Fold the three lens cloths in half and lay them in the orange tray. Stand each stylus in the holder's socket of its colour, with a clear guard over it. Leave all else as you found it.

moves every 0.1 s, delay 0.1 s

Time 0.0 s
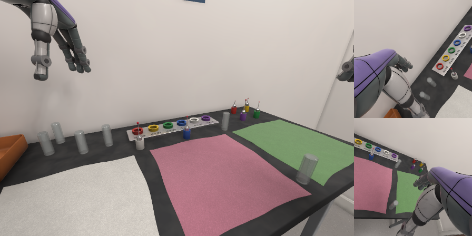C522 R566506294500600500501500600096t515488623i521606624m504606625r487607622e615510249 L450505324500600500499500400096t515512623i521394624m504394625r487393622e402505267 E500523

hold
E510505
E535518
E569536
E599551
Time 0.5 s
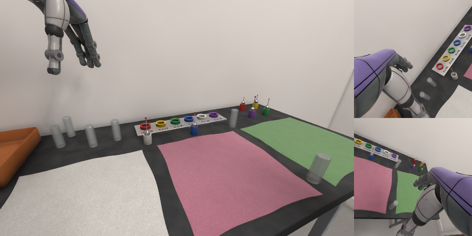C525 R571505288500600500509500600096t515488623i521606624m504606625r487607622e616509240 L458504327500600500491500400096t515512623i521394624m504394625r487393622e405504275 E505525

E616559
E615558
E593547
E558530
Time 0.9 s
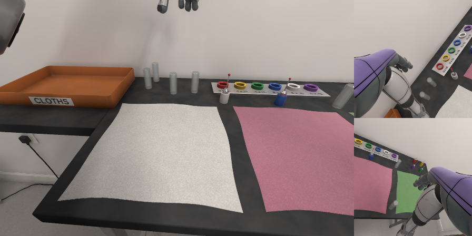C538 R592499251500600500553500585096t515488623i521606624m504606625r487607622e610503187 L509499338500600500447500415096t515512623i521394624m504394625r487393622e438499315 E532539

hold
hold
hold
hold
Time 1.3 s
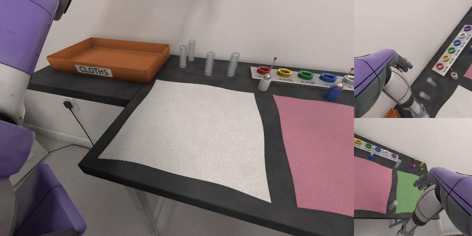C543 R594497238500600500565500576096t515488623i521606624m504606625r487607622e603502173 L525497336500600500435500424096t515512623i521394624m504394625r487393622e452497324 E540543

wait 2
E498500
E484499
E456498
E422496
E392495
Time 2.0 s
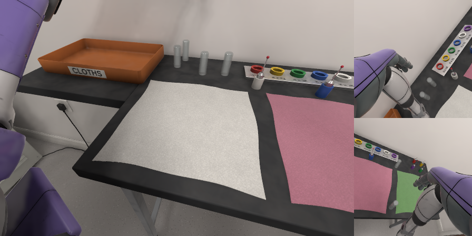C543 R594497244500600500560500580096t515488623i521606624m504606625r487607622e606502179 L518497337500600500440500420096t515512623i521394624m504394625r487393622e446497321 E536543

E370494
E360493
E364493
E380494
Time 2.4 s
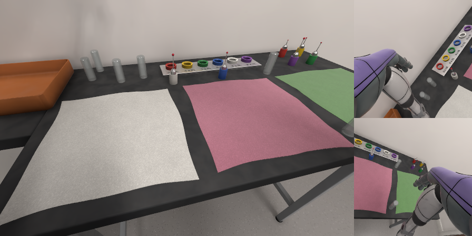C541 R574498287500600500513500599096t515488623i521606624m504606625r487607622e616502237 L462498332500600500487500401096t515512623i521394624m504394625r487393622e408498282 E507541

E410496
E445497
hold
hold
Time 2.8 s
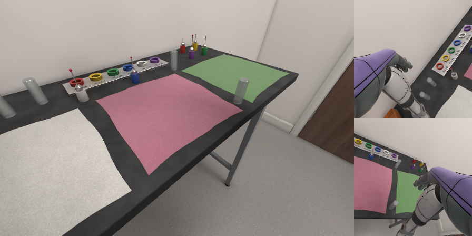C540 R541498313500600500469500595096t515488623i521606624m504606625r487607622e602503285 L422498305500600500530500405096t515512623i521394624m504394625r487393622e394498237 E482540

hold
hold
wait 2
E502503
E518520
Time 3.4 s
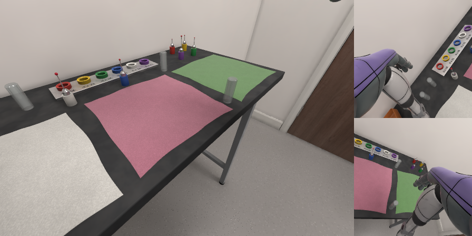C540 R538498314500600500466500594096t515488623i521606624m504606625r487607622e600503289 L419498302500600500534500406096t515512623i521394624m504394625r487393622e393498233 E480540

E544549
E571579
E586596
E582591
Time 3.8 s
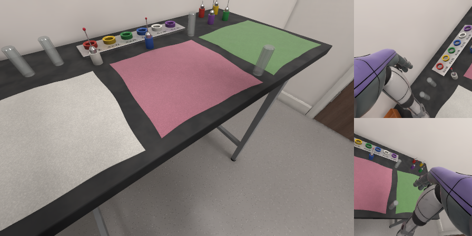C552 R555494308500600500486500599096t515488623i521606624m504606625r487607622e610498271 L435493320500600500514500401096t515512623i521394624m504394625r487393622e396494257 E491553

E558564
hold
hold
hold
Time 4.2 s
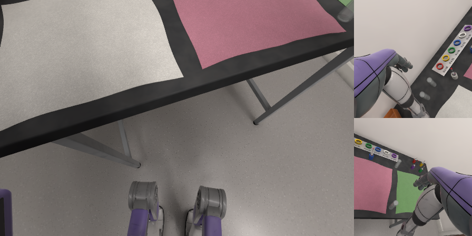C568 R572489297500600500510500599096t515488623i521606624m504606625r487607622e616494248 L459489338500600500490500401096t515512623i521394624m504394625r487393622e406489287 E505568

hold
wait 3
B499499506
B496498518
B493496534
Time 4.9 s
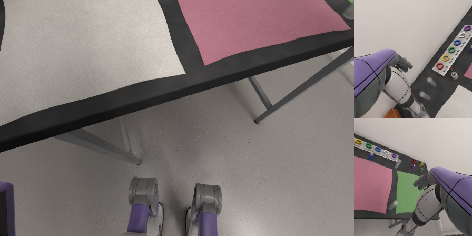C568 R573489297500600500511500599096t515488623i521606624m504606625r487607622e616494247 L460489339500600500489500401096t515512623i521394624m504394625r487393622e407489287 E506569

B490494549
B488492561
B487492568
B487492569
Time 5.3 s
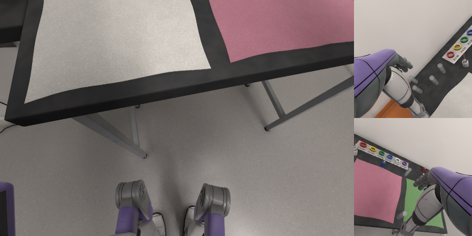C568 R573489297500600500511500599096t515488623i521606624m504606625r487607622e616494247 L460489339500600500489500401096t515512623i521394624m504394625r487393622e407489287 E506569

B487491568
B489492561
B491494549
B493496537
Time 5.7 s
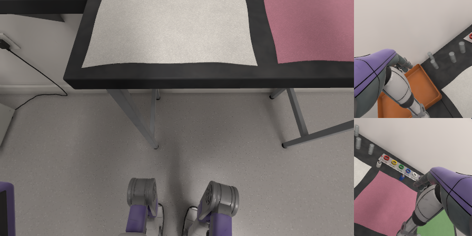C568 R573489297500600500511500599096t515488623i521606624m504606625r487607622e616494247 L460489339500600500489500401096t515512623i521394624m504394625r487393622e406489288 E506569

B496498520
hold
hold
B500500500
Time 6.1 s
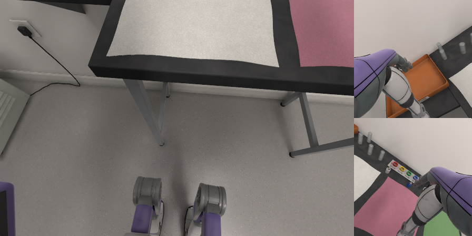C568 R573489297500600500511500599096t515488623i521606624m504606625r487607622e616494247 L460489339500600500489500401096t515512623i521394624m504394625r487393622e406489288 E506569

hold
R500501500e501498498 L500501500e498499499
Re502497496 Le497497498
Re503495494 Le496495497
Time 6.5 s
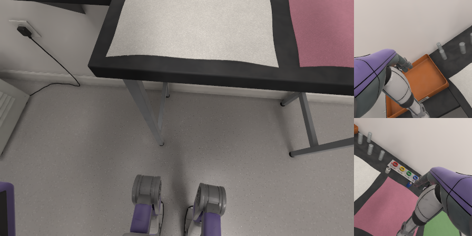C568 R573490297500600500511500599096t515488623i521606624m504606625r487607622e616494247 L460489339500600500489500401096t515512623i521394624m504394625r487393622e406489288 E506569

Re503494493 Le495494496
Re504492491 Le495493495
Re504492490 Le494492495
Re505490489 L500501500e494491494
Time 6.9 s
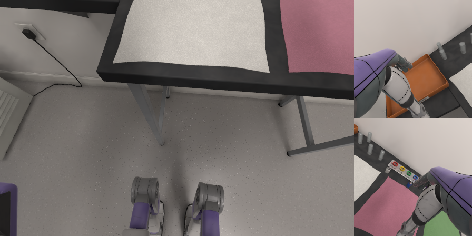C568 R573496299500600500511500599096t515488623i521606624m504606625r487607622e618497246 L460495341500600500489500401096t515512623i521394624m504394625r487393622e405492288 E506569

R500501500e505489488 Le493490494
Re504488487 Le494489494
Re504487487 Le494488493
Re504487487 Le494487493
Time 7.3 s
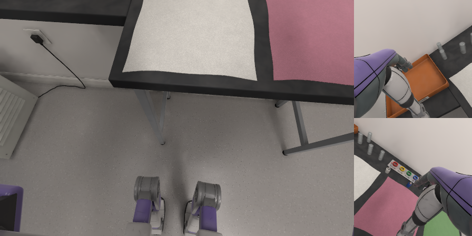C568 R573505302500600500511500599096t515488623i521606624m504606625r487607622e620502244 L461505344500600500489500401096t515512623i521394624m504394625r487393622e402497289 E506569

Re503486487 Le494487493
Re503486488 Le495488494
Re503486489 L500500500e495488494
R500500500e502486489 Le496488494
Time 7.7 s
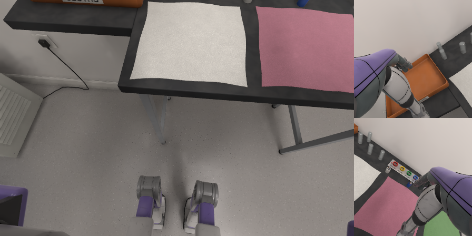C568 R574516305500600500511500599096t515488623i521606624m504606625r487607622e622506242 L461515347500600500489500401096t515512623i521394624m504394625r487393622e400502289 E506569

Re502488491 L500500500e496489495
Re502489492 Le497490495
R500499500e501488493 L500499500e497490495
Re501490494 Le497492496
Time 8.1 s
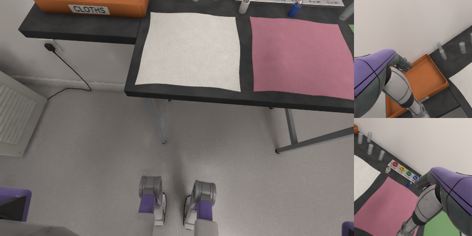C568 R574524308500600500511500599096t515488623i521606624m504606625r487607622e623509240 L461524349500600500489500401096t515512623i521394624m504394625r487393622e399505289 E506569

Re501493496 L500499500e498493497
R500499500 Le499494498
Re500496498
L500499500
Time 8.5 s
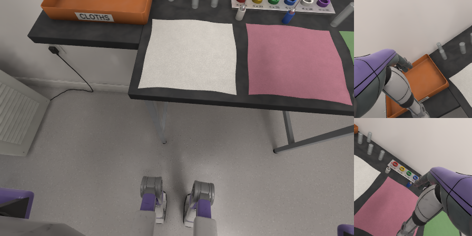C568 R574529309500600500511500599096t515488623i521606624m504606625r487607622e623512239 L461529351500600500489500401096t515512623i521394624m504394625r487393622e398508289 E506569

hold
hold
hold
E500498
E496482
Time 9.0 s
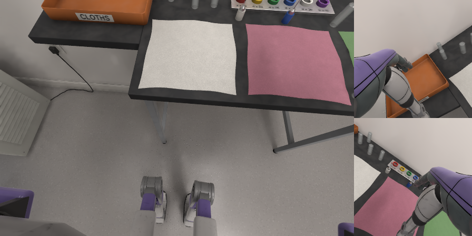C568 R574530309500600500511500599096t515488623i521606624m504606625r487607622e624511239 L461530351500600500489500401096t515512623i521394624m504394625r487393622e398508289 E506569

E490453
E483424
E480411
E482419
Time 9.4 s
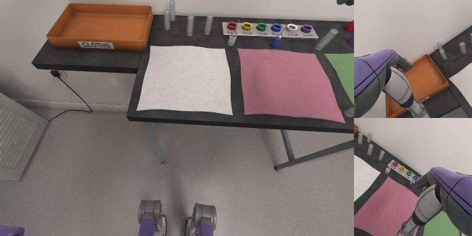C559 R571532308500600500507500600096t515488623i521606624m504606625r487607622e623514240 L457532346500600500492500400096t515512623i521394624m504394625r487393622e396510282 E504560

E488446
hold
hold
hold
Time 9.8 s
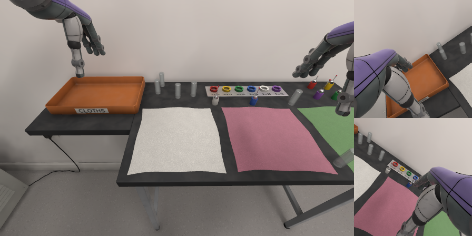C543 R566538309500600500501500600096t515488623i521606624m504606625r487607622e623519244 L450537339500600500499500400096t515512623i521394624m504394625r487393622e393516271 E500544

hold
hold
hold
R492504503t500502501i500498501m500497500r500497500 L504506498t500498501i500502501m500503500r500503500
R483509507t500508501i500492501m500492500r500492500 L509513496t500492501i500508501m500508500r500509500
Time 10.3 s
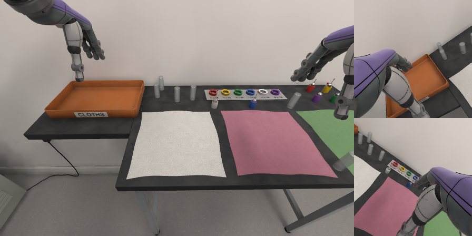C543 R566538309500600500501500600096t515488623i521606624m504606625r487607622e623520244 L450538339500600500499500400096t515512623i521394624m504394625r487393622e393516271 E500543

R478512509t500511501i500489501m500488500r500488500 L511518495t500489501i500511501m500512500r500512500
R475514509t500512500i500487500m500488500r500488500 L512520495t500488500i500513500m500512500r500512500
R472517510t500512500i500489500m500488500r500488500 L515522494t500488500i500511500m500512500r500512500
R472519511t500504500i500499500m500499500r500494500 L516524493t500496500i500501500m500501500r500506500
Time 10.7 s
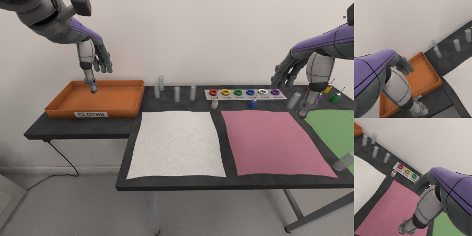C543 R556544313500600500501500600076t515501624i521592625m504593625r488593622e619519252 L455546336500600500499500400076t515499624i521408625m504407625r488407622e394518272 E500543

R472522512t500516500i500492500m500495500r500494500e486500524 L517526493t500484500i500508500m500505500r500506500
R471524512t500504500i500496500m500496500r500497500 L517527493t500496500i500504500m500504500
R472525511r500497500 L518527492
R473527510t500503500i500498500m500498500 L518528492t500497500i500502500m500502500
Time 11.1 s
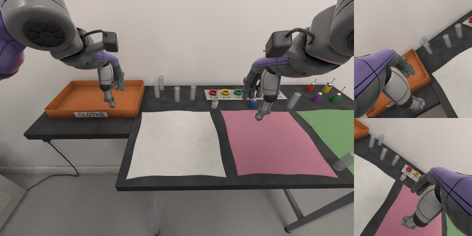C543 R543553318500600499501501600059t515512624i521585626m504587625r488586622e613520264 L463557333500600500499500400059t515488624i521415626m504413625r488414622e395523274 E500543

R475528510t500498500i500499500m500498500 L518528492t500502500i500501500m500502500e508508508
R475529509i500500499 L518528492i500500499m500501500e508508508
R478529508t500497500i500501500m500499500 L517526493i500499500
R481530508 L516525493
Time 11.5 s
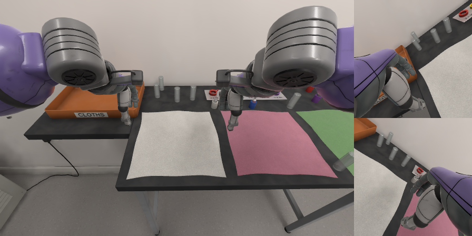C543 R532566322500600500501500600059t515510624i521584625m504585625r488585622e605524274 L470569330500600500499500400059t515490624i521416625m504415625r488415622e398527278 E500543

R484528507 L515522493
R486526505 L513520494
R488524504 L512519495
R491521503 L510516496
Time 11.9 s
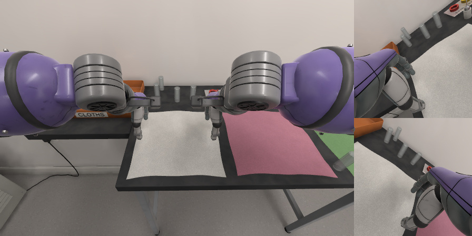C543 R525578325500600500501500600060t515509624i521585625m504585625r488585622e599530280 L477579327500600500499500400060t515491624i521415625m504415625r488415622e402532281 E500543

R495512502 L506509497500499500500
hold
hold
hold
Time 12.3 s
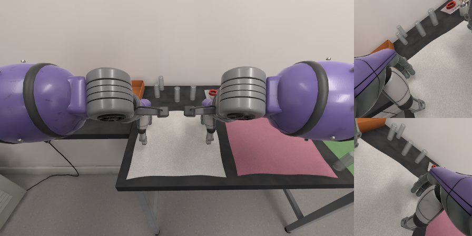C543 R524582326500600500501500600060t515509624i521585625m504585625r488585622e597533281 L479582326500600500500500400060t515491624i521415625m504415625r488415622e405535282 E500543

R500501500 L500501500
R500503500 L500503500
R500505500500499500500 L499505500
R500506500 L499506500
R500505500 L500506500
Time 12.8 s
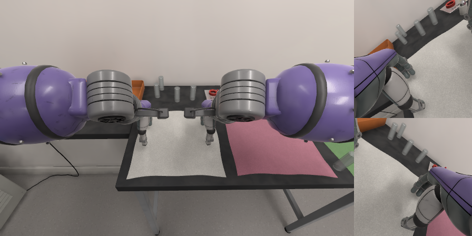C543 R524584326500600500500500600060t515509624i521585625m504585625r488585622e597534281 L479583326500600500500500400060t515491624i521415625m504415625r488415622e405535282 E500543

R500505501 L500506501500501500500e500499500
R500505501 L500506500
R500505500 L500505500
R500504499
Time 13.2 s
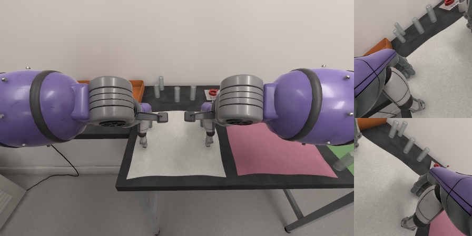C543 R524586326500600500500500600060t515509624i521585625m504585625r488585622e597535281 L479586326500600500499500400060t515491624i521415625m504415625r488415622e404536282 E500543

hold
R500500500
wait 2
R500501500 L500501500
R500503500 L500503500
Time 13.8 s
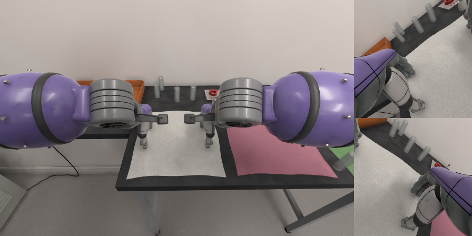C543 R524587326500600500500500600060t515509624i521585625m504585625r488585622e597536281 L479587326500600500499500400060t515491624i521415625m504415625r488415622e404536282 E500543

R500504500 L500504500
R500504500 L500503500
R500503500 L500503500
R500504500 L500504500
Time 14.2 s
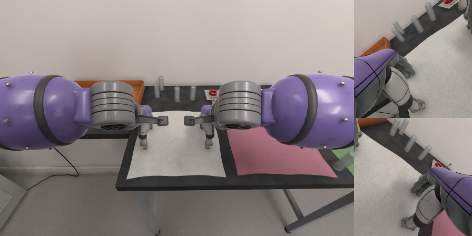C543 R524588326500600500500500600060t515509624i521585625m504584625r488585622e597536281 L479588326500600500499501400060t515491624i521415625m504416625r488415622e404537282 E500543

hold
R500504500
R500504500500500500500
hold
Lt500499500
hold
Rt500503500i500498500m500498500r500498500 Lt500497500i500502500m500502501r500502500
Rt500505500i500495500m500495500r500495500 Lt500495500i500505500m500505500r500505500
hold
Ri500495500r500495500 Lt500495500i500505500m500505500r500505500
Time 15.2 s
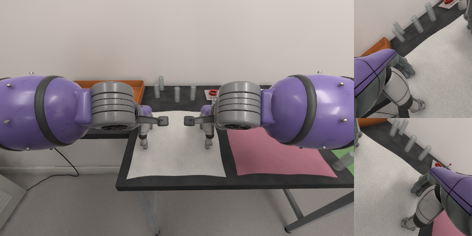C543 R524588326500600500500500600059t515509624i521583626m504584625r488583622e597537281 L479588326500600501499501400058t515490624i521417625m504416625r488417622e404537282 E500543

Ri500495500m500495500r500495500 Li500505500r500505500
Ri500495500m500495500r500495500 Lt500495500m500505500r500505500
R500503500t501501500i500495500m500495500r500495500 Lt500495500i500505500m500505500r500505500
Ri500495500m500495500r500495500 Lt500495500i500505500m500505500r500505500
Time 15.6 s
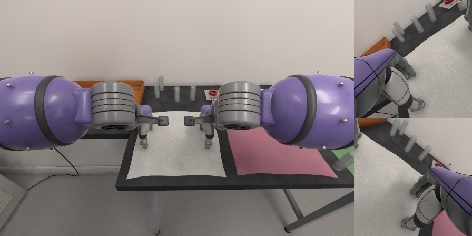C543 R523588326500600501500499600055t514509624i521579626m504580625r488577622e597537281 L479588327500600501499501400054t515489624i521421626m504418625r488423622e404537282 E500543

Ri500494500m500495500r500495500 Li500505500m500505500r500505500
R500504499m500495500r500495500 Lt500495500i500506500m500505500r500505500
Ri500494500m500495500r500495500 Lt500495500m500505500r500505500
Ri500493499m500495500r500495500 Lt500495500i500506500m500505500r500505500
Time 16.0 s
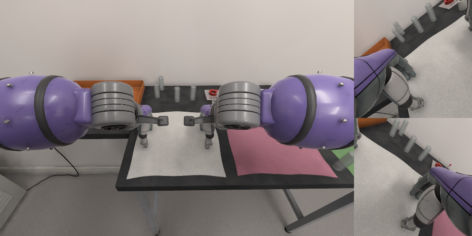C543 R523588326500600501500499600053t514508624i521576626m504575625r488571622e597537281 L479588327500600501499501400048t515486624i521422626m504422625r488429622e404537282 E500543

Ri500493499m500494500r500495500 Lt500495500i500502499m500505500r500505500
Ri500493499m500497499r500495500 Lt500495500m500505500r500505500
Ri500496500m500499499r500495500 Lt500494500m500505500r500505500
Ri500496500r500495500 L499504499t500494500m500501500r500505500
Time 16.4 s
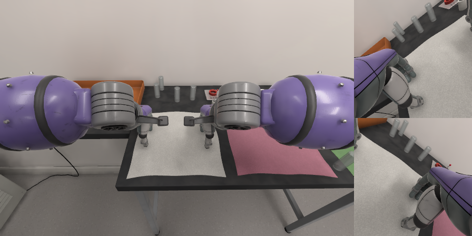C543 R523588326500600501500499600048t515509624i521569625m504574626r488564622e597537281 L479588326500600501499501400042t515483625i521424625m504427625r488435622e404537282 E500543

Ri500496500r500495500 Lt500493500r500505500
Ri500495500r500495500 L499503499t500493499r500505500
Rr500495500 Lt500492499r500505500
Ri500497500r500495500 Lt500493499r500505500
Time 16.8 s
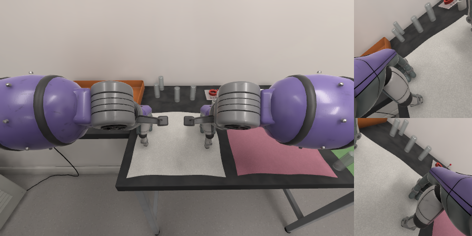C543 R523588326500600501500499600045t515510624i521567626m504573625r488558622e597537281 L479588326500600501499501400039t515479625i521424625m504426626r488442622e404537282 E500543

Rt501516499i500493498m500497500r500508500 Lt500495500m500501500r500505500
Rt502529496i500486496m500494499 L499504499r500505500
Rt503539490i499480492m500490497r500507500 Lt500496500r500506500
R501503501t503537489i499484494m500490497r500499500 Lt500496500m500501500r500505500
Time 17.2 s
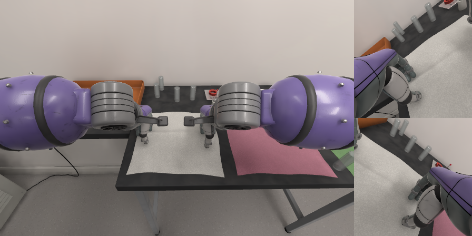C543 R523588326500600500500500600035t515515624i521560624m504570625r488561622e597537281 L479588326500600501499501400032t515472624i521424625m504426625r488448622e404537282 E500543

Rt502522492i499488496m501490498r500494500 Lt500495500m500501500
R500501500m501493499r500494500
R500502501t502518493i500487496m500494500r500494500 L499504500t500494498i500502500m500502499r499488501
R500504501t502520492i500485495m500494500r500494500 Lt502482494i500510499m500507498r500479500
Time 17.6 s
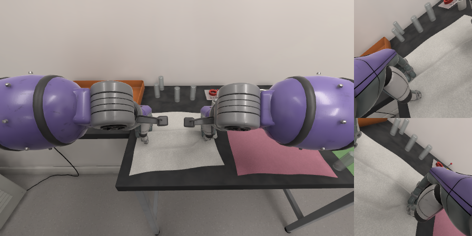C543 R523589326500600500500500600002t516537621i519551622m505558622r488558622e597537281 L479588326500600500499500400031t515471625i521424625m504426626r488453622e404537282 E500543

Rt503521491i500484495m500495500r500495500 L500503501t503470488i500517497m500510497
Rt503523490i498484494m500495499r500495499 Lt504470487i500518496m500510498
Rt503525489i497484493m500495499r500495499 L499503500t502481491i500513496m500508498r500497500
Rt504526489i499483493m500495499r500495500 L500503500i499511497m500507499r500499500
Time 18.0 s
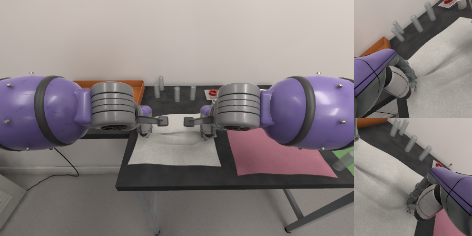C543 R523588326500600501500499600000t515537622i520548623m504553622r488552622e597537281 L479588326500600500499500400000t517448617i521436624m504433623r488435621e405537282 E500543

R502504499t504527488i498482492m500495499 Lr500500501
Rt504528487m500494498 L500504500t501488494i499512496m500507498
Rt505530487i498482491m500494498 Lt502487494i500513496m500508498r500500501
Rt505531486m501493498
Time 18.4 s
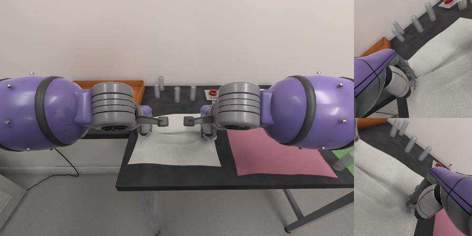C543 R523588326500600501500499600000t514536623i521545624m504551623r488547622e597537281 L479588326500600501499501400000t517448617i520435624m504435624r488437621e405537282 E500543

R502504499 Li500514496
R502504500t505531485m501492497 Lt502487493m500508498r499499500
L500503500
Lt502486493i499515495r500500501
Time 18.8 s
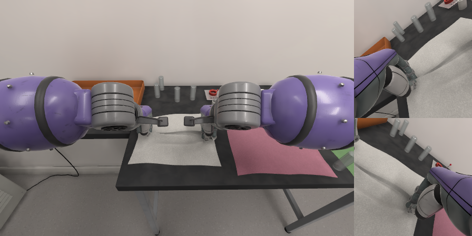C543 R523588326500600501500499600000t512538623i520542623m505551624r488547622e597537281 L479588326500600501499501400000t517447618i521435624m504436624r488438621e404537282 E500543

L500504500m501506498
R502504500 Li499516495
Lt502485492r500501500
R501504501
Lm500506498
hold
R502503501 L500503500
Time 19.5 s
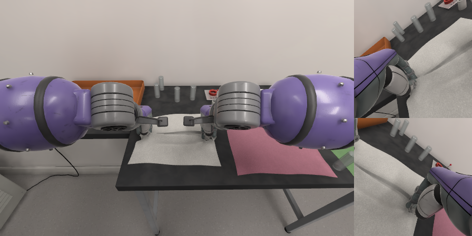C543 R523588326500600500500500600000t511539623i520541622m504551624r488547622e597537281 L479588326500600501499501400000t517446618i521434625m504439624r488439622e404537282 E500543

Li500517494
R501504501 Lr500501500
L500504500
hold
hold
R501503501
hold
L500503500
hold
R501504501
L500504500
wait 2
R501501501 L500501500
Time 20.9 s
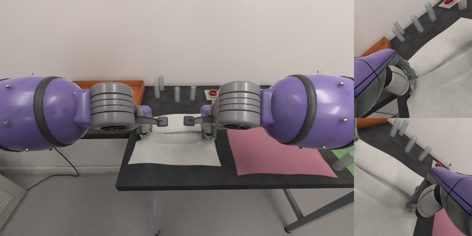C543 R523588326500600501500499600000t511539623i520541622m504551624r488547622e597537281 L478588326500600501499501400000t517446618i521434625m504439624r488439622e404537282 E500543

R501498500 L500498500
R501495501t508529486 L500495501
R501492500 L500491500
R500489500m501490495 L500489500t501485491
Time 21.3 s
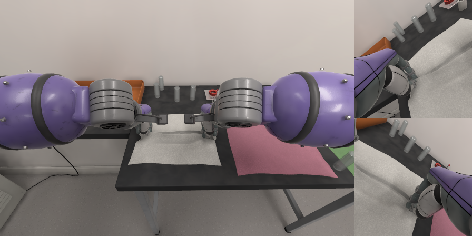C543 R524586326500600500500500600000t511541622i520542622m504552625r488547622e597536281 L478586326500600500499500400000t518446618i522434625m504439624r488439622e404537282 E500543

R500489500 L501489500499499500500
R500488500 L501489501
R500488500 L500488501
R500488500 L500488500
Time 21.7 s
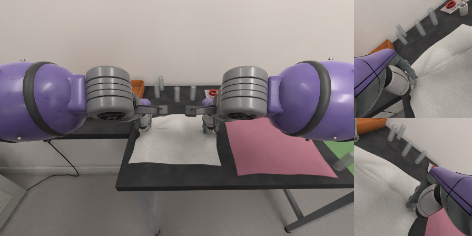C543 R524581326500600500500500600000t511542622i520542622m504552625r488547622e597534281 L479582326500600499500499400000t518446618i522434625m504439624r488439622e405535282 E500543

R500488500 L500488500
R501489500 L500488500
R501489501 L500489500
R500490500 L500490500
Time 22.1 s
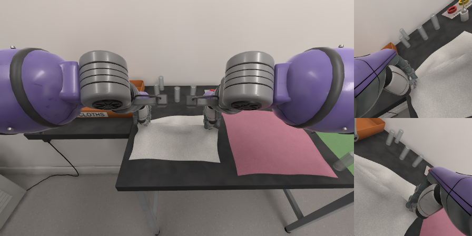C543 R524576326500600500500500600000t511542622i520542622m504552625r488547622e597531281 L479576326500600499500499400000t518446618i522434625m504439624r488439622e405532283 E500543

R499491500 L500491500e502491501
R500492500 L500492500
R500493500 L501494500
R500496500499501500500 L500496501
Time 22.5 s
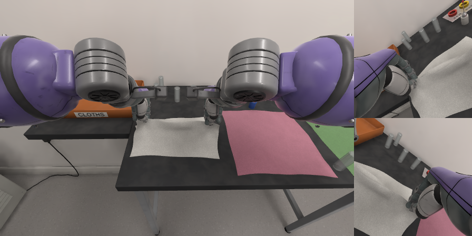C543 R524572326500600500500500600000t511542622i520542622m504552625r488547622e597529281 L479573326500600499500499400000t518446618i522434625m504439624r488439622e405529283 E500543

hold
R500500500500500500500 L500500500
hold
R500500501 L500499500
R500495502501500500500 L500495501501500500500
R500489503502500500500 L500489503502500500500
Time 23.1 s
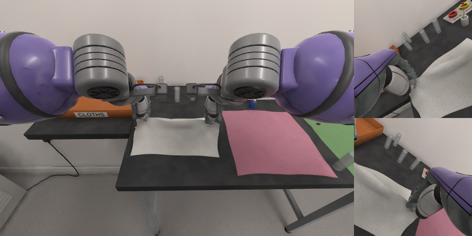C543 R524572326500600500500500600000t511542622i520542622m504552625r488547622e597529281 L479572326500600499500499400000t518446618i522434625m504439624r488439622e405529283 E500543

R500485504504500500500 L500485504503500500500
R500482505504500500500 L500482505504500500500
R500480505504500500500 L500479506505500501500
R500479506505500500500 L500478506505500501500
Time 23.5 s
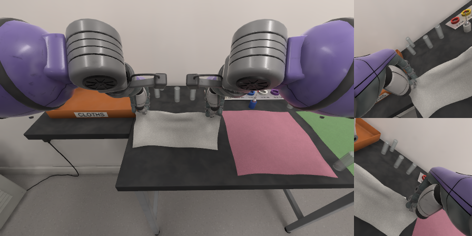C543 R524566328500600504500496600000t511542622i520542622m504552625r488547622e597526281 L479566328500600504500504400000t518446618i522434625m504439624r488439622e405527283 E500543

R500478506506500500500 L500478506505500500500
R499478506505500500500 L500478506505500500500
R499480506504500500500 L500480506504500500500
R500481506504500500500 L500481505504500500500e500489499
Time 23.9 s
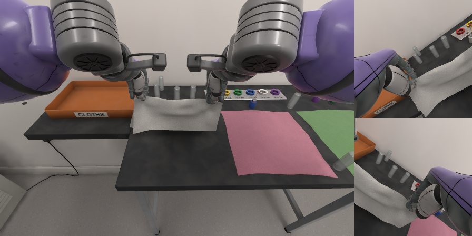C543 R524556331500599512500488599000t511542622i520542622m504552625r488547622e596522281 L479556331500599511500511401000t518446618i522434625m504439624r488439622e406523283 E500543

R500483505504500500500 L500484504504500500500
R500487503503500500500 L500487503503500500500
R500494502502500500500 L500493502502500500500
R500498501
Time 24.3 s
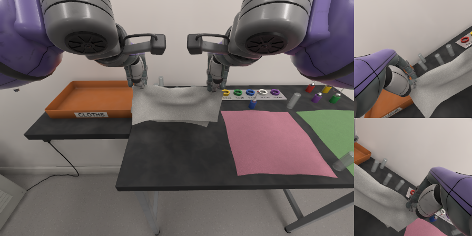C543 R524549333500599517500483599000t511542622i520542622m504552625r488547622e596520282 L479549333500599516500516401000t518446618i522434625m504439624r488439622e406520283 E500543

hold
L500500500
hold
hold
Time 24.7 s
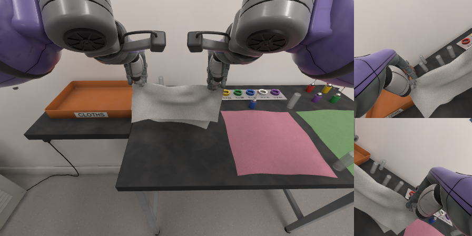C543 R524549333500598518500482598000t511542622i520542622m504552625r488547622e596520282 L479549333500599517500517401000t518446618i522434625m504439624r488439622e406519283 E500543

hold
hold
hold
hold
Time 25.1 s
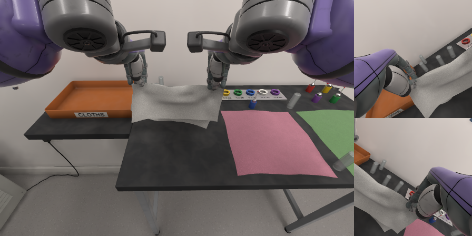C543 R524549333500598518500482598000t511542622i520542622m504552625r488547622e596520282 L479549333500599517500517401000t518446618i522434625m504439624r488439622e406519283 E500543

hold
hold
hold
hold
hold
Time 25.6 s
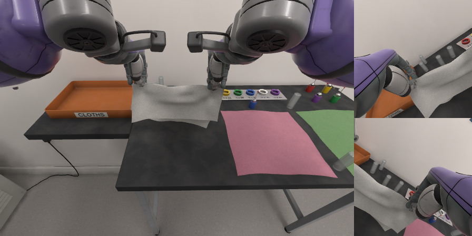C543 R524549333500598518500482598000t511542622i520542622m504552625r488547622e596520282 L479549333500599517500517401000t518446618i522434625m504439624r488439622e406519283 E500543

hold
hold
B500503500
B500507500
B500512500
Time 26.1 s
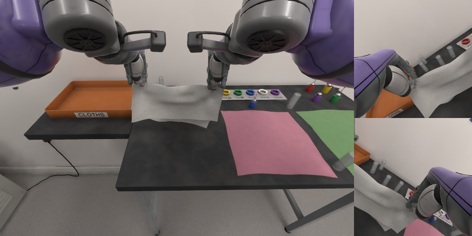C543 R524549333500598518500482598000t511542622i520542622m504552625r488547622e596520282 L479549333500599517500517401000t518446618i522434625m504439624r488439622e406519283 E500543

B500516501
B500520501
B500523500
B500526500
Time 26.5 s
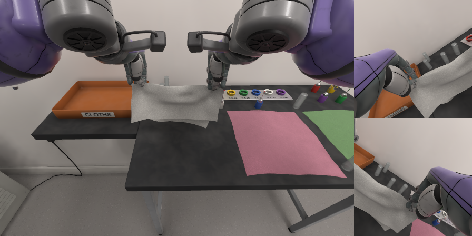C543 R524549333500598518500482598000t511542622i520542622m504552625r488547622e596520282 L479549333500599517500517401000t518446618i522434625m504439624r488439622e406519283 E500543

B500529500
B500532500
B500534500
B500535501
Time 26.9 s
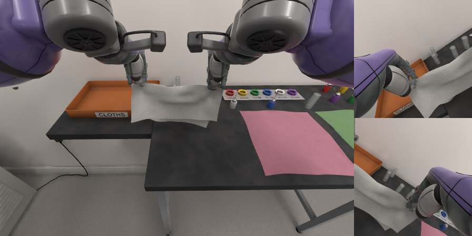C543 R524549333500598518500482598000t511542622i520542622m504552625r488547622e596520282 L479549333500599517500517401000t518446618i522434625m504439624r488439622e406519283 E500543

B500537501
B500537501
B501538500
B501538500
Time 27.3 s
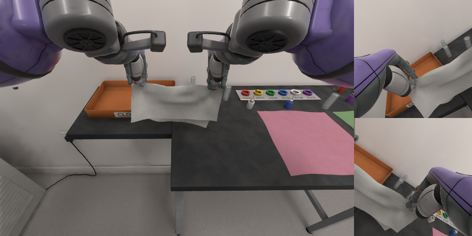C543 R524549333500598518500482598000t511542622i520542622m504552625r488547622e596520281 L479549333500599517500517401000t518446618i522434625m504439624r488439622e406519283 E500543

B500538500
B500536501
B500534501
R501500500 B500533500
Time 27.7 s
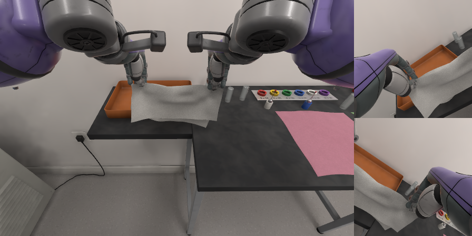C543 R524549333500598518500482598000t511542622i520542622m504552625r488547622e596520282 L479549333500599517500517401000t518446618i522434625m504439624r488439622e406519283 E500543

B500531500
B500528500
B500525500
B500522500
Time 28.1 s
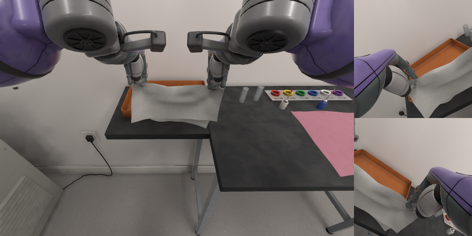C543 R524549333500598518500482598000t511542622i520542622m504552625r488547622e596520282 L479549333500599517500517401000t518446618i522434625m504439624r488439622e406519283 E500543

B500518501
B500514501
B500510500
B500506499
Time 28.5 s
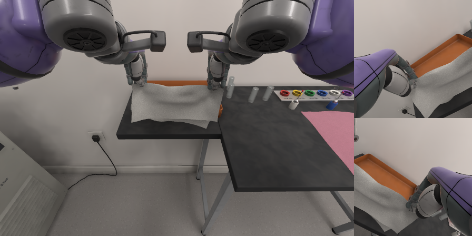C543 R524549333500598518500482598000t511542622i520542622m504552625r488547622e596520281 L479549333500599517500517401000t518446618i522434625m504439624r488439622e406519283 E500543

hold
hold
hold
hold
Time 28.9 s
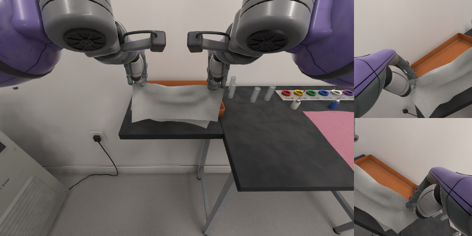C543 R524549333500598518500482598000t511542622i520542622m504552625r488547622e596520282 L479549333500599517500517401000t518446618i522434625m504439624r488439622e406519283 E500543

hold
hold
R501503502 L501503502
R502506505 L502505505
R502507507499500500500 L502507507
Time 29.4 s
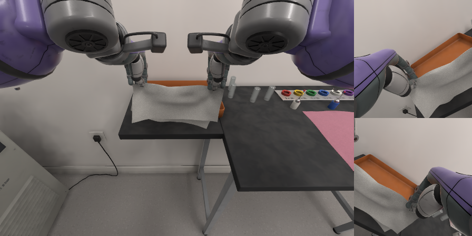C543 R524550334500598518500482598000t511542622i520542622m504552625r488547622e596520282 L479549334500599517500517401000t518446618i522434625m504439624r488439622e406520283 E500543

R502507508 L502507507499500500500
R502508508 L502507507
R502508508500500500500 L502507508
R502508508 L502508508
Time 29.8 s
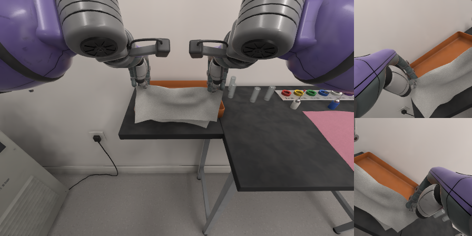C543 R525553337500599517500483599000t511542622i520542622m504552625r488547622e596522282 L480552337500599516500516401000t518446618i522434625m504439624r488439622e407521284 E500543

R502509509499500500500 L502509508
R502509510 L502509510499500500500
R502509511 L502509511
R501510512500501500500 L502509511
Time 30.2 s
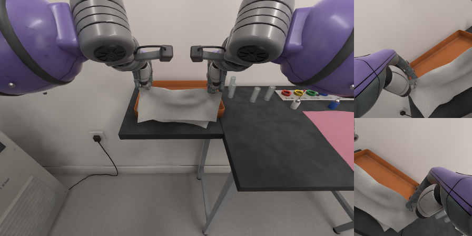C543 R526557341500599516500484599000t511542622i520542622m504552625r488547622e596524282 L481556341500599515500515401000t518446618i522434625m504439624r488439622e409523286 E500543

R501510512499501500500 L501509511
R501510512 L501509512500501500500
R501509513 L501509512499501500500
R501510514499500500500 L501510512
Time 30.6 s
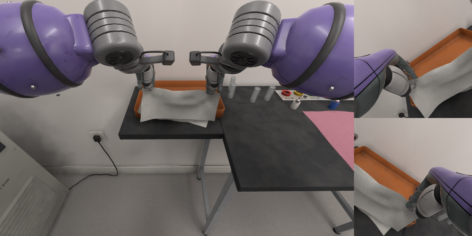C543 R526561346500599515501485599000t511542622i520542622m504552625r488547622e595526283 L481560346500599515499515401000t518446618i522434625m504439624r488439622e411526287 E500543

R500510513 L501510512
R500510514499500500500 L500509514499500500500e505501503
R500509515499500500500 L500508514e505500503
R500509516 L500508515499500499500
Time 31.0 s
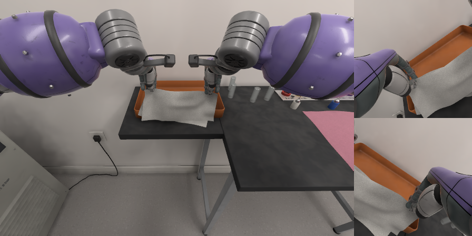C543 R526565353500599513501487599000t511542622i520542622m504552625r488547622e592528285 L482564352500599513499513401000t518446618i522434625m504439624r488439622e413527288 E500543

R500509516499500500500 L500509515
R500509516 L500509515499500500500
R500509516499500501500 L500509515
R500508516499500501500 L500509515499500500500
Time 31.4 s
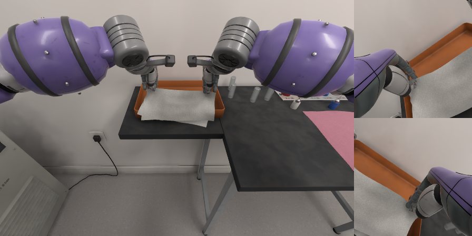C543 R527569359500599511501489599000t511542622i520542622m504552625r488547622e589529287 L482568358500599511499511401000t518446618i522434625m504439624r488439622e415529290 E500543

R500508516 L499508515
R500508516500500500500 L500507515
R500508516499500500500 L500507515499500500500
R500508516 L500508515
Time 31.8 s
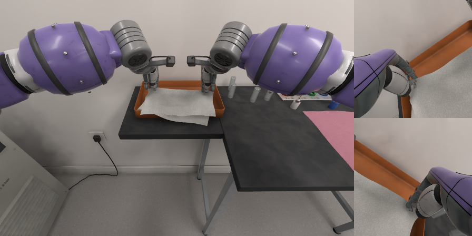C543 R526573366500600509501491600000t511542622i520542622m504552625r488547622e586531289 L482571365500600510499510400000t518446618i522434625m504439624r488439622e419531291 E500543

R500508515 L500508515
R501508514500500500500 L500508514500500500500
R500508515 L501508513e509500504
R500508514499500500500 L500508512500500500500
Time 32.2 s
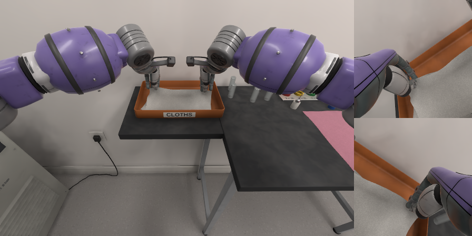C543 R527576373500600508501492600000t511542622i520542622m504552625r488547622e581533291 L482575371500600508499508400000t518446618i522434625m504439624r488439622e423532293 E500543

R499508513 L500508512499500500500
R500508512 L500509511
R500508512 L500509511
R501507512500500499500 L500509510
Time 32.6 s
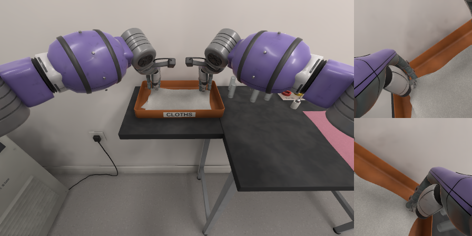C543 R527580378500600507501493600000t511542622i520542622m504552625r488547622e576534293 L482579376500600507499507400000t518446618i522434625m504439624r488439622e427533295 E500543

R500506512 L500508509500499500500
R500507511499500500500 L500507509499500500500
R500506510 L500507509
R500506509 L500507509
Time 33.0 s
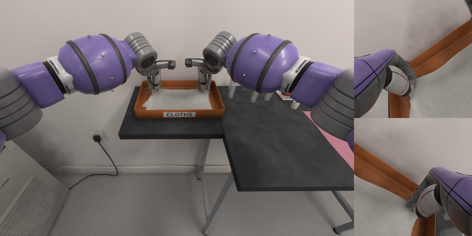C543 R527583383500600506501494600000t511542622i520542622m504552625r488547622e571535294 L482582380500600506499506400000t518446618i522434625m504439624r488439622e431535296 E500543

R500506508 L500506508
R500505508 L500506507
R500504507 L500505505500500500500
R500503504 L500503503
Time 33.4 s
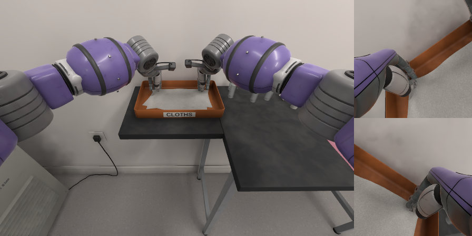C543 R527585387500600506501494600000t511542622i520542622m504552625r488547622e567536295 L482585383500600506499506400000t518446618i522434625m504439624r488439622e434536296 E500543

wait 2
L500500500
hold
R500500501499500500500t508526488i498487493 Lt501485492
Rt506517493i500498499m500496497r499505500 L500500500499500500500t500495497i499513496m500503499r500498500
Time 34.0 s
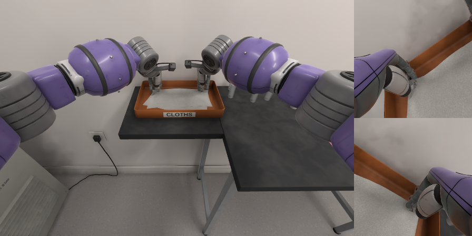C543 R527585388500600506501494600000t511542622i520542622m504552625r488547622e566536296 L482585384500600506499506400000t518446618i522434625m504439624r488439622e435537297 E500543

Rt505498500i501513502m500507499r499513501 Lt498514504i499504499m500496501r500494500
Rt504484503i502522503m500511500r500521500 Lt497527506i499498500m500492501r500492500
Rt504480503i500523502m500510500r500518501 Lt498529506i500496501m500491501r500493500
Rt502484502i499517501m500512501r501510499 Lt499519503i500494501m500495501
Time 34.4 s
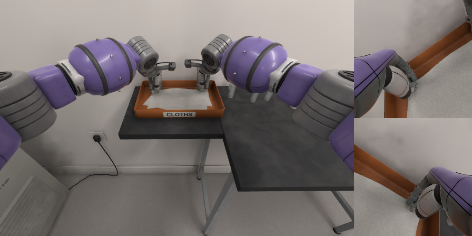C543 R527585388500600505501495600000t513539622i522553624m504557624r487559622e565536296 L482585384500600505499505400006t516458622i521437624m504436625r488434622e436536297 E500543

Rt500494500m500514500 Lt500507500
Rm500513501 Lt500501500
Rm500510501
hold
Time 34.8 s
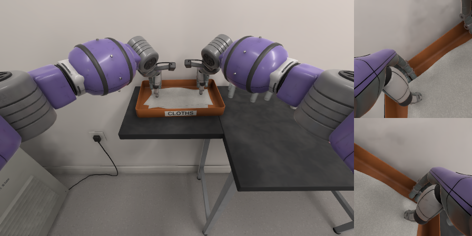C543 R527585388500600505501495600030t515524624i521569625m504570625r488569621e565536296 L482585384500600505499505400029t515475624i521431625m504431626r488430622e436536297 E500543

Ri500499500
Rm500502500
Rm500501500
Rm500500501
Rm500499501
hold
Rm500498500
Rm500497500
hold
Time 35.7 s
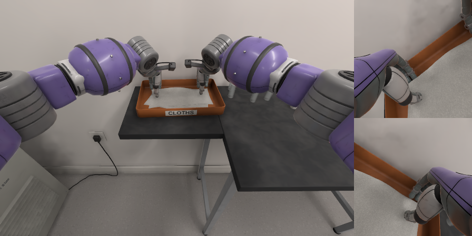C543 R527585388500600505501495600031t515524624i521568625m504572626r488569621e565536296 L482585384500600505499505400029t515475625i521431625m504431626r488430622e436536297 E500543

hold
hold
R500494500 L500495500
R499488500 L500489500
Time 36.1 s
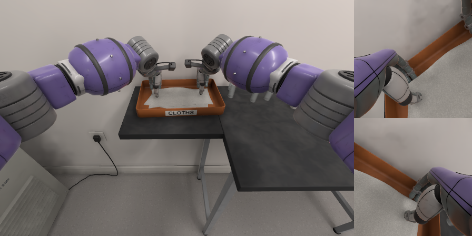C543 R527585388500600505501495600030t515524624i521568625m504569626r488569621e565536296 L482585384500600505499505400029t515475625i521431625m504431626r488430622e436536297 E500543

R499484499 L500486500
R499483499 L500486500
R500483500 L499484501
R500484500 L500483500
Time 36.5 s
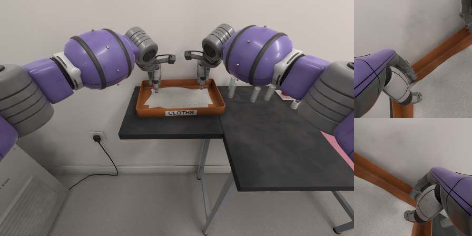C543 R526578388500600505501495600030t515524624i521568625m504569626r488569621e566533296 L482579384500600505499505400029t515475625i521431625m504431626r488430622e435534297 E500543

R500484497 L500484498e498489500
R500484494499500500500 L500484496
R500484491 L499484494499499500500
R500484488498500500500 L499485491498499500500
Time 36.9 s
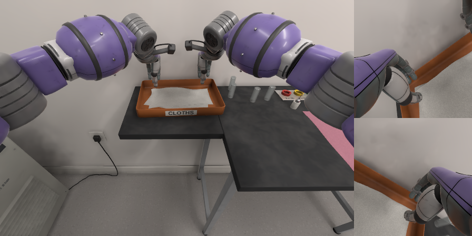C543 R526571386500600505501495600030t515524624i521568625m504569626r488569621e567530296 L482572383500600505499505400029t515475625i521431625m504431626r488430622e434530297 E500543

R501485484 L500485488498500500500
R500487481498500500500 L500486485
R500488479 L500488483499500500500
R500489478 L499489482498500500500
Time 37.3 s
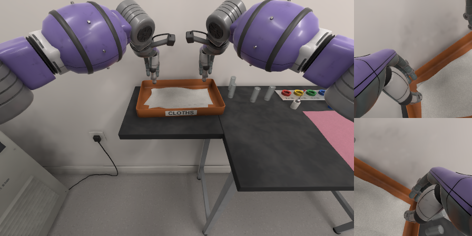C543 R526565379500600503501497600030t515524624i521568625m504569626r488569621e572527294 L482566377500600503499503400029t515475625i521431625m504431626r488430622e431527296 E500543

R500492478498500500500 L500490482
R501493479 L500492483
R500495481 L500494484499500500500
R500496484499500500500 L500495486e491494496
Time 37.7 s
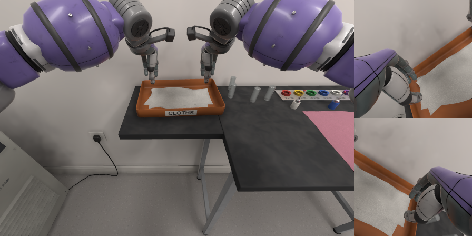C543 R527562369500600501501499600030t515524624i521568625m504569626r488569621e579525292 L481562369500600502499502400029t515475625i521431625m504431626r488430622e426525294 E500543

R500498490 L500497492499500500500
hold
hold
hold
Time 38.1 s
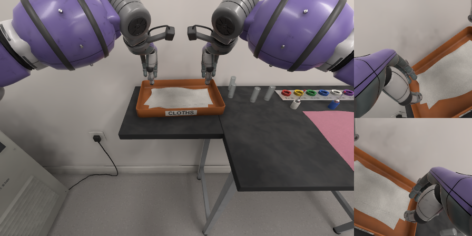C543 R526561366500600501501499600030t515524624i521568625m504569626r488569621e582524290 L482561366500600501499501400029t515475625i521431625m504431626r488430622e423524293 E500543

R500506502500499500500 L501506501499499500500
R501512505500498500500 L502512502
R502517507499498500500 L503517503500498500500
R502518507500498500500 L503518504500497500500
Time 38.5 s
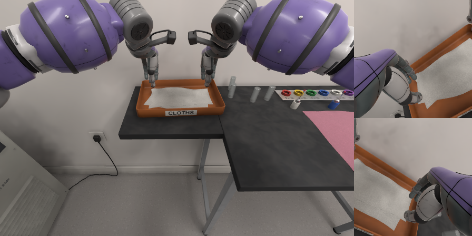C543 R527564367500600500499500600030t515524624i521568625m504569626r488569621e582526291 L482564367500600500500500400029t515475625i521431625m504431626r488430622e424525294 E500543

R501520508500497500500 L503521503500497500500
R502522509500497500500 L504522504500497500500
R502523509500496500500 L505522504500497500500
R502523509500496500500 L504522504500497500500
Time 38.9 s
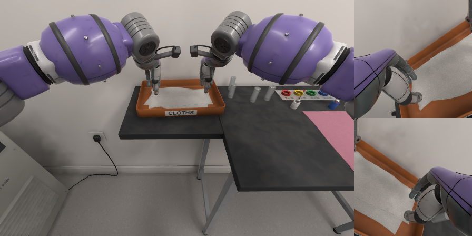C543 R527573371500600500495500600030t515524624i521568625m504569626r488569621e581530291 L484573369500600500505500400029t515475625i521431625m504431626r488430622e427529295 E500543

R502521508500497500500 L503521504500497500500
R501519507500498500500 L503520503500497500500e507506502
R502517507500498500500 L503517503
R502514506500498500500 L503513503500498500500
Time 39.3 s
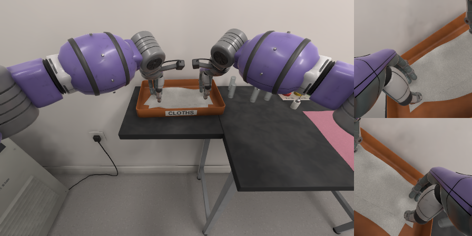C543 R528582374500600499491501600030t515524624i521568625m504569626r488569621e579534292 L485582370500600499509499400029t515475625i521431625m504431626r488430622e430534296 E500543

R500507503 L501508501
hold
R500500500
hold
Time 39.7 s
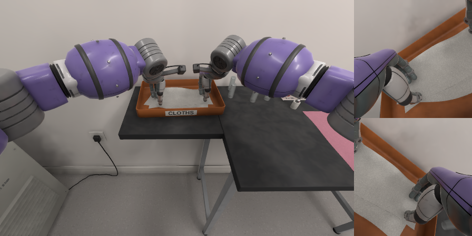C543 R528585375500600499489501599030t515524624i521568625m504569626r488569621e578536292 L486585371500600499511499401029t515475625i521431625m504431626r488430622e431535296 E500543

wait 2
L500500500
R500501500 L500501500
hold
R500502500 L501502500
hold
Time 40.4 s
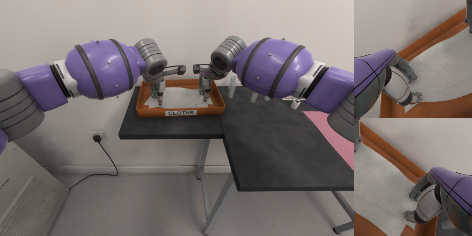C543 R529586375500600499489501599030t515524624i521568625m504569626r488569621e578536292 L486585371500600499511499401029t515475625i521431625m504431626r488430622e431535296 E500543

R500501500 L500501500
R500501500 L499501500
hold
R500501500 L500501500
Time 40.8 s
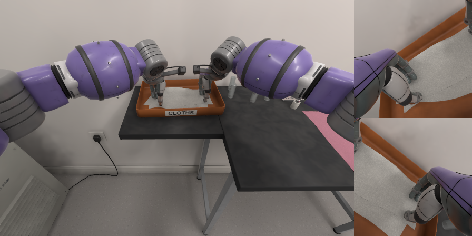C543 R529586375500600499489501599030t515524624i521568625m504569626r488569621e578536292 L486586371500600499511499401029t515475625i521431625m504431626r488430622e431536296 E500543

hold
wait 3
R500501500 L500501500
hold
R500501500 L500501500
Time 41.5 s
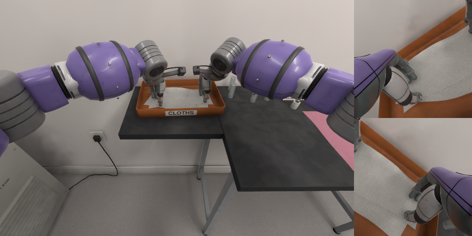C543 R529587375500600499489501599030t515524624i521568625m504569626r488569621e578537292 L486587371500600499511499401029t515475625i521431625m504431626r488430622e431536296 E500543

R500501500 L500501500
L500502500
R500501500
R500502500m500499499
hold
L500501500
hold
Lm500500499
Ri501501500
hold
Rt501501500
R500501499 L500501501500501500500
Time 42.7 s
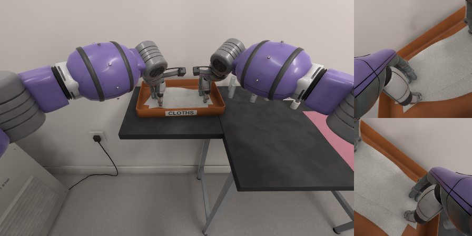C543 R529587375500600499489501599029t515525624i521569625m504569625r488569621e578537292 L486587371500600499511499401029t515475625i521431625m504431625r488430622e432536296 E500543

R499501498500501500500m500500501 L499501501500502500500t500500499m500500501
R498501497500502500500 L498501501500502500500
R498501497500503500500 L498501501501503500500
R498501496501504500500t500499501i499500500 L498501501501504500500
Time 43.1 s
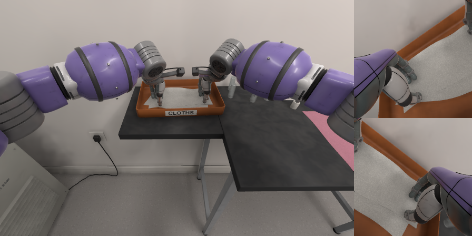C543 R528587374500600499491501600029t515526624i522569625m504569626r488569621e578537292 L485587371500600499508499400028t515475624i521431625m504432625r488430622e431536296 E500543

R497501495500504500500 L498501502500504500500t500500501
R498501495500504500500 L497501502500503500500t500499500i500501500m500501500r500505500
R498501496500504500500i500499500m500500499 L497501502500503500500t500494499i500503499m500502499r500506500
R498502496500503500500t500498500 L498501501500503500500i500504500r500506500
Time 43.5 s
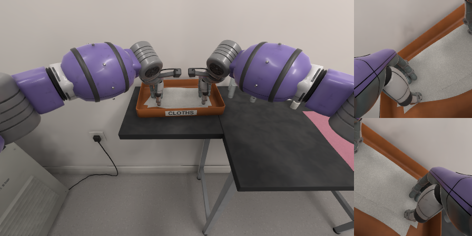C543 R527587372500600500497500600028t515526625i521569625m504569626r488569621e579537292 L485587372500600500503500400028t515475624i521432625m504432625r488433622e429536295 E500543

R498501497500502500500 L498501501500503500500t500496500i500502500m500501500
R499501498500502500500t501497500 Lt500500501
L499500500500501500500m500501501r500502500
Rt501497500 Lr500502500
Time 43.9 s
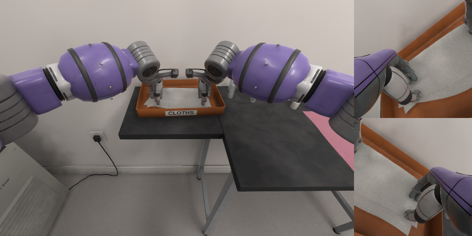C543 R527587371500600500501500600028t514526624i521569625m504569625r488569621e579537292 L484587372500600500499500400021t515470624i521435625m504434625r488437622e428537295 E500543

Rt501497500 Li500501500m500502500r500502500
Rt501497500 Lr500502500
R499501499 L500501501t500501500
R499501498500502500500 L500501501500502500500
R499500498500503500500 L499501502500503500500
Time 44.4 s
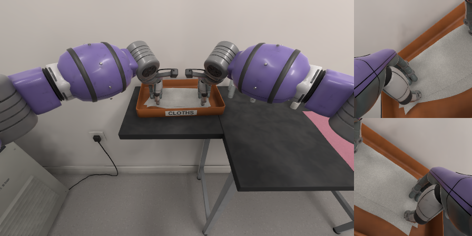C543 R526587371500600500501500600029t515525624i521568625m504569625r488569621e579537292 L484587372500600500498500400020t515471624i521435625m504436625r488440622e428537295 E500543

R498501497500503500500 L498501502500503500500
R497501496500504500500t501498501 L497501502500504500500
R497501496500504500500 L497501503500504500500
R497501496500504500500 L497501503500504500500
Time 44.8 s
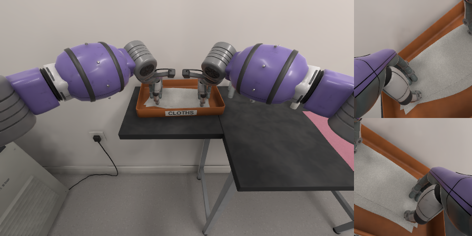C543 R526587370500600500507500600029t515525624i521568625m504569625r488569621e578537292 L483587373500600500493500400021t516472624i521436625m504436625r488440622e428537295 E500543

R497501497500504500500 L497501503500504500500
R498501497500504500500 L497501503500504500500
R498501497500503500500 L498501502500503500500
R498501497500502500500 L499501501500502500500
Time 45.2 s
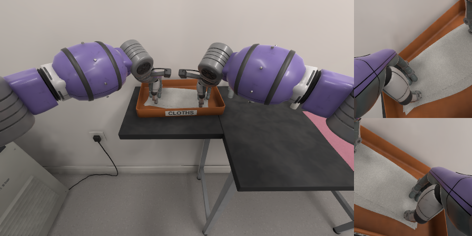C543 R525587368500600500513500599029t515524625i521568625m504569625r488569621e578537292 L482587374500600500487500401021t516472624i521436625m504436625r488440622e427537294 E500543

Rt500498500 L499501501
hold
hold
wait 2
R500495501t500499501 L500494500
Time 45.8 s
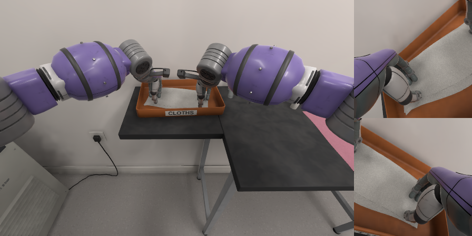C543 R524587368500600500514500599029t515524624i521568625m504569625r488569621e578537292 L482587374500600500486500401021t516472624i521436625m504436625r488440622e427537294 E500543

R500488501 L500486500500499500500
R501482501500499500500t500501500 L500480499500498500500t499503500i500496500m500496500r500491500
R501480500 L500478498500498500500m500495500
R501478500500498500500 L500477497500498500500r500492500
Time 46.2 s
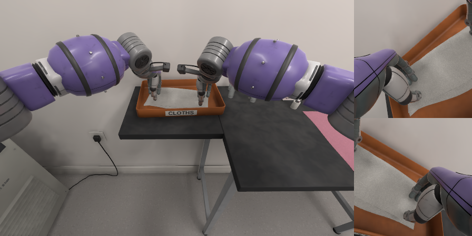C543 R525583368500600500513500599030t515523625i521568625m504569625r488569621e578535292 L482582374500600500487500401022t515472624i521435625m504435625r488439622e427535294 E500543

R501477498500497500500 L500476495500497500500
R502477495500497500500 L500477491500497500500
R502476492500497500500 L500477487500497500500e492486497
R502477489500496500500 L500478484500497500500
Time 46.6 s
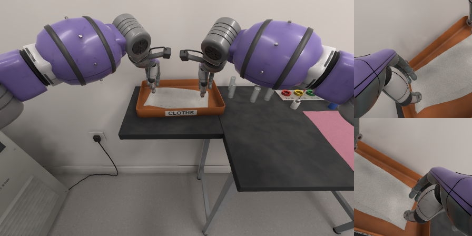C543 R525573367500600500510500600029t515524625i521568625m504569625r488569621e580530292 L482572371500600500491500400028t515475624i521432625m504431625r488431622e425530294 E500543

R502479486500496500500 L500480481499497500500
R502482485500497500500 L500483480499497500500
R502483485499497500500 L499485479500497500500
R502486486499498500500 L500487480500498500500
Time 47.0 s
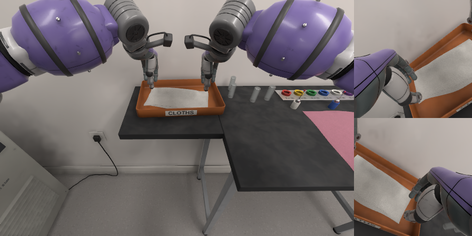C543 R526564361500600501504499600029t515524625i521568625m504569625r488569621e584526290 L481563363500600500496500400028t515475624i521432625m504431625r488431622e421525292 E500543

R501489487500498500500 L500489483499498500500
R501494493 L500494490
R500498498
hold
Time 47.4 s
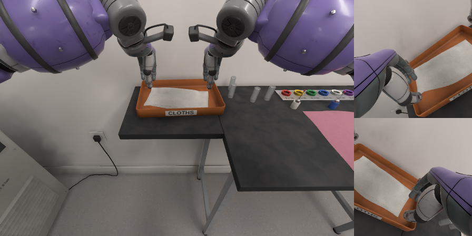C543 R526559356500600501502499600029t515524625i521568625m504569625r488569621e587524288 L481558357500600500499500400028t515475624i521432625m504431625r488431622e418524291 E500543

L500501501500500500500
hold
R500500498t500502500i500499500m500498501r500499500 L500500498t500499500i500501500m500502500r500501500
R500499492t500505499i500498499m500500501 L500499492t501496500m500501500
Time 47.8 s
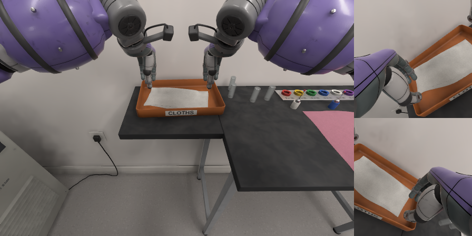C543 R526559356500600500502500600029t515524625i521568625m504569625r488569621e587524288 L481559356500600500499500400028t515475624i521432625m504431625r488431622e418524291 E500543

R500498484t500502500i500499500m500499500 L500498485t500499500m500501500
R501496478 L500497478t500496499i500501500e490494494
R501496475 L500497474t500501500
R500496473499500500500 L500496472
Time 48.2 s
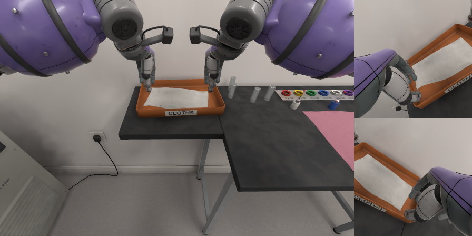C543 R526558349500600501501499600026t515527624i521567625m504568625r488568621e590524286 L481558349500600500499500400024t515472624i521433625m504432625r488432622e415523289 E500543

R500497473 L501497473
R500497476 L501497476
R500497480 L500497481
R500498489 L500498490
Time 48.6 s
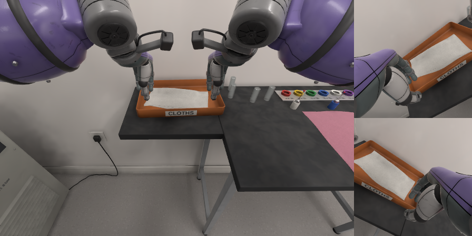C543 R526557338500600500502500600026t515527625i521567625m504568625r488568621e594523283 L481557338500600500499500400025t515473624i521433625m504432625r488432622e411522287 E500543

hold
hold
L500500500
hold
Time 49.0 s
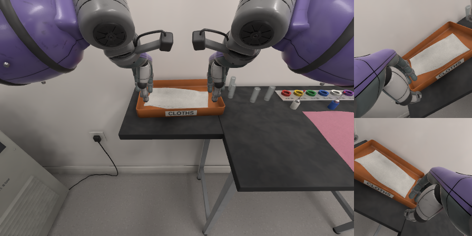C543 R526556336500600500502500600026t515527625i521567625m504568625r488568621e595523283 L481556336500600500499500400025t515473624i521433625m504432625r488432622e410522286 E500543

B500499500
B500497500
B500494500
B500492500
B500489500
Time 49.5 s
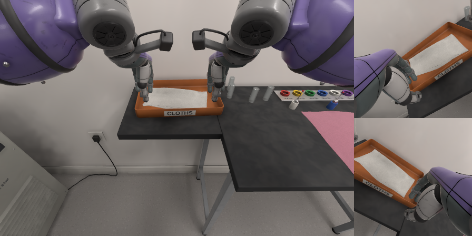C543 R526556336500600500502500600026t515527625i521567625m504568625r488568621e595523283 L481556336500600500499500400025t515473624i521433625m504432625r488432622e410522286 E500543

B500487500
B500485500
B500482500
B500480500
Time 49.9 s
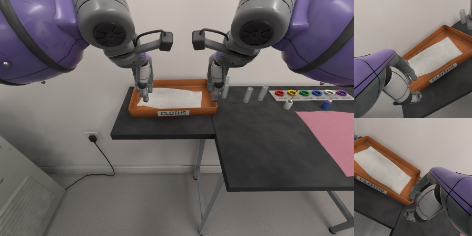C543 R526556336500600500502500600026t515527625i521567625m504568625r488568621e594523283 L481556336500600500499500400025t515473624i521433625m504432625r488432622e409522286 E500543

B500478500
B500477500
B500474500
B500473500
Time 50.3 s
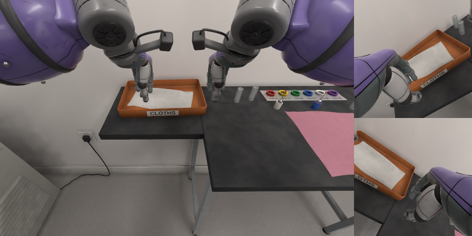C543 R526556336500600500502500600026t515527625i521567625m504568625r488568621e594523283 L481556336500600500499500400025t515473624i521433625m504432625r488432622e409522286 E500543

B500471500
B500469500
B500467500
B500466500
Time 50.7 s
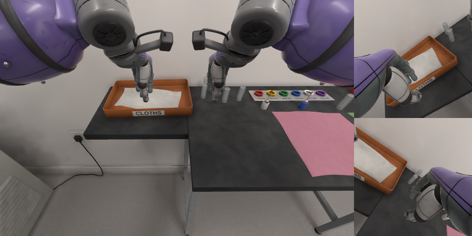C543 R526556336500600500502500600026t515527625i521567625m504568625r488568621e593523283 L481556336500600500499500400025t515473624i521433625m504432625r488432622e409522286 E500543

B500464500
B500464500
B500463501
B500462501
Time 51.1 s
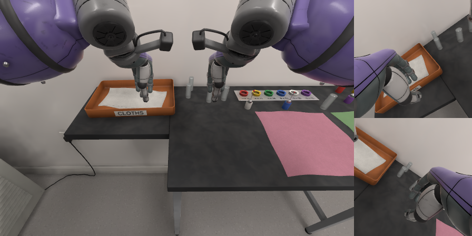C543 R526556336500600500502500600026t515527625i521567625m504568625r488568621e593523283 L481556336500600500499500400025t515473624i521433625m504432625r488432622e408522286 E500543

B500461500
B500461500
B500460500
B500459500
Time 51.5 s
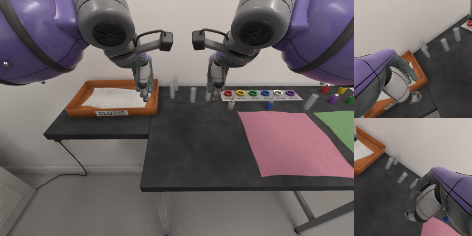C543 R526556336500600500502500600026t515527625i521567625m504568625r488568621e593523283 L481556336500600500499500400025t515473624i521433625m504432625r488432622e408522286 E500543

B500460500
B500460500
B500460500
B500460500
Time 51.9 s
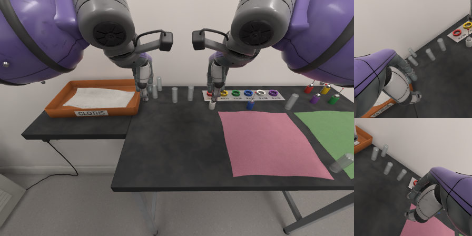C543 R526556336500600500502500600026t515527625i521567625m504568625r488568621e593523283 L481556336500600500499500400025t515473624i521433625m504432625r488432622e408522286 E500543

B500460500
B500461500
B500462500
B500463500
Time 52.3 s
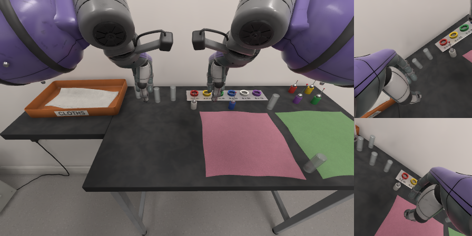C543 R526556336500600500502500600026t515527625i521567625m504568625r488568621e593523283 L481556336500600500499500400025t515473624i521433625m504432625r488432622e408522286 E500543

B500464500
B500465500
B501467500
B501468500
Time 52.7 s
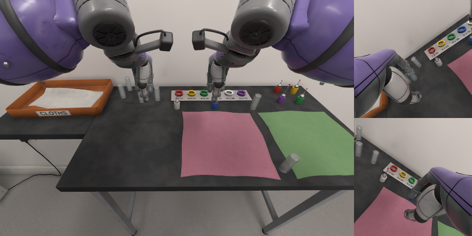C543 R526556336500600500502500600026t515527625i521567625m504568625r488568621e593523283 L481556336500600500499500400025t515473624i521433625m504432625r488432622e408522286 E500543

B500470501
B500471501
B500473500
B500474500
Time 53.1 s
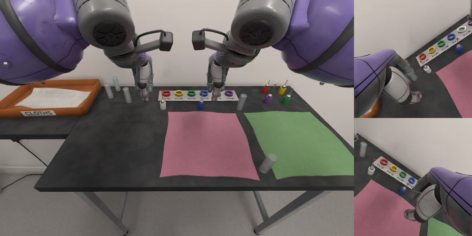C543 R526556336500600500502500600026t515527625i521567625m504568625r488568621e593523283 L481556336500600500499500400025t515473624i521433625m504432625r488432622e409522287 E500543

B500476500
B500479500
B500481500
B500483500
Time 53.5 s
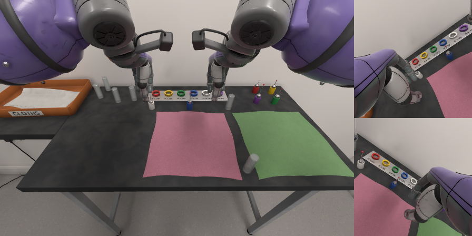C543 R526556336500600500502500600026t515527625i521567625m504568625r488568621e594523283 L481556336500600500499500400025t515473624i521433625m504432625r488432622e409522286 E500543

B500485500
B500487500
B500489500
B500492500
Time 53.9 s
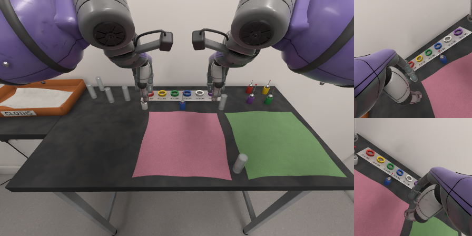C543 R526556336500600500502500600026t515527625i521567625m504568625r488568621e594523283 L481556336500600500499500400025t515473624i521433625m504432625r488432622e410522286 E500543

B500495500
B500497500
hold
hold
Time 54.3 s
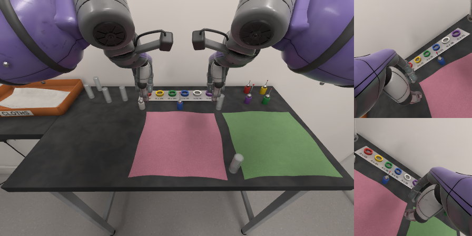C543 R526556336500600500502500600026t515527625i521567625m504568625r488568621e595523283 L481556336500600500499500400025t515473624i521433625m504432625r488432622e410522286 E500543

hold
R500505495 L500506496
R500511490 L500512492
R500516488500501500500 L500516490500501500500
R500518487 L500517489
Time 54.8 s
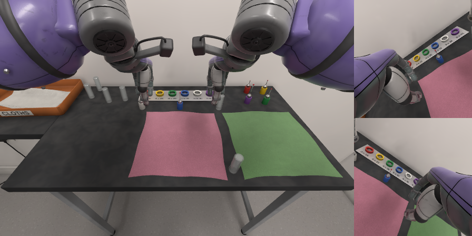C543 R526559334500600500502500600026t515527625i521567625m504568625r488568621e596524282 L481559335500600500499500400025t515473624i521433625m504432625r488432622e410523286 E500543

R500521486500501500500 L499521488500501500500
R500523486500501500500 L499523489500502500500
R500525488500501500500 L500524490
R500526490500501500500 L500525491
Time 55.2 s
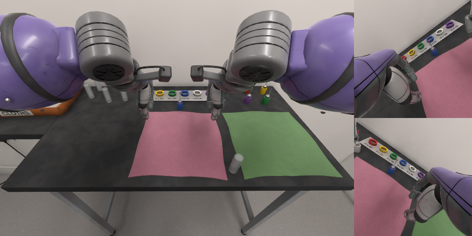C543 R526567328500600500503500600026t515527625i521567625m504568625r488568621e598528281 L481568330500600500496500400025t515473624i521433625m504432625r488432622e407528285 E500543

R500525493500502500500 L500525494500501500500e496509497
R500524495 L500525496
R500523497 L500523498500501500500
R500522499 L500521499
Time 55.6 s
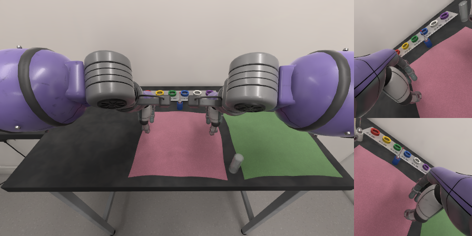C543 R526578325500600500505500600026t515527625i521567625m504568625r488568621e598534280 L481578327500600500495500400025t515473624i521433625m504432625r488432622e406533284 E500543

R500519499 L500518500
R500515500 L500515500
R500509500 L500509500
hold
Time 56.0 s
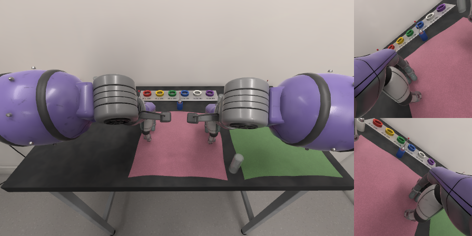C543 R526586324500600500505500600026t515527625i521567625m504568625r488568621e598538279 L481586327500600500495500400025t515473624i521433625m504432625r488432622e406537283 E500543

hold
hold
R500501500 L500501500
R500503500 L500502500
R500504500 L500503500
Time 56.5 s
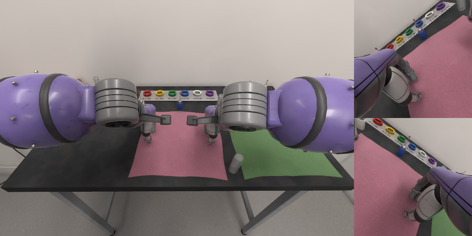C543 R526587324500600500505500600026t515527625i521567625m504568625r488568621e598538279 L481587327500600500495500400025t515473624i521433625m504432625r488432622e406538283 E500543

R500503500 L500503500
R500503500 L500503499
R500503500 L500504499
R500504500 L500504500i500499500r500502500
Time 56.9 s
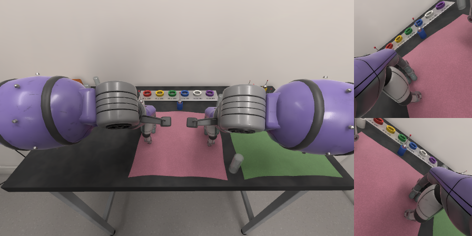C543 R526588324500600500505500600026t515527625i521567625m504568625r488568621e598539280 L481588327500600500495500400025t515473624i521433625m504432625r488432622e406539283 E500543

Rt500499500 L500505500t500496499i500501500m500501500r500505500
Lt501492498i500504499m500502499
Lt501491498
Lm500502500
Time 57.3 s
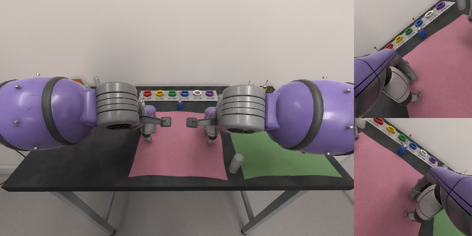C543 R526588324500600500505500600026t515527624i521567625m504568625r488568621e598539280 L481588327500600501495501400020t516469623i521434624m504433624r488436622e406539283 E500543

Lt500498500
Lt499508502i500498501m500499501r500496500
Rt500504500i500495500m500496500r500495500 Lt499503502i500501501m500503501r500506500
R501503500 Lt499501502r500506500
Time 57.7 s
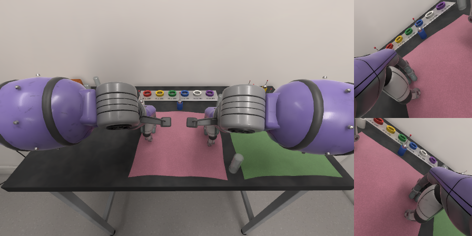C543 R526588324500600500505500600026t515527624i521567625m504568625r488568621e598539280 L481588327500600501495501400018t516467623i521434625m504434624r488435622e406539283 E500543

Rt500505500i500495500m500496500r500495500 Li500503500m500504500
Rt500506500i500498499m500495500r500495500 Lt500497500i500504500m500499500r500506499
Rr500495500 L499504499t500496500i500504500r500506500
Rt500501500m500495500r500495500 Lt500496500i500504500m500499500
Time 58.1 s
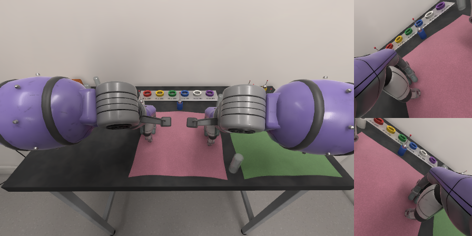C543 R526588324500600500505500600019t515529625i521563625m504562625r488561622e598539280 L481588327500600501495501400015t515466624i521437625m504434625r488444622e406539283 E500543

Rm500495500r500495500 Lt500496500i500505500r500505500
R501503501i500501500m500495500r500495500 Lt500494500i500506500r500506500
Rm500495500r500495500 Li500504499
Rm500495500r500495500 L500504499t500495500i500501499
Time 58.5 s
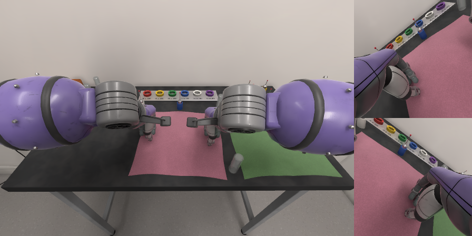C543 R526588324500600500505500600017t515528625i521565625m504556625r488555622e598539280 L481588327501600501495501400010t515462625i521440626m504434625r487451622e406539283 E500543

Ri500501500m500495500r500495500 Lt499494500
Rm500495500r500495500 Lt500494500
R500503501m500495500r500496500 Lt500494499r500501500
Rt501509498i500498500m500499499r500504500 Lt501488495i500506498m500504499r500490500
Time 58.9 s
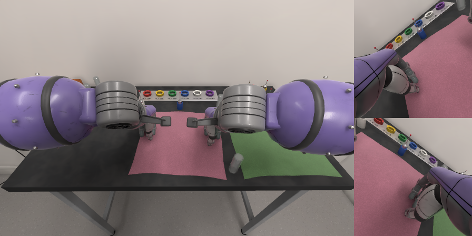C543 R526588324500600500505500600014t515529625i521566625m504550625r488549622e598539280 L481588327500600500495500400006t515458625i521440625m504434625r488452622e406539283 E500543

R500504501t502522493i500490497m500496497r500505500 Lt503476488i499513495m501508497
Rt504534487i499483495m500493495r500504500 L499503501t504467482i499518493m501510497r500492500
R501503501t504533485i499484494m501493496 Lt504474485
Rt502519490m501494497r500499500 L499502500
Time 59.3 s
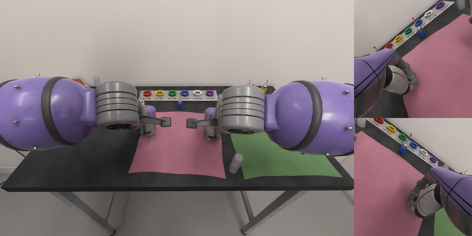C543 R526589324500600500505500600000t517548619i520557623m504545622r488553622e598539279 L481588327500600500495500400000t513448621i521444624m505440623r487443622e406539283 E500543

R501501500t502516492i500488496m501495498r500498500 L500503500
R500500500t498490506i501502502m499502503r500495500 L500500500m500505498
Rt498492506r500495500
Rt498494504i500500501
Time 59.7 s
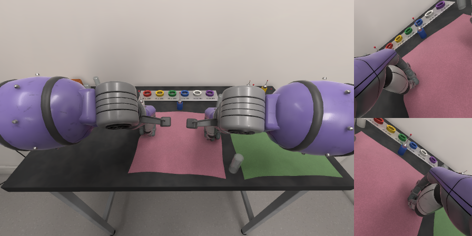C543 R526589324500600500505500600000t517547621i521558624m505544624r487549622e598539279 L481588327500600500495500400000t513446620i522445624m504440624r487443622e406539283 E500543

Rt498499502i500499501
Rt498501501i500498501
Ri500497501 Lt502508504i499500501m500500501r500504500
Rt498496501m500509501r500507500 Lt503507504i499501501m500502501r500506500
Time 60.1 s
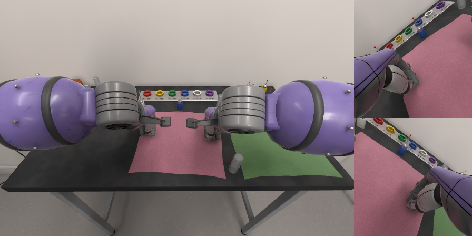C543 R526588324500600500505500600000t516546624i521557625m504545625r488547622e598539280 L481588327500600500495500400000t512446620i522445624m504440624r487443622e406539283 E500543

R500501500t498486500i500504500m499515501r500512500 L500499500i499502501m500502501r500506500
R500500501t499482500i500511499m499517501r499521502 L500497500i500504501m500504501r500506499
R500498501t499477499i500519499m500516500r500519500 L500495500t503500501i500505500m500504501r500505499
R500496500t500474499i500521499m501514500 L500494500i500507498m500505500r500503500
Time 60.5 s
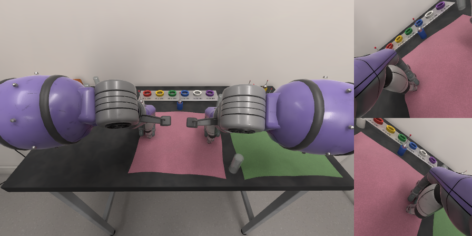C543 R526588324500600500505500600013t515533624i521562625m503561626r487563623e598539279 L481587327500600500495500400000t513453624i521446627m504442626r487451622e406538283 E500543

R500495500t500485499i500511500m501513500r501509499 L500494500i500507498m500506499
R500496501t500495500r500507500 L500494500m500507499
R500496501t500502501i500499501r500505500 L500494500
R500497501 L500495500m500507499
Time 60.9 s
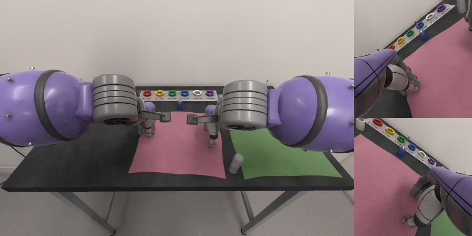C543 R526586325500600500505500600046t515515624i521577625m504575626r488576622e598538280 L481585327500600500495500400000t513456625i522449626m504447626r487453622e406537283 E500543

R500498500i500499500 Lt502501499i499500500m500501499r500496500
Lm500501499
hold
Lt502497499i499502499m500502499
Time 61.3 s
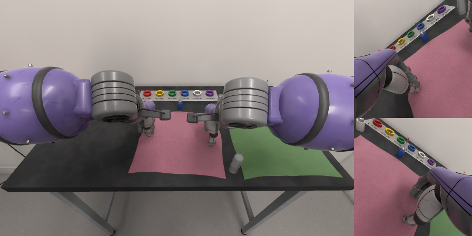C543 R526586325500600500505500600044t515517625i521576625m504576626r487577622e598538280 L481584327500600500495500400000t513458625i521449626m504448626r487450622e406537283 E500543

hold
hold
Lt503496499
Lm501502499
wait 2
Lm500502499
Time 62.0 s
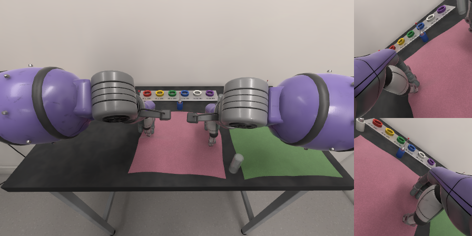C543 R526586325500600500505500600044t515517625i521576625m504576626r487577622e598538280 L481584327500600500495500400000t513457624i521449626m504448626r487449622e406537283 E500543

hold
Lt502497499i500502499
hold
hold
hold
Lt502496499
hold
hold
Lt502497499
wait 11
Li500502500
hold
hold
Lt501498499i500501499
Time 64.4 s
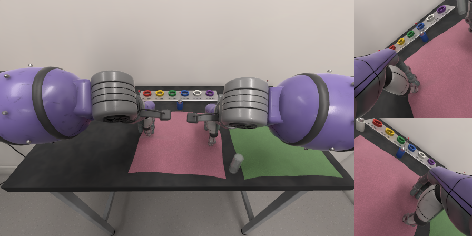C543 R526586325500600500505500600044t515517625i521576625m504576626r487577622e598538280 L481584327500600500495500400000t513457624i521449626m504449626r487449622e406537283 E500543

hold
hold
Lt502498499
hold
hold
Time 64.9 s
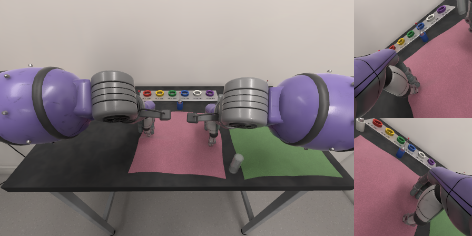C543 R526586325500600500505500600044t515517625i521576625m504576626r487577622e598538280 L481584327500600500495500400000t513459624i521451625m504449625r487449622e406537283 E500543

Lt502496499
hold
Li501498500
hold
hold
Lt501497499
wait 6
R500500501t500497500i500503500m500503500r500503500 Lt501498499i501496501m500499500r500499500
L500501502t501509501i501486503m500492501r500491501
R500501501m500503500 L500501503t501522501i502475503m500480502r500479501
R500501502499501500500 L501502503t501527500i501472501m500473501r500476500
L501502502i499480499m500480499r501484499
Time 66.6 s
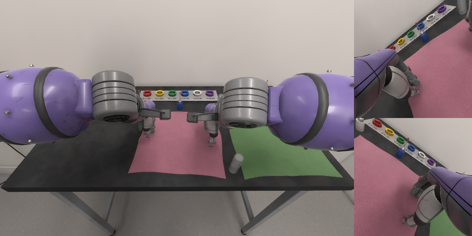C543 R526586325500600500505500600049t515515625i521579625m504579626r487580622e598538280 L481584327500600500495500400011t513467625i523441628m504441626r487440623e406537283 E500543

R500500501 L500502502500501500500t501510499i498487498r500491499
R500501501 L500502502i499495499r500495499
L500503501
R500502500 L500503501r500498500
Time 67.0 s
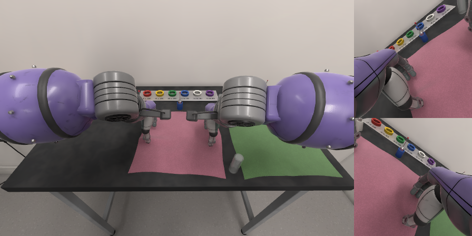C543 R526586326500600499506501600050t515515625i521579625m504579626r487580622e598538280 L481585328500600500494500400051t514487624i522420626m504421626r488422622e406537283 E500543

L500503500t500499500i499501499
R500501500 L500502500
R500501500 L500502500
R500502500 L500503500
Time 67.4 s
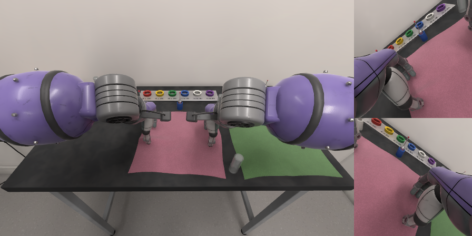C543 R526587326500600499506501600050t515515625i521579625m504579626r487580622e598538280 L481586328500600500494500400050t514486624i521421625m504421625r487420622e406538283 E500543

hold
L500501500
hold
hold
hold
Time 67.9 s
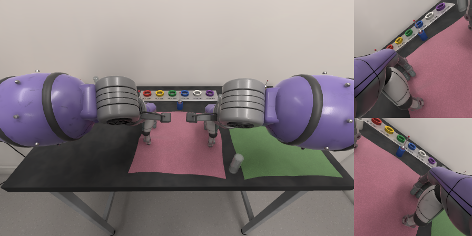C543 R526587326500600499506501600050t515515625i521579625m504579626r487580622e598538280 L481587328500600500494500400050t515486624i521421625m504421625r487420622e406539283 E500543

R500502500 L500502500
R500504500 L500503500
R500505500 L500504500
R500504500 L500504500
R500505499 L500505500m500499500
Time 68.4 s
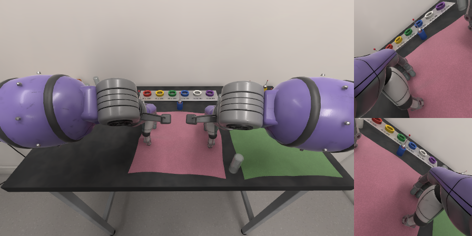C543 R526588326500600499506501600049t515515625i521579625m504579625r487580622e598539280 L481588328500600500494500400050t515486624i521421625m504421625r487420622e406539283 E500543

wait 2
Lt501499501
hold
Lm501498501
Rt501499500
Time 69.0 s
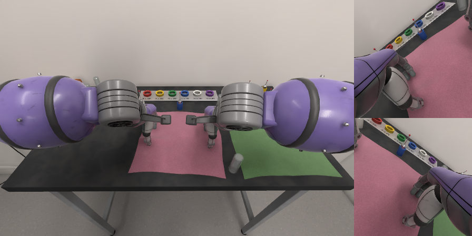C543 R526589326500600500506500600050t515515624i521579625m504580625r487580622e598539280 L481588329500600501494501400050t514486624i521421625m504421625r487420622e406539283 E500543

hold
Rt501503500i500497500m500497500r500497500 Lt501497500i500502501m500502501r500503500
Rt500505500i500495500m500495500r500495500 Lt500495499i500505500m500504500r500505500
Rr500495500 Lt500495500m500505500r500505500
Ri500495500r500495500 Lt500495500i500506500m500505500r500505500
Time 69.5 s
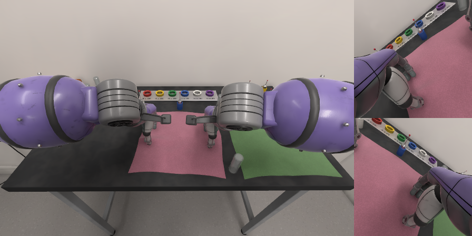C543 R526588326500600500506500600048t515515624i521576625m504579625r487576622e598539280 L481588329500600501494501400046t515484624i521422626m504423625r487424622e406539283 E500543

Ri500495500m500500501r500495500 Lm500505500r500505500
Rt501506500i500495500m500501500r500494500 Lt500495500i500505500m500505500r500505500
Ri500495500r500494500 Lt500494500i500507500m500505500r500505500
Ri500495500r500494500 L500504499i500502500m500505500r500505500
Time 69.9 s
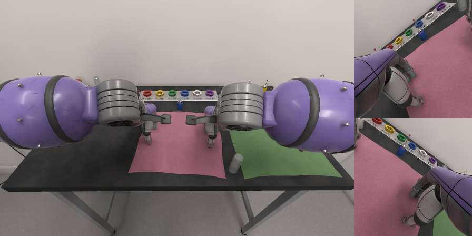C543 R526588326500600500506500600044t514516625i521570625m504580625r487570622e598539280 L481588329500600501494501400041t515482625i521424626m504428625r487430622e406539283 E500543

Rt501506500i500495500r500494500 Lt500493499m500505500r500505500
R501504501t501502500i500495500r500494500 L500505499t500494500i500502499m500505500r500505500
Ri500494500r500494500 Lt500494500m500505500r500505500
Rt501510499i500495499m500498500r500505500 Lt500495500m500505500r500505500
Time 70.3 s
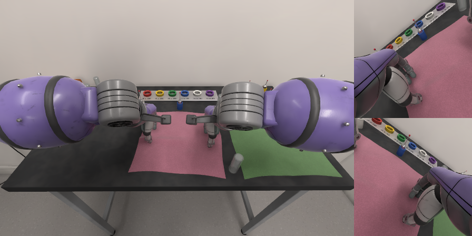C543 R526588326500600500506500600042t515517625i521568626m504580625r487562622e598539280 L481588329501600501494501400032t515477625i521425626m504434625r488436622e406540283 E500543

Rt502523495i500488496m500493499r500506500 Lt501494500m500505500r500505500
R500505499t503534490i499481494m500489498r500505500 Lt501493499i500499500m500506499r500506500
Rt503534488i499482494m500489498 Lt501492499m500501499r500506500
Rt502520492i499488496m500489498r500497500 Lt501491499r500506500
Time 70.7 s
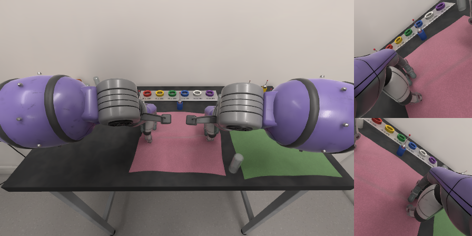C543 R526589326500600500506500600007t517542619i520553622m504575624r487567622e598539280 L481588329500600500494500400028t514476625i521426625m504438625r487443622e406539283 E500543

Ri500489496m500490498r500495500 L499504500m500498500r500506500
R500504499t502512495i500488496m500492499r500495500 Lr500506500
Rt502513494i499486495m500494499r500495500 Lt501491499r500506500
R500504499t502514494i499485495m500495500r500495500
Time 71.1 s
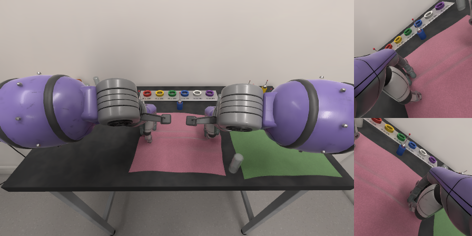C543 R526589326500600500506500600000t516546618i521554623m504563622r487562622e598540280 L481588328500600500494500400028t514474625i521425625m504437625r487450622e406539283 E500543

Rt503515493i499484494 L499504502t501491499
Rt503516493i499483494m500496500r500496500 Lt500490499
Rt503515493m500496500r500496500
Rt504513494i496486494m500496499r500496500 L499503502t501488498
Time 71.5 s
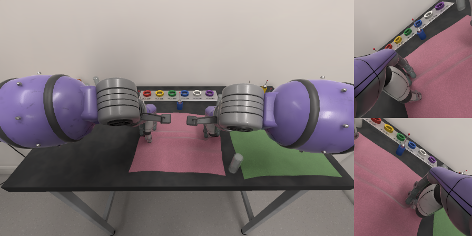C543 R526589326500600500506500600000t514553617i524548623m504559622r487557622e598540280 L481588328500600499494499400027t514473626i521425625m504437625r487453622e406539283 E500543

R500501501500500500500t501484508i498507503m500503503 L500501501500500500500t501487498
Rt502488507m500499502r500494499 Lt501488498
Rt504491506i501507502r500494500
Rm500497501r500494500 L500500500t500495500
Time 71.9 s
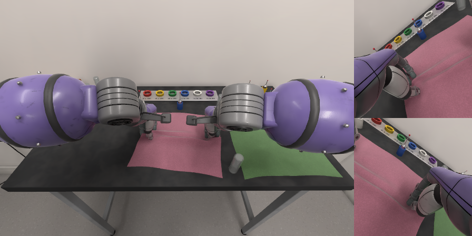C543 R526589326499600500506500600000t511548620i521549624m504558624r487551622e598540280 L482588328501600499494499400016t516462625i521425625m504436625r487453622e406539283 E500543

Rt504496504m500497501r500497500
R501502500t504497503m500496501 Lt499495500
Rt503500502m500496501 Lt499494499
Rt503503500m500497500
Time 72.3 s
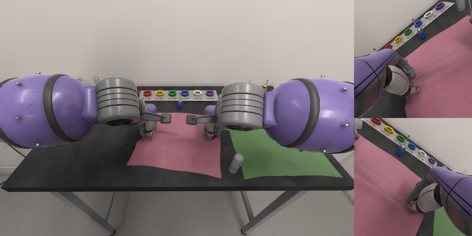C543 R526588326500600501506499600000t513545624i521554625m504556626r487547622e598539280 L481588328500600499494499400013t515459625i521425625m504436625r487453622e406539283 E500543

Rt503512495i500493498m500496498r500502500 Lt500495499
Rt505524488i499485494m501492496 Lt500495498i500503500m500501500r500486500
Rt506531483i498480491m501490495 Lt501484492i500510498m500505498r500483500
Lt503473485i500517496m500509496
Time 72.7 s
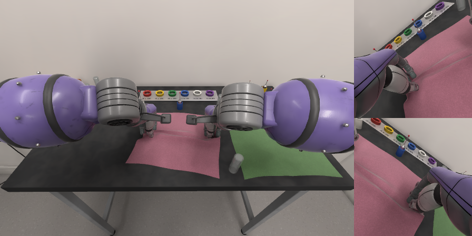C543 R526588326500600501506499600000t514549623i522554625m504554625r487548622e598539280 L481588328500600499494499400006t516453624i521427625m504437625r487446622e406539283 E500543

Rt505526485 Lt503475485i500516495m500509496
Ri496485492 Lt503481488i500513496
hold
Rt505522487i496488494 Lt502482489
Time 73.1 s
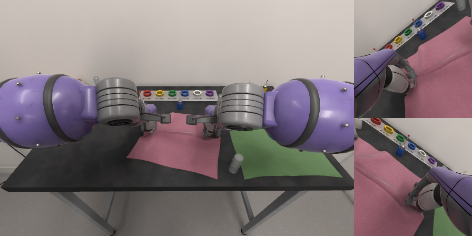C543 R526589326500600501506499600000t514555620i524547623m504555625r487549622e598539280 L481588328500600499494499400000t517444619i522431624m503440624r487436622e406539283 E500543

Ri496492496
Rt503516490i496492496
Ri497490495
hold
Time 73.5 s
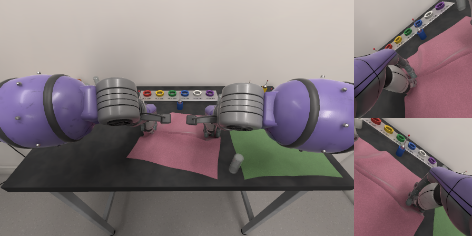C543 R526589326500600501506499600000t515559618i522547623m504554625r487549622e598539280 L481588328500600499494499400000t517444619i522431624m503440624r487436622e406539283 E500543

hold
Rt503513492i495494497
hold
R500500499t503506496i497496498m500497498r500503500 L500499500
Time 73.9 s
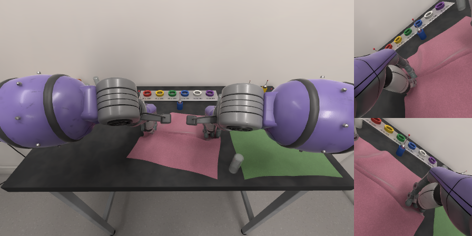C543 R526589326500600500506500600000t514563617i522546622m504552624r487549622e598539280 L481588328500600499494499400000t517444619i522431624m503440624r487436622e406539283 E500543

R501499499t503484505i501511502m500508500r500511501 L500498500
R501498500t500459508i501525503m499519502r499521501 L500497499
R500496500t499454508i500525503m500520502r500523500 L500496499
R500495500 L500495499
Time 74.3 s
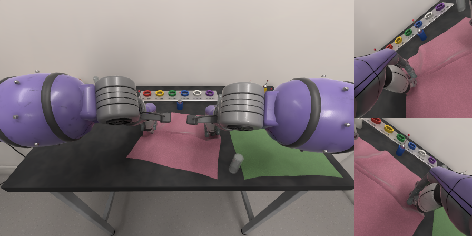C543 R526588326500600500506500600000t513557616i521551622m503560624r487564623e598539280 L481587328500600499494499400000t517444619i522431624m503440624r487436622e406539283 E500543

R500495500t503472504i499518502m502512501r501510499 L500495499
R500495500t502491501i499508500m501506500 L500495498
R500495500499500500500t502497500 L500494498
R499496500r500501500 L500493499
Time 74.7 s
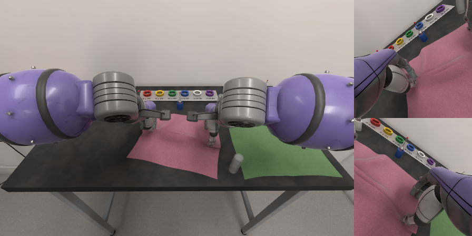C543 R526586326500600500506500600046t514516625i521577626m504577626r488577622e598538280 L481585327500600499494499400000t517444619i522431624m503440624r487436622e406538283 E500543

R499496499 L500494499
R500496498 L500494499
R500496498 L500494499
R499496497 L500495499
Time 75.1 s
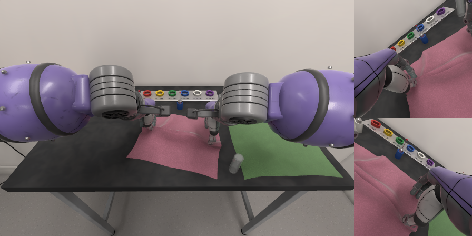C543 R526584325500600499506501600046t515516624i521578625m504577625r488578622e598537280 L481582327501600499494499400000t517444619i522431624m503440624r487436622e406537283 E500543

R499497497 L500495499
R499498497 L500496499
R500498497 L500496499
hold
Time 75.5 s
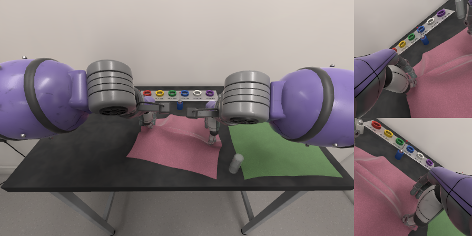C543 R526583324500600499506501600046t515516624i521578625m504577625r488578622e598537280 L481580326500600499494499400000t517444619i522431624m503440624r487436622e406536283 E500543

R500499499
L500500500
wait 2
R499497500t500497500i500503500m500504500r500504500
R499493501t500495500i500505500m500506500r500506500
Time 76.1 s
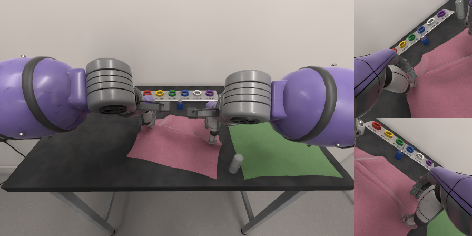C543 R526583324500600499506501600046t515516624i521578625m504577625r488578622e598537280 L481579326500600499494499400000t517444619i522431624m503440624r487436622e406536283 E500543

R498492501500500499500r500505500
R498492500
R498493499501502500500
R498496497501504500500
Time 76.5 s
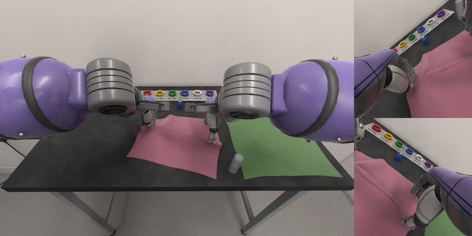C543 R525580324501600499506501600056t515511624i521582625m504583625r488583622e597535281 L481579326500600499494499400000t517444619i522431624m503440624r487436622e406536283 E500543

R498498495500505500500
R498498493500504500500
R499499492500504500500
R499500493500503500500
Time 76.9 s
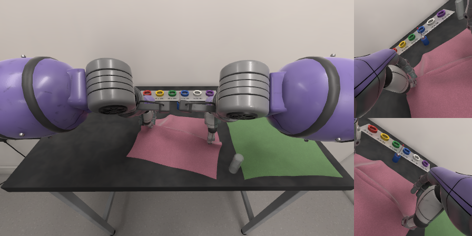C543 R524578322500600500513500599057t515511624i521582625m504583625r488583622e596535282 L481579326500600499494499400000t517444619i522431624m503440624r487436622e406536283 E500543

R499500496500502500500
hold
hold
R500504500499499500500 L500501500501500500500
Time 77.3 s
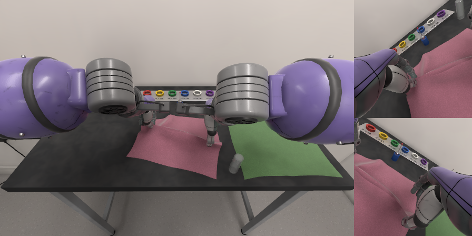C543 R524578320500600501516499599057t515511624i521582625m504583625r488583622e595535283 L481579326500600499494499400000t517444619i522431624m503440624r487436622e406536283 E500543

R500508500 L499501500
R501511500499498500500 L499502500
R501511501499498500500 L499503500500499501500
R501512501499498500500 L499503500
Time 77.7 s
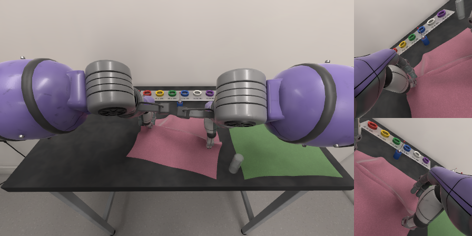C543 R524581320500600499514501599057t515511624i521582625m504583625r488583622e595536282 L481580326500600500493500400000t517444619i522431624m503440624r487436622e405536283 E500543

R501512500499498500500 L499502500
R501511500 L499502500
R501509501499499500500 L499502500
R500505500
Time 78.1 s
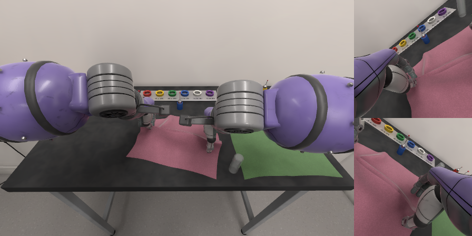C543 R524586320500600498511502599057t515511624i521582625m504583625r488583622e596538281 L481581326500600500494500400000t517444619i522431624m503440624r487436622e406536283 E500543

hold
hold
R500500500
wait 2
R500501500
R500503500
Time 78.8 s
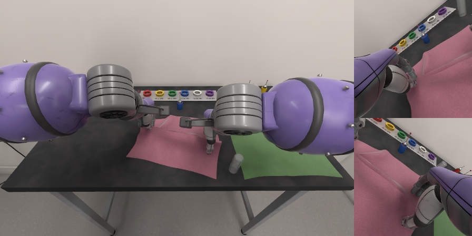C543 R524587320500600497511503599057t515511624i521582625m504583625r488583622e596539281 L481581326500600500494500400000t517444619i522431624m503440624r487436622e405537283 E500543

R500504500
R500503500
R500503500
R500504500
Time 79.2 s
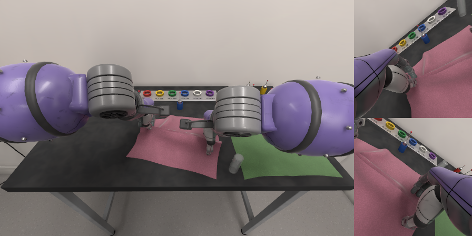C543 R524588320500600497511503599056t515511624i521582625m504583625r488583622e596540281 L481581326500600500494500400000t517444619i522431624m503440624r487436622e405537283 E500543

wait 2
Ri500501500
hold
Ri501502500
hold
Rt500503500i500498500m500498501r500497500
Rt500506500i500495500m500496500r500495500
Rm500495500r500495500
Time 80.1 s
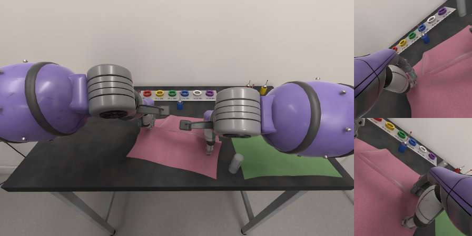C543 R524588320500600498511502599056t515511624i521582625m504582625r488583622e596540281 L481581326500600500494500400000t517444619i522431624m503440624r487436622e405537283 E500543

Rt500505500i500495500r500495500
Rt500504500i500495500m500495500r500495500
Rt500504500r500495500
Rm500496500r500495500
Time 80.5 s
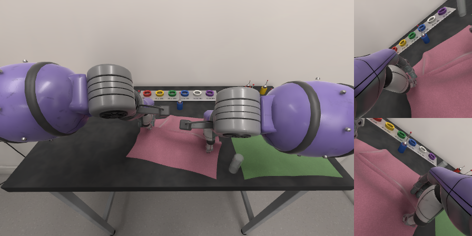C543 R524588321500600498511502599047t515518624i521580625m504578625r488576622e596540281 L481581326500600500494500400000t517444619i522431624m503440624r487436622e405537283 E500543

Rt500503500m500496500r500495500
R500504498t500503500m500496500r500495500
R500504498499499500500t500503500i500499500m500496500r500495500
Rt500503500m500496500r500495500
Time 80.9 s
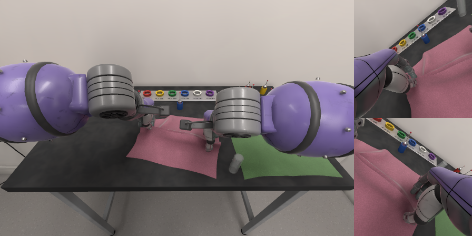C543 R524588321500600499511501599041t515521624i521580625m504574625r488570622e596540281 L481581326500600500494500400000t517444619i522431624m503440624r487436622e405537283 E500543

Rt500503500m500495500r500495500
Rt500503500m501500500r500495500
Rt500503500r500495500
R500503498t500504500r500495500
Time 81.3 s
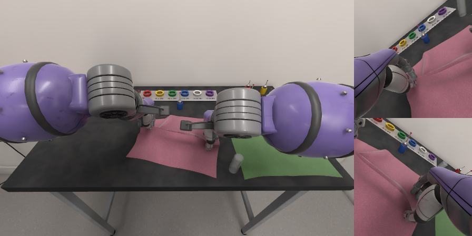C543 R525588321500600499510501599037t515524624i521580625m504573625r488564622e596540281 L481581326500600500494500400000t517444619i522431624m503440624r487436622e405537283 E500543

Ri500499500r500494500
Rt500504500i500499500r500494500
Rt500504500r500494500
R500504499r500494500
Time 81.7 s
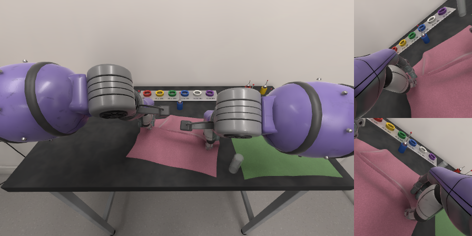C543 R525588321500600499510501599034t516528624i521581625m504574625r488557622e596540281 L481581326500600500494500400000t517444619i522431624m503440624r487436622e405537283 E500543

Rt499504500r500494500
Rr500494500
R500503499t500505500i500499500m499500500
Rt500505499
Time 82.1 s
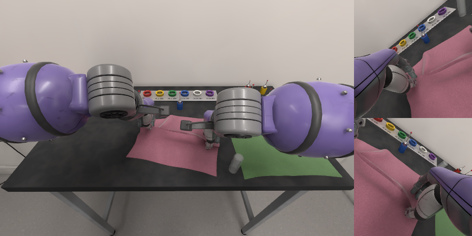C543 R525588320500600498510502599033t515530625i521582625m505574625r488550622e596540281 L481581326500600500494500400000t517444619i522431624m503440624r487436622e405537283 E500543

Rt500506499i500499500
Rt500506499
hold
Rt500503500
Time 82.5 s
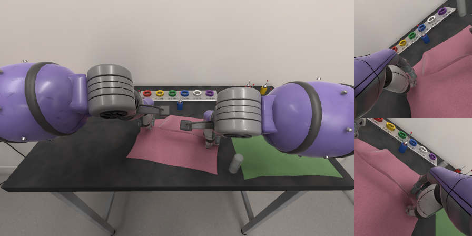C543 R524588320500600498510502599028t515535624i521581625m504574625r488547622e596540281 L481581326500600500494500400000t517444619i522431624m503440624r487436622e405537283 E500543

Rt500503500
hold
R500504499t500504500
Rt500504500
Rt500503500
R501503500t501512495i500492499m501496499r500525500
Rt503524489i500484498m501491498r500524500
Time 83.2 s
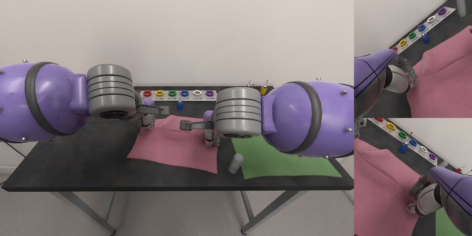C543 R524588320500600498510502599024t515539625i521581625m504575625r487548622e596540281 L481581326500600500494500400000t517444619i522431624m503440624r487436622e406537283 E500543

Rt504532483i500479496m501488497
Rt503522488m500492498
R500503499t502513493m500493499r500500499
R500503499m500493498
Ri500487497
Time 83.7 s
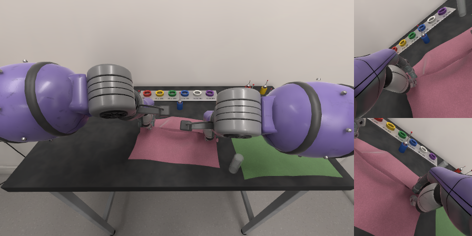C543 R524589320500600498510502599000t517558617i521571624m504569624r488570621e596540281 L481581326500600500494500400000t517444619i522431624m503440624r487436622e405537283 E500543

Rt502513492m500492498r500499500
R500504499
hold
Rr500499500
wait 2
R501500500 L500497500
R501496500 L500494500
R500492501t501514492 L500492500
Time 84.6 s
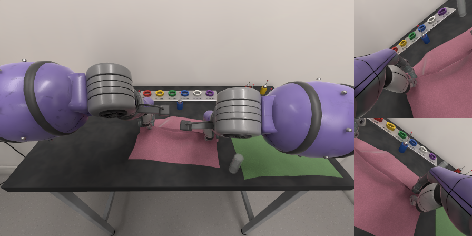C543 R525588320500600498510502599000t517558617i521571624m504569625r488569621e596540281 L481580326500600500494500400000t517444619i522431624m503440624r487436622e406536283 E500543

R500490502500499500500i499487497 L499492500
R500488502m500491497 L499491500
R500487502500499500500i499486497 L499490500e499491500
R500486503t502514492r500499500 L500488500
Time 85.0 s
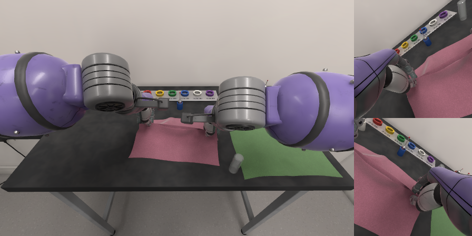C543 R524584321500600498509502600000t517558618i521571625m504569625r488569621e596538281 L480577326500600500494500400000t517444619i522431624m503440624r487436622e405535283 E500543

R500486503500499500500i500485496 L500488500
R500486503501498500500t502515491m501491497 L500488501
R500485503 L500488501500500499500
R500484504500499501500 L500487500501500499500
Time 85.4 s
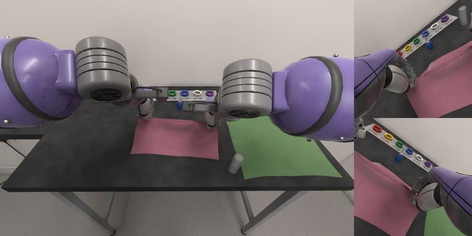C543 R524578322500600499507501600000t517558618i521571625m504569625r488568621e597535281 L480572326500600500494500400000t517444619i522431624m503440624r487436622e405531283 E500543

R500484504500498501500m500490497 L499487500
R500483504502498500500 L499486501502499500500
R500483503 L500486501502499500500
R500483503502500500500r500499500 L500486501503500500500
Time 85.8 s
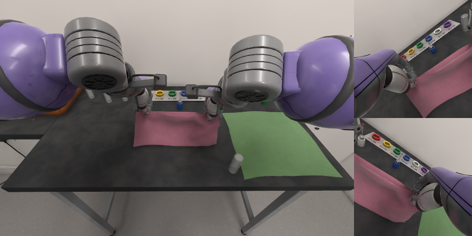C543 R524571324500600500505500600000t517558618i521571625m504569625r488568621e597532281 L480566327500600503495503400000t517444619i522431624m503440624r487436622e405529283 E500543

R500483504503500500500 L500486501503500500500
R500484503503499500500i499484496 L500487502502499500500
R500484504503499500500 L500487502502499500500
R500484504503499500500 L500487502503499500500
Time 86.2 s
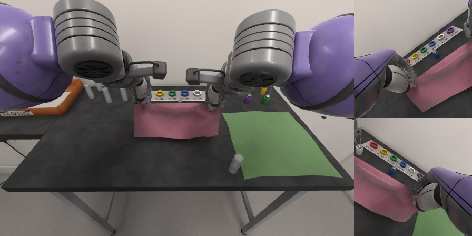C543 R525563326500600504504496600000t517559618i521571625m503568625r488567621e597528282 L480560327500600506496506400000t517444619i522431624m503440624r487436622e406527283 E500543

R500485504503499500500t501515491 L500488502e500492500
R500486504 L500488503502500500500e501491500
R500487504502500500500 L500489503502499500500
R500487503503500500500 L500489503502499500500
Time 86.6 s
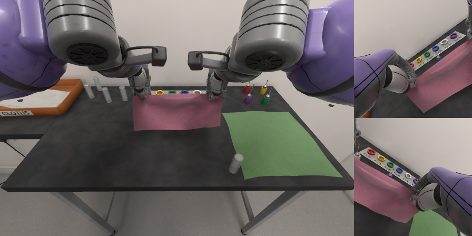C543 R525557328500600508503492600000t518559618i521572625m503568625r488567621e597525282 L480554329500600510497510401000t517444619i522431624m503440624r487436622e406523283 E500543

R500487503 L500490502502500500500
R500488503502499500500 L500490502502500500500
R500489503 L500491503502499500500
R501491503502500500500 L500492503502499500500
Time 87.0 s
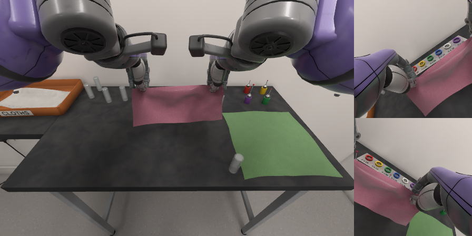C543 R524551329500599511502489599000t518559618i521572625m503568625r488567621e596523282 L480550330500599513497513401000t517444619i522431624m503440624r487436622e406522284 E500543

R500492503 L500494502
R500495501501500500500 L500496501501500500500
hold
hold
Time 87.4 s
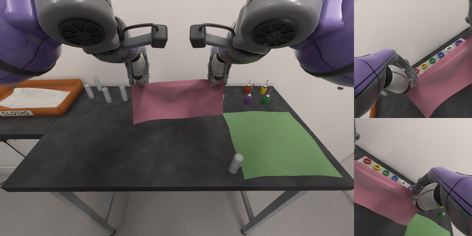C543 R525548330500599513502487599000t518559618i521572625m503568625r488567621e596522282 L480548331500599514498514401000t517444619i522431624m503440624r487436622e407521284 E500543

hold
hold
hold
hold
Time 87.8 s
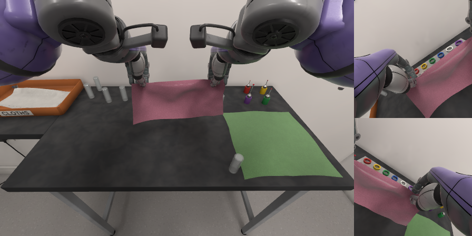C543 R525548330500599513502487599000t518559618i521572625m503567625r488567621e596522282 L480548331500599515498515401000t517444619i522431624m503440624r487436622e407520284 E500543

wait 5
B500501500
B500503500
B500506500
B500509500
B500511500
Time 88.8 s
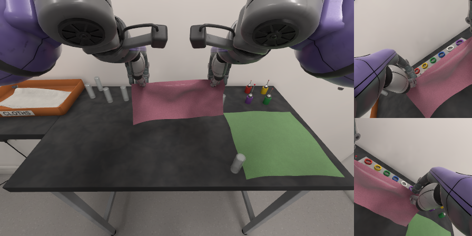C543 R525549330500599513502487599000t518559618i521572625m503567625r488567621e596522282 L480548331500599515498515401000t517444619i522431624m503440624r487436622e407520284 E500543

B500513500
B500516500
B500518500
B500520500
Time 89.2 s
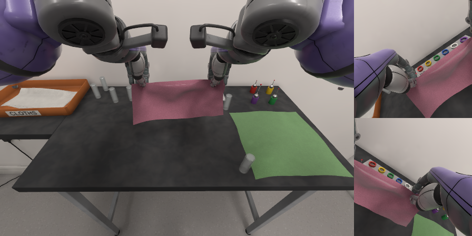C543 R525549330500599513502487599000t518559618i521572625m503567625r488567621e597522282 L480548331500599515498515401000t517444619i522431624m503440624r487436622e408520284 E500543

B500522500
B500525500
B500527500
B500528500
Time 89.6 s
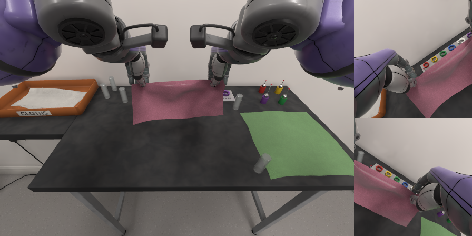C543 R525549330500599513502487599000t518559618i521572625m503567625r488567621e597522282 L480548331500599515498515401000t517444619i522431624m503440624r487436622e408520284 E500543

B500529500
B500531500
B500533500
B500535500
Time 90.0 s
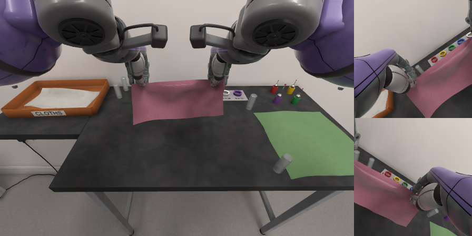C543 R525549330500599513502487599000t518559618i521572625m503567625r488567621e598522282 L480548331500599515498515401000t517444619i522431624m503440624r487436622e408520284 E500543

B500536500
B500537500
B500537500
B500539500
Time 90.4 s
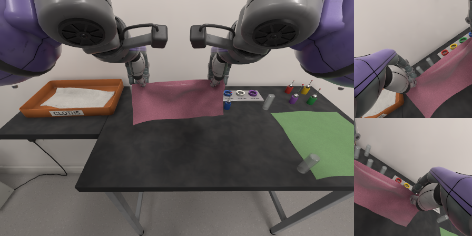C543 R525548330500599513502487599000t518559618i521572625m503567625r488567621e598522282 L480548331500599515498515401000t517444619i522431624m503440624r487436622e409520284 E500543

B500540500
B500540500
B500540500
B500540500
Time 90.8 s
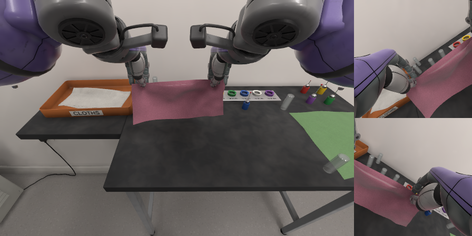C543 R525548330500599513502487599000t518559618i521572625m503567625r488567621e598522282 L480548331500599515498515401000t517444619i522431624m503440624r487436622e409520284 E500543

B500541500
B500540500
B500540500
B500540500
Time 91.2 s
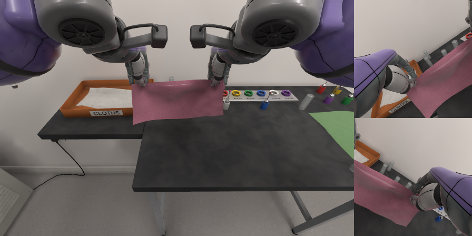C543 R525548330500599513502487599000t518559618i521572625m503567625r488567621e598522282 L480548331500599514498515401000t517444619i522431624m503440624r487436622e409520284 E500543

B500539500
B500539500
B500537500
Rt501515491 B500536500
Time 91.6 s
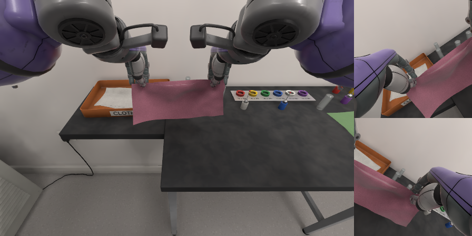C543 R525548330500599513502487599000t518559618i521572625m503567625r488567621e598522282 L480548331500599514498515401000t517444619i522431624m503440624r487436622e409520284 E500543

B500535500
B500534500
B500533500
B500531500
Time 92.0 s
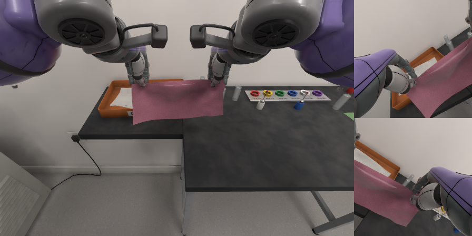C543 R525548330500599513502487599000t518559618i521572625m503567625r488567621e598522282 L480548331501599514498515401000t517444619i522431624m503440624r487436622e409520284 E500543

B500529500
B500527500
B500526500
B500524500
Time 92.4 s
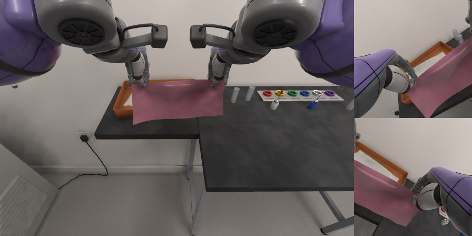C543 R525548330500599513502487599000t518559618i521572625m503567625r488567621e597522282 L480548331500599515498515401000t517444619i522431624m503440624r487436622e408520284 E500543

B500521500
B500519500
B500518500
B500515500
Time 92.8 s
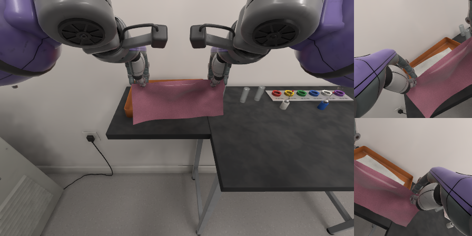C543 R525548330500599513502487599000t518559618i521572625m503567625r488567621e597522282 L480548331500599515498515401000t517444619i522431624m503440624r487436622e408520284 E500543

B500512500
B500510500
B500508500
B500506500
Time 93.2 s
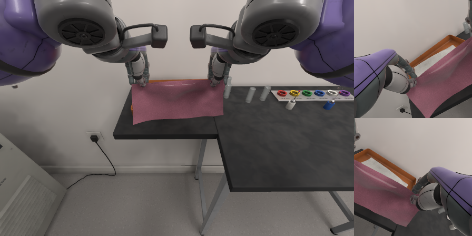C543 R525548330500599513502487599000t518559618i521572625m503567625r488567621e596522282 L480548331500599515498515401000t517444619i522431624m503440624r487436622e407521284 E500543

hold
hold
hold
hold
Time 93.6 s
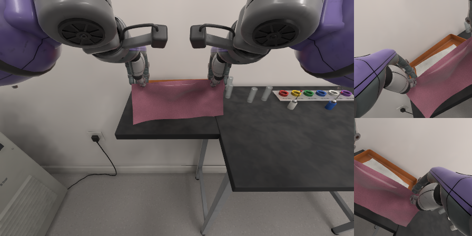C543 R525548330500599513502487599000t518559618i521572625m503567625r488567621e596522282 L480548331500599515498515401000t517444619i522431624m503440624r487436622e407521284 E500543

hold
hold
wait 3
R499503502 L499503502
R499506504 L499507503
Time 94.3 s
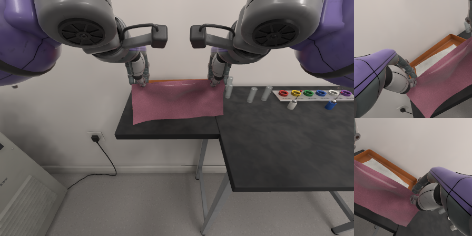C543 R525549330500599513502487599000t518559618i521572625m503567625r488567621e596522282 L480548331500599515498515401000t517444619i522431624m503440624r487436622e407520284 E500543

R499508505 L499509504
R499508505 L499509505
R499508505 L499509505
R499508506 L499509506
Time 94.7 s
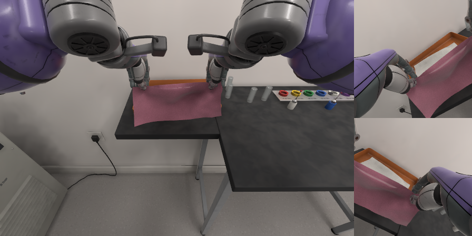C543 R524552332500599513502487599000t518559618i521572625m503567625r488567621e596523282 L480551333500599514498514401000t517444619i522431624m503440624r487436622e406523284 E500543

R499509507 L499510507499500500500
R498509507500499500500 L499510507
R498509508 L499510507
R499509508 L499510508500499500500
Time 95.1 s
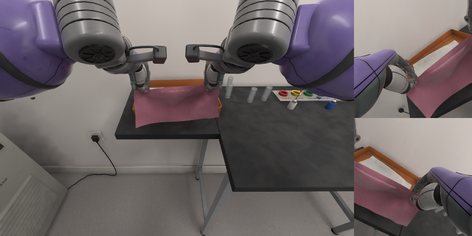C543 R523556335500599513501487599000t518559618i521572625m503567625r488567621e595525283 L479556335500599513498513401000t517444619i522431624m503440624r487436622e407525284 E500543

R499510509 L499511509
R499510509 L499510509
R499509510500500500500 L499510509
R499509510 L499510510
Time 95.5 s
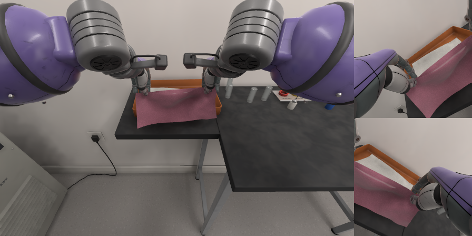C543 R523560339500599513501487599000t518559618i521572625m503567625r488567621e594528284 L479560339500599513499513401000t517444619i522431624m503440624r487436622e407527284 E500543

R500509511 L499510511499500500500
R500509511 L500509512
R500508512 L500509512e503501502
R500508512 L500508512
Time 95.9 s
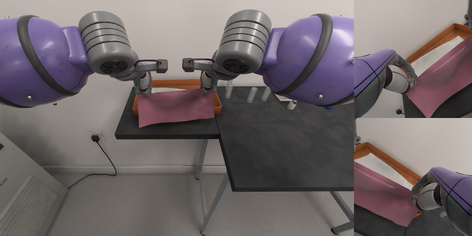C543 R523564344500599512501488599000t518559618i521572625m503567625r488567621e593530285 L479564344500599512499512401000t517444619i522431624m503440624r487436622e408530285 E500543

R500507513500499500500 L500507513
R500507514499499500500 L500507514
R500507515499500500500 L500507516499500500500
R500506515 L500506516
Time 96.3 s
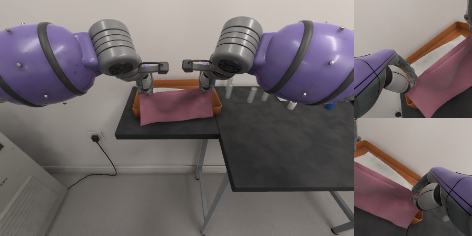C543 R523567350500599511500489599000t518559618i521572625m503567625r488567621e591531286 L479568350500599512499512401000t517444619i522431624m503440624r487436622e410531286 E500543

R501506515 L501506516
R501506515500500500500 L500506516500500500500
R500507514 L500507515
R500507514499500500500 L500508514499500500500
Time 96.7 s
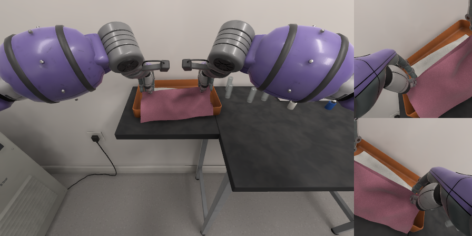C543 R523570356500599511501489599000t518559618i521572625m503567625r488567621e588532287 L479570357500599511499511401000t517444619i522431624m503440624r487436622e413532288 E500543

R500507514 L500508514
R500507514 L501507515
R500507513500500500500 L501507514500500500500e509499505
R501507513499500500500 L500507514
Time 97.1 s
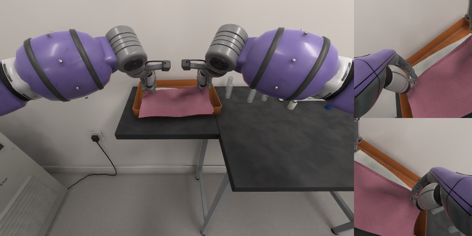C543 R523573362500600510501490600000t518559618i521572625m503567625r488567621e585533289 L479574363500600509499509400000t517444619i522431624m503440624r487436622e417534290 E500543

R500507513 L500507514499500500500
R500507513 L500507513
R500507512500500500500 L500506513
R501507511 L500506512
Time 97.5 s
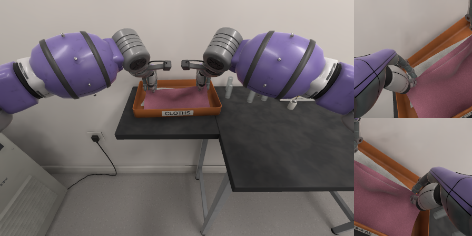C543 R523576368500600508501492600000t518559618i521572625m503567625r488567621e582535290 L479577369500600508499508400000t517444619i522431624m503440624r487436622e420534292 E500543

R501507511499500500500 L500507512
R500507511 L500507511499500500500
R500507510 L500507511
R500507509 L500506510
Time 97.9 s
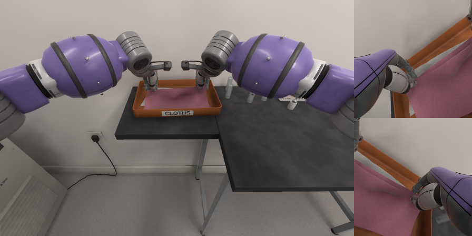C543 R524579372500600507501493600000t518559618i521572625m503567625r488567621e579536292 L479580374500600507499507400000t517444619i522431624m503440624r487436622e424536293 E500543

R500507508499500500500 L500506509
R500507508 L500506509500500500500
R500506508 L500506509
R500506507 L500505508
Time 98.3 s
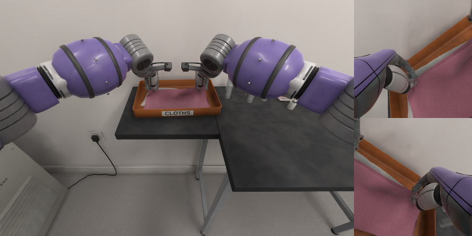C543 R524582376500600506501494600000t518559618i521572625m503567625r488567621e576537293 L479583378500600506499506400000t517444619i522431624m503440624r487436622e428537294 E500543

R500506506 L501505507499500500500
R500505505 L500505506
R500503503499500500500
hold
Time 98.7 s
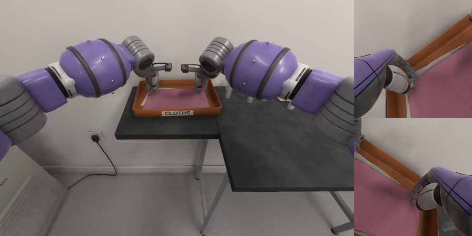C543 R524585378500600506501494600000t518559618i521572625m503567625r488567621e573538294 L479585381500600505499505400000t517444619i522431624m503440624r487436622e431538295 E500543

hold
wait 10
Rt501512493i500484496m501492497 Lt502485491i499513497m501505498
Rt499496500i500490497m501497498r500503500 Lt500501499i499507499m501499500r500496500
Rt498474506i500498500m501504500r500506500 Lt498525504i499499500m501490501r500492500
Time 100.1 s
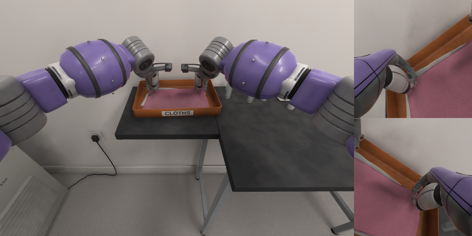C543 R524585379500600505501495600000t518559618i521572625m503567625r488567621e573538294 L480585381500600505499505400000t517444619i522431624m504440624r487436622e431538295 E500543

Rt498468506i500502500m501507500r500507500 Lt498533505i499495501m500486501r500490500
Rt498463505i500506501m500508501 Lt498534504i500492501m500488501
Rt499479502 Lt499519502i500495501
Rt499490500m500501500 Lt500507500
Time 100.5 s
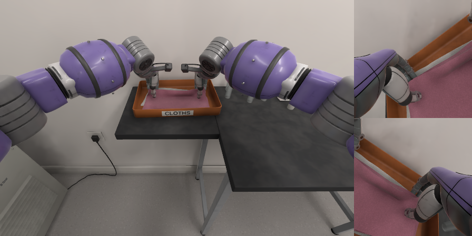C543 R524585379500600505501495600034t516524624i521573625m504574625r488574621e573538294 L480585381500600505499505400035t515477624i521427625m504427625r487426622e431538295 E500543

hold
hold
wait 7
R500494501 L500494502
R500488503 L500488503
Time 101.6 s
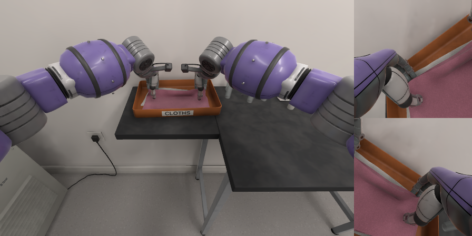C543 R524585379500600505501495600040t515519624i521574625m504574625r488574621e573538294 L480585381500600505499505400039t515480624i521426625m504426625r487425622e431538295 E500543

R500484503 L500484502
R500483503 L499483502
R500482502 L499482502500499499500e501488502
R499482501 L500482501
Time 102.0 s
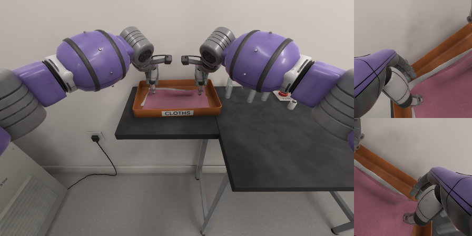C543 R524579380500600505501495600040t515519624i521574625m504574625r488574621e572535294 L479578382500600505499505400039t515480624i521426625m504426625r487425622e432535296 E500543

R499482499 L500481499500500500500
R500483498500501500500 L500483498499501500500
R501483496 L499483495
R500484493499500500500 L499484492499500500500
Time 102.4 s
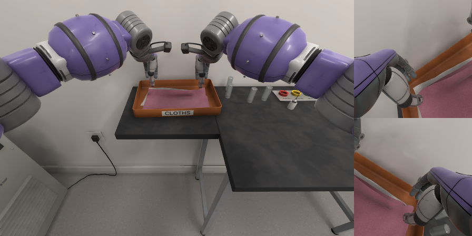C543 R524571380500600505501495600040t515519624i521574625m504574625r488574621e572531295 L479570382501600505499505400039t515480624i521426625m504426625r487425622e432530296 E500543

R500485489498500500500 L500484488498500500500
R500485485 L500485485
R501485482499501500500 L500486481
R500487480498501500500 L499487479499501500500
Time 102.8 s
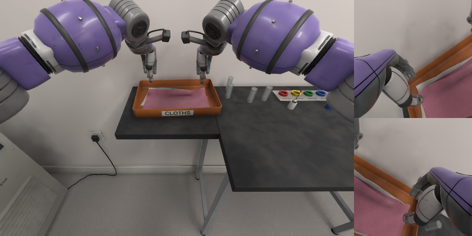C543 R524564375500600504502496600040t515519624i521574625m504574625r488574621e575528294 L479564377501600503499503400039t515480624i521426625m504426625r487425622e428527295 E500543

R500489479 L499489478498501500500
R500491478 L500491478e488492495
R500493478498500500500 L500492478498500500500
R500493479 L499494478
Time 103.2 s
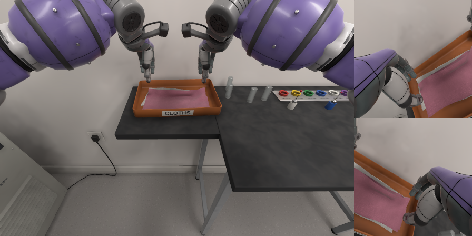C543 R524559366500600502502498600040t515519624i521574625m504574625r488574621e580525291 L479559367501600502498502400039t515480624i521426625m504426625r487425622e422525293 E500543

R500495481 L500496480
R500496484499500500500 L500496483
R500498489 L500497489499501500500
hold
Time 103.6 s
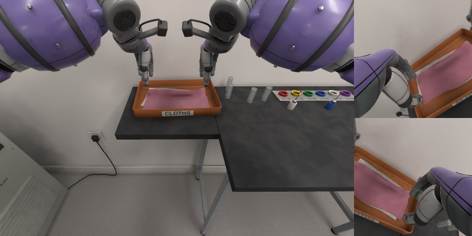C543 R524557357500600501503499600040t515519624i521574625m504574625r488574621e584524290 L479557359501600501498501400039t515480624i521426625m504426625r487425622e417524290 E500543

hold
R500500501
hold
hold
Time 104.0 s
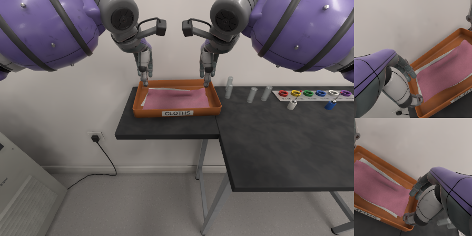C543 R524557356500600500503500600040t515519624i521574625m504574625r488574621e584524289 L479556358501600500497500400039t515480624i521426625m504426625r487425622e417524290 E500543

R500505502t500506500i500495500m500495500r500495500 L501505502t500495500i500506500m500505500r500507499
R500510505t500512500i500489500m500489500r500489500 L501510504t500489500i500511500m500511500r500512499
R499513506t500512500i500488500m500488500r500489500 L501514505500499501500t500488500i500512500m500511500r500513500
R499514507501500500500t500505500i500495500m500495500r500495500 L501515505501499501500t500490500i500506500m500510500r500505500
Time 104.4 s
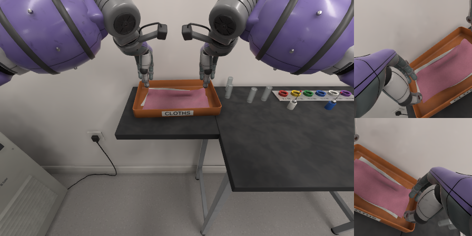C543 R524559358500600500503500600025t515527624i521567625m504567625r488567621e584525290 L479559359501600500497500400025t515473624i521434626m504433625r487434621e417525291 E500543

R500517508t501508498i500495499m500498499r500495500 L502517506t500497500i500505500m500505500r500504500
R499518508501499500500t500499500i500498500m500498500r500498500 L501518507501500500500t500498500m500503500
R499519508501499500500t500502500i500497500m500496500r500497500 L501520507i500503499
R499520509 L501520507501499500500t501492498i500506498m500502499e502507501
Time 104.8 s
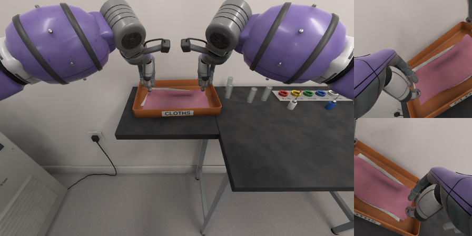C543 R523567361500600501502499600014t515532624i521561625m504562625r488561621e583529290 L479567361500600501498501400012t515467624i521440626m504440625r487439621e419529291 E500543

R500520509501500500500t500507499i500496499 L501520507t500499500i500501500m500501500e501506500
R500520508t502518494i499489496m500496498 L501520508501500500500t500496499i500503500m500501500
R500519508501499500500t500499500i499500500m499500500 L500520508501500500500t499503501i500497501m500499501
R500519508501499500500t500504499i500498500m500498500 L500518507501499500500
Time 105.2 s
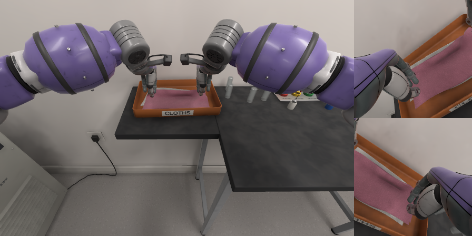C543 R523575365500600502502498600000t516542621i521554623m504558624r488560621e581533291 L480575365500600502499502400006t515463623i521443625m504441625r487440621e420532292 E500543

R500517507t499492503i501505502m500502501 L500517507501499500500
R500515506t500500501i501500500m501500500 L500515506
R500514506t499495502i500503501m500502501 L500514505
R500512505 L500511504
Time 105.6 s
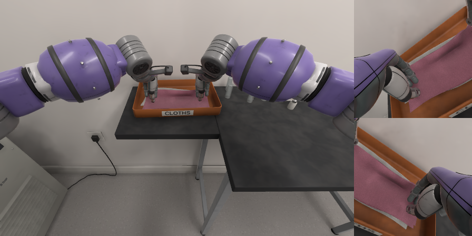C543 R523582368500600503501497600006t515537624i521557625m504559625r488560621e580536291 L480582368500600503500503400010t515466624i521440625m504440626r487440621e422536292 E500543

L500506503
R500502500i500501500 L500502501
R500500500t500499500
hold
hold
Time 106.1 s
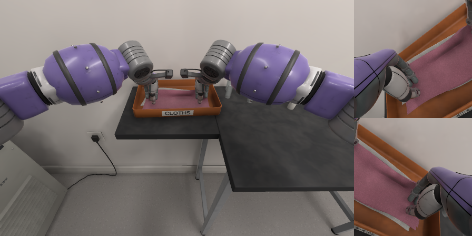C543 R523585369500600503501497600010t515534624i521559625m504560626r488560621e579538291 L480585369500600503499503400010t515466624i521440625m504440626r487440621e423538292 E500543

R500500502 L500500502
R500500505 L500500504
R500500506 L500500505
R500500505 L500500506
R500500505 L501500506
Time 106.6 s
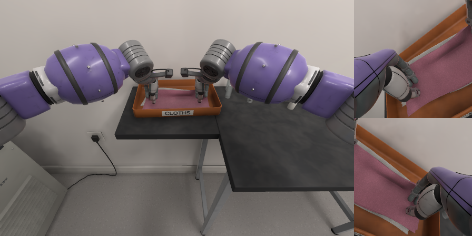C543 R523585370500600503501497600011t515534624i521559625m504560626r488560621e578538292 L480585370500600503500503400010t515466624i521440625m504440626r487440621e424538293 E500543

R500500506 L501500506
R500500506 L500500505
R500500506 L499500505
R500500506501500500500 L500500506
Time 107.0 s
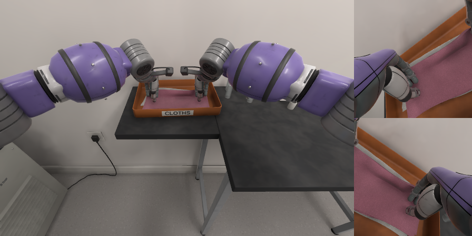C543 R523585373500600503501497600011t515534624i521559625m504560626r488560621e576538292 L480585372500600503500503400010t515466624i521440625m504440626r487440621e425538294 E500543

R500500506 L501500506
R500500506 L500500505
R500500506 L500500505
R500500505 L500500506
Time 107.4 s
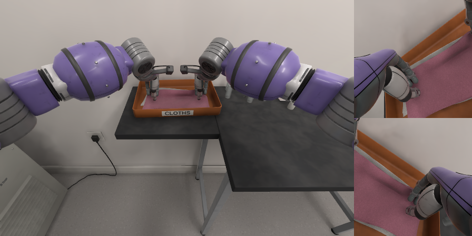C543 R523585375500600504501496600011t515534624i521559625m504560626r488560621e574538293 L480585375500600503500503400010t515466624i521440625m504440626r487440621e427538294 E500543

R500500505 L500500506
R500500506 L500500506
R500500506 L500500505
R500500505 L500500505
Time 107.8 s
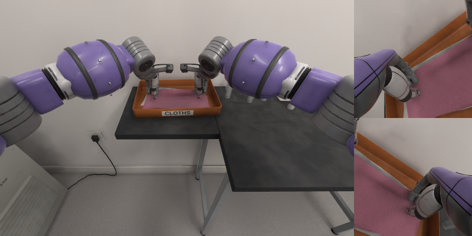C543 R523585378500600504501496600011t515534624i521559625m504560626r488560621e572537294 L480585377500600503499503400010t515466624i521440625m504440626r487440621e429538295 E500543

R500500506 L500500505
R500500506 L500500506
R500500506 L501500506e504495501
R500500506 L500500505e504495502
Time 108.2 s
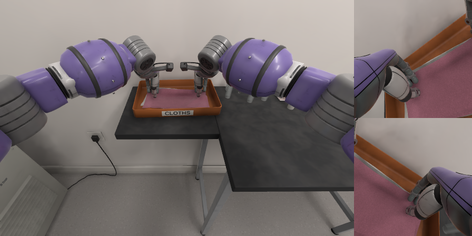C543 R523585380500600504501496600011t515534624i521559625m504560626r488560621e570537295 L480585380500600503500503400010t515466624i521440625m504440626r487440621e431538296 E500543

R500500506 L499500505501500500500e503499501
R500499506 L500500506
R500500505 L501500506
R501500505 L501500506
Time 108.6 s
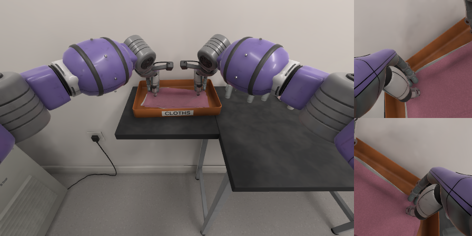C543 R523585383500600504501496600011t515534624i521559625m504560626r488560621e568537295 L480585382500600504499504400010t515466624i521440625m504440626r487440621e433537296 E500543

R500500506 L500500506
R500500506 L500500505
R500500506 L500500505
R500500506 L500500506
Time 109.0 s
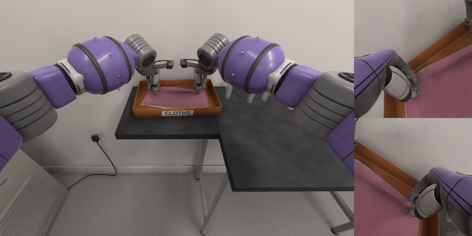C543 R524585385500600504501496600011t515534624i521559625m504560626r488560621e565537296 L480585384500600504499504400010t515466624i521441625m504440626r487440621e436537297 E500543

R500500506 L500500506
R500500505 L500500505
R500500503
R500500501 L500500501
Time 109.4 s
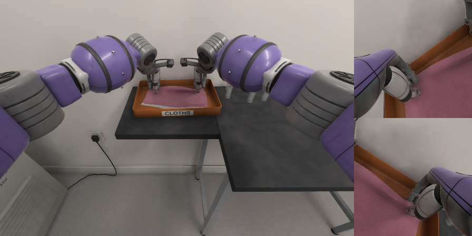C543 R524585388500600504501496600011t515534624i521559625m504560626r488560621e562537297 L481585387500600504499504400010t515466624i521441625m504440626r487440621e439537297 E500543

hold
hold
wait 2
R500494500 L500494500
R500487500 L500487500
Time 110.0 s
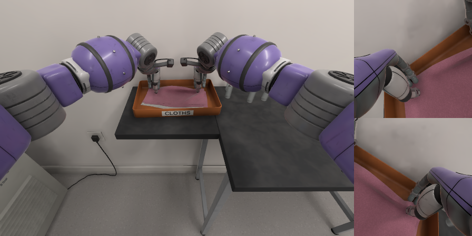C543 R524585388500600504501496600011t515534624i521559625m504560626r488560621e562537297 L481585387500600504499504400010t515466624i521441625m504440626r487440621e439537297 E500543

R500482499501500500500 L500483499
R500482498 L500483499
R500481498 L500481499501501500500
R500482498 L500481499
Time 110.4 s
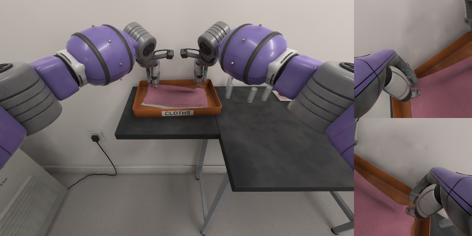C543 R524577388500600505501495600011t515534624i521559625m504560626r488560621e563533297 L481577387500600504499504400010t515466624i521441625m504440626r487440621e439534298 E500543

R500483497 L499483498
R500483495 L500484496
R500485491 L500485493499500500500
R500485488499500500500 L499485489
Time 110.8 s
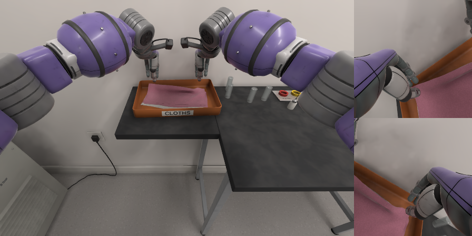C543 R524570386500600505501495600011t515534624i521559625m504560626r488560621e565530296 L481570386500600505498505400010t515466624i521441625m504440626r487440621e437531297 E500543

R501486485 L499486486498500500500e487489496
R500486481498500500500 L499486483e486491496
R501487478 L498487480498501500500e483493495
R500489477499501500500 L498489478
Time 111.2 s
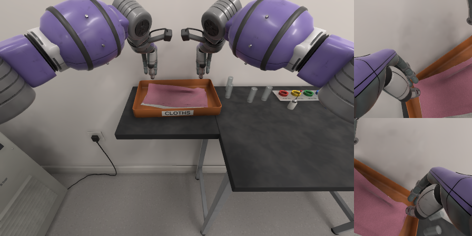C543 R524563378500600503501497600011t515534624i521559625m504560626r488560621e570527295 L480564379500600503498503400010t515466624i521441625m504440626r487440621e432527296 E500543

R500492476498501500500 L498491477
R500492476 L499492477498500500500
R501494476 L499494477
R501496476498500500500 L499495477
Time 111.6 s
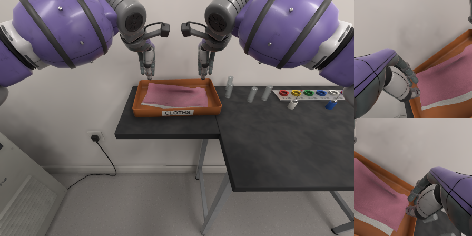C543 R524559368500600502502498600011t515534624i521559625m504560626r488560621e578525292 L479560369500600501498501400010t515466624i521441625m504440626r487440621e424525293 E500543

R500498478 L499497479
R499499482 L499498483498501500500
R500500489 L499499490
L499500496499500500500
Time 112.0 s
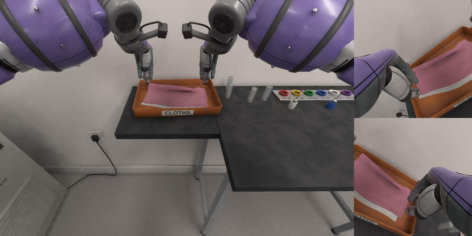C543 R524558359500600501502499600011t515534624i521559625m504560626r488560621e583525290 L479558360500600500497500400010t515466624i521441625m504440626r487440621e419525291 E500543

hold
hold
R501499491t500497500i500503500m500502500r500503500 L501499492t500503500i500497500m500497500r500497500
R501497482t500492500i500508500m500508500r500508500 L502498482t500509500i500492500m500492500r500492500
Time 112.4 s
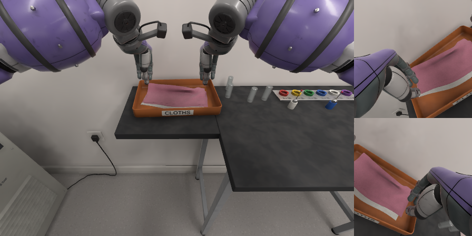C543 R524558358500600500502500600011t515534624i521559625m504560626r488560621e583525290 L478558359500600499497499400010t515466624i521440625m504440626r487440621e418525291 E500543

R501496475t500487500i500513500m500513500r500513500 L501497475t500514500i500487500m500487500r500487500e488496493
R500496471t500483500i500517500m500517500r500511500 L501497471t500517500i500483500m500484500r501489500
R501497470499501501500t500482500i500518500m500517500r500514501 L501497470500500500500t500517500i500482500m500483500r500486500
R501497470r500513500 L502497470t500512500i500488500r500487500
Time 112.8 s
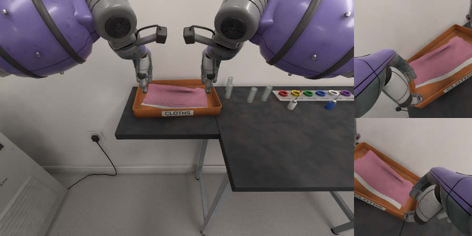C543 R524557347500600501502499600042t515519625i521575625m504576626r488573621e588524287 L479558349500600500497500400042t515481624i521425626m504425626r488427622e413524288 E500543

R501497473i500506500 L502497473
R501497479 L501497479
R500499488 L501499488
R500500496 L500500496
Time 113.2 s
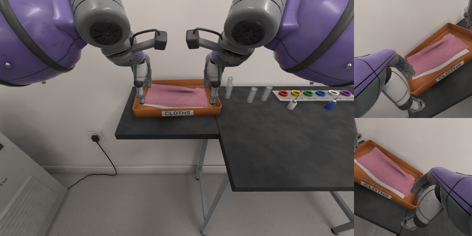C543 R524556337499600500503500600060t515509625i521584625m504584626r487585621e593524284 L479556338500600500497500400059t515491624i521416625m504416626r487415622e409524286 E500543

hold
hold
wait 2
B500498500
B500496500
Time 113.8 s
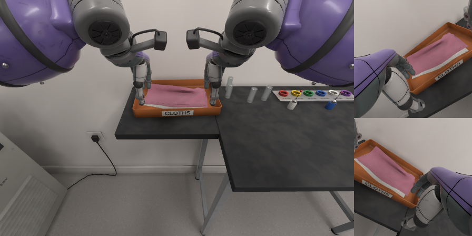C543 R524556336499600500503500600060t515509625i521584625m504584626r487585621e593524284 L479556338500600500497500400060t515491624i521416625m504416626r487415622e409524286 E500543

B500494500
B500492500
B500490500
B500489500
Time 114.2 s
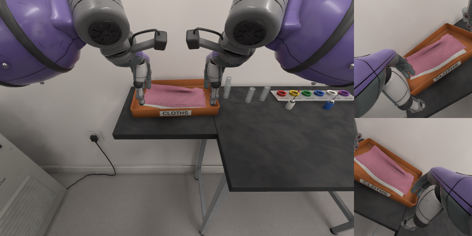C543 R524556336499600500503500600060t515509625i521584625m504584626r487585621e593524284 L479556338500600500497500400060t515491624i521416625m504416626r487415622e409524286 E500543

B500487499
B500486499
B500484500
B500482500
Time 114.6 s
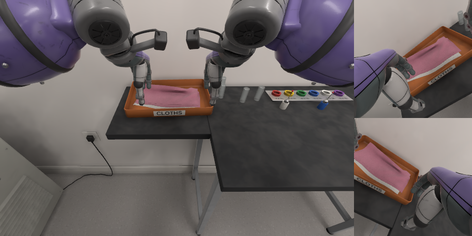C543 R524556336499600500503500600060t515509625i521584625m504584626r487585621e593524284 L479556338500600500497500400060t515491624i521416625m504416626r487415622e409524286 E500543

B500481500
B500480500
B500478499
B500476499
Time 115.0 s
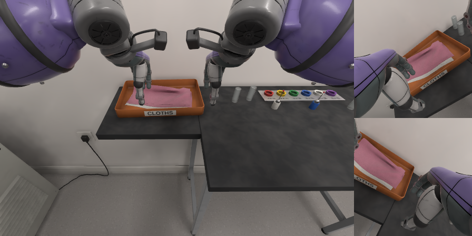C543 R524556336499600500503500600060t515509625i521584625m504584626r487585621e593524284 L479556338500600500497500400060t515491624i521416625m504416626r487415622e409524286 E500543

B500475500
B500474500
B500473499
B500472499
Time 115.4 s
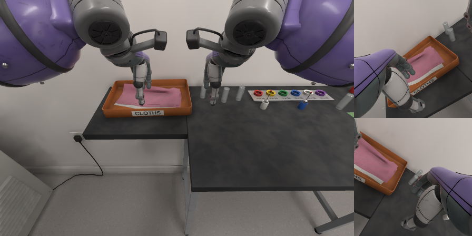C543 R524556336499600500503500600060t515509625i521584625m504584626r487585621e593524284 L479556338500600500497500400060t515491624i521416625m504416626r487415622e409524286 E500543

B500470500
B499469500
B499468499
B500467499
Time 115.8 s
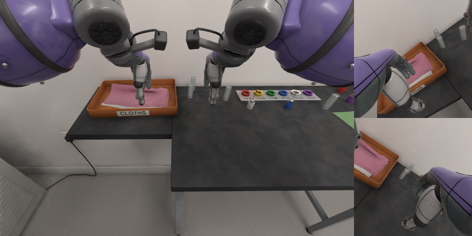C543 R524556336499600500503500600060t515509625i521584625m504584626r487585621e593524284 L479556338500600500497500400060t515491624i521416625m504416626r487415622e409524286 E500543

B500465499
B500464499
B500464499
B500463500
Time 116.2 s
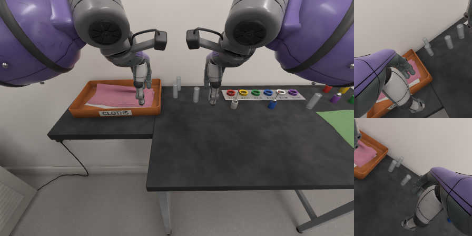C543 R524556336499600500503500600060t515509625i521584625m504584626r487585621e593524284 L479556338500600500497500400060t515491624i521416625m504416626r487415622e409524286 E500543

B500462500
B500461499
B500462499
B500460499
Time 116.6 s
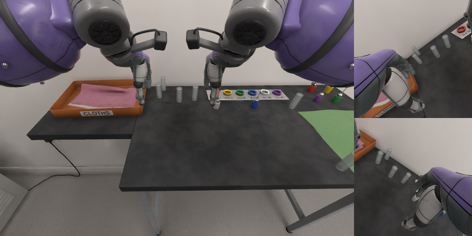C543 R524556336499600500503500600060t515509625i521584625m504584626r487585621e593524284 L479556338500600500497500400060t515491624i521416625m504416626r487415622e409524286 E500543

B500460499
B500460499
B500460499
B500459499
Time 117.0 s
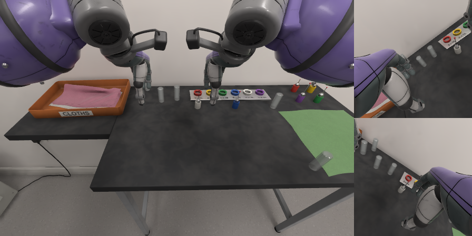C543 R524556336499600500503500600060t515509625i521584625m504584626r487585621e593524284 L479556338500600500497500400060t515491624i521416625m504416626r487415622e409524286 E500543

B499458500
B499458500
B500459499
B500459499
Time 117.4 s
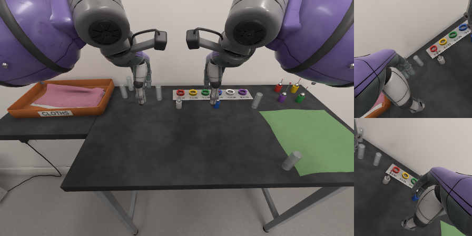C543 R524556336499600500503500600060t515509625i521584625m504584626r487585621e593524284 L479556338500600500497500400060t515491624i521416625m504416626r487415622e409524286 E500543

B500459499
B500459499
B500459499
B500461499
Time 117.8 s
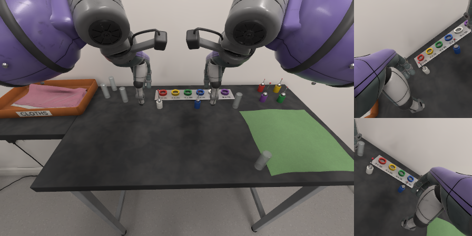C543 R524556336499600500503500600060t515509625i521584625m504584626r487585621e593524284 L479556338500600500497500400060t515491624i521416625m504416626r487415622e409524286 E500543

B500460499
B500461499
B500462500
B500463500
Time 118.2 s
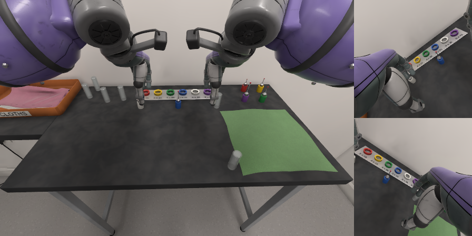C543 R524556336499600500503500600060t515509625i521584625m504584626r487585621e593524284 L479556338500600500497500400060t515491624i521416625m504416626r487415622e409524286 E500543

B500463499
B500464499
B500464499
B499466499
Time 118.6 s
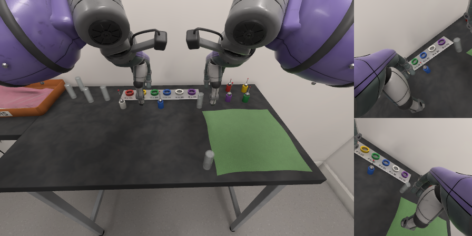C543 R524556336499600500503500600060t515509625i521584625m504584626r487585621e593524284 L479556338500600500497500400060t515491624i521416625m504416626r487415622e409524286 E500543

B499466499
B500467500
B500468500
B500470499
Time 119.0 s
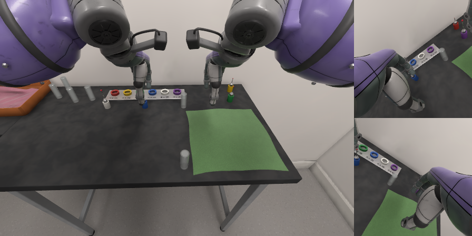C543 R524556336499600500503500600060t515509625i521584625m504584626r487585621e593524284 L479556338500600500497500400060t515491624i521416625m504416626r487415622e409524286 E500543

B500471499
B500472500
B500473500
B500475499
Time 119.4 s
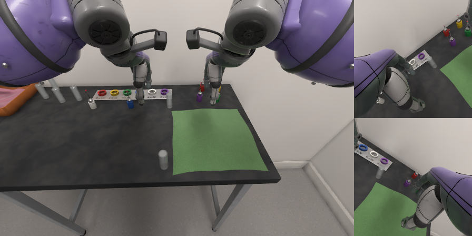C543 R524556336499600500503500600060t515509625i521584625m504584626r487585621e593524284 L479556338500600500497500400060t515491624i521416625m504416626r487415622e409524286 E500543

B500477499
B500478500
B500479500
B500480500
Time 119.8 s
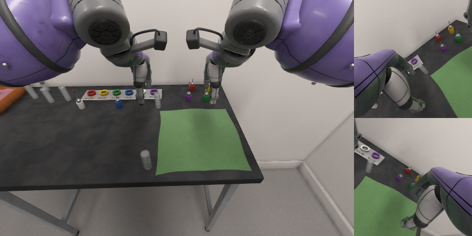C543 R524556336499600500503500600060t515509625i521584625m504584626r487585621e593524284 L479556338500600500497500400060t515491624i521416625m504416626r487415622e409524286 E500543

B500482500
B500483500
B500485499
B500487499
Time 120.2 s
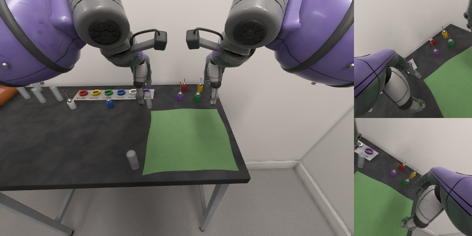C543 R524556336499600500503500600060t515509625i521584625m504584626r487585621e593524284 L479556338500600500497500400060t515491624i521416625m504416626r487415622e409524286 E500543

B500489500
B500491500
B500493500
B500494500
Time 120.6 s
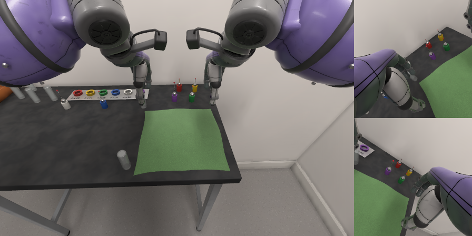C543 R524556336499600500503500600060t515509625i521584625m504584626r487585621e593524284 L479556338500600500497500400060t515491624i521416625m504416626r487415622e409524286 E500543

B500495500
hold
hold
hold
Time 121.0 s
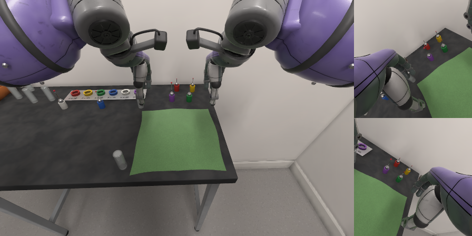C543 R524556336499600500503500600060t515509625i521584625m504584626r487585621e593524284 L479556338500600500497500400060t515491624i521416625m504416626r487415622e409524286 E500543

R499506498 L500506496
R500512495500499500500 L500512493500499500500
R500517493 L500516491
R500519493500499500500 L500518490500499500500
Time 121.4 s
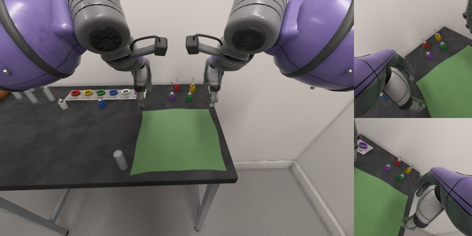C543 R524559335499600500502500600060t515509625i521584625m504584626r487585621e594525284 L479559336500600500498500400060t515491624i521416625m504416626r487415622e409525286 E500543

R500521494500499500500 L500521490500498500500
R500523494500498500500 L500523490
R499525494 L500524491499499500500
R499525494500498500500 L499525492499498500500
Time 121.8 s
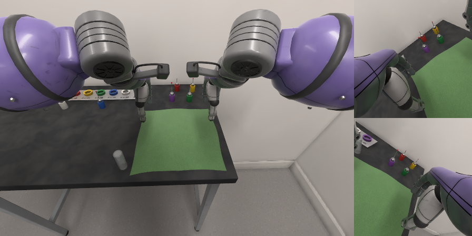C543 R524568333500600500500500600060t515509625i521584625m504584626r487585621e595530283 L479568332500600500500500400060t515491624i521416625m504416626r487415622e407530285 E500543

R500525496 L500525495e498509498
R500525498499499500500 L500525496500499500500
R500522499500499500500 L500523498500499500500
R500520499500499500500 L500521499
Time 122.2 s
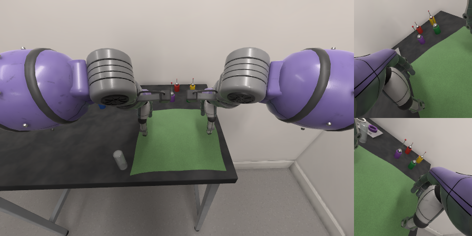C543 R524579331500600499498501600060t515509625i521584625m504584626r487585621e596535282 L479579329500600499502499400060t515491624i521416625m504416626r487415622e406535284 E500543

R500518500 L500518500
R500514501 L500514500
R500509500 L500509500
hold
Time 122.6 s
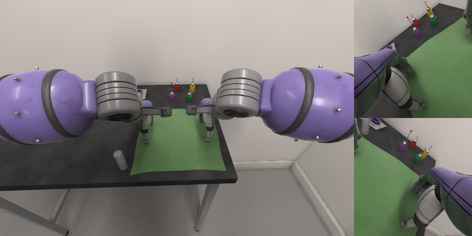C543 R524587331500600499497501600060t515509625i521584625m504584626r487585621e596539281 L479587329500600499502499400060t515491624i521416625m504416626r487415622e407539283 E500543

hold
hold
R500501500 L500501500
R500502500 L500502500
R500503500 L500503500
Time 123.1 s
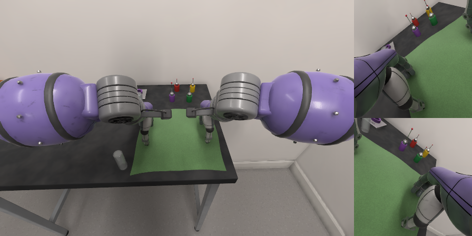C543 R524587331500600499497501600060t515509625i521584625m504584626r487585621e597539281 L479587329500600499502499400060t515491624i521416625m504416626r487415622e407540283 E500543

R500504500 L500504500
R500504500 L500504500
R500504500 L500505499m500499500
R500505500m500501500
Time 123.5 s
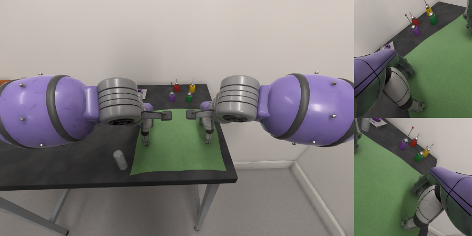C543 R524589331500600500497500600060t515509625i521584625m504584625r487585621e597540281 L479588329500600500502500400060t515491624i521416625m504416625r487415622e407540283 E500543

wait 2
Rt501500500
Rm500502501
hold
Rt501501500 Lm500499501
Rt501505500i500495500m500496501r500495500 L500504500499500500500t500495500i500505500m500505501r500505500
hold
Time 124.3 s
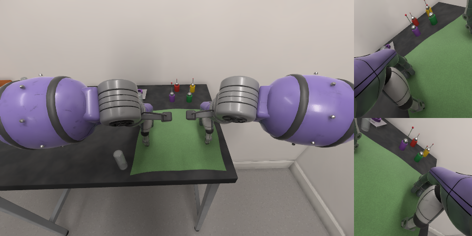C543 R524589331500600500497500600060t515509624i521584625m504584625r487585621e596540281 L479589329500600501502501400060t515491624i521416625m504416625r487415622e407541283 E500543

Rt500505500i500495500m500495500r500495500 L500505499499500500500i500505500m500505500r500505500
Rt500505500i500495500m500495500r500495500 Lt500495500i500505500m500505500r500505500
Ri500495500m500495500r500495500 Li500505500m500501500r500505500
Ri500495500m500499500r500495500 L500504499i500505500m500501500r500505500
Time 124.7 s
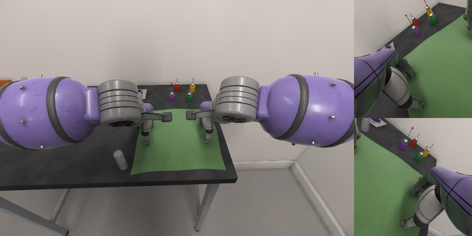C543 R524589331500600500497500600054t515511624i521577625m504582625r488578622e596540281 L479588330500600501502501400053t514488624i521422625m504417625r488422622e407541283 E500543

Rt500505500i500495500r500495500 Lt501495500i500505500r500505500
Rt500505500i500495500r500495500 Li500505500m501500500r500505500
Ri500495500m501500500r500495500 Lt501495500i500506500r500505500
Rt500506500i500494500r500495500 Lt500495500r500505500
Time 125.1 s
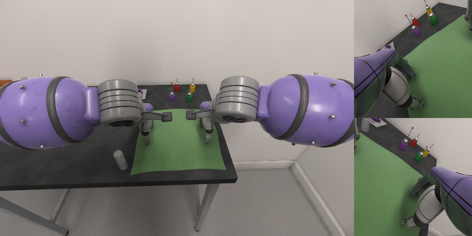C543 R524589331500600500497500600051t515512624i521574626m504583625r488572622e596540281 L479588330500600501503501400049t515484624i521424626m504417625r488429622e407541283 E500543

Ri500497500r500495500 L500505499t500495500i500501500r500505500
Rt500506500i500499500r500495500 Lt500495500r500505500
Rt500506500m499500500r500495500 Lr500505500
Rr500495500 L499504499t500495500r500505500
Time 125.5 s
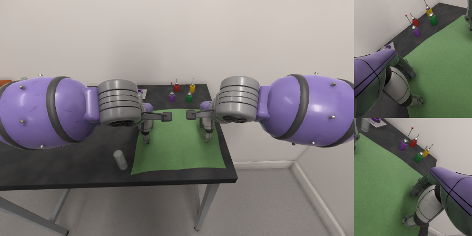C543 R524589331499600500498500600048t515515625i521574626m505583625r488565622e597540281 L479588330500600501503501400046t515481625i521423626m504417625r488435622e407541283 E500543

Rt500506499r500495500 Lt500494500r500505500
Rr500495500 Lr500505500
R500504499t500507499r500495500 Lt500494499r500505500
R500504499t500504500r500495500 Lt500493499r500505500
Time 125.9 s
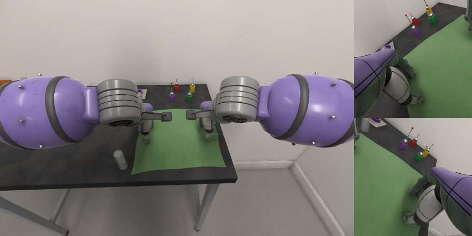C543 R524589331499600500498500600043t515520624i521574626m504583625r488559622e597540281 L479588329500600500502500400045t515479625i521422626m505416625r488441622e406541283 E500543

Rt500503500r500495500 Lr500505500
R500505499t500503500r500495500 Lt500496500r500505500
Rt500504500r500495500 Lt500497500r500505500
Rr500495500 Lt500497500r500505500
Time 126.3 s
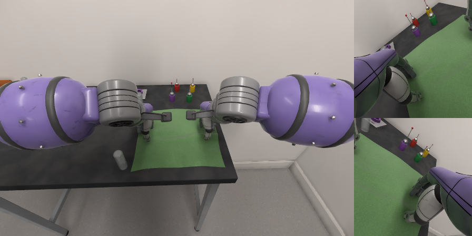C543 R524589331499600501498499600040t515523624i521574626m504583625r487553622e597540281 L479588329500600501502501400038t515473624i521423626m505417625r487447622e406541283 E500543

Rt500504500r500495500 L500505500t500496500r500505500
Rt500504500 Lt500496500
Rt500505500 Lt500495500
L499504500t500494499
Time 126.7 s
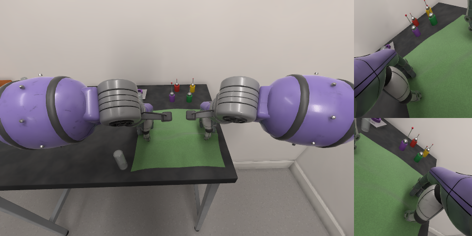C543 R524589331499600500498500600039t515525625i521575626m504583625r487548622e597540281 L479588329500600501502501400037t515472625i521423626m505417625r487452622e406541283 E500543

Rt500506500 Lt500498499i500503499r499495501
Rt501508498i500494499m500498500r499517501 Lt501486495i500510498m500504499r500474500
Rt502521494i500486497m500494499r500524500 Lt502476491i500517497m500508499
Rt504533487i500479494m501490498 Lt504470486i500521495m500510498
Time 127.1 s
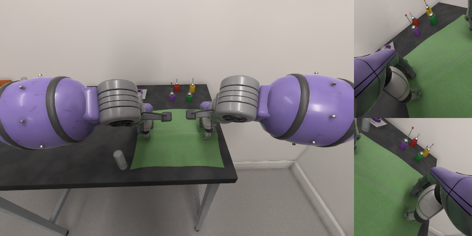C543 R524589331499600500498500600036t515527624i521574626m504582625r487556622e596540281 L479589329500600501502501400027t515464622i521426625m505418625r487439622e406541283 E500543

R500504499t503529488i499479494m501490498r501510499 Lt503478490m500508499
Rt502517492i499485496m500492499r500501500 Lt501489495i499512496m500507499r500499500
Rt501509496i499488496m500494499r500498500 L500502499t501493498r500503500
Rt502508497i500486496m500495500r500497500 Lt501493497i499513496m500504499
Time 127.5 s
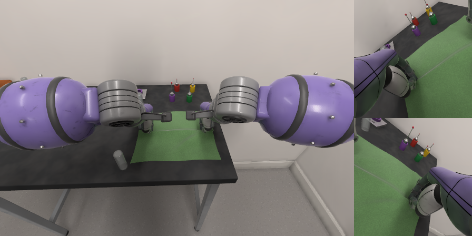C543 R524589331499600500497500600000t517553616i521562623m504571623r487570622e596540281 L479589329500600500502500400000t517444615i521436623m505429623r487428622e406541283 E500543

Rt502508497i500488496m500496500r500496500 Lt501492496m500503499r500503500
Rt502509496i499487496m500496500r500496500 Lt502491495i500514496m500503500r500503500
R500502499t502510495i499486495m500497499r500496500 Lt502490495
Rt499484508i500502502m500501502r500497500 Lm500502500r500502500
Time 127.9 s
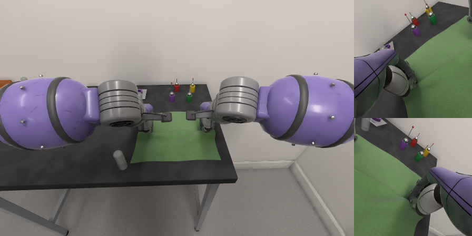C543 R524589331500600500497500600000t516555616i521560624m504566623r487565622e596540281 L479589329500600500502500400000t517443616i521439623m505432623r487432622e406541283 E500543

Rt499485508i500500501m500500502r500495500 Lt502490495i499513496m500502500r500502500
Rt500487507i500499501m500499502r500495500 Lt498518508i500497502m499498502r500503500
Rt500497503i500498501m500497501r500495500 Lt499515509i500500502m499500503r500505500
Rt500501501i500498501m500496501r500495500 Li500501501m499501502r500505500
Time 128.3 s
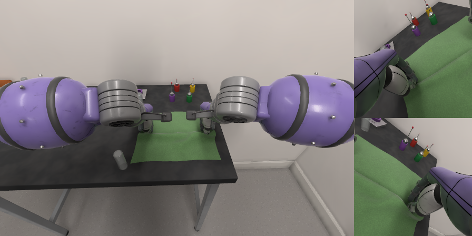C543 R524589331500600500498500600005t515542624i521559625m504566625r487560622e597540281 L479589329500600500502500400000t515448619i521439624m504433624r487435622e406541283 E500543

Rt500503500i500496500m500496500r500495500 Lt500503503i500502501m500504501r500505500
Rt500504500i500495500m500497500r500494500 Lt500498500i500504500m500505500r500505500
Ri500494500m499500500r500494500 Lt500497500i500504500m500505500r500505500
R500504498t500503500i500497500m500501500r500494500 Li500505500m500501500r500505500
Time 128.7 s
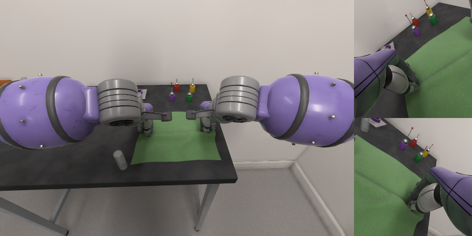C543 R524589331500600500498500600000t515544625i521556626m504563625r487553622e596540281 L479588330500600501502501400002t515455624i521442625m504434626r487441622e406541283 E500543

R500504498t501511496i499491497m500496499r500500499 L500503499i500505500r500505500
Rt503523489i499484493m501491497r500502500 Li500506500r500506500
R500503498t505534482i498477489m500487495r500501500 Li500507500r500506500
Rt505530484 L500503498i500508499r500506500
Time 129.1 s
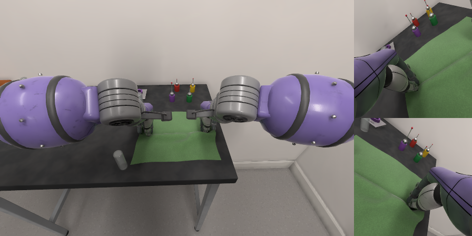C543 R524588331500600500498500600000t514551623i522555626m504559624r487552622e597540281 L479588330500600501503501400000t514454625i521444627m504435626r487448622e407541283 E500543

Rm500492497 L500503498t501494498m500502499r500499500
Rt506523487i497482491 Lt502481493i499514495m500506498
R500500500500500500500 L500500500500500500500t504469486i498520491m500509497
Lt505466482i497524489m501509497
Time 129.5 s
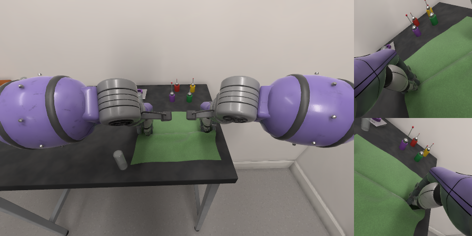C543 R524589331500600500498500600000t512556621i522549624m503559624r487551622e597540281 L479588329500600501503501400000t513451624i522446627m504439624r487449622e406541283 E500543

Ri497485493
Lm501507497
Lt508473485r500501500
Ri498485492 Li498518491
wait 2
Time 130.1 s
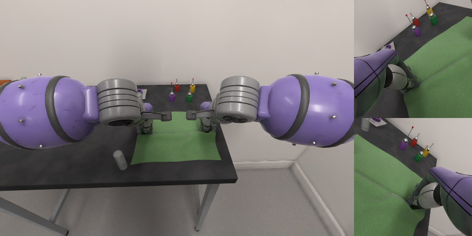C543 R524589331500600500498500600000t512556621i521548624m503560625r487551622e597540281 L479588329500600501503501400000t511445622i521451625m504439625r487449622e406541283 E500543

hold
R500496502 L500496502
R500492504 L500493504
R500489505 L501490505499500500500
R500487505 L501488504
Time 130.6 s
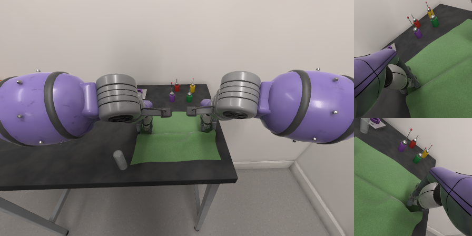C543 R524586332500600500498500600000t512556621i521548624m503560625r487551622e596539281 L479586331500600500503500400000t511445622i521452625m504439625r487449622e407540283 E500543

R500486504 L500486504
R500486503t507516489i499487494m501492497 L499486503t506485491i498513494m500506498
R500487502t505509493i500492497m501495498 L500488502t504493495i500508497m500503499
R500490501t503501498i501496500m501497500 L500491501t503502499i499502499m499500500
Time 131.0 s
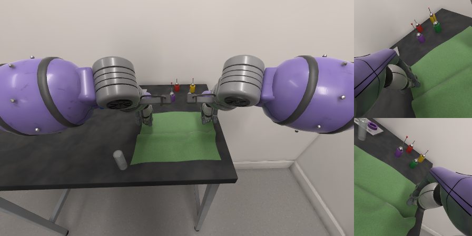C543 R524580333500600500498500600000t511556620i520548624m503560625r487551622e596537282 L479580332500600500503500400000t513444621i524454624m504439625r487449622e407537284 E500543

R500494500t502493502i502502502m500500501 L500494501t501508502i498497501m500498501
Rt501493502i501503501m500501501
Rt501495501 Lt502505502
hold
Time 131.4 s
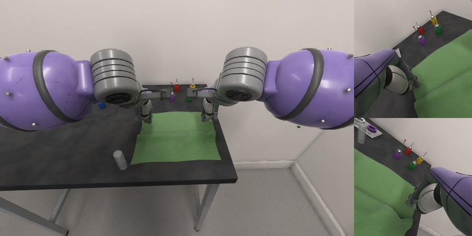C543 R524578333500600500498500600000t511550621i522547625m503560626r487551622e596535282 L479578332500600500503500400000t511449621i522453624m504437625r487449622e407536284 E500543

Rt502497500i502504501r500501500 Lt502505501i501498501r500499500
Rt501488503i503511503m500506501r499509501 Lt501514503i502490503m500495500r499491501
Rt500472503i503526505m500515501r499522502 L500500499t500530504i503475504m500485500r499476501
R500500499t500467502i503534504m500520500r499531500 L500500498t499541503i502461503m500480500r500473500
R500500498t501469500i500529501r501522499 L500500498t501531500i500473500r501475499
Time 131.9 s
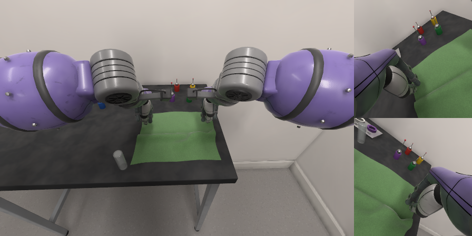C543 R524578334500600500498500600007t511538623i524554627m503566627r487560623e596535282 L479578332500600500503500400009t512461624i524444627m504431626r486439623e407536284 E500543

R501500498t502482500i499520499m500512499 L500500498t502518499i499484498m500491500
R501499498500500499500i498512498r501507499 Li498495498
Rt502497500i498507498 L500499498t502502500i498497499
R499499498i498501498m501501500 Li498499499
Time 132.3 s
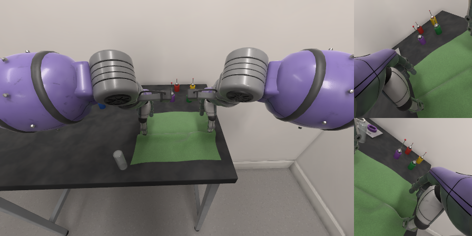C543 R524578333500600500498500600060t513509624i524584628m503584626r487583622e596535282 L479578331500600500503500400061t513492624i524415626m504415626r487415622e407536284 E500543

Rr500501500 L500500498
R500500498 L500500498
Rt501500501i499500499 L500500498t501500501i499500500
R500500499
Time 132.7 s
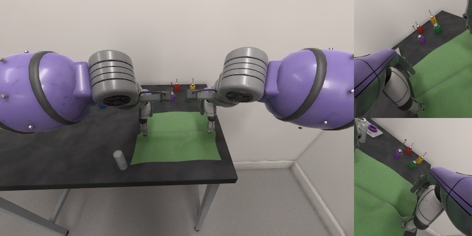C543 R524578332500600500497500600062t514508623i522585626m504586626r487586622e596535282 L479578330500600500503500400063t514492624i522414626m504415626r487415622e407536284 E500543

R500499499 L500499499t501499500
R500499499
L500500499
hold
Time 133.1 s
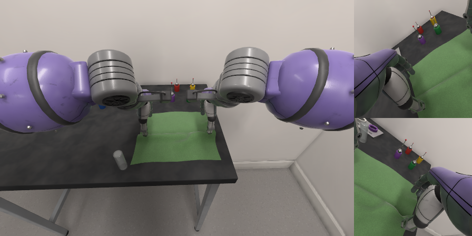C543 R524578331500600500497500600062t515508624i521585625m504585626r487586622e596535282 L479578330500600500503500400062t515492624i521414626m504415626r487415622e407536284 E500543

hold
hold
R500504499 L500504500
R500508499 L500508499
R500511499 L500511499
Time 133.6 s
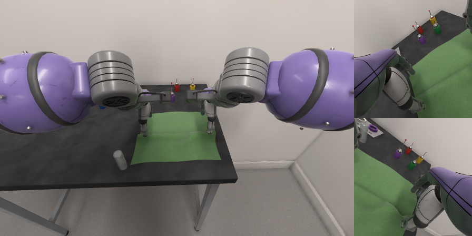C543 R524578331500600500497500600062t515508624i521585625m504585626r487586622e596535282 L479578330500600500503500400062t515491624i521414626m504415626r487415622e407536284 E500543

R500513498 L500511499e499502499
R499514498 L500513499
R499513499501499500500 L500513499
R500511499 L500511499
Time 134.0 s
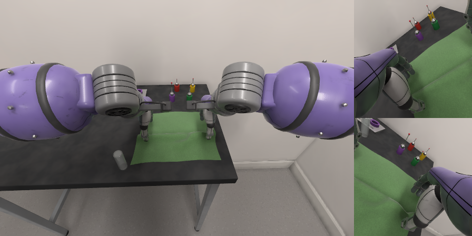C543 R524584331500600500497500600062t515508624i521585625m504585626r487586622e596538281 L479583329500600500503500400062t515491624i521414626m504415626r487415622e407538284 E500543

R500510498 L500509499
R500505499 L500505500
hold
hold
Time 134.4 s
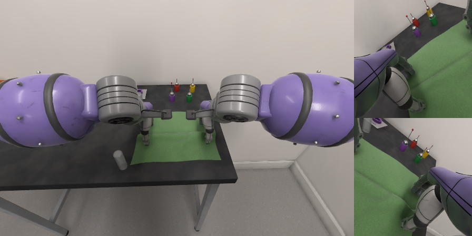C543 R524587330500600501497499600062t515508624i521585625m504585626r487586622e597540281 L479587329500600500503500400062t515491624i521414626m504415626r487415622e407540283 E500543

hold
R500501500 L500501500
R500502500 L500502500
R500503500 L500503500
R500503500 L500503500
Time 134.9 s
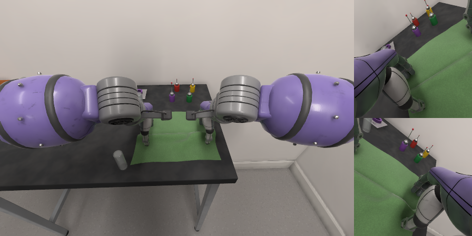C543 R524588330500600501497499600062t515508624i521585625m504585626r487586622e597540281 L479588329500600500503500400062t515491624i521414626m504415626r487415622e407541283 E500543

R500503500 L500503500
R500503500
R500503500 L500503499
Lm501499500
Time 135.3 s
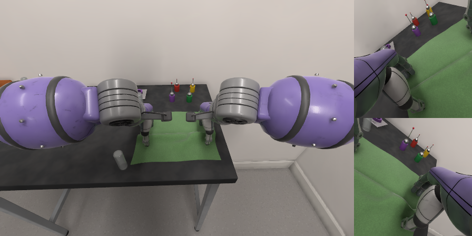C543 R524589330500600501497499600063t515508624i521585625m504585626r487586622e597541281 L479588329500600500503500400062t515491624i521414626m504415625r487415622e407541283 E500543

R500504500 L500503500
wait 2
Rt501503500i500497500m500497500r500497500 Lt500497500i500502500m500502500r500502500
R500503499t500505500i500495500m500495500r500495500 L500503499t500495500i500504500m500505500r500505500
R500503498i500495500r500495500 L500503497t500495500
R500503497t500505500i500495500r500495500 L500503496t500495500i500505500r500505500
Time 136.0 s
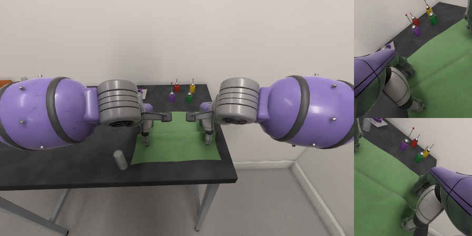C543 R524589330500600501497499600061t515508624i521583625m504585625r487584622e597541281 L479589329500600501503501400060t515490624i521415626m504415625r487417622e406541283 E500543

R500503496t501505500i500495500m500495500r500495500 L500503496t500495500m500505500r500505500
R500503496t501505500i500495500m500495500r500495500 L500503496i500504500r500505500
R500503496t501505500i500495500m500495500r500495500 L500503496t500496500i500505500m500505500r500506500
R500503496t501505500i500495500m500495500r500495500 L500503496t500496500r500506500
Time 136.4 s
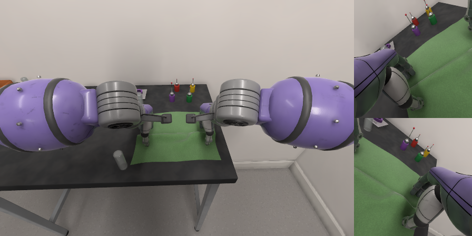C543 R524589329500600501497499600052t514512624i521577625m504582626r487577622e597541280 L479588328500600501503501400053t515486624i521417626m504418625r487423622e406541283 E500543

R501503496t501505500i500495500m500495500r500495500 L500503496t500496500m500505500r500506500
R501503496t501504500i500495500m500495500r500495500 L500503496t500496500i500505500m500505500r500506500
R500503496t501504500i500495500m500494499r500495500 L500503496t500496500r500506500
R500503496t500504500i500495500r500495500 L500503495t500496500m500505500r500506500
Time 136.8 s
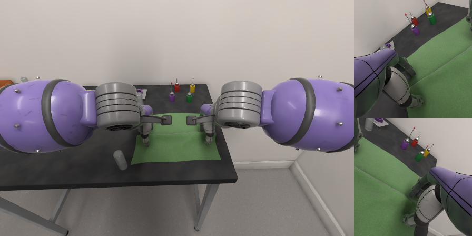C543 R524589328500600501497499600043t515517624i521570625m504580626r487571622e597541280 L479588327500600501503501400046t515482624i521418626m504422625r487430622e406541283 E500543

R500503496t500504500i500495500m500494500r500495500 L500503495t500496500i500505500m500505500r500506500
R500503497t501503500i500495500m500496500r500495500 L500503496t500497500m500505500r500506500
R500503497t501504500i500494499m500496500r500495500 L500503496t500497500i500505500m500505500r500506499
R500503496499500500500i500498499m500495500r500495500 L500504495t500496500i500506500m500505500r500506499
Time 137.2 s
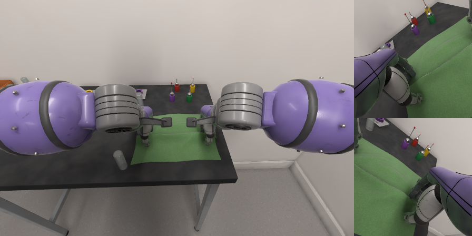C543 R524589327500600501497499600035t514521624i521568626m504574625r488565622e598541280 L479588326500600501503501400039t515477624i521420626m504425625r487438622e406542282 E500543

R500504495t500504500m500495500r500495500 L500503495m500505500r500506500
R500503495t500504500m500495500r500495500 L500504495t500496500i500506500m500501500
R500503495i500499500m500495500r500495500 L499504496t500496500i500507499r500505500
R500503496t500502501m500495500r500495500 L499503495t500496500i500508499r500506500
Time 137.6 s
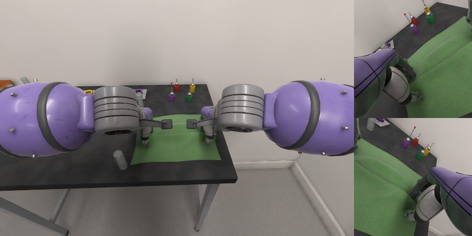C543 R524589325500600501497499600026t515527624i521568625m504568625r487559622e598541279 L479588324500600501503501400033t515473624i521423626m504427626r487445622e406542282 E500543

R501503496t500502501m500499500r500495500 L500504495t500496500i500503499r500506500
R501503495t500503501i500501500r500495500 L500503495t500496500m500501500r500505500
R501503495t500504500r500494500 L500503495t500496500m500501500
Rt500504500r500494500 Lt500496500
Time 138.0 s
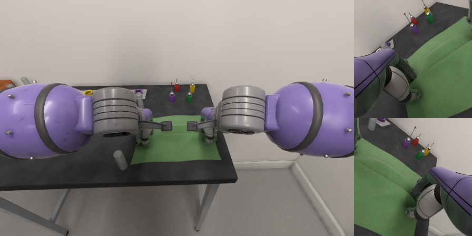C543 R524589324500600501497499600021t515532624i521567625m504568626r487553622e598541279 L480588323500600501503501400028t515468624i521427625m504423626r487451622e405542282 E500543

Rt500504500 L499504498t500496500m500501499
R500503499 Lt500496500
Rt500504500 L499503499t500496500m500501500
Rt500505500 Lt500496500
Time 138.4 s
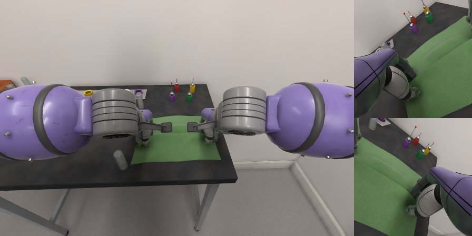C543 R524589323500600501497499600018t515535624i521568625m504568626r487547622e598541279 L480588322500600501502501400024t515464624i521426625m504422625r487453622e405542282 E500543

Lt500496500
Rt500506500 Lt500495500
Rt501508497i500495499m500497499r500515500 Lt500494500
Rt503521492i500487497m500493498r500514500 Lt500492499
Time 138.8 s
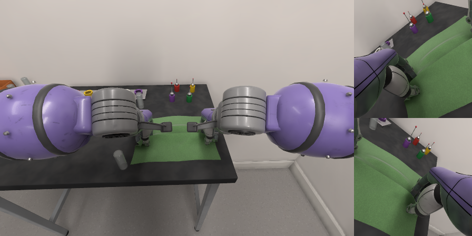C543 R524589323500600500497500600015t515537625i521568625m504567625r487547622e598541279 L480588322500600500502500400023t515462625i521426625m504422625r487453622e405542282 E500543

R501503502t504532484i499481494m500489496r500510500
Rt504529485i499483494m500490497r500503500 Lr499493501
R500502500t503525486 Lt501483493i500507499m500504499r500477500
Lt503472487i499514497m500508498
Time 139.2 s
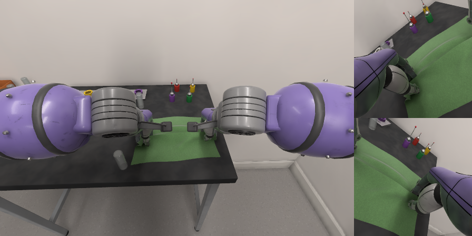C543 R524589324500600501497499600000t515548622i521561624m504564625r487558621e598541279 L480588322501600500502500400021t515460626i521426625m504422625r487452622e405542282 E500543

Lt504468481i499518495m501511497
Lt503479487
Lt503482489
hold
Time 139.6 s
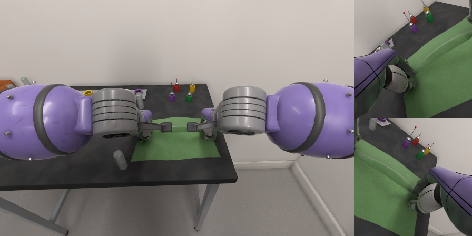C543 R524588323500600501497499600000t515548622i521561624m504564625r487559621e598541279 L479589322500600500502500400000t515442619i521431624m504428624r487430622e405542282 E500543

hold
R500500500 L500499500
R500496500 L500496500
R501493500 L500492500m500505499r500501500
R501490500m501492497 L500490500
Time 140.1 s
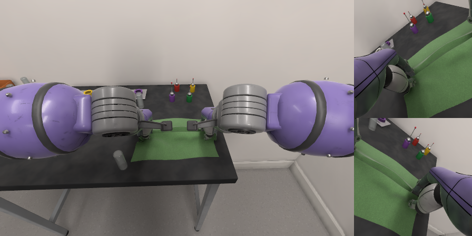C543 R524587323500600500497500600000t515549621i521561624m504562624r487560622e598541279 L479587322500600500503500400000t515442619i521431624m504429624r487430622e405542282 E500543

R500489500 L500488501
R500488500 L500488501500500501500i500515496
R500487501 L499488501
R500486501499501500500 L500487501
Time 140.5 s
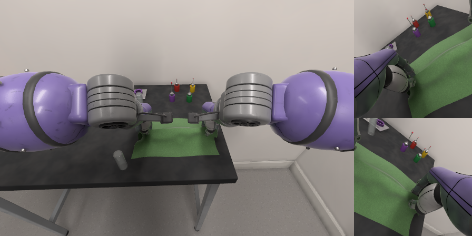C543 R524582323500600500497500600000t516549621i521562624m504562624r487560622e598538279 L479583322499600500503500400000t516441618i522431624m504431624r487431622e406540283 E500543

R500486501 L500485501500499500500t503484491m500503499
R500485501 L500485502
R500485501 L500485502501500500500
R500485501501500500500 L500484502t503484491i498516496r500501500
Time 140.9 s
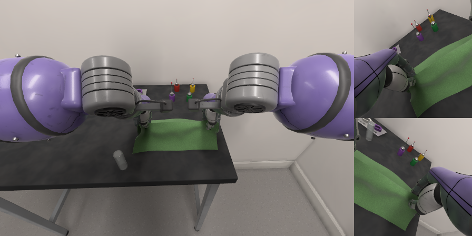C543 R524576324500600500498500600000t516549621i521562624m504562624r487560622e598535280 L479576323499600500503500400000t516440618i522430625m504431624r487431622e406537283 E500543

R500484501502500500500 L500484502502501500500m500504499e500489501
R500484501503501500500 L500484502i498517495
R500484502 L500484503502500500500t503484490i499518495
R500484503502501500500 L500484504503500500500
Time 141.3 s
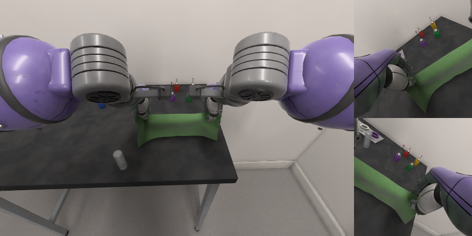C543 R524569324500600503498497600000t516549621i521562624m504562624r487560622e598532281 L479569324499600503502503400000t515440619i521429625m503431624r487432622e406533284 E500543

R500485504503500500500 L500485504503501500500
R500484504503500500500 L500485504503501500500
R500485504502501500500 L500485505
R500485504502501500500 L500485505502501500500
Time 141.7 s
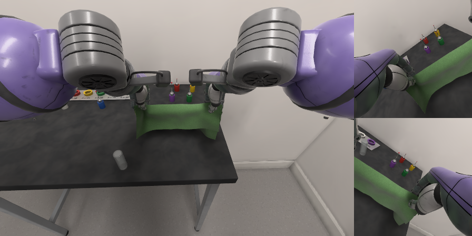C543 R524562326500600506499494600000t516549621i521562624m504562624r487560622e597529281 L479562326500600507502507400000t515440619i522430625m503431624r487432622e406530284 E500543

R500486505503500500500 L500486505503501501500
R500487505503500500500 L500487505
R500487505502501500500 L500487505502500500500
R500488505502501500500 L500488505
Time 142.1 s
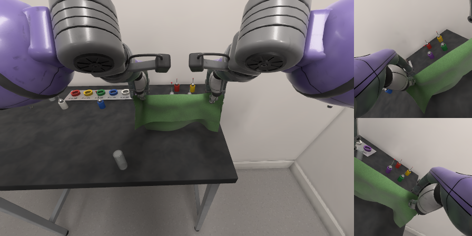C543 R524556328500599510500490599000t515549621i521562624m504562624r487560622e597526282 L479556328499599510501510401000t515440619i522430625m503431624r487432622e407527285 E500543

R500489505 L500489505502501500500
R500490504502500500500 L500490505502501500500e499493499
R500490504 L500491505502500500500
R500492504501501500500 L500492504
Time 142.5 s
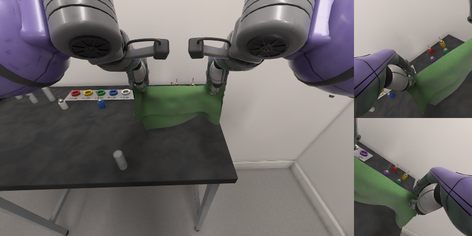C543 R524552330500599513500487599000t515549621i521562624m504562624r487560622e596524282 L479552331499599513500513401000t515440619i522430625m503431624r487432622e407525285 E500543

R500495503501501500500 L500495502501500500500
hold
hold
L500500500
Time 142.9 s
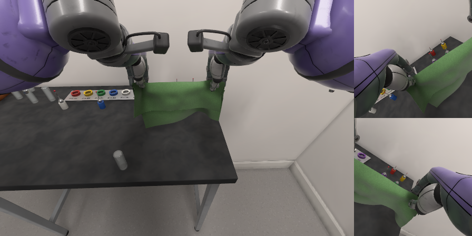C543 R524550331500599514501486599000t515549621i521562624m504562624r487560622e595523283 L480550331499599514500514401000t515440619i522430625m503431624r487432622e408524285 E500543

hold
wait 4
B500501500
B500502500
B500504500
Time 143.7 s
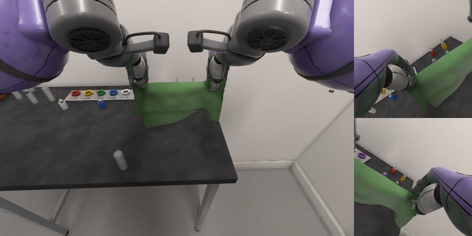C543 R524550331500599514501486599000t515549621i521562624m504562624r487560622e595523283 L479550331499599514500514401000t515440619i522430625m503431624r487432622e407524285 E500543

B500506500
B500508500
B500510500
B500511500
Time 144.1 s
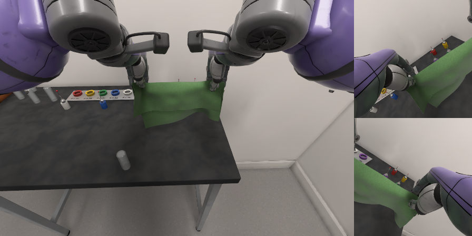C543 R524550331500599514501486599000t515549621i521562624m504562624r487560622e595523282 L479550331499599514500514401000t515440619i522430625m503431624r487432622e408524285 E500543

B500512500
B500514500
B500516500
B500518500
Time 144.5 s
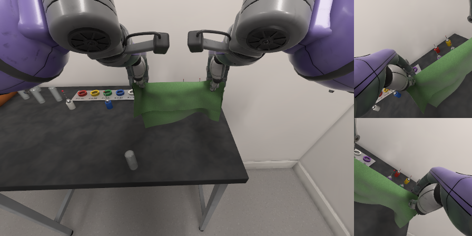C543 R524550331500599514501486599000t515549621i521562624m504562624r487560622e595523282 L479550331499599514500514401000t515440619i522430625m503431624r487432622e407524285 E500543

B500520500
B500521499
B500522499
B500523500
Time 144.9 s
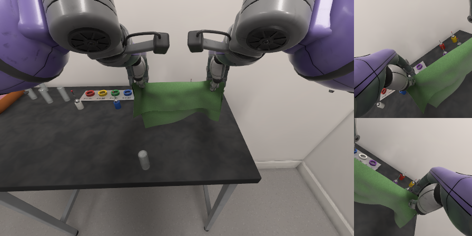C543 R524550331500599514501486599000t515549621i521562624m504562624r487560622e595523282 L479550331499599514500514401000t515440619i522430625m503431624r487432622e407524285 E500543

B500525500
B500526500
B500528500
B501529500
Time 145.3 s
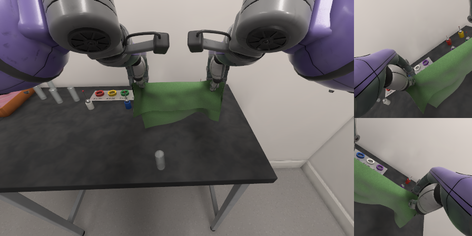C543 R524550331500599514501486599000t515549621i521562624m504562624r487560622e595523282 L479550331499599514500514401000t515440619i522430625m503431624r487432622e407524285 E500543

B501531499
B500532499
B500533500
B500534500
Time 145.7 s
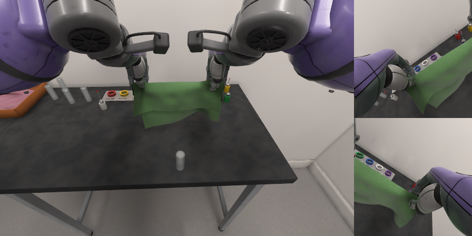C543 R524550331500599513501487599000t515549621i521562624m504562624r487560622e595523282 L479550331499599514500514401000t515440619i522430625m503431624r487432622e407524285 E500543

B500534500
B500535500
B500536500
B500538499
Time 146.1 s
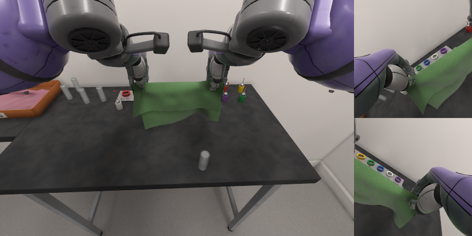C543 R524550331500599514501486599000t516549621i521562624m504562624r487560622e595523282 L480550331499599514500514401000t515440619i522430625m503431624r487432622e408524285 E500543

B500537499
R500500500 B500539500
B500539500
B501540500
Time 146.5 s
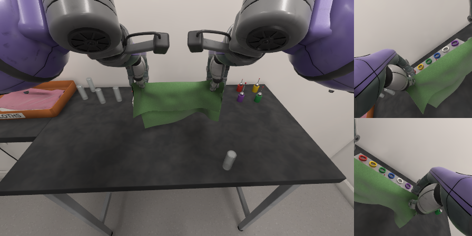C543 R524550331500599514501486599000t516549621i521562624m504562624r487560622e595523282 L480550331499599514500514401000t515440619i522430625m503431624r487432622e408524285 E500543

B501540499
B500540499
B500541500
B500541500
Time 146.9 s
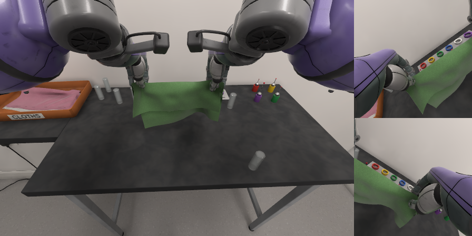C543 R524550331500599513501487599000t516549621i521562624m504562624r487560622e595523282 L479550331499599514500514401000t515440619i522430625m503431624r487432622e408524285 E500543

B500542500
B500541500
B500542500
B500541499
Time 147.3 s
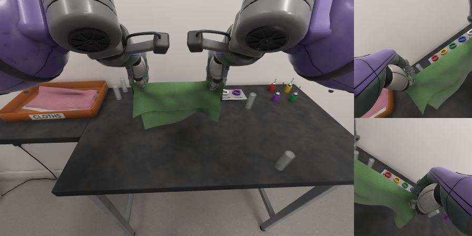C543 R524550331500599514501486599000t516549621i521562624m504562624r487560622e595523283 L480550331499599514500514401000t515440619i522430625m503431624r487432622e408524285 E500543

B500541499
B500541499
B501541500
B501540500
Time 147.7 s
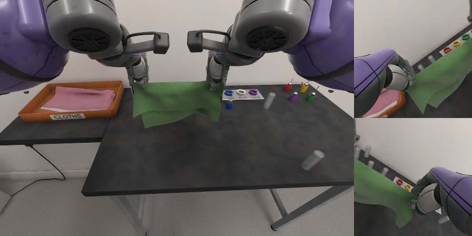C543 R524550331500599514501486599000t516549621i521562624m504562624r487560622e595523283 L479550331499599514500514401000t515440619i522430625m503431624r487432622e407524285 E500543

B500540500
B500539499
B500539500
B500538500
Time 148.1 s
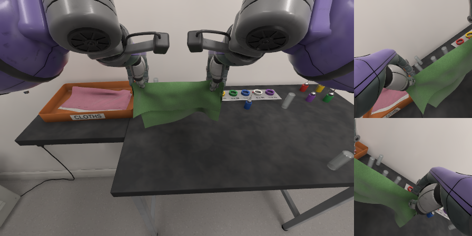C543 R524550331501599514501486599000t516549621i521562624m504562624r487560622e595523283 L480550331499599514500514401000t515440619i522430625m503431624r487432622e408524285 E500543

B500537500
B500537499
B500535499
B500534500
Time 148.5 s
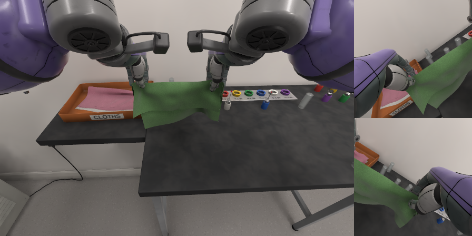C543 R524550331501599514501486599000t516549621i521562624m504562624r487560622e595523283 L480550331499599514500514401000t515440619i522430625m503431624r487432622e408524285 E500543

B500534500
B500533500
B500532500
B501531500
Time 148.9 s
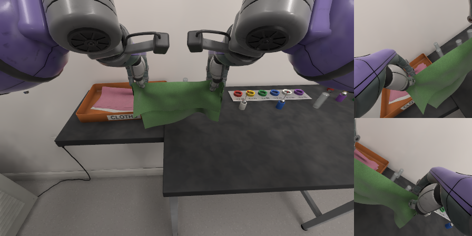C543 R524550331501599514501486599000t516549621i521562624m504562624r487560622e595523283 L480550331499599514500514401000t515440619i522430625m503431624r487432622e408524285 E500543

B501530499
B500528499
B500526500
B500525500
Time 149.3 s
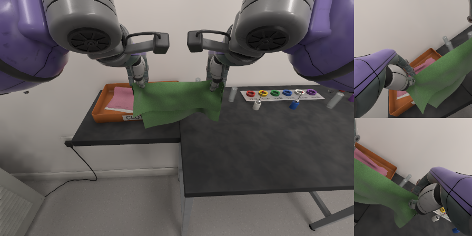C543 R524550331501599513501487599000t516549621i521562624m504562624r487560622e595523282 L480550331499599514500514401000t515440619i522430625m503431624r487432622e408524285 E500543

B500524500
B500523500
B500521500
B500519500
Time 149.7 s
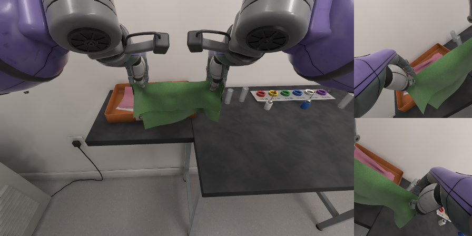C543 R524550331501599514501486599000t516549621i521562624m504562624r487560622e595523283 L480550331499599514500514401000t515440619i522430625m503431624r487432622e408524285 E500543

B500518500
B500516500
B500514499
B500513499
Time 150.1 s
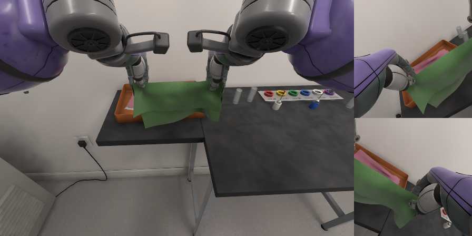C543 R524550331501599514501486599000t516549621i521562624m504562624r487560622e595523283 L480550331499599514500514401000t515440619i522430625m503431624r487432622e408524285 E500543

B500512500
B500510500
B500508500
B500506500
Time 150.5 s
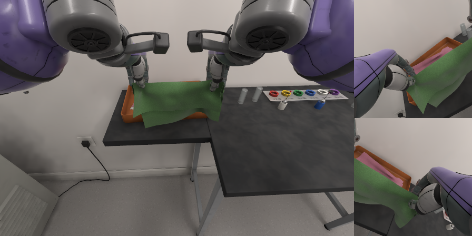C543 R524550331501599514501486599000t516549621i521562624m504562624r487560622e595523283 L480550331499599514500514401000t515440619i522430625m503431624r487432622e408524285 E500543

B500504500
hold
B500501500
hold
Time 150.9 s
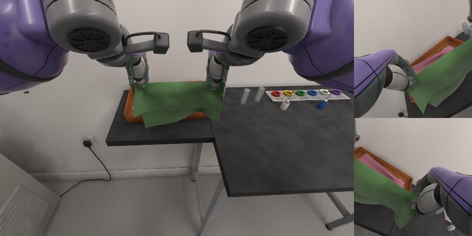C543 R524550331501599514501486599000t516549621i521562624m504562624r487560622e595523283 L480550331499599514500514401000t515440619i522430625m503431624r487432622e408524285 E500543

hold
hold
hold
R499500502 L499498502
R498500505500499500500 L498496503500499500500
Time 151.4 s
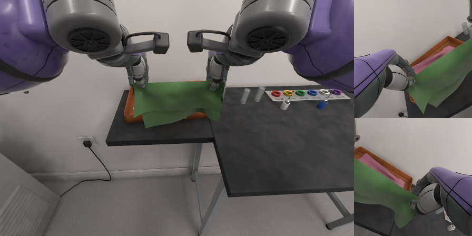C543 R524550331500599514501486599000t516549621i521562624m504562624r487560622e595523283 L480550331499599514500514401000t515440619i522430625m503431624r487432622e408524285 E500543

R497500507500498500500 L497495504500498500500
R498500507 L498494505
R498500507500498500500 L498494506500499500500
R497500508 L497494506500498500500
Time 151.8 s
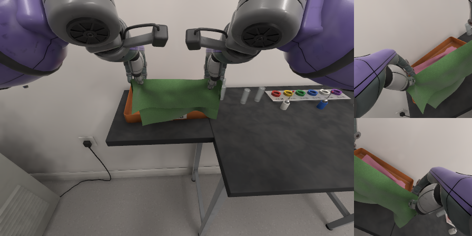C543 R523550334500599513499487599000t516549621i521562624m504562624r487560622e594523283 L479548333499599514502514401000t515440619i522430625m503431624r487432622e408523285 E500543

R497500508501498500500 L497494506500498500500
R497500509501498500500 L497495506500498499500
R497499509500498501500 L497495507500498499500
R496499509500498501500 L497495508501498500500
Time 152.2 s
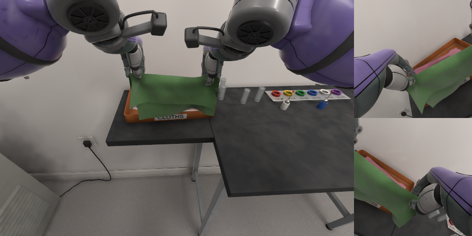C543 R522550338500599514497486599000t516549621i521562624m504562624r487560622e593524284 L477545336499599514504514401000t515440619i522430625m503431624r487432622e408522285 E500543

R497500510500498500500 L497496509501498500500
R497500511500498500500 L497498509500498500500
R497500511500498500500 L497499510500498500500
R497500512501498500500 L497499511
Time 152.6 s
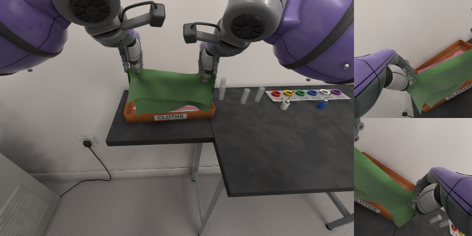C543 R520550342499599513493486599000t516549621i521562624m504562624r487560622e591524285 L476544339499599514507514401000t515440619i522430625m503431624r487432622e409521286 E500543

R497500512 L497500511
R497501513 L496501512
R497501513500500500500 L497502513
R497501513 L497502512
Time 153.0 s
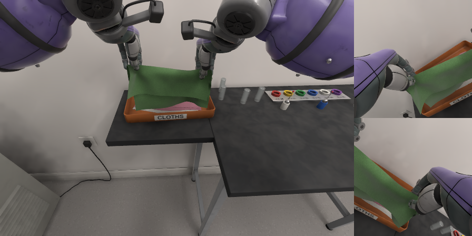C543 R519550347499599514492486599000t516549621i521562624m504562624r487560622e589524287 L475544344499599514508514401000t515440619i522430625m503431624r487432622e410522286 E500543

R497502513 L498501511
R497502511 L498501510
R498502509 L499502508
R499503507 L499503506
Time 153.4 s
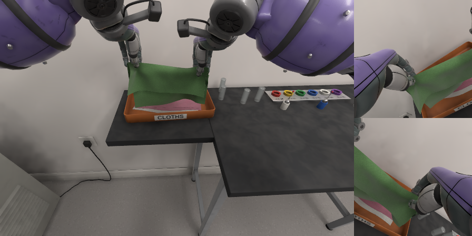C543 R518551353499599514492486599000t516549621i521562624m504562624r487560622e586525288 L474544349499599514508514401000t515440619i522430625m503431624r487432622e411523287 E500543

R500505506 L500505505e500499500
R500506505 L500506504
R499507504 L499507503
R499508503 L499508503
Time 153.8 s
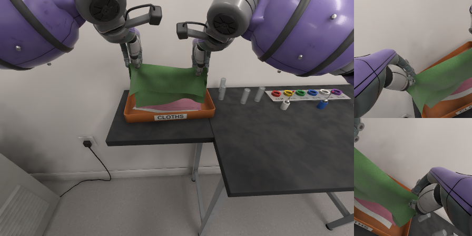C543 R518552355499599514492486599000t516549621i521562624m504562624r487560622e585525289 L474546352499599514508514401000t515440619i522430625m503431624r487432622e411523287 E500543

R500509503 L499509503
R500509502 L500509502
R500509502 L500509502
R500510501 L500509501
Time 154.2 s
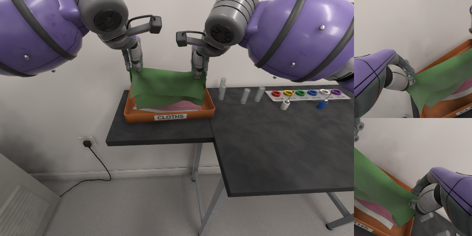C543 R517556357499599514492486599000t516549621i521562624m504562624r487560622e585527289 L473550353499599514508514401000t515440619i522430625m503431624r487432622e411525287 E500543

R500510501 L500509501
R500508501 L500508500
R500504500
L500501500
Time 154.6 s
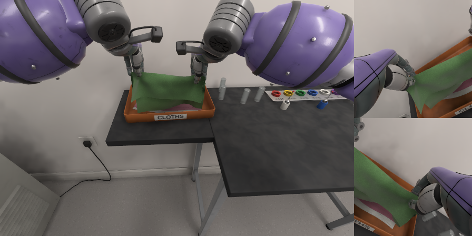C543 R517560357499599514492486599000t516549621i521562624m504562624r487560622e585529289 L473554353499599514508514401000t515440619i522430625m503431624r487432622e411527287 E500543

R500500500
hold
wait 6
R500502501 L500502501
R500504502499500500500 L500504502499500500500
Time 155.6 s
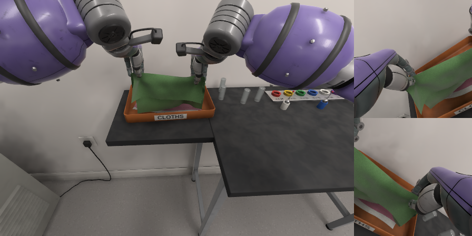C543 R517560357499599514492486599000t516549621i521562624m504562624r487560622e585530289 L473554353499599514508514401000t515440619i522430625m503431624r487432622e411527287 E500543

R500506504 L499506503
R499506504 L499506504
R499506504 L499506504499500500500
R500506505499500500500 L500506504
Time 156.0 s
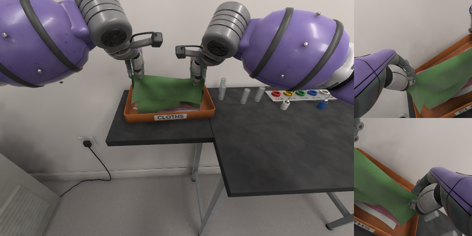C543 R517563359499599513491487599000t516549621i521562624m504562624r487560622e584530290 L473557355499599513508513401000t515440619i522430625m503431624r487432622e411528287 E500543

R500506507 L500506506
R499506507 L499506506
R499506507 L499506506
R499505507 L499505507
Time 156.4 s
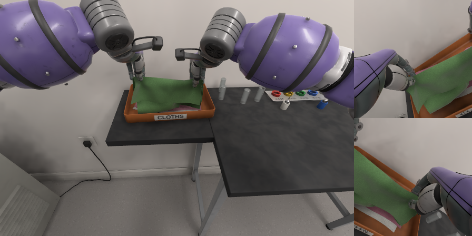C543 R517566361499599512492488599000t516549621i521562624m504562624r487560622e583532290 L473559357499599512508512401000t515440619i522430625m503431624r487432622e412529288 E500543

R499505507 L499505507
R499506508 L499506507
R500506508 L499505508
R500505508 L500504508
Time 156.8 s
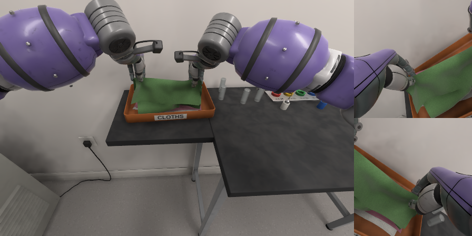C543 R516568365499599512492488599000t516549621i521562624m504562624r487560622e581533291 L473562360499599512508512401000t515440619i522430625m503431624r487432622e413531288 E500543

R499504508 L499504507
R499503508 L499504507e502498501
R499503508 L499503507
R499503507 L499502507
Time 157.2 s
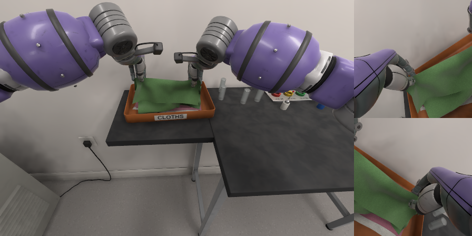C543 R516570368499599512492488599000t516549621i521562624m504562624r487560622e579533292 L472564364499599512508512401000t515440619i522430625m503431624r487432622e414531289 E500543

R499502506 L499503506
R500501505 L499502505
R500500503
R500500501 L500500501
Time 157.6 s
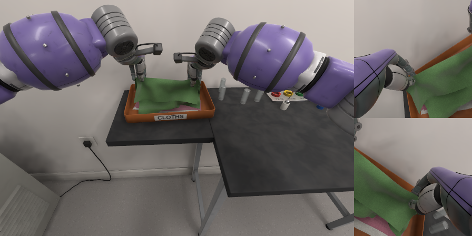C543 R516571371499599512491488599000t516549621i521562624m504562624r487560622e577534293 L472565366499599512508512401000t515440619i522430625m503431624r487432622e415531289 E500543

hold
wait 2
R502500500499499500500 L501501498499499500500
R503500499 L502502495
R503500499499498500500 L502503494499499499500
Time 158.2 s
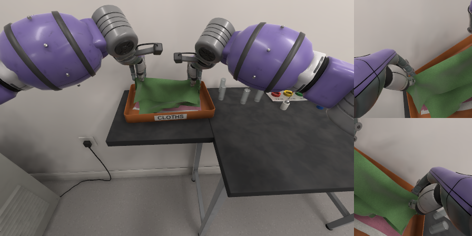C543 R516571371499599512491488599000t516549621i521562624m504562624r487560622e577534293 L472565366499599512509512401000t515440619i522430625m503431624r487432622e415531290 E500543

R502501499498498500500 L501504494
R502502500 L502505495499499500500
R502502500499499500500 L502505495
R503504500499499500500 L503506495499499500500
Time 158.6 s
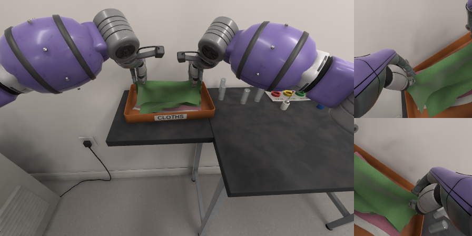C543 R517571370499600510489490599000t516549621i521562624m504562624r487560622e578534292 L473566363499599510510510401000t515440619i522430625m503431624r487432622e415532289 E500543

R502505500499499500500 L502507495499499500500
R502506501 L502507497499499500500
R501507502 L502507498499498500500
R501507503 L502509499499499500500
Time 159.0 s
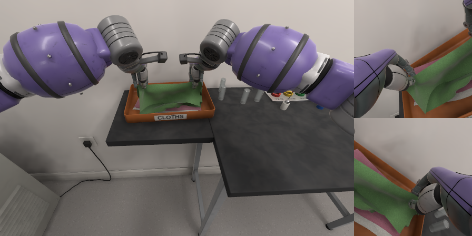C543 R518573371498600508487492599000t516549621i521562624m504562624r487560622e578534292 L474569361499600509512509401000t515440619i522430625m503431624r487432622e415534289 E500543

R500507503499499500500 L501510500
R499506504 L501510500
R499505505499499499500 L501509501499499500500
R500505505499498499500 L500509503
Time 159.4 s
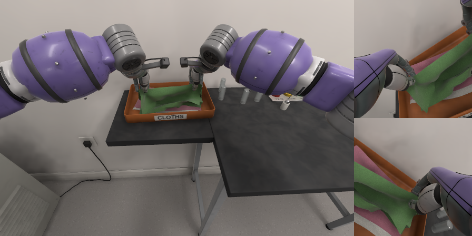C543 R518576372498600507487493599000t516549621i521562624m504562624r487560622e577536292 L475573361499600508513508401000t515440619i522430625m503431624r487432622e416536290 E500543

R500505505499498500500 L499509505499499499500
R499505505499499500500 L500508506498498499500
R499505505 L500507506
R500505504 L499507506499499500500
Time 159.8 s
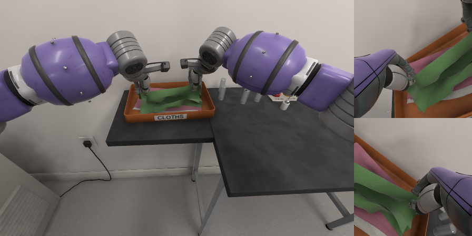C543 R518578374499600505484494599000t516549621i521562624m504562624r487560622e575536293 L475577363500600506515506401000t515440619i522430625m503431624r487432622e418537290 E500543

R500505503 L499507506
R500505503 L499506505500499500500e503499502
R500505503 L500506505
R499504503 L500505505
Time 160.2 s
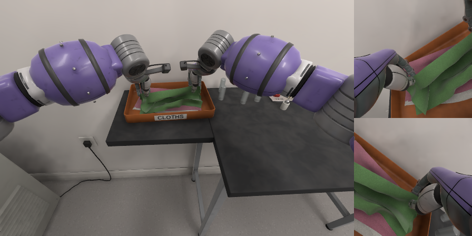C543 R518580376499600505484495599000t516549621i521562624m504562624r487560622e574537294 L474580365500600505516505401000t515440619i522430625m503431624r487432622e419538291 E500543

R499504503 L500505504
R500504502 L499504503
R500503502 L499504502
L500503501
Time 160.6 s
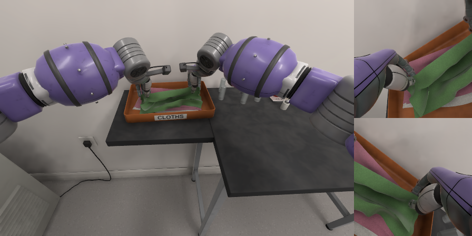C543 R518582377499600505484495599000t516549621i521562624m504562624r487560622e572538294 L474582367500600505516505401000t515440619i522430625m503431624r487432622e420538291 E500543

hold
hold
L500500500
L500499500
R500496499 L500496500
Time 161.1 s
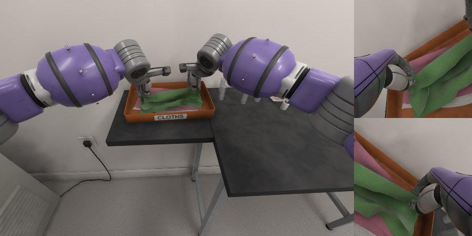C543 R518582377499600505484494599000t516549621i521562624m504562624r487560622e572538294 L474583367500600505516505401000t515440619i522430625m503431624r487432622e420539291 E500543

R500493498 L500492500
R501490497 L500489500501501500500
R501490497501500501500 L499488499
R500489497501501501500 L499488499501501501500
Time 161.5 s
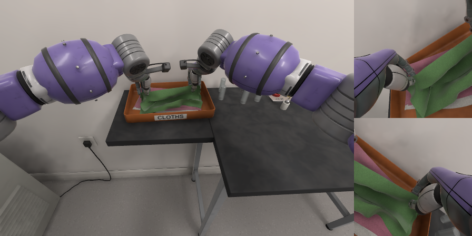C543 R518579376499600506484494599000t516549621i521562624m504562624r487560622e573537294 L474579367500600506516506401000t515440619i522430625m503431624r487432622e420538291 E500543

R500489497501501500500 L500488499
R500488496501501500500 L500488499501500500500
R500488495501501500500 L500486498502501500500
R500487495502500500500 L500485497
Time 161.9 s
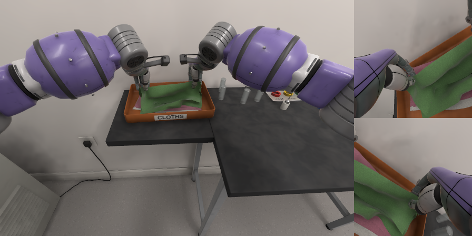C543 R518574375499600508486492599000t515549621i521562624m504562624r487560622e575535293 L474574367499600507515507401000t515440619i522430625m503431624r487432622e419536291 E500543

R500488495 L500486497501501500500
R500487494501501500500 L500486497501501500500e497491499
R500487493501501500500 L499485497502501500500e498490500
R500487492501501501500 L499484497
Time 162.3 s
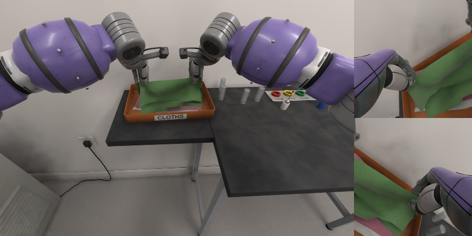C543 R518569372499599510487490599000t515549621i521562624m504562624r487560622e577533293 L474567365499600510513510401000t515440619i522430625m503431624r487432622e418533291 E500543

R500487492501501501500 L500485496501501501500
R500485492501501500500 L501484496501501501500
R500485491 L500483495
R500484490500501500500 L500482494500501500500
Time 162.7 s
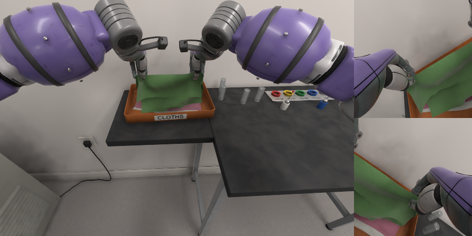C543 R518563369498599512488488599000t515549621i521562624m504562624r487560622e579530292 L474561364498599512512512401000t515440619i522430625m503431624r487432622e417530290 E500543

R501484489 L500481492
R501484488 L500480491
R501484488499501500500 L500481490500501500500
R500486487 L500482489
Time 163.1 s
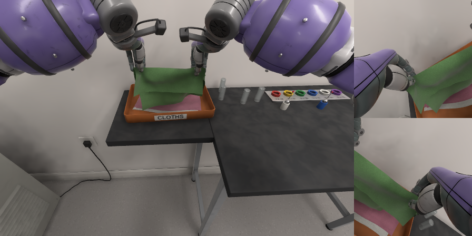C543 R518556364498599512489488599000t515549621i521562624m504562624r487560622e582527291 L474552360498599512511512401000t515440619i522430625m503431624r487432622e416526290 E500543

R500487486500501500500 L500483488500501500500e496488497
R501490485 L501486487
R501493486 L500489486500501500500
R501497486 L500494486
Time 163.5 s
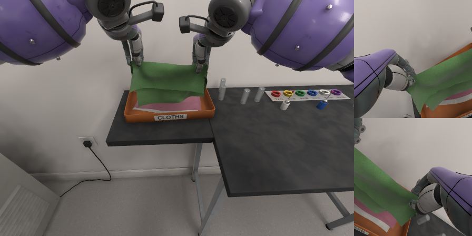C543 R518551358498599512490488599000t515549621i521562624m504562624r487560622e584524290 L474546355499599512509512401000t515440619i522430625m503431624r487432622e414522289 E500543

R500499484499501500500 L500497486
R501500483 L501499484
R502500482 L501499482
R502500481 L501500480
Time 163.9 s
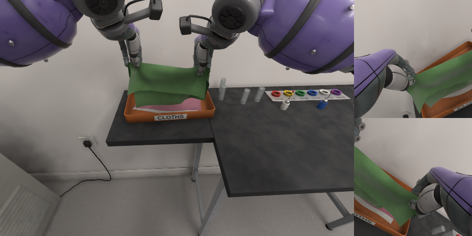C543 R518550351498599511491488599000t515549621i521562624m504562624r487560622e587524288 L474544348499599512509512401000t515440619i522430625m503431624r487432622e411522287 E500543

R501500481 L502500480
R502500483 L502500482
R502500486 L501500484
R501500489 L501500487
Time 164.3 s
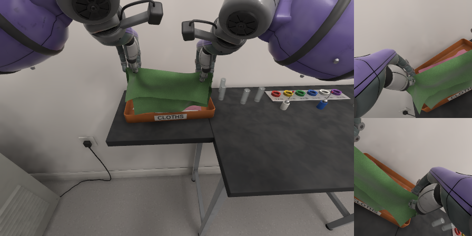C543 R519550343498599512491488599000t515549621i521562624m504562624r487560622e590524286 L475544340499599512509512401000t515440619i522430625m503431624r487432622e409522286 E500543

R500501491500501500500 L501501490499501500500
R500504493500502500500 L501504492499502500500e496498497
R501508494 L501507493500502500500
R501510494500502500500 L500509494500502500500
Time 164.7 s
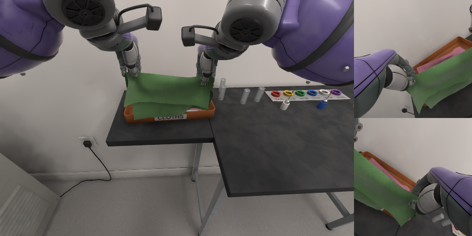C543 R519552339498599512493488599000t515549621i521562624m504562624r487560622e592524285 L475546336499599512507512401000t515440619i522430625m503431624r487432622e408522285 E500543

R501511495500502500500 L500511495499503500500
R500513496500502500500 L500513496
R500513498500502499500 L501514497500502500500
R500512498500502500500 L500513498500502500500
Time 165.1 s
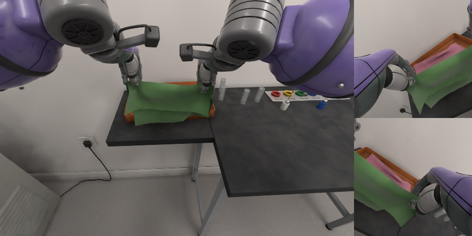C543 R520557337499599512496488599000t515549621i521562624m504562624r487560622e592527285 L475551334499599511504511401000t515440619i522430625m503431624r487432622e406524284 E500543

R500511498500502500500 L500511498500502500500
R500507499 L500506499
hold
L500501500
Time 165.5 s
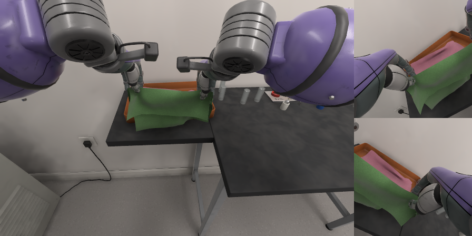C543 R520560337500599512498488599000t515549621i521562624m504562624r487560622e592529285 L475554333500599512502512401000t515440619i522430625m503431624r487432622e405527283 E500543

hold
hold
hold
hold
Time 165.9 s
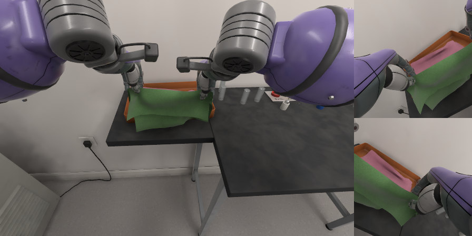C543 R520560337500599512498488599000t515549621i521562624m504562624r487560622e592529285 L475555333500599512502512401000t515440619i522430625m503431624r487432622e405527283 E500543

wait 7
R500502502 L500502502
R500504504 L500505504
R500506505 L499507505
R499506505499500500500 L499507505
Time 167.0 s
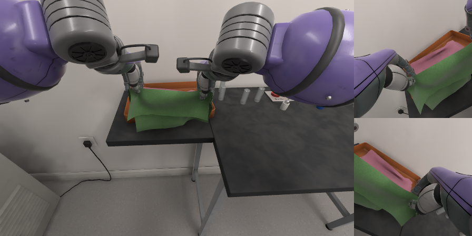C543 R520561338500599512498488599000t515549621i521562624m504562624r487560622e592529285 L475556334499599512502512401000t515440619i522430625m503431624r487432622e405528283 E500543

R499506505 L499506505
R499506505 L500507505
R499507506 L500508506
R499507506 L499508506
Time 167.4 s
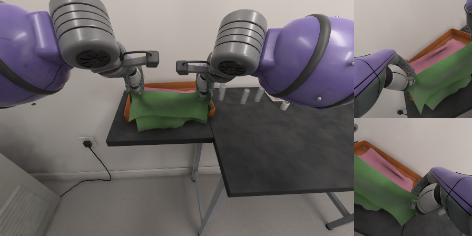C543 R519564340500599511498489599000t515549621i521562624m504562624r487560622e591530286 L475559336499599511502512401000t515440619i522430625m503431624r487432622e405529283 E500543

R499506507 L499508507500500499500
R500506508 L499508508
R500507508 L499508508
R499507508 L499508508499500500500
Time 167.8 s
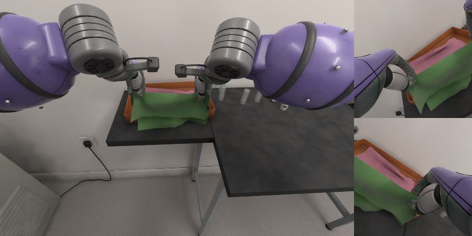C543 R519567343500599511498489599000t515549621i521562624m504562624r487560622e590532286 L475562339500599511502511401000t515440619i522430625m503431624r487432622e405531283 E500543

R499506509 L500508509
R499506510 L499508510
R499506510500500500500 L499508510e501500501
R499506510 L499508511
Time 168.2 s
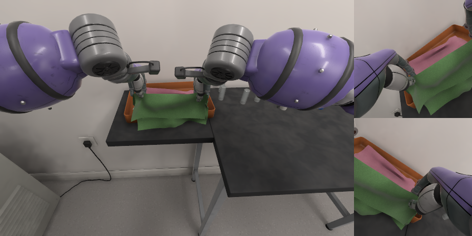C543 R519569347500599511498489599000t515549621i521562624m504562624r487560622e589533287 L475565343500599510502510401000t515440619i522430625m503431624r487432622e406533284 E500543

R499506510 L499507511
R499506511 L499507512
R499506512 L499508512
R499506511 L499508512
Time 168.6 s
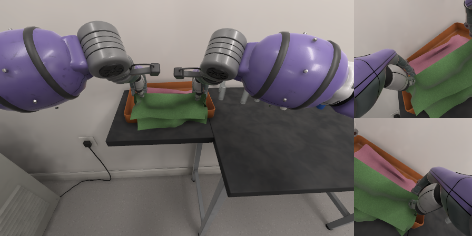C543 R518572351500599510498490599000t515549621i521562624m504562624r487560622e587534288 L474569348500599510502510401000t515440619i522430625m503431624r487432622e407534284 E500543

R499506511 L498507512
R499506512 L498506513
R499506512 L499505513
R499505511 L499505513
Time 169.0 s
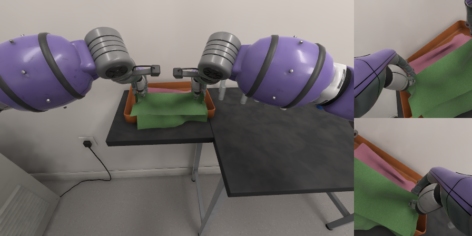C543 R518574356500599510498490599000t515549621i521561624m504562624r487560622e584535289 L474572353500599510502510401000t515440619i522430625m503431624r487432622e409535285 E500543

R499505512 L499505513
R499505512 L498505513
R499505512 L499505513
R499504512 L499505513
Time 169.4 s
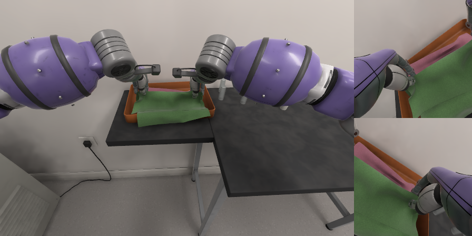C543 R517577361500599510498490599000t515549621i521561624m504562624r487560622e582536290 L473574359500599510502510401000t515440619i522430625m503431624r487432622e411536287 E500543

R499504511 L499504513
R498504511500500500500 L499503513
R499503511499501500500 L499503512e506499504
R499503511 L499504512500500500500e506498504
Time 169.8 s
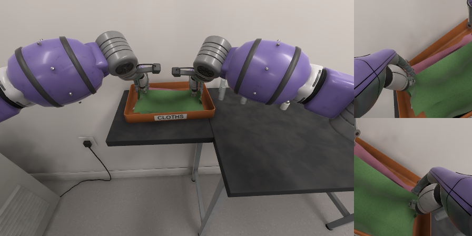C543 R517579366500599510498490599000t515549621i521561624m504562624r487560622e579537292 L473576365500599510502510401000t515440619i522430625m503431624r487432622e414537288 E500543

R498503511 L498503512e506498504
R499503510500500500500 L499503512500501500500
R499503510499500500500 L499503511
R499503510 L499503511499500500500
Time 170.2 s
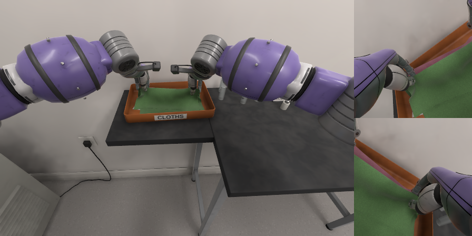C543 R516580371500600509499491600000t515549621i521561624m504562624r487560622e575537293 L472577370500600510501510400000t515440619i522430625m503431624r487432622e416536290 E500543

R499502510 L499502510499500500500
R499502509500501500500 L499502510
R500502508 L499502510
R499502508 L499502509
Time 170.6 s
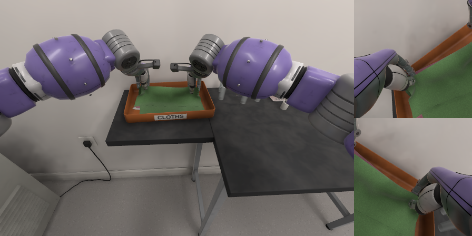C543 R516581375500600508500492600000t515549621i521561624m504562624r487560622e571537294 L472578374500600509501509400000t515440619i522430625m503431624r487432622e419537291 E500543

R499502508500500500500 L499501508499500500500
R499502507499500500500 L499501508
R499501507 L500501508500501500500
R500501506 L500502506
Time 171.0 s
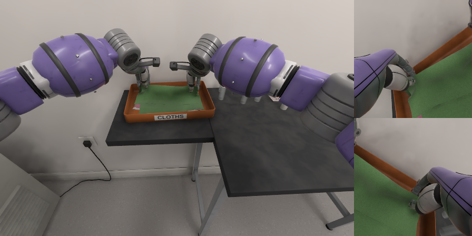C543 R516582379500600507500493600000t515549621i521561624m504562624r487560622e568537295 L471579378500600507501507400000t515440619i522430625m503431624r487432622e422537292 E500543

L499501503500500500500
R500500501
hold
hold
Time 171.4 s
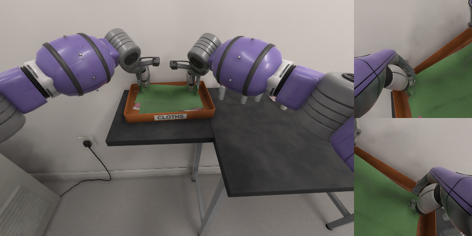C543 R516582380500600507500493600000t515549621i521561624m504562624r487560622e566537296 L471579380500600507500507400000t515440619i522430625m503431624r487432622e423537293 E500543

Rm500493497 Lt503484491
Rt502512493i500490497m500497498r500503500 Lt502496497i499514496m501503499
Rt500491501i500501500m500504500r500508500 Lt500519504i499506499m501500500r500498500
Rt500476503i500508501m500508501r500510500 Lt500534505i499500500m501498501r500497500
Rt500473503i500511501m500509501r500509500 Lt500533505m500497502
Rt499480502i500509501m500506501 Lt500525502i500495501
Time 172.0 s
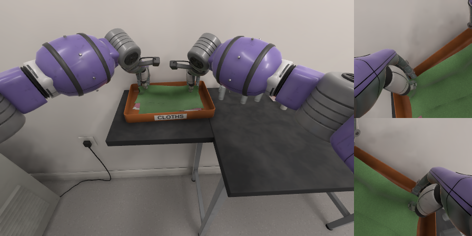C543 R516582380500600507500493600008t516541622i521563624m504565624r487567622e566537296 L471579380500600508500508400007t516454622i521434624m504431624r487430622e423537293 E500543

Rt499492500i500503500 Lt499511501
Rt500499500 Lt500504500
hold
hold
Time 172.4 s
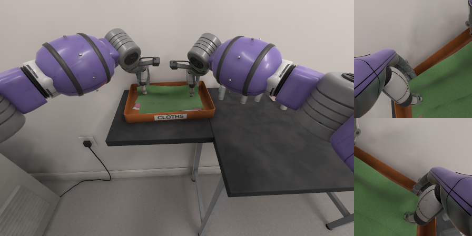C543 R516582380500600507500493600034t515522624i521571625m504571625r487572622e566537296 L471579380500600508500508400033t515478624i521429625m504429626r487429622e423537293 E500543

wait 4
R500495501 L500494501
R499489501 L500488501
R499484501 L500485500499500500500
R499483501 L500484499
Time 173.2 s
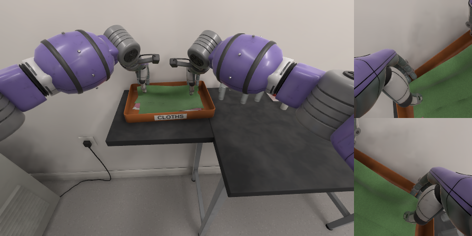C543 R516580380500600507500493600034t515523624i521571625m504571625r487572622e566536296 L471577380500600508500508400033t515478624i521429625m504429626r487429622e423536293 E500543

R500483501 L501484500
R501483500499500500500 L501485499499499500500
R501484498498499500500 L501486495498498500500
R501485496498498500500 L501487491498497500500e498490500
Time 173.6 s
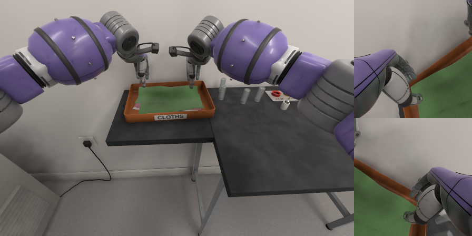C543 R516572381500600507500493600034t515523624i521571625m504571625r487572622e566532296 L471570380500600506501506400033t515478624i521429625m504429626r487429622e424533294 E500543

R501486491497497500500 L501489487498497500500e495491498
R502487487497497499500 L501490484497497500500e494494497
R502489484498497499500 L501492481497497500500e492495497
R503492483498497500500 L501495480498497500500
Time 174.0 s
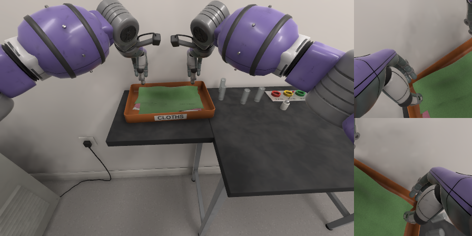C543 R516567377500600503496497600033t515523624i521571625m504571625r487572622e568529296 L472565374500600503505503400033t515478624i521429625m504429626r487429622e422530293 E500543

R502493484497497500500 L502496482498498500500
R502494487498498500500 L502496485498498500500
R501497492 L501499491
hold
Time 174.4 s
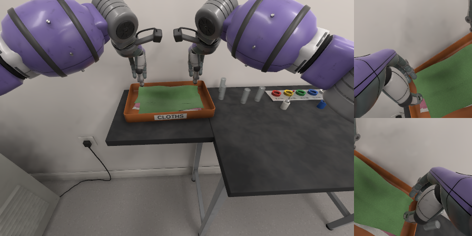C543 R517563370500600500492500600033t515523624i521571625m504571625r487572622e573527294 L472563366500600500509500400033t515478624i521429625m504429626r487429622e419528292 E500543

R500500500499500500500
hold
hold
R499504501t500502500i500498500m500497500r500497500 L499504504500501500500t500498500i500503500m500504499r500503500
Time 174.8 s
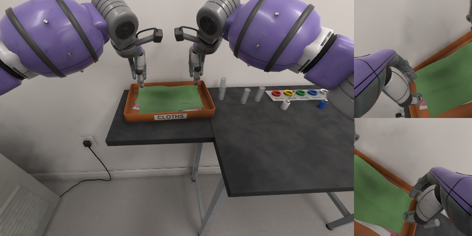C543 R517562369500600499492501600033t515523624i521571625m504571625r487572622e574527294 L473563365500600500509500400033t515478624i521429625m504429626r487429622e419528291 E500543

R497509502500501500500t500508500i500492500m500491500r500491500 L498508507500502500500t500492500i500508500m500509499r500509500
R497513504500502500500t500506500i500494500m500494500r500494500 L498511509500502500500t500489500i500511500m500511500r500511500
R497514504500503500500t500509498i500496499m500498499r500495500 L497512510500503500500t500496500i500502500m500501500r500505500
R497514503500503500500t499500500i500499500m500498500r500498500 L497514510500503500500t501486496i500508497m500504498r500504500
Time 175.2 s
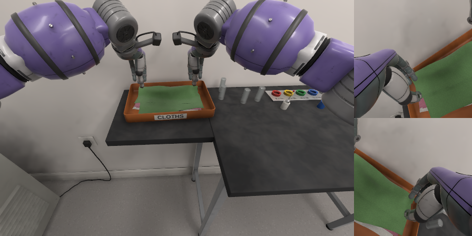C543 R516566370500600499493501600022t515528624i521565625m504565625r487565622e572529294 L472565368500600500507500400020t515471624i521436626m504437625r487436622e419530292 E500543

R497515503501503500500t500502500i500497500m500495500r500495500 L497516509500503500500t500499500i500503500m500502500
R497517503501503500500m500496500 L498517508500503500500t499499501
R498518503500503500500t500503500i500496500m500497500 L498517507500503500500t499504501i500497501m500499501
R498517502500503500500t500503500 L498517505500503500500t501487496i500506497m500504498
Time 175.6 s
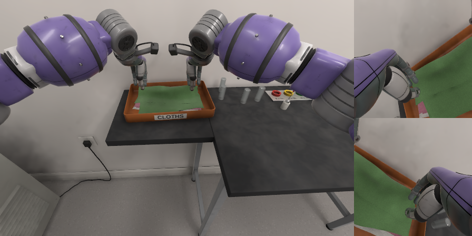C543 R515572372500600500498500600016t515531624i521562625m504561625r487561622e570532295 L471572372500600499502499400010t515466624i521441625m504440625r487440622e421533292 E500543

R499517501t501509498i500496499m500497499 L499517503501503500500t500499500i500501500m500501500
R500516500500501500500t500500501i500499500m500499500 L500516501t500496500i500503500m500502500e499505499
R500514500t500503499i500498499m500498499 L500514501t501494498i499505499m500502499
R500512500t501510497i500493498m500496499 L500513500t500504501i500498500m500499500
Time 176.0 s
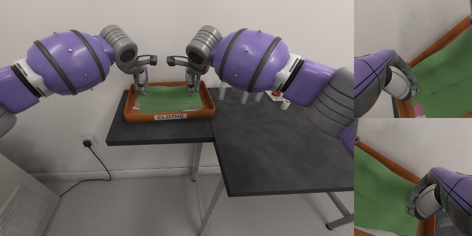C543 R515580372500600500501500600007t516537623i521558625m504559625r487560622e569535295 L471580374500600500498500400005t515462623i521442625m504441625r487440622e421536292 E500543

R500511500t500499501i500501501m500501501 L500512500i500496501
Rm500502501 L500506500
R500502500t499493502
hold
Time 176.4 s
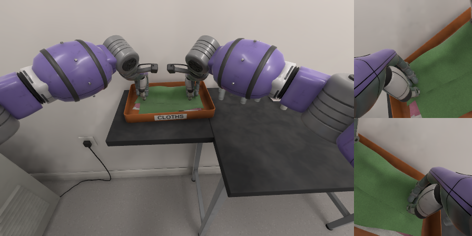C543 R515584372500600500501500600006t515537624i521558625m504559625r487560622e569537295 L470584374500600500498500400009t515465624i521441625m504441625r487440622e421539292 E500543

hold
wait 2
L500501500
R500501500
hold
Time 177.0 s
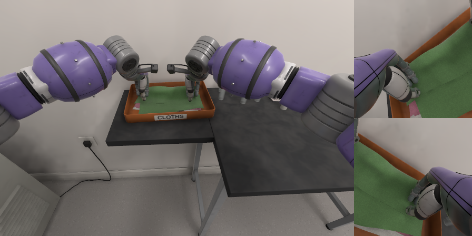C543 R514585372500600500501500600010t515534624i521559626m504560625r487560622e569537295 L470584374500600500498500400010t515466624i521440625m504440625r487440622e421539292 E500543

R500501500 L500501500
hold
R500501500
hold
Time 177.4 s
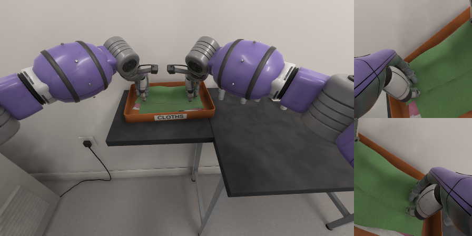C543 R514585372500600500501500600010t515534624i521559626m504560625r487560622e569538295 L470585374500600500498500400010t515466624i521440625m504440625r487440622e421539292 E500543

R500501500 L500501500
hold
R500501500 L500501500
hold
R500501500
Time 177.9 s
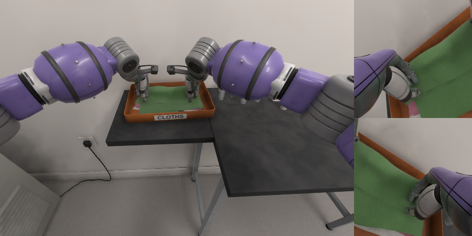C543 R514585372500600500501500600010t515534624i521559626m504560625r487560622e569538295 L470585374500600500498500400010t515466624i521440625m504440625r487440622e421539291 E500543

L500501500
R500501500
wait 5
R500501500 L500501500
hold
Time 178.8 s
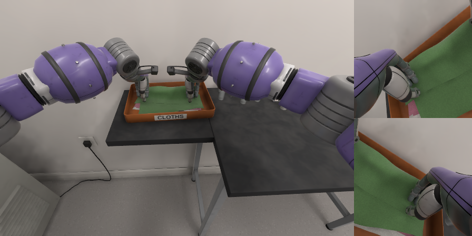C543 R514586372500600500501500600010t515534624i521559626m504560625r487560622e569538295 L470586374500600500498500400010t515466624i521440625m504440625r487440622e421539291 E500543

hold
hold
R500501500
L500501500
R500501500
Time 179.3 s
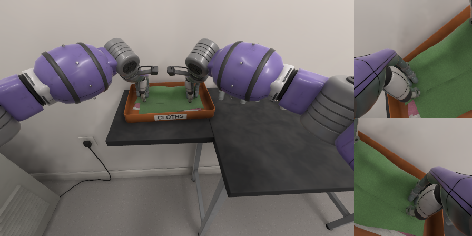C543 R514586372500600500501500600010t515534624i521559626m504560625r487560622e569538295 L470586374500600500498500400010t515466624i521440625m504440625r487440622e421539291 E500543

hold
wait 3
R500501500
L500501500
R500501500
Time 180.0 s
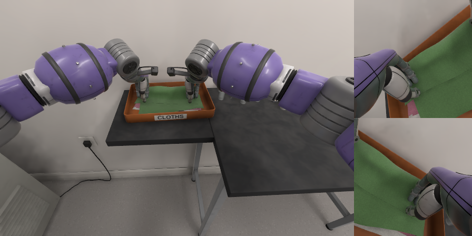C543 R514587372500600500501500600010t515534624i521560626m504560625r487560622e569538295 L470586374500600500498500400010t515466624i521440625m504440625r487440622e421539291 E500543

hold
hold
R500501500 L500501500
hold
hold
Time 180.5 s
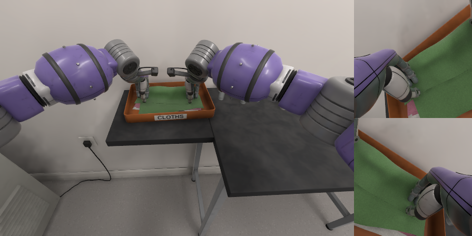C543 R514587372500600500501500600010t515534624i521560626m504560625r487560622e569539295 L470587374500600500498500400010t515466624i521440625m504440625r487440622e421540291 E500543

hold
R500501500
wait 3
L500501499
R501500498 L501500497
R502500497500499500500 L501500495500499500500
R503501497500498500500 L502500494500498500500
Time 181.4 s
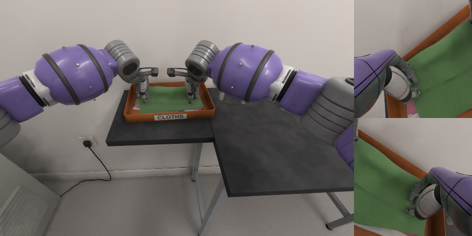C543 R515587372500600500501500600010t515534624i521560626m504560625r487560622e569539295 L471587373500600500498500400010t515466624i521440625m504440625r487440622e420540291 E500543

R503501497500498500500 L502501494499497500500
R503500497500498500500 L502501494
R502500497500498500500 L502501494500498500500
R502501498 L502501495
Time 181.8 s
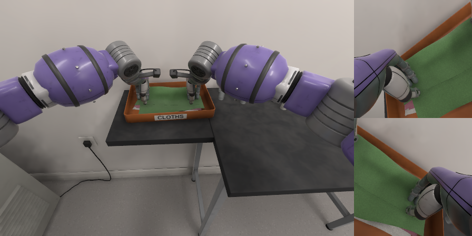C543 R516587371500600500498500600010t515535624i521560626m504560625r487560622e572539294 L471587370500600500501500400010t515466624i521440625m504440625r487440622e420540291 E500543

R502501499500499500500t500499501 L501500496500499500500m500500501
L501500498t500501501
hold
hold
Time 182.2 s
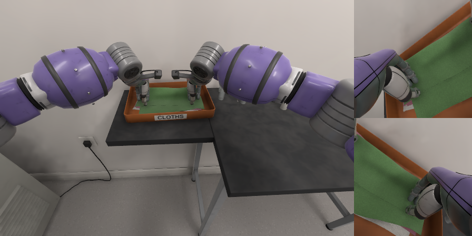C543 R516587370500600500496500600010t516535625i521560626m504560625r487560622e573539294 L472587369500600500503500400010t515466624i521440625m504440626r487440622e419540291 E500543

Rt499498500 L500501500
R500501499 L500501499
R501500499500499500500 L501501498500499500500
R502500498t499498500 L502500497
R502500498500499500500t499498500 L502500496500499500500m500501500
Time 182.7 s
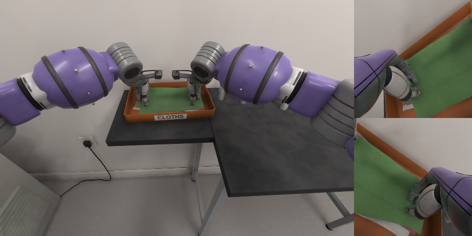C543 R517587370500600500496500600010t515534624i521560626m504560625r487560622e573539294 L472587368500600500504500400010t515465625i521440625m504440626r487440622e419540290 E500543

R501501498500498500500 L502501495500498500500t499501500
R501501497500498500500 L502501495500498500500
R502500497500498500500 L502500494500498500500
R502500497500498500500 L502501494500498500500t500501500m500500499
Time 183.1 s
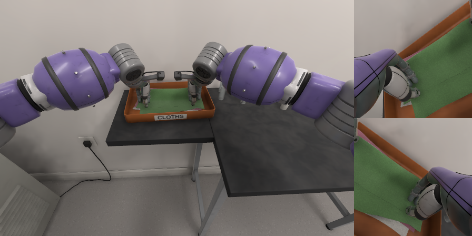C543 R517587369500600500493500600011t515534624i521560626m504560625r487560622e575539293 L473587366500600500506500400010t514466625i521440625m504441626r487440622e419541290 E500543

R502501497500498501500 L502501494499497500500
R502501497500498501500 L502500493t501500499
R502500497500497500500 L503500493500498500500t501499500
R502501497 L502501494500498500500
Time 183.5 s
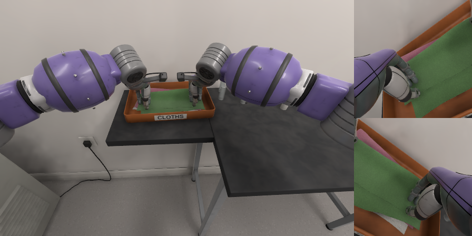C543 R518587367499600500490500599011t515534624i521560626m504560625r487560622e577539292 L474587363500600500510500400011t515466624i521440625m504441625r487440622e418541290 E500543

R503501497500498500500 L502501495500498500500
R503500497500498500500 L502501494500498500500i500501500m500500501
R502500497499498500500 L503501494500498500500
R501501498499498500500t500499501 L502501495500498500500
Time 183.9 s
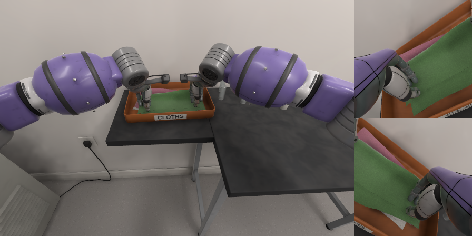C543 R519587366500600500487500599011t515534624i521560626m504560625r487560622e579539291 L475587361500600500513500401010t515466625i521440625m504441625r487440622e418541290 E500543

R501501498 L502501496
R502501498500499500500 L502500496499499500500
hold
L501500499500499500500
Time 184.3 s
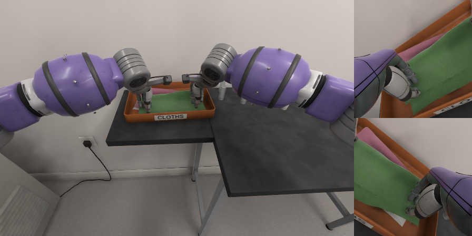C543 R520587365500600500485500599010t515534625i521560626m504560625r487560622e580539291 L476587359500600500515500401010t515466625i521441625m504441626r487440622e418542290 E500543

hold
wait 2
R500500500
R500500499500499500500t499498500i500500499 L500500499
R501501499 L501500497500499500500i501500500m500499499
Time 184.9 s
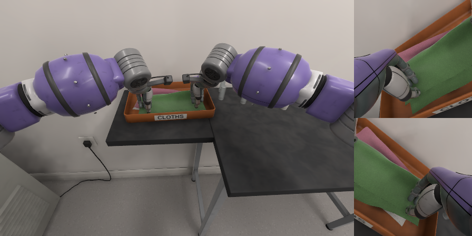C543 R520587365500600500485500599010t515534625i521560626m504560625r487560622e580539291 L476587359500600500516500401010t515466625i521441625m504441626r487440622e418542290 E500543

R501501499500498500500 L502501496
R501500498i500500501 L502501496500499500500
R501500498501498500500 L502500496500498500500m500500501
R502500498501498500500t500499500 L502500495i499499500
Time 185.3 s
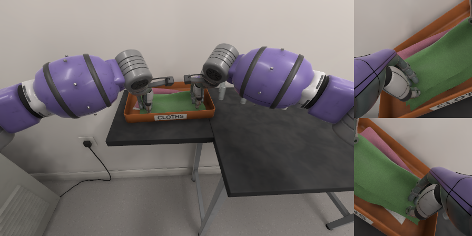C543 R520587364500600500482500598011t515533625i521560625m504560625r487560622e581539290 L476587357500600500518500402010t515466625i522441625m504440625r487440622e418542290 E500543

L502500496500499500500
R501501499500499500500t500500499 L501501497500499500500i499500500
R500501499t500501500i500500499
hold
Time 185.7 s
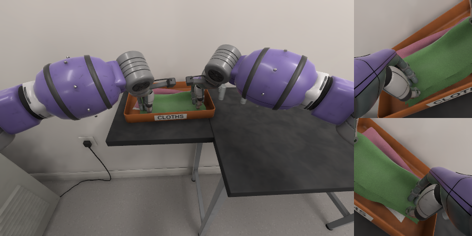C543 R520587364500600501480499598012t515533624i521560626m504560625r487560622e582539290 L477587355500600500519500402010t515466625i521440625m504440626r487440622e418542290 E500543

L500500500
R500500500
Li501500500
R500499500 L500499500
R500494500 L500494500
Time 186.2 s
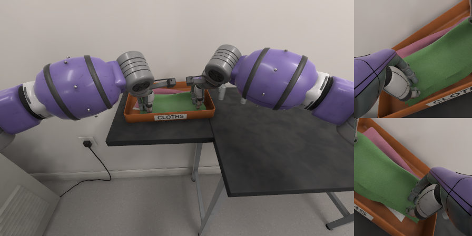C543 R520587364500600501480499598011t515534624i521560625m504560625r487560622e583539290 L477587355500600500519500402010t515466625i521441625m504440626r487440622e418542290 E500543

R500488500 L500488500
R500482500499500500500 L500483500500499500500
R500480500 L500482500i499500500
R500478500 L500480500
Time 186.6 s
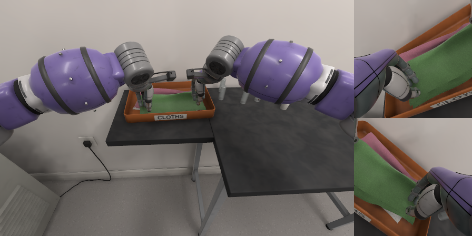C543 R520581364500600500480500598011t515534625i521560625m504560625r487560622e583537290 L477581355500600500520500402010t515466625i522441625m504440626r487440622e418540290 E500543

R499478500500501500500 L500478500
R500478497500502500500 L499478498499502500500
R500478494500504500500 L498478497499504500500e495487499
R500478491500504500500 L496478495500504500500e492487497
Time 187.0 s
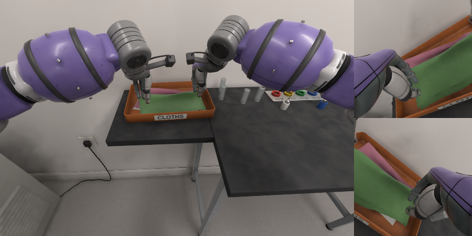C543 R520571363500600500482500598011t515534625i521560625m504560625r487560622e582533290 L477572355500600499518499402010t515466625i521440625m504440626r487440622e418536290 E500543

R499479488500504500500 L495479492500504500500
R500481486500504499500 L494481491500504500500
R500484485499504499500 L494483491500504500500
R500486486499503500500 L495485492500503500500
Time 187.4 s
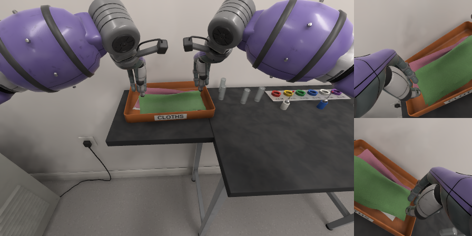C543 R520563357500600500488500599011t515534625i521560625m504560625r487560622e584528290 L474563352500600500512500401010t515466625i521440625m504440626r487440622e414532289 E500543

R500489488500502500500 L495488493499502500500
R500494493500501500500 L497493496
L499498499500501500500
L500500500
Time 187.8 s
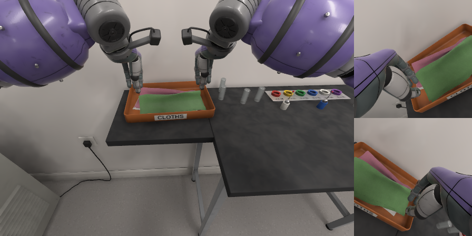C543 R520559353500600500491500600011t515534625i521560625m504560625r487560622e585526289 L473559349500600499509499400010t515466625i521440625m504440626r487440622e412530288 E500543

hold
R501499499
R507498496500501500500 L498498496
R515496491 L497497493500501500500
R522495487500502500500 L497495490500502500500
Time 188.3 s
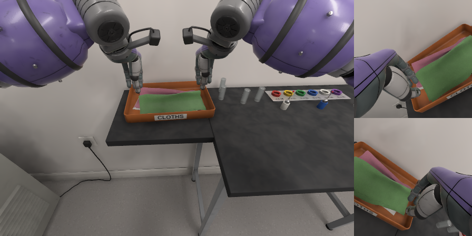C543 R521559352500600500491500600011t515534625i521560625m504560625r487560622e586526288 L472559348500600500509500400010t515466625i521440625m504440626r487440622e411530287 E500543

R526494485500502500500 L497494488500502500500
R528494484500502500500 L496493486500502500500
R529493483500502500500 L496493486500502500500
R531493482499502500500 L496493485500502500500
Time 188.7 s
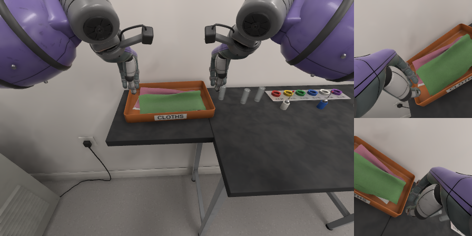C543 R532556346500600500494500600011t515534625i521560625m504560625r487560622e596525282 L471556343500600500506500400010t515466625i521440625m504440626r487440622e408529285 E500543

R531493482499502500500 L496494485500503500500e491495493
R530493483500502500500 L496494486e491494493
R527494484500502500500 L496494487499502501500
R523495486499502500500 L497494489499502500500
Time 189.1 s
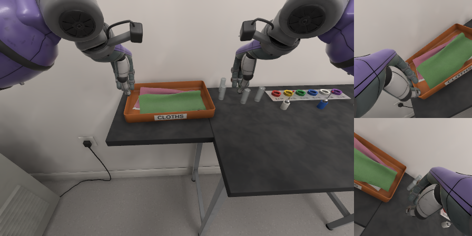C543 R545553338500600500497500600011t515534625i521560625m504560625r487560622e606525273 L469553337500600501503501400010t515466625i521440625m504440626r487440622e404527282 E500543

R518496489499502500500 L497496492
R510497494 L498498495500501500500
hold
hold
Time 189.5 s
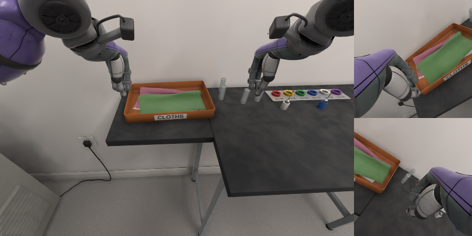C543 R552551334500600500500500600011t515534625i521560625m504560625r487560622e612525266 L468552333500600500500500400010t515466625i521440625m504440626r487440622e401527280 E500543

hold
Lt500502500i501498501
Lt499511502i501486503m500493501r501504497
Lt499527503i502473503m501477503r502517483
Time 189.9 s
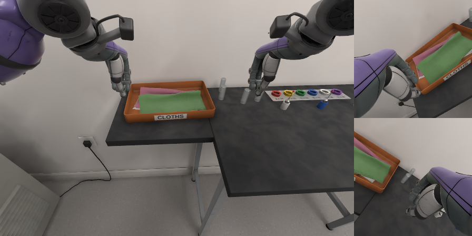C543 R553551333500600500500500600011t515534625i521560625m504560625r487560622e612524266 L468552333500600500500500400012t515467625i521439626m504440626r487440622e401527280 E500543

Lt500538499i502464499m502469502r503521464
Lt501535496i502470496m502468500r502514454
Li501480496m502475497r501503466
Lm501484497r500499484
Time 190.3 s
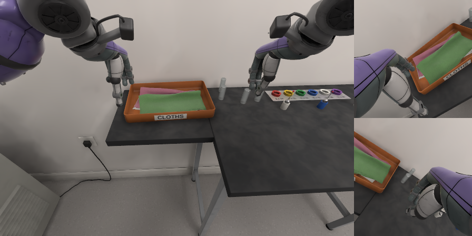C543 R553551334500600500500500600011t515534625i521560625m504560625r487560622e612524266 L468552333500600500500500400088t515506625i524400626m506405628r490462578e402527280 E500543

Lt500504499r500500494
Lr500499496
hold
Rt500499500i500502501
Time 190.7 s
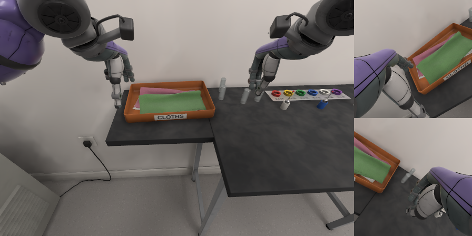C543 R553551334500600500500500600011t515534625i521560625m504560625r487560622e612524266 L468552333500600500500500400096t515512623i524394624m506394625r490460567e402527280 E500543

Rt500489502i501514503m500507502r501496497
Rt500473502i502526503m500523503r502483483
Rt500462499i502538499m501531502r503477462
Rt501466497i502530497m502532500r501487456
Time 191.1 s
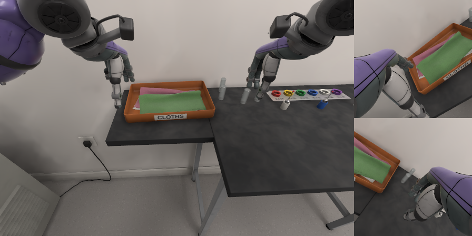C543 R553551334500600500500500600045t515517627i522579628m504574628r489548611e612524266 L468552333500600500500500400096t515512623i524394624m506394625r490460567e402527280 E500543

Rt500478496i501519496m502526497r501498464
Ri500508498
Rt500496499i500504499m501508498
Rr500500498
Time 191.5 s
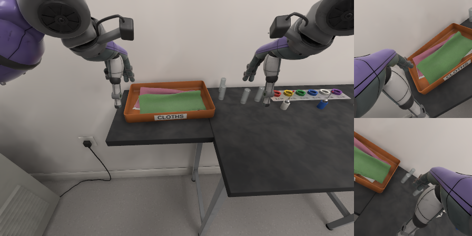C543 R553551334500600500500500600096t515489623i524605624m506605626r490540568e612524266 L468552333500600500500500400096t515512623i524394624m506394625r490460567e402527280 E500543

hold
hold
B500498500
B500496500
B499493500
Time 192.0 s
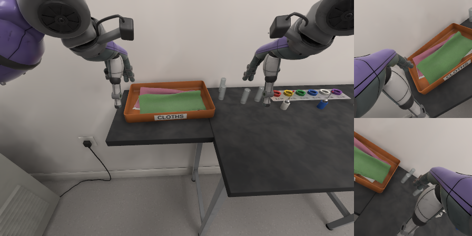C543 R553551334500600500500500600096t515488623i524606624m506606625r490540567e612524266 L468552333500600500500500400096t515512623i524394624m506394625r490460567e402527280 E500543

B499491500
R501500500 B499489500
B499487500
B499485500
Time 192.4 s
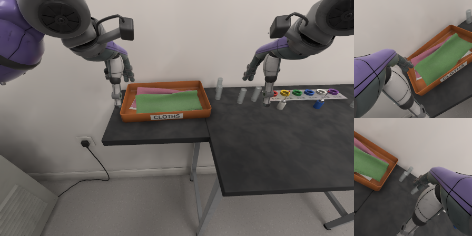C543 R553551334500600500500500600096t515488623i524606624m507606625r490540567e612524266 L468552333500600500500500400096t515512623i524394624m506394625r490460567e402527280 E500543

B499482500
B498480500
B498479501
B498477501
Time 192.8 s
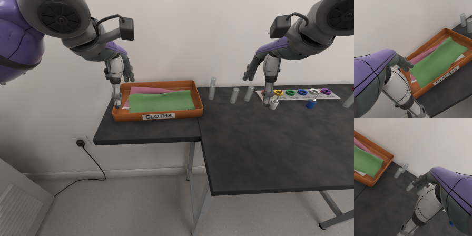C543 R553551334500600500500500600096t515488623i524606624m507606625r490540567e612524266 L468552333500600500500500400096t515512623i524394624m506394625r490460567e402527280 E500543

B498475500
B498473500
B497471500
B497470500
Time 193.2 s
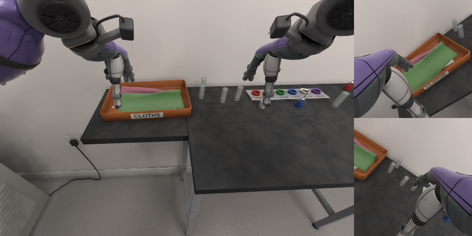C543 R553551334500600500500500600096t515488623i524606624m507606625r490540567e612524266 L468552333500600500500500400096t515512623i524394624m506394625r490460567e402527280 E500543

B497469500
B497468501
B497466501
B497465500
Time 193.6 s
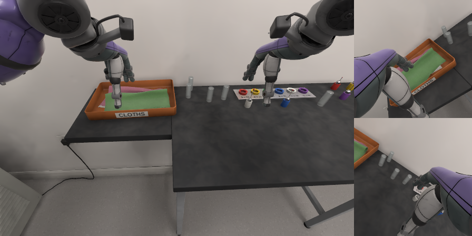C543 R553551334500600500500500600096t515488623i524606624m507606625r490540567e612524266 L468552333500600500500500400096t515512623i524394624m506394625r490460567e402527280 E500543

B497464500
B497463500
B497462501
B497461501
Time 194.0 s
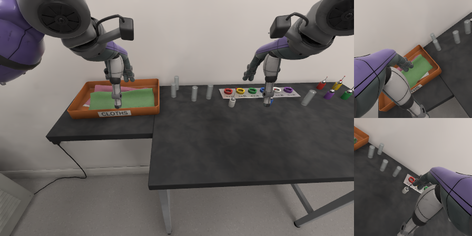C543 R553551334500600500500500600096t515488623i524606624m507606625r490540567e612525266 L468552333500600500500500400096t515512623i524394624m506394625r490460567e401527280 E500543

B497460500
B496461500
B496461500
B497460501
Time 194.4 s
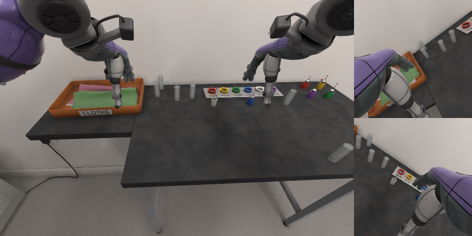C543 R553552334500600500500500600096t515488623i524606624m507606625r490540567e611524266 L468552333500600500500500400096t515512623i524394624m506394625r490460567e401527280 E500543

B497460501
B496459500
B496459500
B497460500
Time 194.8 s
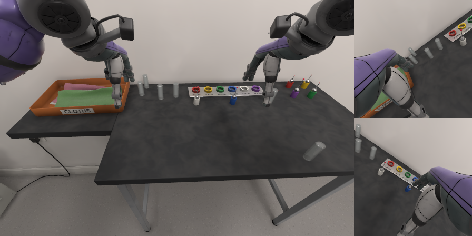C543 R553551334500600500500500600096t515488623i524606624m507606625r490540567e612524266 L468552333500600500500500400096t515512623i524394624m506394625r490460567e402527280 E500543

B497461501
B497461501
B496461500
B496462500
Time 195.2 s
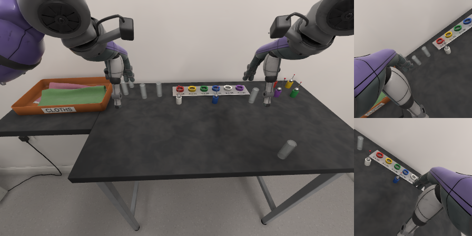C543 R553551334500600500500500600096t515488623i524606624m507606625r490540567e612524266 L468552333500600500500500400096t515512623i524394624m506394625r490460567e402527280 E500543

B497463500
B497464501
B497465501
B497467500
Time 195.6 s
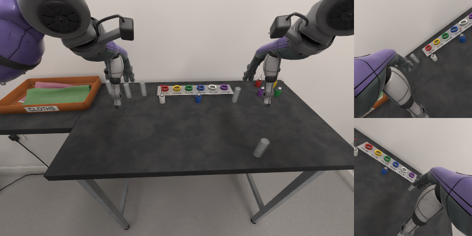C543 R553551334500600500500500600096t515488623i524606624m507606625r490540567e612524266 L468552333500600500500500400096t515512623i524394624m506394625r490460567e402527280 E500543

B497468500
B498470500
B498471501
B498472500
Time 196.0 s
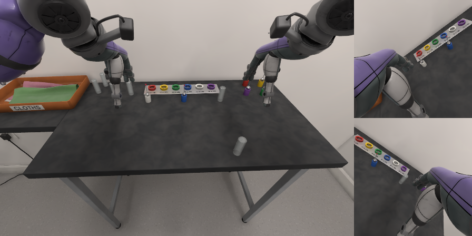C543 R553551334500600500500500600096t515488623i524606624m507606625r490540567e612525266 L468552333500600500500500400096t515512623i524394624m506394625r490460567e402527280 E500543

B497474500
B498476500
B498477501
B498479500
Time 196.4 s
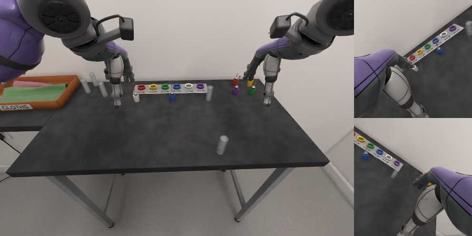C543 R553551334500600500500500600096t515488623i524606624m507606625r490540567e611525266 L468551333500600500500500400096t515512623i524394624m506394625r490460567e401527280 E500543

B498482500
B499484500
B499486500
B499488500
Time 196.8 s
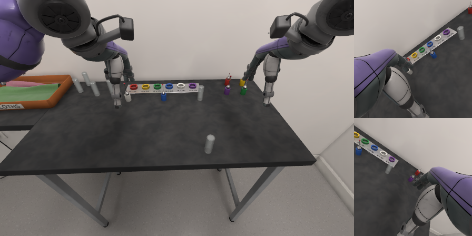C543 R553551334500600500500500600096t515488623i524606624m507606625r490540567e611525266 L468551333500600500500500400096t515512623i524394624m506394625r490460567e401527280 E500543

B499490500
B499492500
B500495500
B500497500
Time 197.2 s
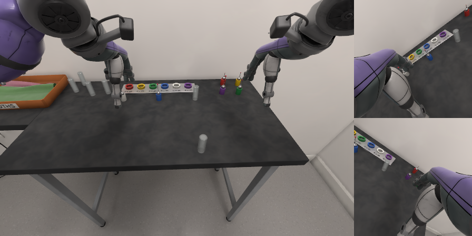C543 R553551334500600500500500600096t515488623i524606624m507606625r490540567e612525266 L468552333500600500500500400096t515512623i524394624m506394625r490460567e401527280 E500543

hold
hold
hold
hold
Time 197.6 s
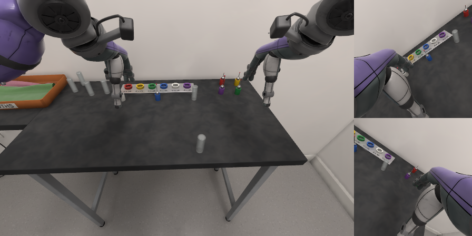C543 R553551334500600500500500600096t515488623i524606624m507606625r490540567e612525266 L468552333500600500500500400096t515512623i524394624m506394625r490460567e402527280 E500543

hold
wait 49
L507500497t500493502i500505501m500502500
L515501494t500487502i500510501m500508500
L520501493t500484501i500514501m500512500
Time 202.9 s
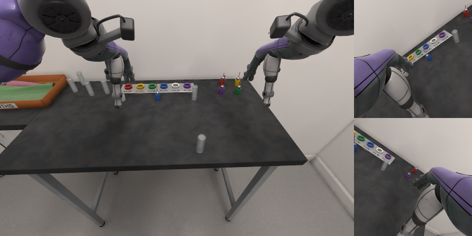C543 R553551334500600500500500600096t515488623i524606624m507606625r490540567e612525266 L469552333500600500500500400096t515511623i524396625m506394625r490460567e402527281 E500543

L522502492i500512500m500512500
L524503491500501500500t500491500i500511500m500512500
L525504490t500489500i500511500m500512500
L527506490t500493500i500510500m500512500
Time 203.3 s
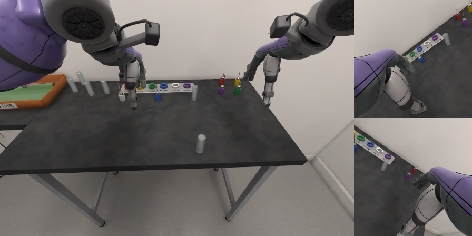C543 R553551334500600500500500600096t515488623i524606624m507606625r490540567e612525266 L478552329500600500500500400069t515495624i524412626m506409625r490460567e408527285 E500543

L528507489t500496500i500504500m500505500
L529508489500501500500t500497500i500503500m500505500e522499512
L529508490i500502500m500504500e521498511
L529509490t500497500e524497511
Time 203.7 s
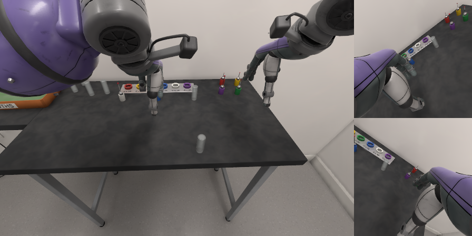C543 R553551334500600500500500600096t515488623i524606624m507606625r490540567e612524266 L490555325500600500499500400053t515487625i524420626m506419625r490460567e417527291 E500543

L528510490t500495499i500504499m500503499r500500499e521492509
L527511490t500499500i500501500m500501500e522493508
L525511491i500499500m500499500e523500508
L524513492m500499500e522504507
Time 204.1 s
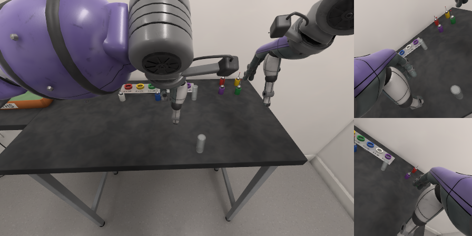C543 R553551334500600500500500600096t515488623i524606624m507606625r490540567e612524266 L502560320500600500499500400044t515483624i524424625m506423625r490460566e427525295 E500543

L522513493i500499500
L520514493
L518515493
L516513495
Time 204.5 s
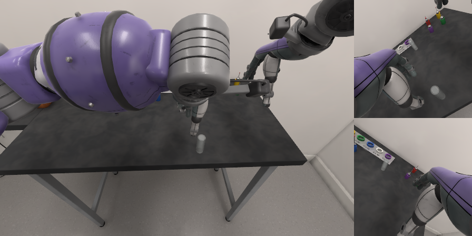C543 R553552334500600500500500600096t515488623i524606624m507606625r490540567e612525266 L512566317500600500499500400047t515485625i524422625m506422625r490460566e437527297 E500543

L513511496
L507506498
L502502499
hold
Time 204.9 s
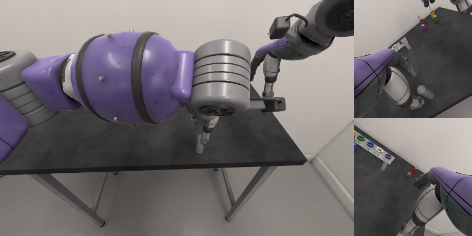C543 R553552334500600500500500600096t515488623i524606624m507606625r490540567e612525266 L517570315500600500499500400047t515485625i524422625m506422625r490460566e442530298 E500543

hold
L500503500
L500507500500501500500
L500509500
L500510500
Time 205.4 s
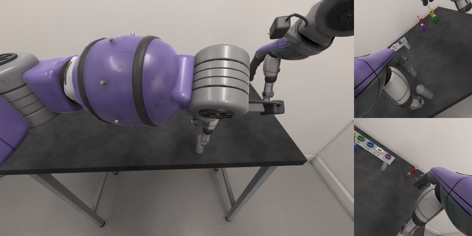C543 R553552334500600500500500600096t515488623i524606624m507606625r490540567e612525266 L517572315500600500498500400047t515485625i524422625m506422625r490460566e442531298 E500543

L500511500
L500512500
L500510500
L500508500
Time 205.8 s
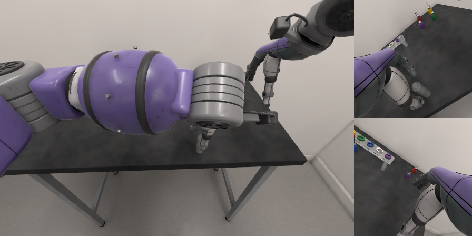C543 R553552334500600500500500600096t515488623i524606624m507606625r490540567e612525266 L518576315500600500498500400047t515485625i524422625m506422625r490460566e442534298 E500543

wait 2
L500500500
hold
Lt500497500i500503500m500502500
Lt500494500i500505500m500504500
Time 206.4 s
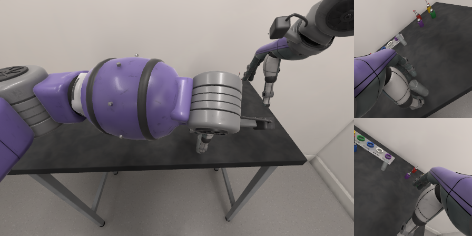C543 R553552334500600500500500600096t515488623i524606624m507606625r490540567e612525266 L518578315500600500498500400047t515485625i524422625m506422625r490460566e442535298 E500543

Li500505500m500504500
Lt500495500i500505500m500504500
Lt500495500i500505500m500504500
Lt500495500i500505500m500504500
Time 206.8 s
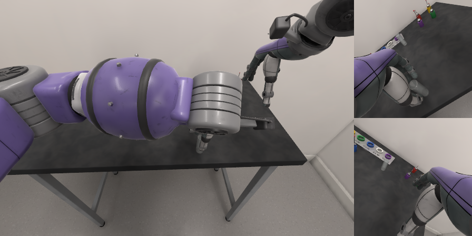C543 R553552334500600500500500600096t515488623i524606624m507606625r490540567e612525266 L518578315500600500498500400035t515478625i524429625m506427625r490460566e442535298 E500543

Lt500495500i500505500m500504500
Lt500495500i500505500m500504500
Lt500495500i500505500m500504501
Lt500495500i500505500m500504501
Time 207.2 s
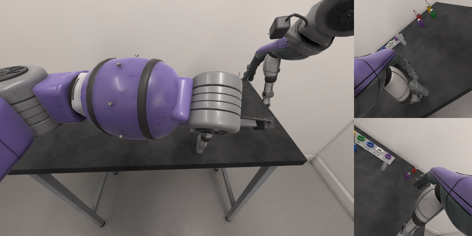C543 R553552334500600500500500600096t515488623i524606624m507606625r490540567e612525266 L518578315500600500498500400024t516472625i524435625m506432625r490460566e442535298 E500543

Lt499495500i500505500m500505500
Lt500499500i500501500m500506500
Lm500506499
Lm500506499
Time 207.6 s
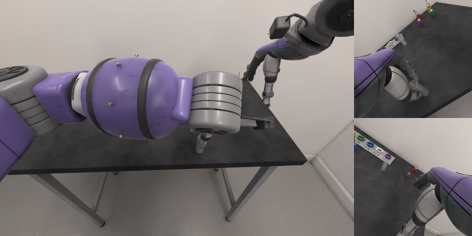C543 R553552334500600500500500600096t515488623i524606624m507606625r490540567e612525266 L518578315500600500498500400017t515470625i524437626m506438626r490460566e442535298 E500543

Lt500496499i500502499m500501499
Lt500491498i500504499m500501499
Lt500487497i499505499m500502499r500500497
Lt501489497m500504499
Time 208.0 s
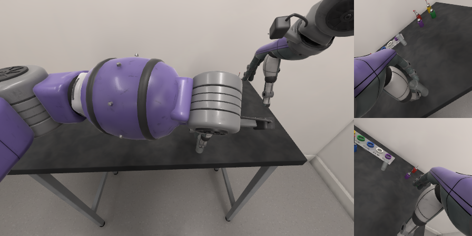C543 R553552334500600500500500600096t515488623i524606624m507606625r490540567e612525266 L518578315500600500498500400015t515469625i524438626m506440625r490460566e442535298 E500543

Li499506498r500500497
Li499507498m500505498r500500497
hold
Lr500500497
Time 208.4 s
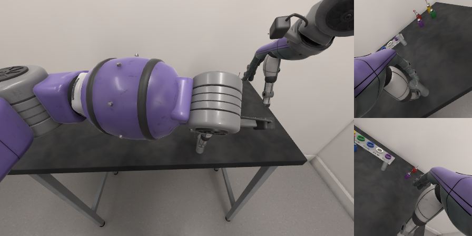C543 R553552334500600500500500600096t515488623i524606624m507606625r490540567e612525266 L518578315500600500498500400014t515468624i524438626m506440625r490460561e442535298 E500543

Lr500500497
Lt502490497
Lt502489497r500499498
L500498500
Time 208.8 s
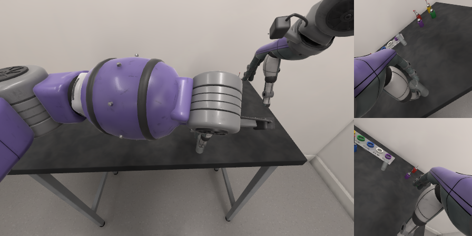C543 R553552334500600500500500600096t515488623i524606624m507606625r490540567e612525266 L518578315500600500498500400014t515468624i524438626m506440625r490460558e442535298 E500543

L500489500e500491501
L500479500i499507498r500499499e501485501
L500474500e500483501
L498473500e497478500
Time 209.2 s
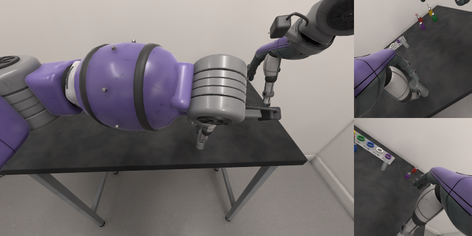C543 R553551334500600500500500600096t515488623i524606624m507606625r490540567e612525266 L518572315500600500498500400014t515468624i524438626m506440625r490458557e442531298 E500543

L490473501r499499499e491472497
L481472503e480477495
L470474504499500500500e470484492
L462477504
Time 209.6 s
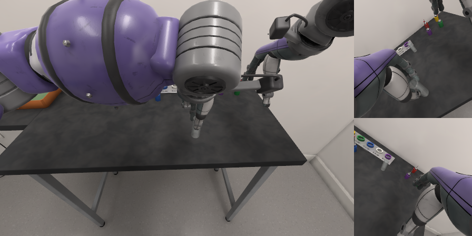C543 R553552334500600500500500600096t515488623i524606624m507606625r490540567e612524266 L512561316500600500498500400014t515468624i524438626m507440625r489457556e437521297 E500543

L459481504
L458487502500500500500
L457490502
L459493502
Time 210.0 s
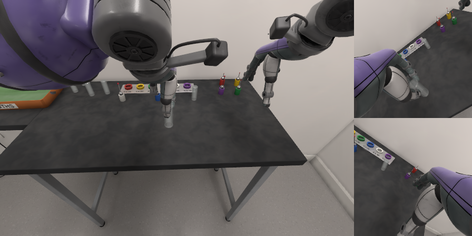C543 R553552334500600500500500600096t515488623i524606624m507606625r490540567e612525266 L494553317501600500498500400014t515468624i524438626m507440625r489457556e420519292 E500543

L458494502e462499476
L456494502
L455494501500499500500
L455494501
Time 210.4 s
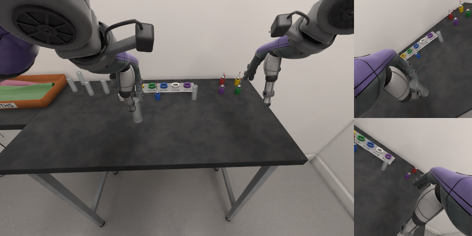C543 R553551333500600500500500600096t515488623i524606624m507606625r490540567e612524266 L475550318500600500498500400014t515468624i524438626m507440625r489457556e403519281 E500543

L453495501
L454496501
L454497501
L454497501
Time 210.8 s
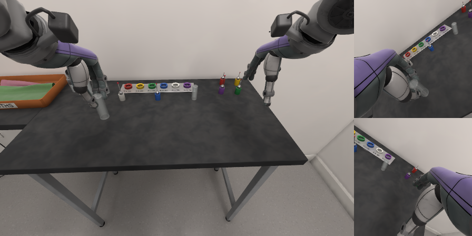C543 R553551334500600500500500600096t515488623i524606624m507606625r490540567e612524266 L455548319501600500499500400014t515468624i524438626m507440625r489457556e389522266 E500543

L455497501
L456497501500499500500
L458498501
L461499501
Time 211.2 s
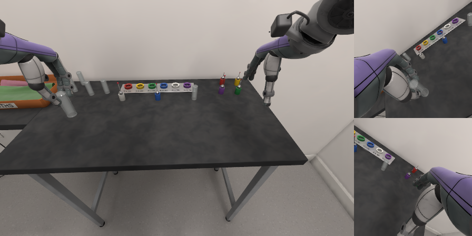C543 R553551334500600500500500600096t515488623i524606624m507606625r490540567e612524266 L435547319501600500499500400014t515468624i524438626m506440625r489457556e380524251 E500543

L463500501
L465500501
L469499500
L473499500
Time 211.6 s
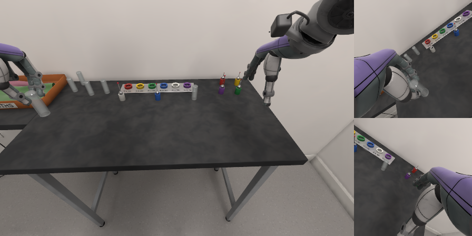C543 R553551334500600500500500600096t515488623i524606624m507606625r490540567e612524266 L420546320501600500499500400014t515468624i524438626m506440625r489457556e377525240 E500543

L483500500t502490497i498508497
hold
hold
hold
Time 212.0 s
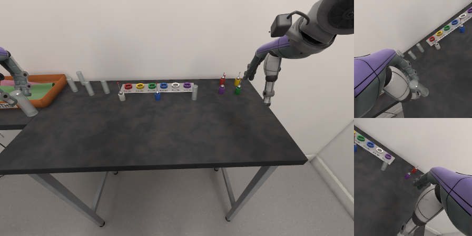C543 R553551334500600500500500600096t515488623i524606624m507606625r490540567e612524266 L414546320500600500500500400014t515469624i524438625m506441625r489457556e376526236 E500543

hold
Li499507498m500502499 B501500500
B508501501
B521503501
B535505502
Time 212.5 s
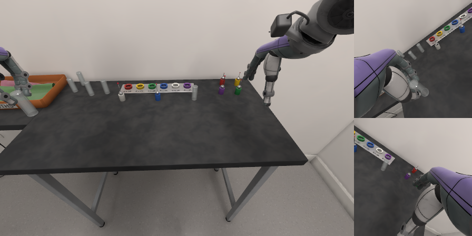C542 R553551334500600500500500600096t515488623i524606624m507606625r490540567e611524267 L414546320500600500500500400014t515469624i524438625m507441625r489457556e375526237 E500543

B547507503
B554508504
B559508504
B557508503
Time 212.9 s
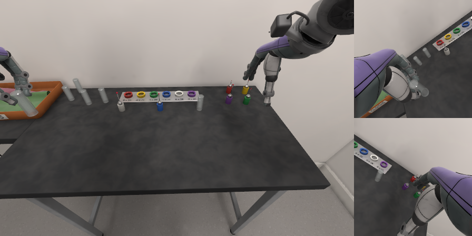C543 R553551334500600500500500600096t515488623i524606624m507606625r490540567e612524266 L414546320500600500500500400014t515469624i524438625m507440625r489457556e376526237 E500543

B551507503
B541506503
B530504502
B515502501
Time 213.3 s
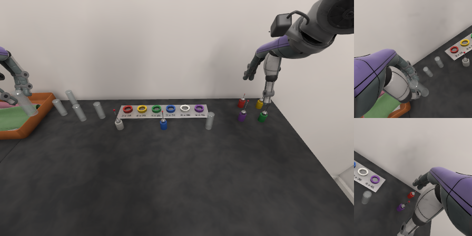C543 R553551333500600499500501600096t515488623i524606624m507606625r490540567e612524266 L414546320500600500500500400014t515469624i524438625m507440625r489457556e376525236 E500543

hold
hold
hold
hold
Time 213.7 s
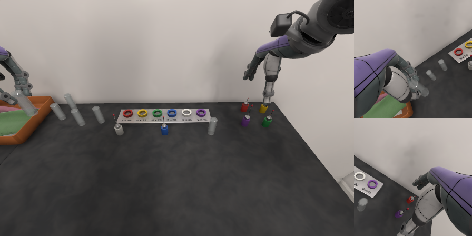C543 R553551334500600500500500600096t515488623i524606624m507606625r490540567e611524267 L414546320500600500500500400014t515469624i524438625m507440625r489457556e376526237 E500543

hold
hold
R500500500t500501500i500497501
R502500504t500506501i500491501m500494500
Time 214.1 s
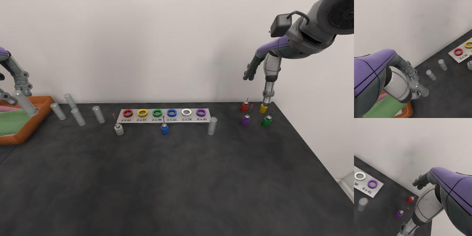C543 R553551334500600500500500600096t515488623i524606624m507606625r490540567e612524266 L414546320500600500500500400014t515469624i524438625m507440625r489457556e376526236 E500543

R503501507t500511501i500486501m500488500
R504502509t500515501i500488500m500488500
R504502511t500514501i500489500m500488500
R505502512t500513500i500488500m500488500
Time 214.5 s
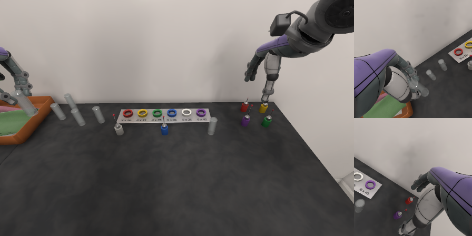C543 R554551336500600499500501600080t515499624i523592625m506596625r490540567e611525267 L414546320500600500500500400014t515469624i524438625m507440625r489457556e376526236 E500543

R505503512t500513500i500488500m500488500
R505504512t500512500i500489500m500488500
R505505513t500509500i500495500m500489500
R506506513t500502500i500496500m500495500
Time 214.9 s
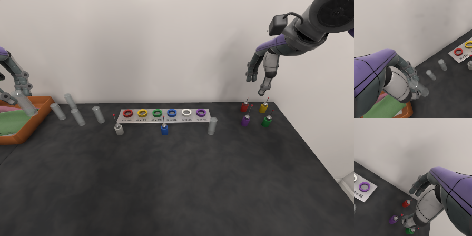C543 R556553341500600499500501600050t515515625i523578625m506581626r490540567e610525268 L414546320500600500500500400014t515469624i524438625m507440625r489457556e376526236 E500543

R506506513t500502500m500497500
R506506513t500504499i500495499m500497499r500500499
R505507513t500501500i500499500m500499500
R505508512
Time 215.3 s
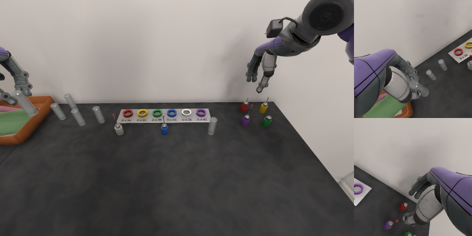C543 R559555347500600499500501600040t515519624i523574625m506575625r490540566e609527270 L414546320500600500500500400014t515469624i524438625m507440625r489457556e376526236 E500543

R505509511t500499500
R505510510
R505511510
R504512510
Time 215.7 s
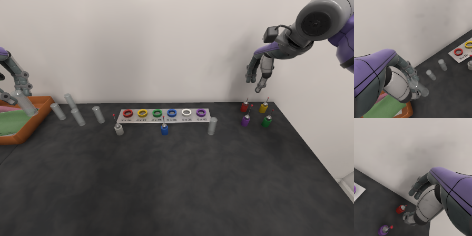C543 R561559352500600499500501600039t515519624i523574625m506574625r490540566e608528271 L414546320500600500500500400014t515469624i524438625m507440625r489457556e376526236 E500543

R504512509
R504512508
R503512507
R503512506
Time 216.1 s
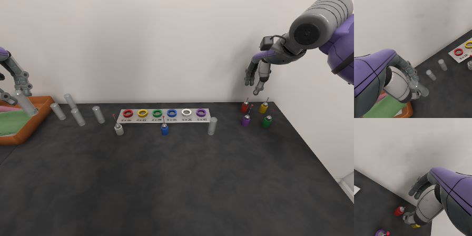C543 R563564356500600499500501600039t515520624i523574625m506574625r490540566e607530272 L414546320500600500500500400014t515469624i524438625m507440625r489457556e376526236 E500543

R502510505
R502509505
R502508504
R501505502
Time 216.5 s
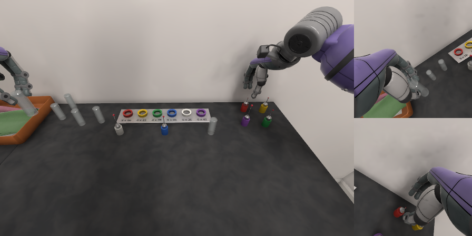C543 R564569358500600499500501600039t515520624i523574625m506574625r490540566e606532273 L414546320500600500500500400014t515469624i524438625m507440625r489457556e376526236 E500543

R500502501
hold
hold
R500501500500503500500
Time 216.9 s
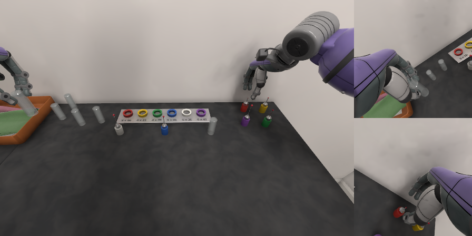C543 R564570359500600500500500600039t515520624i523574625m506573625r490540566e606533273 L414546320500600500500500400014t515469624i524438625m507440625r489457556e376526236 E500543

R500501499500506500500m500502500
R500500498500507500500
R500499498500507500500
R500500498500508500500m500499500
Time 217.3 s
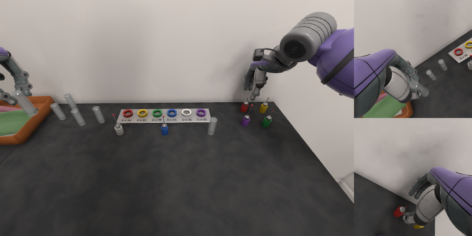C543 R564570358500600501508499600040t515520624i523574625m506575625r490540566e606533273 L414546320500600500500500400014t515469624i524438625m507440625r489457556e376526236 E500543

R499501498500509500500m500499500
R500501498499509500500
R500500499499509500500
R500500500500511499500
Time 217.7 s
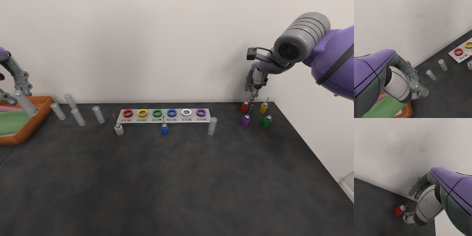C543 R564570357500600500521500598039t515520624i523574625m506574625r490540566e605533274 L414546320500600500500500400014t515469624i524438625m507440625r489457556e376526236 E500543

R500501500500511499500
R500501501500511500500
R500501501500512500500
R500501501500512500500
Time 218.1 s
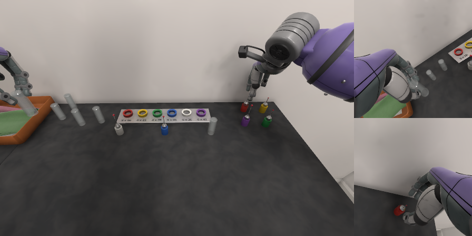C543 R564571358500600500537500593039t515520624i523574625m506574625r490540566e603533276 L414546320500600500500500400014t515469624i524438625m507440625r489457556e376526236 E500543

R500501502500511500500 Lt500490498m500502500
R500502502500512500500
R499502502500512500500
R500503502500512500500
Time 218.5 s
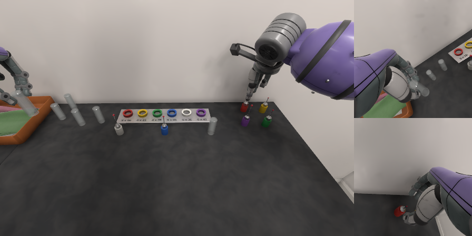C543 R564571358500600500554500584039t515520624i523574625m506574625r490540566e600533279 L414546320500600500500500400014t514468625i524438625m507440626r489457556e376526236 E500543

R500503502500511500500
R500503501500511499500 Lt503490497m499503498
R499503501500511499500
R500503501500510500500
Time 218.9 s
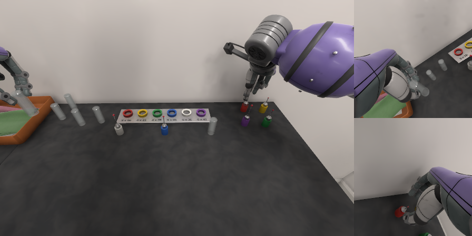C543 R564573359500600500567500574039t515520624i523574625m506574625r490540566e596533282 L414546320500600500500500400014t515468625i524438625m506440625r489457556e376526236 E500543

R500505501500509500500
R501508500
R500512500500502500500
R500516500
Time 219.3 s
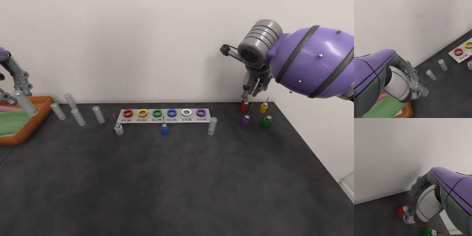C543 R564575359500600500575500567039t515520624i523574625m506574625r490540566e593534284 L414546320500600500500500400014t515468625i524438625m506441625r489457556e376526236 E500543

R499519500
R500518500
R500516500
R500509500
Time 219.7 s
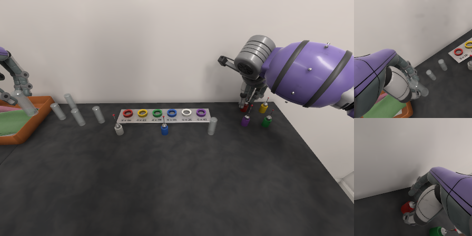C543 R564583359500600500575500566039t515520624i523574625m506574625r490540566e593538284 L414546320500600500500500400014t515468625i524438625m506441625r489457556e376526236 E500543

hold
hold
hold
Rt500505500i500495500m500495500 Lt501490497i498508497m501502500
hold
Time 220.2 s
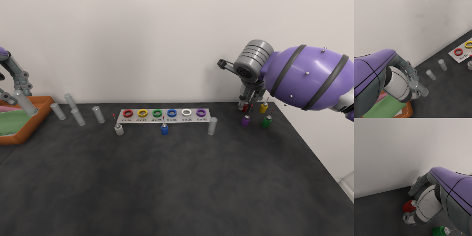C543 R564585359500600500575500566039t515520624i523574625m506574625r490540566e593539284 L414546320500600500500500400014t515468625i524438625m506441625r489457556e376526236 E500543

Ri500495500m500495500
Rt500503500i500495500m500495500
Rt500503500i500495500m500495500
Rt500503500i500494500m500495500
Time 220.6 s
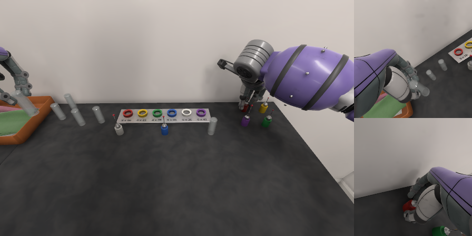C543 R564585359500600500575500566027t515525624i523567626m506567625r490540566e593539284 L414546320500600500500500400014t515469624i524438625m507440626r489457556e376526236 E500543

Rt500504500i500494500m500495500
Rt499504500i500494500m500495500
Rt499504500i500494500m500495500
Rt500499500i500494500m500499500
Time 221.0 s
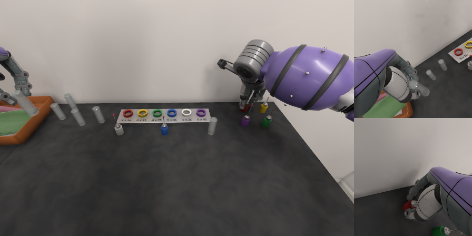C543 R564585359500600500575500566017t515528624i524560626m506561626r490540566e593539284 L414546320500600500500500400014t515469624i524438625m507440626r489457556e376526236 E500543

Rt500503499i500498499m500498499
Rt501508498i499498498m500496498r500500499
Rt501511497r500500497
Rt501509498i499497499
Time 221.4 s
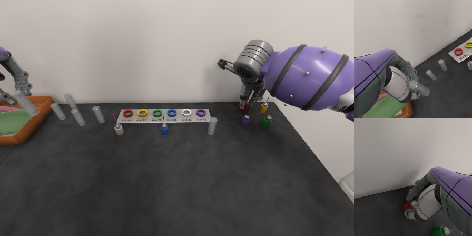C543 R564585359500600500575500566016t515529624i524558625m507560625r490540565e593538284 L414546320500600500500500400014t515469624i524438625m507440626r489457556e376526236 E500543

Rm500496498r500500497
Rr500500497
hold
Rr500500497
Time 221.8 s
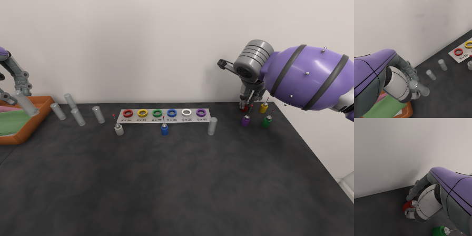C543 R564585359500600500575500566015t515529624i523558625m507561625r490540561e593539284 L414546320500600500500500400014t515469624i524438625m507440626r489457556e376526236 E500543

hold
hold
R500488500500499500500r500501498
R500477500
R498476499500498500500
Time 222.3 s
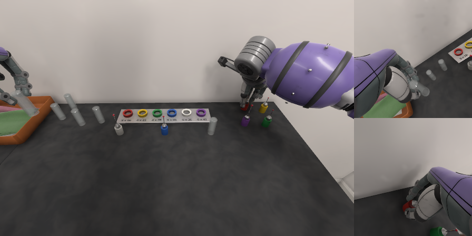C543 R564581359500600500574500567015t515529624i523558625m507561625r490541558e593538283 L414546320500600500500500400014t515469624i524438625m507440626r489457556e376526236 E500543

R494481499500495500500r500501499
R484485496500493500500
R472487493499490500500
R460491491499488500500
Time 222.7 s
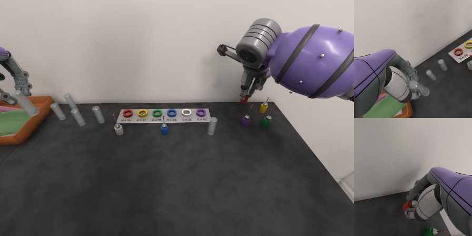C543 R559573358500600500569500573015t515529624i523558625m507561625r490542557e593534284 L414546320500600500500500400014t515469624i524438625m507440626r489457556e376526236 E500543

R455494491500488500500
R455497493500489500500
R457499495500490500500
R455500496500490501500
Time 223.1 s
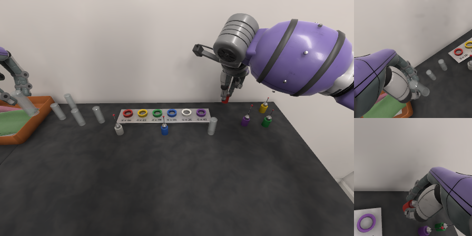C543 R540571355500600500555500583015t515529624i523558625m507561625r490542557e587533288 L414546320500600500500500400014t515469624i524438625m507440626r489457556e376526236 E500543

R453500496500489501500
R453500497500489500500 Lt503490497i499507498m499503498
R453500497500489500500
R452500497500489500500
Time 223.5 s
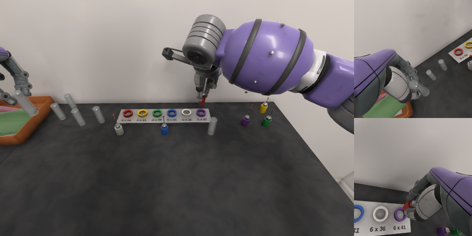C543 R520571354500600500541500591015t515529624i523558625m507561625r490542557e577533293 L414546320500600500500500400014t515469624i524438625m506441625r489457556e376526236 E500543

R452500498500489500500
R452500498500489501500
R453500498500489501500
R455499498500489500500 Lt501490498i499508498m500502500
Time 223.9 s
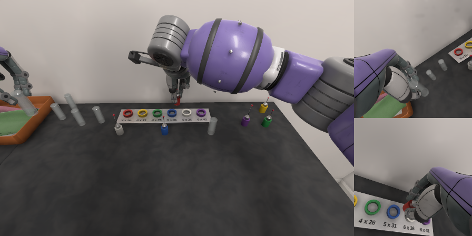C543 R499571353500600499525501597015t515529624i523558625m507561625r490542557e563532297 L414546320500600500500500400014t516469624i524438625m506441625r489457556e376526236 E500543

R457500499501490500500t501509498m499495498r500501499
R459502499501492501500i500496499
R461503499500493501500t501510498
R462505499500494500500t501511497i499495498m500494498
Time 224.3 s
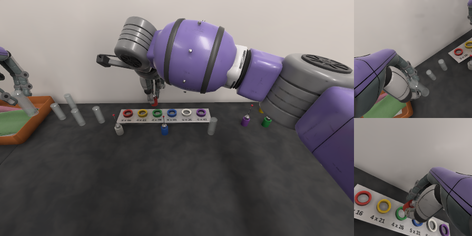C543 R480572352500600500512500599015t516530624i524558626m506561625r490543556e549531298 L414546320500600500500500400014t515469625i524438626m506441625r489457556e376526236 E500543

R465507499501495500500i499495498e471497497
R468508499501495500500e474494496
R471507499500496501500m500493497
R473507499500496501500
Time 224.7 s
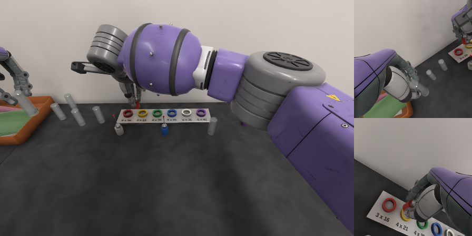C543 R465575352500600500504500600014t516530624i524558625m506561626r490543556e535530297 L414546320500600500500500400014t515469625i524438626m506441625r489457556e376526236 E500543

R477507500500497500500
R487504500501498500500
hold
Lt500490497
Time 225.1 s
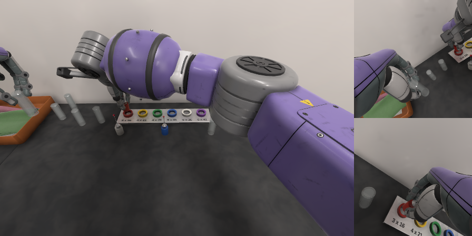C543 R458577352500600500500500600014t516530624i524558625m507561625r490543556e527530295 L414546320500600500500500400014t515469625i524438626m506441625r489457556e376526236 E500543

hold
hold
R500502500
R501504500
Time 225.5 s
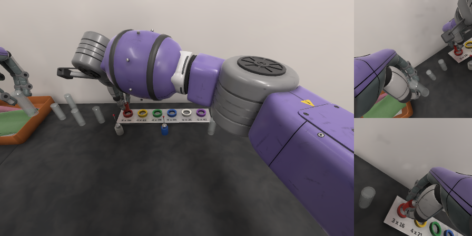C543 R458577352500600500500500600014t516530624i524558625m507561625r490543556e527530295 L414546320500600500500500400014t514468625i524438625m506441625r489457556e376526236 E500543

R501505500
R500505500
R500504500
R500504500
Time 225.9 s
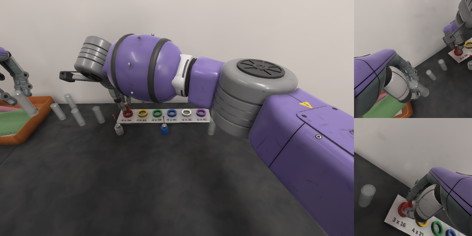C543 R458579352500600500500500600014t516530624i524558625m507561625r490543556e527531295 L414546320500600500500500400014t514468625i524438625m506441625r489457556e376526236 E500543

R500504500
R500504500
R500504500
R500504500 Lt503490498
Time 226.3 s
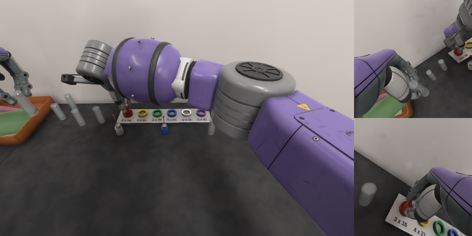C543 R458581352500600500500500600014t516530624i524558625m507561625r490543556e527532295 L414546320500600500500500400014t514468625i524438625m506441625r489457556e376526236 E500543

R500503500
R500502500
R500502500
R500503500
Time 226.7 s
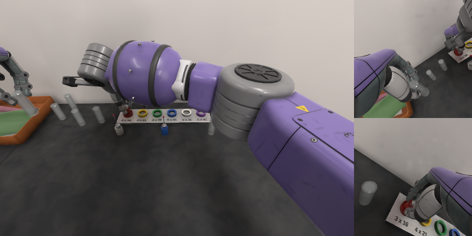C543 R458582352500600500500500600014t516530624i524558625m507561625r490543556e527533295 L414546320500600500500500400014t515469625i524438626m506441625r489457556e376526236 E500543

hold
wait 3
Rt500506499i499497500m500496499
Rt500501500i500499500m500499500
Rt500499500i500501500m500501500
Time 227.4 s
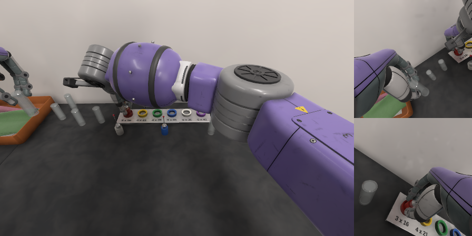C543 R458583352500600500500500600014t516530624i524558625m507561625r490543556e527533295 L414546320500600500500500400014t515469625i524438626m506441625r489457556e376526236 E500543

Rt500499500i500502500m500502500
Rt500498500i500503500m500502500
Rt500498500i500503500m500503500
Rt500492500i500511500m500509500r500499503
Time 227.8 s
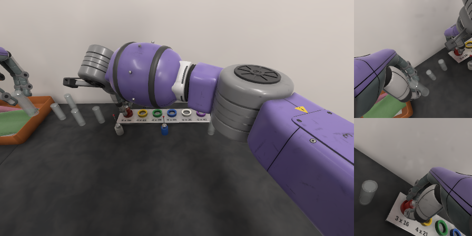C543 R458583352500600500500500600019t515528624i524560626m507563626r490543556e527533295 L414546320500600500500500400014t515469625i524438626m506441625r489457556e376526236 E500543

Rt500491500i500513500m500511500r500499505 Lt501490497
Rt500494500r500499505
Rr500499506
Ri499502500r500499505
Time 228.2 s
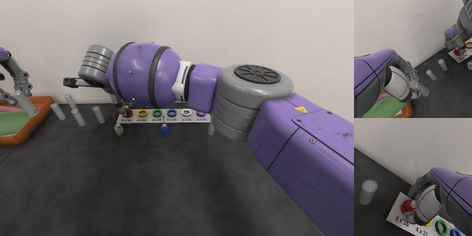C543 R458583352500600500500500600038t515520624i524572626m507573626r490542560e527533295 L414546320500600500500500400014t515468625i524438626m506441625r489457556e376526236 E500543

Rr500499504
hold
Rr500500501
Rr500500501
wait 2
R500494500
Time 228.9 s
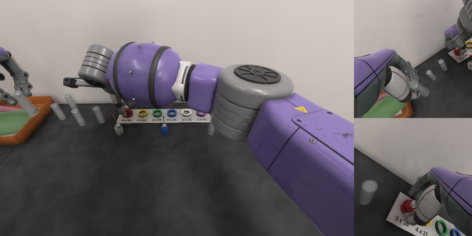C543 R458583352500600500500500600040t515519624i523574626m507574626r490540566e527533295 L414546320500600500500500400014t515468625i524438626m506441625r489457556e376526236 E500543

R500489500
R500486500
R500485500
R500484500
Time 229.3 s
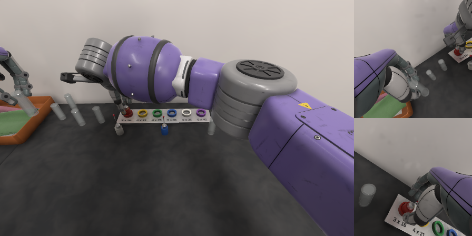C543 R458579352500600500500500600040t515519624i523574626m507574626r490540566e527531295 L414546320500600500500500400014t515468625i524438626m506441625r489457556e376526236 E500543

R500484500
R500484500
R500484499
R499483496
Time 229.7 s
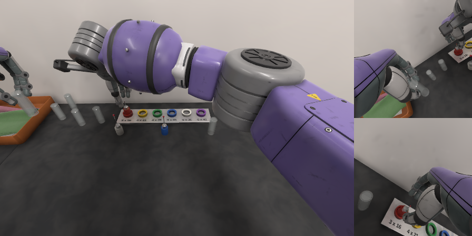C543 R458572352500600500500500600040t515519624i523574626m507574626r490540566e527528295 L414546320500600500500500400014t515468625i524438626m506441625r489457556e376526236 E500543

R499483491e502483500
R499485486
R498489482
R498495479499501500500
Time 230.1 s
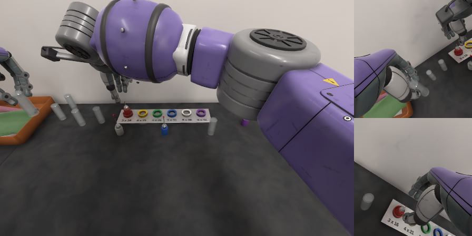C543 R457565349500600501500499600040t515519624i523574626m507574626r490540566e528522295 L414547320500600500500500400014t515468625i524438626m506441625r489457556e376526236 E500543

R498498477
R498500477
R498501478
R499506482
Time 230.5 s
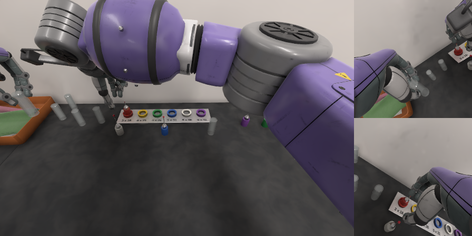C543 R456564339500600500501500600040t515519624i523574626m507574626r490540566e530521296 L414547320500600500500500400014t515468625i524438626m506441625r489457556e376526236 E500543

R499512486
R499517491
R499520495
R500520498
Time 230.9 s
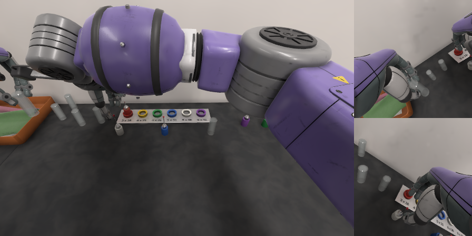C543 R456568333500600500501500600040t515519624i523574626m507574626r490540566e531523296 L414547320500600500500500400014t515468625i524438626m506441625r489457556e376526236 E500543

R500518499
R500517500e499515501
R500517500e501516500
R500516500
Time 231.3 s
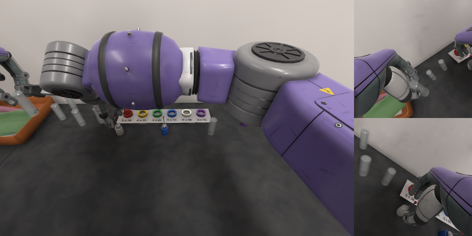C543 R456576332500600500501500600040t515519624i523574626m507574626r490540566e531527296 L414546320500600500500500400014t515468625i524438626m506441625r489457556e376526236 E500543

R500514501
R500514500
R500511500
R500507500
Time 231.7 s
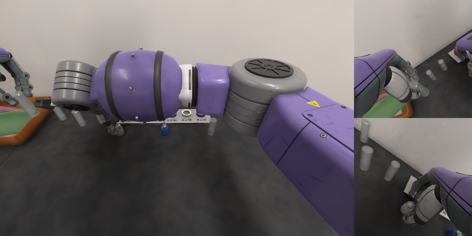C543 R456583332500600500501500600040t515519624i523574626m507574626r490540566e531532296 L414547320500600500500500400014t515468625i524438626m506441625r489457556e376526236 E500543

hold
hold
hold
Rt500505500i500494500m500494500
hold
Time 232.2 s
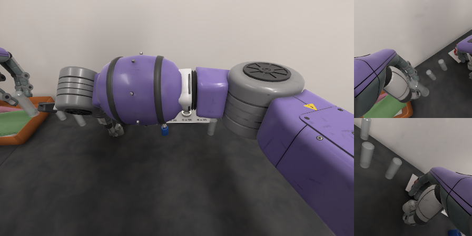C543 R456585332500600500501500600040t515519624i523574626m507574626r490540566e531533296 L414547320500600500500500400014t515468625i524438626m506441625r489457556e376526236 E500543

Rt500505500i500494500m500494500
Rt500504500i500494500m500494500
Rt500504500i500494500m500494500
Rt500504500i500494500m500494500
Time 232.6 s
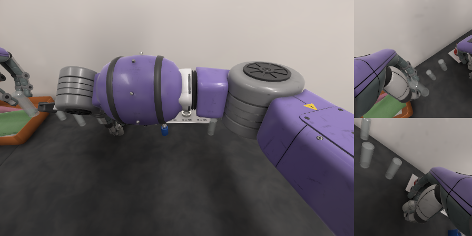C543 R456585332500600500501500600025t515525624i523566626m507566626r490540566e531533296 L414547320500600500500500400014t515468625i524438626m506441625r489457556e376526236 E500543

Rt500504500i500494500m500494500
Rt499505500i500494500m500494500
Rt499500500i500494500m500499499
Rt500502499i500498499m500497498
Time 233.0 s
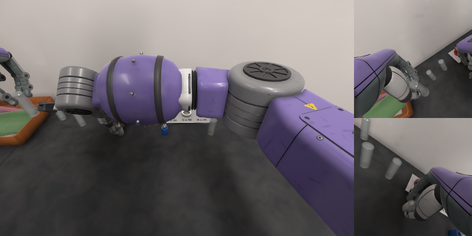C543 R456585332500600500501500600017t515528625i524559626m507560627r490540566e531533296 L414547320500600500500500400014t515468625i524438626m506441625r489457556e376526236 E500543

Rt501507498i500497499m499496498r500500499
Rt501513497i499497498m499494498r500500497
Rt501510498m499495499
Rm500495498r500500497
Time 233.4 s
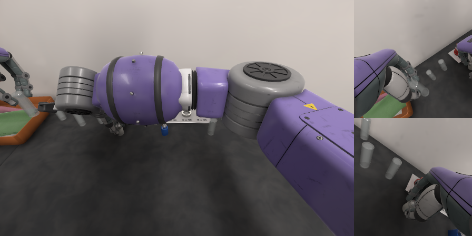C543 R456585332500600500501500600015t515529624i524558625m506560626r490540564e531533296 L414547320500600500500500400014t515468625i524438626m506441625r489457556e376526236 E500543

Rr500500497
hold
Rr500500497
hold
Rt500510498i499496499r500501497
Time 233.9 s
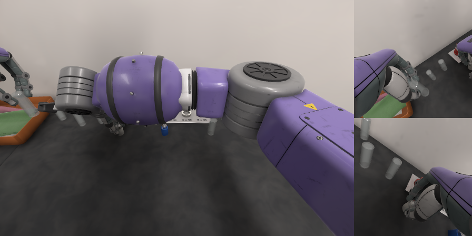C543 R456585332500600500501500600015t516529624i523558625m506560626r490540560e531533296 L414547320500600500500500400014t515468625i524438626m506441625r489457556e376526236 E500543

R500495500m500494498
R500487500t500510497r500501498
R500481500r500501498
R501480500
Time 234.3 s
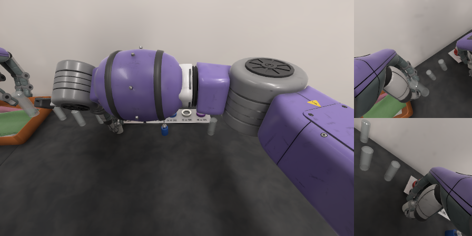C543 R456581332500600500501500600015t515529624i523558625m507560626r490542557e531532296 L414547320500600500500500400014t515468625i524438626m506441625r489457556e376526236 E500543

R505482502500499499500
R511485505
R520487510500500500500
R529489514
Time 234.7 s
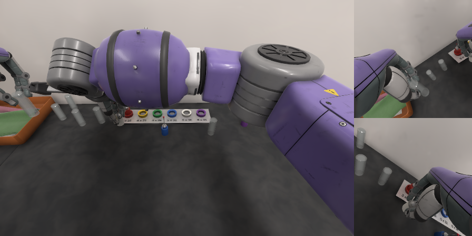C543 R459574334500600500500500600015t515529624i523558625m507560626r490542556e533527297 L414547320500600500500500400014t515468625i524438626m506441625r489457556e376526236 E500543

R534492516
R535495516
R534498515
R534499515t501511497i499495498r500501500
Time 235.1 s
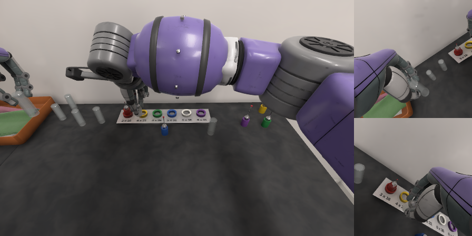C543 R474571340500600500500500600015t515529624i523558625m507560626r490542556e546525298 L414547320500600500500500400014t515468625i524438626m506441625r489457556e376526236 E500543

R533500514
R533501513
R532501512
R532501512
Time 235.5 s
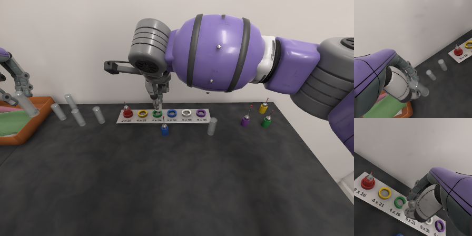C543 R488571346500600500500500600015t516529624i523558625m507560626r490543556e559526297 L414547320500600500500500400014t515468625i524438626m506441625r489457556e376526236 E500543

R530501511
R527502509
R525505508
R522509506
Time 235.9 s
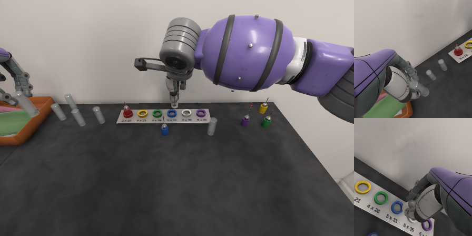C543 R501572350500600500500500600015t516529624i523558625m507560626r490543556e570526295 L414547320500600500500500400014t515468625i524438626m506441625r489457556e376526236 E500543

R520512505
R517512504
R512509503
hold
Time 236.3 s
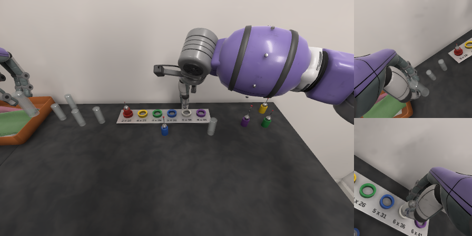C543 R509577352500600500500500600015t516529624i523558625m507560626r490543556e576529293 L414547320500600500500500400014t515468625i524438626m506441625r489457556e376526236 E500543

R501501500
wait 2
R501501500
R501503500
R501505500
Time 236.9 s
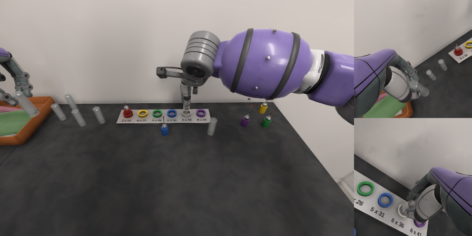C543 R510577352500600500500500600015t516529624i523558625m507560626r490543556e577529293 L414547320500600500500500400014t515468625i524438626m506441625r489457556e376526236 E500543

R500505500
R500504500
R500504500
R500504500
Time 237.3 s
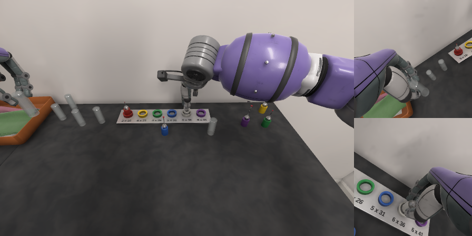C543 R510579352500600500500500600015t516529624i523558625m507560626r490543556e577530293 L414547320500600500500500400014t515468625i524438626m506441625r489457556e376526236 E500543

R500504500
R500504500
R500504500
R500504500
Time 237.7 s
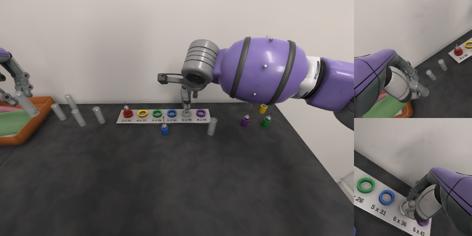C543 R510581352500600500500500600015t516530624i523558625m507560626r490543556e577531293 L414547320500600500500500400014t515468625i524438626m506441625r489457556e376526236 E500543

R500504500
R500503500
R500502500
R500502500
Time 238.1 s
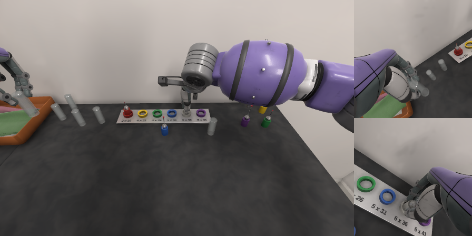C543 R510583353500600500500500600015t516530624i523558625m507560626r490543556e577532293 L414547320500600500500500400014t515468625i524438626m506441625r489457556e376526236 E500543

hold
Rt500510498i500496499m499493497
Rt500512497i500495499m499492497
hold
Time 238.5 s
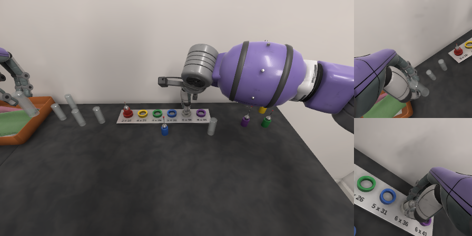C543 R510583353500600500500500600015t516529624i523558625m506560626r490543556e577532293 L414547320500600500500500400014t515468625i524438626m506441625r489457556e376526236 E500543

Rt500506498i499498499m500496498
Rt500500499i499501500m501500500
Rt500499500i499502500m501501500
Rt500499500i500502500m500502500
Rt500498500i500502500m500503500
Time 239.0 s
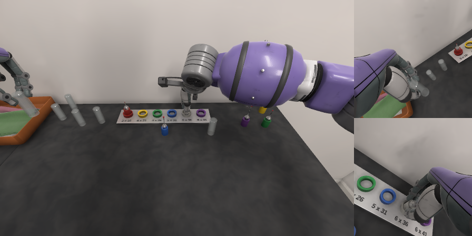C543 R510583353500600500500500600017t516528624i523559626m507561626r490543556e577532293 L414547320500600500500500400014t515468625i524438626m506441625r489457556e376526236 E500543

Rt500497500i500503500m500503500
Rt500492500i500511500m500510500r500498504
Rt500491500i500513500m500511499r500499505
Rt500495500i500510500r500499505
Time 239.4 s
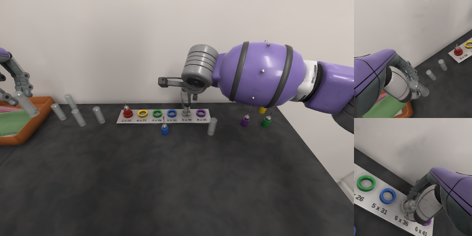C543 R510583353500600500500500600025t516524624i523564626m507565626r490543557e577532293 L414547320500600500500500400014t515468625i524438626m506441625r489457556e376526236 E500543

Rr500499505
Rr500499505
Rr500499504
hold
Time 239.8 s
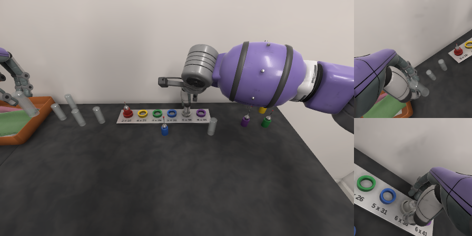C543 R510583353500600500500500600040t515519624i524574626m507574625r490541564e577532293 L414547320500600500500500400014t515468625i524438626m506441625r489457556e376526236 E500543

hold
R500491499
R499482499
R499478500501500500500
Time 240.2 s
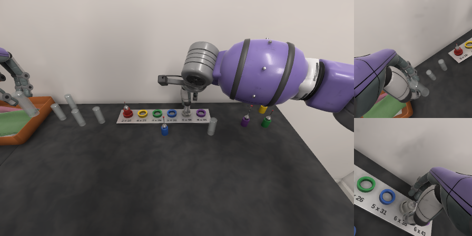C543 R510581352500600500500500600040t515519624i524574626m507574625r490540566e578532292 L414547320500600500500500400014t515468625i524438626m506441625r489457556e376526236 E500543

R500479500
R501479500500501500500
R504481500500502500500
R512481501500503500500
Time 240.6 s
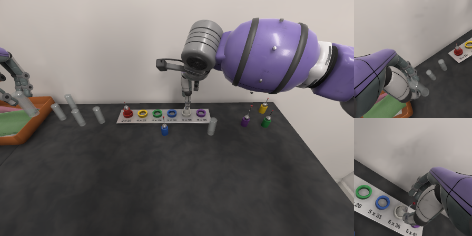C543 R510571352500600500501500600040t515519624i524574626m507574625r490540566e578527293 L414547320500600500500500400014t515468625i524438626m506441625r489457556e376526236 E500543

R521482501500504500500
R528486501500505500500
R532492501500506500500
R534495502500509500500
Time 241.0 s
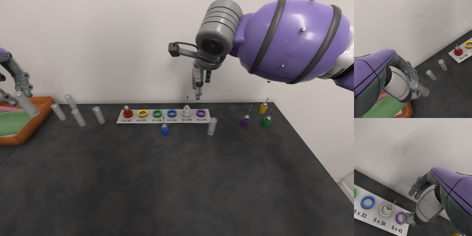C543 R520565353500600501508499600040t515519624i524574626m507574625r490540566e583524290 L414547320500600500500500400014t515468625i524438626m506441625r489457556e376526236 E500543

R533498502499510500500
R533500502500511500500
R534500502500512500500
R536500502500512500500
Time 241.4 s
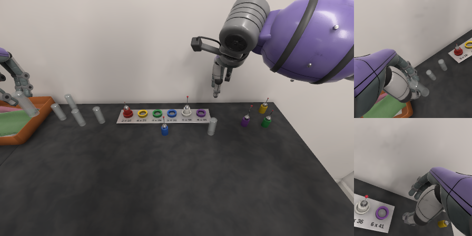C543 R535564353500600501523499597040t515519624i524574626m506574625r490540566e590523286 L414547320500600500500500400014t515468625i524438626m506441625r489457556e376526236 E500543

R537500502500512500500
R537501502500512500500
R537500503500512500500
R536500503500512500500
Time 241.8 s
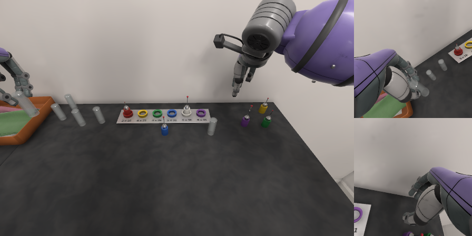C543 R551564354500600501540500592040t515519624i524574626m506574625r490540566e597524281 L414547320500600500500500400014t515468625i524438626m506441625r489457556e376526236 E500543

R536500503500511499500
R534501503500510499500
R534503504500509500500
R536507504500508500500
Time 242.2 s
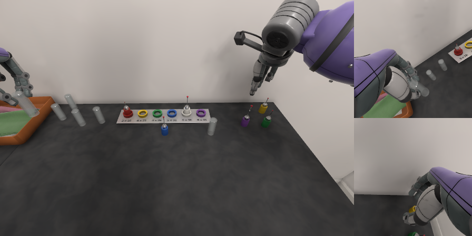C543 R566564355500600501555499584040t515519624i524574626m506574625r490540566e602524277 L414547320500600500500500400014t515468625i524438626m506441625r489457556e376526236 E500543

R535511504500507500500
R527515503500506500500
R519516503500505500500
R509517502500503500500
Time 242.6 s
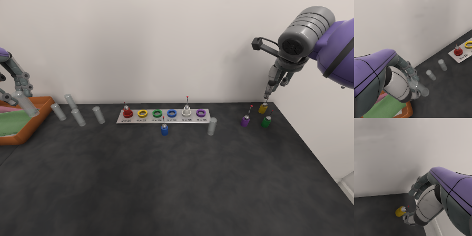C543 R579570357499600500563500578040t515519624i524574626m506574625r490540566e605527274 L414547320500600500500500400014t515468625i524438626m506441625r489457556e376526236 E500543

R503519500500502500500 Lm501503498
R500521500
R500523500
R500522500
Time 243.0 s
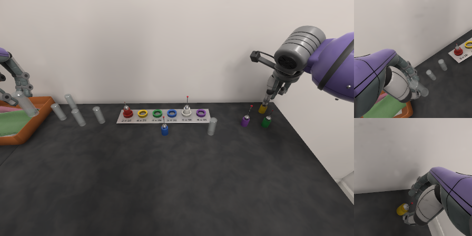C543 R581578357500600500565500576040t515519624i524574626m506574625r490540566e606530273 L414547320500600500500500400014t515469625i524438626m507441625r489457556e376526236 E500543

R499521500
R500512500
R500504500
hold
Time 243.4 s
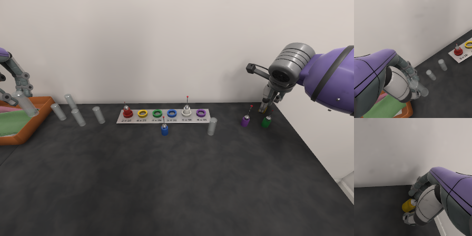C543 R581585357500600500565500576040t515519624i524574626m506574625r490540566e606533273 L414547320500600500500500400014t515469625i524438626m507441625r489457556e376526236 E500543

hold
Rt500505500i500494500m500496500
hold
Ri500494500m500496500
Rt499504500i500494500m500496500
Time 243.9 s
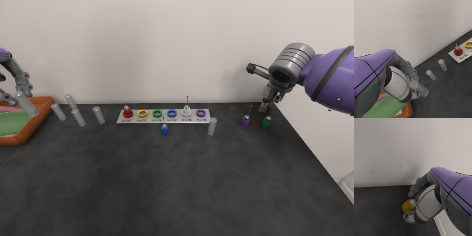C543 R581585357500600500565500576031t516523624i524569626m506571625r490540566e606533273 L414547320500600500500500400014t515469625i524438626m507441625r489457556e376526236 E500543

Ri500494500m500496500
Rt500503500i500494500m500496500
Rt500504500i500494499m500496500
Rt500504500i500494499m500496500
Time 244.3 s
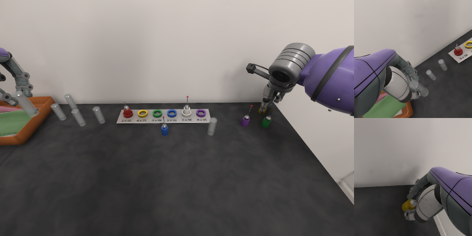C543 R581585357500600500565500576022t515527624i524562626m506566625r490540566e606533273 L414547320500600500500500400014t515469625i524438626m507441625r489457556e376526236 E500543

Rt500504500i500494500m500496500 Lt503490497m499502499
Rt500499500i500501500m500496500
Ri500501500m500496500
Rm500495500
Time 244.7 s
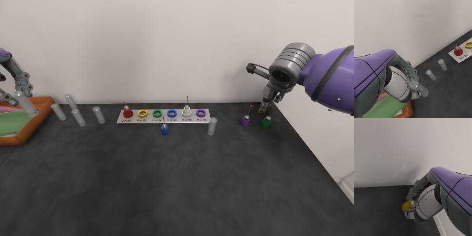C543 R581585357500600501565500576018t515528625i524560626m506561625r490540566e606533273 L414547320500600500500500400014t516469625i524438626m506441625r489457556e376526236 E500543

Rt500502500i500499500m500501500
Rt501507499i499496499m500499499
Rt501509499r500500497 Lt501491498i498507498m500501500
Rt500506499 Lt500493498i498506498
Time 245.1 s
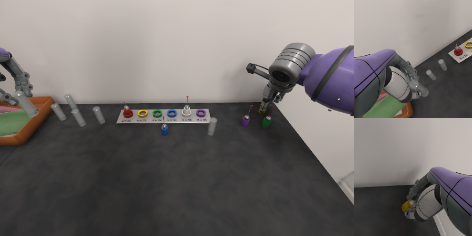C543 R581585357500600500565500576017t515528624i524560626m506560625r490540566e606533273 L414547320500600500500500400014t516469625i524438626m506441625r489457556e376526236 E500543

Rt500506498i499495498m500498499r500500497 Lr500500501
Rt500507498m500497499r500500497 Li499506498
Rr500500497
Rt501508498r500500497
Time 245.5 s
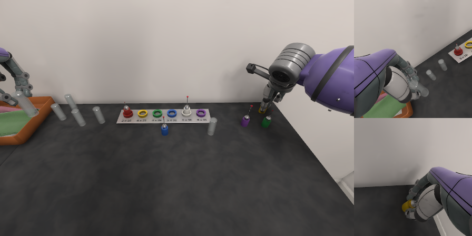C543 R581585357500600500565500576016t514529624i524560625m507560625r490540562e606533273 L414547320500600500500500400014t515469624i523438625m506441625r489457556e376526236 E500543

Rr500500497
hold
Rr500501498
R500494500
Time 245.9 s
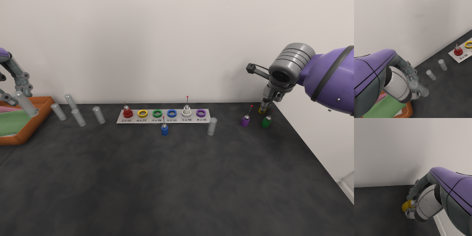C543 R581585357500600500565500576015t514529624i524560625m507560625r490540558e606533273 L414547320500600500500500400014t515469624i524438625m506441625r489457557e376526236 E500543

R500484500500500499500
R499477500500499499500m499497499r500501499
R497478499499497500500
R491478499499496500500
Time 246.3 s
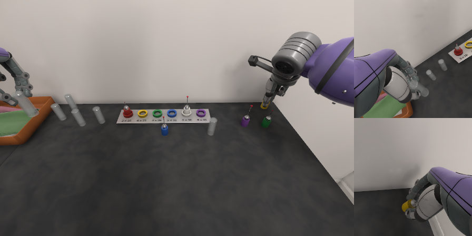C543 R581578357500600500564500577015t514529624i524560625m506560625r490542557e606531273 L414547320500600500500500400014t515469624i524438625m506441625r489457557e376526236 E500543

R482479498500495500500r499501499
R473480498500493500500
R465481497500492500500
R460483497500492500500
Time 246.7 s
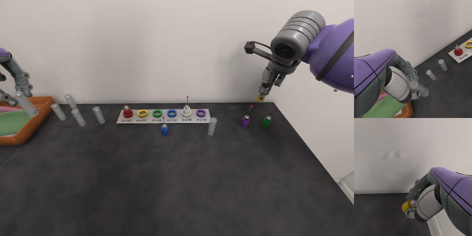C543 R572569356500600500557500583015t514529624i524560625m506560625r489543556e604528275 L414547320500600500500500400014t515469624i524438625m506441625r489457557e376526236 E500543

R460486497499492500500
R458487497499490500500e484489513
R457487496500489500500
R458489496500489500500
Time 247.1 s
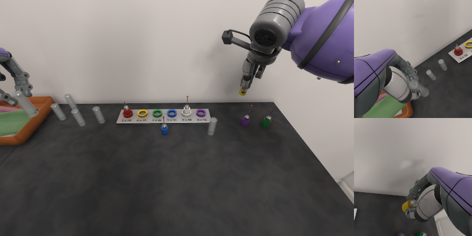C543 R554562355501600500545500590015t514529624i524560625m506560625r489543556e598524280 L414547320500600500500500400014t515469624i524438625m506441625r489457557e376525236 E500543

R456490497500489500500
R455492498500489500500
R452493497500488501500
R454496497500489501500
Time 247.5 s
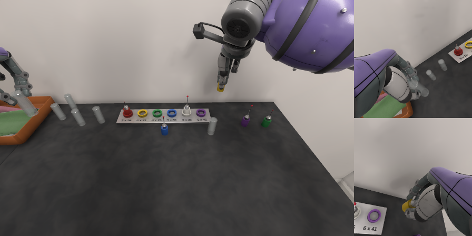C543 R534558354501600500529500596015t514529624i524560625m506560625r489543556e590521286 L414546320500600500500500400014t515469624i524438625m506441625r489457557e376526236 E500543

R454499498500490500500
R453500498500491500500
R452501498500492500500
R454501498500492501500
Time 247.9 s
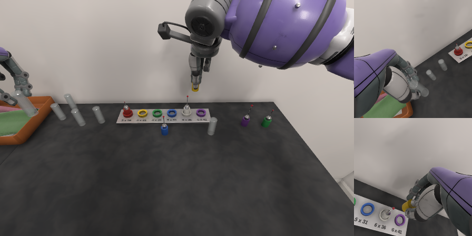C543 R514558353501600500515500599015t514529624i524560625m506560625r489543556e578520292 L414546320500600500500500400014t515469624i524438625m506441625r489457557e376526236 E500543

R455501498500492501500
R457502499500494500500
R456504499501496500500
R457508499501497500500
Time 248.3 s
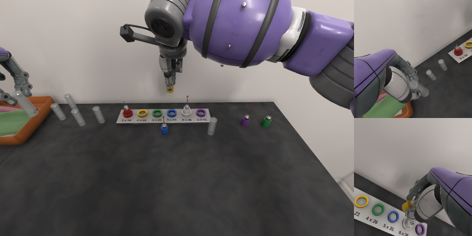C543 R494559352501600499505501600015t514530624i524560625m506560625r489543556e563520296 L414546320500600500500500400014t515469624i524438625m506441625r489457557e376526236 E500543

R458513499500498500500
R463516499500498500500t501508498m500496498
R468518499t501509498i499494499
R478519500501499501500t501510497i499494498m500495498
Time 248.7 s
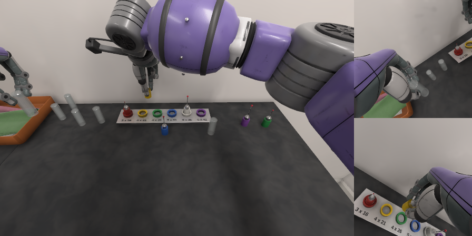C543 R477564352501600499501501600015t514530624i524560625m506560625r489543556e548522298 L414546320500600500500500400014t515469624i524438625m506441625r489457557e376526236 E500543

R487520500
R494522500t501511497i499493498
R497524500
R499520500
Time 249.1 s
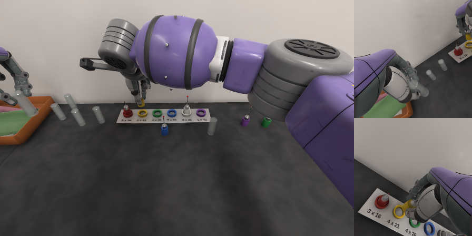C543 R472574352500600500501500600015t514530624i524559625m506559625r489543556e542526298 L414546320500600500500500400014t515469624i524438625m506441625r489457557e376526236 E500543

R500509500
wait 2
R500500500
hold
R499502499
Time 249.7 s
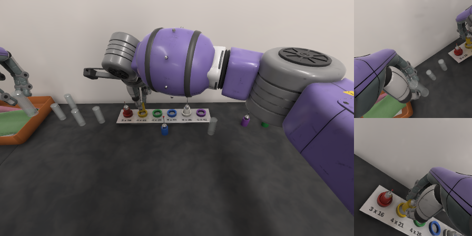C543 R471577352500600500501500600014t514530624i524559626m506559625r489543556e541529298 L414546320500600500500500400014t515469624i524438625m506441625r489457557e376526236 E500543

R499505499
R499506499
R500505500
R500505500
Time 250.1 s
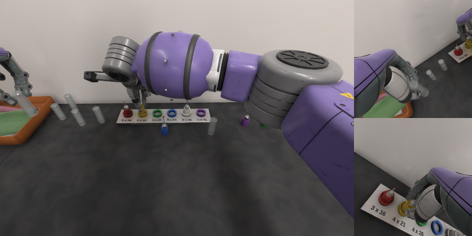C543 R471579352500600500501500600014t514530624i524559626m506559625r489543556e541530298 L414546320500600500500500400014t515469624i524438625m506441625r489457557e376526236 E500543

R500505500
R500504500
R500504500
R500504500t502509498i499494498
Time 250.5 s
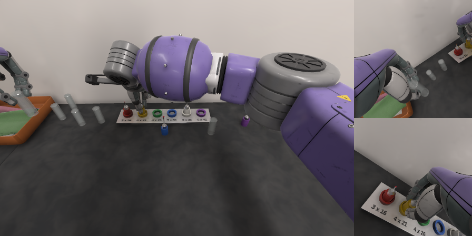C543 R471581352500600500501500600014t514530624i524559626m506559625r489543556e541530298 L414546320500600500500500400014t515469624i524438625m506441625r489457557e376526236 E500543

R500504500t502508499i499495498m500497499
R500503499t502507499
R500502499t502508498
hold
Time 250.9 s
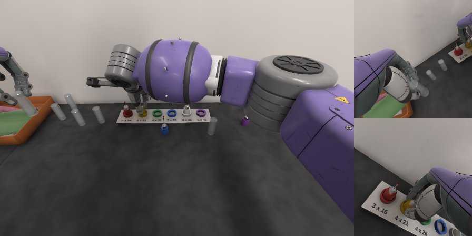C543 R471583352500600500501500600015t514529624i524559625m506559625r489543556e541531298 L414546320500600500500500400014t515469624i524438625m506441625r489457557e376526236 E500543

R500501500
Rt502509498i498494498m500496498
Rt502510497i498493498m500495498
Rt501508498i499495498m500496498
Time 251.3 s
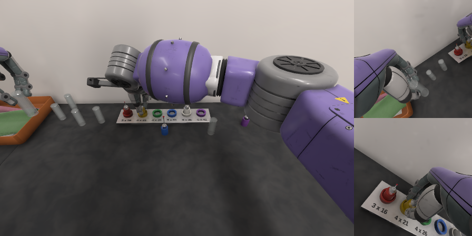C543 R471583352500600500501500600015t514530624i524559625m506559625r489543556e541531298 L414546320500600500500500400014t515469624i524438625m506441625r489457557e376526236 E500543

Rt500503500i500498500m500499500
Rt500499500i501500500m500501500
Rt500499500i500501500m500502500
Rt500498500i500502500m500502500
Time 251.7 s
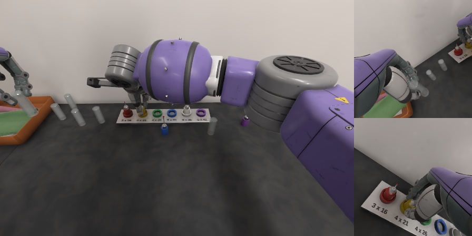C543 R471583352500600500501500600017t514529624i525560626m506561625r489543556e541531298 L414546320500600500500500400014t515469624i524438625m506441625r489457557e376526236 E500543

Rt500497500i500503500m500502500
Rt500494500i500508500m500507500r500499502
Rt501490500i500512500m500512500r500499505
Rt501494500r501497506
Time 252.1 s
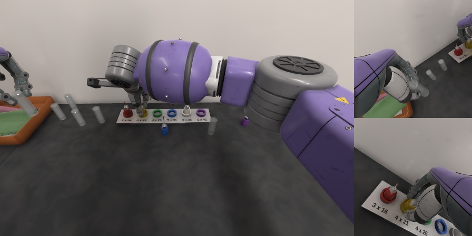C543 R471583352500600500501500600027t514524624i525566626m506566625r489542557e541532298 L414546320500600500500500400014t515469624i524438625m506441625r489457557e376526236 E500543

Rr501498506
Ri499502499r501499505
hold
Ri499500500r500500502
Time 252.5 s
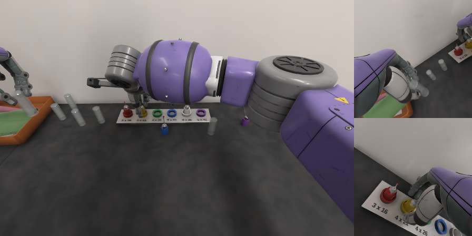C543 R471583352500600500501500600039t515519624i524574625m506574625r490540564e541532298 L414546320500600500500500400014t515469624i524438625m506441625r489457557e376526236 E500543

hold
hold
R500494500
R500487500
R500482500
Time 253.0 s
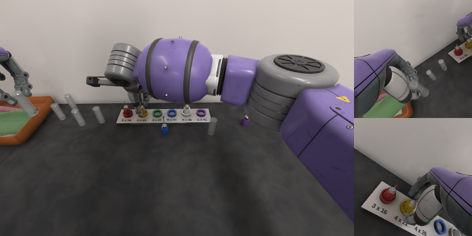C543 R471581352500600500501500600039t515519624i523574626m506574625r490540566e541531298 L414546320500600500500500400014t515469624i524438625m506441625r489457557e376526236 E500543

R500482500
R500483500
R501482500
R503481498
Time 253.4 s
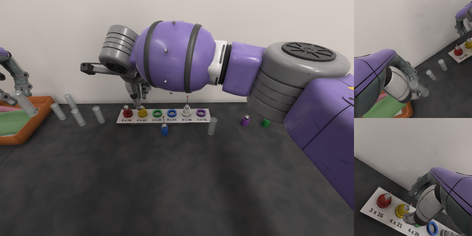C543 R471574352500600500501500600039t515519624i523574626m506574625r490540566e541527298 L414546320500600500500500400014t515469624i524438625m506441625r489457557e376526236 E500543

R506482495
R511484490
R516487485
R518492483
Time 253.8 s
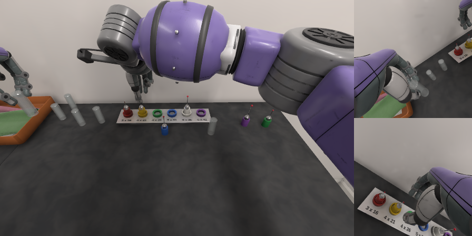C543 R475566349500600500500500600039t515519624i523574626m506574625r490540566e545523298 L414546320500600500500500400014t515469624i524438625m506441625r489457557e376526236 E500543

R518497482499499500500
R519500481
R520500482
R520500482
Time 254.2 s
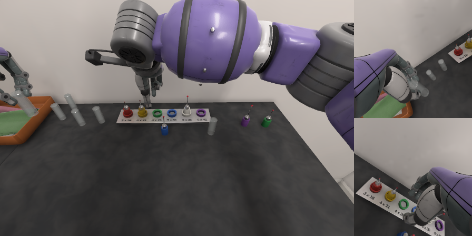C543 R483565341500600500500500600039t515519624i523574626m506574625r490540566e555522297 L414546320500600500500500400014t515469624i524438625m506441625r489457557e376526236 E500543

R518502483
R516508484
R514515486
R508519492
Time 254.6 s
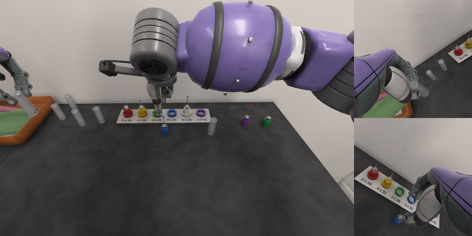C543 R490567333500600500500500600039t515519624i523574626m506574625r490540566e565522296 L414546320500600500500500400014t515469624i524438625m506440625r489457557e376526236 E500543

R503521497
R500521499
R500519500
R500518500
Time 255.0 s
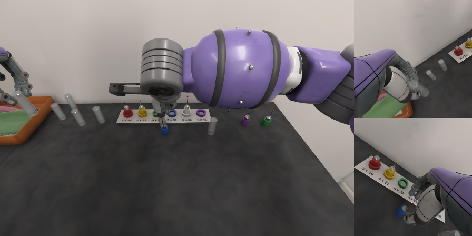C543 R492576332500600500500500600039t515519624i523574626m506574625r490540566e567527296 L414546320500600500500500400014t515469624i524438625m506441625r489457557e376526236 E500543

R500518500
R500517500
R500515500
R500509500
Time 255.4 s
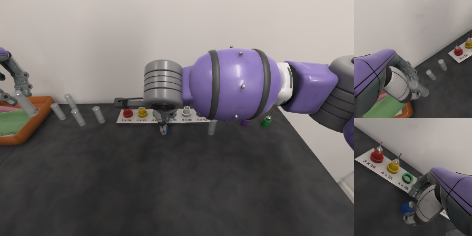C543 R492583332500600500500500600039t515519624i523574626m506574625r490540566e567531296 L414546320500600500500500400014t515469624i524438625m506441625r489457557e376526236 E500543

hold
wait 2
Rt500505500i500495500m500496500
hold
Rt500505500i500494500m500496500
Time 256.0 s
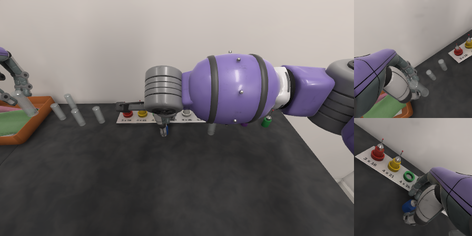C543 R492585332500600500500500600038t515520624i523573626m506573625r490540566e567532296 L414546320500600500500500400014t515469624i524438625m506441625r489457557e376526236 E500543

Rt500504500i500494500m500496500
Rt500504500i500494500m500496500
Rt500504500i500494500m500496500
Rt500504500i500494500m500496500
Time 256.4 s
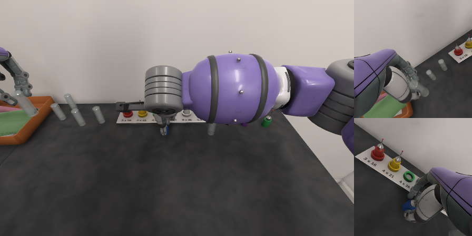C543 R492585332500600500500500600025t515526624i523565626m506568625r490540566e567532296 L414546320500600500500500400014t515469624i524438625m506441625r489457557e376526236 E500543

Rt500504500i500494500m500496500
Rt500499500i500494500m500496500
Ri500499499m500496500
Rm500496500
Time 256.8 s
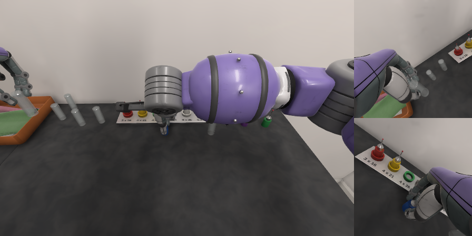C543 R492585332500600500500500600018t515528625i524560626m506563625r490540566e567532296 L414546320500600500500500400014t515469624i524438625m506441625r489457557e376526236 E500543

Rm501496500
Rm501496500
Rt500505499i500499500m500500499
Rt500510498i499497499m499498498r500500498
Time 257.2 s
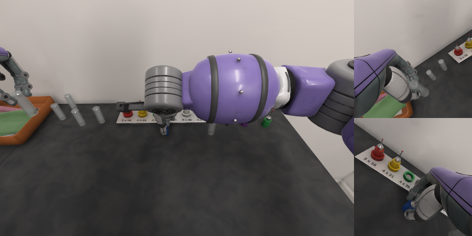C543 R492585332500600500500500600018t515526625i524559625m507559626r490540566e567532296 L414546320500600500500500400014t515469624i524438625m506441625r489457557e376526236 E500543

Rt501511498i499496499r500500497
Rt501508498m500496499
Rr500500497
Rr500500497
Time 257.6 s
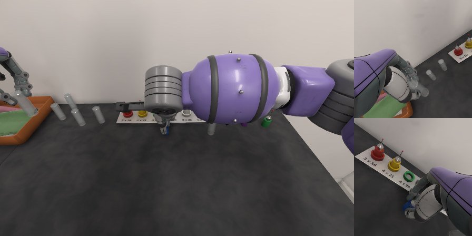C543 R492585332500600500500500600015t515529624i523559625m506560625r490540563e567532296 L414546320500600500500500400014t515469624i524438625m506441625r489457557e376526236 E500543

Rt500507498m500496498
Rr500500497
hold
hold
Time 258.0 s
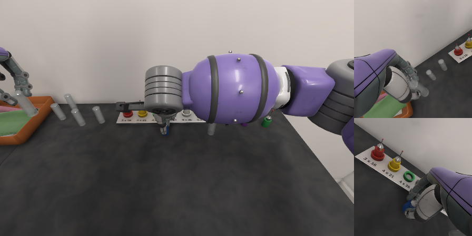C543 R492585332500600500500500600015t515529624i523559625m506560625r490540560e567532296 L414546320500600500500500400014t515469624i524438625m506441625r489457557e376526236 E500543

R500493500r500501498
R500487500
R500484501500501500500
R501484503r499502499
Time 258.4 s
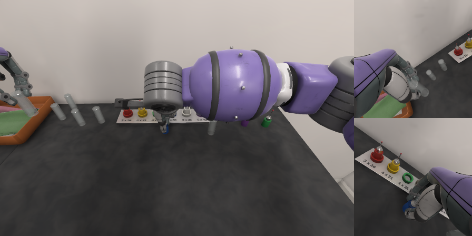C543 R492582332500600500500500600015t515529624i523559625m506560625r490541557e567531296 L414546320500600500500500400014t515469624i524438625m506440625r489457557e376526236 E500543

R502485509
R504488515
R506491520
R508494523
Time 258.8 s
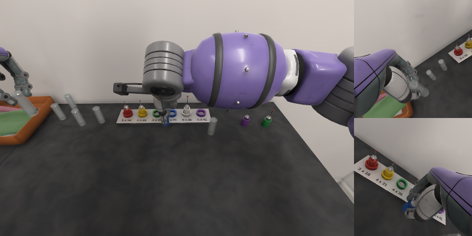C543 R493576335500600500501500600015t515529624i523559625m506560625r489543556e567527296 L414546320500600500500500400014t515469624i524438625m506441625r489457557e376526236 E500543

R508498524501500500500
R507501522
R505502520
R503503518
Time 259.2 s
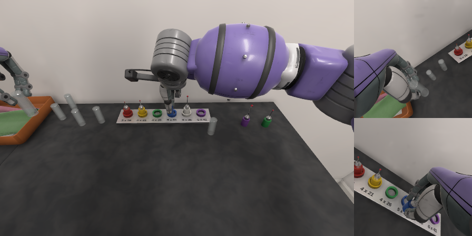C543 R496575345500600500501500600015t515529624i523559625m506560625r489543556e568527296 L414546320500600500500500400014t515469624i524438625m506441625r489457557e376526236 E500543

R502505515
R502507511
R501505506
hold
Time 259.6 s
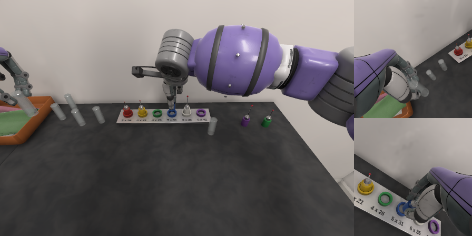C543 R497577352500600500501500600015t515529624i523559625m506560625r489543556e567528296 L414546320500600500500500400014t515469624i524438625m506441625r489457557e376526236 E500543

hold
hold
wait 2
R498502500
R497504500
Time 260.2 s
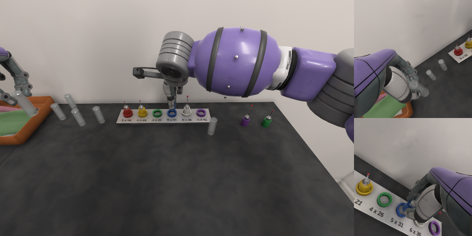C543 R497577352500600500501500600015t515529624i523559625m506560625r489543556e567528296 L414546320500600500500500400014t515469624i524438625m506441625r489457557e376526236 E500543

R498505500
R500505500
R500504500
R500504500
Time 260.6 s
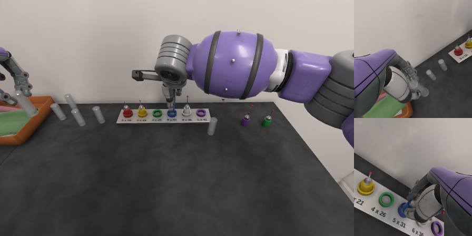C543 R497579352500600500501500600015t515529624i523559625m506560625r489543556e566529296 L414546320500600500500500400014t515469624i524438625m506440625r489457557e376526236 E500543

R500504500
R500504500
R500504500
R500504500
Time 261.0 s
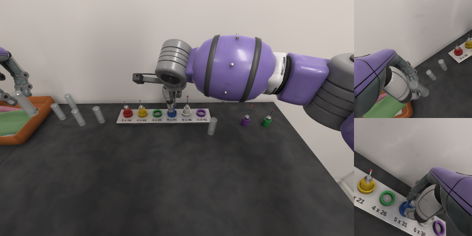C543 R497581352500600500501500600015t515529624i523559625m506560625r489543556e566530296 L414546320500600500500500400014t515469624i524438625m506441625r489457557e376526236 E500543

R500504500
R500503500
R500502500
R500502500
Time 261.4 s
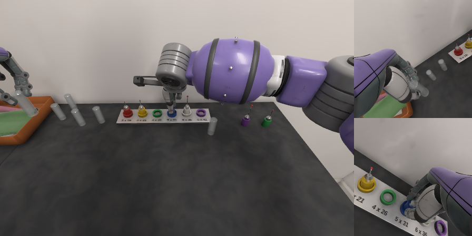C543 R497582352500600500501500600015t515529624i523559625m506560625r489543556e566531296 L414546320500600500500500400014t515469624i524438625m506441625r489457557e376526236 E500543

hold
hold
Rt500505499i500497499m500497499
Rt500502500i500499500m500499500
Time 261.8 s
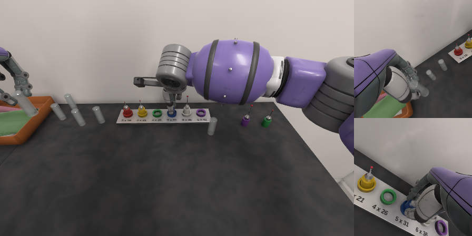C543 R497583352500600500501500600015t515529624i523559625m506560625r489543556e566531296 L414546320500600500500500400014t515469624i524438625m506441625r489457557e376526236 E500543

Rt500499500i500501500m500501500
Rt500499500i500502500
Rt500498500i500502500m500502500
Rt500498500i500503500m500503500
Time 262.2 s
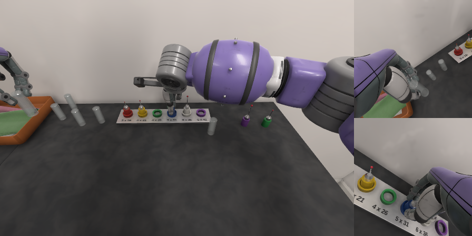C543 R497583352500600500501500600018t515527624i524560625m506561625r489543556e566531296 L414546320500600500500500400014t515469624i524438625m506441625r489457557e376526236 E500543

Rt500495500i500507500m500508500r500499501
Rt500491500i500512500m500511500r500499505
Rt500494500i500511500
Rm500505500r500499505
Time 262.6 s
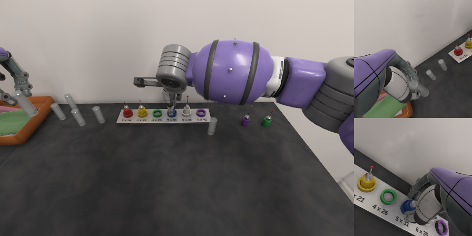C543 R497583352500600500501500600034t515521624i524569625m506571625r489542559e566531296 L414546320500600500500500400014t515469624i524438625m506441625r489457557e376526236 E500543

Rr501499505
hold
Rr500499503
hold
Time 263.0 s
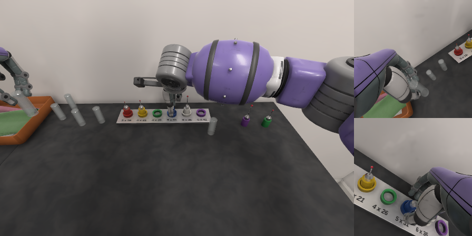C543 R497583352500600500501500600040t514519624i524574625m506574625r490540565e566531296 L414546320500600500500500400014t515469624i524438625m506441625r489457557e376526236 E500543

hold
R500490500
R500480500
R500475500
R500476500
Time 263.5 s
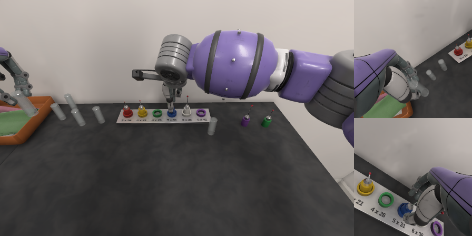C543 R497577352500600500501500600040t515519624i524574625m506574625r490540566e566529296 L414546320500600500500500400014t515469624i524438625m506441625r489457557e376526236 E500543

R501476500
R503478500
R513478499
R524480498
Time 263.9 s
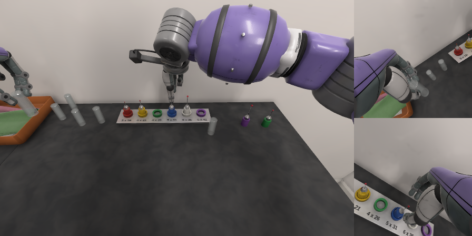C543 R498567352500600500501500600040t515519624i524574625m506574625r490540566e567524296 L414546320500600500500500400014t515469624i524438625m506441625r489457557e376526236 E500543

R532485498
R534493497
R535497497
R536499496
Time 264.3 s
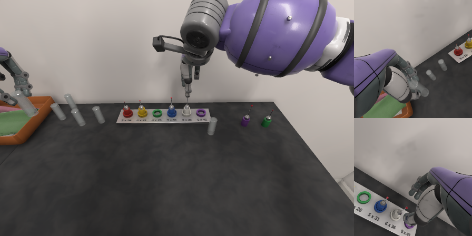C543 R511562351500600501501499600040t515519624i524574625m506574625r490540566e577521292 L414546320500600500500500400014t515469624i524438625m506441625r489457557e376526236 E500543

R538500494
R539500494
R540500493
R542501492499500500500
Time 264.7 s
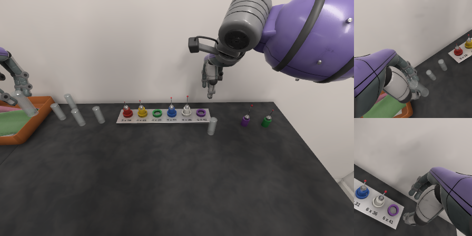C543 R528562349500600501501499600040t515519624i524574625m506574625r490540566e591522285 L414546320500600500500500400014t515469624i524438625m506441625r489457557e376526236 E500543

R541501492
R541500492
R540500492
R540500493
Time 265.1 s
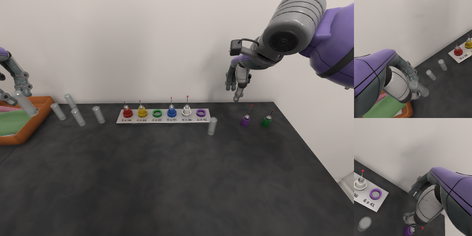C543 R546562345500600500500500600040t515519624i524574625m506574625r490540566e604524275 L414546320500600500500500400014t515469624i524438625m506440625r489457557e376526236 E500543

R539500493
R537501494
R537506494
R537511494
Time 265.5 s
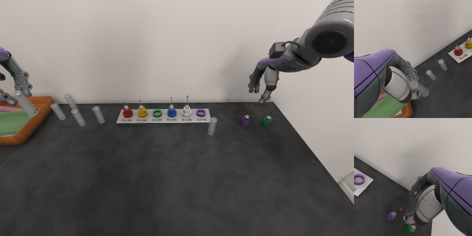C543 R563562342500600500500500600040t515519624i524574625m506574625r490540566e613525264 L414546320500600500500500400014t515469624i524438625m506441625r489457557e376526236 E500543

R532515495
R524518496
R513521498
R505522499
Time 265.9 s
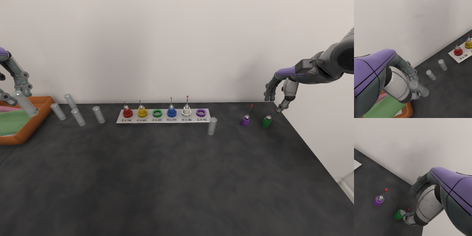C543 R575569339500600500500500600040t515519624i524574625m506574625r490540566e619528255 L414546320500600500500500400014t515469624i524438625m506440625r489457557e376526236 E500543

R502524500
R501525500
R501525500
R500523500
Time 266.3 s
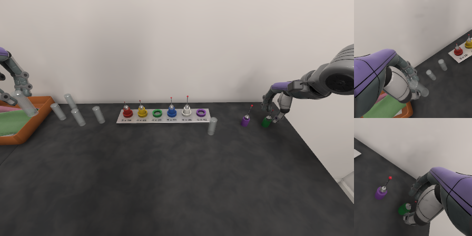C543 R576580339500600500500500600040t515519624i524574625m506574625r490540566e619531253 L414546320500600500500500400014t515469624i524438625m506441625r489457557e376526236 E500543

R500514500
hold
hold
hold
Rt500505500i500496500m500495500
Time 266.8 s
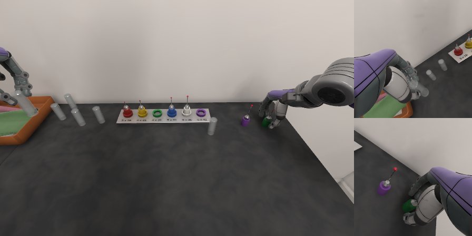C543 R576585339500600500500500600040t515519624i524574625m506574625r490540566e619533253 L414546320500600500500500400014t515469624i524438625m506441625r489457557e376526236 E500543

hold
Ri500496500
Rt500504500i500496500m500495500
Rt500504500i500496500
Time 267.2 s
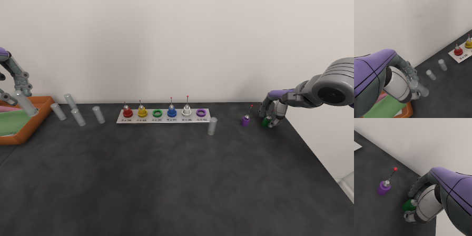C543 R576585339500600500500500600030t515524624i524570625m506569625r490540566e619533253 L414546320500600500500500400014t515469624i524438625m506441625r489457557e376526236 E500543

Ri500496500m500495500
Rt500504500i500496500m500495500
Rt500504500i500496500m500495500
Rt500504500i500496500m500495500
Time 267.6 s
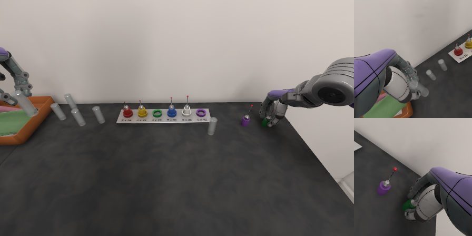C543 R576585339500600500500500600020t515528624i524565625m506563625r490540566e619533253 L414546320500600500500500400014t515469624i524438625m506440625r489457557e376526236 E500543

Rt500499500i500495500m500499500
Rt500499500i500495500
Ri500497500m500501500
Rt501507499i500500499m500497499
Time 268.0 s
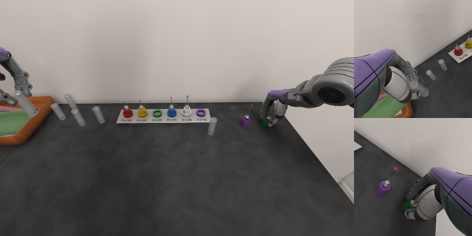C543 R576585339500600500500500600018t515528625i524560626m506561625r490540566e619533253 L414546320500600500500500400014t515469624i524438625m506440625r489457557e376526236 E500543

Rt501512497i499499499m500495498r500501497
Rt501508498i499499499m500496499r500500497
Ri499497499
Rt500507499i500496499m499495499r500500497
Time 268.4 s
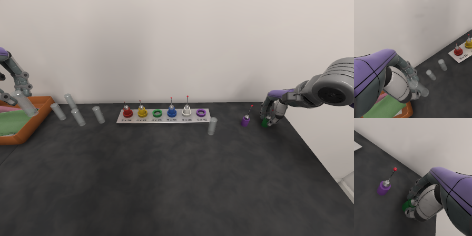C543 R576585339500600500500500600016t515530624i523562625m507561625r490540563e619533253 L414546320500600500500500400014t515469624i524438625m506440625r489457557e376526236 E500543

Rt500508498m499495498
Rr500500497
Rr500501497
hold
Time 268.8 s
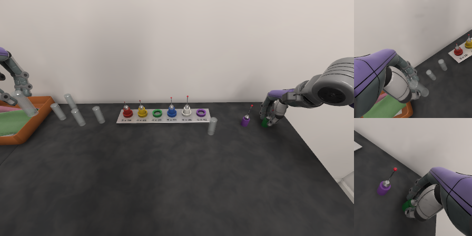C543 R576585339500600500500500600015t515530624i524561625m506560625r490540560e619533253 L414546320500600500500500400014t515469624i524438625m506441625r489457557e376526236 E500543

R500495500t500509498i499496499r500501498
R500486500r500501498e501494499
R500479500m500495498e500491501
R500477500r500501499e501491499
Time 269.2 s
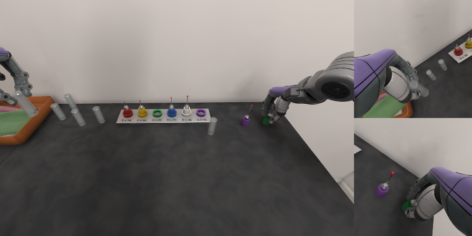C543 R576581339500600500500500600015t515530624i524561625m506560625r490542557e619532253 L414546320500600500500500400014t515469624i524438625m506440625r489457557e376526236 E500543

R500476501
R500475501
R496475501500499500500
R491474504
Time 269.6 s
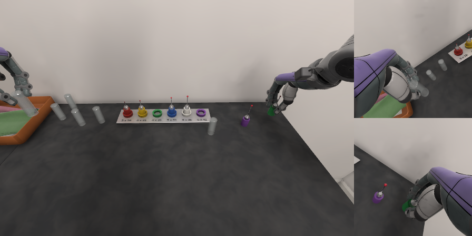C543 R576570339500600500500500600015t515530624i524561625m506560625r490543556e619529253 L414546320500600500500500400014t515469624i524438625m506440625r489457557e376526236 E500543

R483475506500500500500
R475477507
R471483507
R469489507
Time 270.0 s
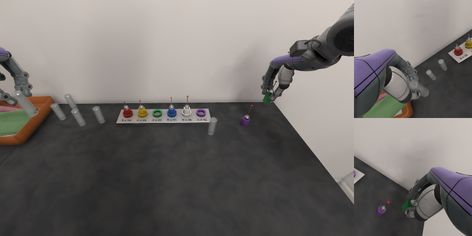C543 R567560342500600500500500600015t515530624i524561625m506560625r490543556e616526259 L414546320500600500500500400014t515469624i524438625m506440625r489457557e376526236 E500543

R468494506
R465496506e483494522
R462497506e480492523
R460498506
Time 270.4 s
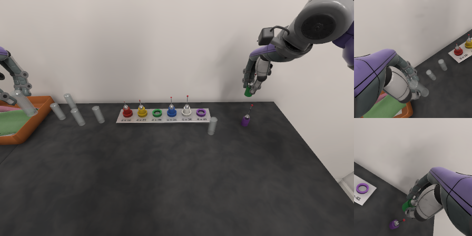C543 R553557345500600500500500600015t515530624i524561625m506560625r490543556e609523269 L414546320500600500500500400014t515469624i524438625m506440625r489457557e376525236 E500543

R459498506
R458500505
R458499505
R458499505
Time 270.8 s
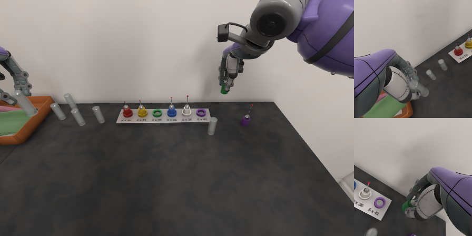C543 R535557348500600500500500600015t515530624i524561625m506560625r490543556e599521279 L414546320500600500500500400014t515469624i524438625m506440625r489457557e376526236 E500543

R459500504
R459500504 Lt500492498
R460500505
R459501504
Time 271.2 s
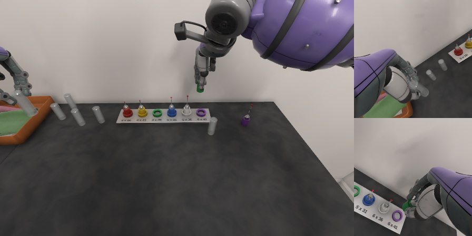C543 R517556350500600500500500600015t515530624i524561625m506560625r490543556e585520288 L414546320500600500500500400014t514469624i524438625m506440625r489457557e376526236 E500543

R461501503
R463501503
R466502503
R468502502
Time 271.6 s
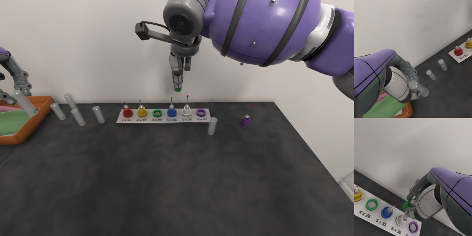C543 R501557351500600500500500600015t515530624i524561625m506560625r490543556e571519294 L414546320500600500500500400014t514469624i524438625m506440625r489457557e376526236 E500543

R471506501
R471513500 Lt502492498
R476519500
R483522500t499509498 Lt502491498i499506498
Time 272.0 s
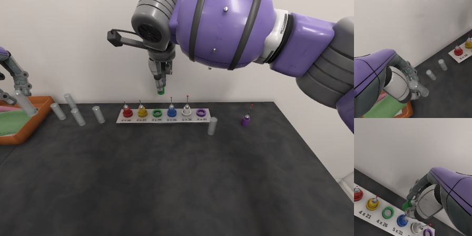C543 R488561352500600500500500600015t515530624i524561625m506560625r490543556e559520297 L414546320500600500500500400014t514469624i524438625m506440625r489457557e376526236 E500543

R491523500
R497523500
R499522500t500509497
R500521500t500510497
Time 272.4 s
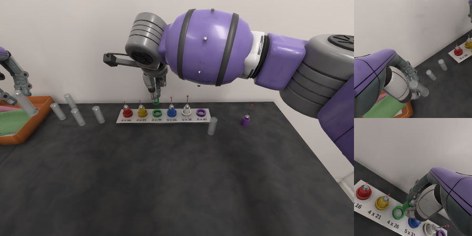C543 R484571352500600500500500600015t514530625i524560625m506560625r490543556e554525298 L414546320500600500500500400014t514469624i524438625m506440625r489457557e376526236 E500543

R500517499i499496498
R500509500i499495498m500494497
hold
hold
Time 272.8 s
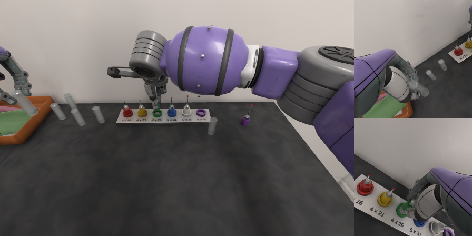C543 R484577352500600500500500600015t514531624i524560625m506560625r490543556e555528298 L414546320500600500500500400014t514468624i524438625m506440625r489457557e376526236 E500543

Rt500511497
R500500499
R500503499
R500505499
R500505500
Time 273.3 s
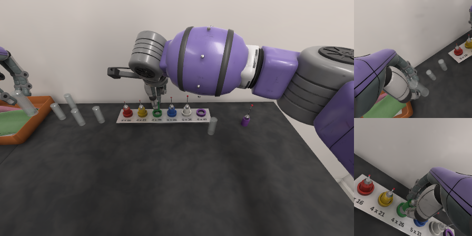C543 R484577352500600500500500600015t514531624i524560625m506560625r490543556e555529298 L414546320500600500500500400014t514469624i524438625m506440625r489457557e376526236 E500543

R500504500
R500505500
R500505500
R500504500
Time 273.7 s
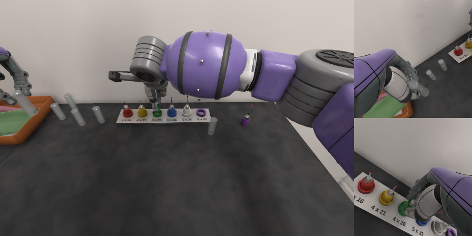C543 R484579352500600500500500600015t514531624i524560625m506560625r490543556e555530298 L414546320500600500500500400014t514468624i524438625m506440625r489457557e376526236 E500543

R500504500
R500504500
R500504500
R500503500
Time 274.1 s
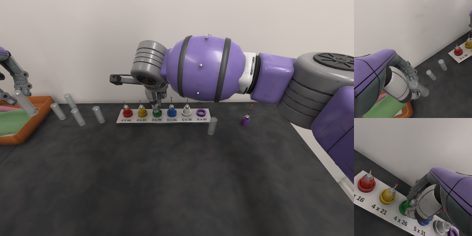C543 R484581352500600500500500600015t514531624i524560625m506560625r490543556e555531298 L414546320500600500500500400014t514468624i524438625m506440625r489457557e376526236 E500543

R500502499
R500502499
R500502500
hold
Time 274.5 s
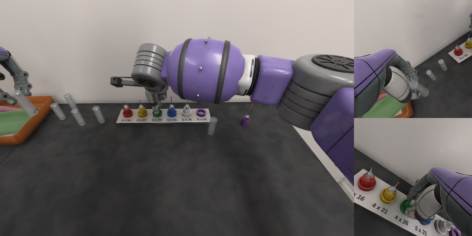C543 R484582352500600500500500600015t514531624i524560625m506560625r490543556e555531298 L414546320500600500500500400014t514468624i524438625m506440625r489457557e376526236 E500543

hold
hold
hold
Rt501505499i499498500m500497499
Rt500501500i500499500m500499500
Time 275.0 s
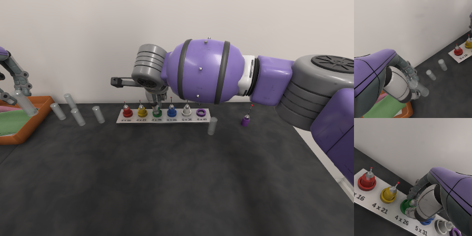C543 R484582352500600500500500600015t514531624i524560625m506560625r490543556e555531298 L414546320500600500500500400014t514468624i524438625m506440625r489457557e376526236 E500543

Rt500499500i500501500m500501500
Rt500498500i500501500m500502500
Rt500498500i500502500m500502500
Rt500497500i500503500m500503500
Rt500492500i500509500m500509500r500499504
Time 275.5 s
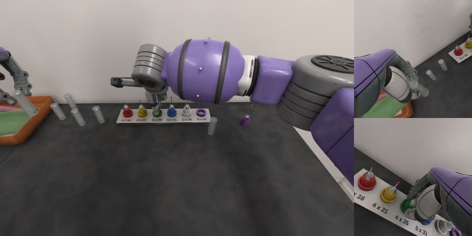C543 R484583352500600500500500600020t514528624i524563625m506563625r490543556e555531298 L414546320500600500500500400014t514468624i524438625m506440625r489457557e376526236 E500543

Rt501492500i500510500m500510500r500499505
Ri500508500m500508500r500499505
Ri500504500r500499505
Rr500499505
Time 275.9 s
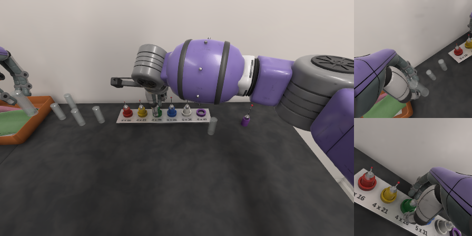C543 R484583352500600500500500600038t515520624i524573625m506573625r490541561e555531298 L414546320500600500500500400014t514468624i524438625m506440625r489457557e376526236 E500543

hold
hold
hold
R500490500 Lt503492498
R500480500
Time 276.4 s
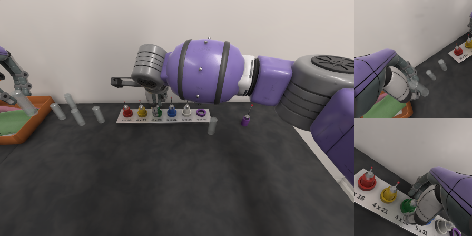C543 R484583352500600500500500600039t515520624i524574625m506574625r490541566e555531298 L414546320500600500500500400014t514468624i524438625m506440625r489457557e376526236 E500543

R500476500
R500476500
R501477500
R503478500 Lt501492498m500501500
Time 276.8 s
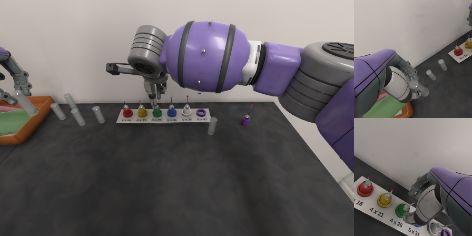C543 R484573352500600500500500600039t515520624i524574625m506574625r490541566e555526298 L414546320500600500500500400014t516469625i524438625m506440625r489457557e376526236 E500543

R512478500
R522480500
R530485500
R534491500
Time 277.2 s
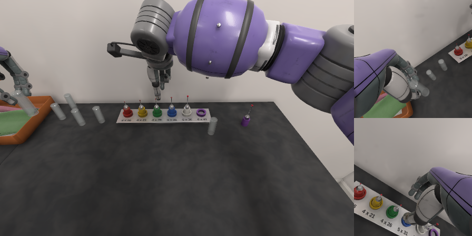C543 R489564352500600500500500600039t515520624i524574625m506574625r490541566e559522297 L414546320500600500500500400014t515469625i524438625m506440625r489457557e376526236 E500543

R534496498
R534498497
R536499496
R538500495
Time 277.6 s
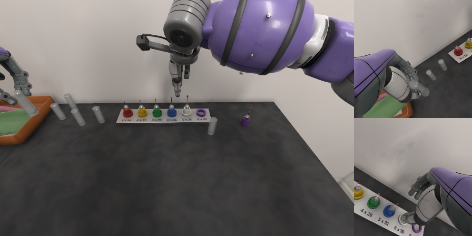C543 R504561351500600501500499600039t515520624i524574625m506574625r490541566e573521294 L414546320500600500500500400014t515469625i524438625m506440625r489457557e376526236 E500543

R540500493
R540500492
R541500492 Lt500493498
R540500492
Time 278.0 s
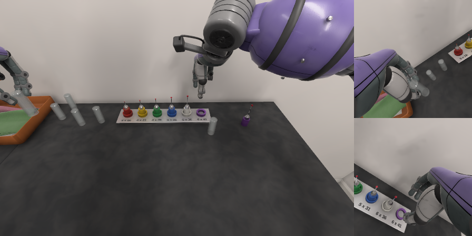C543 R521561348500600501500499600039t515520624i524574625m506574625r490541566e588522287 L414546320500600500500500400014t515469625i524438625m506440625r489457557e376526236 E500543

R539500492
R539500492
R538500492
R536501493
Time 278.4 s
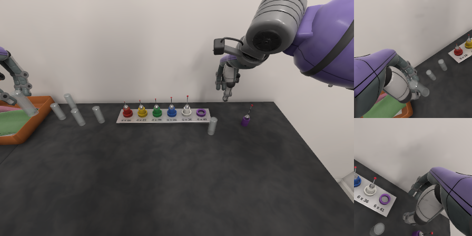C543 R538561344500600501500499600039t515520624i524574625m506574625r490541566e601523278 L414546320500600500500500400014t514469624i524438625m506440626r489457557e376526236 E500543

R536506494
R536511495e520502476
R527516496e515504481
R516519497
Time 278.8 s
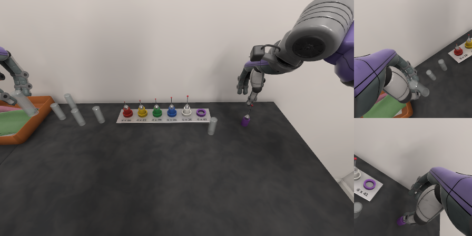C543 R554564341500600500500500600039t515520624i524574625m506574625r490541566e611525267 L414546320500600500500500400014t514469624i524438625m506440626r489457557e376526236 E500543

R508522499
R503522500
R501525500
R501526500
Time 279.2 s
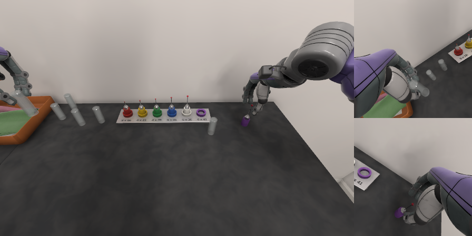C543 R558572340500600500500500600039t515520624i524574625m506574625r490541566e614528264 L414546320500600500500500400014t514469624i524438625m506440626r489457557e376526236 E500543

R501526500
R500523500
R499514500
hold
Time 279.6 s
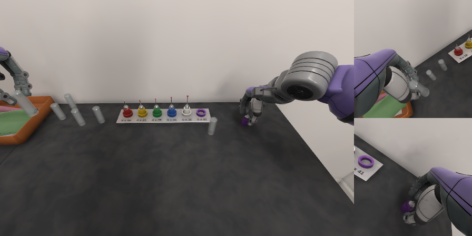C543 R559583340500600500500500600039t515520624i524574625m506574625r490541566e614533263 L414546320500600500500500400014t514469624i524438625m506440626r489457557e376526236 E500543

hold
hold
Rt500506500i500495500m500495500
hold
Ri500495500m500495500
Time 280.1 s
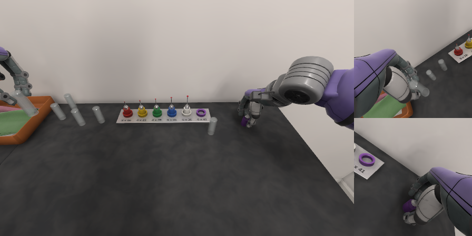C543 R558584340500600500500500600037t515521624i524573625m506573625r490541566e614533263 L414546320500600500500500400014t514469624i524438625m506440626r489457557e376526236 E500543

Rt500505500i500495500m500495500
Rt500504500i500495500m500495500
Rt500504500i500495500m500495500
Rt500504500i500495500m500495500 Lt502492498
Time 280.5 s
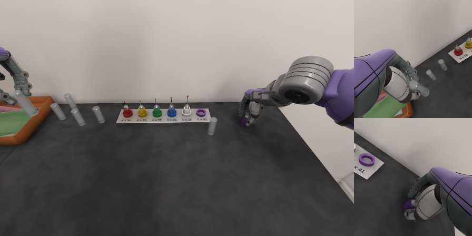C543 R558584340500600500500500600023t515528624i524566625m506566626r490541566e614533263 L414546320500600500500500400014t514469624i524438625m506440626r489457557e376526236 E500543

Rt500504500i500495500m500495500
Rt500499500i500495500m500494500
Rt500499500i500495500m500500499
Rt500506498i499499499m500498498
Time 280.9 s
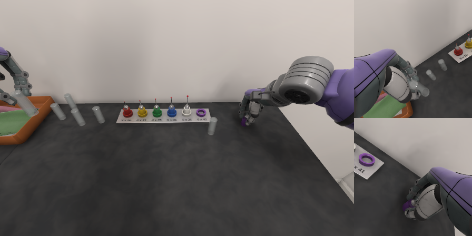C543 R558584340500600500500500600017t515529625i524561626m506561626r490541566e614533263 L414546320500600500500500400014t515469624i524438625m506440626r489457557e376526236 E500543

Rt501513497i499499499m500497498r500500498
Rt501514497i499498499m500496499r500500497
Rt501510498
Rt500508498m500495498r500500497
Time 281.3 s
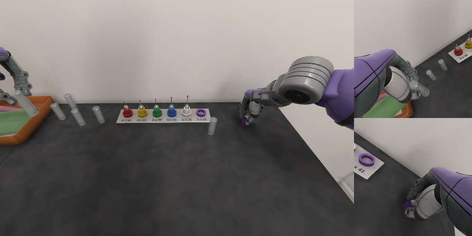C543 R558584340500600500500500600015t515531624i524561626m506562625r490541564e614533263 L414546320500600500500500400014t515469624i524438625m506440626r489457557e376526236 E500543

Ri499495498r500500497
hold
Rt500509497r500501497
hold
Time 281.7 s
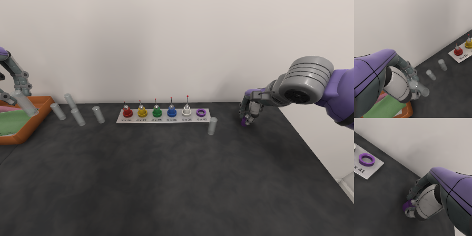C543 R558584340500600500500500600015t515531625i524560625m506562625r490541561e614533263 L414546320500600500500500400014t515469624i524438625m506440626r489457557e376526236 E500543

Rt501510497r500501497
hold
R500496500m500494498r500501498
R500489501500501500500t501511497
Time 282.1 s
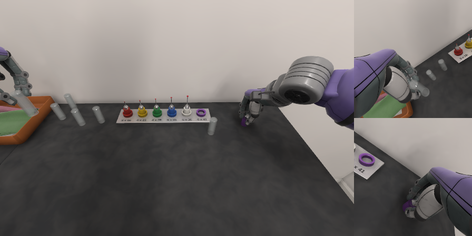C543 R558584340500600500500500600015t515531624i524560625m506562625r490542557e614533263 L414546320500600500500500400014t515469624i524438625m506440626r489457557e376526236 E500543

R499484502r500501499
R496484502
R493486504i499495499
R488489507
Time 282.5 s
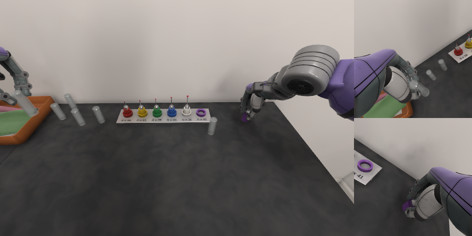C543 R558579341500600500501500600015t515531624i524560625m506561625r490543556e613531264 L414546320500600500500500400014t515469624i524438625m506440626r489457557e376526236 E500543

R481491510t501512497e487493517
R475492513i499495498
R472494513
R472496512
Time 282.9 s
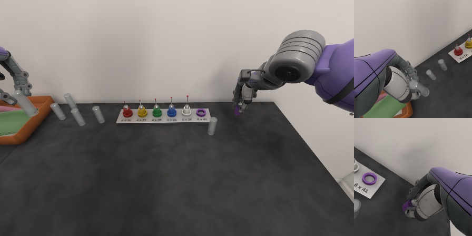C543 R550575345500600500501500600015t515531624i524560626m506561625r490543556e608529271 L414546320500600500500500400014t515469624i524438625m506440626r489457557e376526236 E500543

R472499510
R472500508
R474501507
R475502506
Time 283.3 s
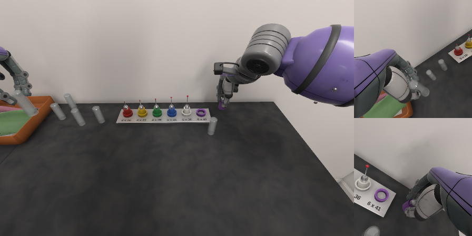C543 R538574350500600500501500600015t515531624i524560625m506561625r490543556e599529280 L414546320500600500500500400014t515469624i524438625m506440626r489457557e376526236 E500543

R477503504
R478504503
R482504502
R485506502
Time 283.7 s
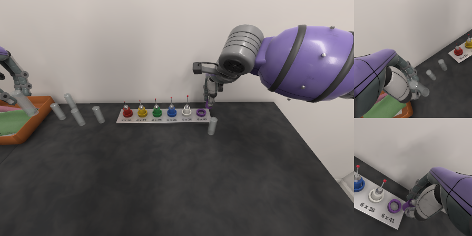C543 R528575352500600500501500600015t515531624i524560625m506561625r490543556e591529285 L414546320500600500500500400014t515469624i524438625m506440626r489457557e376526236 E500543

R490505501
R494503500
hold
hold
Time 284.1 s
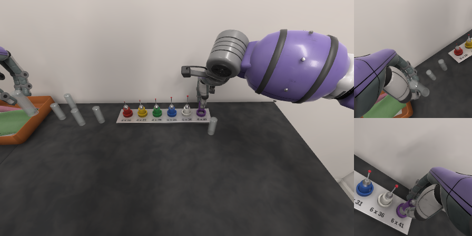C543 R523577352500600500501500600015t515531624i524560625m506561625r490543556e588530288 L414546320500600500500500400014t515469624i524438625m506440626r489457557e376526236 E500543

hold
R501500500
R501503499
R500505499 Lm500502499
R500505499
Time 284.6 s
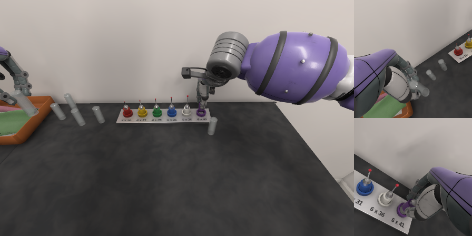C543 R523578352500600500501500600015t515531624i524560625m506561625r490543556e588531288 L414546320500600500500500400014t515469624i524438625m506440626r489457557e376526236 E500543

R500504499
R500504500
R500504500
R500504500
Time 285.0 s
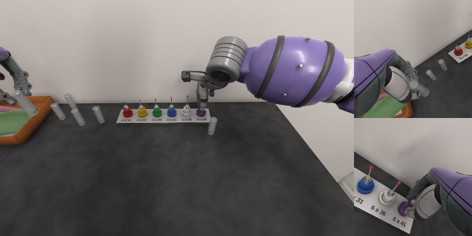C543 R523579352500600500501500600015t515531624i524560625m506561625r490543556e588531287 L414546320500600500500500400014t515469624i524438625m506441625r489457557e376526236 E500543

R500504500
R501504500
R500504500
R500503500
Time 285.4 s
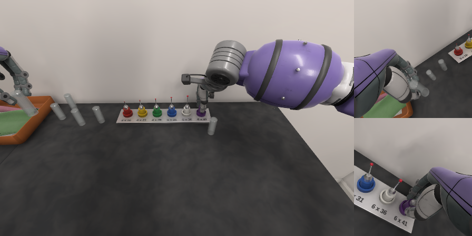C543 R523581352500600500501500600015t515531624i524560625m506561625r490543556e588532287 L414546320500600500500500400014t515469624i524438625m506441625r489457557e376526236 E500543

R500502500
R500502500
R500502500
hold
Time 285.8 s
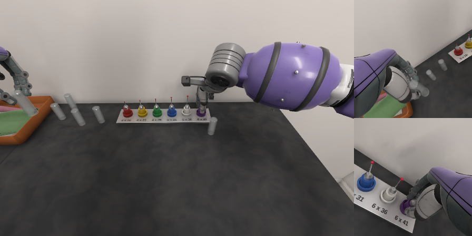C543 R523582352500600500501500600015t515531624i524560625m506561625r490543556e588533287 L414546320500600500500500400014t515469624i524438625m506441625r489457557e376526236 E500543

hold
hold
Rt500511497
hold
R500501499
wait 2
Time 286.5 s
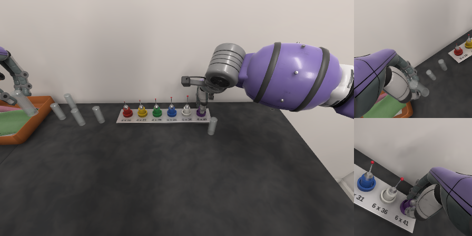C543 R523582352500600500501500600015t515531624i524560625m506561625r490543556e588533287 L414546320500600500500500400014t515469624i524438625m506441625r489457557e376526236 E500543

hold
Rt500506499i500497499m500497499
Rt500499500i500499500m500499500
Ri500501500m500501500
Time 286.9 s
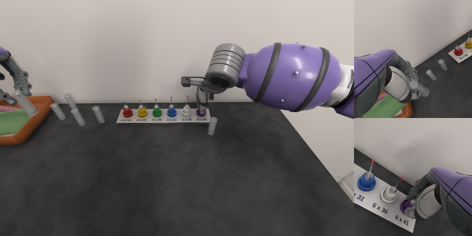C543 R523582352500600500501500600015t515531625i524560625m506562625r490543556e588533287 L414546320500600500500500400014t515469624i524438625m506441625r489457557e376526236 E500543

Rt500499500i500502500m500502500
Rt500498500i500503500m500503500
Rt500497500i500503500m500503500
Rt500492500i500509500m500508500r500499504
Rt500491500i500510500m500509500r500499505
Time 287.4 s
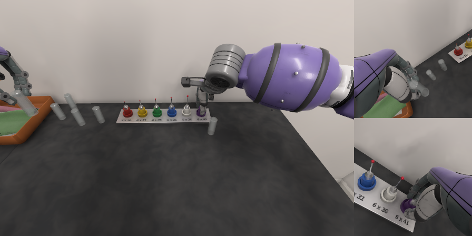C543 R523583352500600500501500600023t515527625i524564625m506565626r490543556e588533287 L414546320500600500500500400014t515469624i524438625m506441625r489457557e376526236 E500543

Rr500499505
Rt500497500r500499505
Rr500499504
Rr500499504
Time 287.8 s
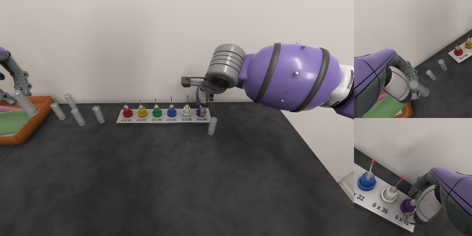C543 R523583352500600500501500600039t515520625i524573625m506574626r490541563e588533287 L414546320500600500500500400014t515469624i524438625m506441625r489457557e376526236 E500543

hold
hold
R500493500
R500486501
R500482501
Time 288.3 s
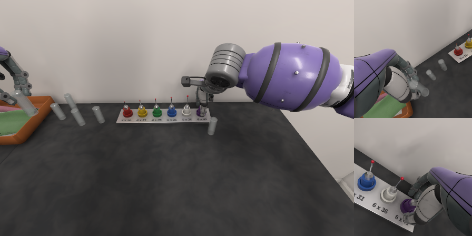C543 R523582352500600500501500600039t515519625i524574625m506574626r490541566e588533287 L414546320500600500500500400014t515469624i524438625m506441625r489457557e376526236 E500543

R500481500
R500480500
R500479500
R500480499
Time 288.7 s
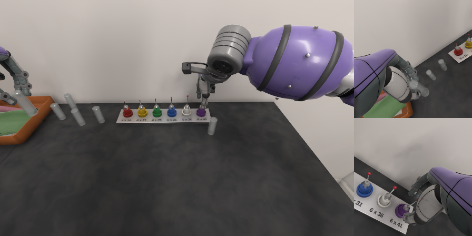C543 R523573352500600500501500600039t515519625i524574625m506574626r490541566e588529287 L414546320500600500500500400014t515469624i524438625m506441625r489457557e376526236 E500543

R500479498499499500500
R503479492
R505481484
R507489477
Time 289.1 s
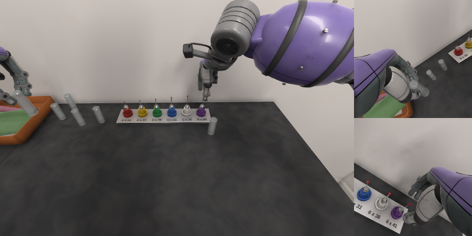C543 R524564350500600499500501600039t515520625i524574625m506574626r490541566e589525287 L414546320500600500500500400014t515469624i524438625m506441625r489457557e376526236 E500543

R507498475e515496490
R508502474e516498489 Lt500492498
R507504475e514501490
R506509479e512502491
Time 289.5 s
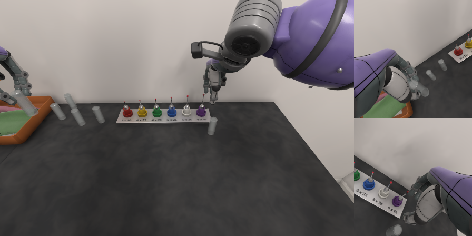C543 R527562340500600500500500600039t515520625i524574625m506574626r490541566e595523283 L414546320500600500500500400014t515469624i524438625m506441625r489457557e376526236 E500543

R505513484e509505493
R503518489
R502521494
R501521497
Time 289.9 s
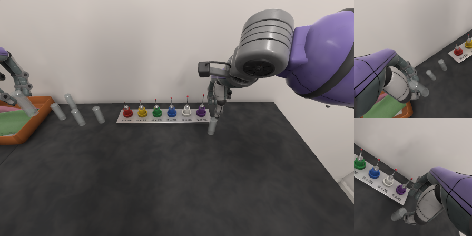C543 R529567333500600500500500600039t515520625i524574625m506574626r490541566e599525280 L414546320500600500500500400014t514469624i524438625m506440625r489457557e376526236 E500543

R500518499
R500516500
R500515500 Lt502491498
R500509500
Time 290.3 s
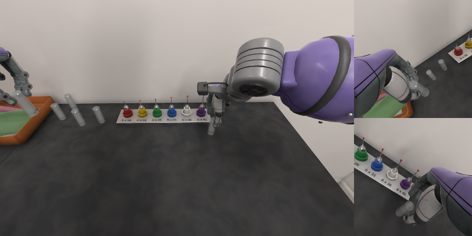C543 R529576332500600499500501600039t515520625i524574625m506574626r490541566e600529279 L414546320500600500500500400014t514469624i524438625m506440625r489457557e376526236 E500543

Lm500503499r500500499
R500500500 Li499507498
hold
hold
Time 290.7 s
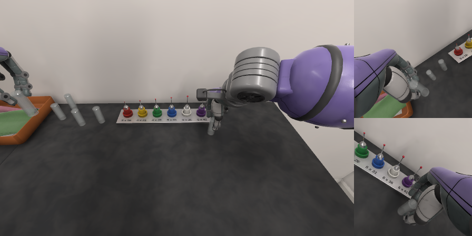C543 R529578332500600499500501600039t515520625i524574625m506574626r490541566e600531279 L414546320500600500500500400014t514469625i524438625m506441625r489457556e376526236 E500543

hold
hold
R500499501 Lt502490498
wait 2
Lt502490497
hold
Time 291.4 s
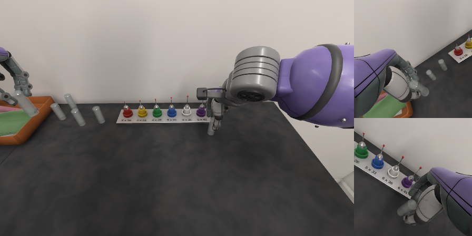C543 R529578332500600499500501600039t515520625i524574625m506574626r490541566e600530279 L414546320500600500500500400014t515469625i524438625m506441625r489457556e376526236 E500543

Rt500506500i500495500m500494500
hold
Rt500506500i500495500m500494500
Rt500505500i500495500m500494500
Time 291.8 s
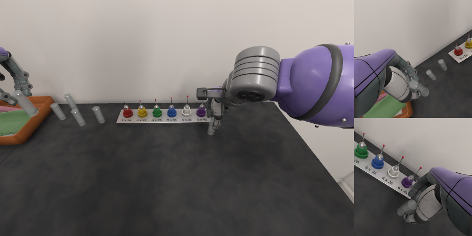C543 R529578332500600499500501600031t515524625i524570625m506569626r490541566e600530279 L414546320500600500500500400014t515468625i524438625m506441625r489457556e376526236 E500543

Rt500505500i500495500m500494500
Rt500505500i500495500m500494500
Rt500505500i500495500m500494500
Rt500502500i500495500m500494499
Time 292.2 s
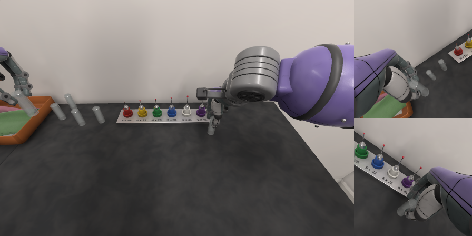C543 R529578332500600499500501600019t515529625i524564625m506563626r490541566e600530279 L414546320500600500500500400014t515468625i524438625m506441625r489457556e376526236 E500543

Rt500500499i500495500m500499499
Rt500500499i499494500
Rt500508498i499499499m500497498
Rt501513497i499498498m500494498r500500498
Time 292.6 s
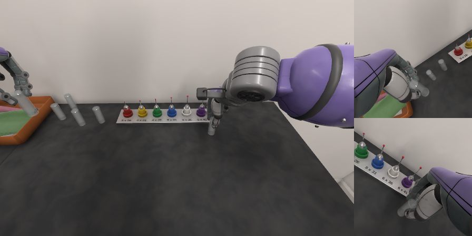C543 R529578332500600499500501600017t515528625i524559626m506561626r490541566e600530279 L414546320500600500500500400014t515468625i524438625m506441625r489457556e376526236 E500543

Rt501511498i499499499m500495499r500500497
Rt501510498i499497499m499494499
Ri499496499m499494498r500500497
Rr500500497
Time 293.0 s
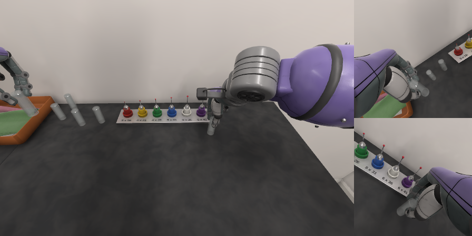C543 R529578332500600499500501600015t515531624i524561626m507560626r490541563e600530279 L414546320500600500500500400014t515468625i524438625m506441625r489457556e376526236 E500543

Rm500494497
Rr500501497
hold
hold
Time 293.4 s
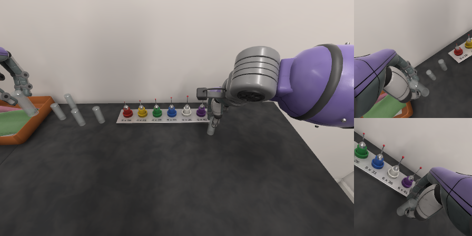C543 R529578332500600499500501600015t515530625i523561625m506560626r490541559e600530279 L414546320500600500500500400014t515468625i524438625m506441625r489457556e376526236 E500543

R500493500r500501498
R500485500r500501498
R500480499501500500500r500501498
R500479500t500511498
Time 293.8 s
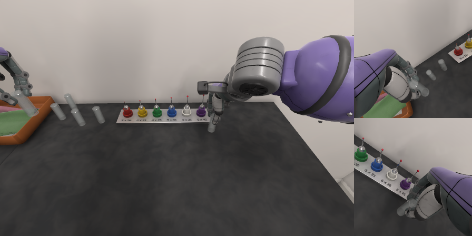C543 R529573332500600500500500600015t515530625i523561625m506560626r490543557e600529279 L414546320500600500500500400014t515468625i524438625m506441625r489457556e376526236 E500543

R500477500t500511497
R500475501500501499500i500495499m500494498
R499473505
R496472510500500500500m500493497
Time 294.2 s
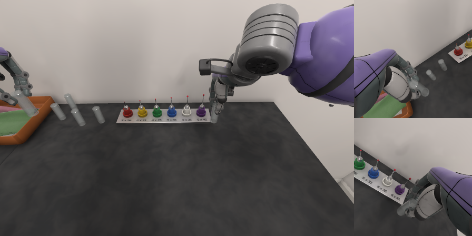C543 R529563332501600500501500600014t515531625i524560626m506560626r490543556e599525279 L414546320500600500500500400014t515468625i524438625m506441625r489457556e376526236 E500543

R495476515t501511497 Lt500490498i499508498
R495480519e489488507
R495484522e487490508
R494488523e485492509
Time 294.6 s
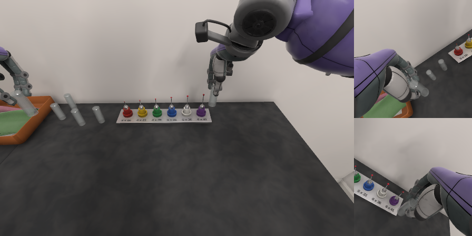C543 R527553339500600500501500600014t515531625i524560626m507560626r490543556e595519282 L414546320500600500500500400014t514469625i524439626m506441625r489457556e376525236 E500543

R494493523
R495498521 Lt503490497
R495502519m499492497
R495504516
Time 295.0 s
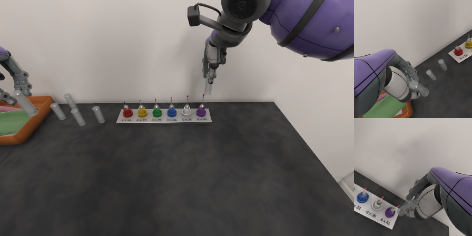C543 R525551349500600500501500600014t515531625i524560626m507560626r490543556e589517286 L414546320500600500500500400014t514469625i524439626m506441625r489457556e376526236 E500543

R498504509
hold
R500500500
hold
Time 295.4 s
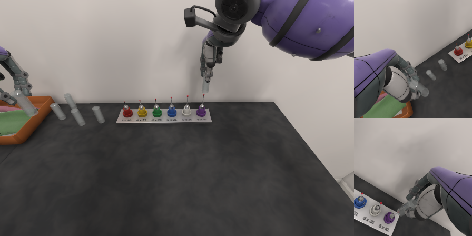C543 R524552352500600500501500600014t515531625i524560626m506559626r490543556e587518287 L414546320500600500500500400014t515469625i524439626m506441625r489457556e376526236 E500543

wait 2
R500501500
R498503500
R498504500
R499505500
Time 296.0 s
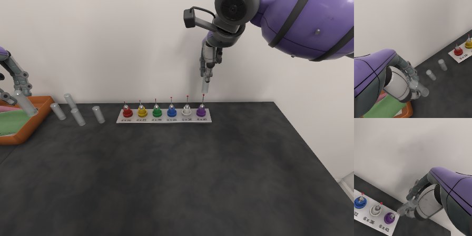C543 R523552352500600500501500600014t515531625i524560626m506559626r490543556e586518288 L414546320500600500500500400014t515469625i524439626m506441625r489457556e376526236 E500543

R500506500
R500506500
R500505500
R500505500
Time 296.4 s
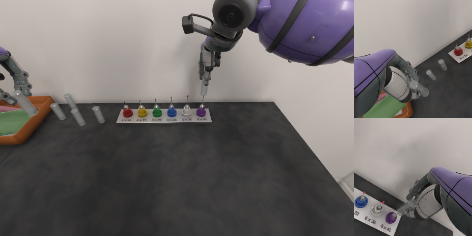C543 R523555352500600500501500600014t515531625i524560626m506559626r490543556e586519288 L414546320500600500500500400014t515469625i524439626m506441625r489457556e376526236 E500543

R500506500
R500506500
R500506500
R500506500
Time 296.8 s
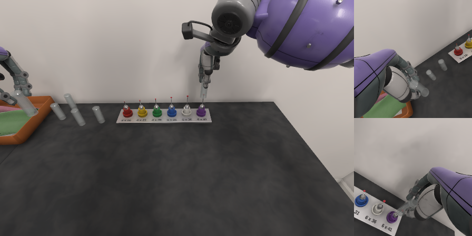C543 R523557352500600500501500600014t515531625i524560626m506559626r490543556e587520288 L414546320500600500500500400014t515469625i524439626m506441625r489457556e376526236 E500543

R500506500
R500505500
R500505500
R500505500
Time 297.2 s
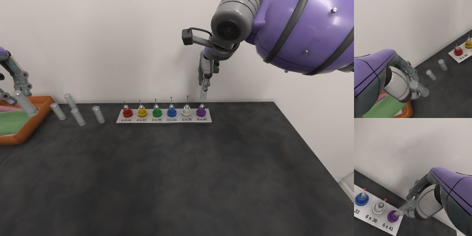C543 R523560352500600500501500600014t515531625i524560626m506559626r490543556e587521288 L414546320500600500500500400014t515469625i524439626m506441625r489457556e376526236 E500543

R500506500
R500506500
R500506500
R500506500
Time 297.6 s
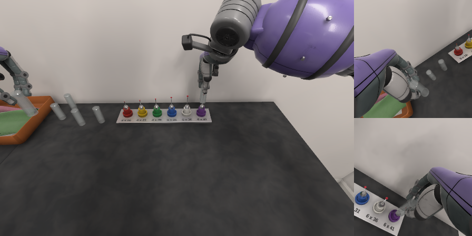C543 R523562352500600500501500600014t515531625i524560626m506559626r490543556e587523288 L414546320500600500500500400014t515469625i524439626m506441625r489457556e376526236 E500543

R500505500
R500504500
R500504500
R500504500
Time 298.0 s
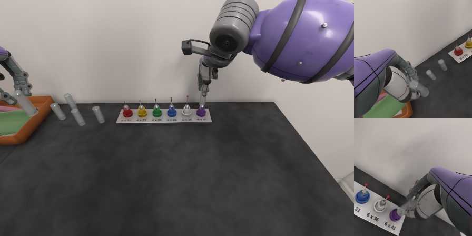C543 R523564352500600500501500600014t515531625i524560626m506559626r490543556e587524288 L414546320500600500500500400014t515469625i524439626m506441625r489457556e376526236 E500543

R500504500
R500504500
R500505500
R500505500
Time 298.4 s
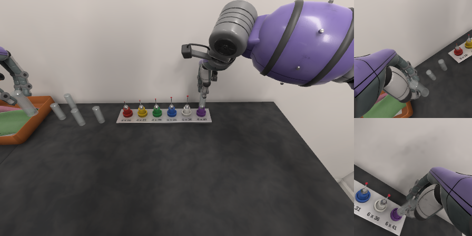C543 R523566352500600500501500600014t515531625i524560626m506559626r490543556e587525288 L414546320500600500500500400014t515469625i524439626m506441625r489457556e376526236 E500543

R500504500
R500504500
R500503500
hold
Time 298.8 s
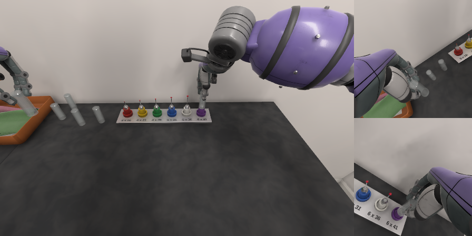C543 R523568352500600500501500600014t515531625i524560626m506559626r490543556e587526288 L414546320500600500500500400014t515469625i524439626m506441625r489457556e376526236 E500543

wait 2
R500500500
R500501500t501511497i498495498m500492496
hold
R500501500
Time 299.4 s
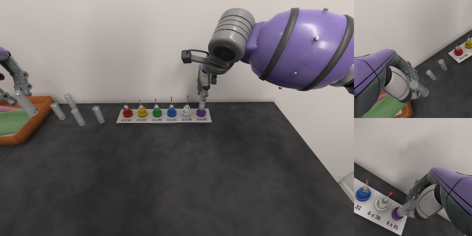C543 R523568352500600500501500600014t515531625i524560626m506559626r490543556e587526288 L414546320500600500500500400014t515469625i524439626m506441625r489457556e376526236 E500543

R500501500
R500502500
hold
R500500500t501513497 Lt503489497
hold
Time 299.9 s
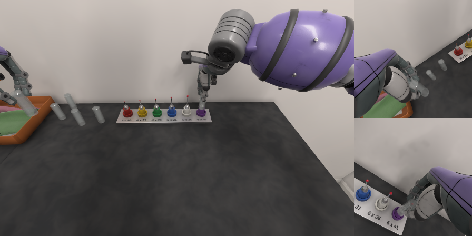C543 R523569352500600500501500600014t515530625i523559625m507559625r490543556e587526288 L414546320500600500500500400014t515469625i524439626m506441625r489457556e376526236 E500543

hold
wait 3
Rt501512497i500496499
Rt500505499i500498500m500497499 Lt502490497m500502499
Rt500499500i500501500m500501500 Lt501492498i498506498m500501499
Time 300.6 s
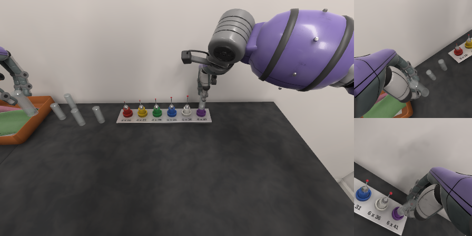C543 R523569352500600500501500600014t515530625i524559625m507559625r490543556e587526288 L414546320500600500500500400014t515469625i524438626m506441625r489457556e376526236 E500543

Rt500499500 Lr500500501
Rt500498500i499502500m500502500
Rt500498500i500502500m500502500
Rt500496500i500504500m500504500
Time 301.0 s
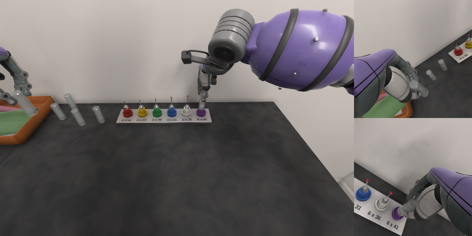C543 R523569352500600500501500600019t515527625i523561625m507561625r490543556e587526288 L414546320500600500500500400014t515469625i523438626m506441625r489457556e376526236 E500543

Rt500493499i500509500m500510500r500498504
Rt500493499i500511500m500512500r500499505
Rr500499505
Rr500499505
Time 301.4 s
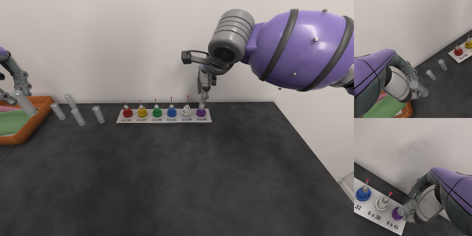C543 R523569352500600500501500600036t515520624i523571625m507572625r490541560e587526288 L414546320500600500500500400014t515469625i523438626m506441625r489457557e376526236 E500543

Rr500499505
hold
hold
hold
R500492499t500497500i500504500m500504500 L508500504
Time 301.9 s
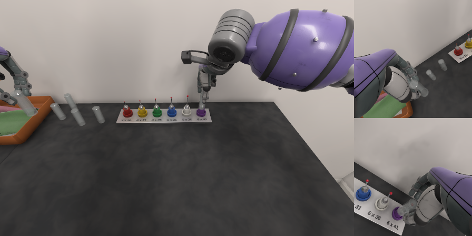C543 R523569352500600500501500600040t515519624i523573625m507574625r490540566e587526288 L414546320500600500500500400014t515469625i523438626m506441625r489457557e376526236 E500543

R500485499t500492500i500509500m500509500 L517500508
R501481500t500492500 L522500510
R501483500 L523500510
R503484499 L526499512
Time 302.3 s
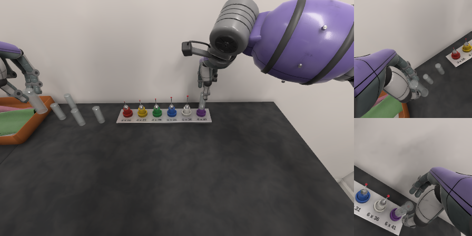C543 R523563352500600500501500600053t515513624i523581625m507581625r490540566e587524288 L420546322500600500500500400014t515469625i523438626m506441625r489457557e377526242 E500543

R506485498 L529500513
R513487496 L530500513
R520487493 L532500513
R526488490 L534499514e516495530
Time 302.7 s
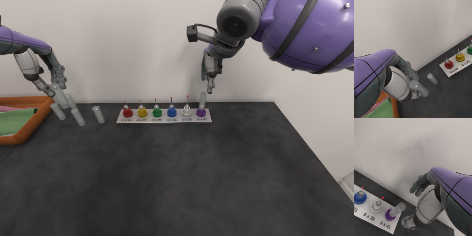C543 R526557351500600500501500600057t515511624i523582625m507583625r490540566e590521286 L432546328500600500500500400014t515469625i523438626m506441625r489457557e382526254 E500543

R530490488 L535500514
R531491487 L537500514
R531491487 L539500514
R530491487499501500500 L539500515
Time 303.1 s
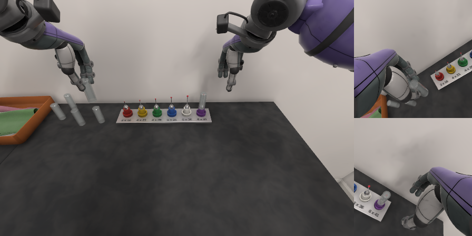C543 R538552346500600501501499600057t515511624i523582625m507583625r490540566e599520279 L447546334500600500500500400014t515469625i523438626m506441625r489457557e389524267 E500543

R528492487499503500500 L540500515
R526492486500504500500 L540501514
R526493485500504500500 L540501514e530494525
R526493485500503500500 L540501513t500492498m500501500
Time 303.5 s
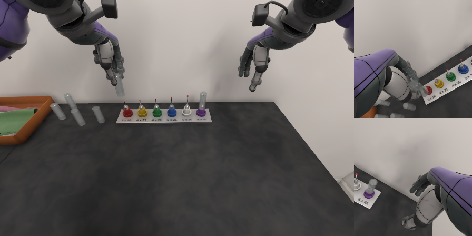C543 R550549340500600500504500600057t515511624i523582625m507583625r490540566e608520270 L465546340500600500500500400014t515469625i523438626m506441625r489457557e402524280 E500543

R526493485499503500500 L540501513501500501500
R525494484499503500500 L539502513
R524495484500503500500 L538502512
R522495485500503500500 L535502510
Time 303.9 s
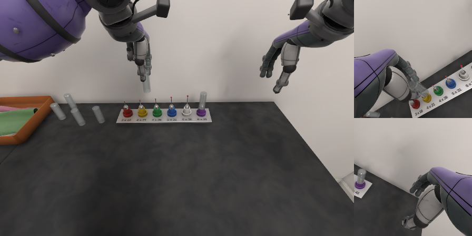C543 R562546333500600500509500600057t515511624i523582625m507583625r490540566e614520261 L482547345499600500500500400014t514469625i523438626m506440625r489457557e417521290 E500543

R522496484500503500500 L533502509t502492498m500502499
R521497485499503500500 L531503508e527495509
R519498486499503500500 L529504508
R517498487500503500500 L526507507
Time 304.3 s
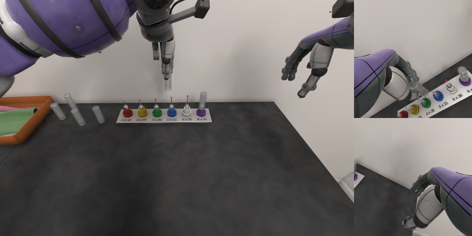C543 R571544326500600500513500599057t515511624i523582625m507583625r490540566e619521252 L497548349499600500500500400014t514469625i523438626m506440625r489457557e430520295 E500543

R516499487 L524511505
R515499488500502499500 L521511504
R513500490 L518510504
R507500494499501500500 L511505502
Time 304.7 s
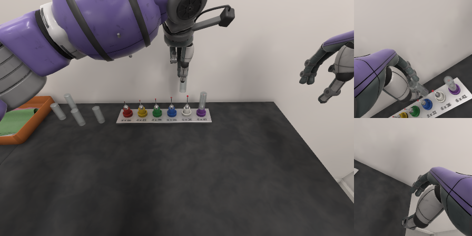C543 R578543321500600501517499599057t515511624i523582625m507583625r490540566e623522244 L507552352499600500500500400014t514469625i523438626m506440625r489457557e440522298 E500543

hold
hold
L499500500
hold
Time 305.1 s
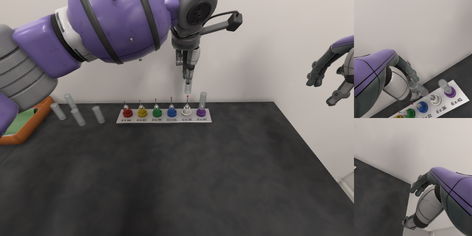C543 R580543319500600500518500598057t515511624i523582625m507583625r490540566e623522243 L510553352500600500500500400014t514469625i523438626m506440625r489457557e442522298 E500543

L500502500
L500504500
L500505499
L500506499
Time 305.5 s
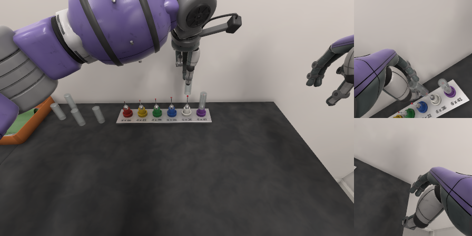C543 R580543319500600500518500598057t515511624i523582625m507583625r490540566e623522243 L510554352500600500500500400014t514469625i523438626m506440625r489457557e442523298 E500543

L500506500
L500506500
L500505500
L500505500
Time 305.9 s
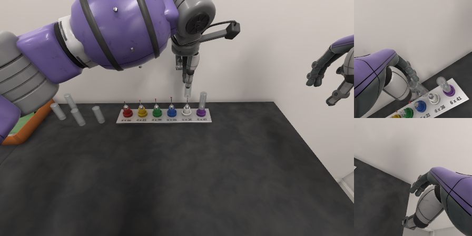C543 R580543319500600500518500598057t515511624i523582625m507583625r490540566e623522243 L510557352500600500500500400014t514469625i523438626m506440625r489457557e442524298 E500543

L500506500
L500506500
L500506500
L500506500
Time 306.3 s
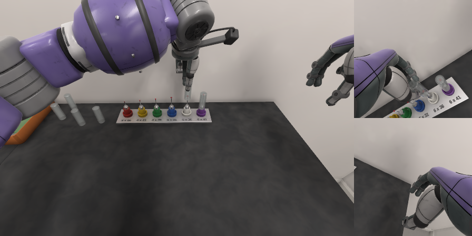C543 R580543319500600500518500598057t515511624i523582625m507583625r490540566e623522243 L510559352500600500500500400014t514469625i523438626m506440625r489457557e441526298 E500543

L500506500
L500505500
L500505500
L500505500
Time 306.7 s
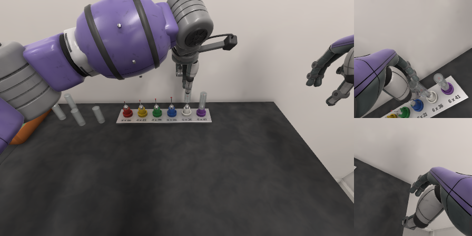C543 R580543319500600500518500598057t515511624i523582625m507583625r490540566e623522243 L510562352500600500500500400014t514469625i523438626m506440625r489457557e441527298 E500543

L500506500
L500506500e499500500
L500506500
L500505500
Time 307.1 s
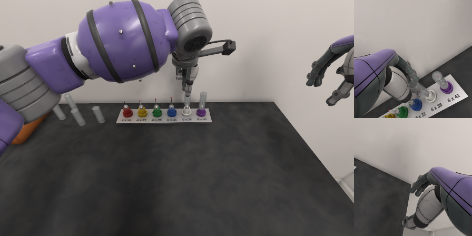C543 R580543319500600500518500598057t515511624i523582625m507583625r490540566e623522243 L510564352500600500500500400014t514469625i523438626m506440625r489457557e441528298 E500543

L500505500
L500504500
L500503500
L500503500
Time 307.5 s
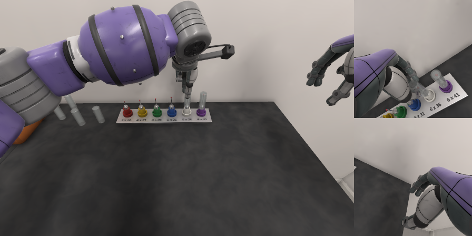C543 R580543319500600500518500598057t515511624i523582625m507583625r490540566e623522243 L510566352500600500500500400014t514469625i523438626m506440625r489457557e441529298 E500543

L500504500
L500504500
L500503500
L500503500
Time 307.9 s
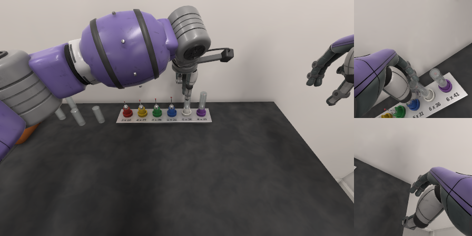C543 R580543319500600500518500598057t515511624i523582625m507583625r490540566e623522243 L510568352500600500500500400014t514469625i523438626m506440625r489457557e440530298 E500543

L500504500
L500504500
hold
hold
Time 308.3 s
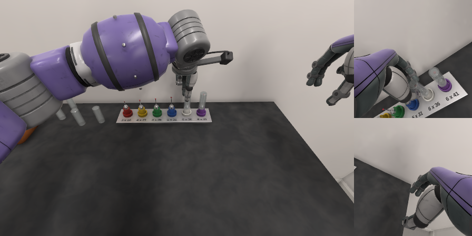C543 R580543319500600500518500598057t515511624i523582625m507583625r490540566e623522243 L510569352500600501500501400014t514469625i523438626m506440625r489457557e440530298 E500543

Lt502493498i499505498m500501500r500500499
Lt501498500i500502500r500500499
Lt500501500i500499500m500499500r500500501
Lt500501500i500499500m500498500r500500501
Lt500502500i500498500m500497500
Lt500502500i500497500m500497500
Lt500505500i500495500m500494500r500501501
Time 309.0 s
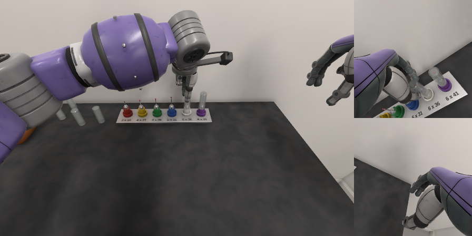C543 R580543319500600500518500598057t515511624i523582625m507583625r490540566e623522243 L510569352500600500500500400018t514471625i524436626m506439625r489457557e440531298 E500543

Lt500510500i500490500m500489500r500502504
Lt501508500m500490500r501502506
Lr501502506
Lr500501505
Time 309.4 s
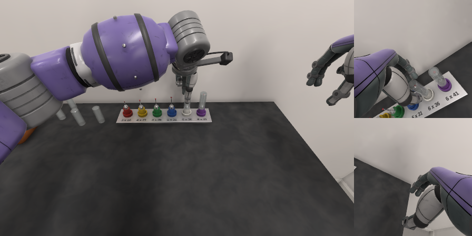C543 R580543319500600500518500598057t515511624i523582625m507583625r490540566e623522243 L510569352500600500500500400036t514479625i524427626m506428625r490459561e440531298 E500543

Lr500500503
hold
Lr500500501
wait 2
L500491500
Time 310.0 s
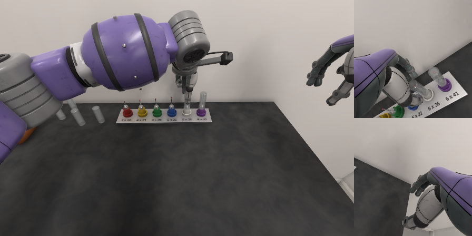C543 R580543319500600500518500598057t515511624i523582625m507583625r490540566e623522243 L510569352500600500500500400039t515480625i524426626m506426625r490460566e440531298 E500543

L500482500
L498482500499500499500
L494487499
L484491499
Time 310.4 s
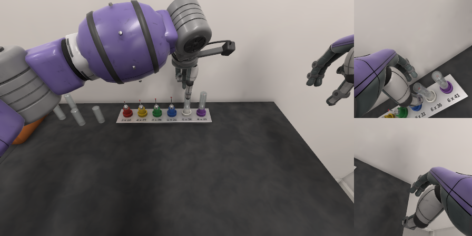C543 R580543319500600500518500598057t515511624i523582625m507583625r490540566e623522243 L510563352500600500500500400039t515480625i524426626m506426625r490460566e440528298 E500543

L474493498e477495495
L467495498e472496493
L466498497e469500491
L467500497e470502490
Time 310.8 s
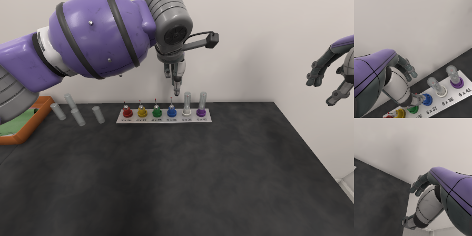C543 R580544319500600500518500598057t515511624i523582625m507583625r490540566e623522243 L500561352500600500500500400039t515480625i524426626m506426625r490460566e431527296 E500543

L466500497
L464500497
L463502496
L463502496
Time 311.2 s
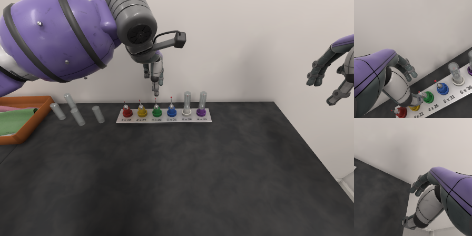C543 R580543319500600500518500598057t515511624i523582625m507583625r490540566e623522243 L485560350501600500500500400039t515480625i524426626m506426625r490460566e418528291 E500543

L463502497
L462502497e474500482
L463502496e474499480
L464502496e476500480
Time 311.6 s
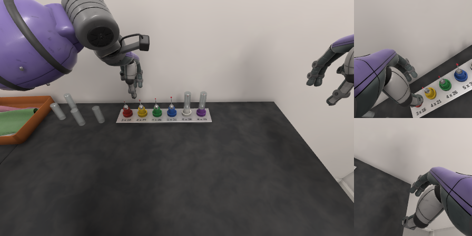C543 R580543319500600500518500598057t515511624i523582625m507583625r490540566e623522243 L469561349501600500500500400039t515480625i524426626m506426625r490460566e406529284 E500543

L465503496
L466503497
L468503497
L469506497
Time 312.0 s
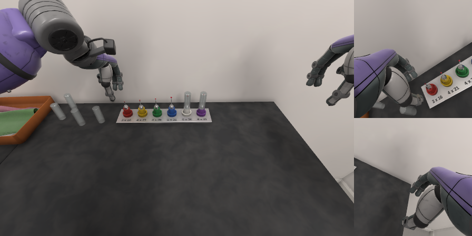C543 R580543319500600500518500598057t515511624i523582625m507583625r490540566e623522243 L453562347501600500500500400039t515480625i524426626m506426625r490460566e396530275 E500543

L471510497
L473515497
L478518498
L486519499
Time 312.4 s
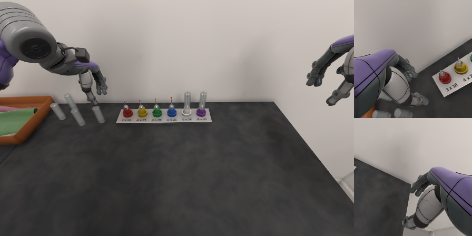C543 R580543319500600500518500598057t515511624i523582625m507583625r490540566e623522243 L441566346501600500500500400039t515480625i524426626m506426625r490460566e389532267 E500543

L494520499
L498520500e499503498
L500519500
L500510500
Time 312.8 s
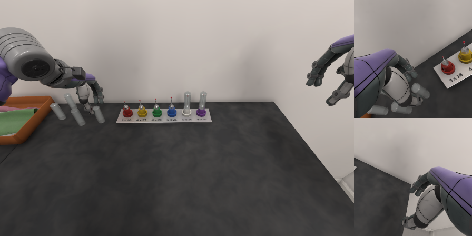C543 R580543319500600500518500598057t515511624i523582625m507583625r490540566e623522243 L437575346500600499500499400039t515480625i524426626m506426625r490460566e387534264 E500543

hold
L500500500
hold
Lt500496499i500504499m500502500
Lt500494499i500506499m500505500
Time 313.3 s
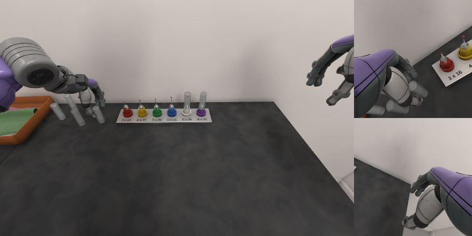C543 R580543319500600500518500598057t515511624i523582625m507583625r490540566e623522243 L437578346500600500500500400039t515480625i524426626m506426625r490460566e387535264 E500543

Lt500494500i500506500
Lm500505500
Lt500497500i500504500m500505500
Lt500496500i500505500m500505500
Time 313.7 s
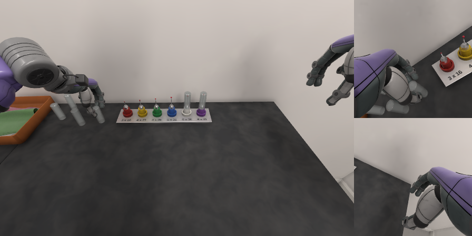C543 R580543319500600500518500598057t515511624i523582625m507583625r490540566e623522243 L437578346500600500500500400027t515474625i524432626m506432625r490460566e387535264 E500543

Lt500495500i500505500m500505500
Li500505500m500505500
Lt500496500i500505500m500505500
Lt499500500i500505500m500502500
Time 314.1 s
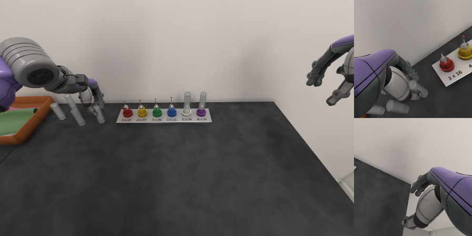C543 R580543319500600500518500598057t515511624i523582625m507583625r490540566e623522243 L437578346500600500500500400017t515470625i524438625m506438625r490460566e387535264 E500543

Li500506500m500499500
Lt500494498i500501499m500502499
Lt502488497i499502498m500504498r500499498
Lt502490498i499501499r500500497
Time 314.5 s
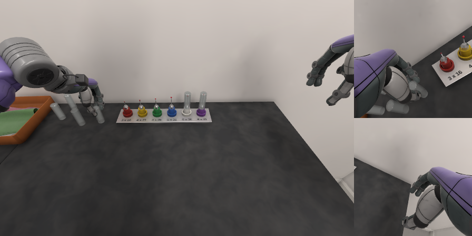C543 R580543319500600500518500598057t515511624i523582625m507583625r490540566e623522243 L437578346500600500500500400016t514470624i524441626m506439625r490460566e387535264 E500543

Li499503499r500500497
Li499505499r500500497
Lr500500497
Lt500492498r500500497
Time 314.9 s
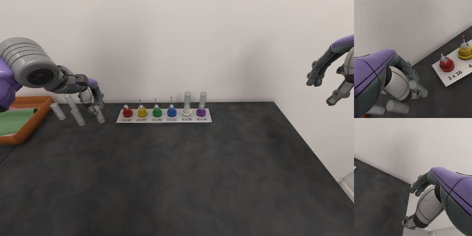C543 R580543319500600500518500598057t515511624i523582625m507583625r490540566e623522243 L437578346500600500500500400015t516469625i524440626m506439625r490460562e387535264 E500543

Lr500499497
Lr500499497
Lr500499497
L500499500
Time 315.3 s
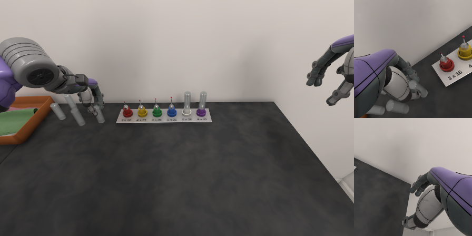C543 R580543319500600500518500598057t515511624i523582625m507583625r490540566e623522243 L437578346500600500500500400014t515469625i524440626m506439625r490459558e387535264 E500543

L500491500
L500483500t501491498r500499499
L501478500
L501477500500500501500
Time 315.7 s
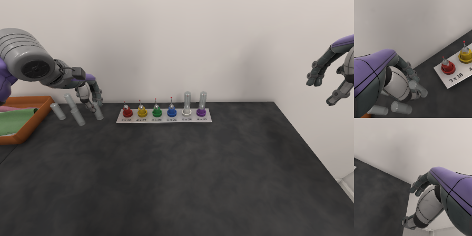C543 R580543319500600500518500598057t515511624i523582625m507583625r490540566e623522243 L437573346500600500500500400014t515469625i524440626m506439625r490458556e387534264 E500543

L504475501
L508475502
L515474503
L522475505
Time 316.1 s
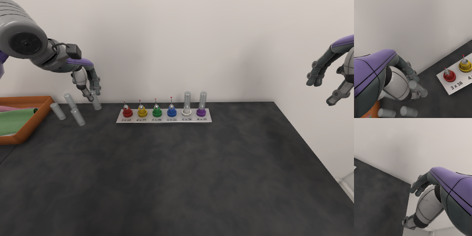C543 R580543319500600500518500598057t515511624i523582625m507583625r490540566e623522243 L439562346500600500500500400014t515469625i524440626m506439625r490457556e389531267 E500543

L528481506e516490520
Re502496498 L531488505e516491519
L532493504e518495519
L533494505e521495520
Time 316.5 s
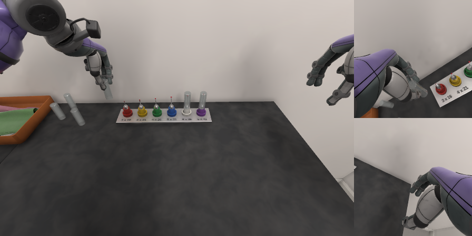C543 R580543319500600500518500598057t515511624i523582625m507583625r490540566e623522243 L452555348500600500500500400014t515469625i524440626m506439625r490457556e396527274 E500543

L535496504e521497519
L537495504501500500500e525495520
L538498504e524496518
L538498504
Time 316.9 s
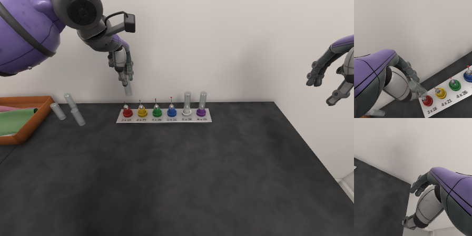C543 R580544319500600500518500598057t515511624i523582625m507583625r490540566e623522242 L467553350500600500500500400014t515469625i524440626m506439625r490457556e405525283 E500543

L537499503
L535498503
L533499503
L529500502
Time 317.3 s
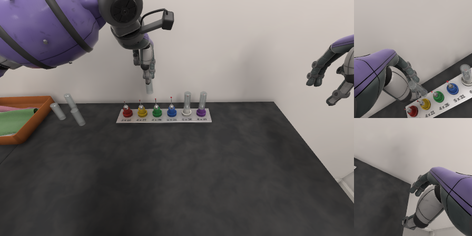C543 R580543319500600500518500598057t515511624i523582625m507583625r490540566e623521242 L483552351500600500500500400014t515469625i524440626m506439625r490457556e417524290 E500543

L527502502
L524504502
L521506501e517498506
L518506501
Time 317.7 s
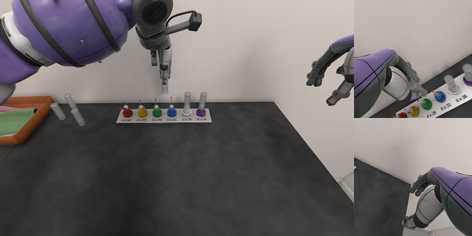C543 R580543319500600500518500598057t515511624i523582625m507583625r490540566e623521242 L494553352500600500500500400014t515469625i524440626m506439625r490457556e427524295 E500543

L511503501
hold
hold
hold
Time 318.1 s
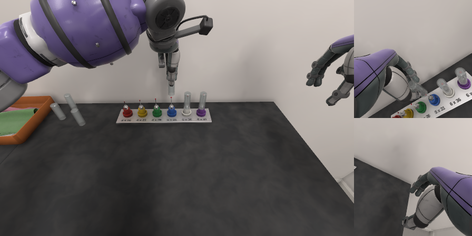C543 R580543319500600500518500598057t515511624i523582625m507583625r490540566e623521242 L498555352500600500500500400014t515469625i524440626m506439625r490457556e431523296 E500543

L500501499
L500503499
L500504499
L500505499
L500505500
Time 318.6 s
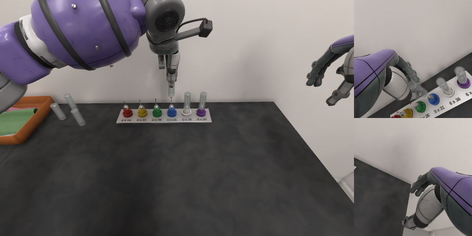C543 R580543319500600500518500598057t515511624i523582625m507583625r490540566e623521242 L498556352500600500500500400014t515469625i524440626m506439625r490457556e431524296 E500543

L500506500
L500506500
L500506500
L500506500
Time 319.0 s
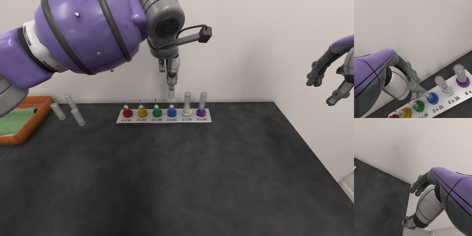C543 R580543319500600500518500598057t515511624i523582625m507583625r490540566e623521242 L498558352500600500500500400014t515469625i524440626m506439625r490457556e430525296 E500543

L500506500t502491497i499505498m500504499
L500505500
L500505500
L500505500
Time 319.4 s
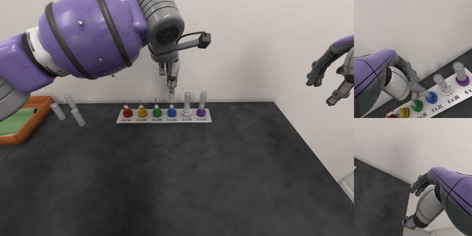C543 R580543319500600500518500598057t515511624i523582625m507583625r490540566e623521242 L498561352500600500500500400014t516469624i524440625m506439625r490457556e430527296 E500543

L500506500
L500506500
L500506500
L500506500t501492498
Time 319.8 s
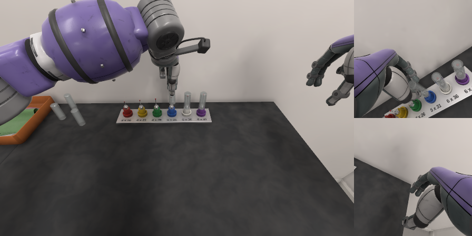C543 R580543319500600500518500598057t515511624i523582625m507583625r490540566e623521242 L498563352500600500500500400014t516469624i524440625m506439625r490457556e430528296 E500543

L500505500
L500504500
L500504500
L500504500
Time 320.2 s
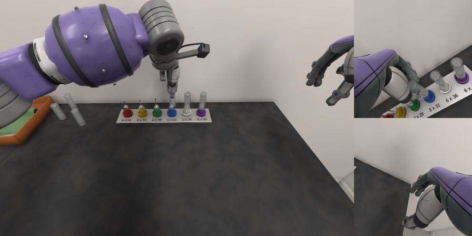C543 R580543319500600500518500598057t515511624i523582625m507583625r490540566e623521242 L498565352500600500500500400014t516469624i524440625m506439625r490457556e430529296 E500543

L500505500
L500505500
L500504500
L500504500
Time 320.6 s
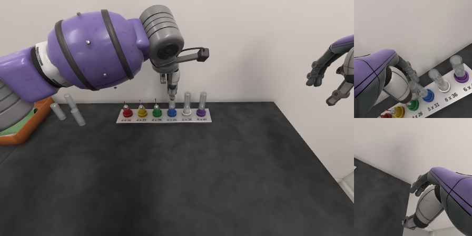C543 R580543319500600500518500598057t515511624i523582625m507583625r490540566e623521242 L498567352500600500500500400014t516469624i524440625m506439625r490457556e430531296 E500543

L500504500
L500504500
hold
hold
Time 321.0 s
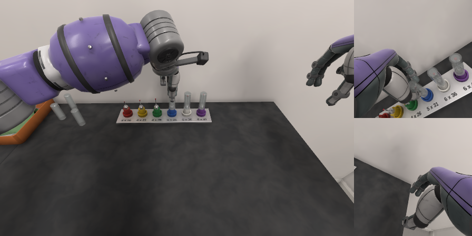C543 R580543319500600500518500598057t515511624i523582625m507583625r490540566e623521242 L498569352500600500500500400014t516469624i524440625m506439625r490457556e429531295 E500543

Lt500494499i500503499m500503499
Lt500498500i500501500m500501500
Lt500501500i500499500m500499500
Li500498500m500498500
Lt500502500i500498500m500498500
Lt500502500i500497500m500497500
Lt500506500i500493500m500493500r500501502
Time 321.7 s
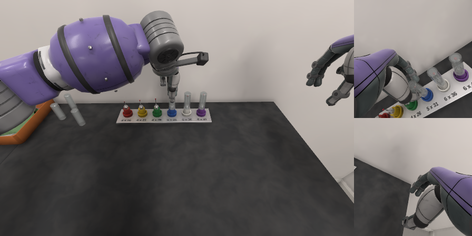C543 R580543319500600500518500598057t515511624i523582625m507583625r490540566e623521242 L498569352500600500500500400018t516471625i524438625m506437625r490457556e429532295 E500543

Lt500510500i500489500m500489500r500501505
Lt500508500r500501505
Lm500495500r500501506
Lr500501505
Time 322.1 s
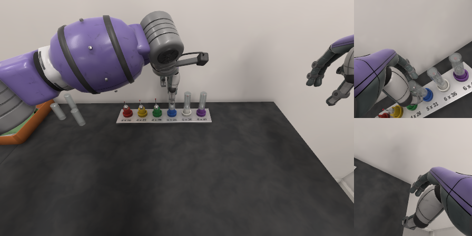C543 R580543319500600500518500598057t515511624i523582625m507583625r490540566e623521242 L498569352500600500500500400037t515479625i524428625m506427626r490459560e429532295 E500543

Lr500501504
hold
Lr500500501
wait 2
L500491500e500492500
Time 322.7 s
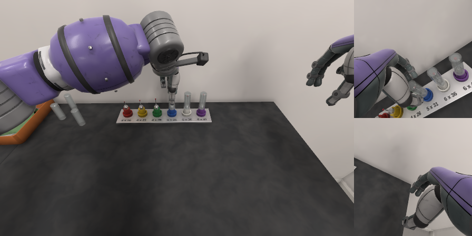C543 R580543319500600500518500598057t515511624i523582625m507583625r490540566e623521242 L498569352500600500500500400040t515481625i524426625m506426626r490460566e429532295 E500543

L499483500
L498483500
L495488500
L486491500
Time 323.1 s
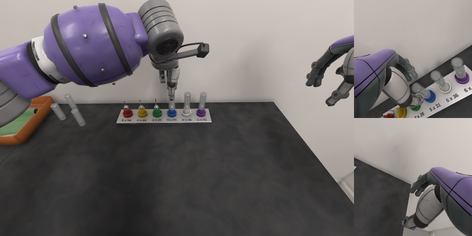C543 R580544319500600500518500598057t515511624i523582625m507583625r490540566e623521242 L498564352500600500500500400040t515481625i524426625m506426626r490460566e429529296 E500543

L477493499
L471495497
L468498497
L468500497e473499487
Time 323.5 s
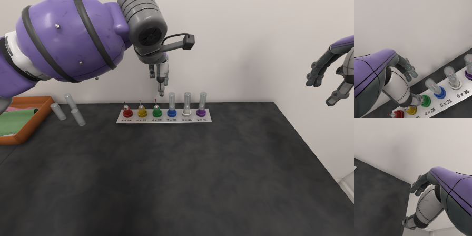C543 R580544319500600500518500598057t515511624i523582625m507583625r490540566e623521242 L489561352500600501500501400040t515481625i524426625m506426626r490460566e422528293 E500543

L468500497
L467500496
L466501495
L465501495
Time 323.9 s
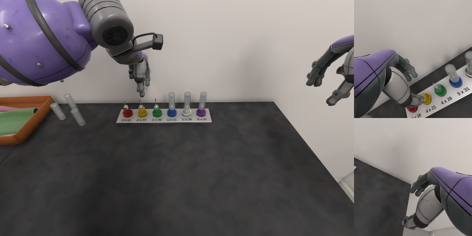C543 R580543319500600500518500598057t515511624i523582625m507583625r490540566e623521242 L474561350500600500500500400040t515481625i524426625m506426626r490460566e410528287 E500543

L464501495
L465502495
L465502495e478499479
L464502495e478499478
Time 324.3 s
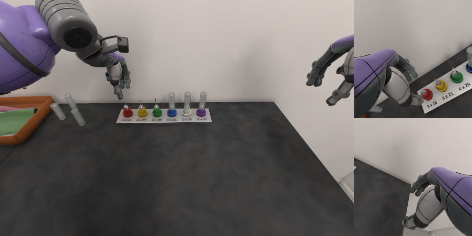C543 R580543319500600500518500598057t515511624i523582625m507583625r490540566e623521242 L459561348500600500500500400040t515481625i524426625m506426626r490460566e400530279 E500543

L465502495e480500478
L466503495
L468502495
L469504495
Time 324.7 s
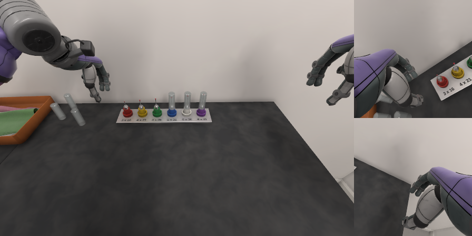C543 R580543319500600500518500598057t515511624i523582625m507583625r490540566e623521242 L444562346500600501500501400040t515481625i524426625m506426626r490460566e391530269 E500543

L470504496
L470507496
L471510497
L474513497
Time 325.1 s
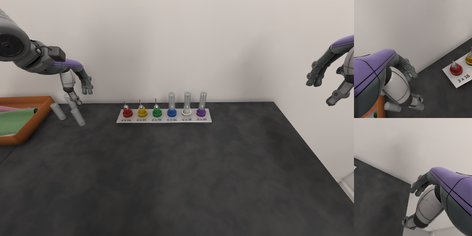C543 R580543319500600500518500598057t515511624i523582625m507583625r490540566e623521242 L430564344500600500500500400040t515481625i524426625m506426626r490460566e385531261 E500543

L478516498
L487518499
L495518499
L498518499
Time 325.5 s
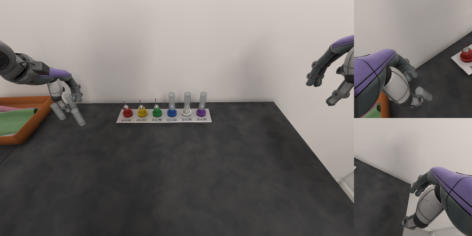C543 R580543319500600500518500598057t515511624i523582625m507583625r490540566e623521242 L421571343500600500500500400040t515481625i524426625m506426626r490460566e382532255 E500543

L499517500
L500511500
hold
L500501500
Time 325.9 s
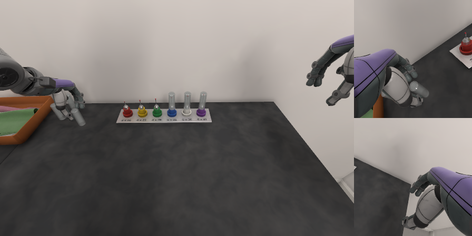C543 R580543319500600500518500598057t515511624i523582625m507583625r490540566e623521242 L421577343500600500500500400040t515481625i524426625m506426626r490460566e382534254 E500543

hold
Lt500496500i500503500m500503500
Lt500494500i500505500m500506500
Li500505500
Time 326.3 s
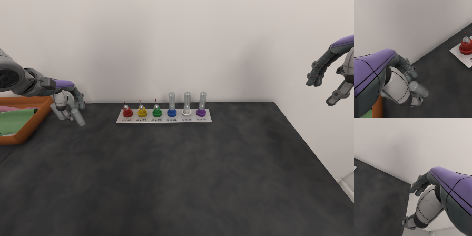C543 R580543319500600500518500598057t515511624i523582625m507583625r490540566e623521242 L421578343500600500500500400039t515480625i524427625m506426626r490460566e382534254 E500543

Lt499495500i500505500m500506500
Lt499495500i500505500m500506500
Lt500495500i500505500m500506500
Lt500495500i500505500m500506500
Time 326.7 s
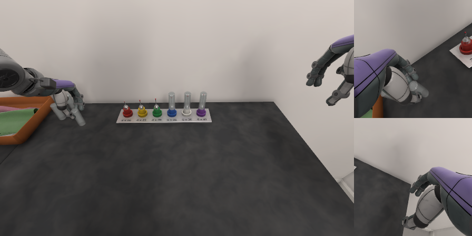C543 R580543319500600500518500598057t515511624i523582625m507583625r490540566e623521242 L421578343500600500500500400025t515473625i524433625m506434626r490460566e382534254 E500543

Lt500495500i500505500m500506500
Lt500495500i500505500m500506500
Lt500500499m500501500
Lt500494498i499502499m500502498
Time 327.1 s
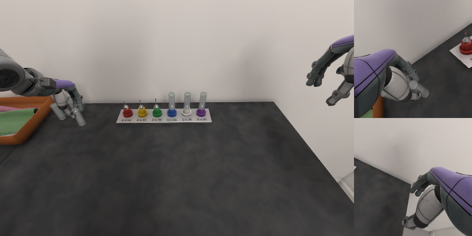C543 R580543319500600500518500598057t515511624i523582625m507583625r490540566e623521242 L421578343500600500500500400016t515470625i524439626m506440626r490460566e382534254 E500543

Lt501488496i499503498m500504497r500500498
Lt501485496i499504498m500506497r500500497
hold
Lt501488497i499506499r500500497
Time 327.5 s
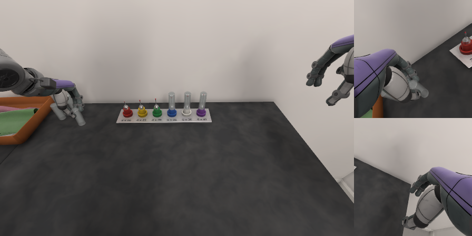C543 R580543319500600500518500598057t515511624i523582625m507583625r490540566e623521242 L421578343500600500500500400014t515469624i524439625m506440625r490460564e382534254 E500543

Lr500500497
Li499506498
Lr500499497
hold
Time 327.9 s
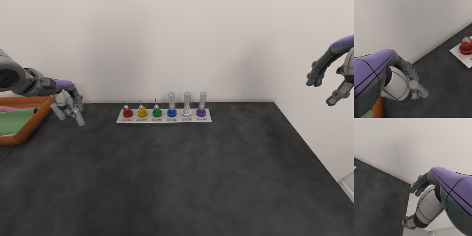C543 R580543319500600500518500598057t515511624i523582625m507583625r490540566e623521242 L421578343500600500500500400014t515469624i524439626m506440625r490460561e382534254 E500543

L500498500
L500491500r500499497e500494501
L501482500
L501477500500500499500
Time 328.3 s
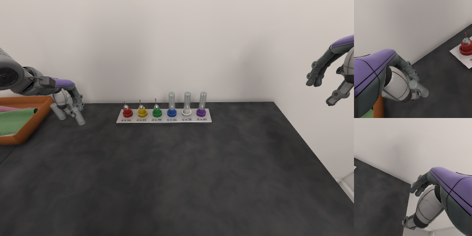C543 R580543319500600500518500598057t515511624i523582625m507583625r490540566e623521242 L421576343500600500500500400014t515469624i524439625m507440625r490458558e382533254 E500543

L502478500
L505479501
L511480503
L520482504
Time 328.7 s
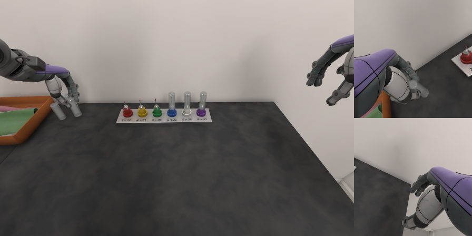C543 R580543319500600500518500598057t515511624i523582625m507583625r490540566e623521242 L422567343501600500500500400014t515469624i524439625m507440625r490458556e382531255 E500543

L529482506
L534486507
L536488507e515493523
L536490506
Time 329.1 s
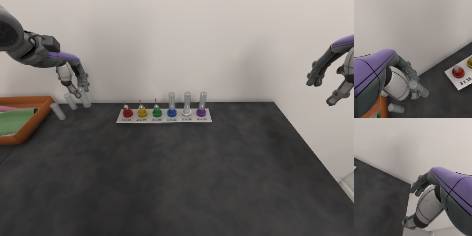C543 R580543319500600500518500598057t515511624i523582625m507583625r490540566e623521242 L433559346500600500500500400014t515469624i524439625m507440625r490458556e387529264 E500543

L535491506
L535493506
L536494507
L536495506
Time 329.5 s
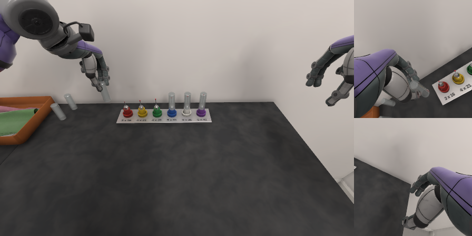C543 R580544319500600500518500598057t515511624i523582625m507583625r490540566e623521242 L449556348500600500500500400014t515469624i524439625m507440625r490458556e395527274 E500543

L536495505e522492520
L535496505
L533497505
L531499504
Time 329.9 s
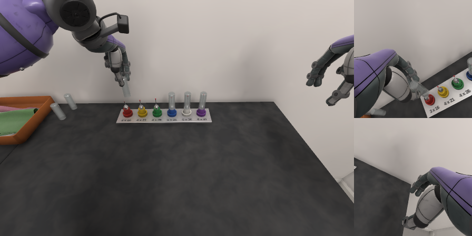C543 R580543319500600500518500598057t515511624i523582625m507583625r490540566e623521242 L464553350500600500500500400014t515469624i524439625m507440625r490458556e405525283 E500543

L529500504
L527502503500501500500
L523504502
L521506502
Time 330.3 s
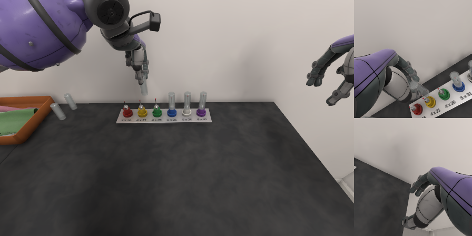C543 R580543319500600500518500598057t515511624i523582625m507583625r490540566e623521242 L477553352500600500499500400014t515469624i524439625m507440625r490458556e414524289 E500543

L517506502
L510503501
L504501500
hold
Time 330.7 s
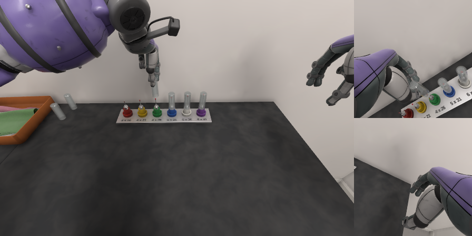C543 R580543319500600500518500598057t515511624i523582625m507583625r490540566e623521242 L484555353500600500499500400014t515469624i524439625m507440625r490458556e419525292 E500543

hold
L499501500
L497503500
L497504499
L498505499
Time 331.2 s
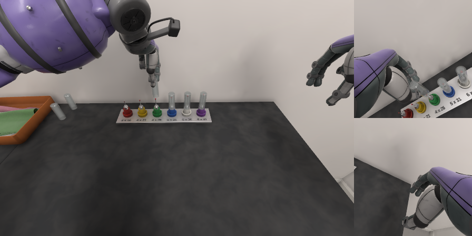C543 R580543319500600500518500598057t515511624i523582625m507583625r490540566e623521242 L484556353500600500499500400014t515469624i524439625m507440625r490458556e419525291 E500543

L500506500
L500506500
L500505500
L500505500e500499500
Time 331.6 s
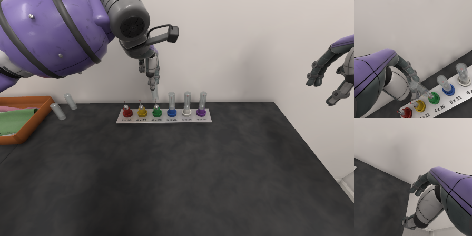C543 R580543319500600500518500598057t515511624i523582625m507583625r490540566e623521242 L484558352500600500499500400014t515469624i524439625m507440625r490458556e418527291 E500543

L500506500
L500505500
L500506500
L500506500
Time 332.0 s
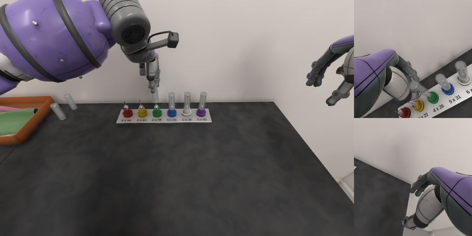C543 R580544319500600500518500598057t515511624i523582625m507583625r490540566e623521242 L484561352501600500499500400014t515469624i524439625m507440625r490458556e418527291 E500543

L500506500
L500506500
L500506500
L500505500
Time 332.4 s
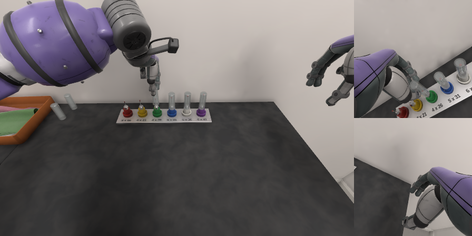C543 R580544319500600500518500598057t515511624i523582625m507583625r490540566e623521242 L484564352500600500499500400014t515469624i524439625m507440625r490458556e418529291 E500543

L500505500
L500505500
L500504500
L500503500
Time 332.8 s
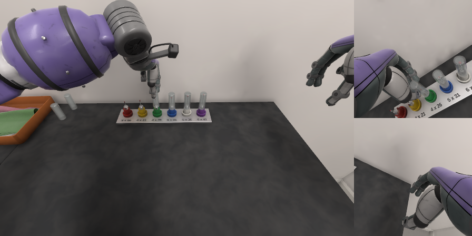C543 R580544319500600500518500598057t515511624i523582625m507583625r490540566e623521242 L484566352500600500499500400014t515469624i524439625m507440625r490458556e418530291 E500543

L500503500
L500504500
L500504500
L500503500
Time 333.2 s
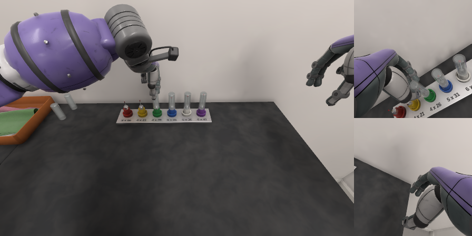C543 R580544319500600500518500598057t515511624i523582625m507583625r490540566e623521242 L484567352501600500499500400014t515469624i524439625m507440625r490458556e418531291 E500543

L500503500
L500503500
L500503500
L500500500
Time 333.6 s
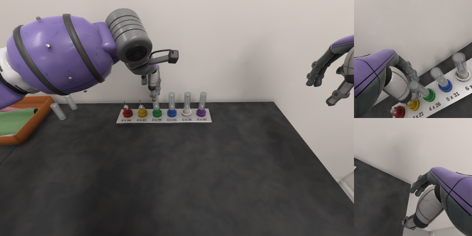C543 R580544319500600500518500598057t515511624i523582625m507583625r490540566e623521242 L484568352501600500499500400014t515469624i524439625m506440625r490458556e418531291 E500543

hold
hold
hold
hold
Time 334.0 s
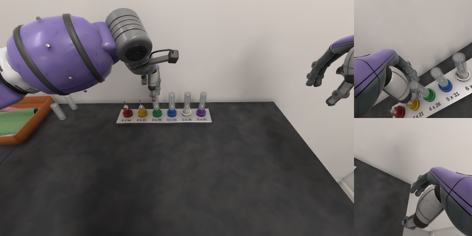C543 R580544319500600500518500598057t515511624i523582625m507583625r490540566e623521242 L484568352501600500499500400014t515469624i524439625m506440625r490458556e418531291 E500543

hold
Lt501491498i499504499m500504499r500499500
Lt500497500i500501500m500501500
Lt500501500i500499500m500499500r500501500
Lt500501500i500499500m500499500r500501500
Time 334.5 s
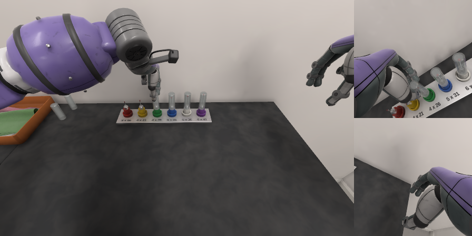C543 R580544319500600500518500598057t515511624i523582625m507583625r490540566e623521242 L484568352501600500499500400015t515469625i524439625m507440626r490457556e418531291 E500543

Lt500502500i500498500m500498500
Lt500502500i500497500m500497500
Lt500505500i500494500m500493500r500500502
Lt500510500i500489500m500488500r500501505
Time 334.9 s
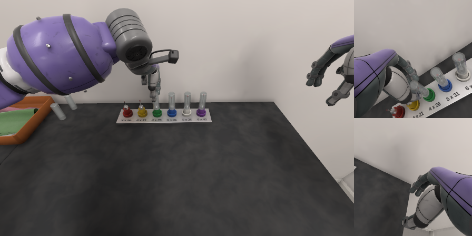C543 R580544319500600500518500598057t515511624i523582625m507583625r490540566e623521242 L484568352500600500499500400020t515472625i525436625m507437626r490458556e418532291 E500543

Lt500508500i499491500r500502507
Lr500502506
Lr500500505
hold
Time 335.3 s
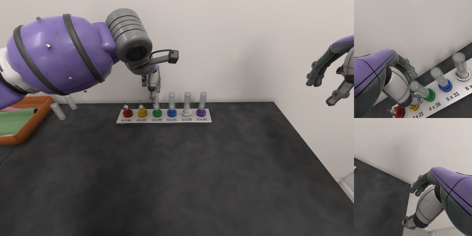C543 R580544319500600500518500598057t515511624i523582625m507583625r490540566e623521242 L484568352501600500499500400039t515480625i524426625m507426626r490460563e418532291 E500543

hold
Lr500500501
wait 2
L500491500
L499482500500499501500
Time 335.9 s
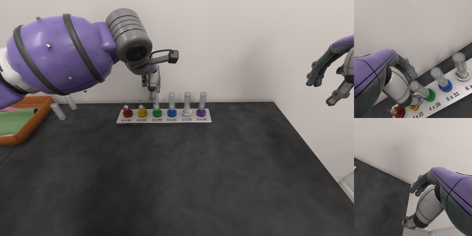C543 R580544319500600500518500598057t515511624i523582625m507583625r490540566e623521242 L484568352501600500499500400040t515481625i524426625m507426626r490460566e418532291 E500543

L497483500500498501500
L494489499500498500500
L483493499500497500500
L473495499500496500500
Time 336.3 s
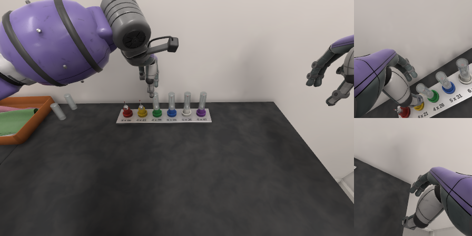C543 R580544319500600500518500598057t515511624i523582625m507583625r490540566e623521242 L482562352500600500501500400040t515481625i524426625m507426626r490460566e418529291 E500543

L467497498500495500500
L466498498500494500500
L465499499500492500500e482497488
L465501499500490500500e482497487
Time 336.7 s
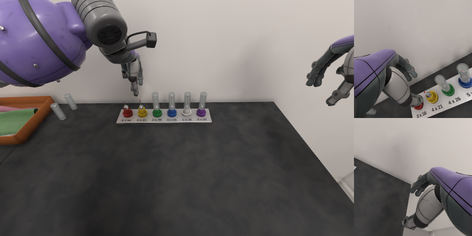C543 R580544319500600500518500598057t515511624i523582625m507583625r490540566e623521242 L469560352500600500509500400040t515481625i524426625m507426626r490460566e409529286 E500543

L465501499500489500500e483499487
L463501499499489500500
L462500499499488500500
L463501499500488501500
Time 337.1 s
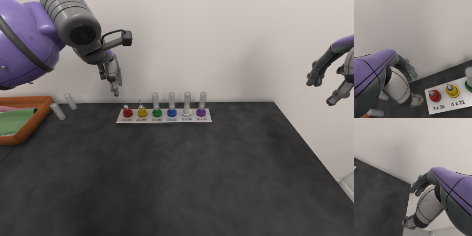C543 R580543319500600500518500598057t515511624i523582625m507583625r490540566e623521242 L453561351500600500524500403040t515481625i524426625m507426626r490460566e402528280 E500543

L463502499500488501500
L461502499500488500500
L462502499500489500500e487498486
L463502499500489500500
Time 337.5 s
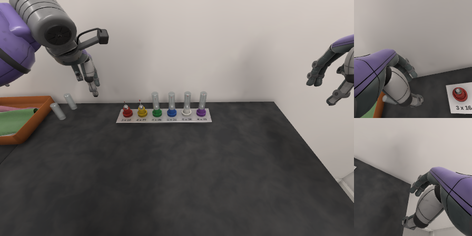C543 R580543319500600500518500598057t515511624i523582625m507583625r490540566e623521242 L437561351500600500542500409040t515481625i524426625m507426626r490460566e396529275 E500543

L464502499500488501500
L465503499500488501500
L466503499500489500500
L468504499500490500500
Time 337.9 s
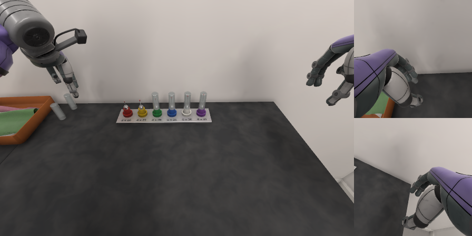C543 R580543319500600500518500598057t515511624i523582625m507583625r490540566e623521242 L421562351500600500557500418040t515481625i524426625m507426626r490460566e391529270 E500543

L468506499500491500500
L469508500500493500500e493500490
L472512500500495501500
L477516499500496501500
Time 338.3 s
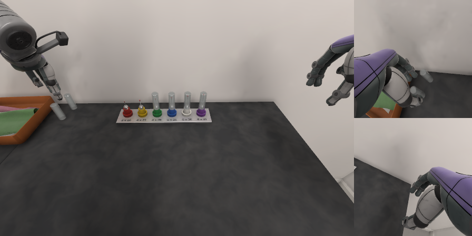C543 R580543319500600500518500598057t515511624i523582625m507583625r490540566e623521242 L407565351500600500567500426040t515481625i524426625m507426626r490460566e388530266 E500543

L485518499500497500500
L494519500
L498519500
L499519500
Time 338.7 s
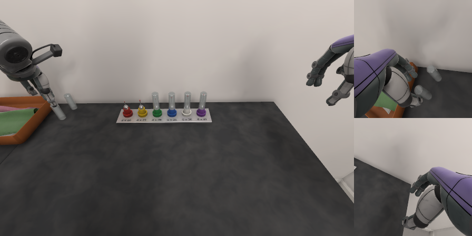C543 R580543319500600500518500598057t515511624i523582625m507583625r490540566e623521242 L400572351500600499570500429040t515481625i524426625m507426626r490460566e387532264 E500543

L500512500
hold
hold
L500500500500499500500
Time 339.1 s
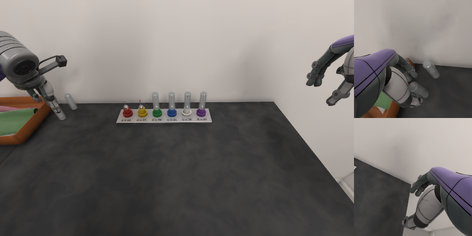C543 R580543319500600500518500598057t515511624i523582625m507583625r490540566e623521242 L400577351500600500570500429040t515481625i524426625m507426626r490460566e387534263 E500543

hold
hold
Lt500496500i500503500m500503500
Lt500493500i500505500m500506500
Li500505500
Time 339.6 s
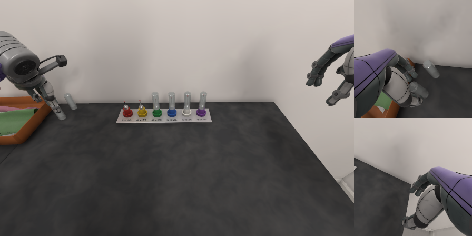C543 R580543319500600500518500598057t515511624i523582625m507583625r490540566e623521242 L400577351500600500571500429039t515480625i524426625m507426626r490460566e387534263 E500543

Lt500494500i500505500m500506500
Lt500494500i500505500m500506500
Lt500494500i500505500m500506500
Lt500495500i500505500m500506500
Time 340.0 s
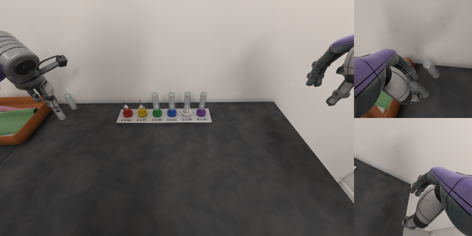C543 R580543319500600500518500598057t515511624i523582625m507583625r490540566e623521242 L400577351500600500571500429023t515472625i524433625m507434626r490460566e387534263 E500543

Lt500494500i500505500m500506500
Lt500499499i500505500m500501499
Lt500496499i500501500m500503499
Lt500491497i500502499m499504498r500500499
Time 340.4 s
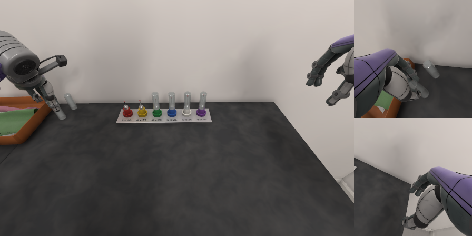C543 R580543319500600500518500598057t515511624i523582625m507583625r490540566e623521242 L400577351500600500571500429016t515470626i524438626m507438626r490460566e387534264 E500543

Lt501487497i499503499m499506498r500500497
Lt501489497
Li499504499r500500497
Li499505498r500500497
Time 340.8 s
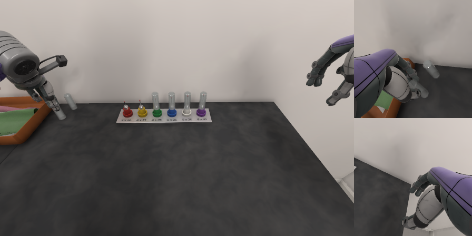C543 R580543319500600500518500598057t515511624i523582625m507583625r490540566e623521242 L400577351500600500571500429014t515468625i524438626m506438626r490460563e387534263 E500543

Lt500490497
Lr500500497
hold
Lt499491498r500499497
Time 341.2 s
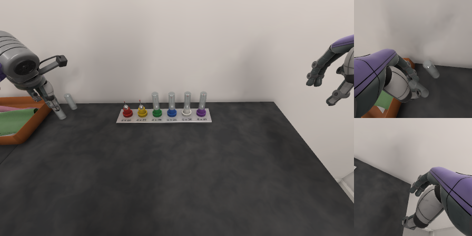C543 R580543319500600500518500598057t515511624i523582625m507583625r490540566e623521242 L400577351500600500571500429014t516468625i523438625m506439626r490460560e387534263 E500543

L500498500
L500491500
L500483500501501500500t500490497r500499499
L501478500
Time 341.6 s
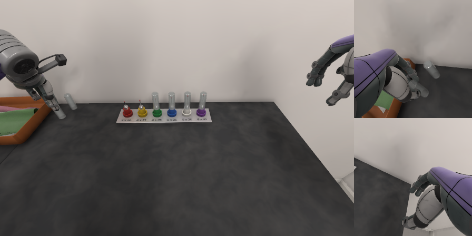C543 R580543319500600500518500598057t515511624i523582625m507583625r490540566e623521242 L400576351500600500571500429014t515468625i523438625m506439626r490459557e387533264 E500543

L502478499
L505480500500503500500e501491502
L510482501500507500500e501492502
L520484501500509500500e503493505
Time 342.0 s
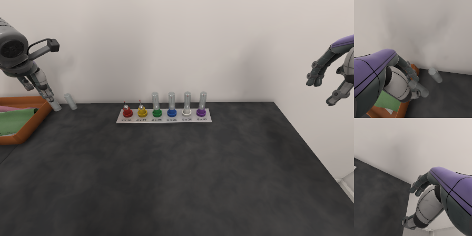C543 R580544319500600500518500598057t515511624i523582625m507583625r490540566e623521242 L401567350500600501569500428014t515468625i523438625m506439626r490458557e387531264 E500543

L529486501500509500500e504494506
L535487501500510500500
L537489501499511500500
L536491501499511500500
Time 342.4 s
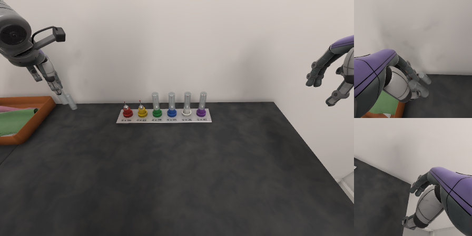C543 R580544319500600500518500598057t515511624i523582625m507583625r490540566e623521242 L413561351500600501558501419014t515468625i523438625m506439626r490458557e389528266 E500543

L536494501500512500500
L536494501500513500500
L535495501500513500500
L537495501500513499500e509496510
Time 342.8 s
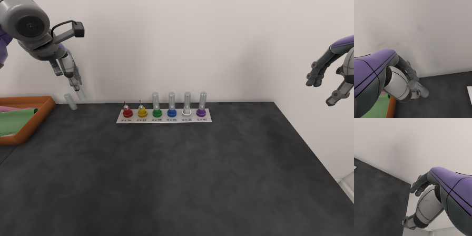C543 R580544319500600500518500598057t515511624i523582625m507583625r490540566e623521242 L428557351499600500543500410014t515468625i523438625m506439626r490458557e392528271 E500543

L537496501500513499500
L536496501500512500500
L536498501500512500500
L534498501500512500500
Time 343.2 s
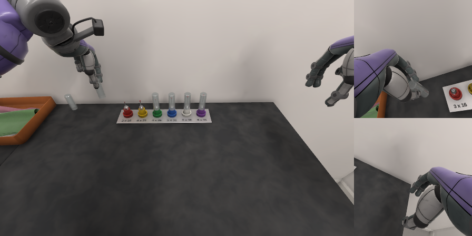C543 R580544319500600500518500598057t515511624i523582625m507583625r490540566e623521242 L444556351500600500525500403014t515468625i523438625m506439626r490458557e397527276 E500543

L532499501500511499500
L529499501500510499500
L527500501500508500500e512496510
L526502501500506500500
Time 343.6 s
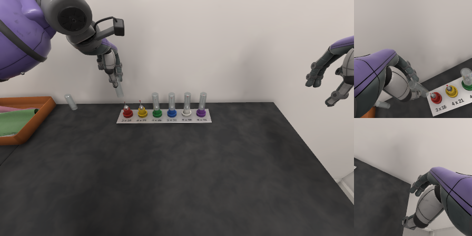C543 R580544319500600500518500598057t515511624i523582625m507583625r490540566e623521242 L458555352500600500508500400014t515468625i523438625m506439626r490458557e403527281 E500543

L523504501500504500500
L520504501500503500500
L517505501500503500500
L511503501
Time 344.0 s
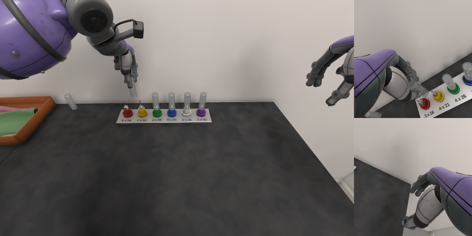C543 R580544319500600500518500598057t515511624i523582625m507583625r490540566e623521242 L468556352500600500501500400014t515468625i523438625m506439626r490458557e408526285 E500543

Lt499491498r500499499
hold
L499500500
hold
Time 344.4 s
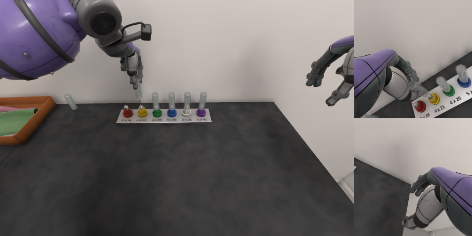C543 R580544319500600500518500598057t515511624i523582625m507583625r490540566e623521242 L471557352500600500499500400014t514468625i523438625m506439626r490457556e410527286 E500543

L500502500
L500504500
L500505500
L500505500
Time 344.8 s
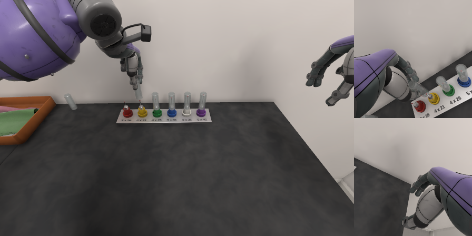C543 R580544319500600500518500598057t515511624i523582625m507583625r490540566e623521242 L471558352500600500499500400014t514468625i523438625m506439626r490457556e410527286 E500543

L500506500
L500506500
L500506500
L500505500
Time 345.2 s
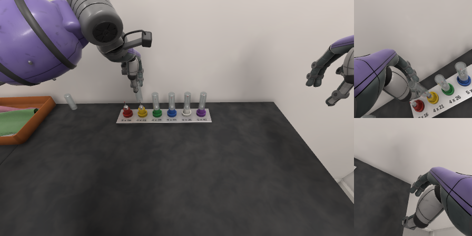C543 R580544319500600500518500598057t515511624i523582625m507583625r490540566e623521242 L471560352500600500499500400014t514468625i523438625m506439626r490457556e409529286 E500543

L500506500
L500506500
L500506500
L500506500
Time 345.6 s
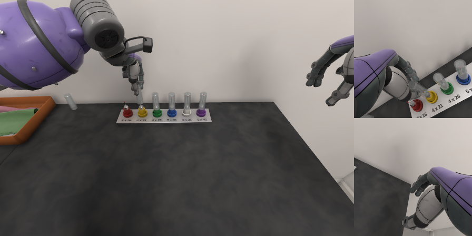C543 R580544319500600500518500598057t515511624i523582625m507583625r490540566e623521242 L471563352500600500499500400014t514468625i523438625m506439626r490457556e409530286 E500543

L500505500
L500504500
L500504500
L500504500
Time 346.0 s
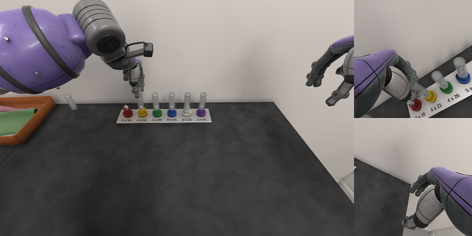C543 R580544319500600500518500598057t515511624i523582625m507583625r490540566e623521242 L471565352500600500499500400014t514468625i523438625m506439626r490457556e409531286 E500543

L500504500
L500504500
L500504500
L500504500
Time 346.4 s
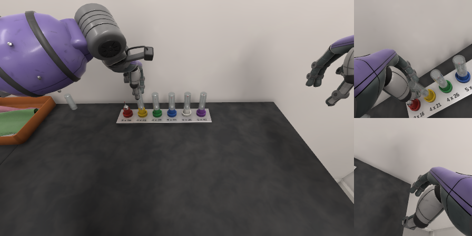C543 R580544319500600500518500598057t515511624i523582625m507583625r490540566e623521242 L471567352500600500499500400014t514468625i523438625m506439626r490457556e409532286 E500543

L500504500
L500504500
L500503500
Lt501490497
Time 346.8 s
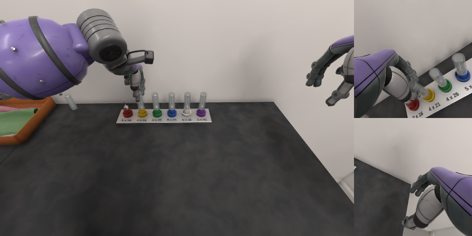C543 R580544319500600500518500598057t515511624i523582625m507583625r490540566e623521242 L471569352500600500499500400014t514468625i523438625m506439626r490457556e409533286 E500543

hold
hold
Lt500494498i500503499m500504498
Lt500499500i500501500m500501500
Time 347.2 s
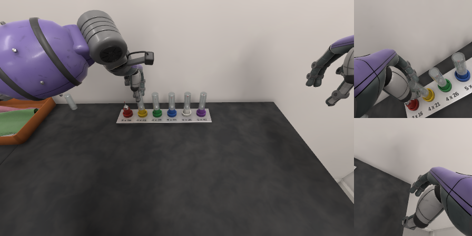C543 R580544319500600500518500598057t515511624i523582625m507583625r490540566e623521242 L471569352500600500499500400014t515468625i523438625m506439626r490457556e409533286 E500543

Lt500501500i500499500m500499500
Lt500501500i500498500m500498500
Lt500501500i500497500m500497500
Lt500502500i500497500m500497500
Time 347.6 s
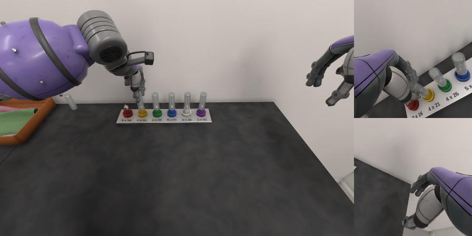C543 R580544319500600500518500598057t515511624i523582625m507583625r490540566e623521242 L471569352500600500499500400018t515470625i524437625m506438626r490457556e409533286 E500543

Lt500507500i500493500m500494500r500501502
Lt500511499i500489500m500490499r500502506
Lt500508499i500492500r500503507
Lr500502506
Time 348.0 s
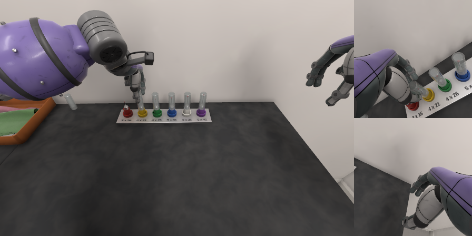C543 R580544319500600500518500598057t515511624i523582625m507583625r490540566e623521242 L471569352500600500499500400030t514476625i524430625m506431626r490458558e409533286 E500543

Lr500501504
Lr500500503
Lt501500500
hold
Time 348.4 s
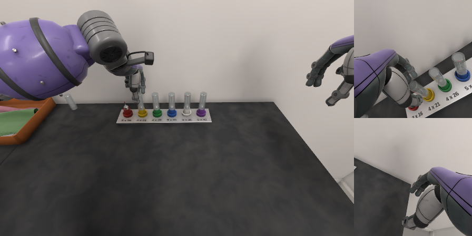C543 R580544319500600500518500598057t515511624i523582625m507583625r490540566e623521242 L471569352500600500499500400039t514480624i524426625m506426625r490460566e409533286 E500543

hold
L500492500e499493500
L499485500
L499484500500498499500
L497488499500497498500
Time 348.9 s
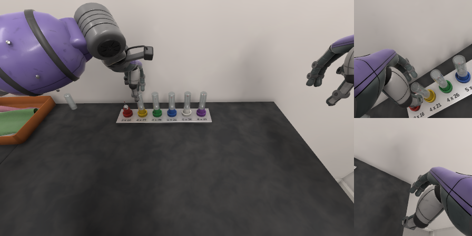C543 R580543319500600500518500598057t515511624i523582625m507583625r490540566e623521242 L471565352500600500499500400039t515480624i524426625m506426625r490460566e409530286 E500543

L491491499500495497500
L483493499500492497500
L475494498501491496500
L470496497501491496500
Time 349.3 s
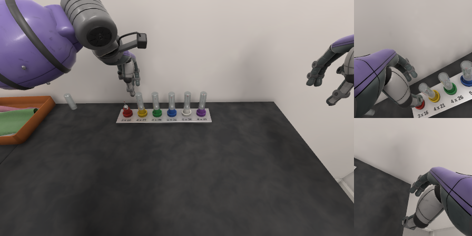C543 R580543319500600500518500598057t515511624i523582625m507583625r490540566e623521242 L467561352504600500507500400039t515480624i524426625m506426625r490460566e406529284 E500543

L468497498500490496500
L468498498500489496500e484498485
L472499499501488497500e485498486
L475500499502487497500
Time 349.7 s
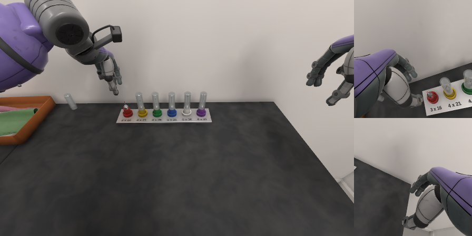C543 R580544319500600500518500598057t515511624i523582625m507583625r490540566e623521242 L454560351510599502523500403039t515480624i524426625m506426625r490460566e399530278 E500543

L476501500502486497500
L478500500502486498500
L479501500502486498500
L479501501502486498500
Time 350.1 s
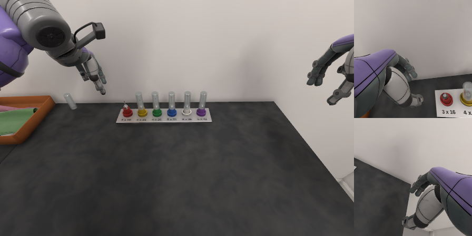C543 R580543319500600500518500598057t515511624i523582625m507583625r490540566e623521242 L444559351513599508542501409039t515480624i524426625m506426625r490460566e394530273 E500543

L479502501502485497500
L479502501502485497500
L480502501502485498500
L480502502502485498500
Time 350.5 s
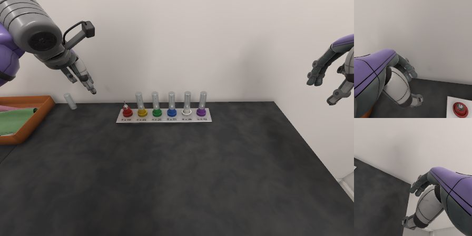C543 R580543319500600500518500598057t515511624i523582625m507583625r490540566e623521242 L435560352515598514561502420039t515480624i524426625m506426625r490460566e392531271 E500543

L480503503502485497500e498498497
L480503503502485497500
L480502502502486498500
L480503502502486498500
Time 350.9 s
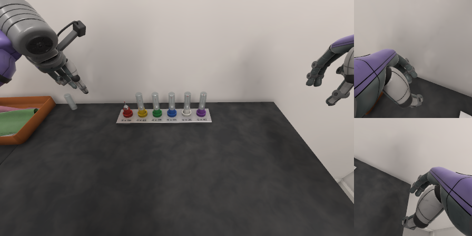C543 R580544319500600500518500598057t515511624i523582625m507583625r490540566e623521242 L426561353515597520577501436039t515480624i524426625m506426625r490460566e391531270 E500543

L479503504502486498500
L479504505501487499500
L477506509501488499500
L474509513501489500500
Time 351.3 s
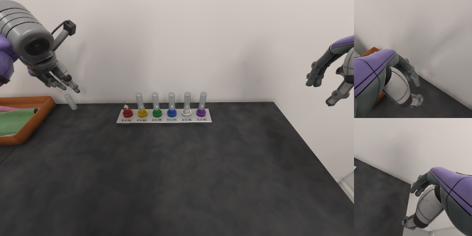C543 R580544319500600500518500598057t515511624i523582625m507583625r490540566e623521242 L417563355514596526588500453039t515480624i524426625m506426625r490460566e391532269 E500543

L475511515500490500500
L479512515500490500500
L485513512500491501500
L492514508500492501500
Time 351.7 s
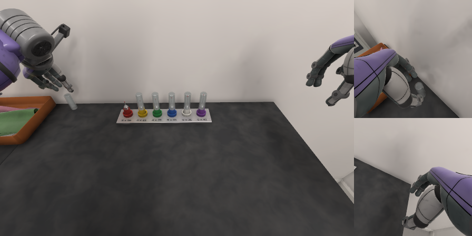C543 R580544319500600500518500598057t515511624i523582625m507583625r490540566e623521242 L406567361510596528595499468039t515480624i524426625m506426625r490460566e394534272 E500543

L496515505e504502504
L499517503
L499518501
L500518500
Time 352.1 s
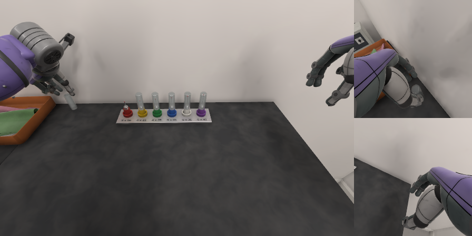C543 R580544319500600500518500598057t515511624i523582625m507583625r490540566e623521242 L404574364507596528597500475039t515480624i524426625m506426625r490460566e396536274 E500543

L500510500
L500503500
L500500500
hold
Lt500498500i500502500m500502500
Lt500496500i500504500m500504500
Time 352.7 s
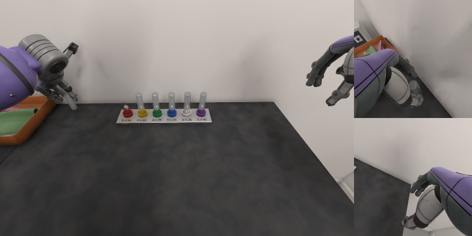C543 R580544319500600500518500598057t515511624i523582625m507583625r490540566e623521242 L404579364507596528597500475039t515480624i524426625m506426625r490460566e396538274 E500543

Lt500496500i500504500
Lt500496500i500504500m501504500
Lt500497500i500504500m501504500
Lt500497500i500504500m500504500
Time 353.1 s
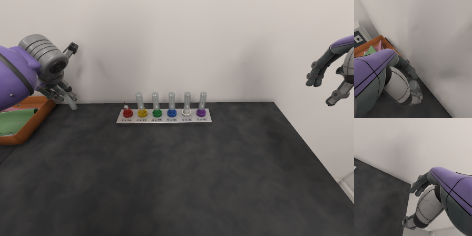C543 R580544319500600500518500598057t515511624i523582625m507583625r490540566e623521242 L404579364507596528597500475030t515476624i524431625m506431625r490460566e396538274 E500543

Lt500497500i500504500m500504500
Lt500497500i500504500m500504500
Lt500497500i500504500m500504500
Lt500497500i500504500m500504500
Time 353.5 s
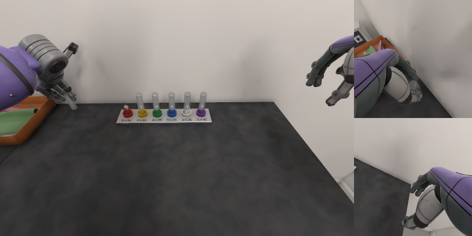C543 R580544319500600500518500598057t515511624i523582625m507583625r490540566e623521242 L404579364507596528597500475022t515472624i524436625m507436625r490460566e396538274 E500543

Lt500496500i500504500m500504500
Li500504500m500504500
Lt499501500i500504500m500499500
Lt499498500i500501500m500501500
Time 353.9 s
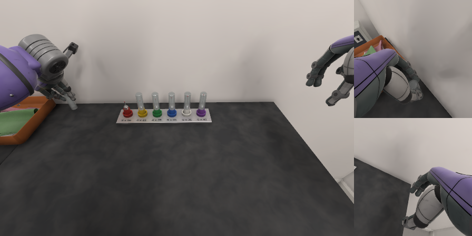C543 R580544319500600500518500598057t515511624i523582625m507583625r490540566e623521242 L404579364507596528597500475017t516471625i524440625m507439625r490460566e396538274 E500543

Lt500493498i499501499m500503499r500500499
Lt501488497i499503499m500505498r500500497
Lt501491498i499503499
Li500504499r500500497
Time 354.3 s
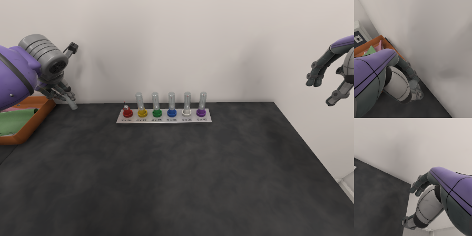C543 R580544319500600500518500598057t515511624i523582625m507583625r490540566e623521242 L404579364507596528597500475015t515470624i523440625m507439625r490460564e396538274 E500543

Lt501492498r500500497
hold
Lt501491498r500500497
Lr500499497
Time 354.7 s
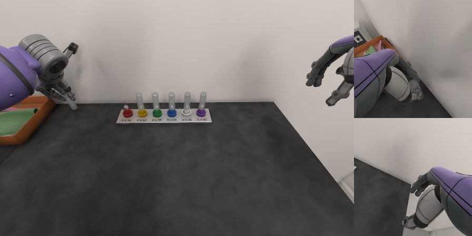C543 R580544319500600500518500598057t515511624i523582625m507583625r490540566e623521242 L404579364507596528597500475015t516470624i524440625m507439625r490460561e396538274 E500543

hold
L500499500t500491497i499504498m499505498r500499498
L500492499t500490497r500499498
L500484498
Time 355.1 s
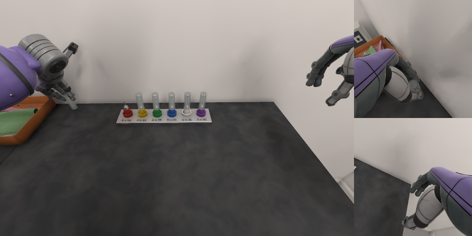C543 R580544319500600500518500598057t515511624i523582625m507583625r490540566e623521242 L404578364507596528597500475015t516469624i524440625m506439625r490459557e396538274 E500543

L501481497i499505499r500499499
L502481496r500499499
L506481494500504500500
L511482491500509500500
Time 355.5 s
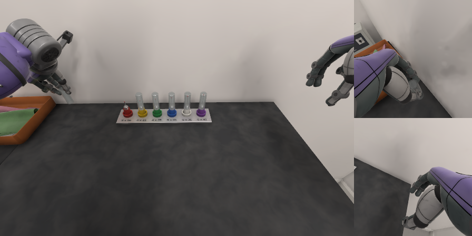C543 R580544319500600500518500598057t515511624i523582625m507583625r490540566e623521242 L404570362507596528597500475014t516469624i524440625m506439625r490457556e395535274 E500543

L517482488500512500500
L522484487500513500500e491491490
L523488489500513499500e493493492
L522491492499514499500t501489497m500506498
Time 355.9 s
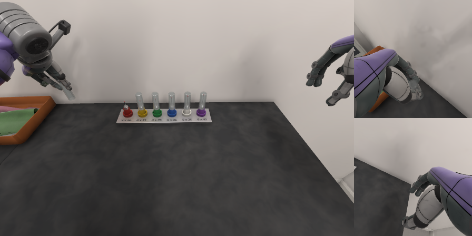C543 R580543319500600500518500598057t515511624i523582625m507583625r490540566e623521242 L412563357512596527591501458014t516469624i524440625m506439625r490457556e392532270 E500543

L521493495499515500500
L520494497500515500500
L518495498500515499500
L518495498500516499500
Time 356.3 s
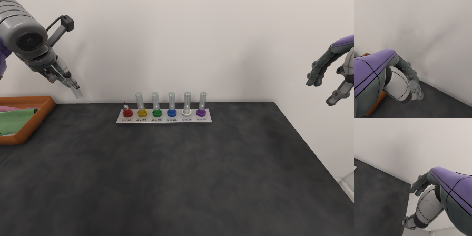C543 R580543319500600500518500598057t515511624i523582625m507583625r490540566e623521242 L422560355518596523579500439014t516469624i524440625m506439625r490457556e390531268 E500543

L517495498500516500500
L518496498500517500500
L518496499500517500500
L517496499500516500500
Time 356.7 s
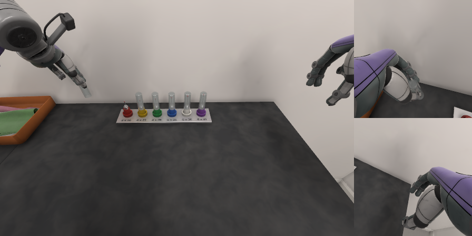C543 R580543319500600500518500598057t515511624i523582625m507583625r490540566e623521242 L429558354523596518562500421014t516469624i524440625m506439625r490457556e389531267 E500543

L518497499500516499500
L518498500500515499500e500497500
L518498500500515500500
L519498500500514500500
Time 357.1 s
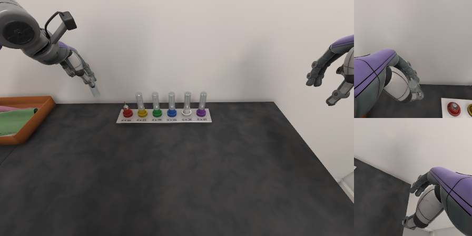C543 R580544319500600500518500598057t515511624i523582625m507583625r490540566e623521242 L437557353527596512541500409014t516469624i524440625m506439625r490457556e389531267 E500543

L519499500500514499500
L519500500500514499500
L519501500500512500500
L520502500500511500500
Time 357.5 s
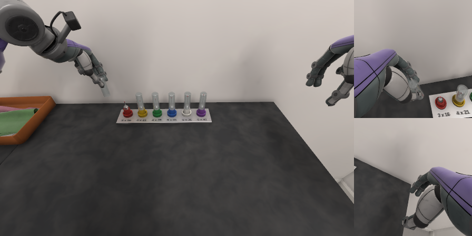C543 R580544319500600500518500598057t515511624i523582625m507583625r490540566e623521242 L446556353529596506522500402014t516469624i524440625m506439625r490457556e391531269 E500543

L521503500500511500500
L521505501501510500500
L519505501501509499500
L517505500500508499500
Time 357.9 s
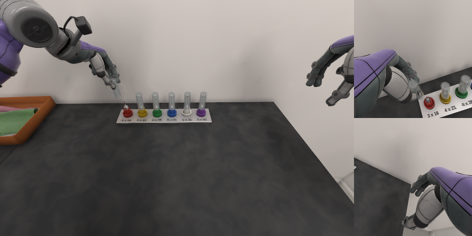C543 R580544319500600500518500598057t515511624i523582625m507583625r490540566e623521242 L455558353529596502506500400014t516469624i524440625m506439625r490457556e393533272 E500543

L510503500500505500500
hold
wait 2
L499500500
L498502499
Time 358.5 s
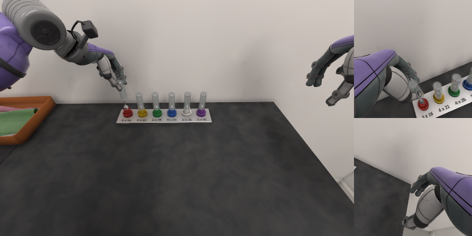C543 R580544319500600500518500598057t515511624i523582625m507583625r490540566e623521242 L458559353530596500500500400014t516469624i524440625m506439625r490457556e395534274 E500543

L497504499t500489497i499506498
L498505499
L499506500
L500506500e499498499
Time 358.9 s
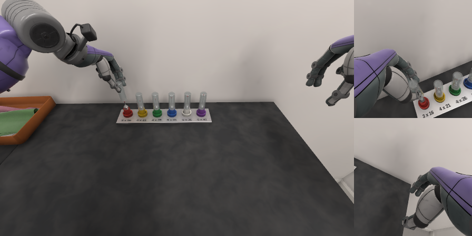C543 R580544319500600500518500598057t515511624i523582625m507583625r490540566e623521242 L458560353530596500500500400014t516469624i524441625m506439625r490457556e394534273 E500543

L500506500
L500505500
L500506500
L500506500
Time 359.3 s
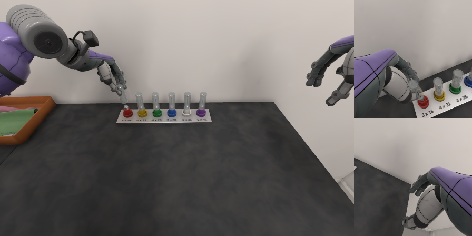C543 R580544319500600500518500598057t515511624i523582625m507583625r490540566e623521242 L457563353530596500500500400014t515469624i524441625m506439625r490457556e394534273 E500543

L500506500
L500505500
L500505500
L500505500
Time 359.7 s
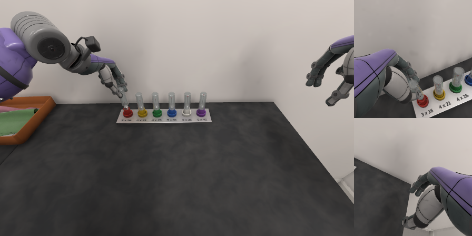C543 R580544319500600500518500598057t515511624i523582625m507583625r490540566e623521242 L457565353530596500500500400014t515469624i524441625m506439625r490457556e394535272 E500543

L500505500
L500505499
L500505499
L500505500
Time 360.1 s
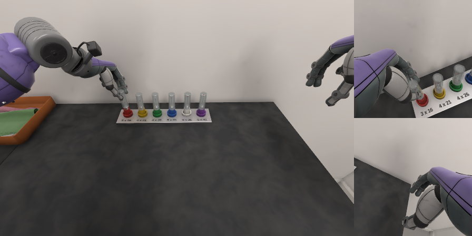C543 R580544319500600500518500598057t515511624i523582625m507583625r490540566e623521242 L457568352530596500500500400014t515469624i524441625m506439625r490457556e394536272 E500543

L500505501
L500504500
hold
hold
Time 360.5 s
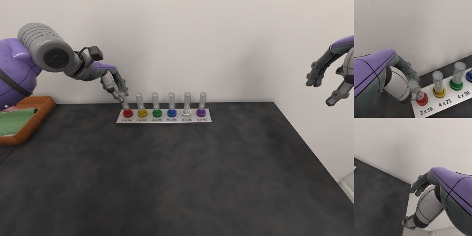C543 R580544319500600500518500598057t515511624i523582625m507583625r490540566e623521242 L457570352530595500500500400014t515469624i524441625m506439625r490457556e394537272 E500543

hold
Lt500491498i499505498m500505498
Lt500496499i499502499m500502499
Lt500501500i500499500m500499500
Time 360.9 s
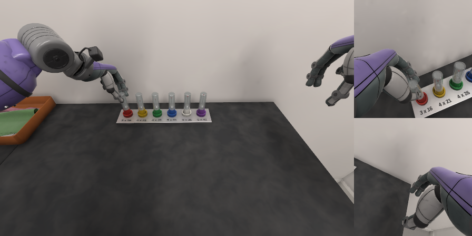C543 R580544319500600500518500598057t515511624i523582625m507583625r490540566e623521242 L457570352530596500500500400014t515469624i524441625m506439625r490457556e393537272 E500543

hold
Lt500501500i500498500m500498500
Lt500502500i500497500m500497500
Lt500504500i500495500m500494500r500500501
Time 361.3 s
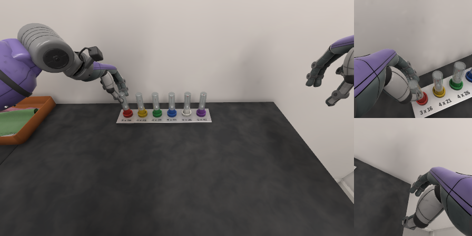C543 R580544319500600500518500598057t515511624i523582625m507583625r490540566e623521242 L457570352530596500500500400018t515471624i524439625m506437625r490457556e393537272 E500543

Lt500510500i500488500m500490500r500502505
Lt500508500m500491500r500503506
Lt500505500r500502507
Lr500501505
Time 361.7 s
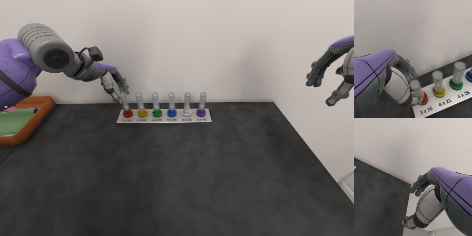C543 R580544319500600500518500598057t515511624i523582625m507583625r490540566e623521242 L457570352530596500500500400037t515480624i524428625m506427625r490460561e393537272 E500543

Lr500500504
hold
hold
L500491500t500501500i500498500m500498500
L500481500t500507500i500493500m500493500
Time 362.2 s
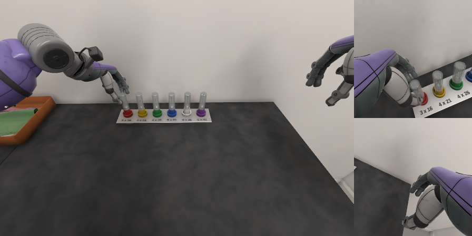C543 R580544319500600500518500598057t515511624i523582625m507583625r490540566e623521242 L457570352530596500500500400039t515481624i524426625m506426625r490460565e393537272 E500543

L499477500t500509500i500491500m500491500
L497478499500500501500t500507500
L491479494500500503500
L484482487499500504500
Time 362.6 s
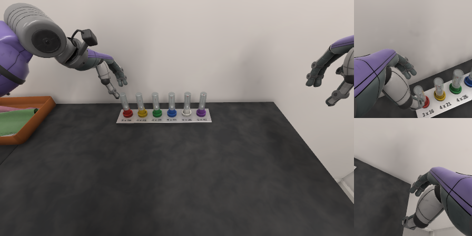C543 R580544319500600500518500598057t515511624i523582625m507583625r490540566e623521242 L457561352529596501500501400055t515488624i524418625m506418625r490460566e394534272 E500543

L477483480499501505500
L473484476499500505500
L473485475500499505500
L473487475500498505500
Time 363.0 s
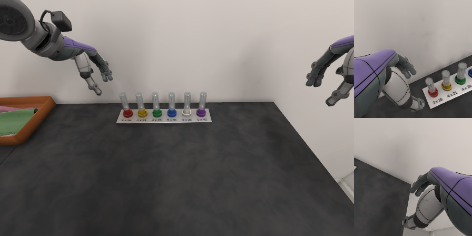C543 R580544319500600500518500598057t515511624i523582625m507583625r490540566e623521242 L447554344522597500500500400057t515489624i524417625m506417625r490460566e389530266 E500543

L474488475499498505500e486490476
L473488475499497505500
L473488476499497505500
L473489475499497505500
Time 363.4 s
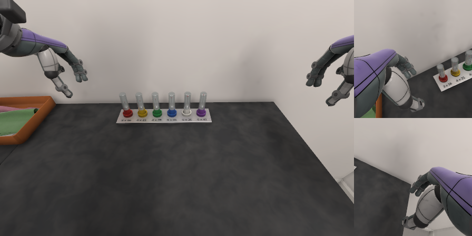C543 R580544319500600500518500598057t515511624i523582625m507583625r490540566e623521242 L435548334515599501504500400057t515489624i524417625m506417625r490460566e382527255 E500543

L475490475499497505500
L475491476499497505500
L476493478499497504500
L477494478499497504500
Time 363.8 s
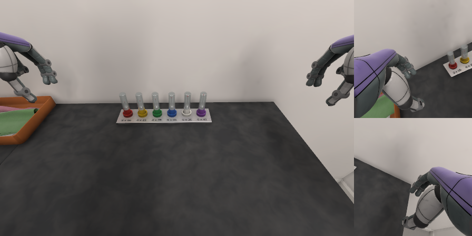C543 R580544319500600500518500598057t515511624i523582625m507583625r490540566e623521242 L424544323508600501508500400057t515489624i524417625m506417625r490460566e378525244 E500543

L479495479499498504500
L482496481499498503500
L484498483499498503500
L485499486
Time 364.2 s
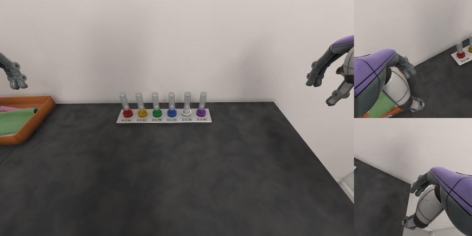C543 R580544319500600500518500598057t515511624i523582625m507583625r490540566e623521242 L414541314502600500512500401057t515489624i524417625m506417625r490460566e375525234 E500543

L491499492500499501500
hold
L500500500
hold
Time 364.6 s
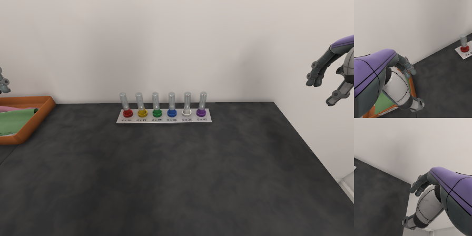C543 R580544319500600500518500598057t515511624i523582625m507583625r490540566e623521242 L410541310500600500514500401057t515489624i524417625m506417625r490460566e375525229 E500543

hold
hold
hold
hold
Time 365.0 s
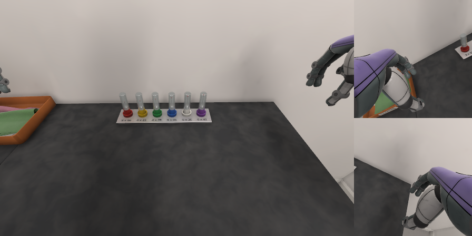C543 R580544319500600500518500598057t515511624i523582625m507583625r490540566e623521242 L410541310500600500514500401057t515489624i524417625m506417625r490460566e375525229 E500543

hold
hold
hold
hold
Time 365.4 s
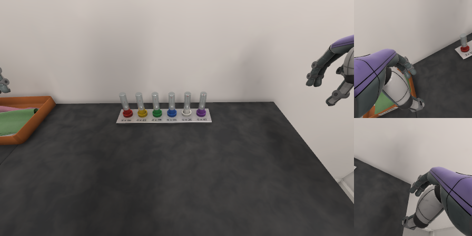C543 R580544319500600500518500598057t515511624i523582625m507583625r490540566e623521242 L410541310500600500514500401057t515489624i524417625m506417625r490460566e375525229 E500543

done
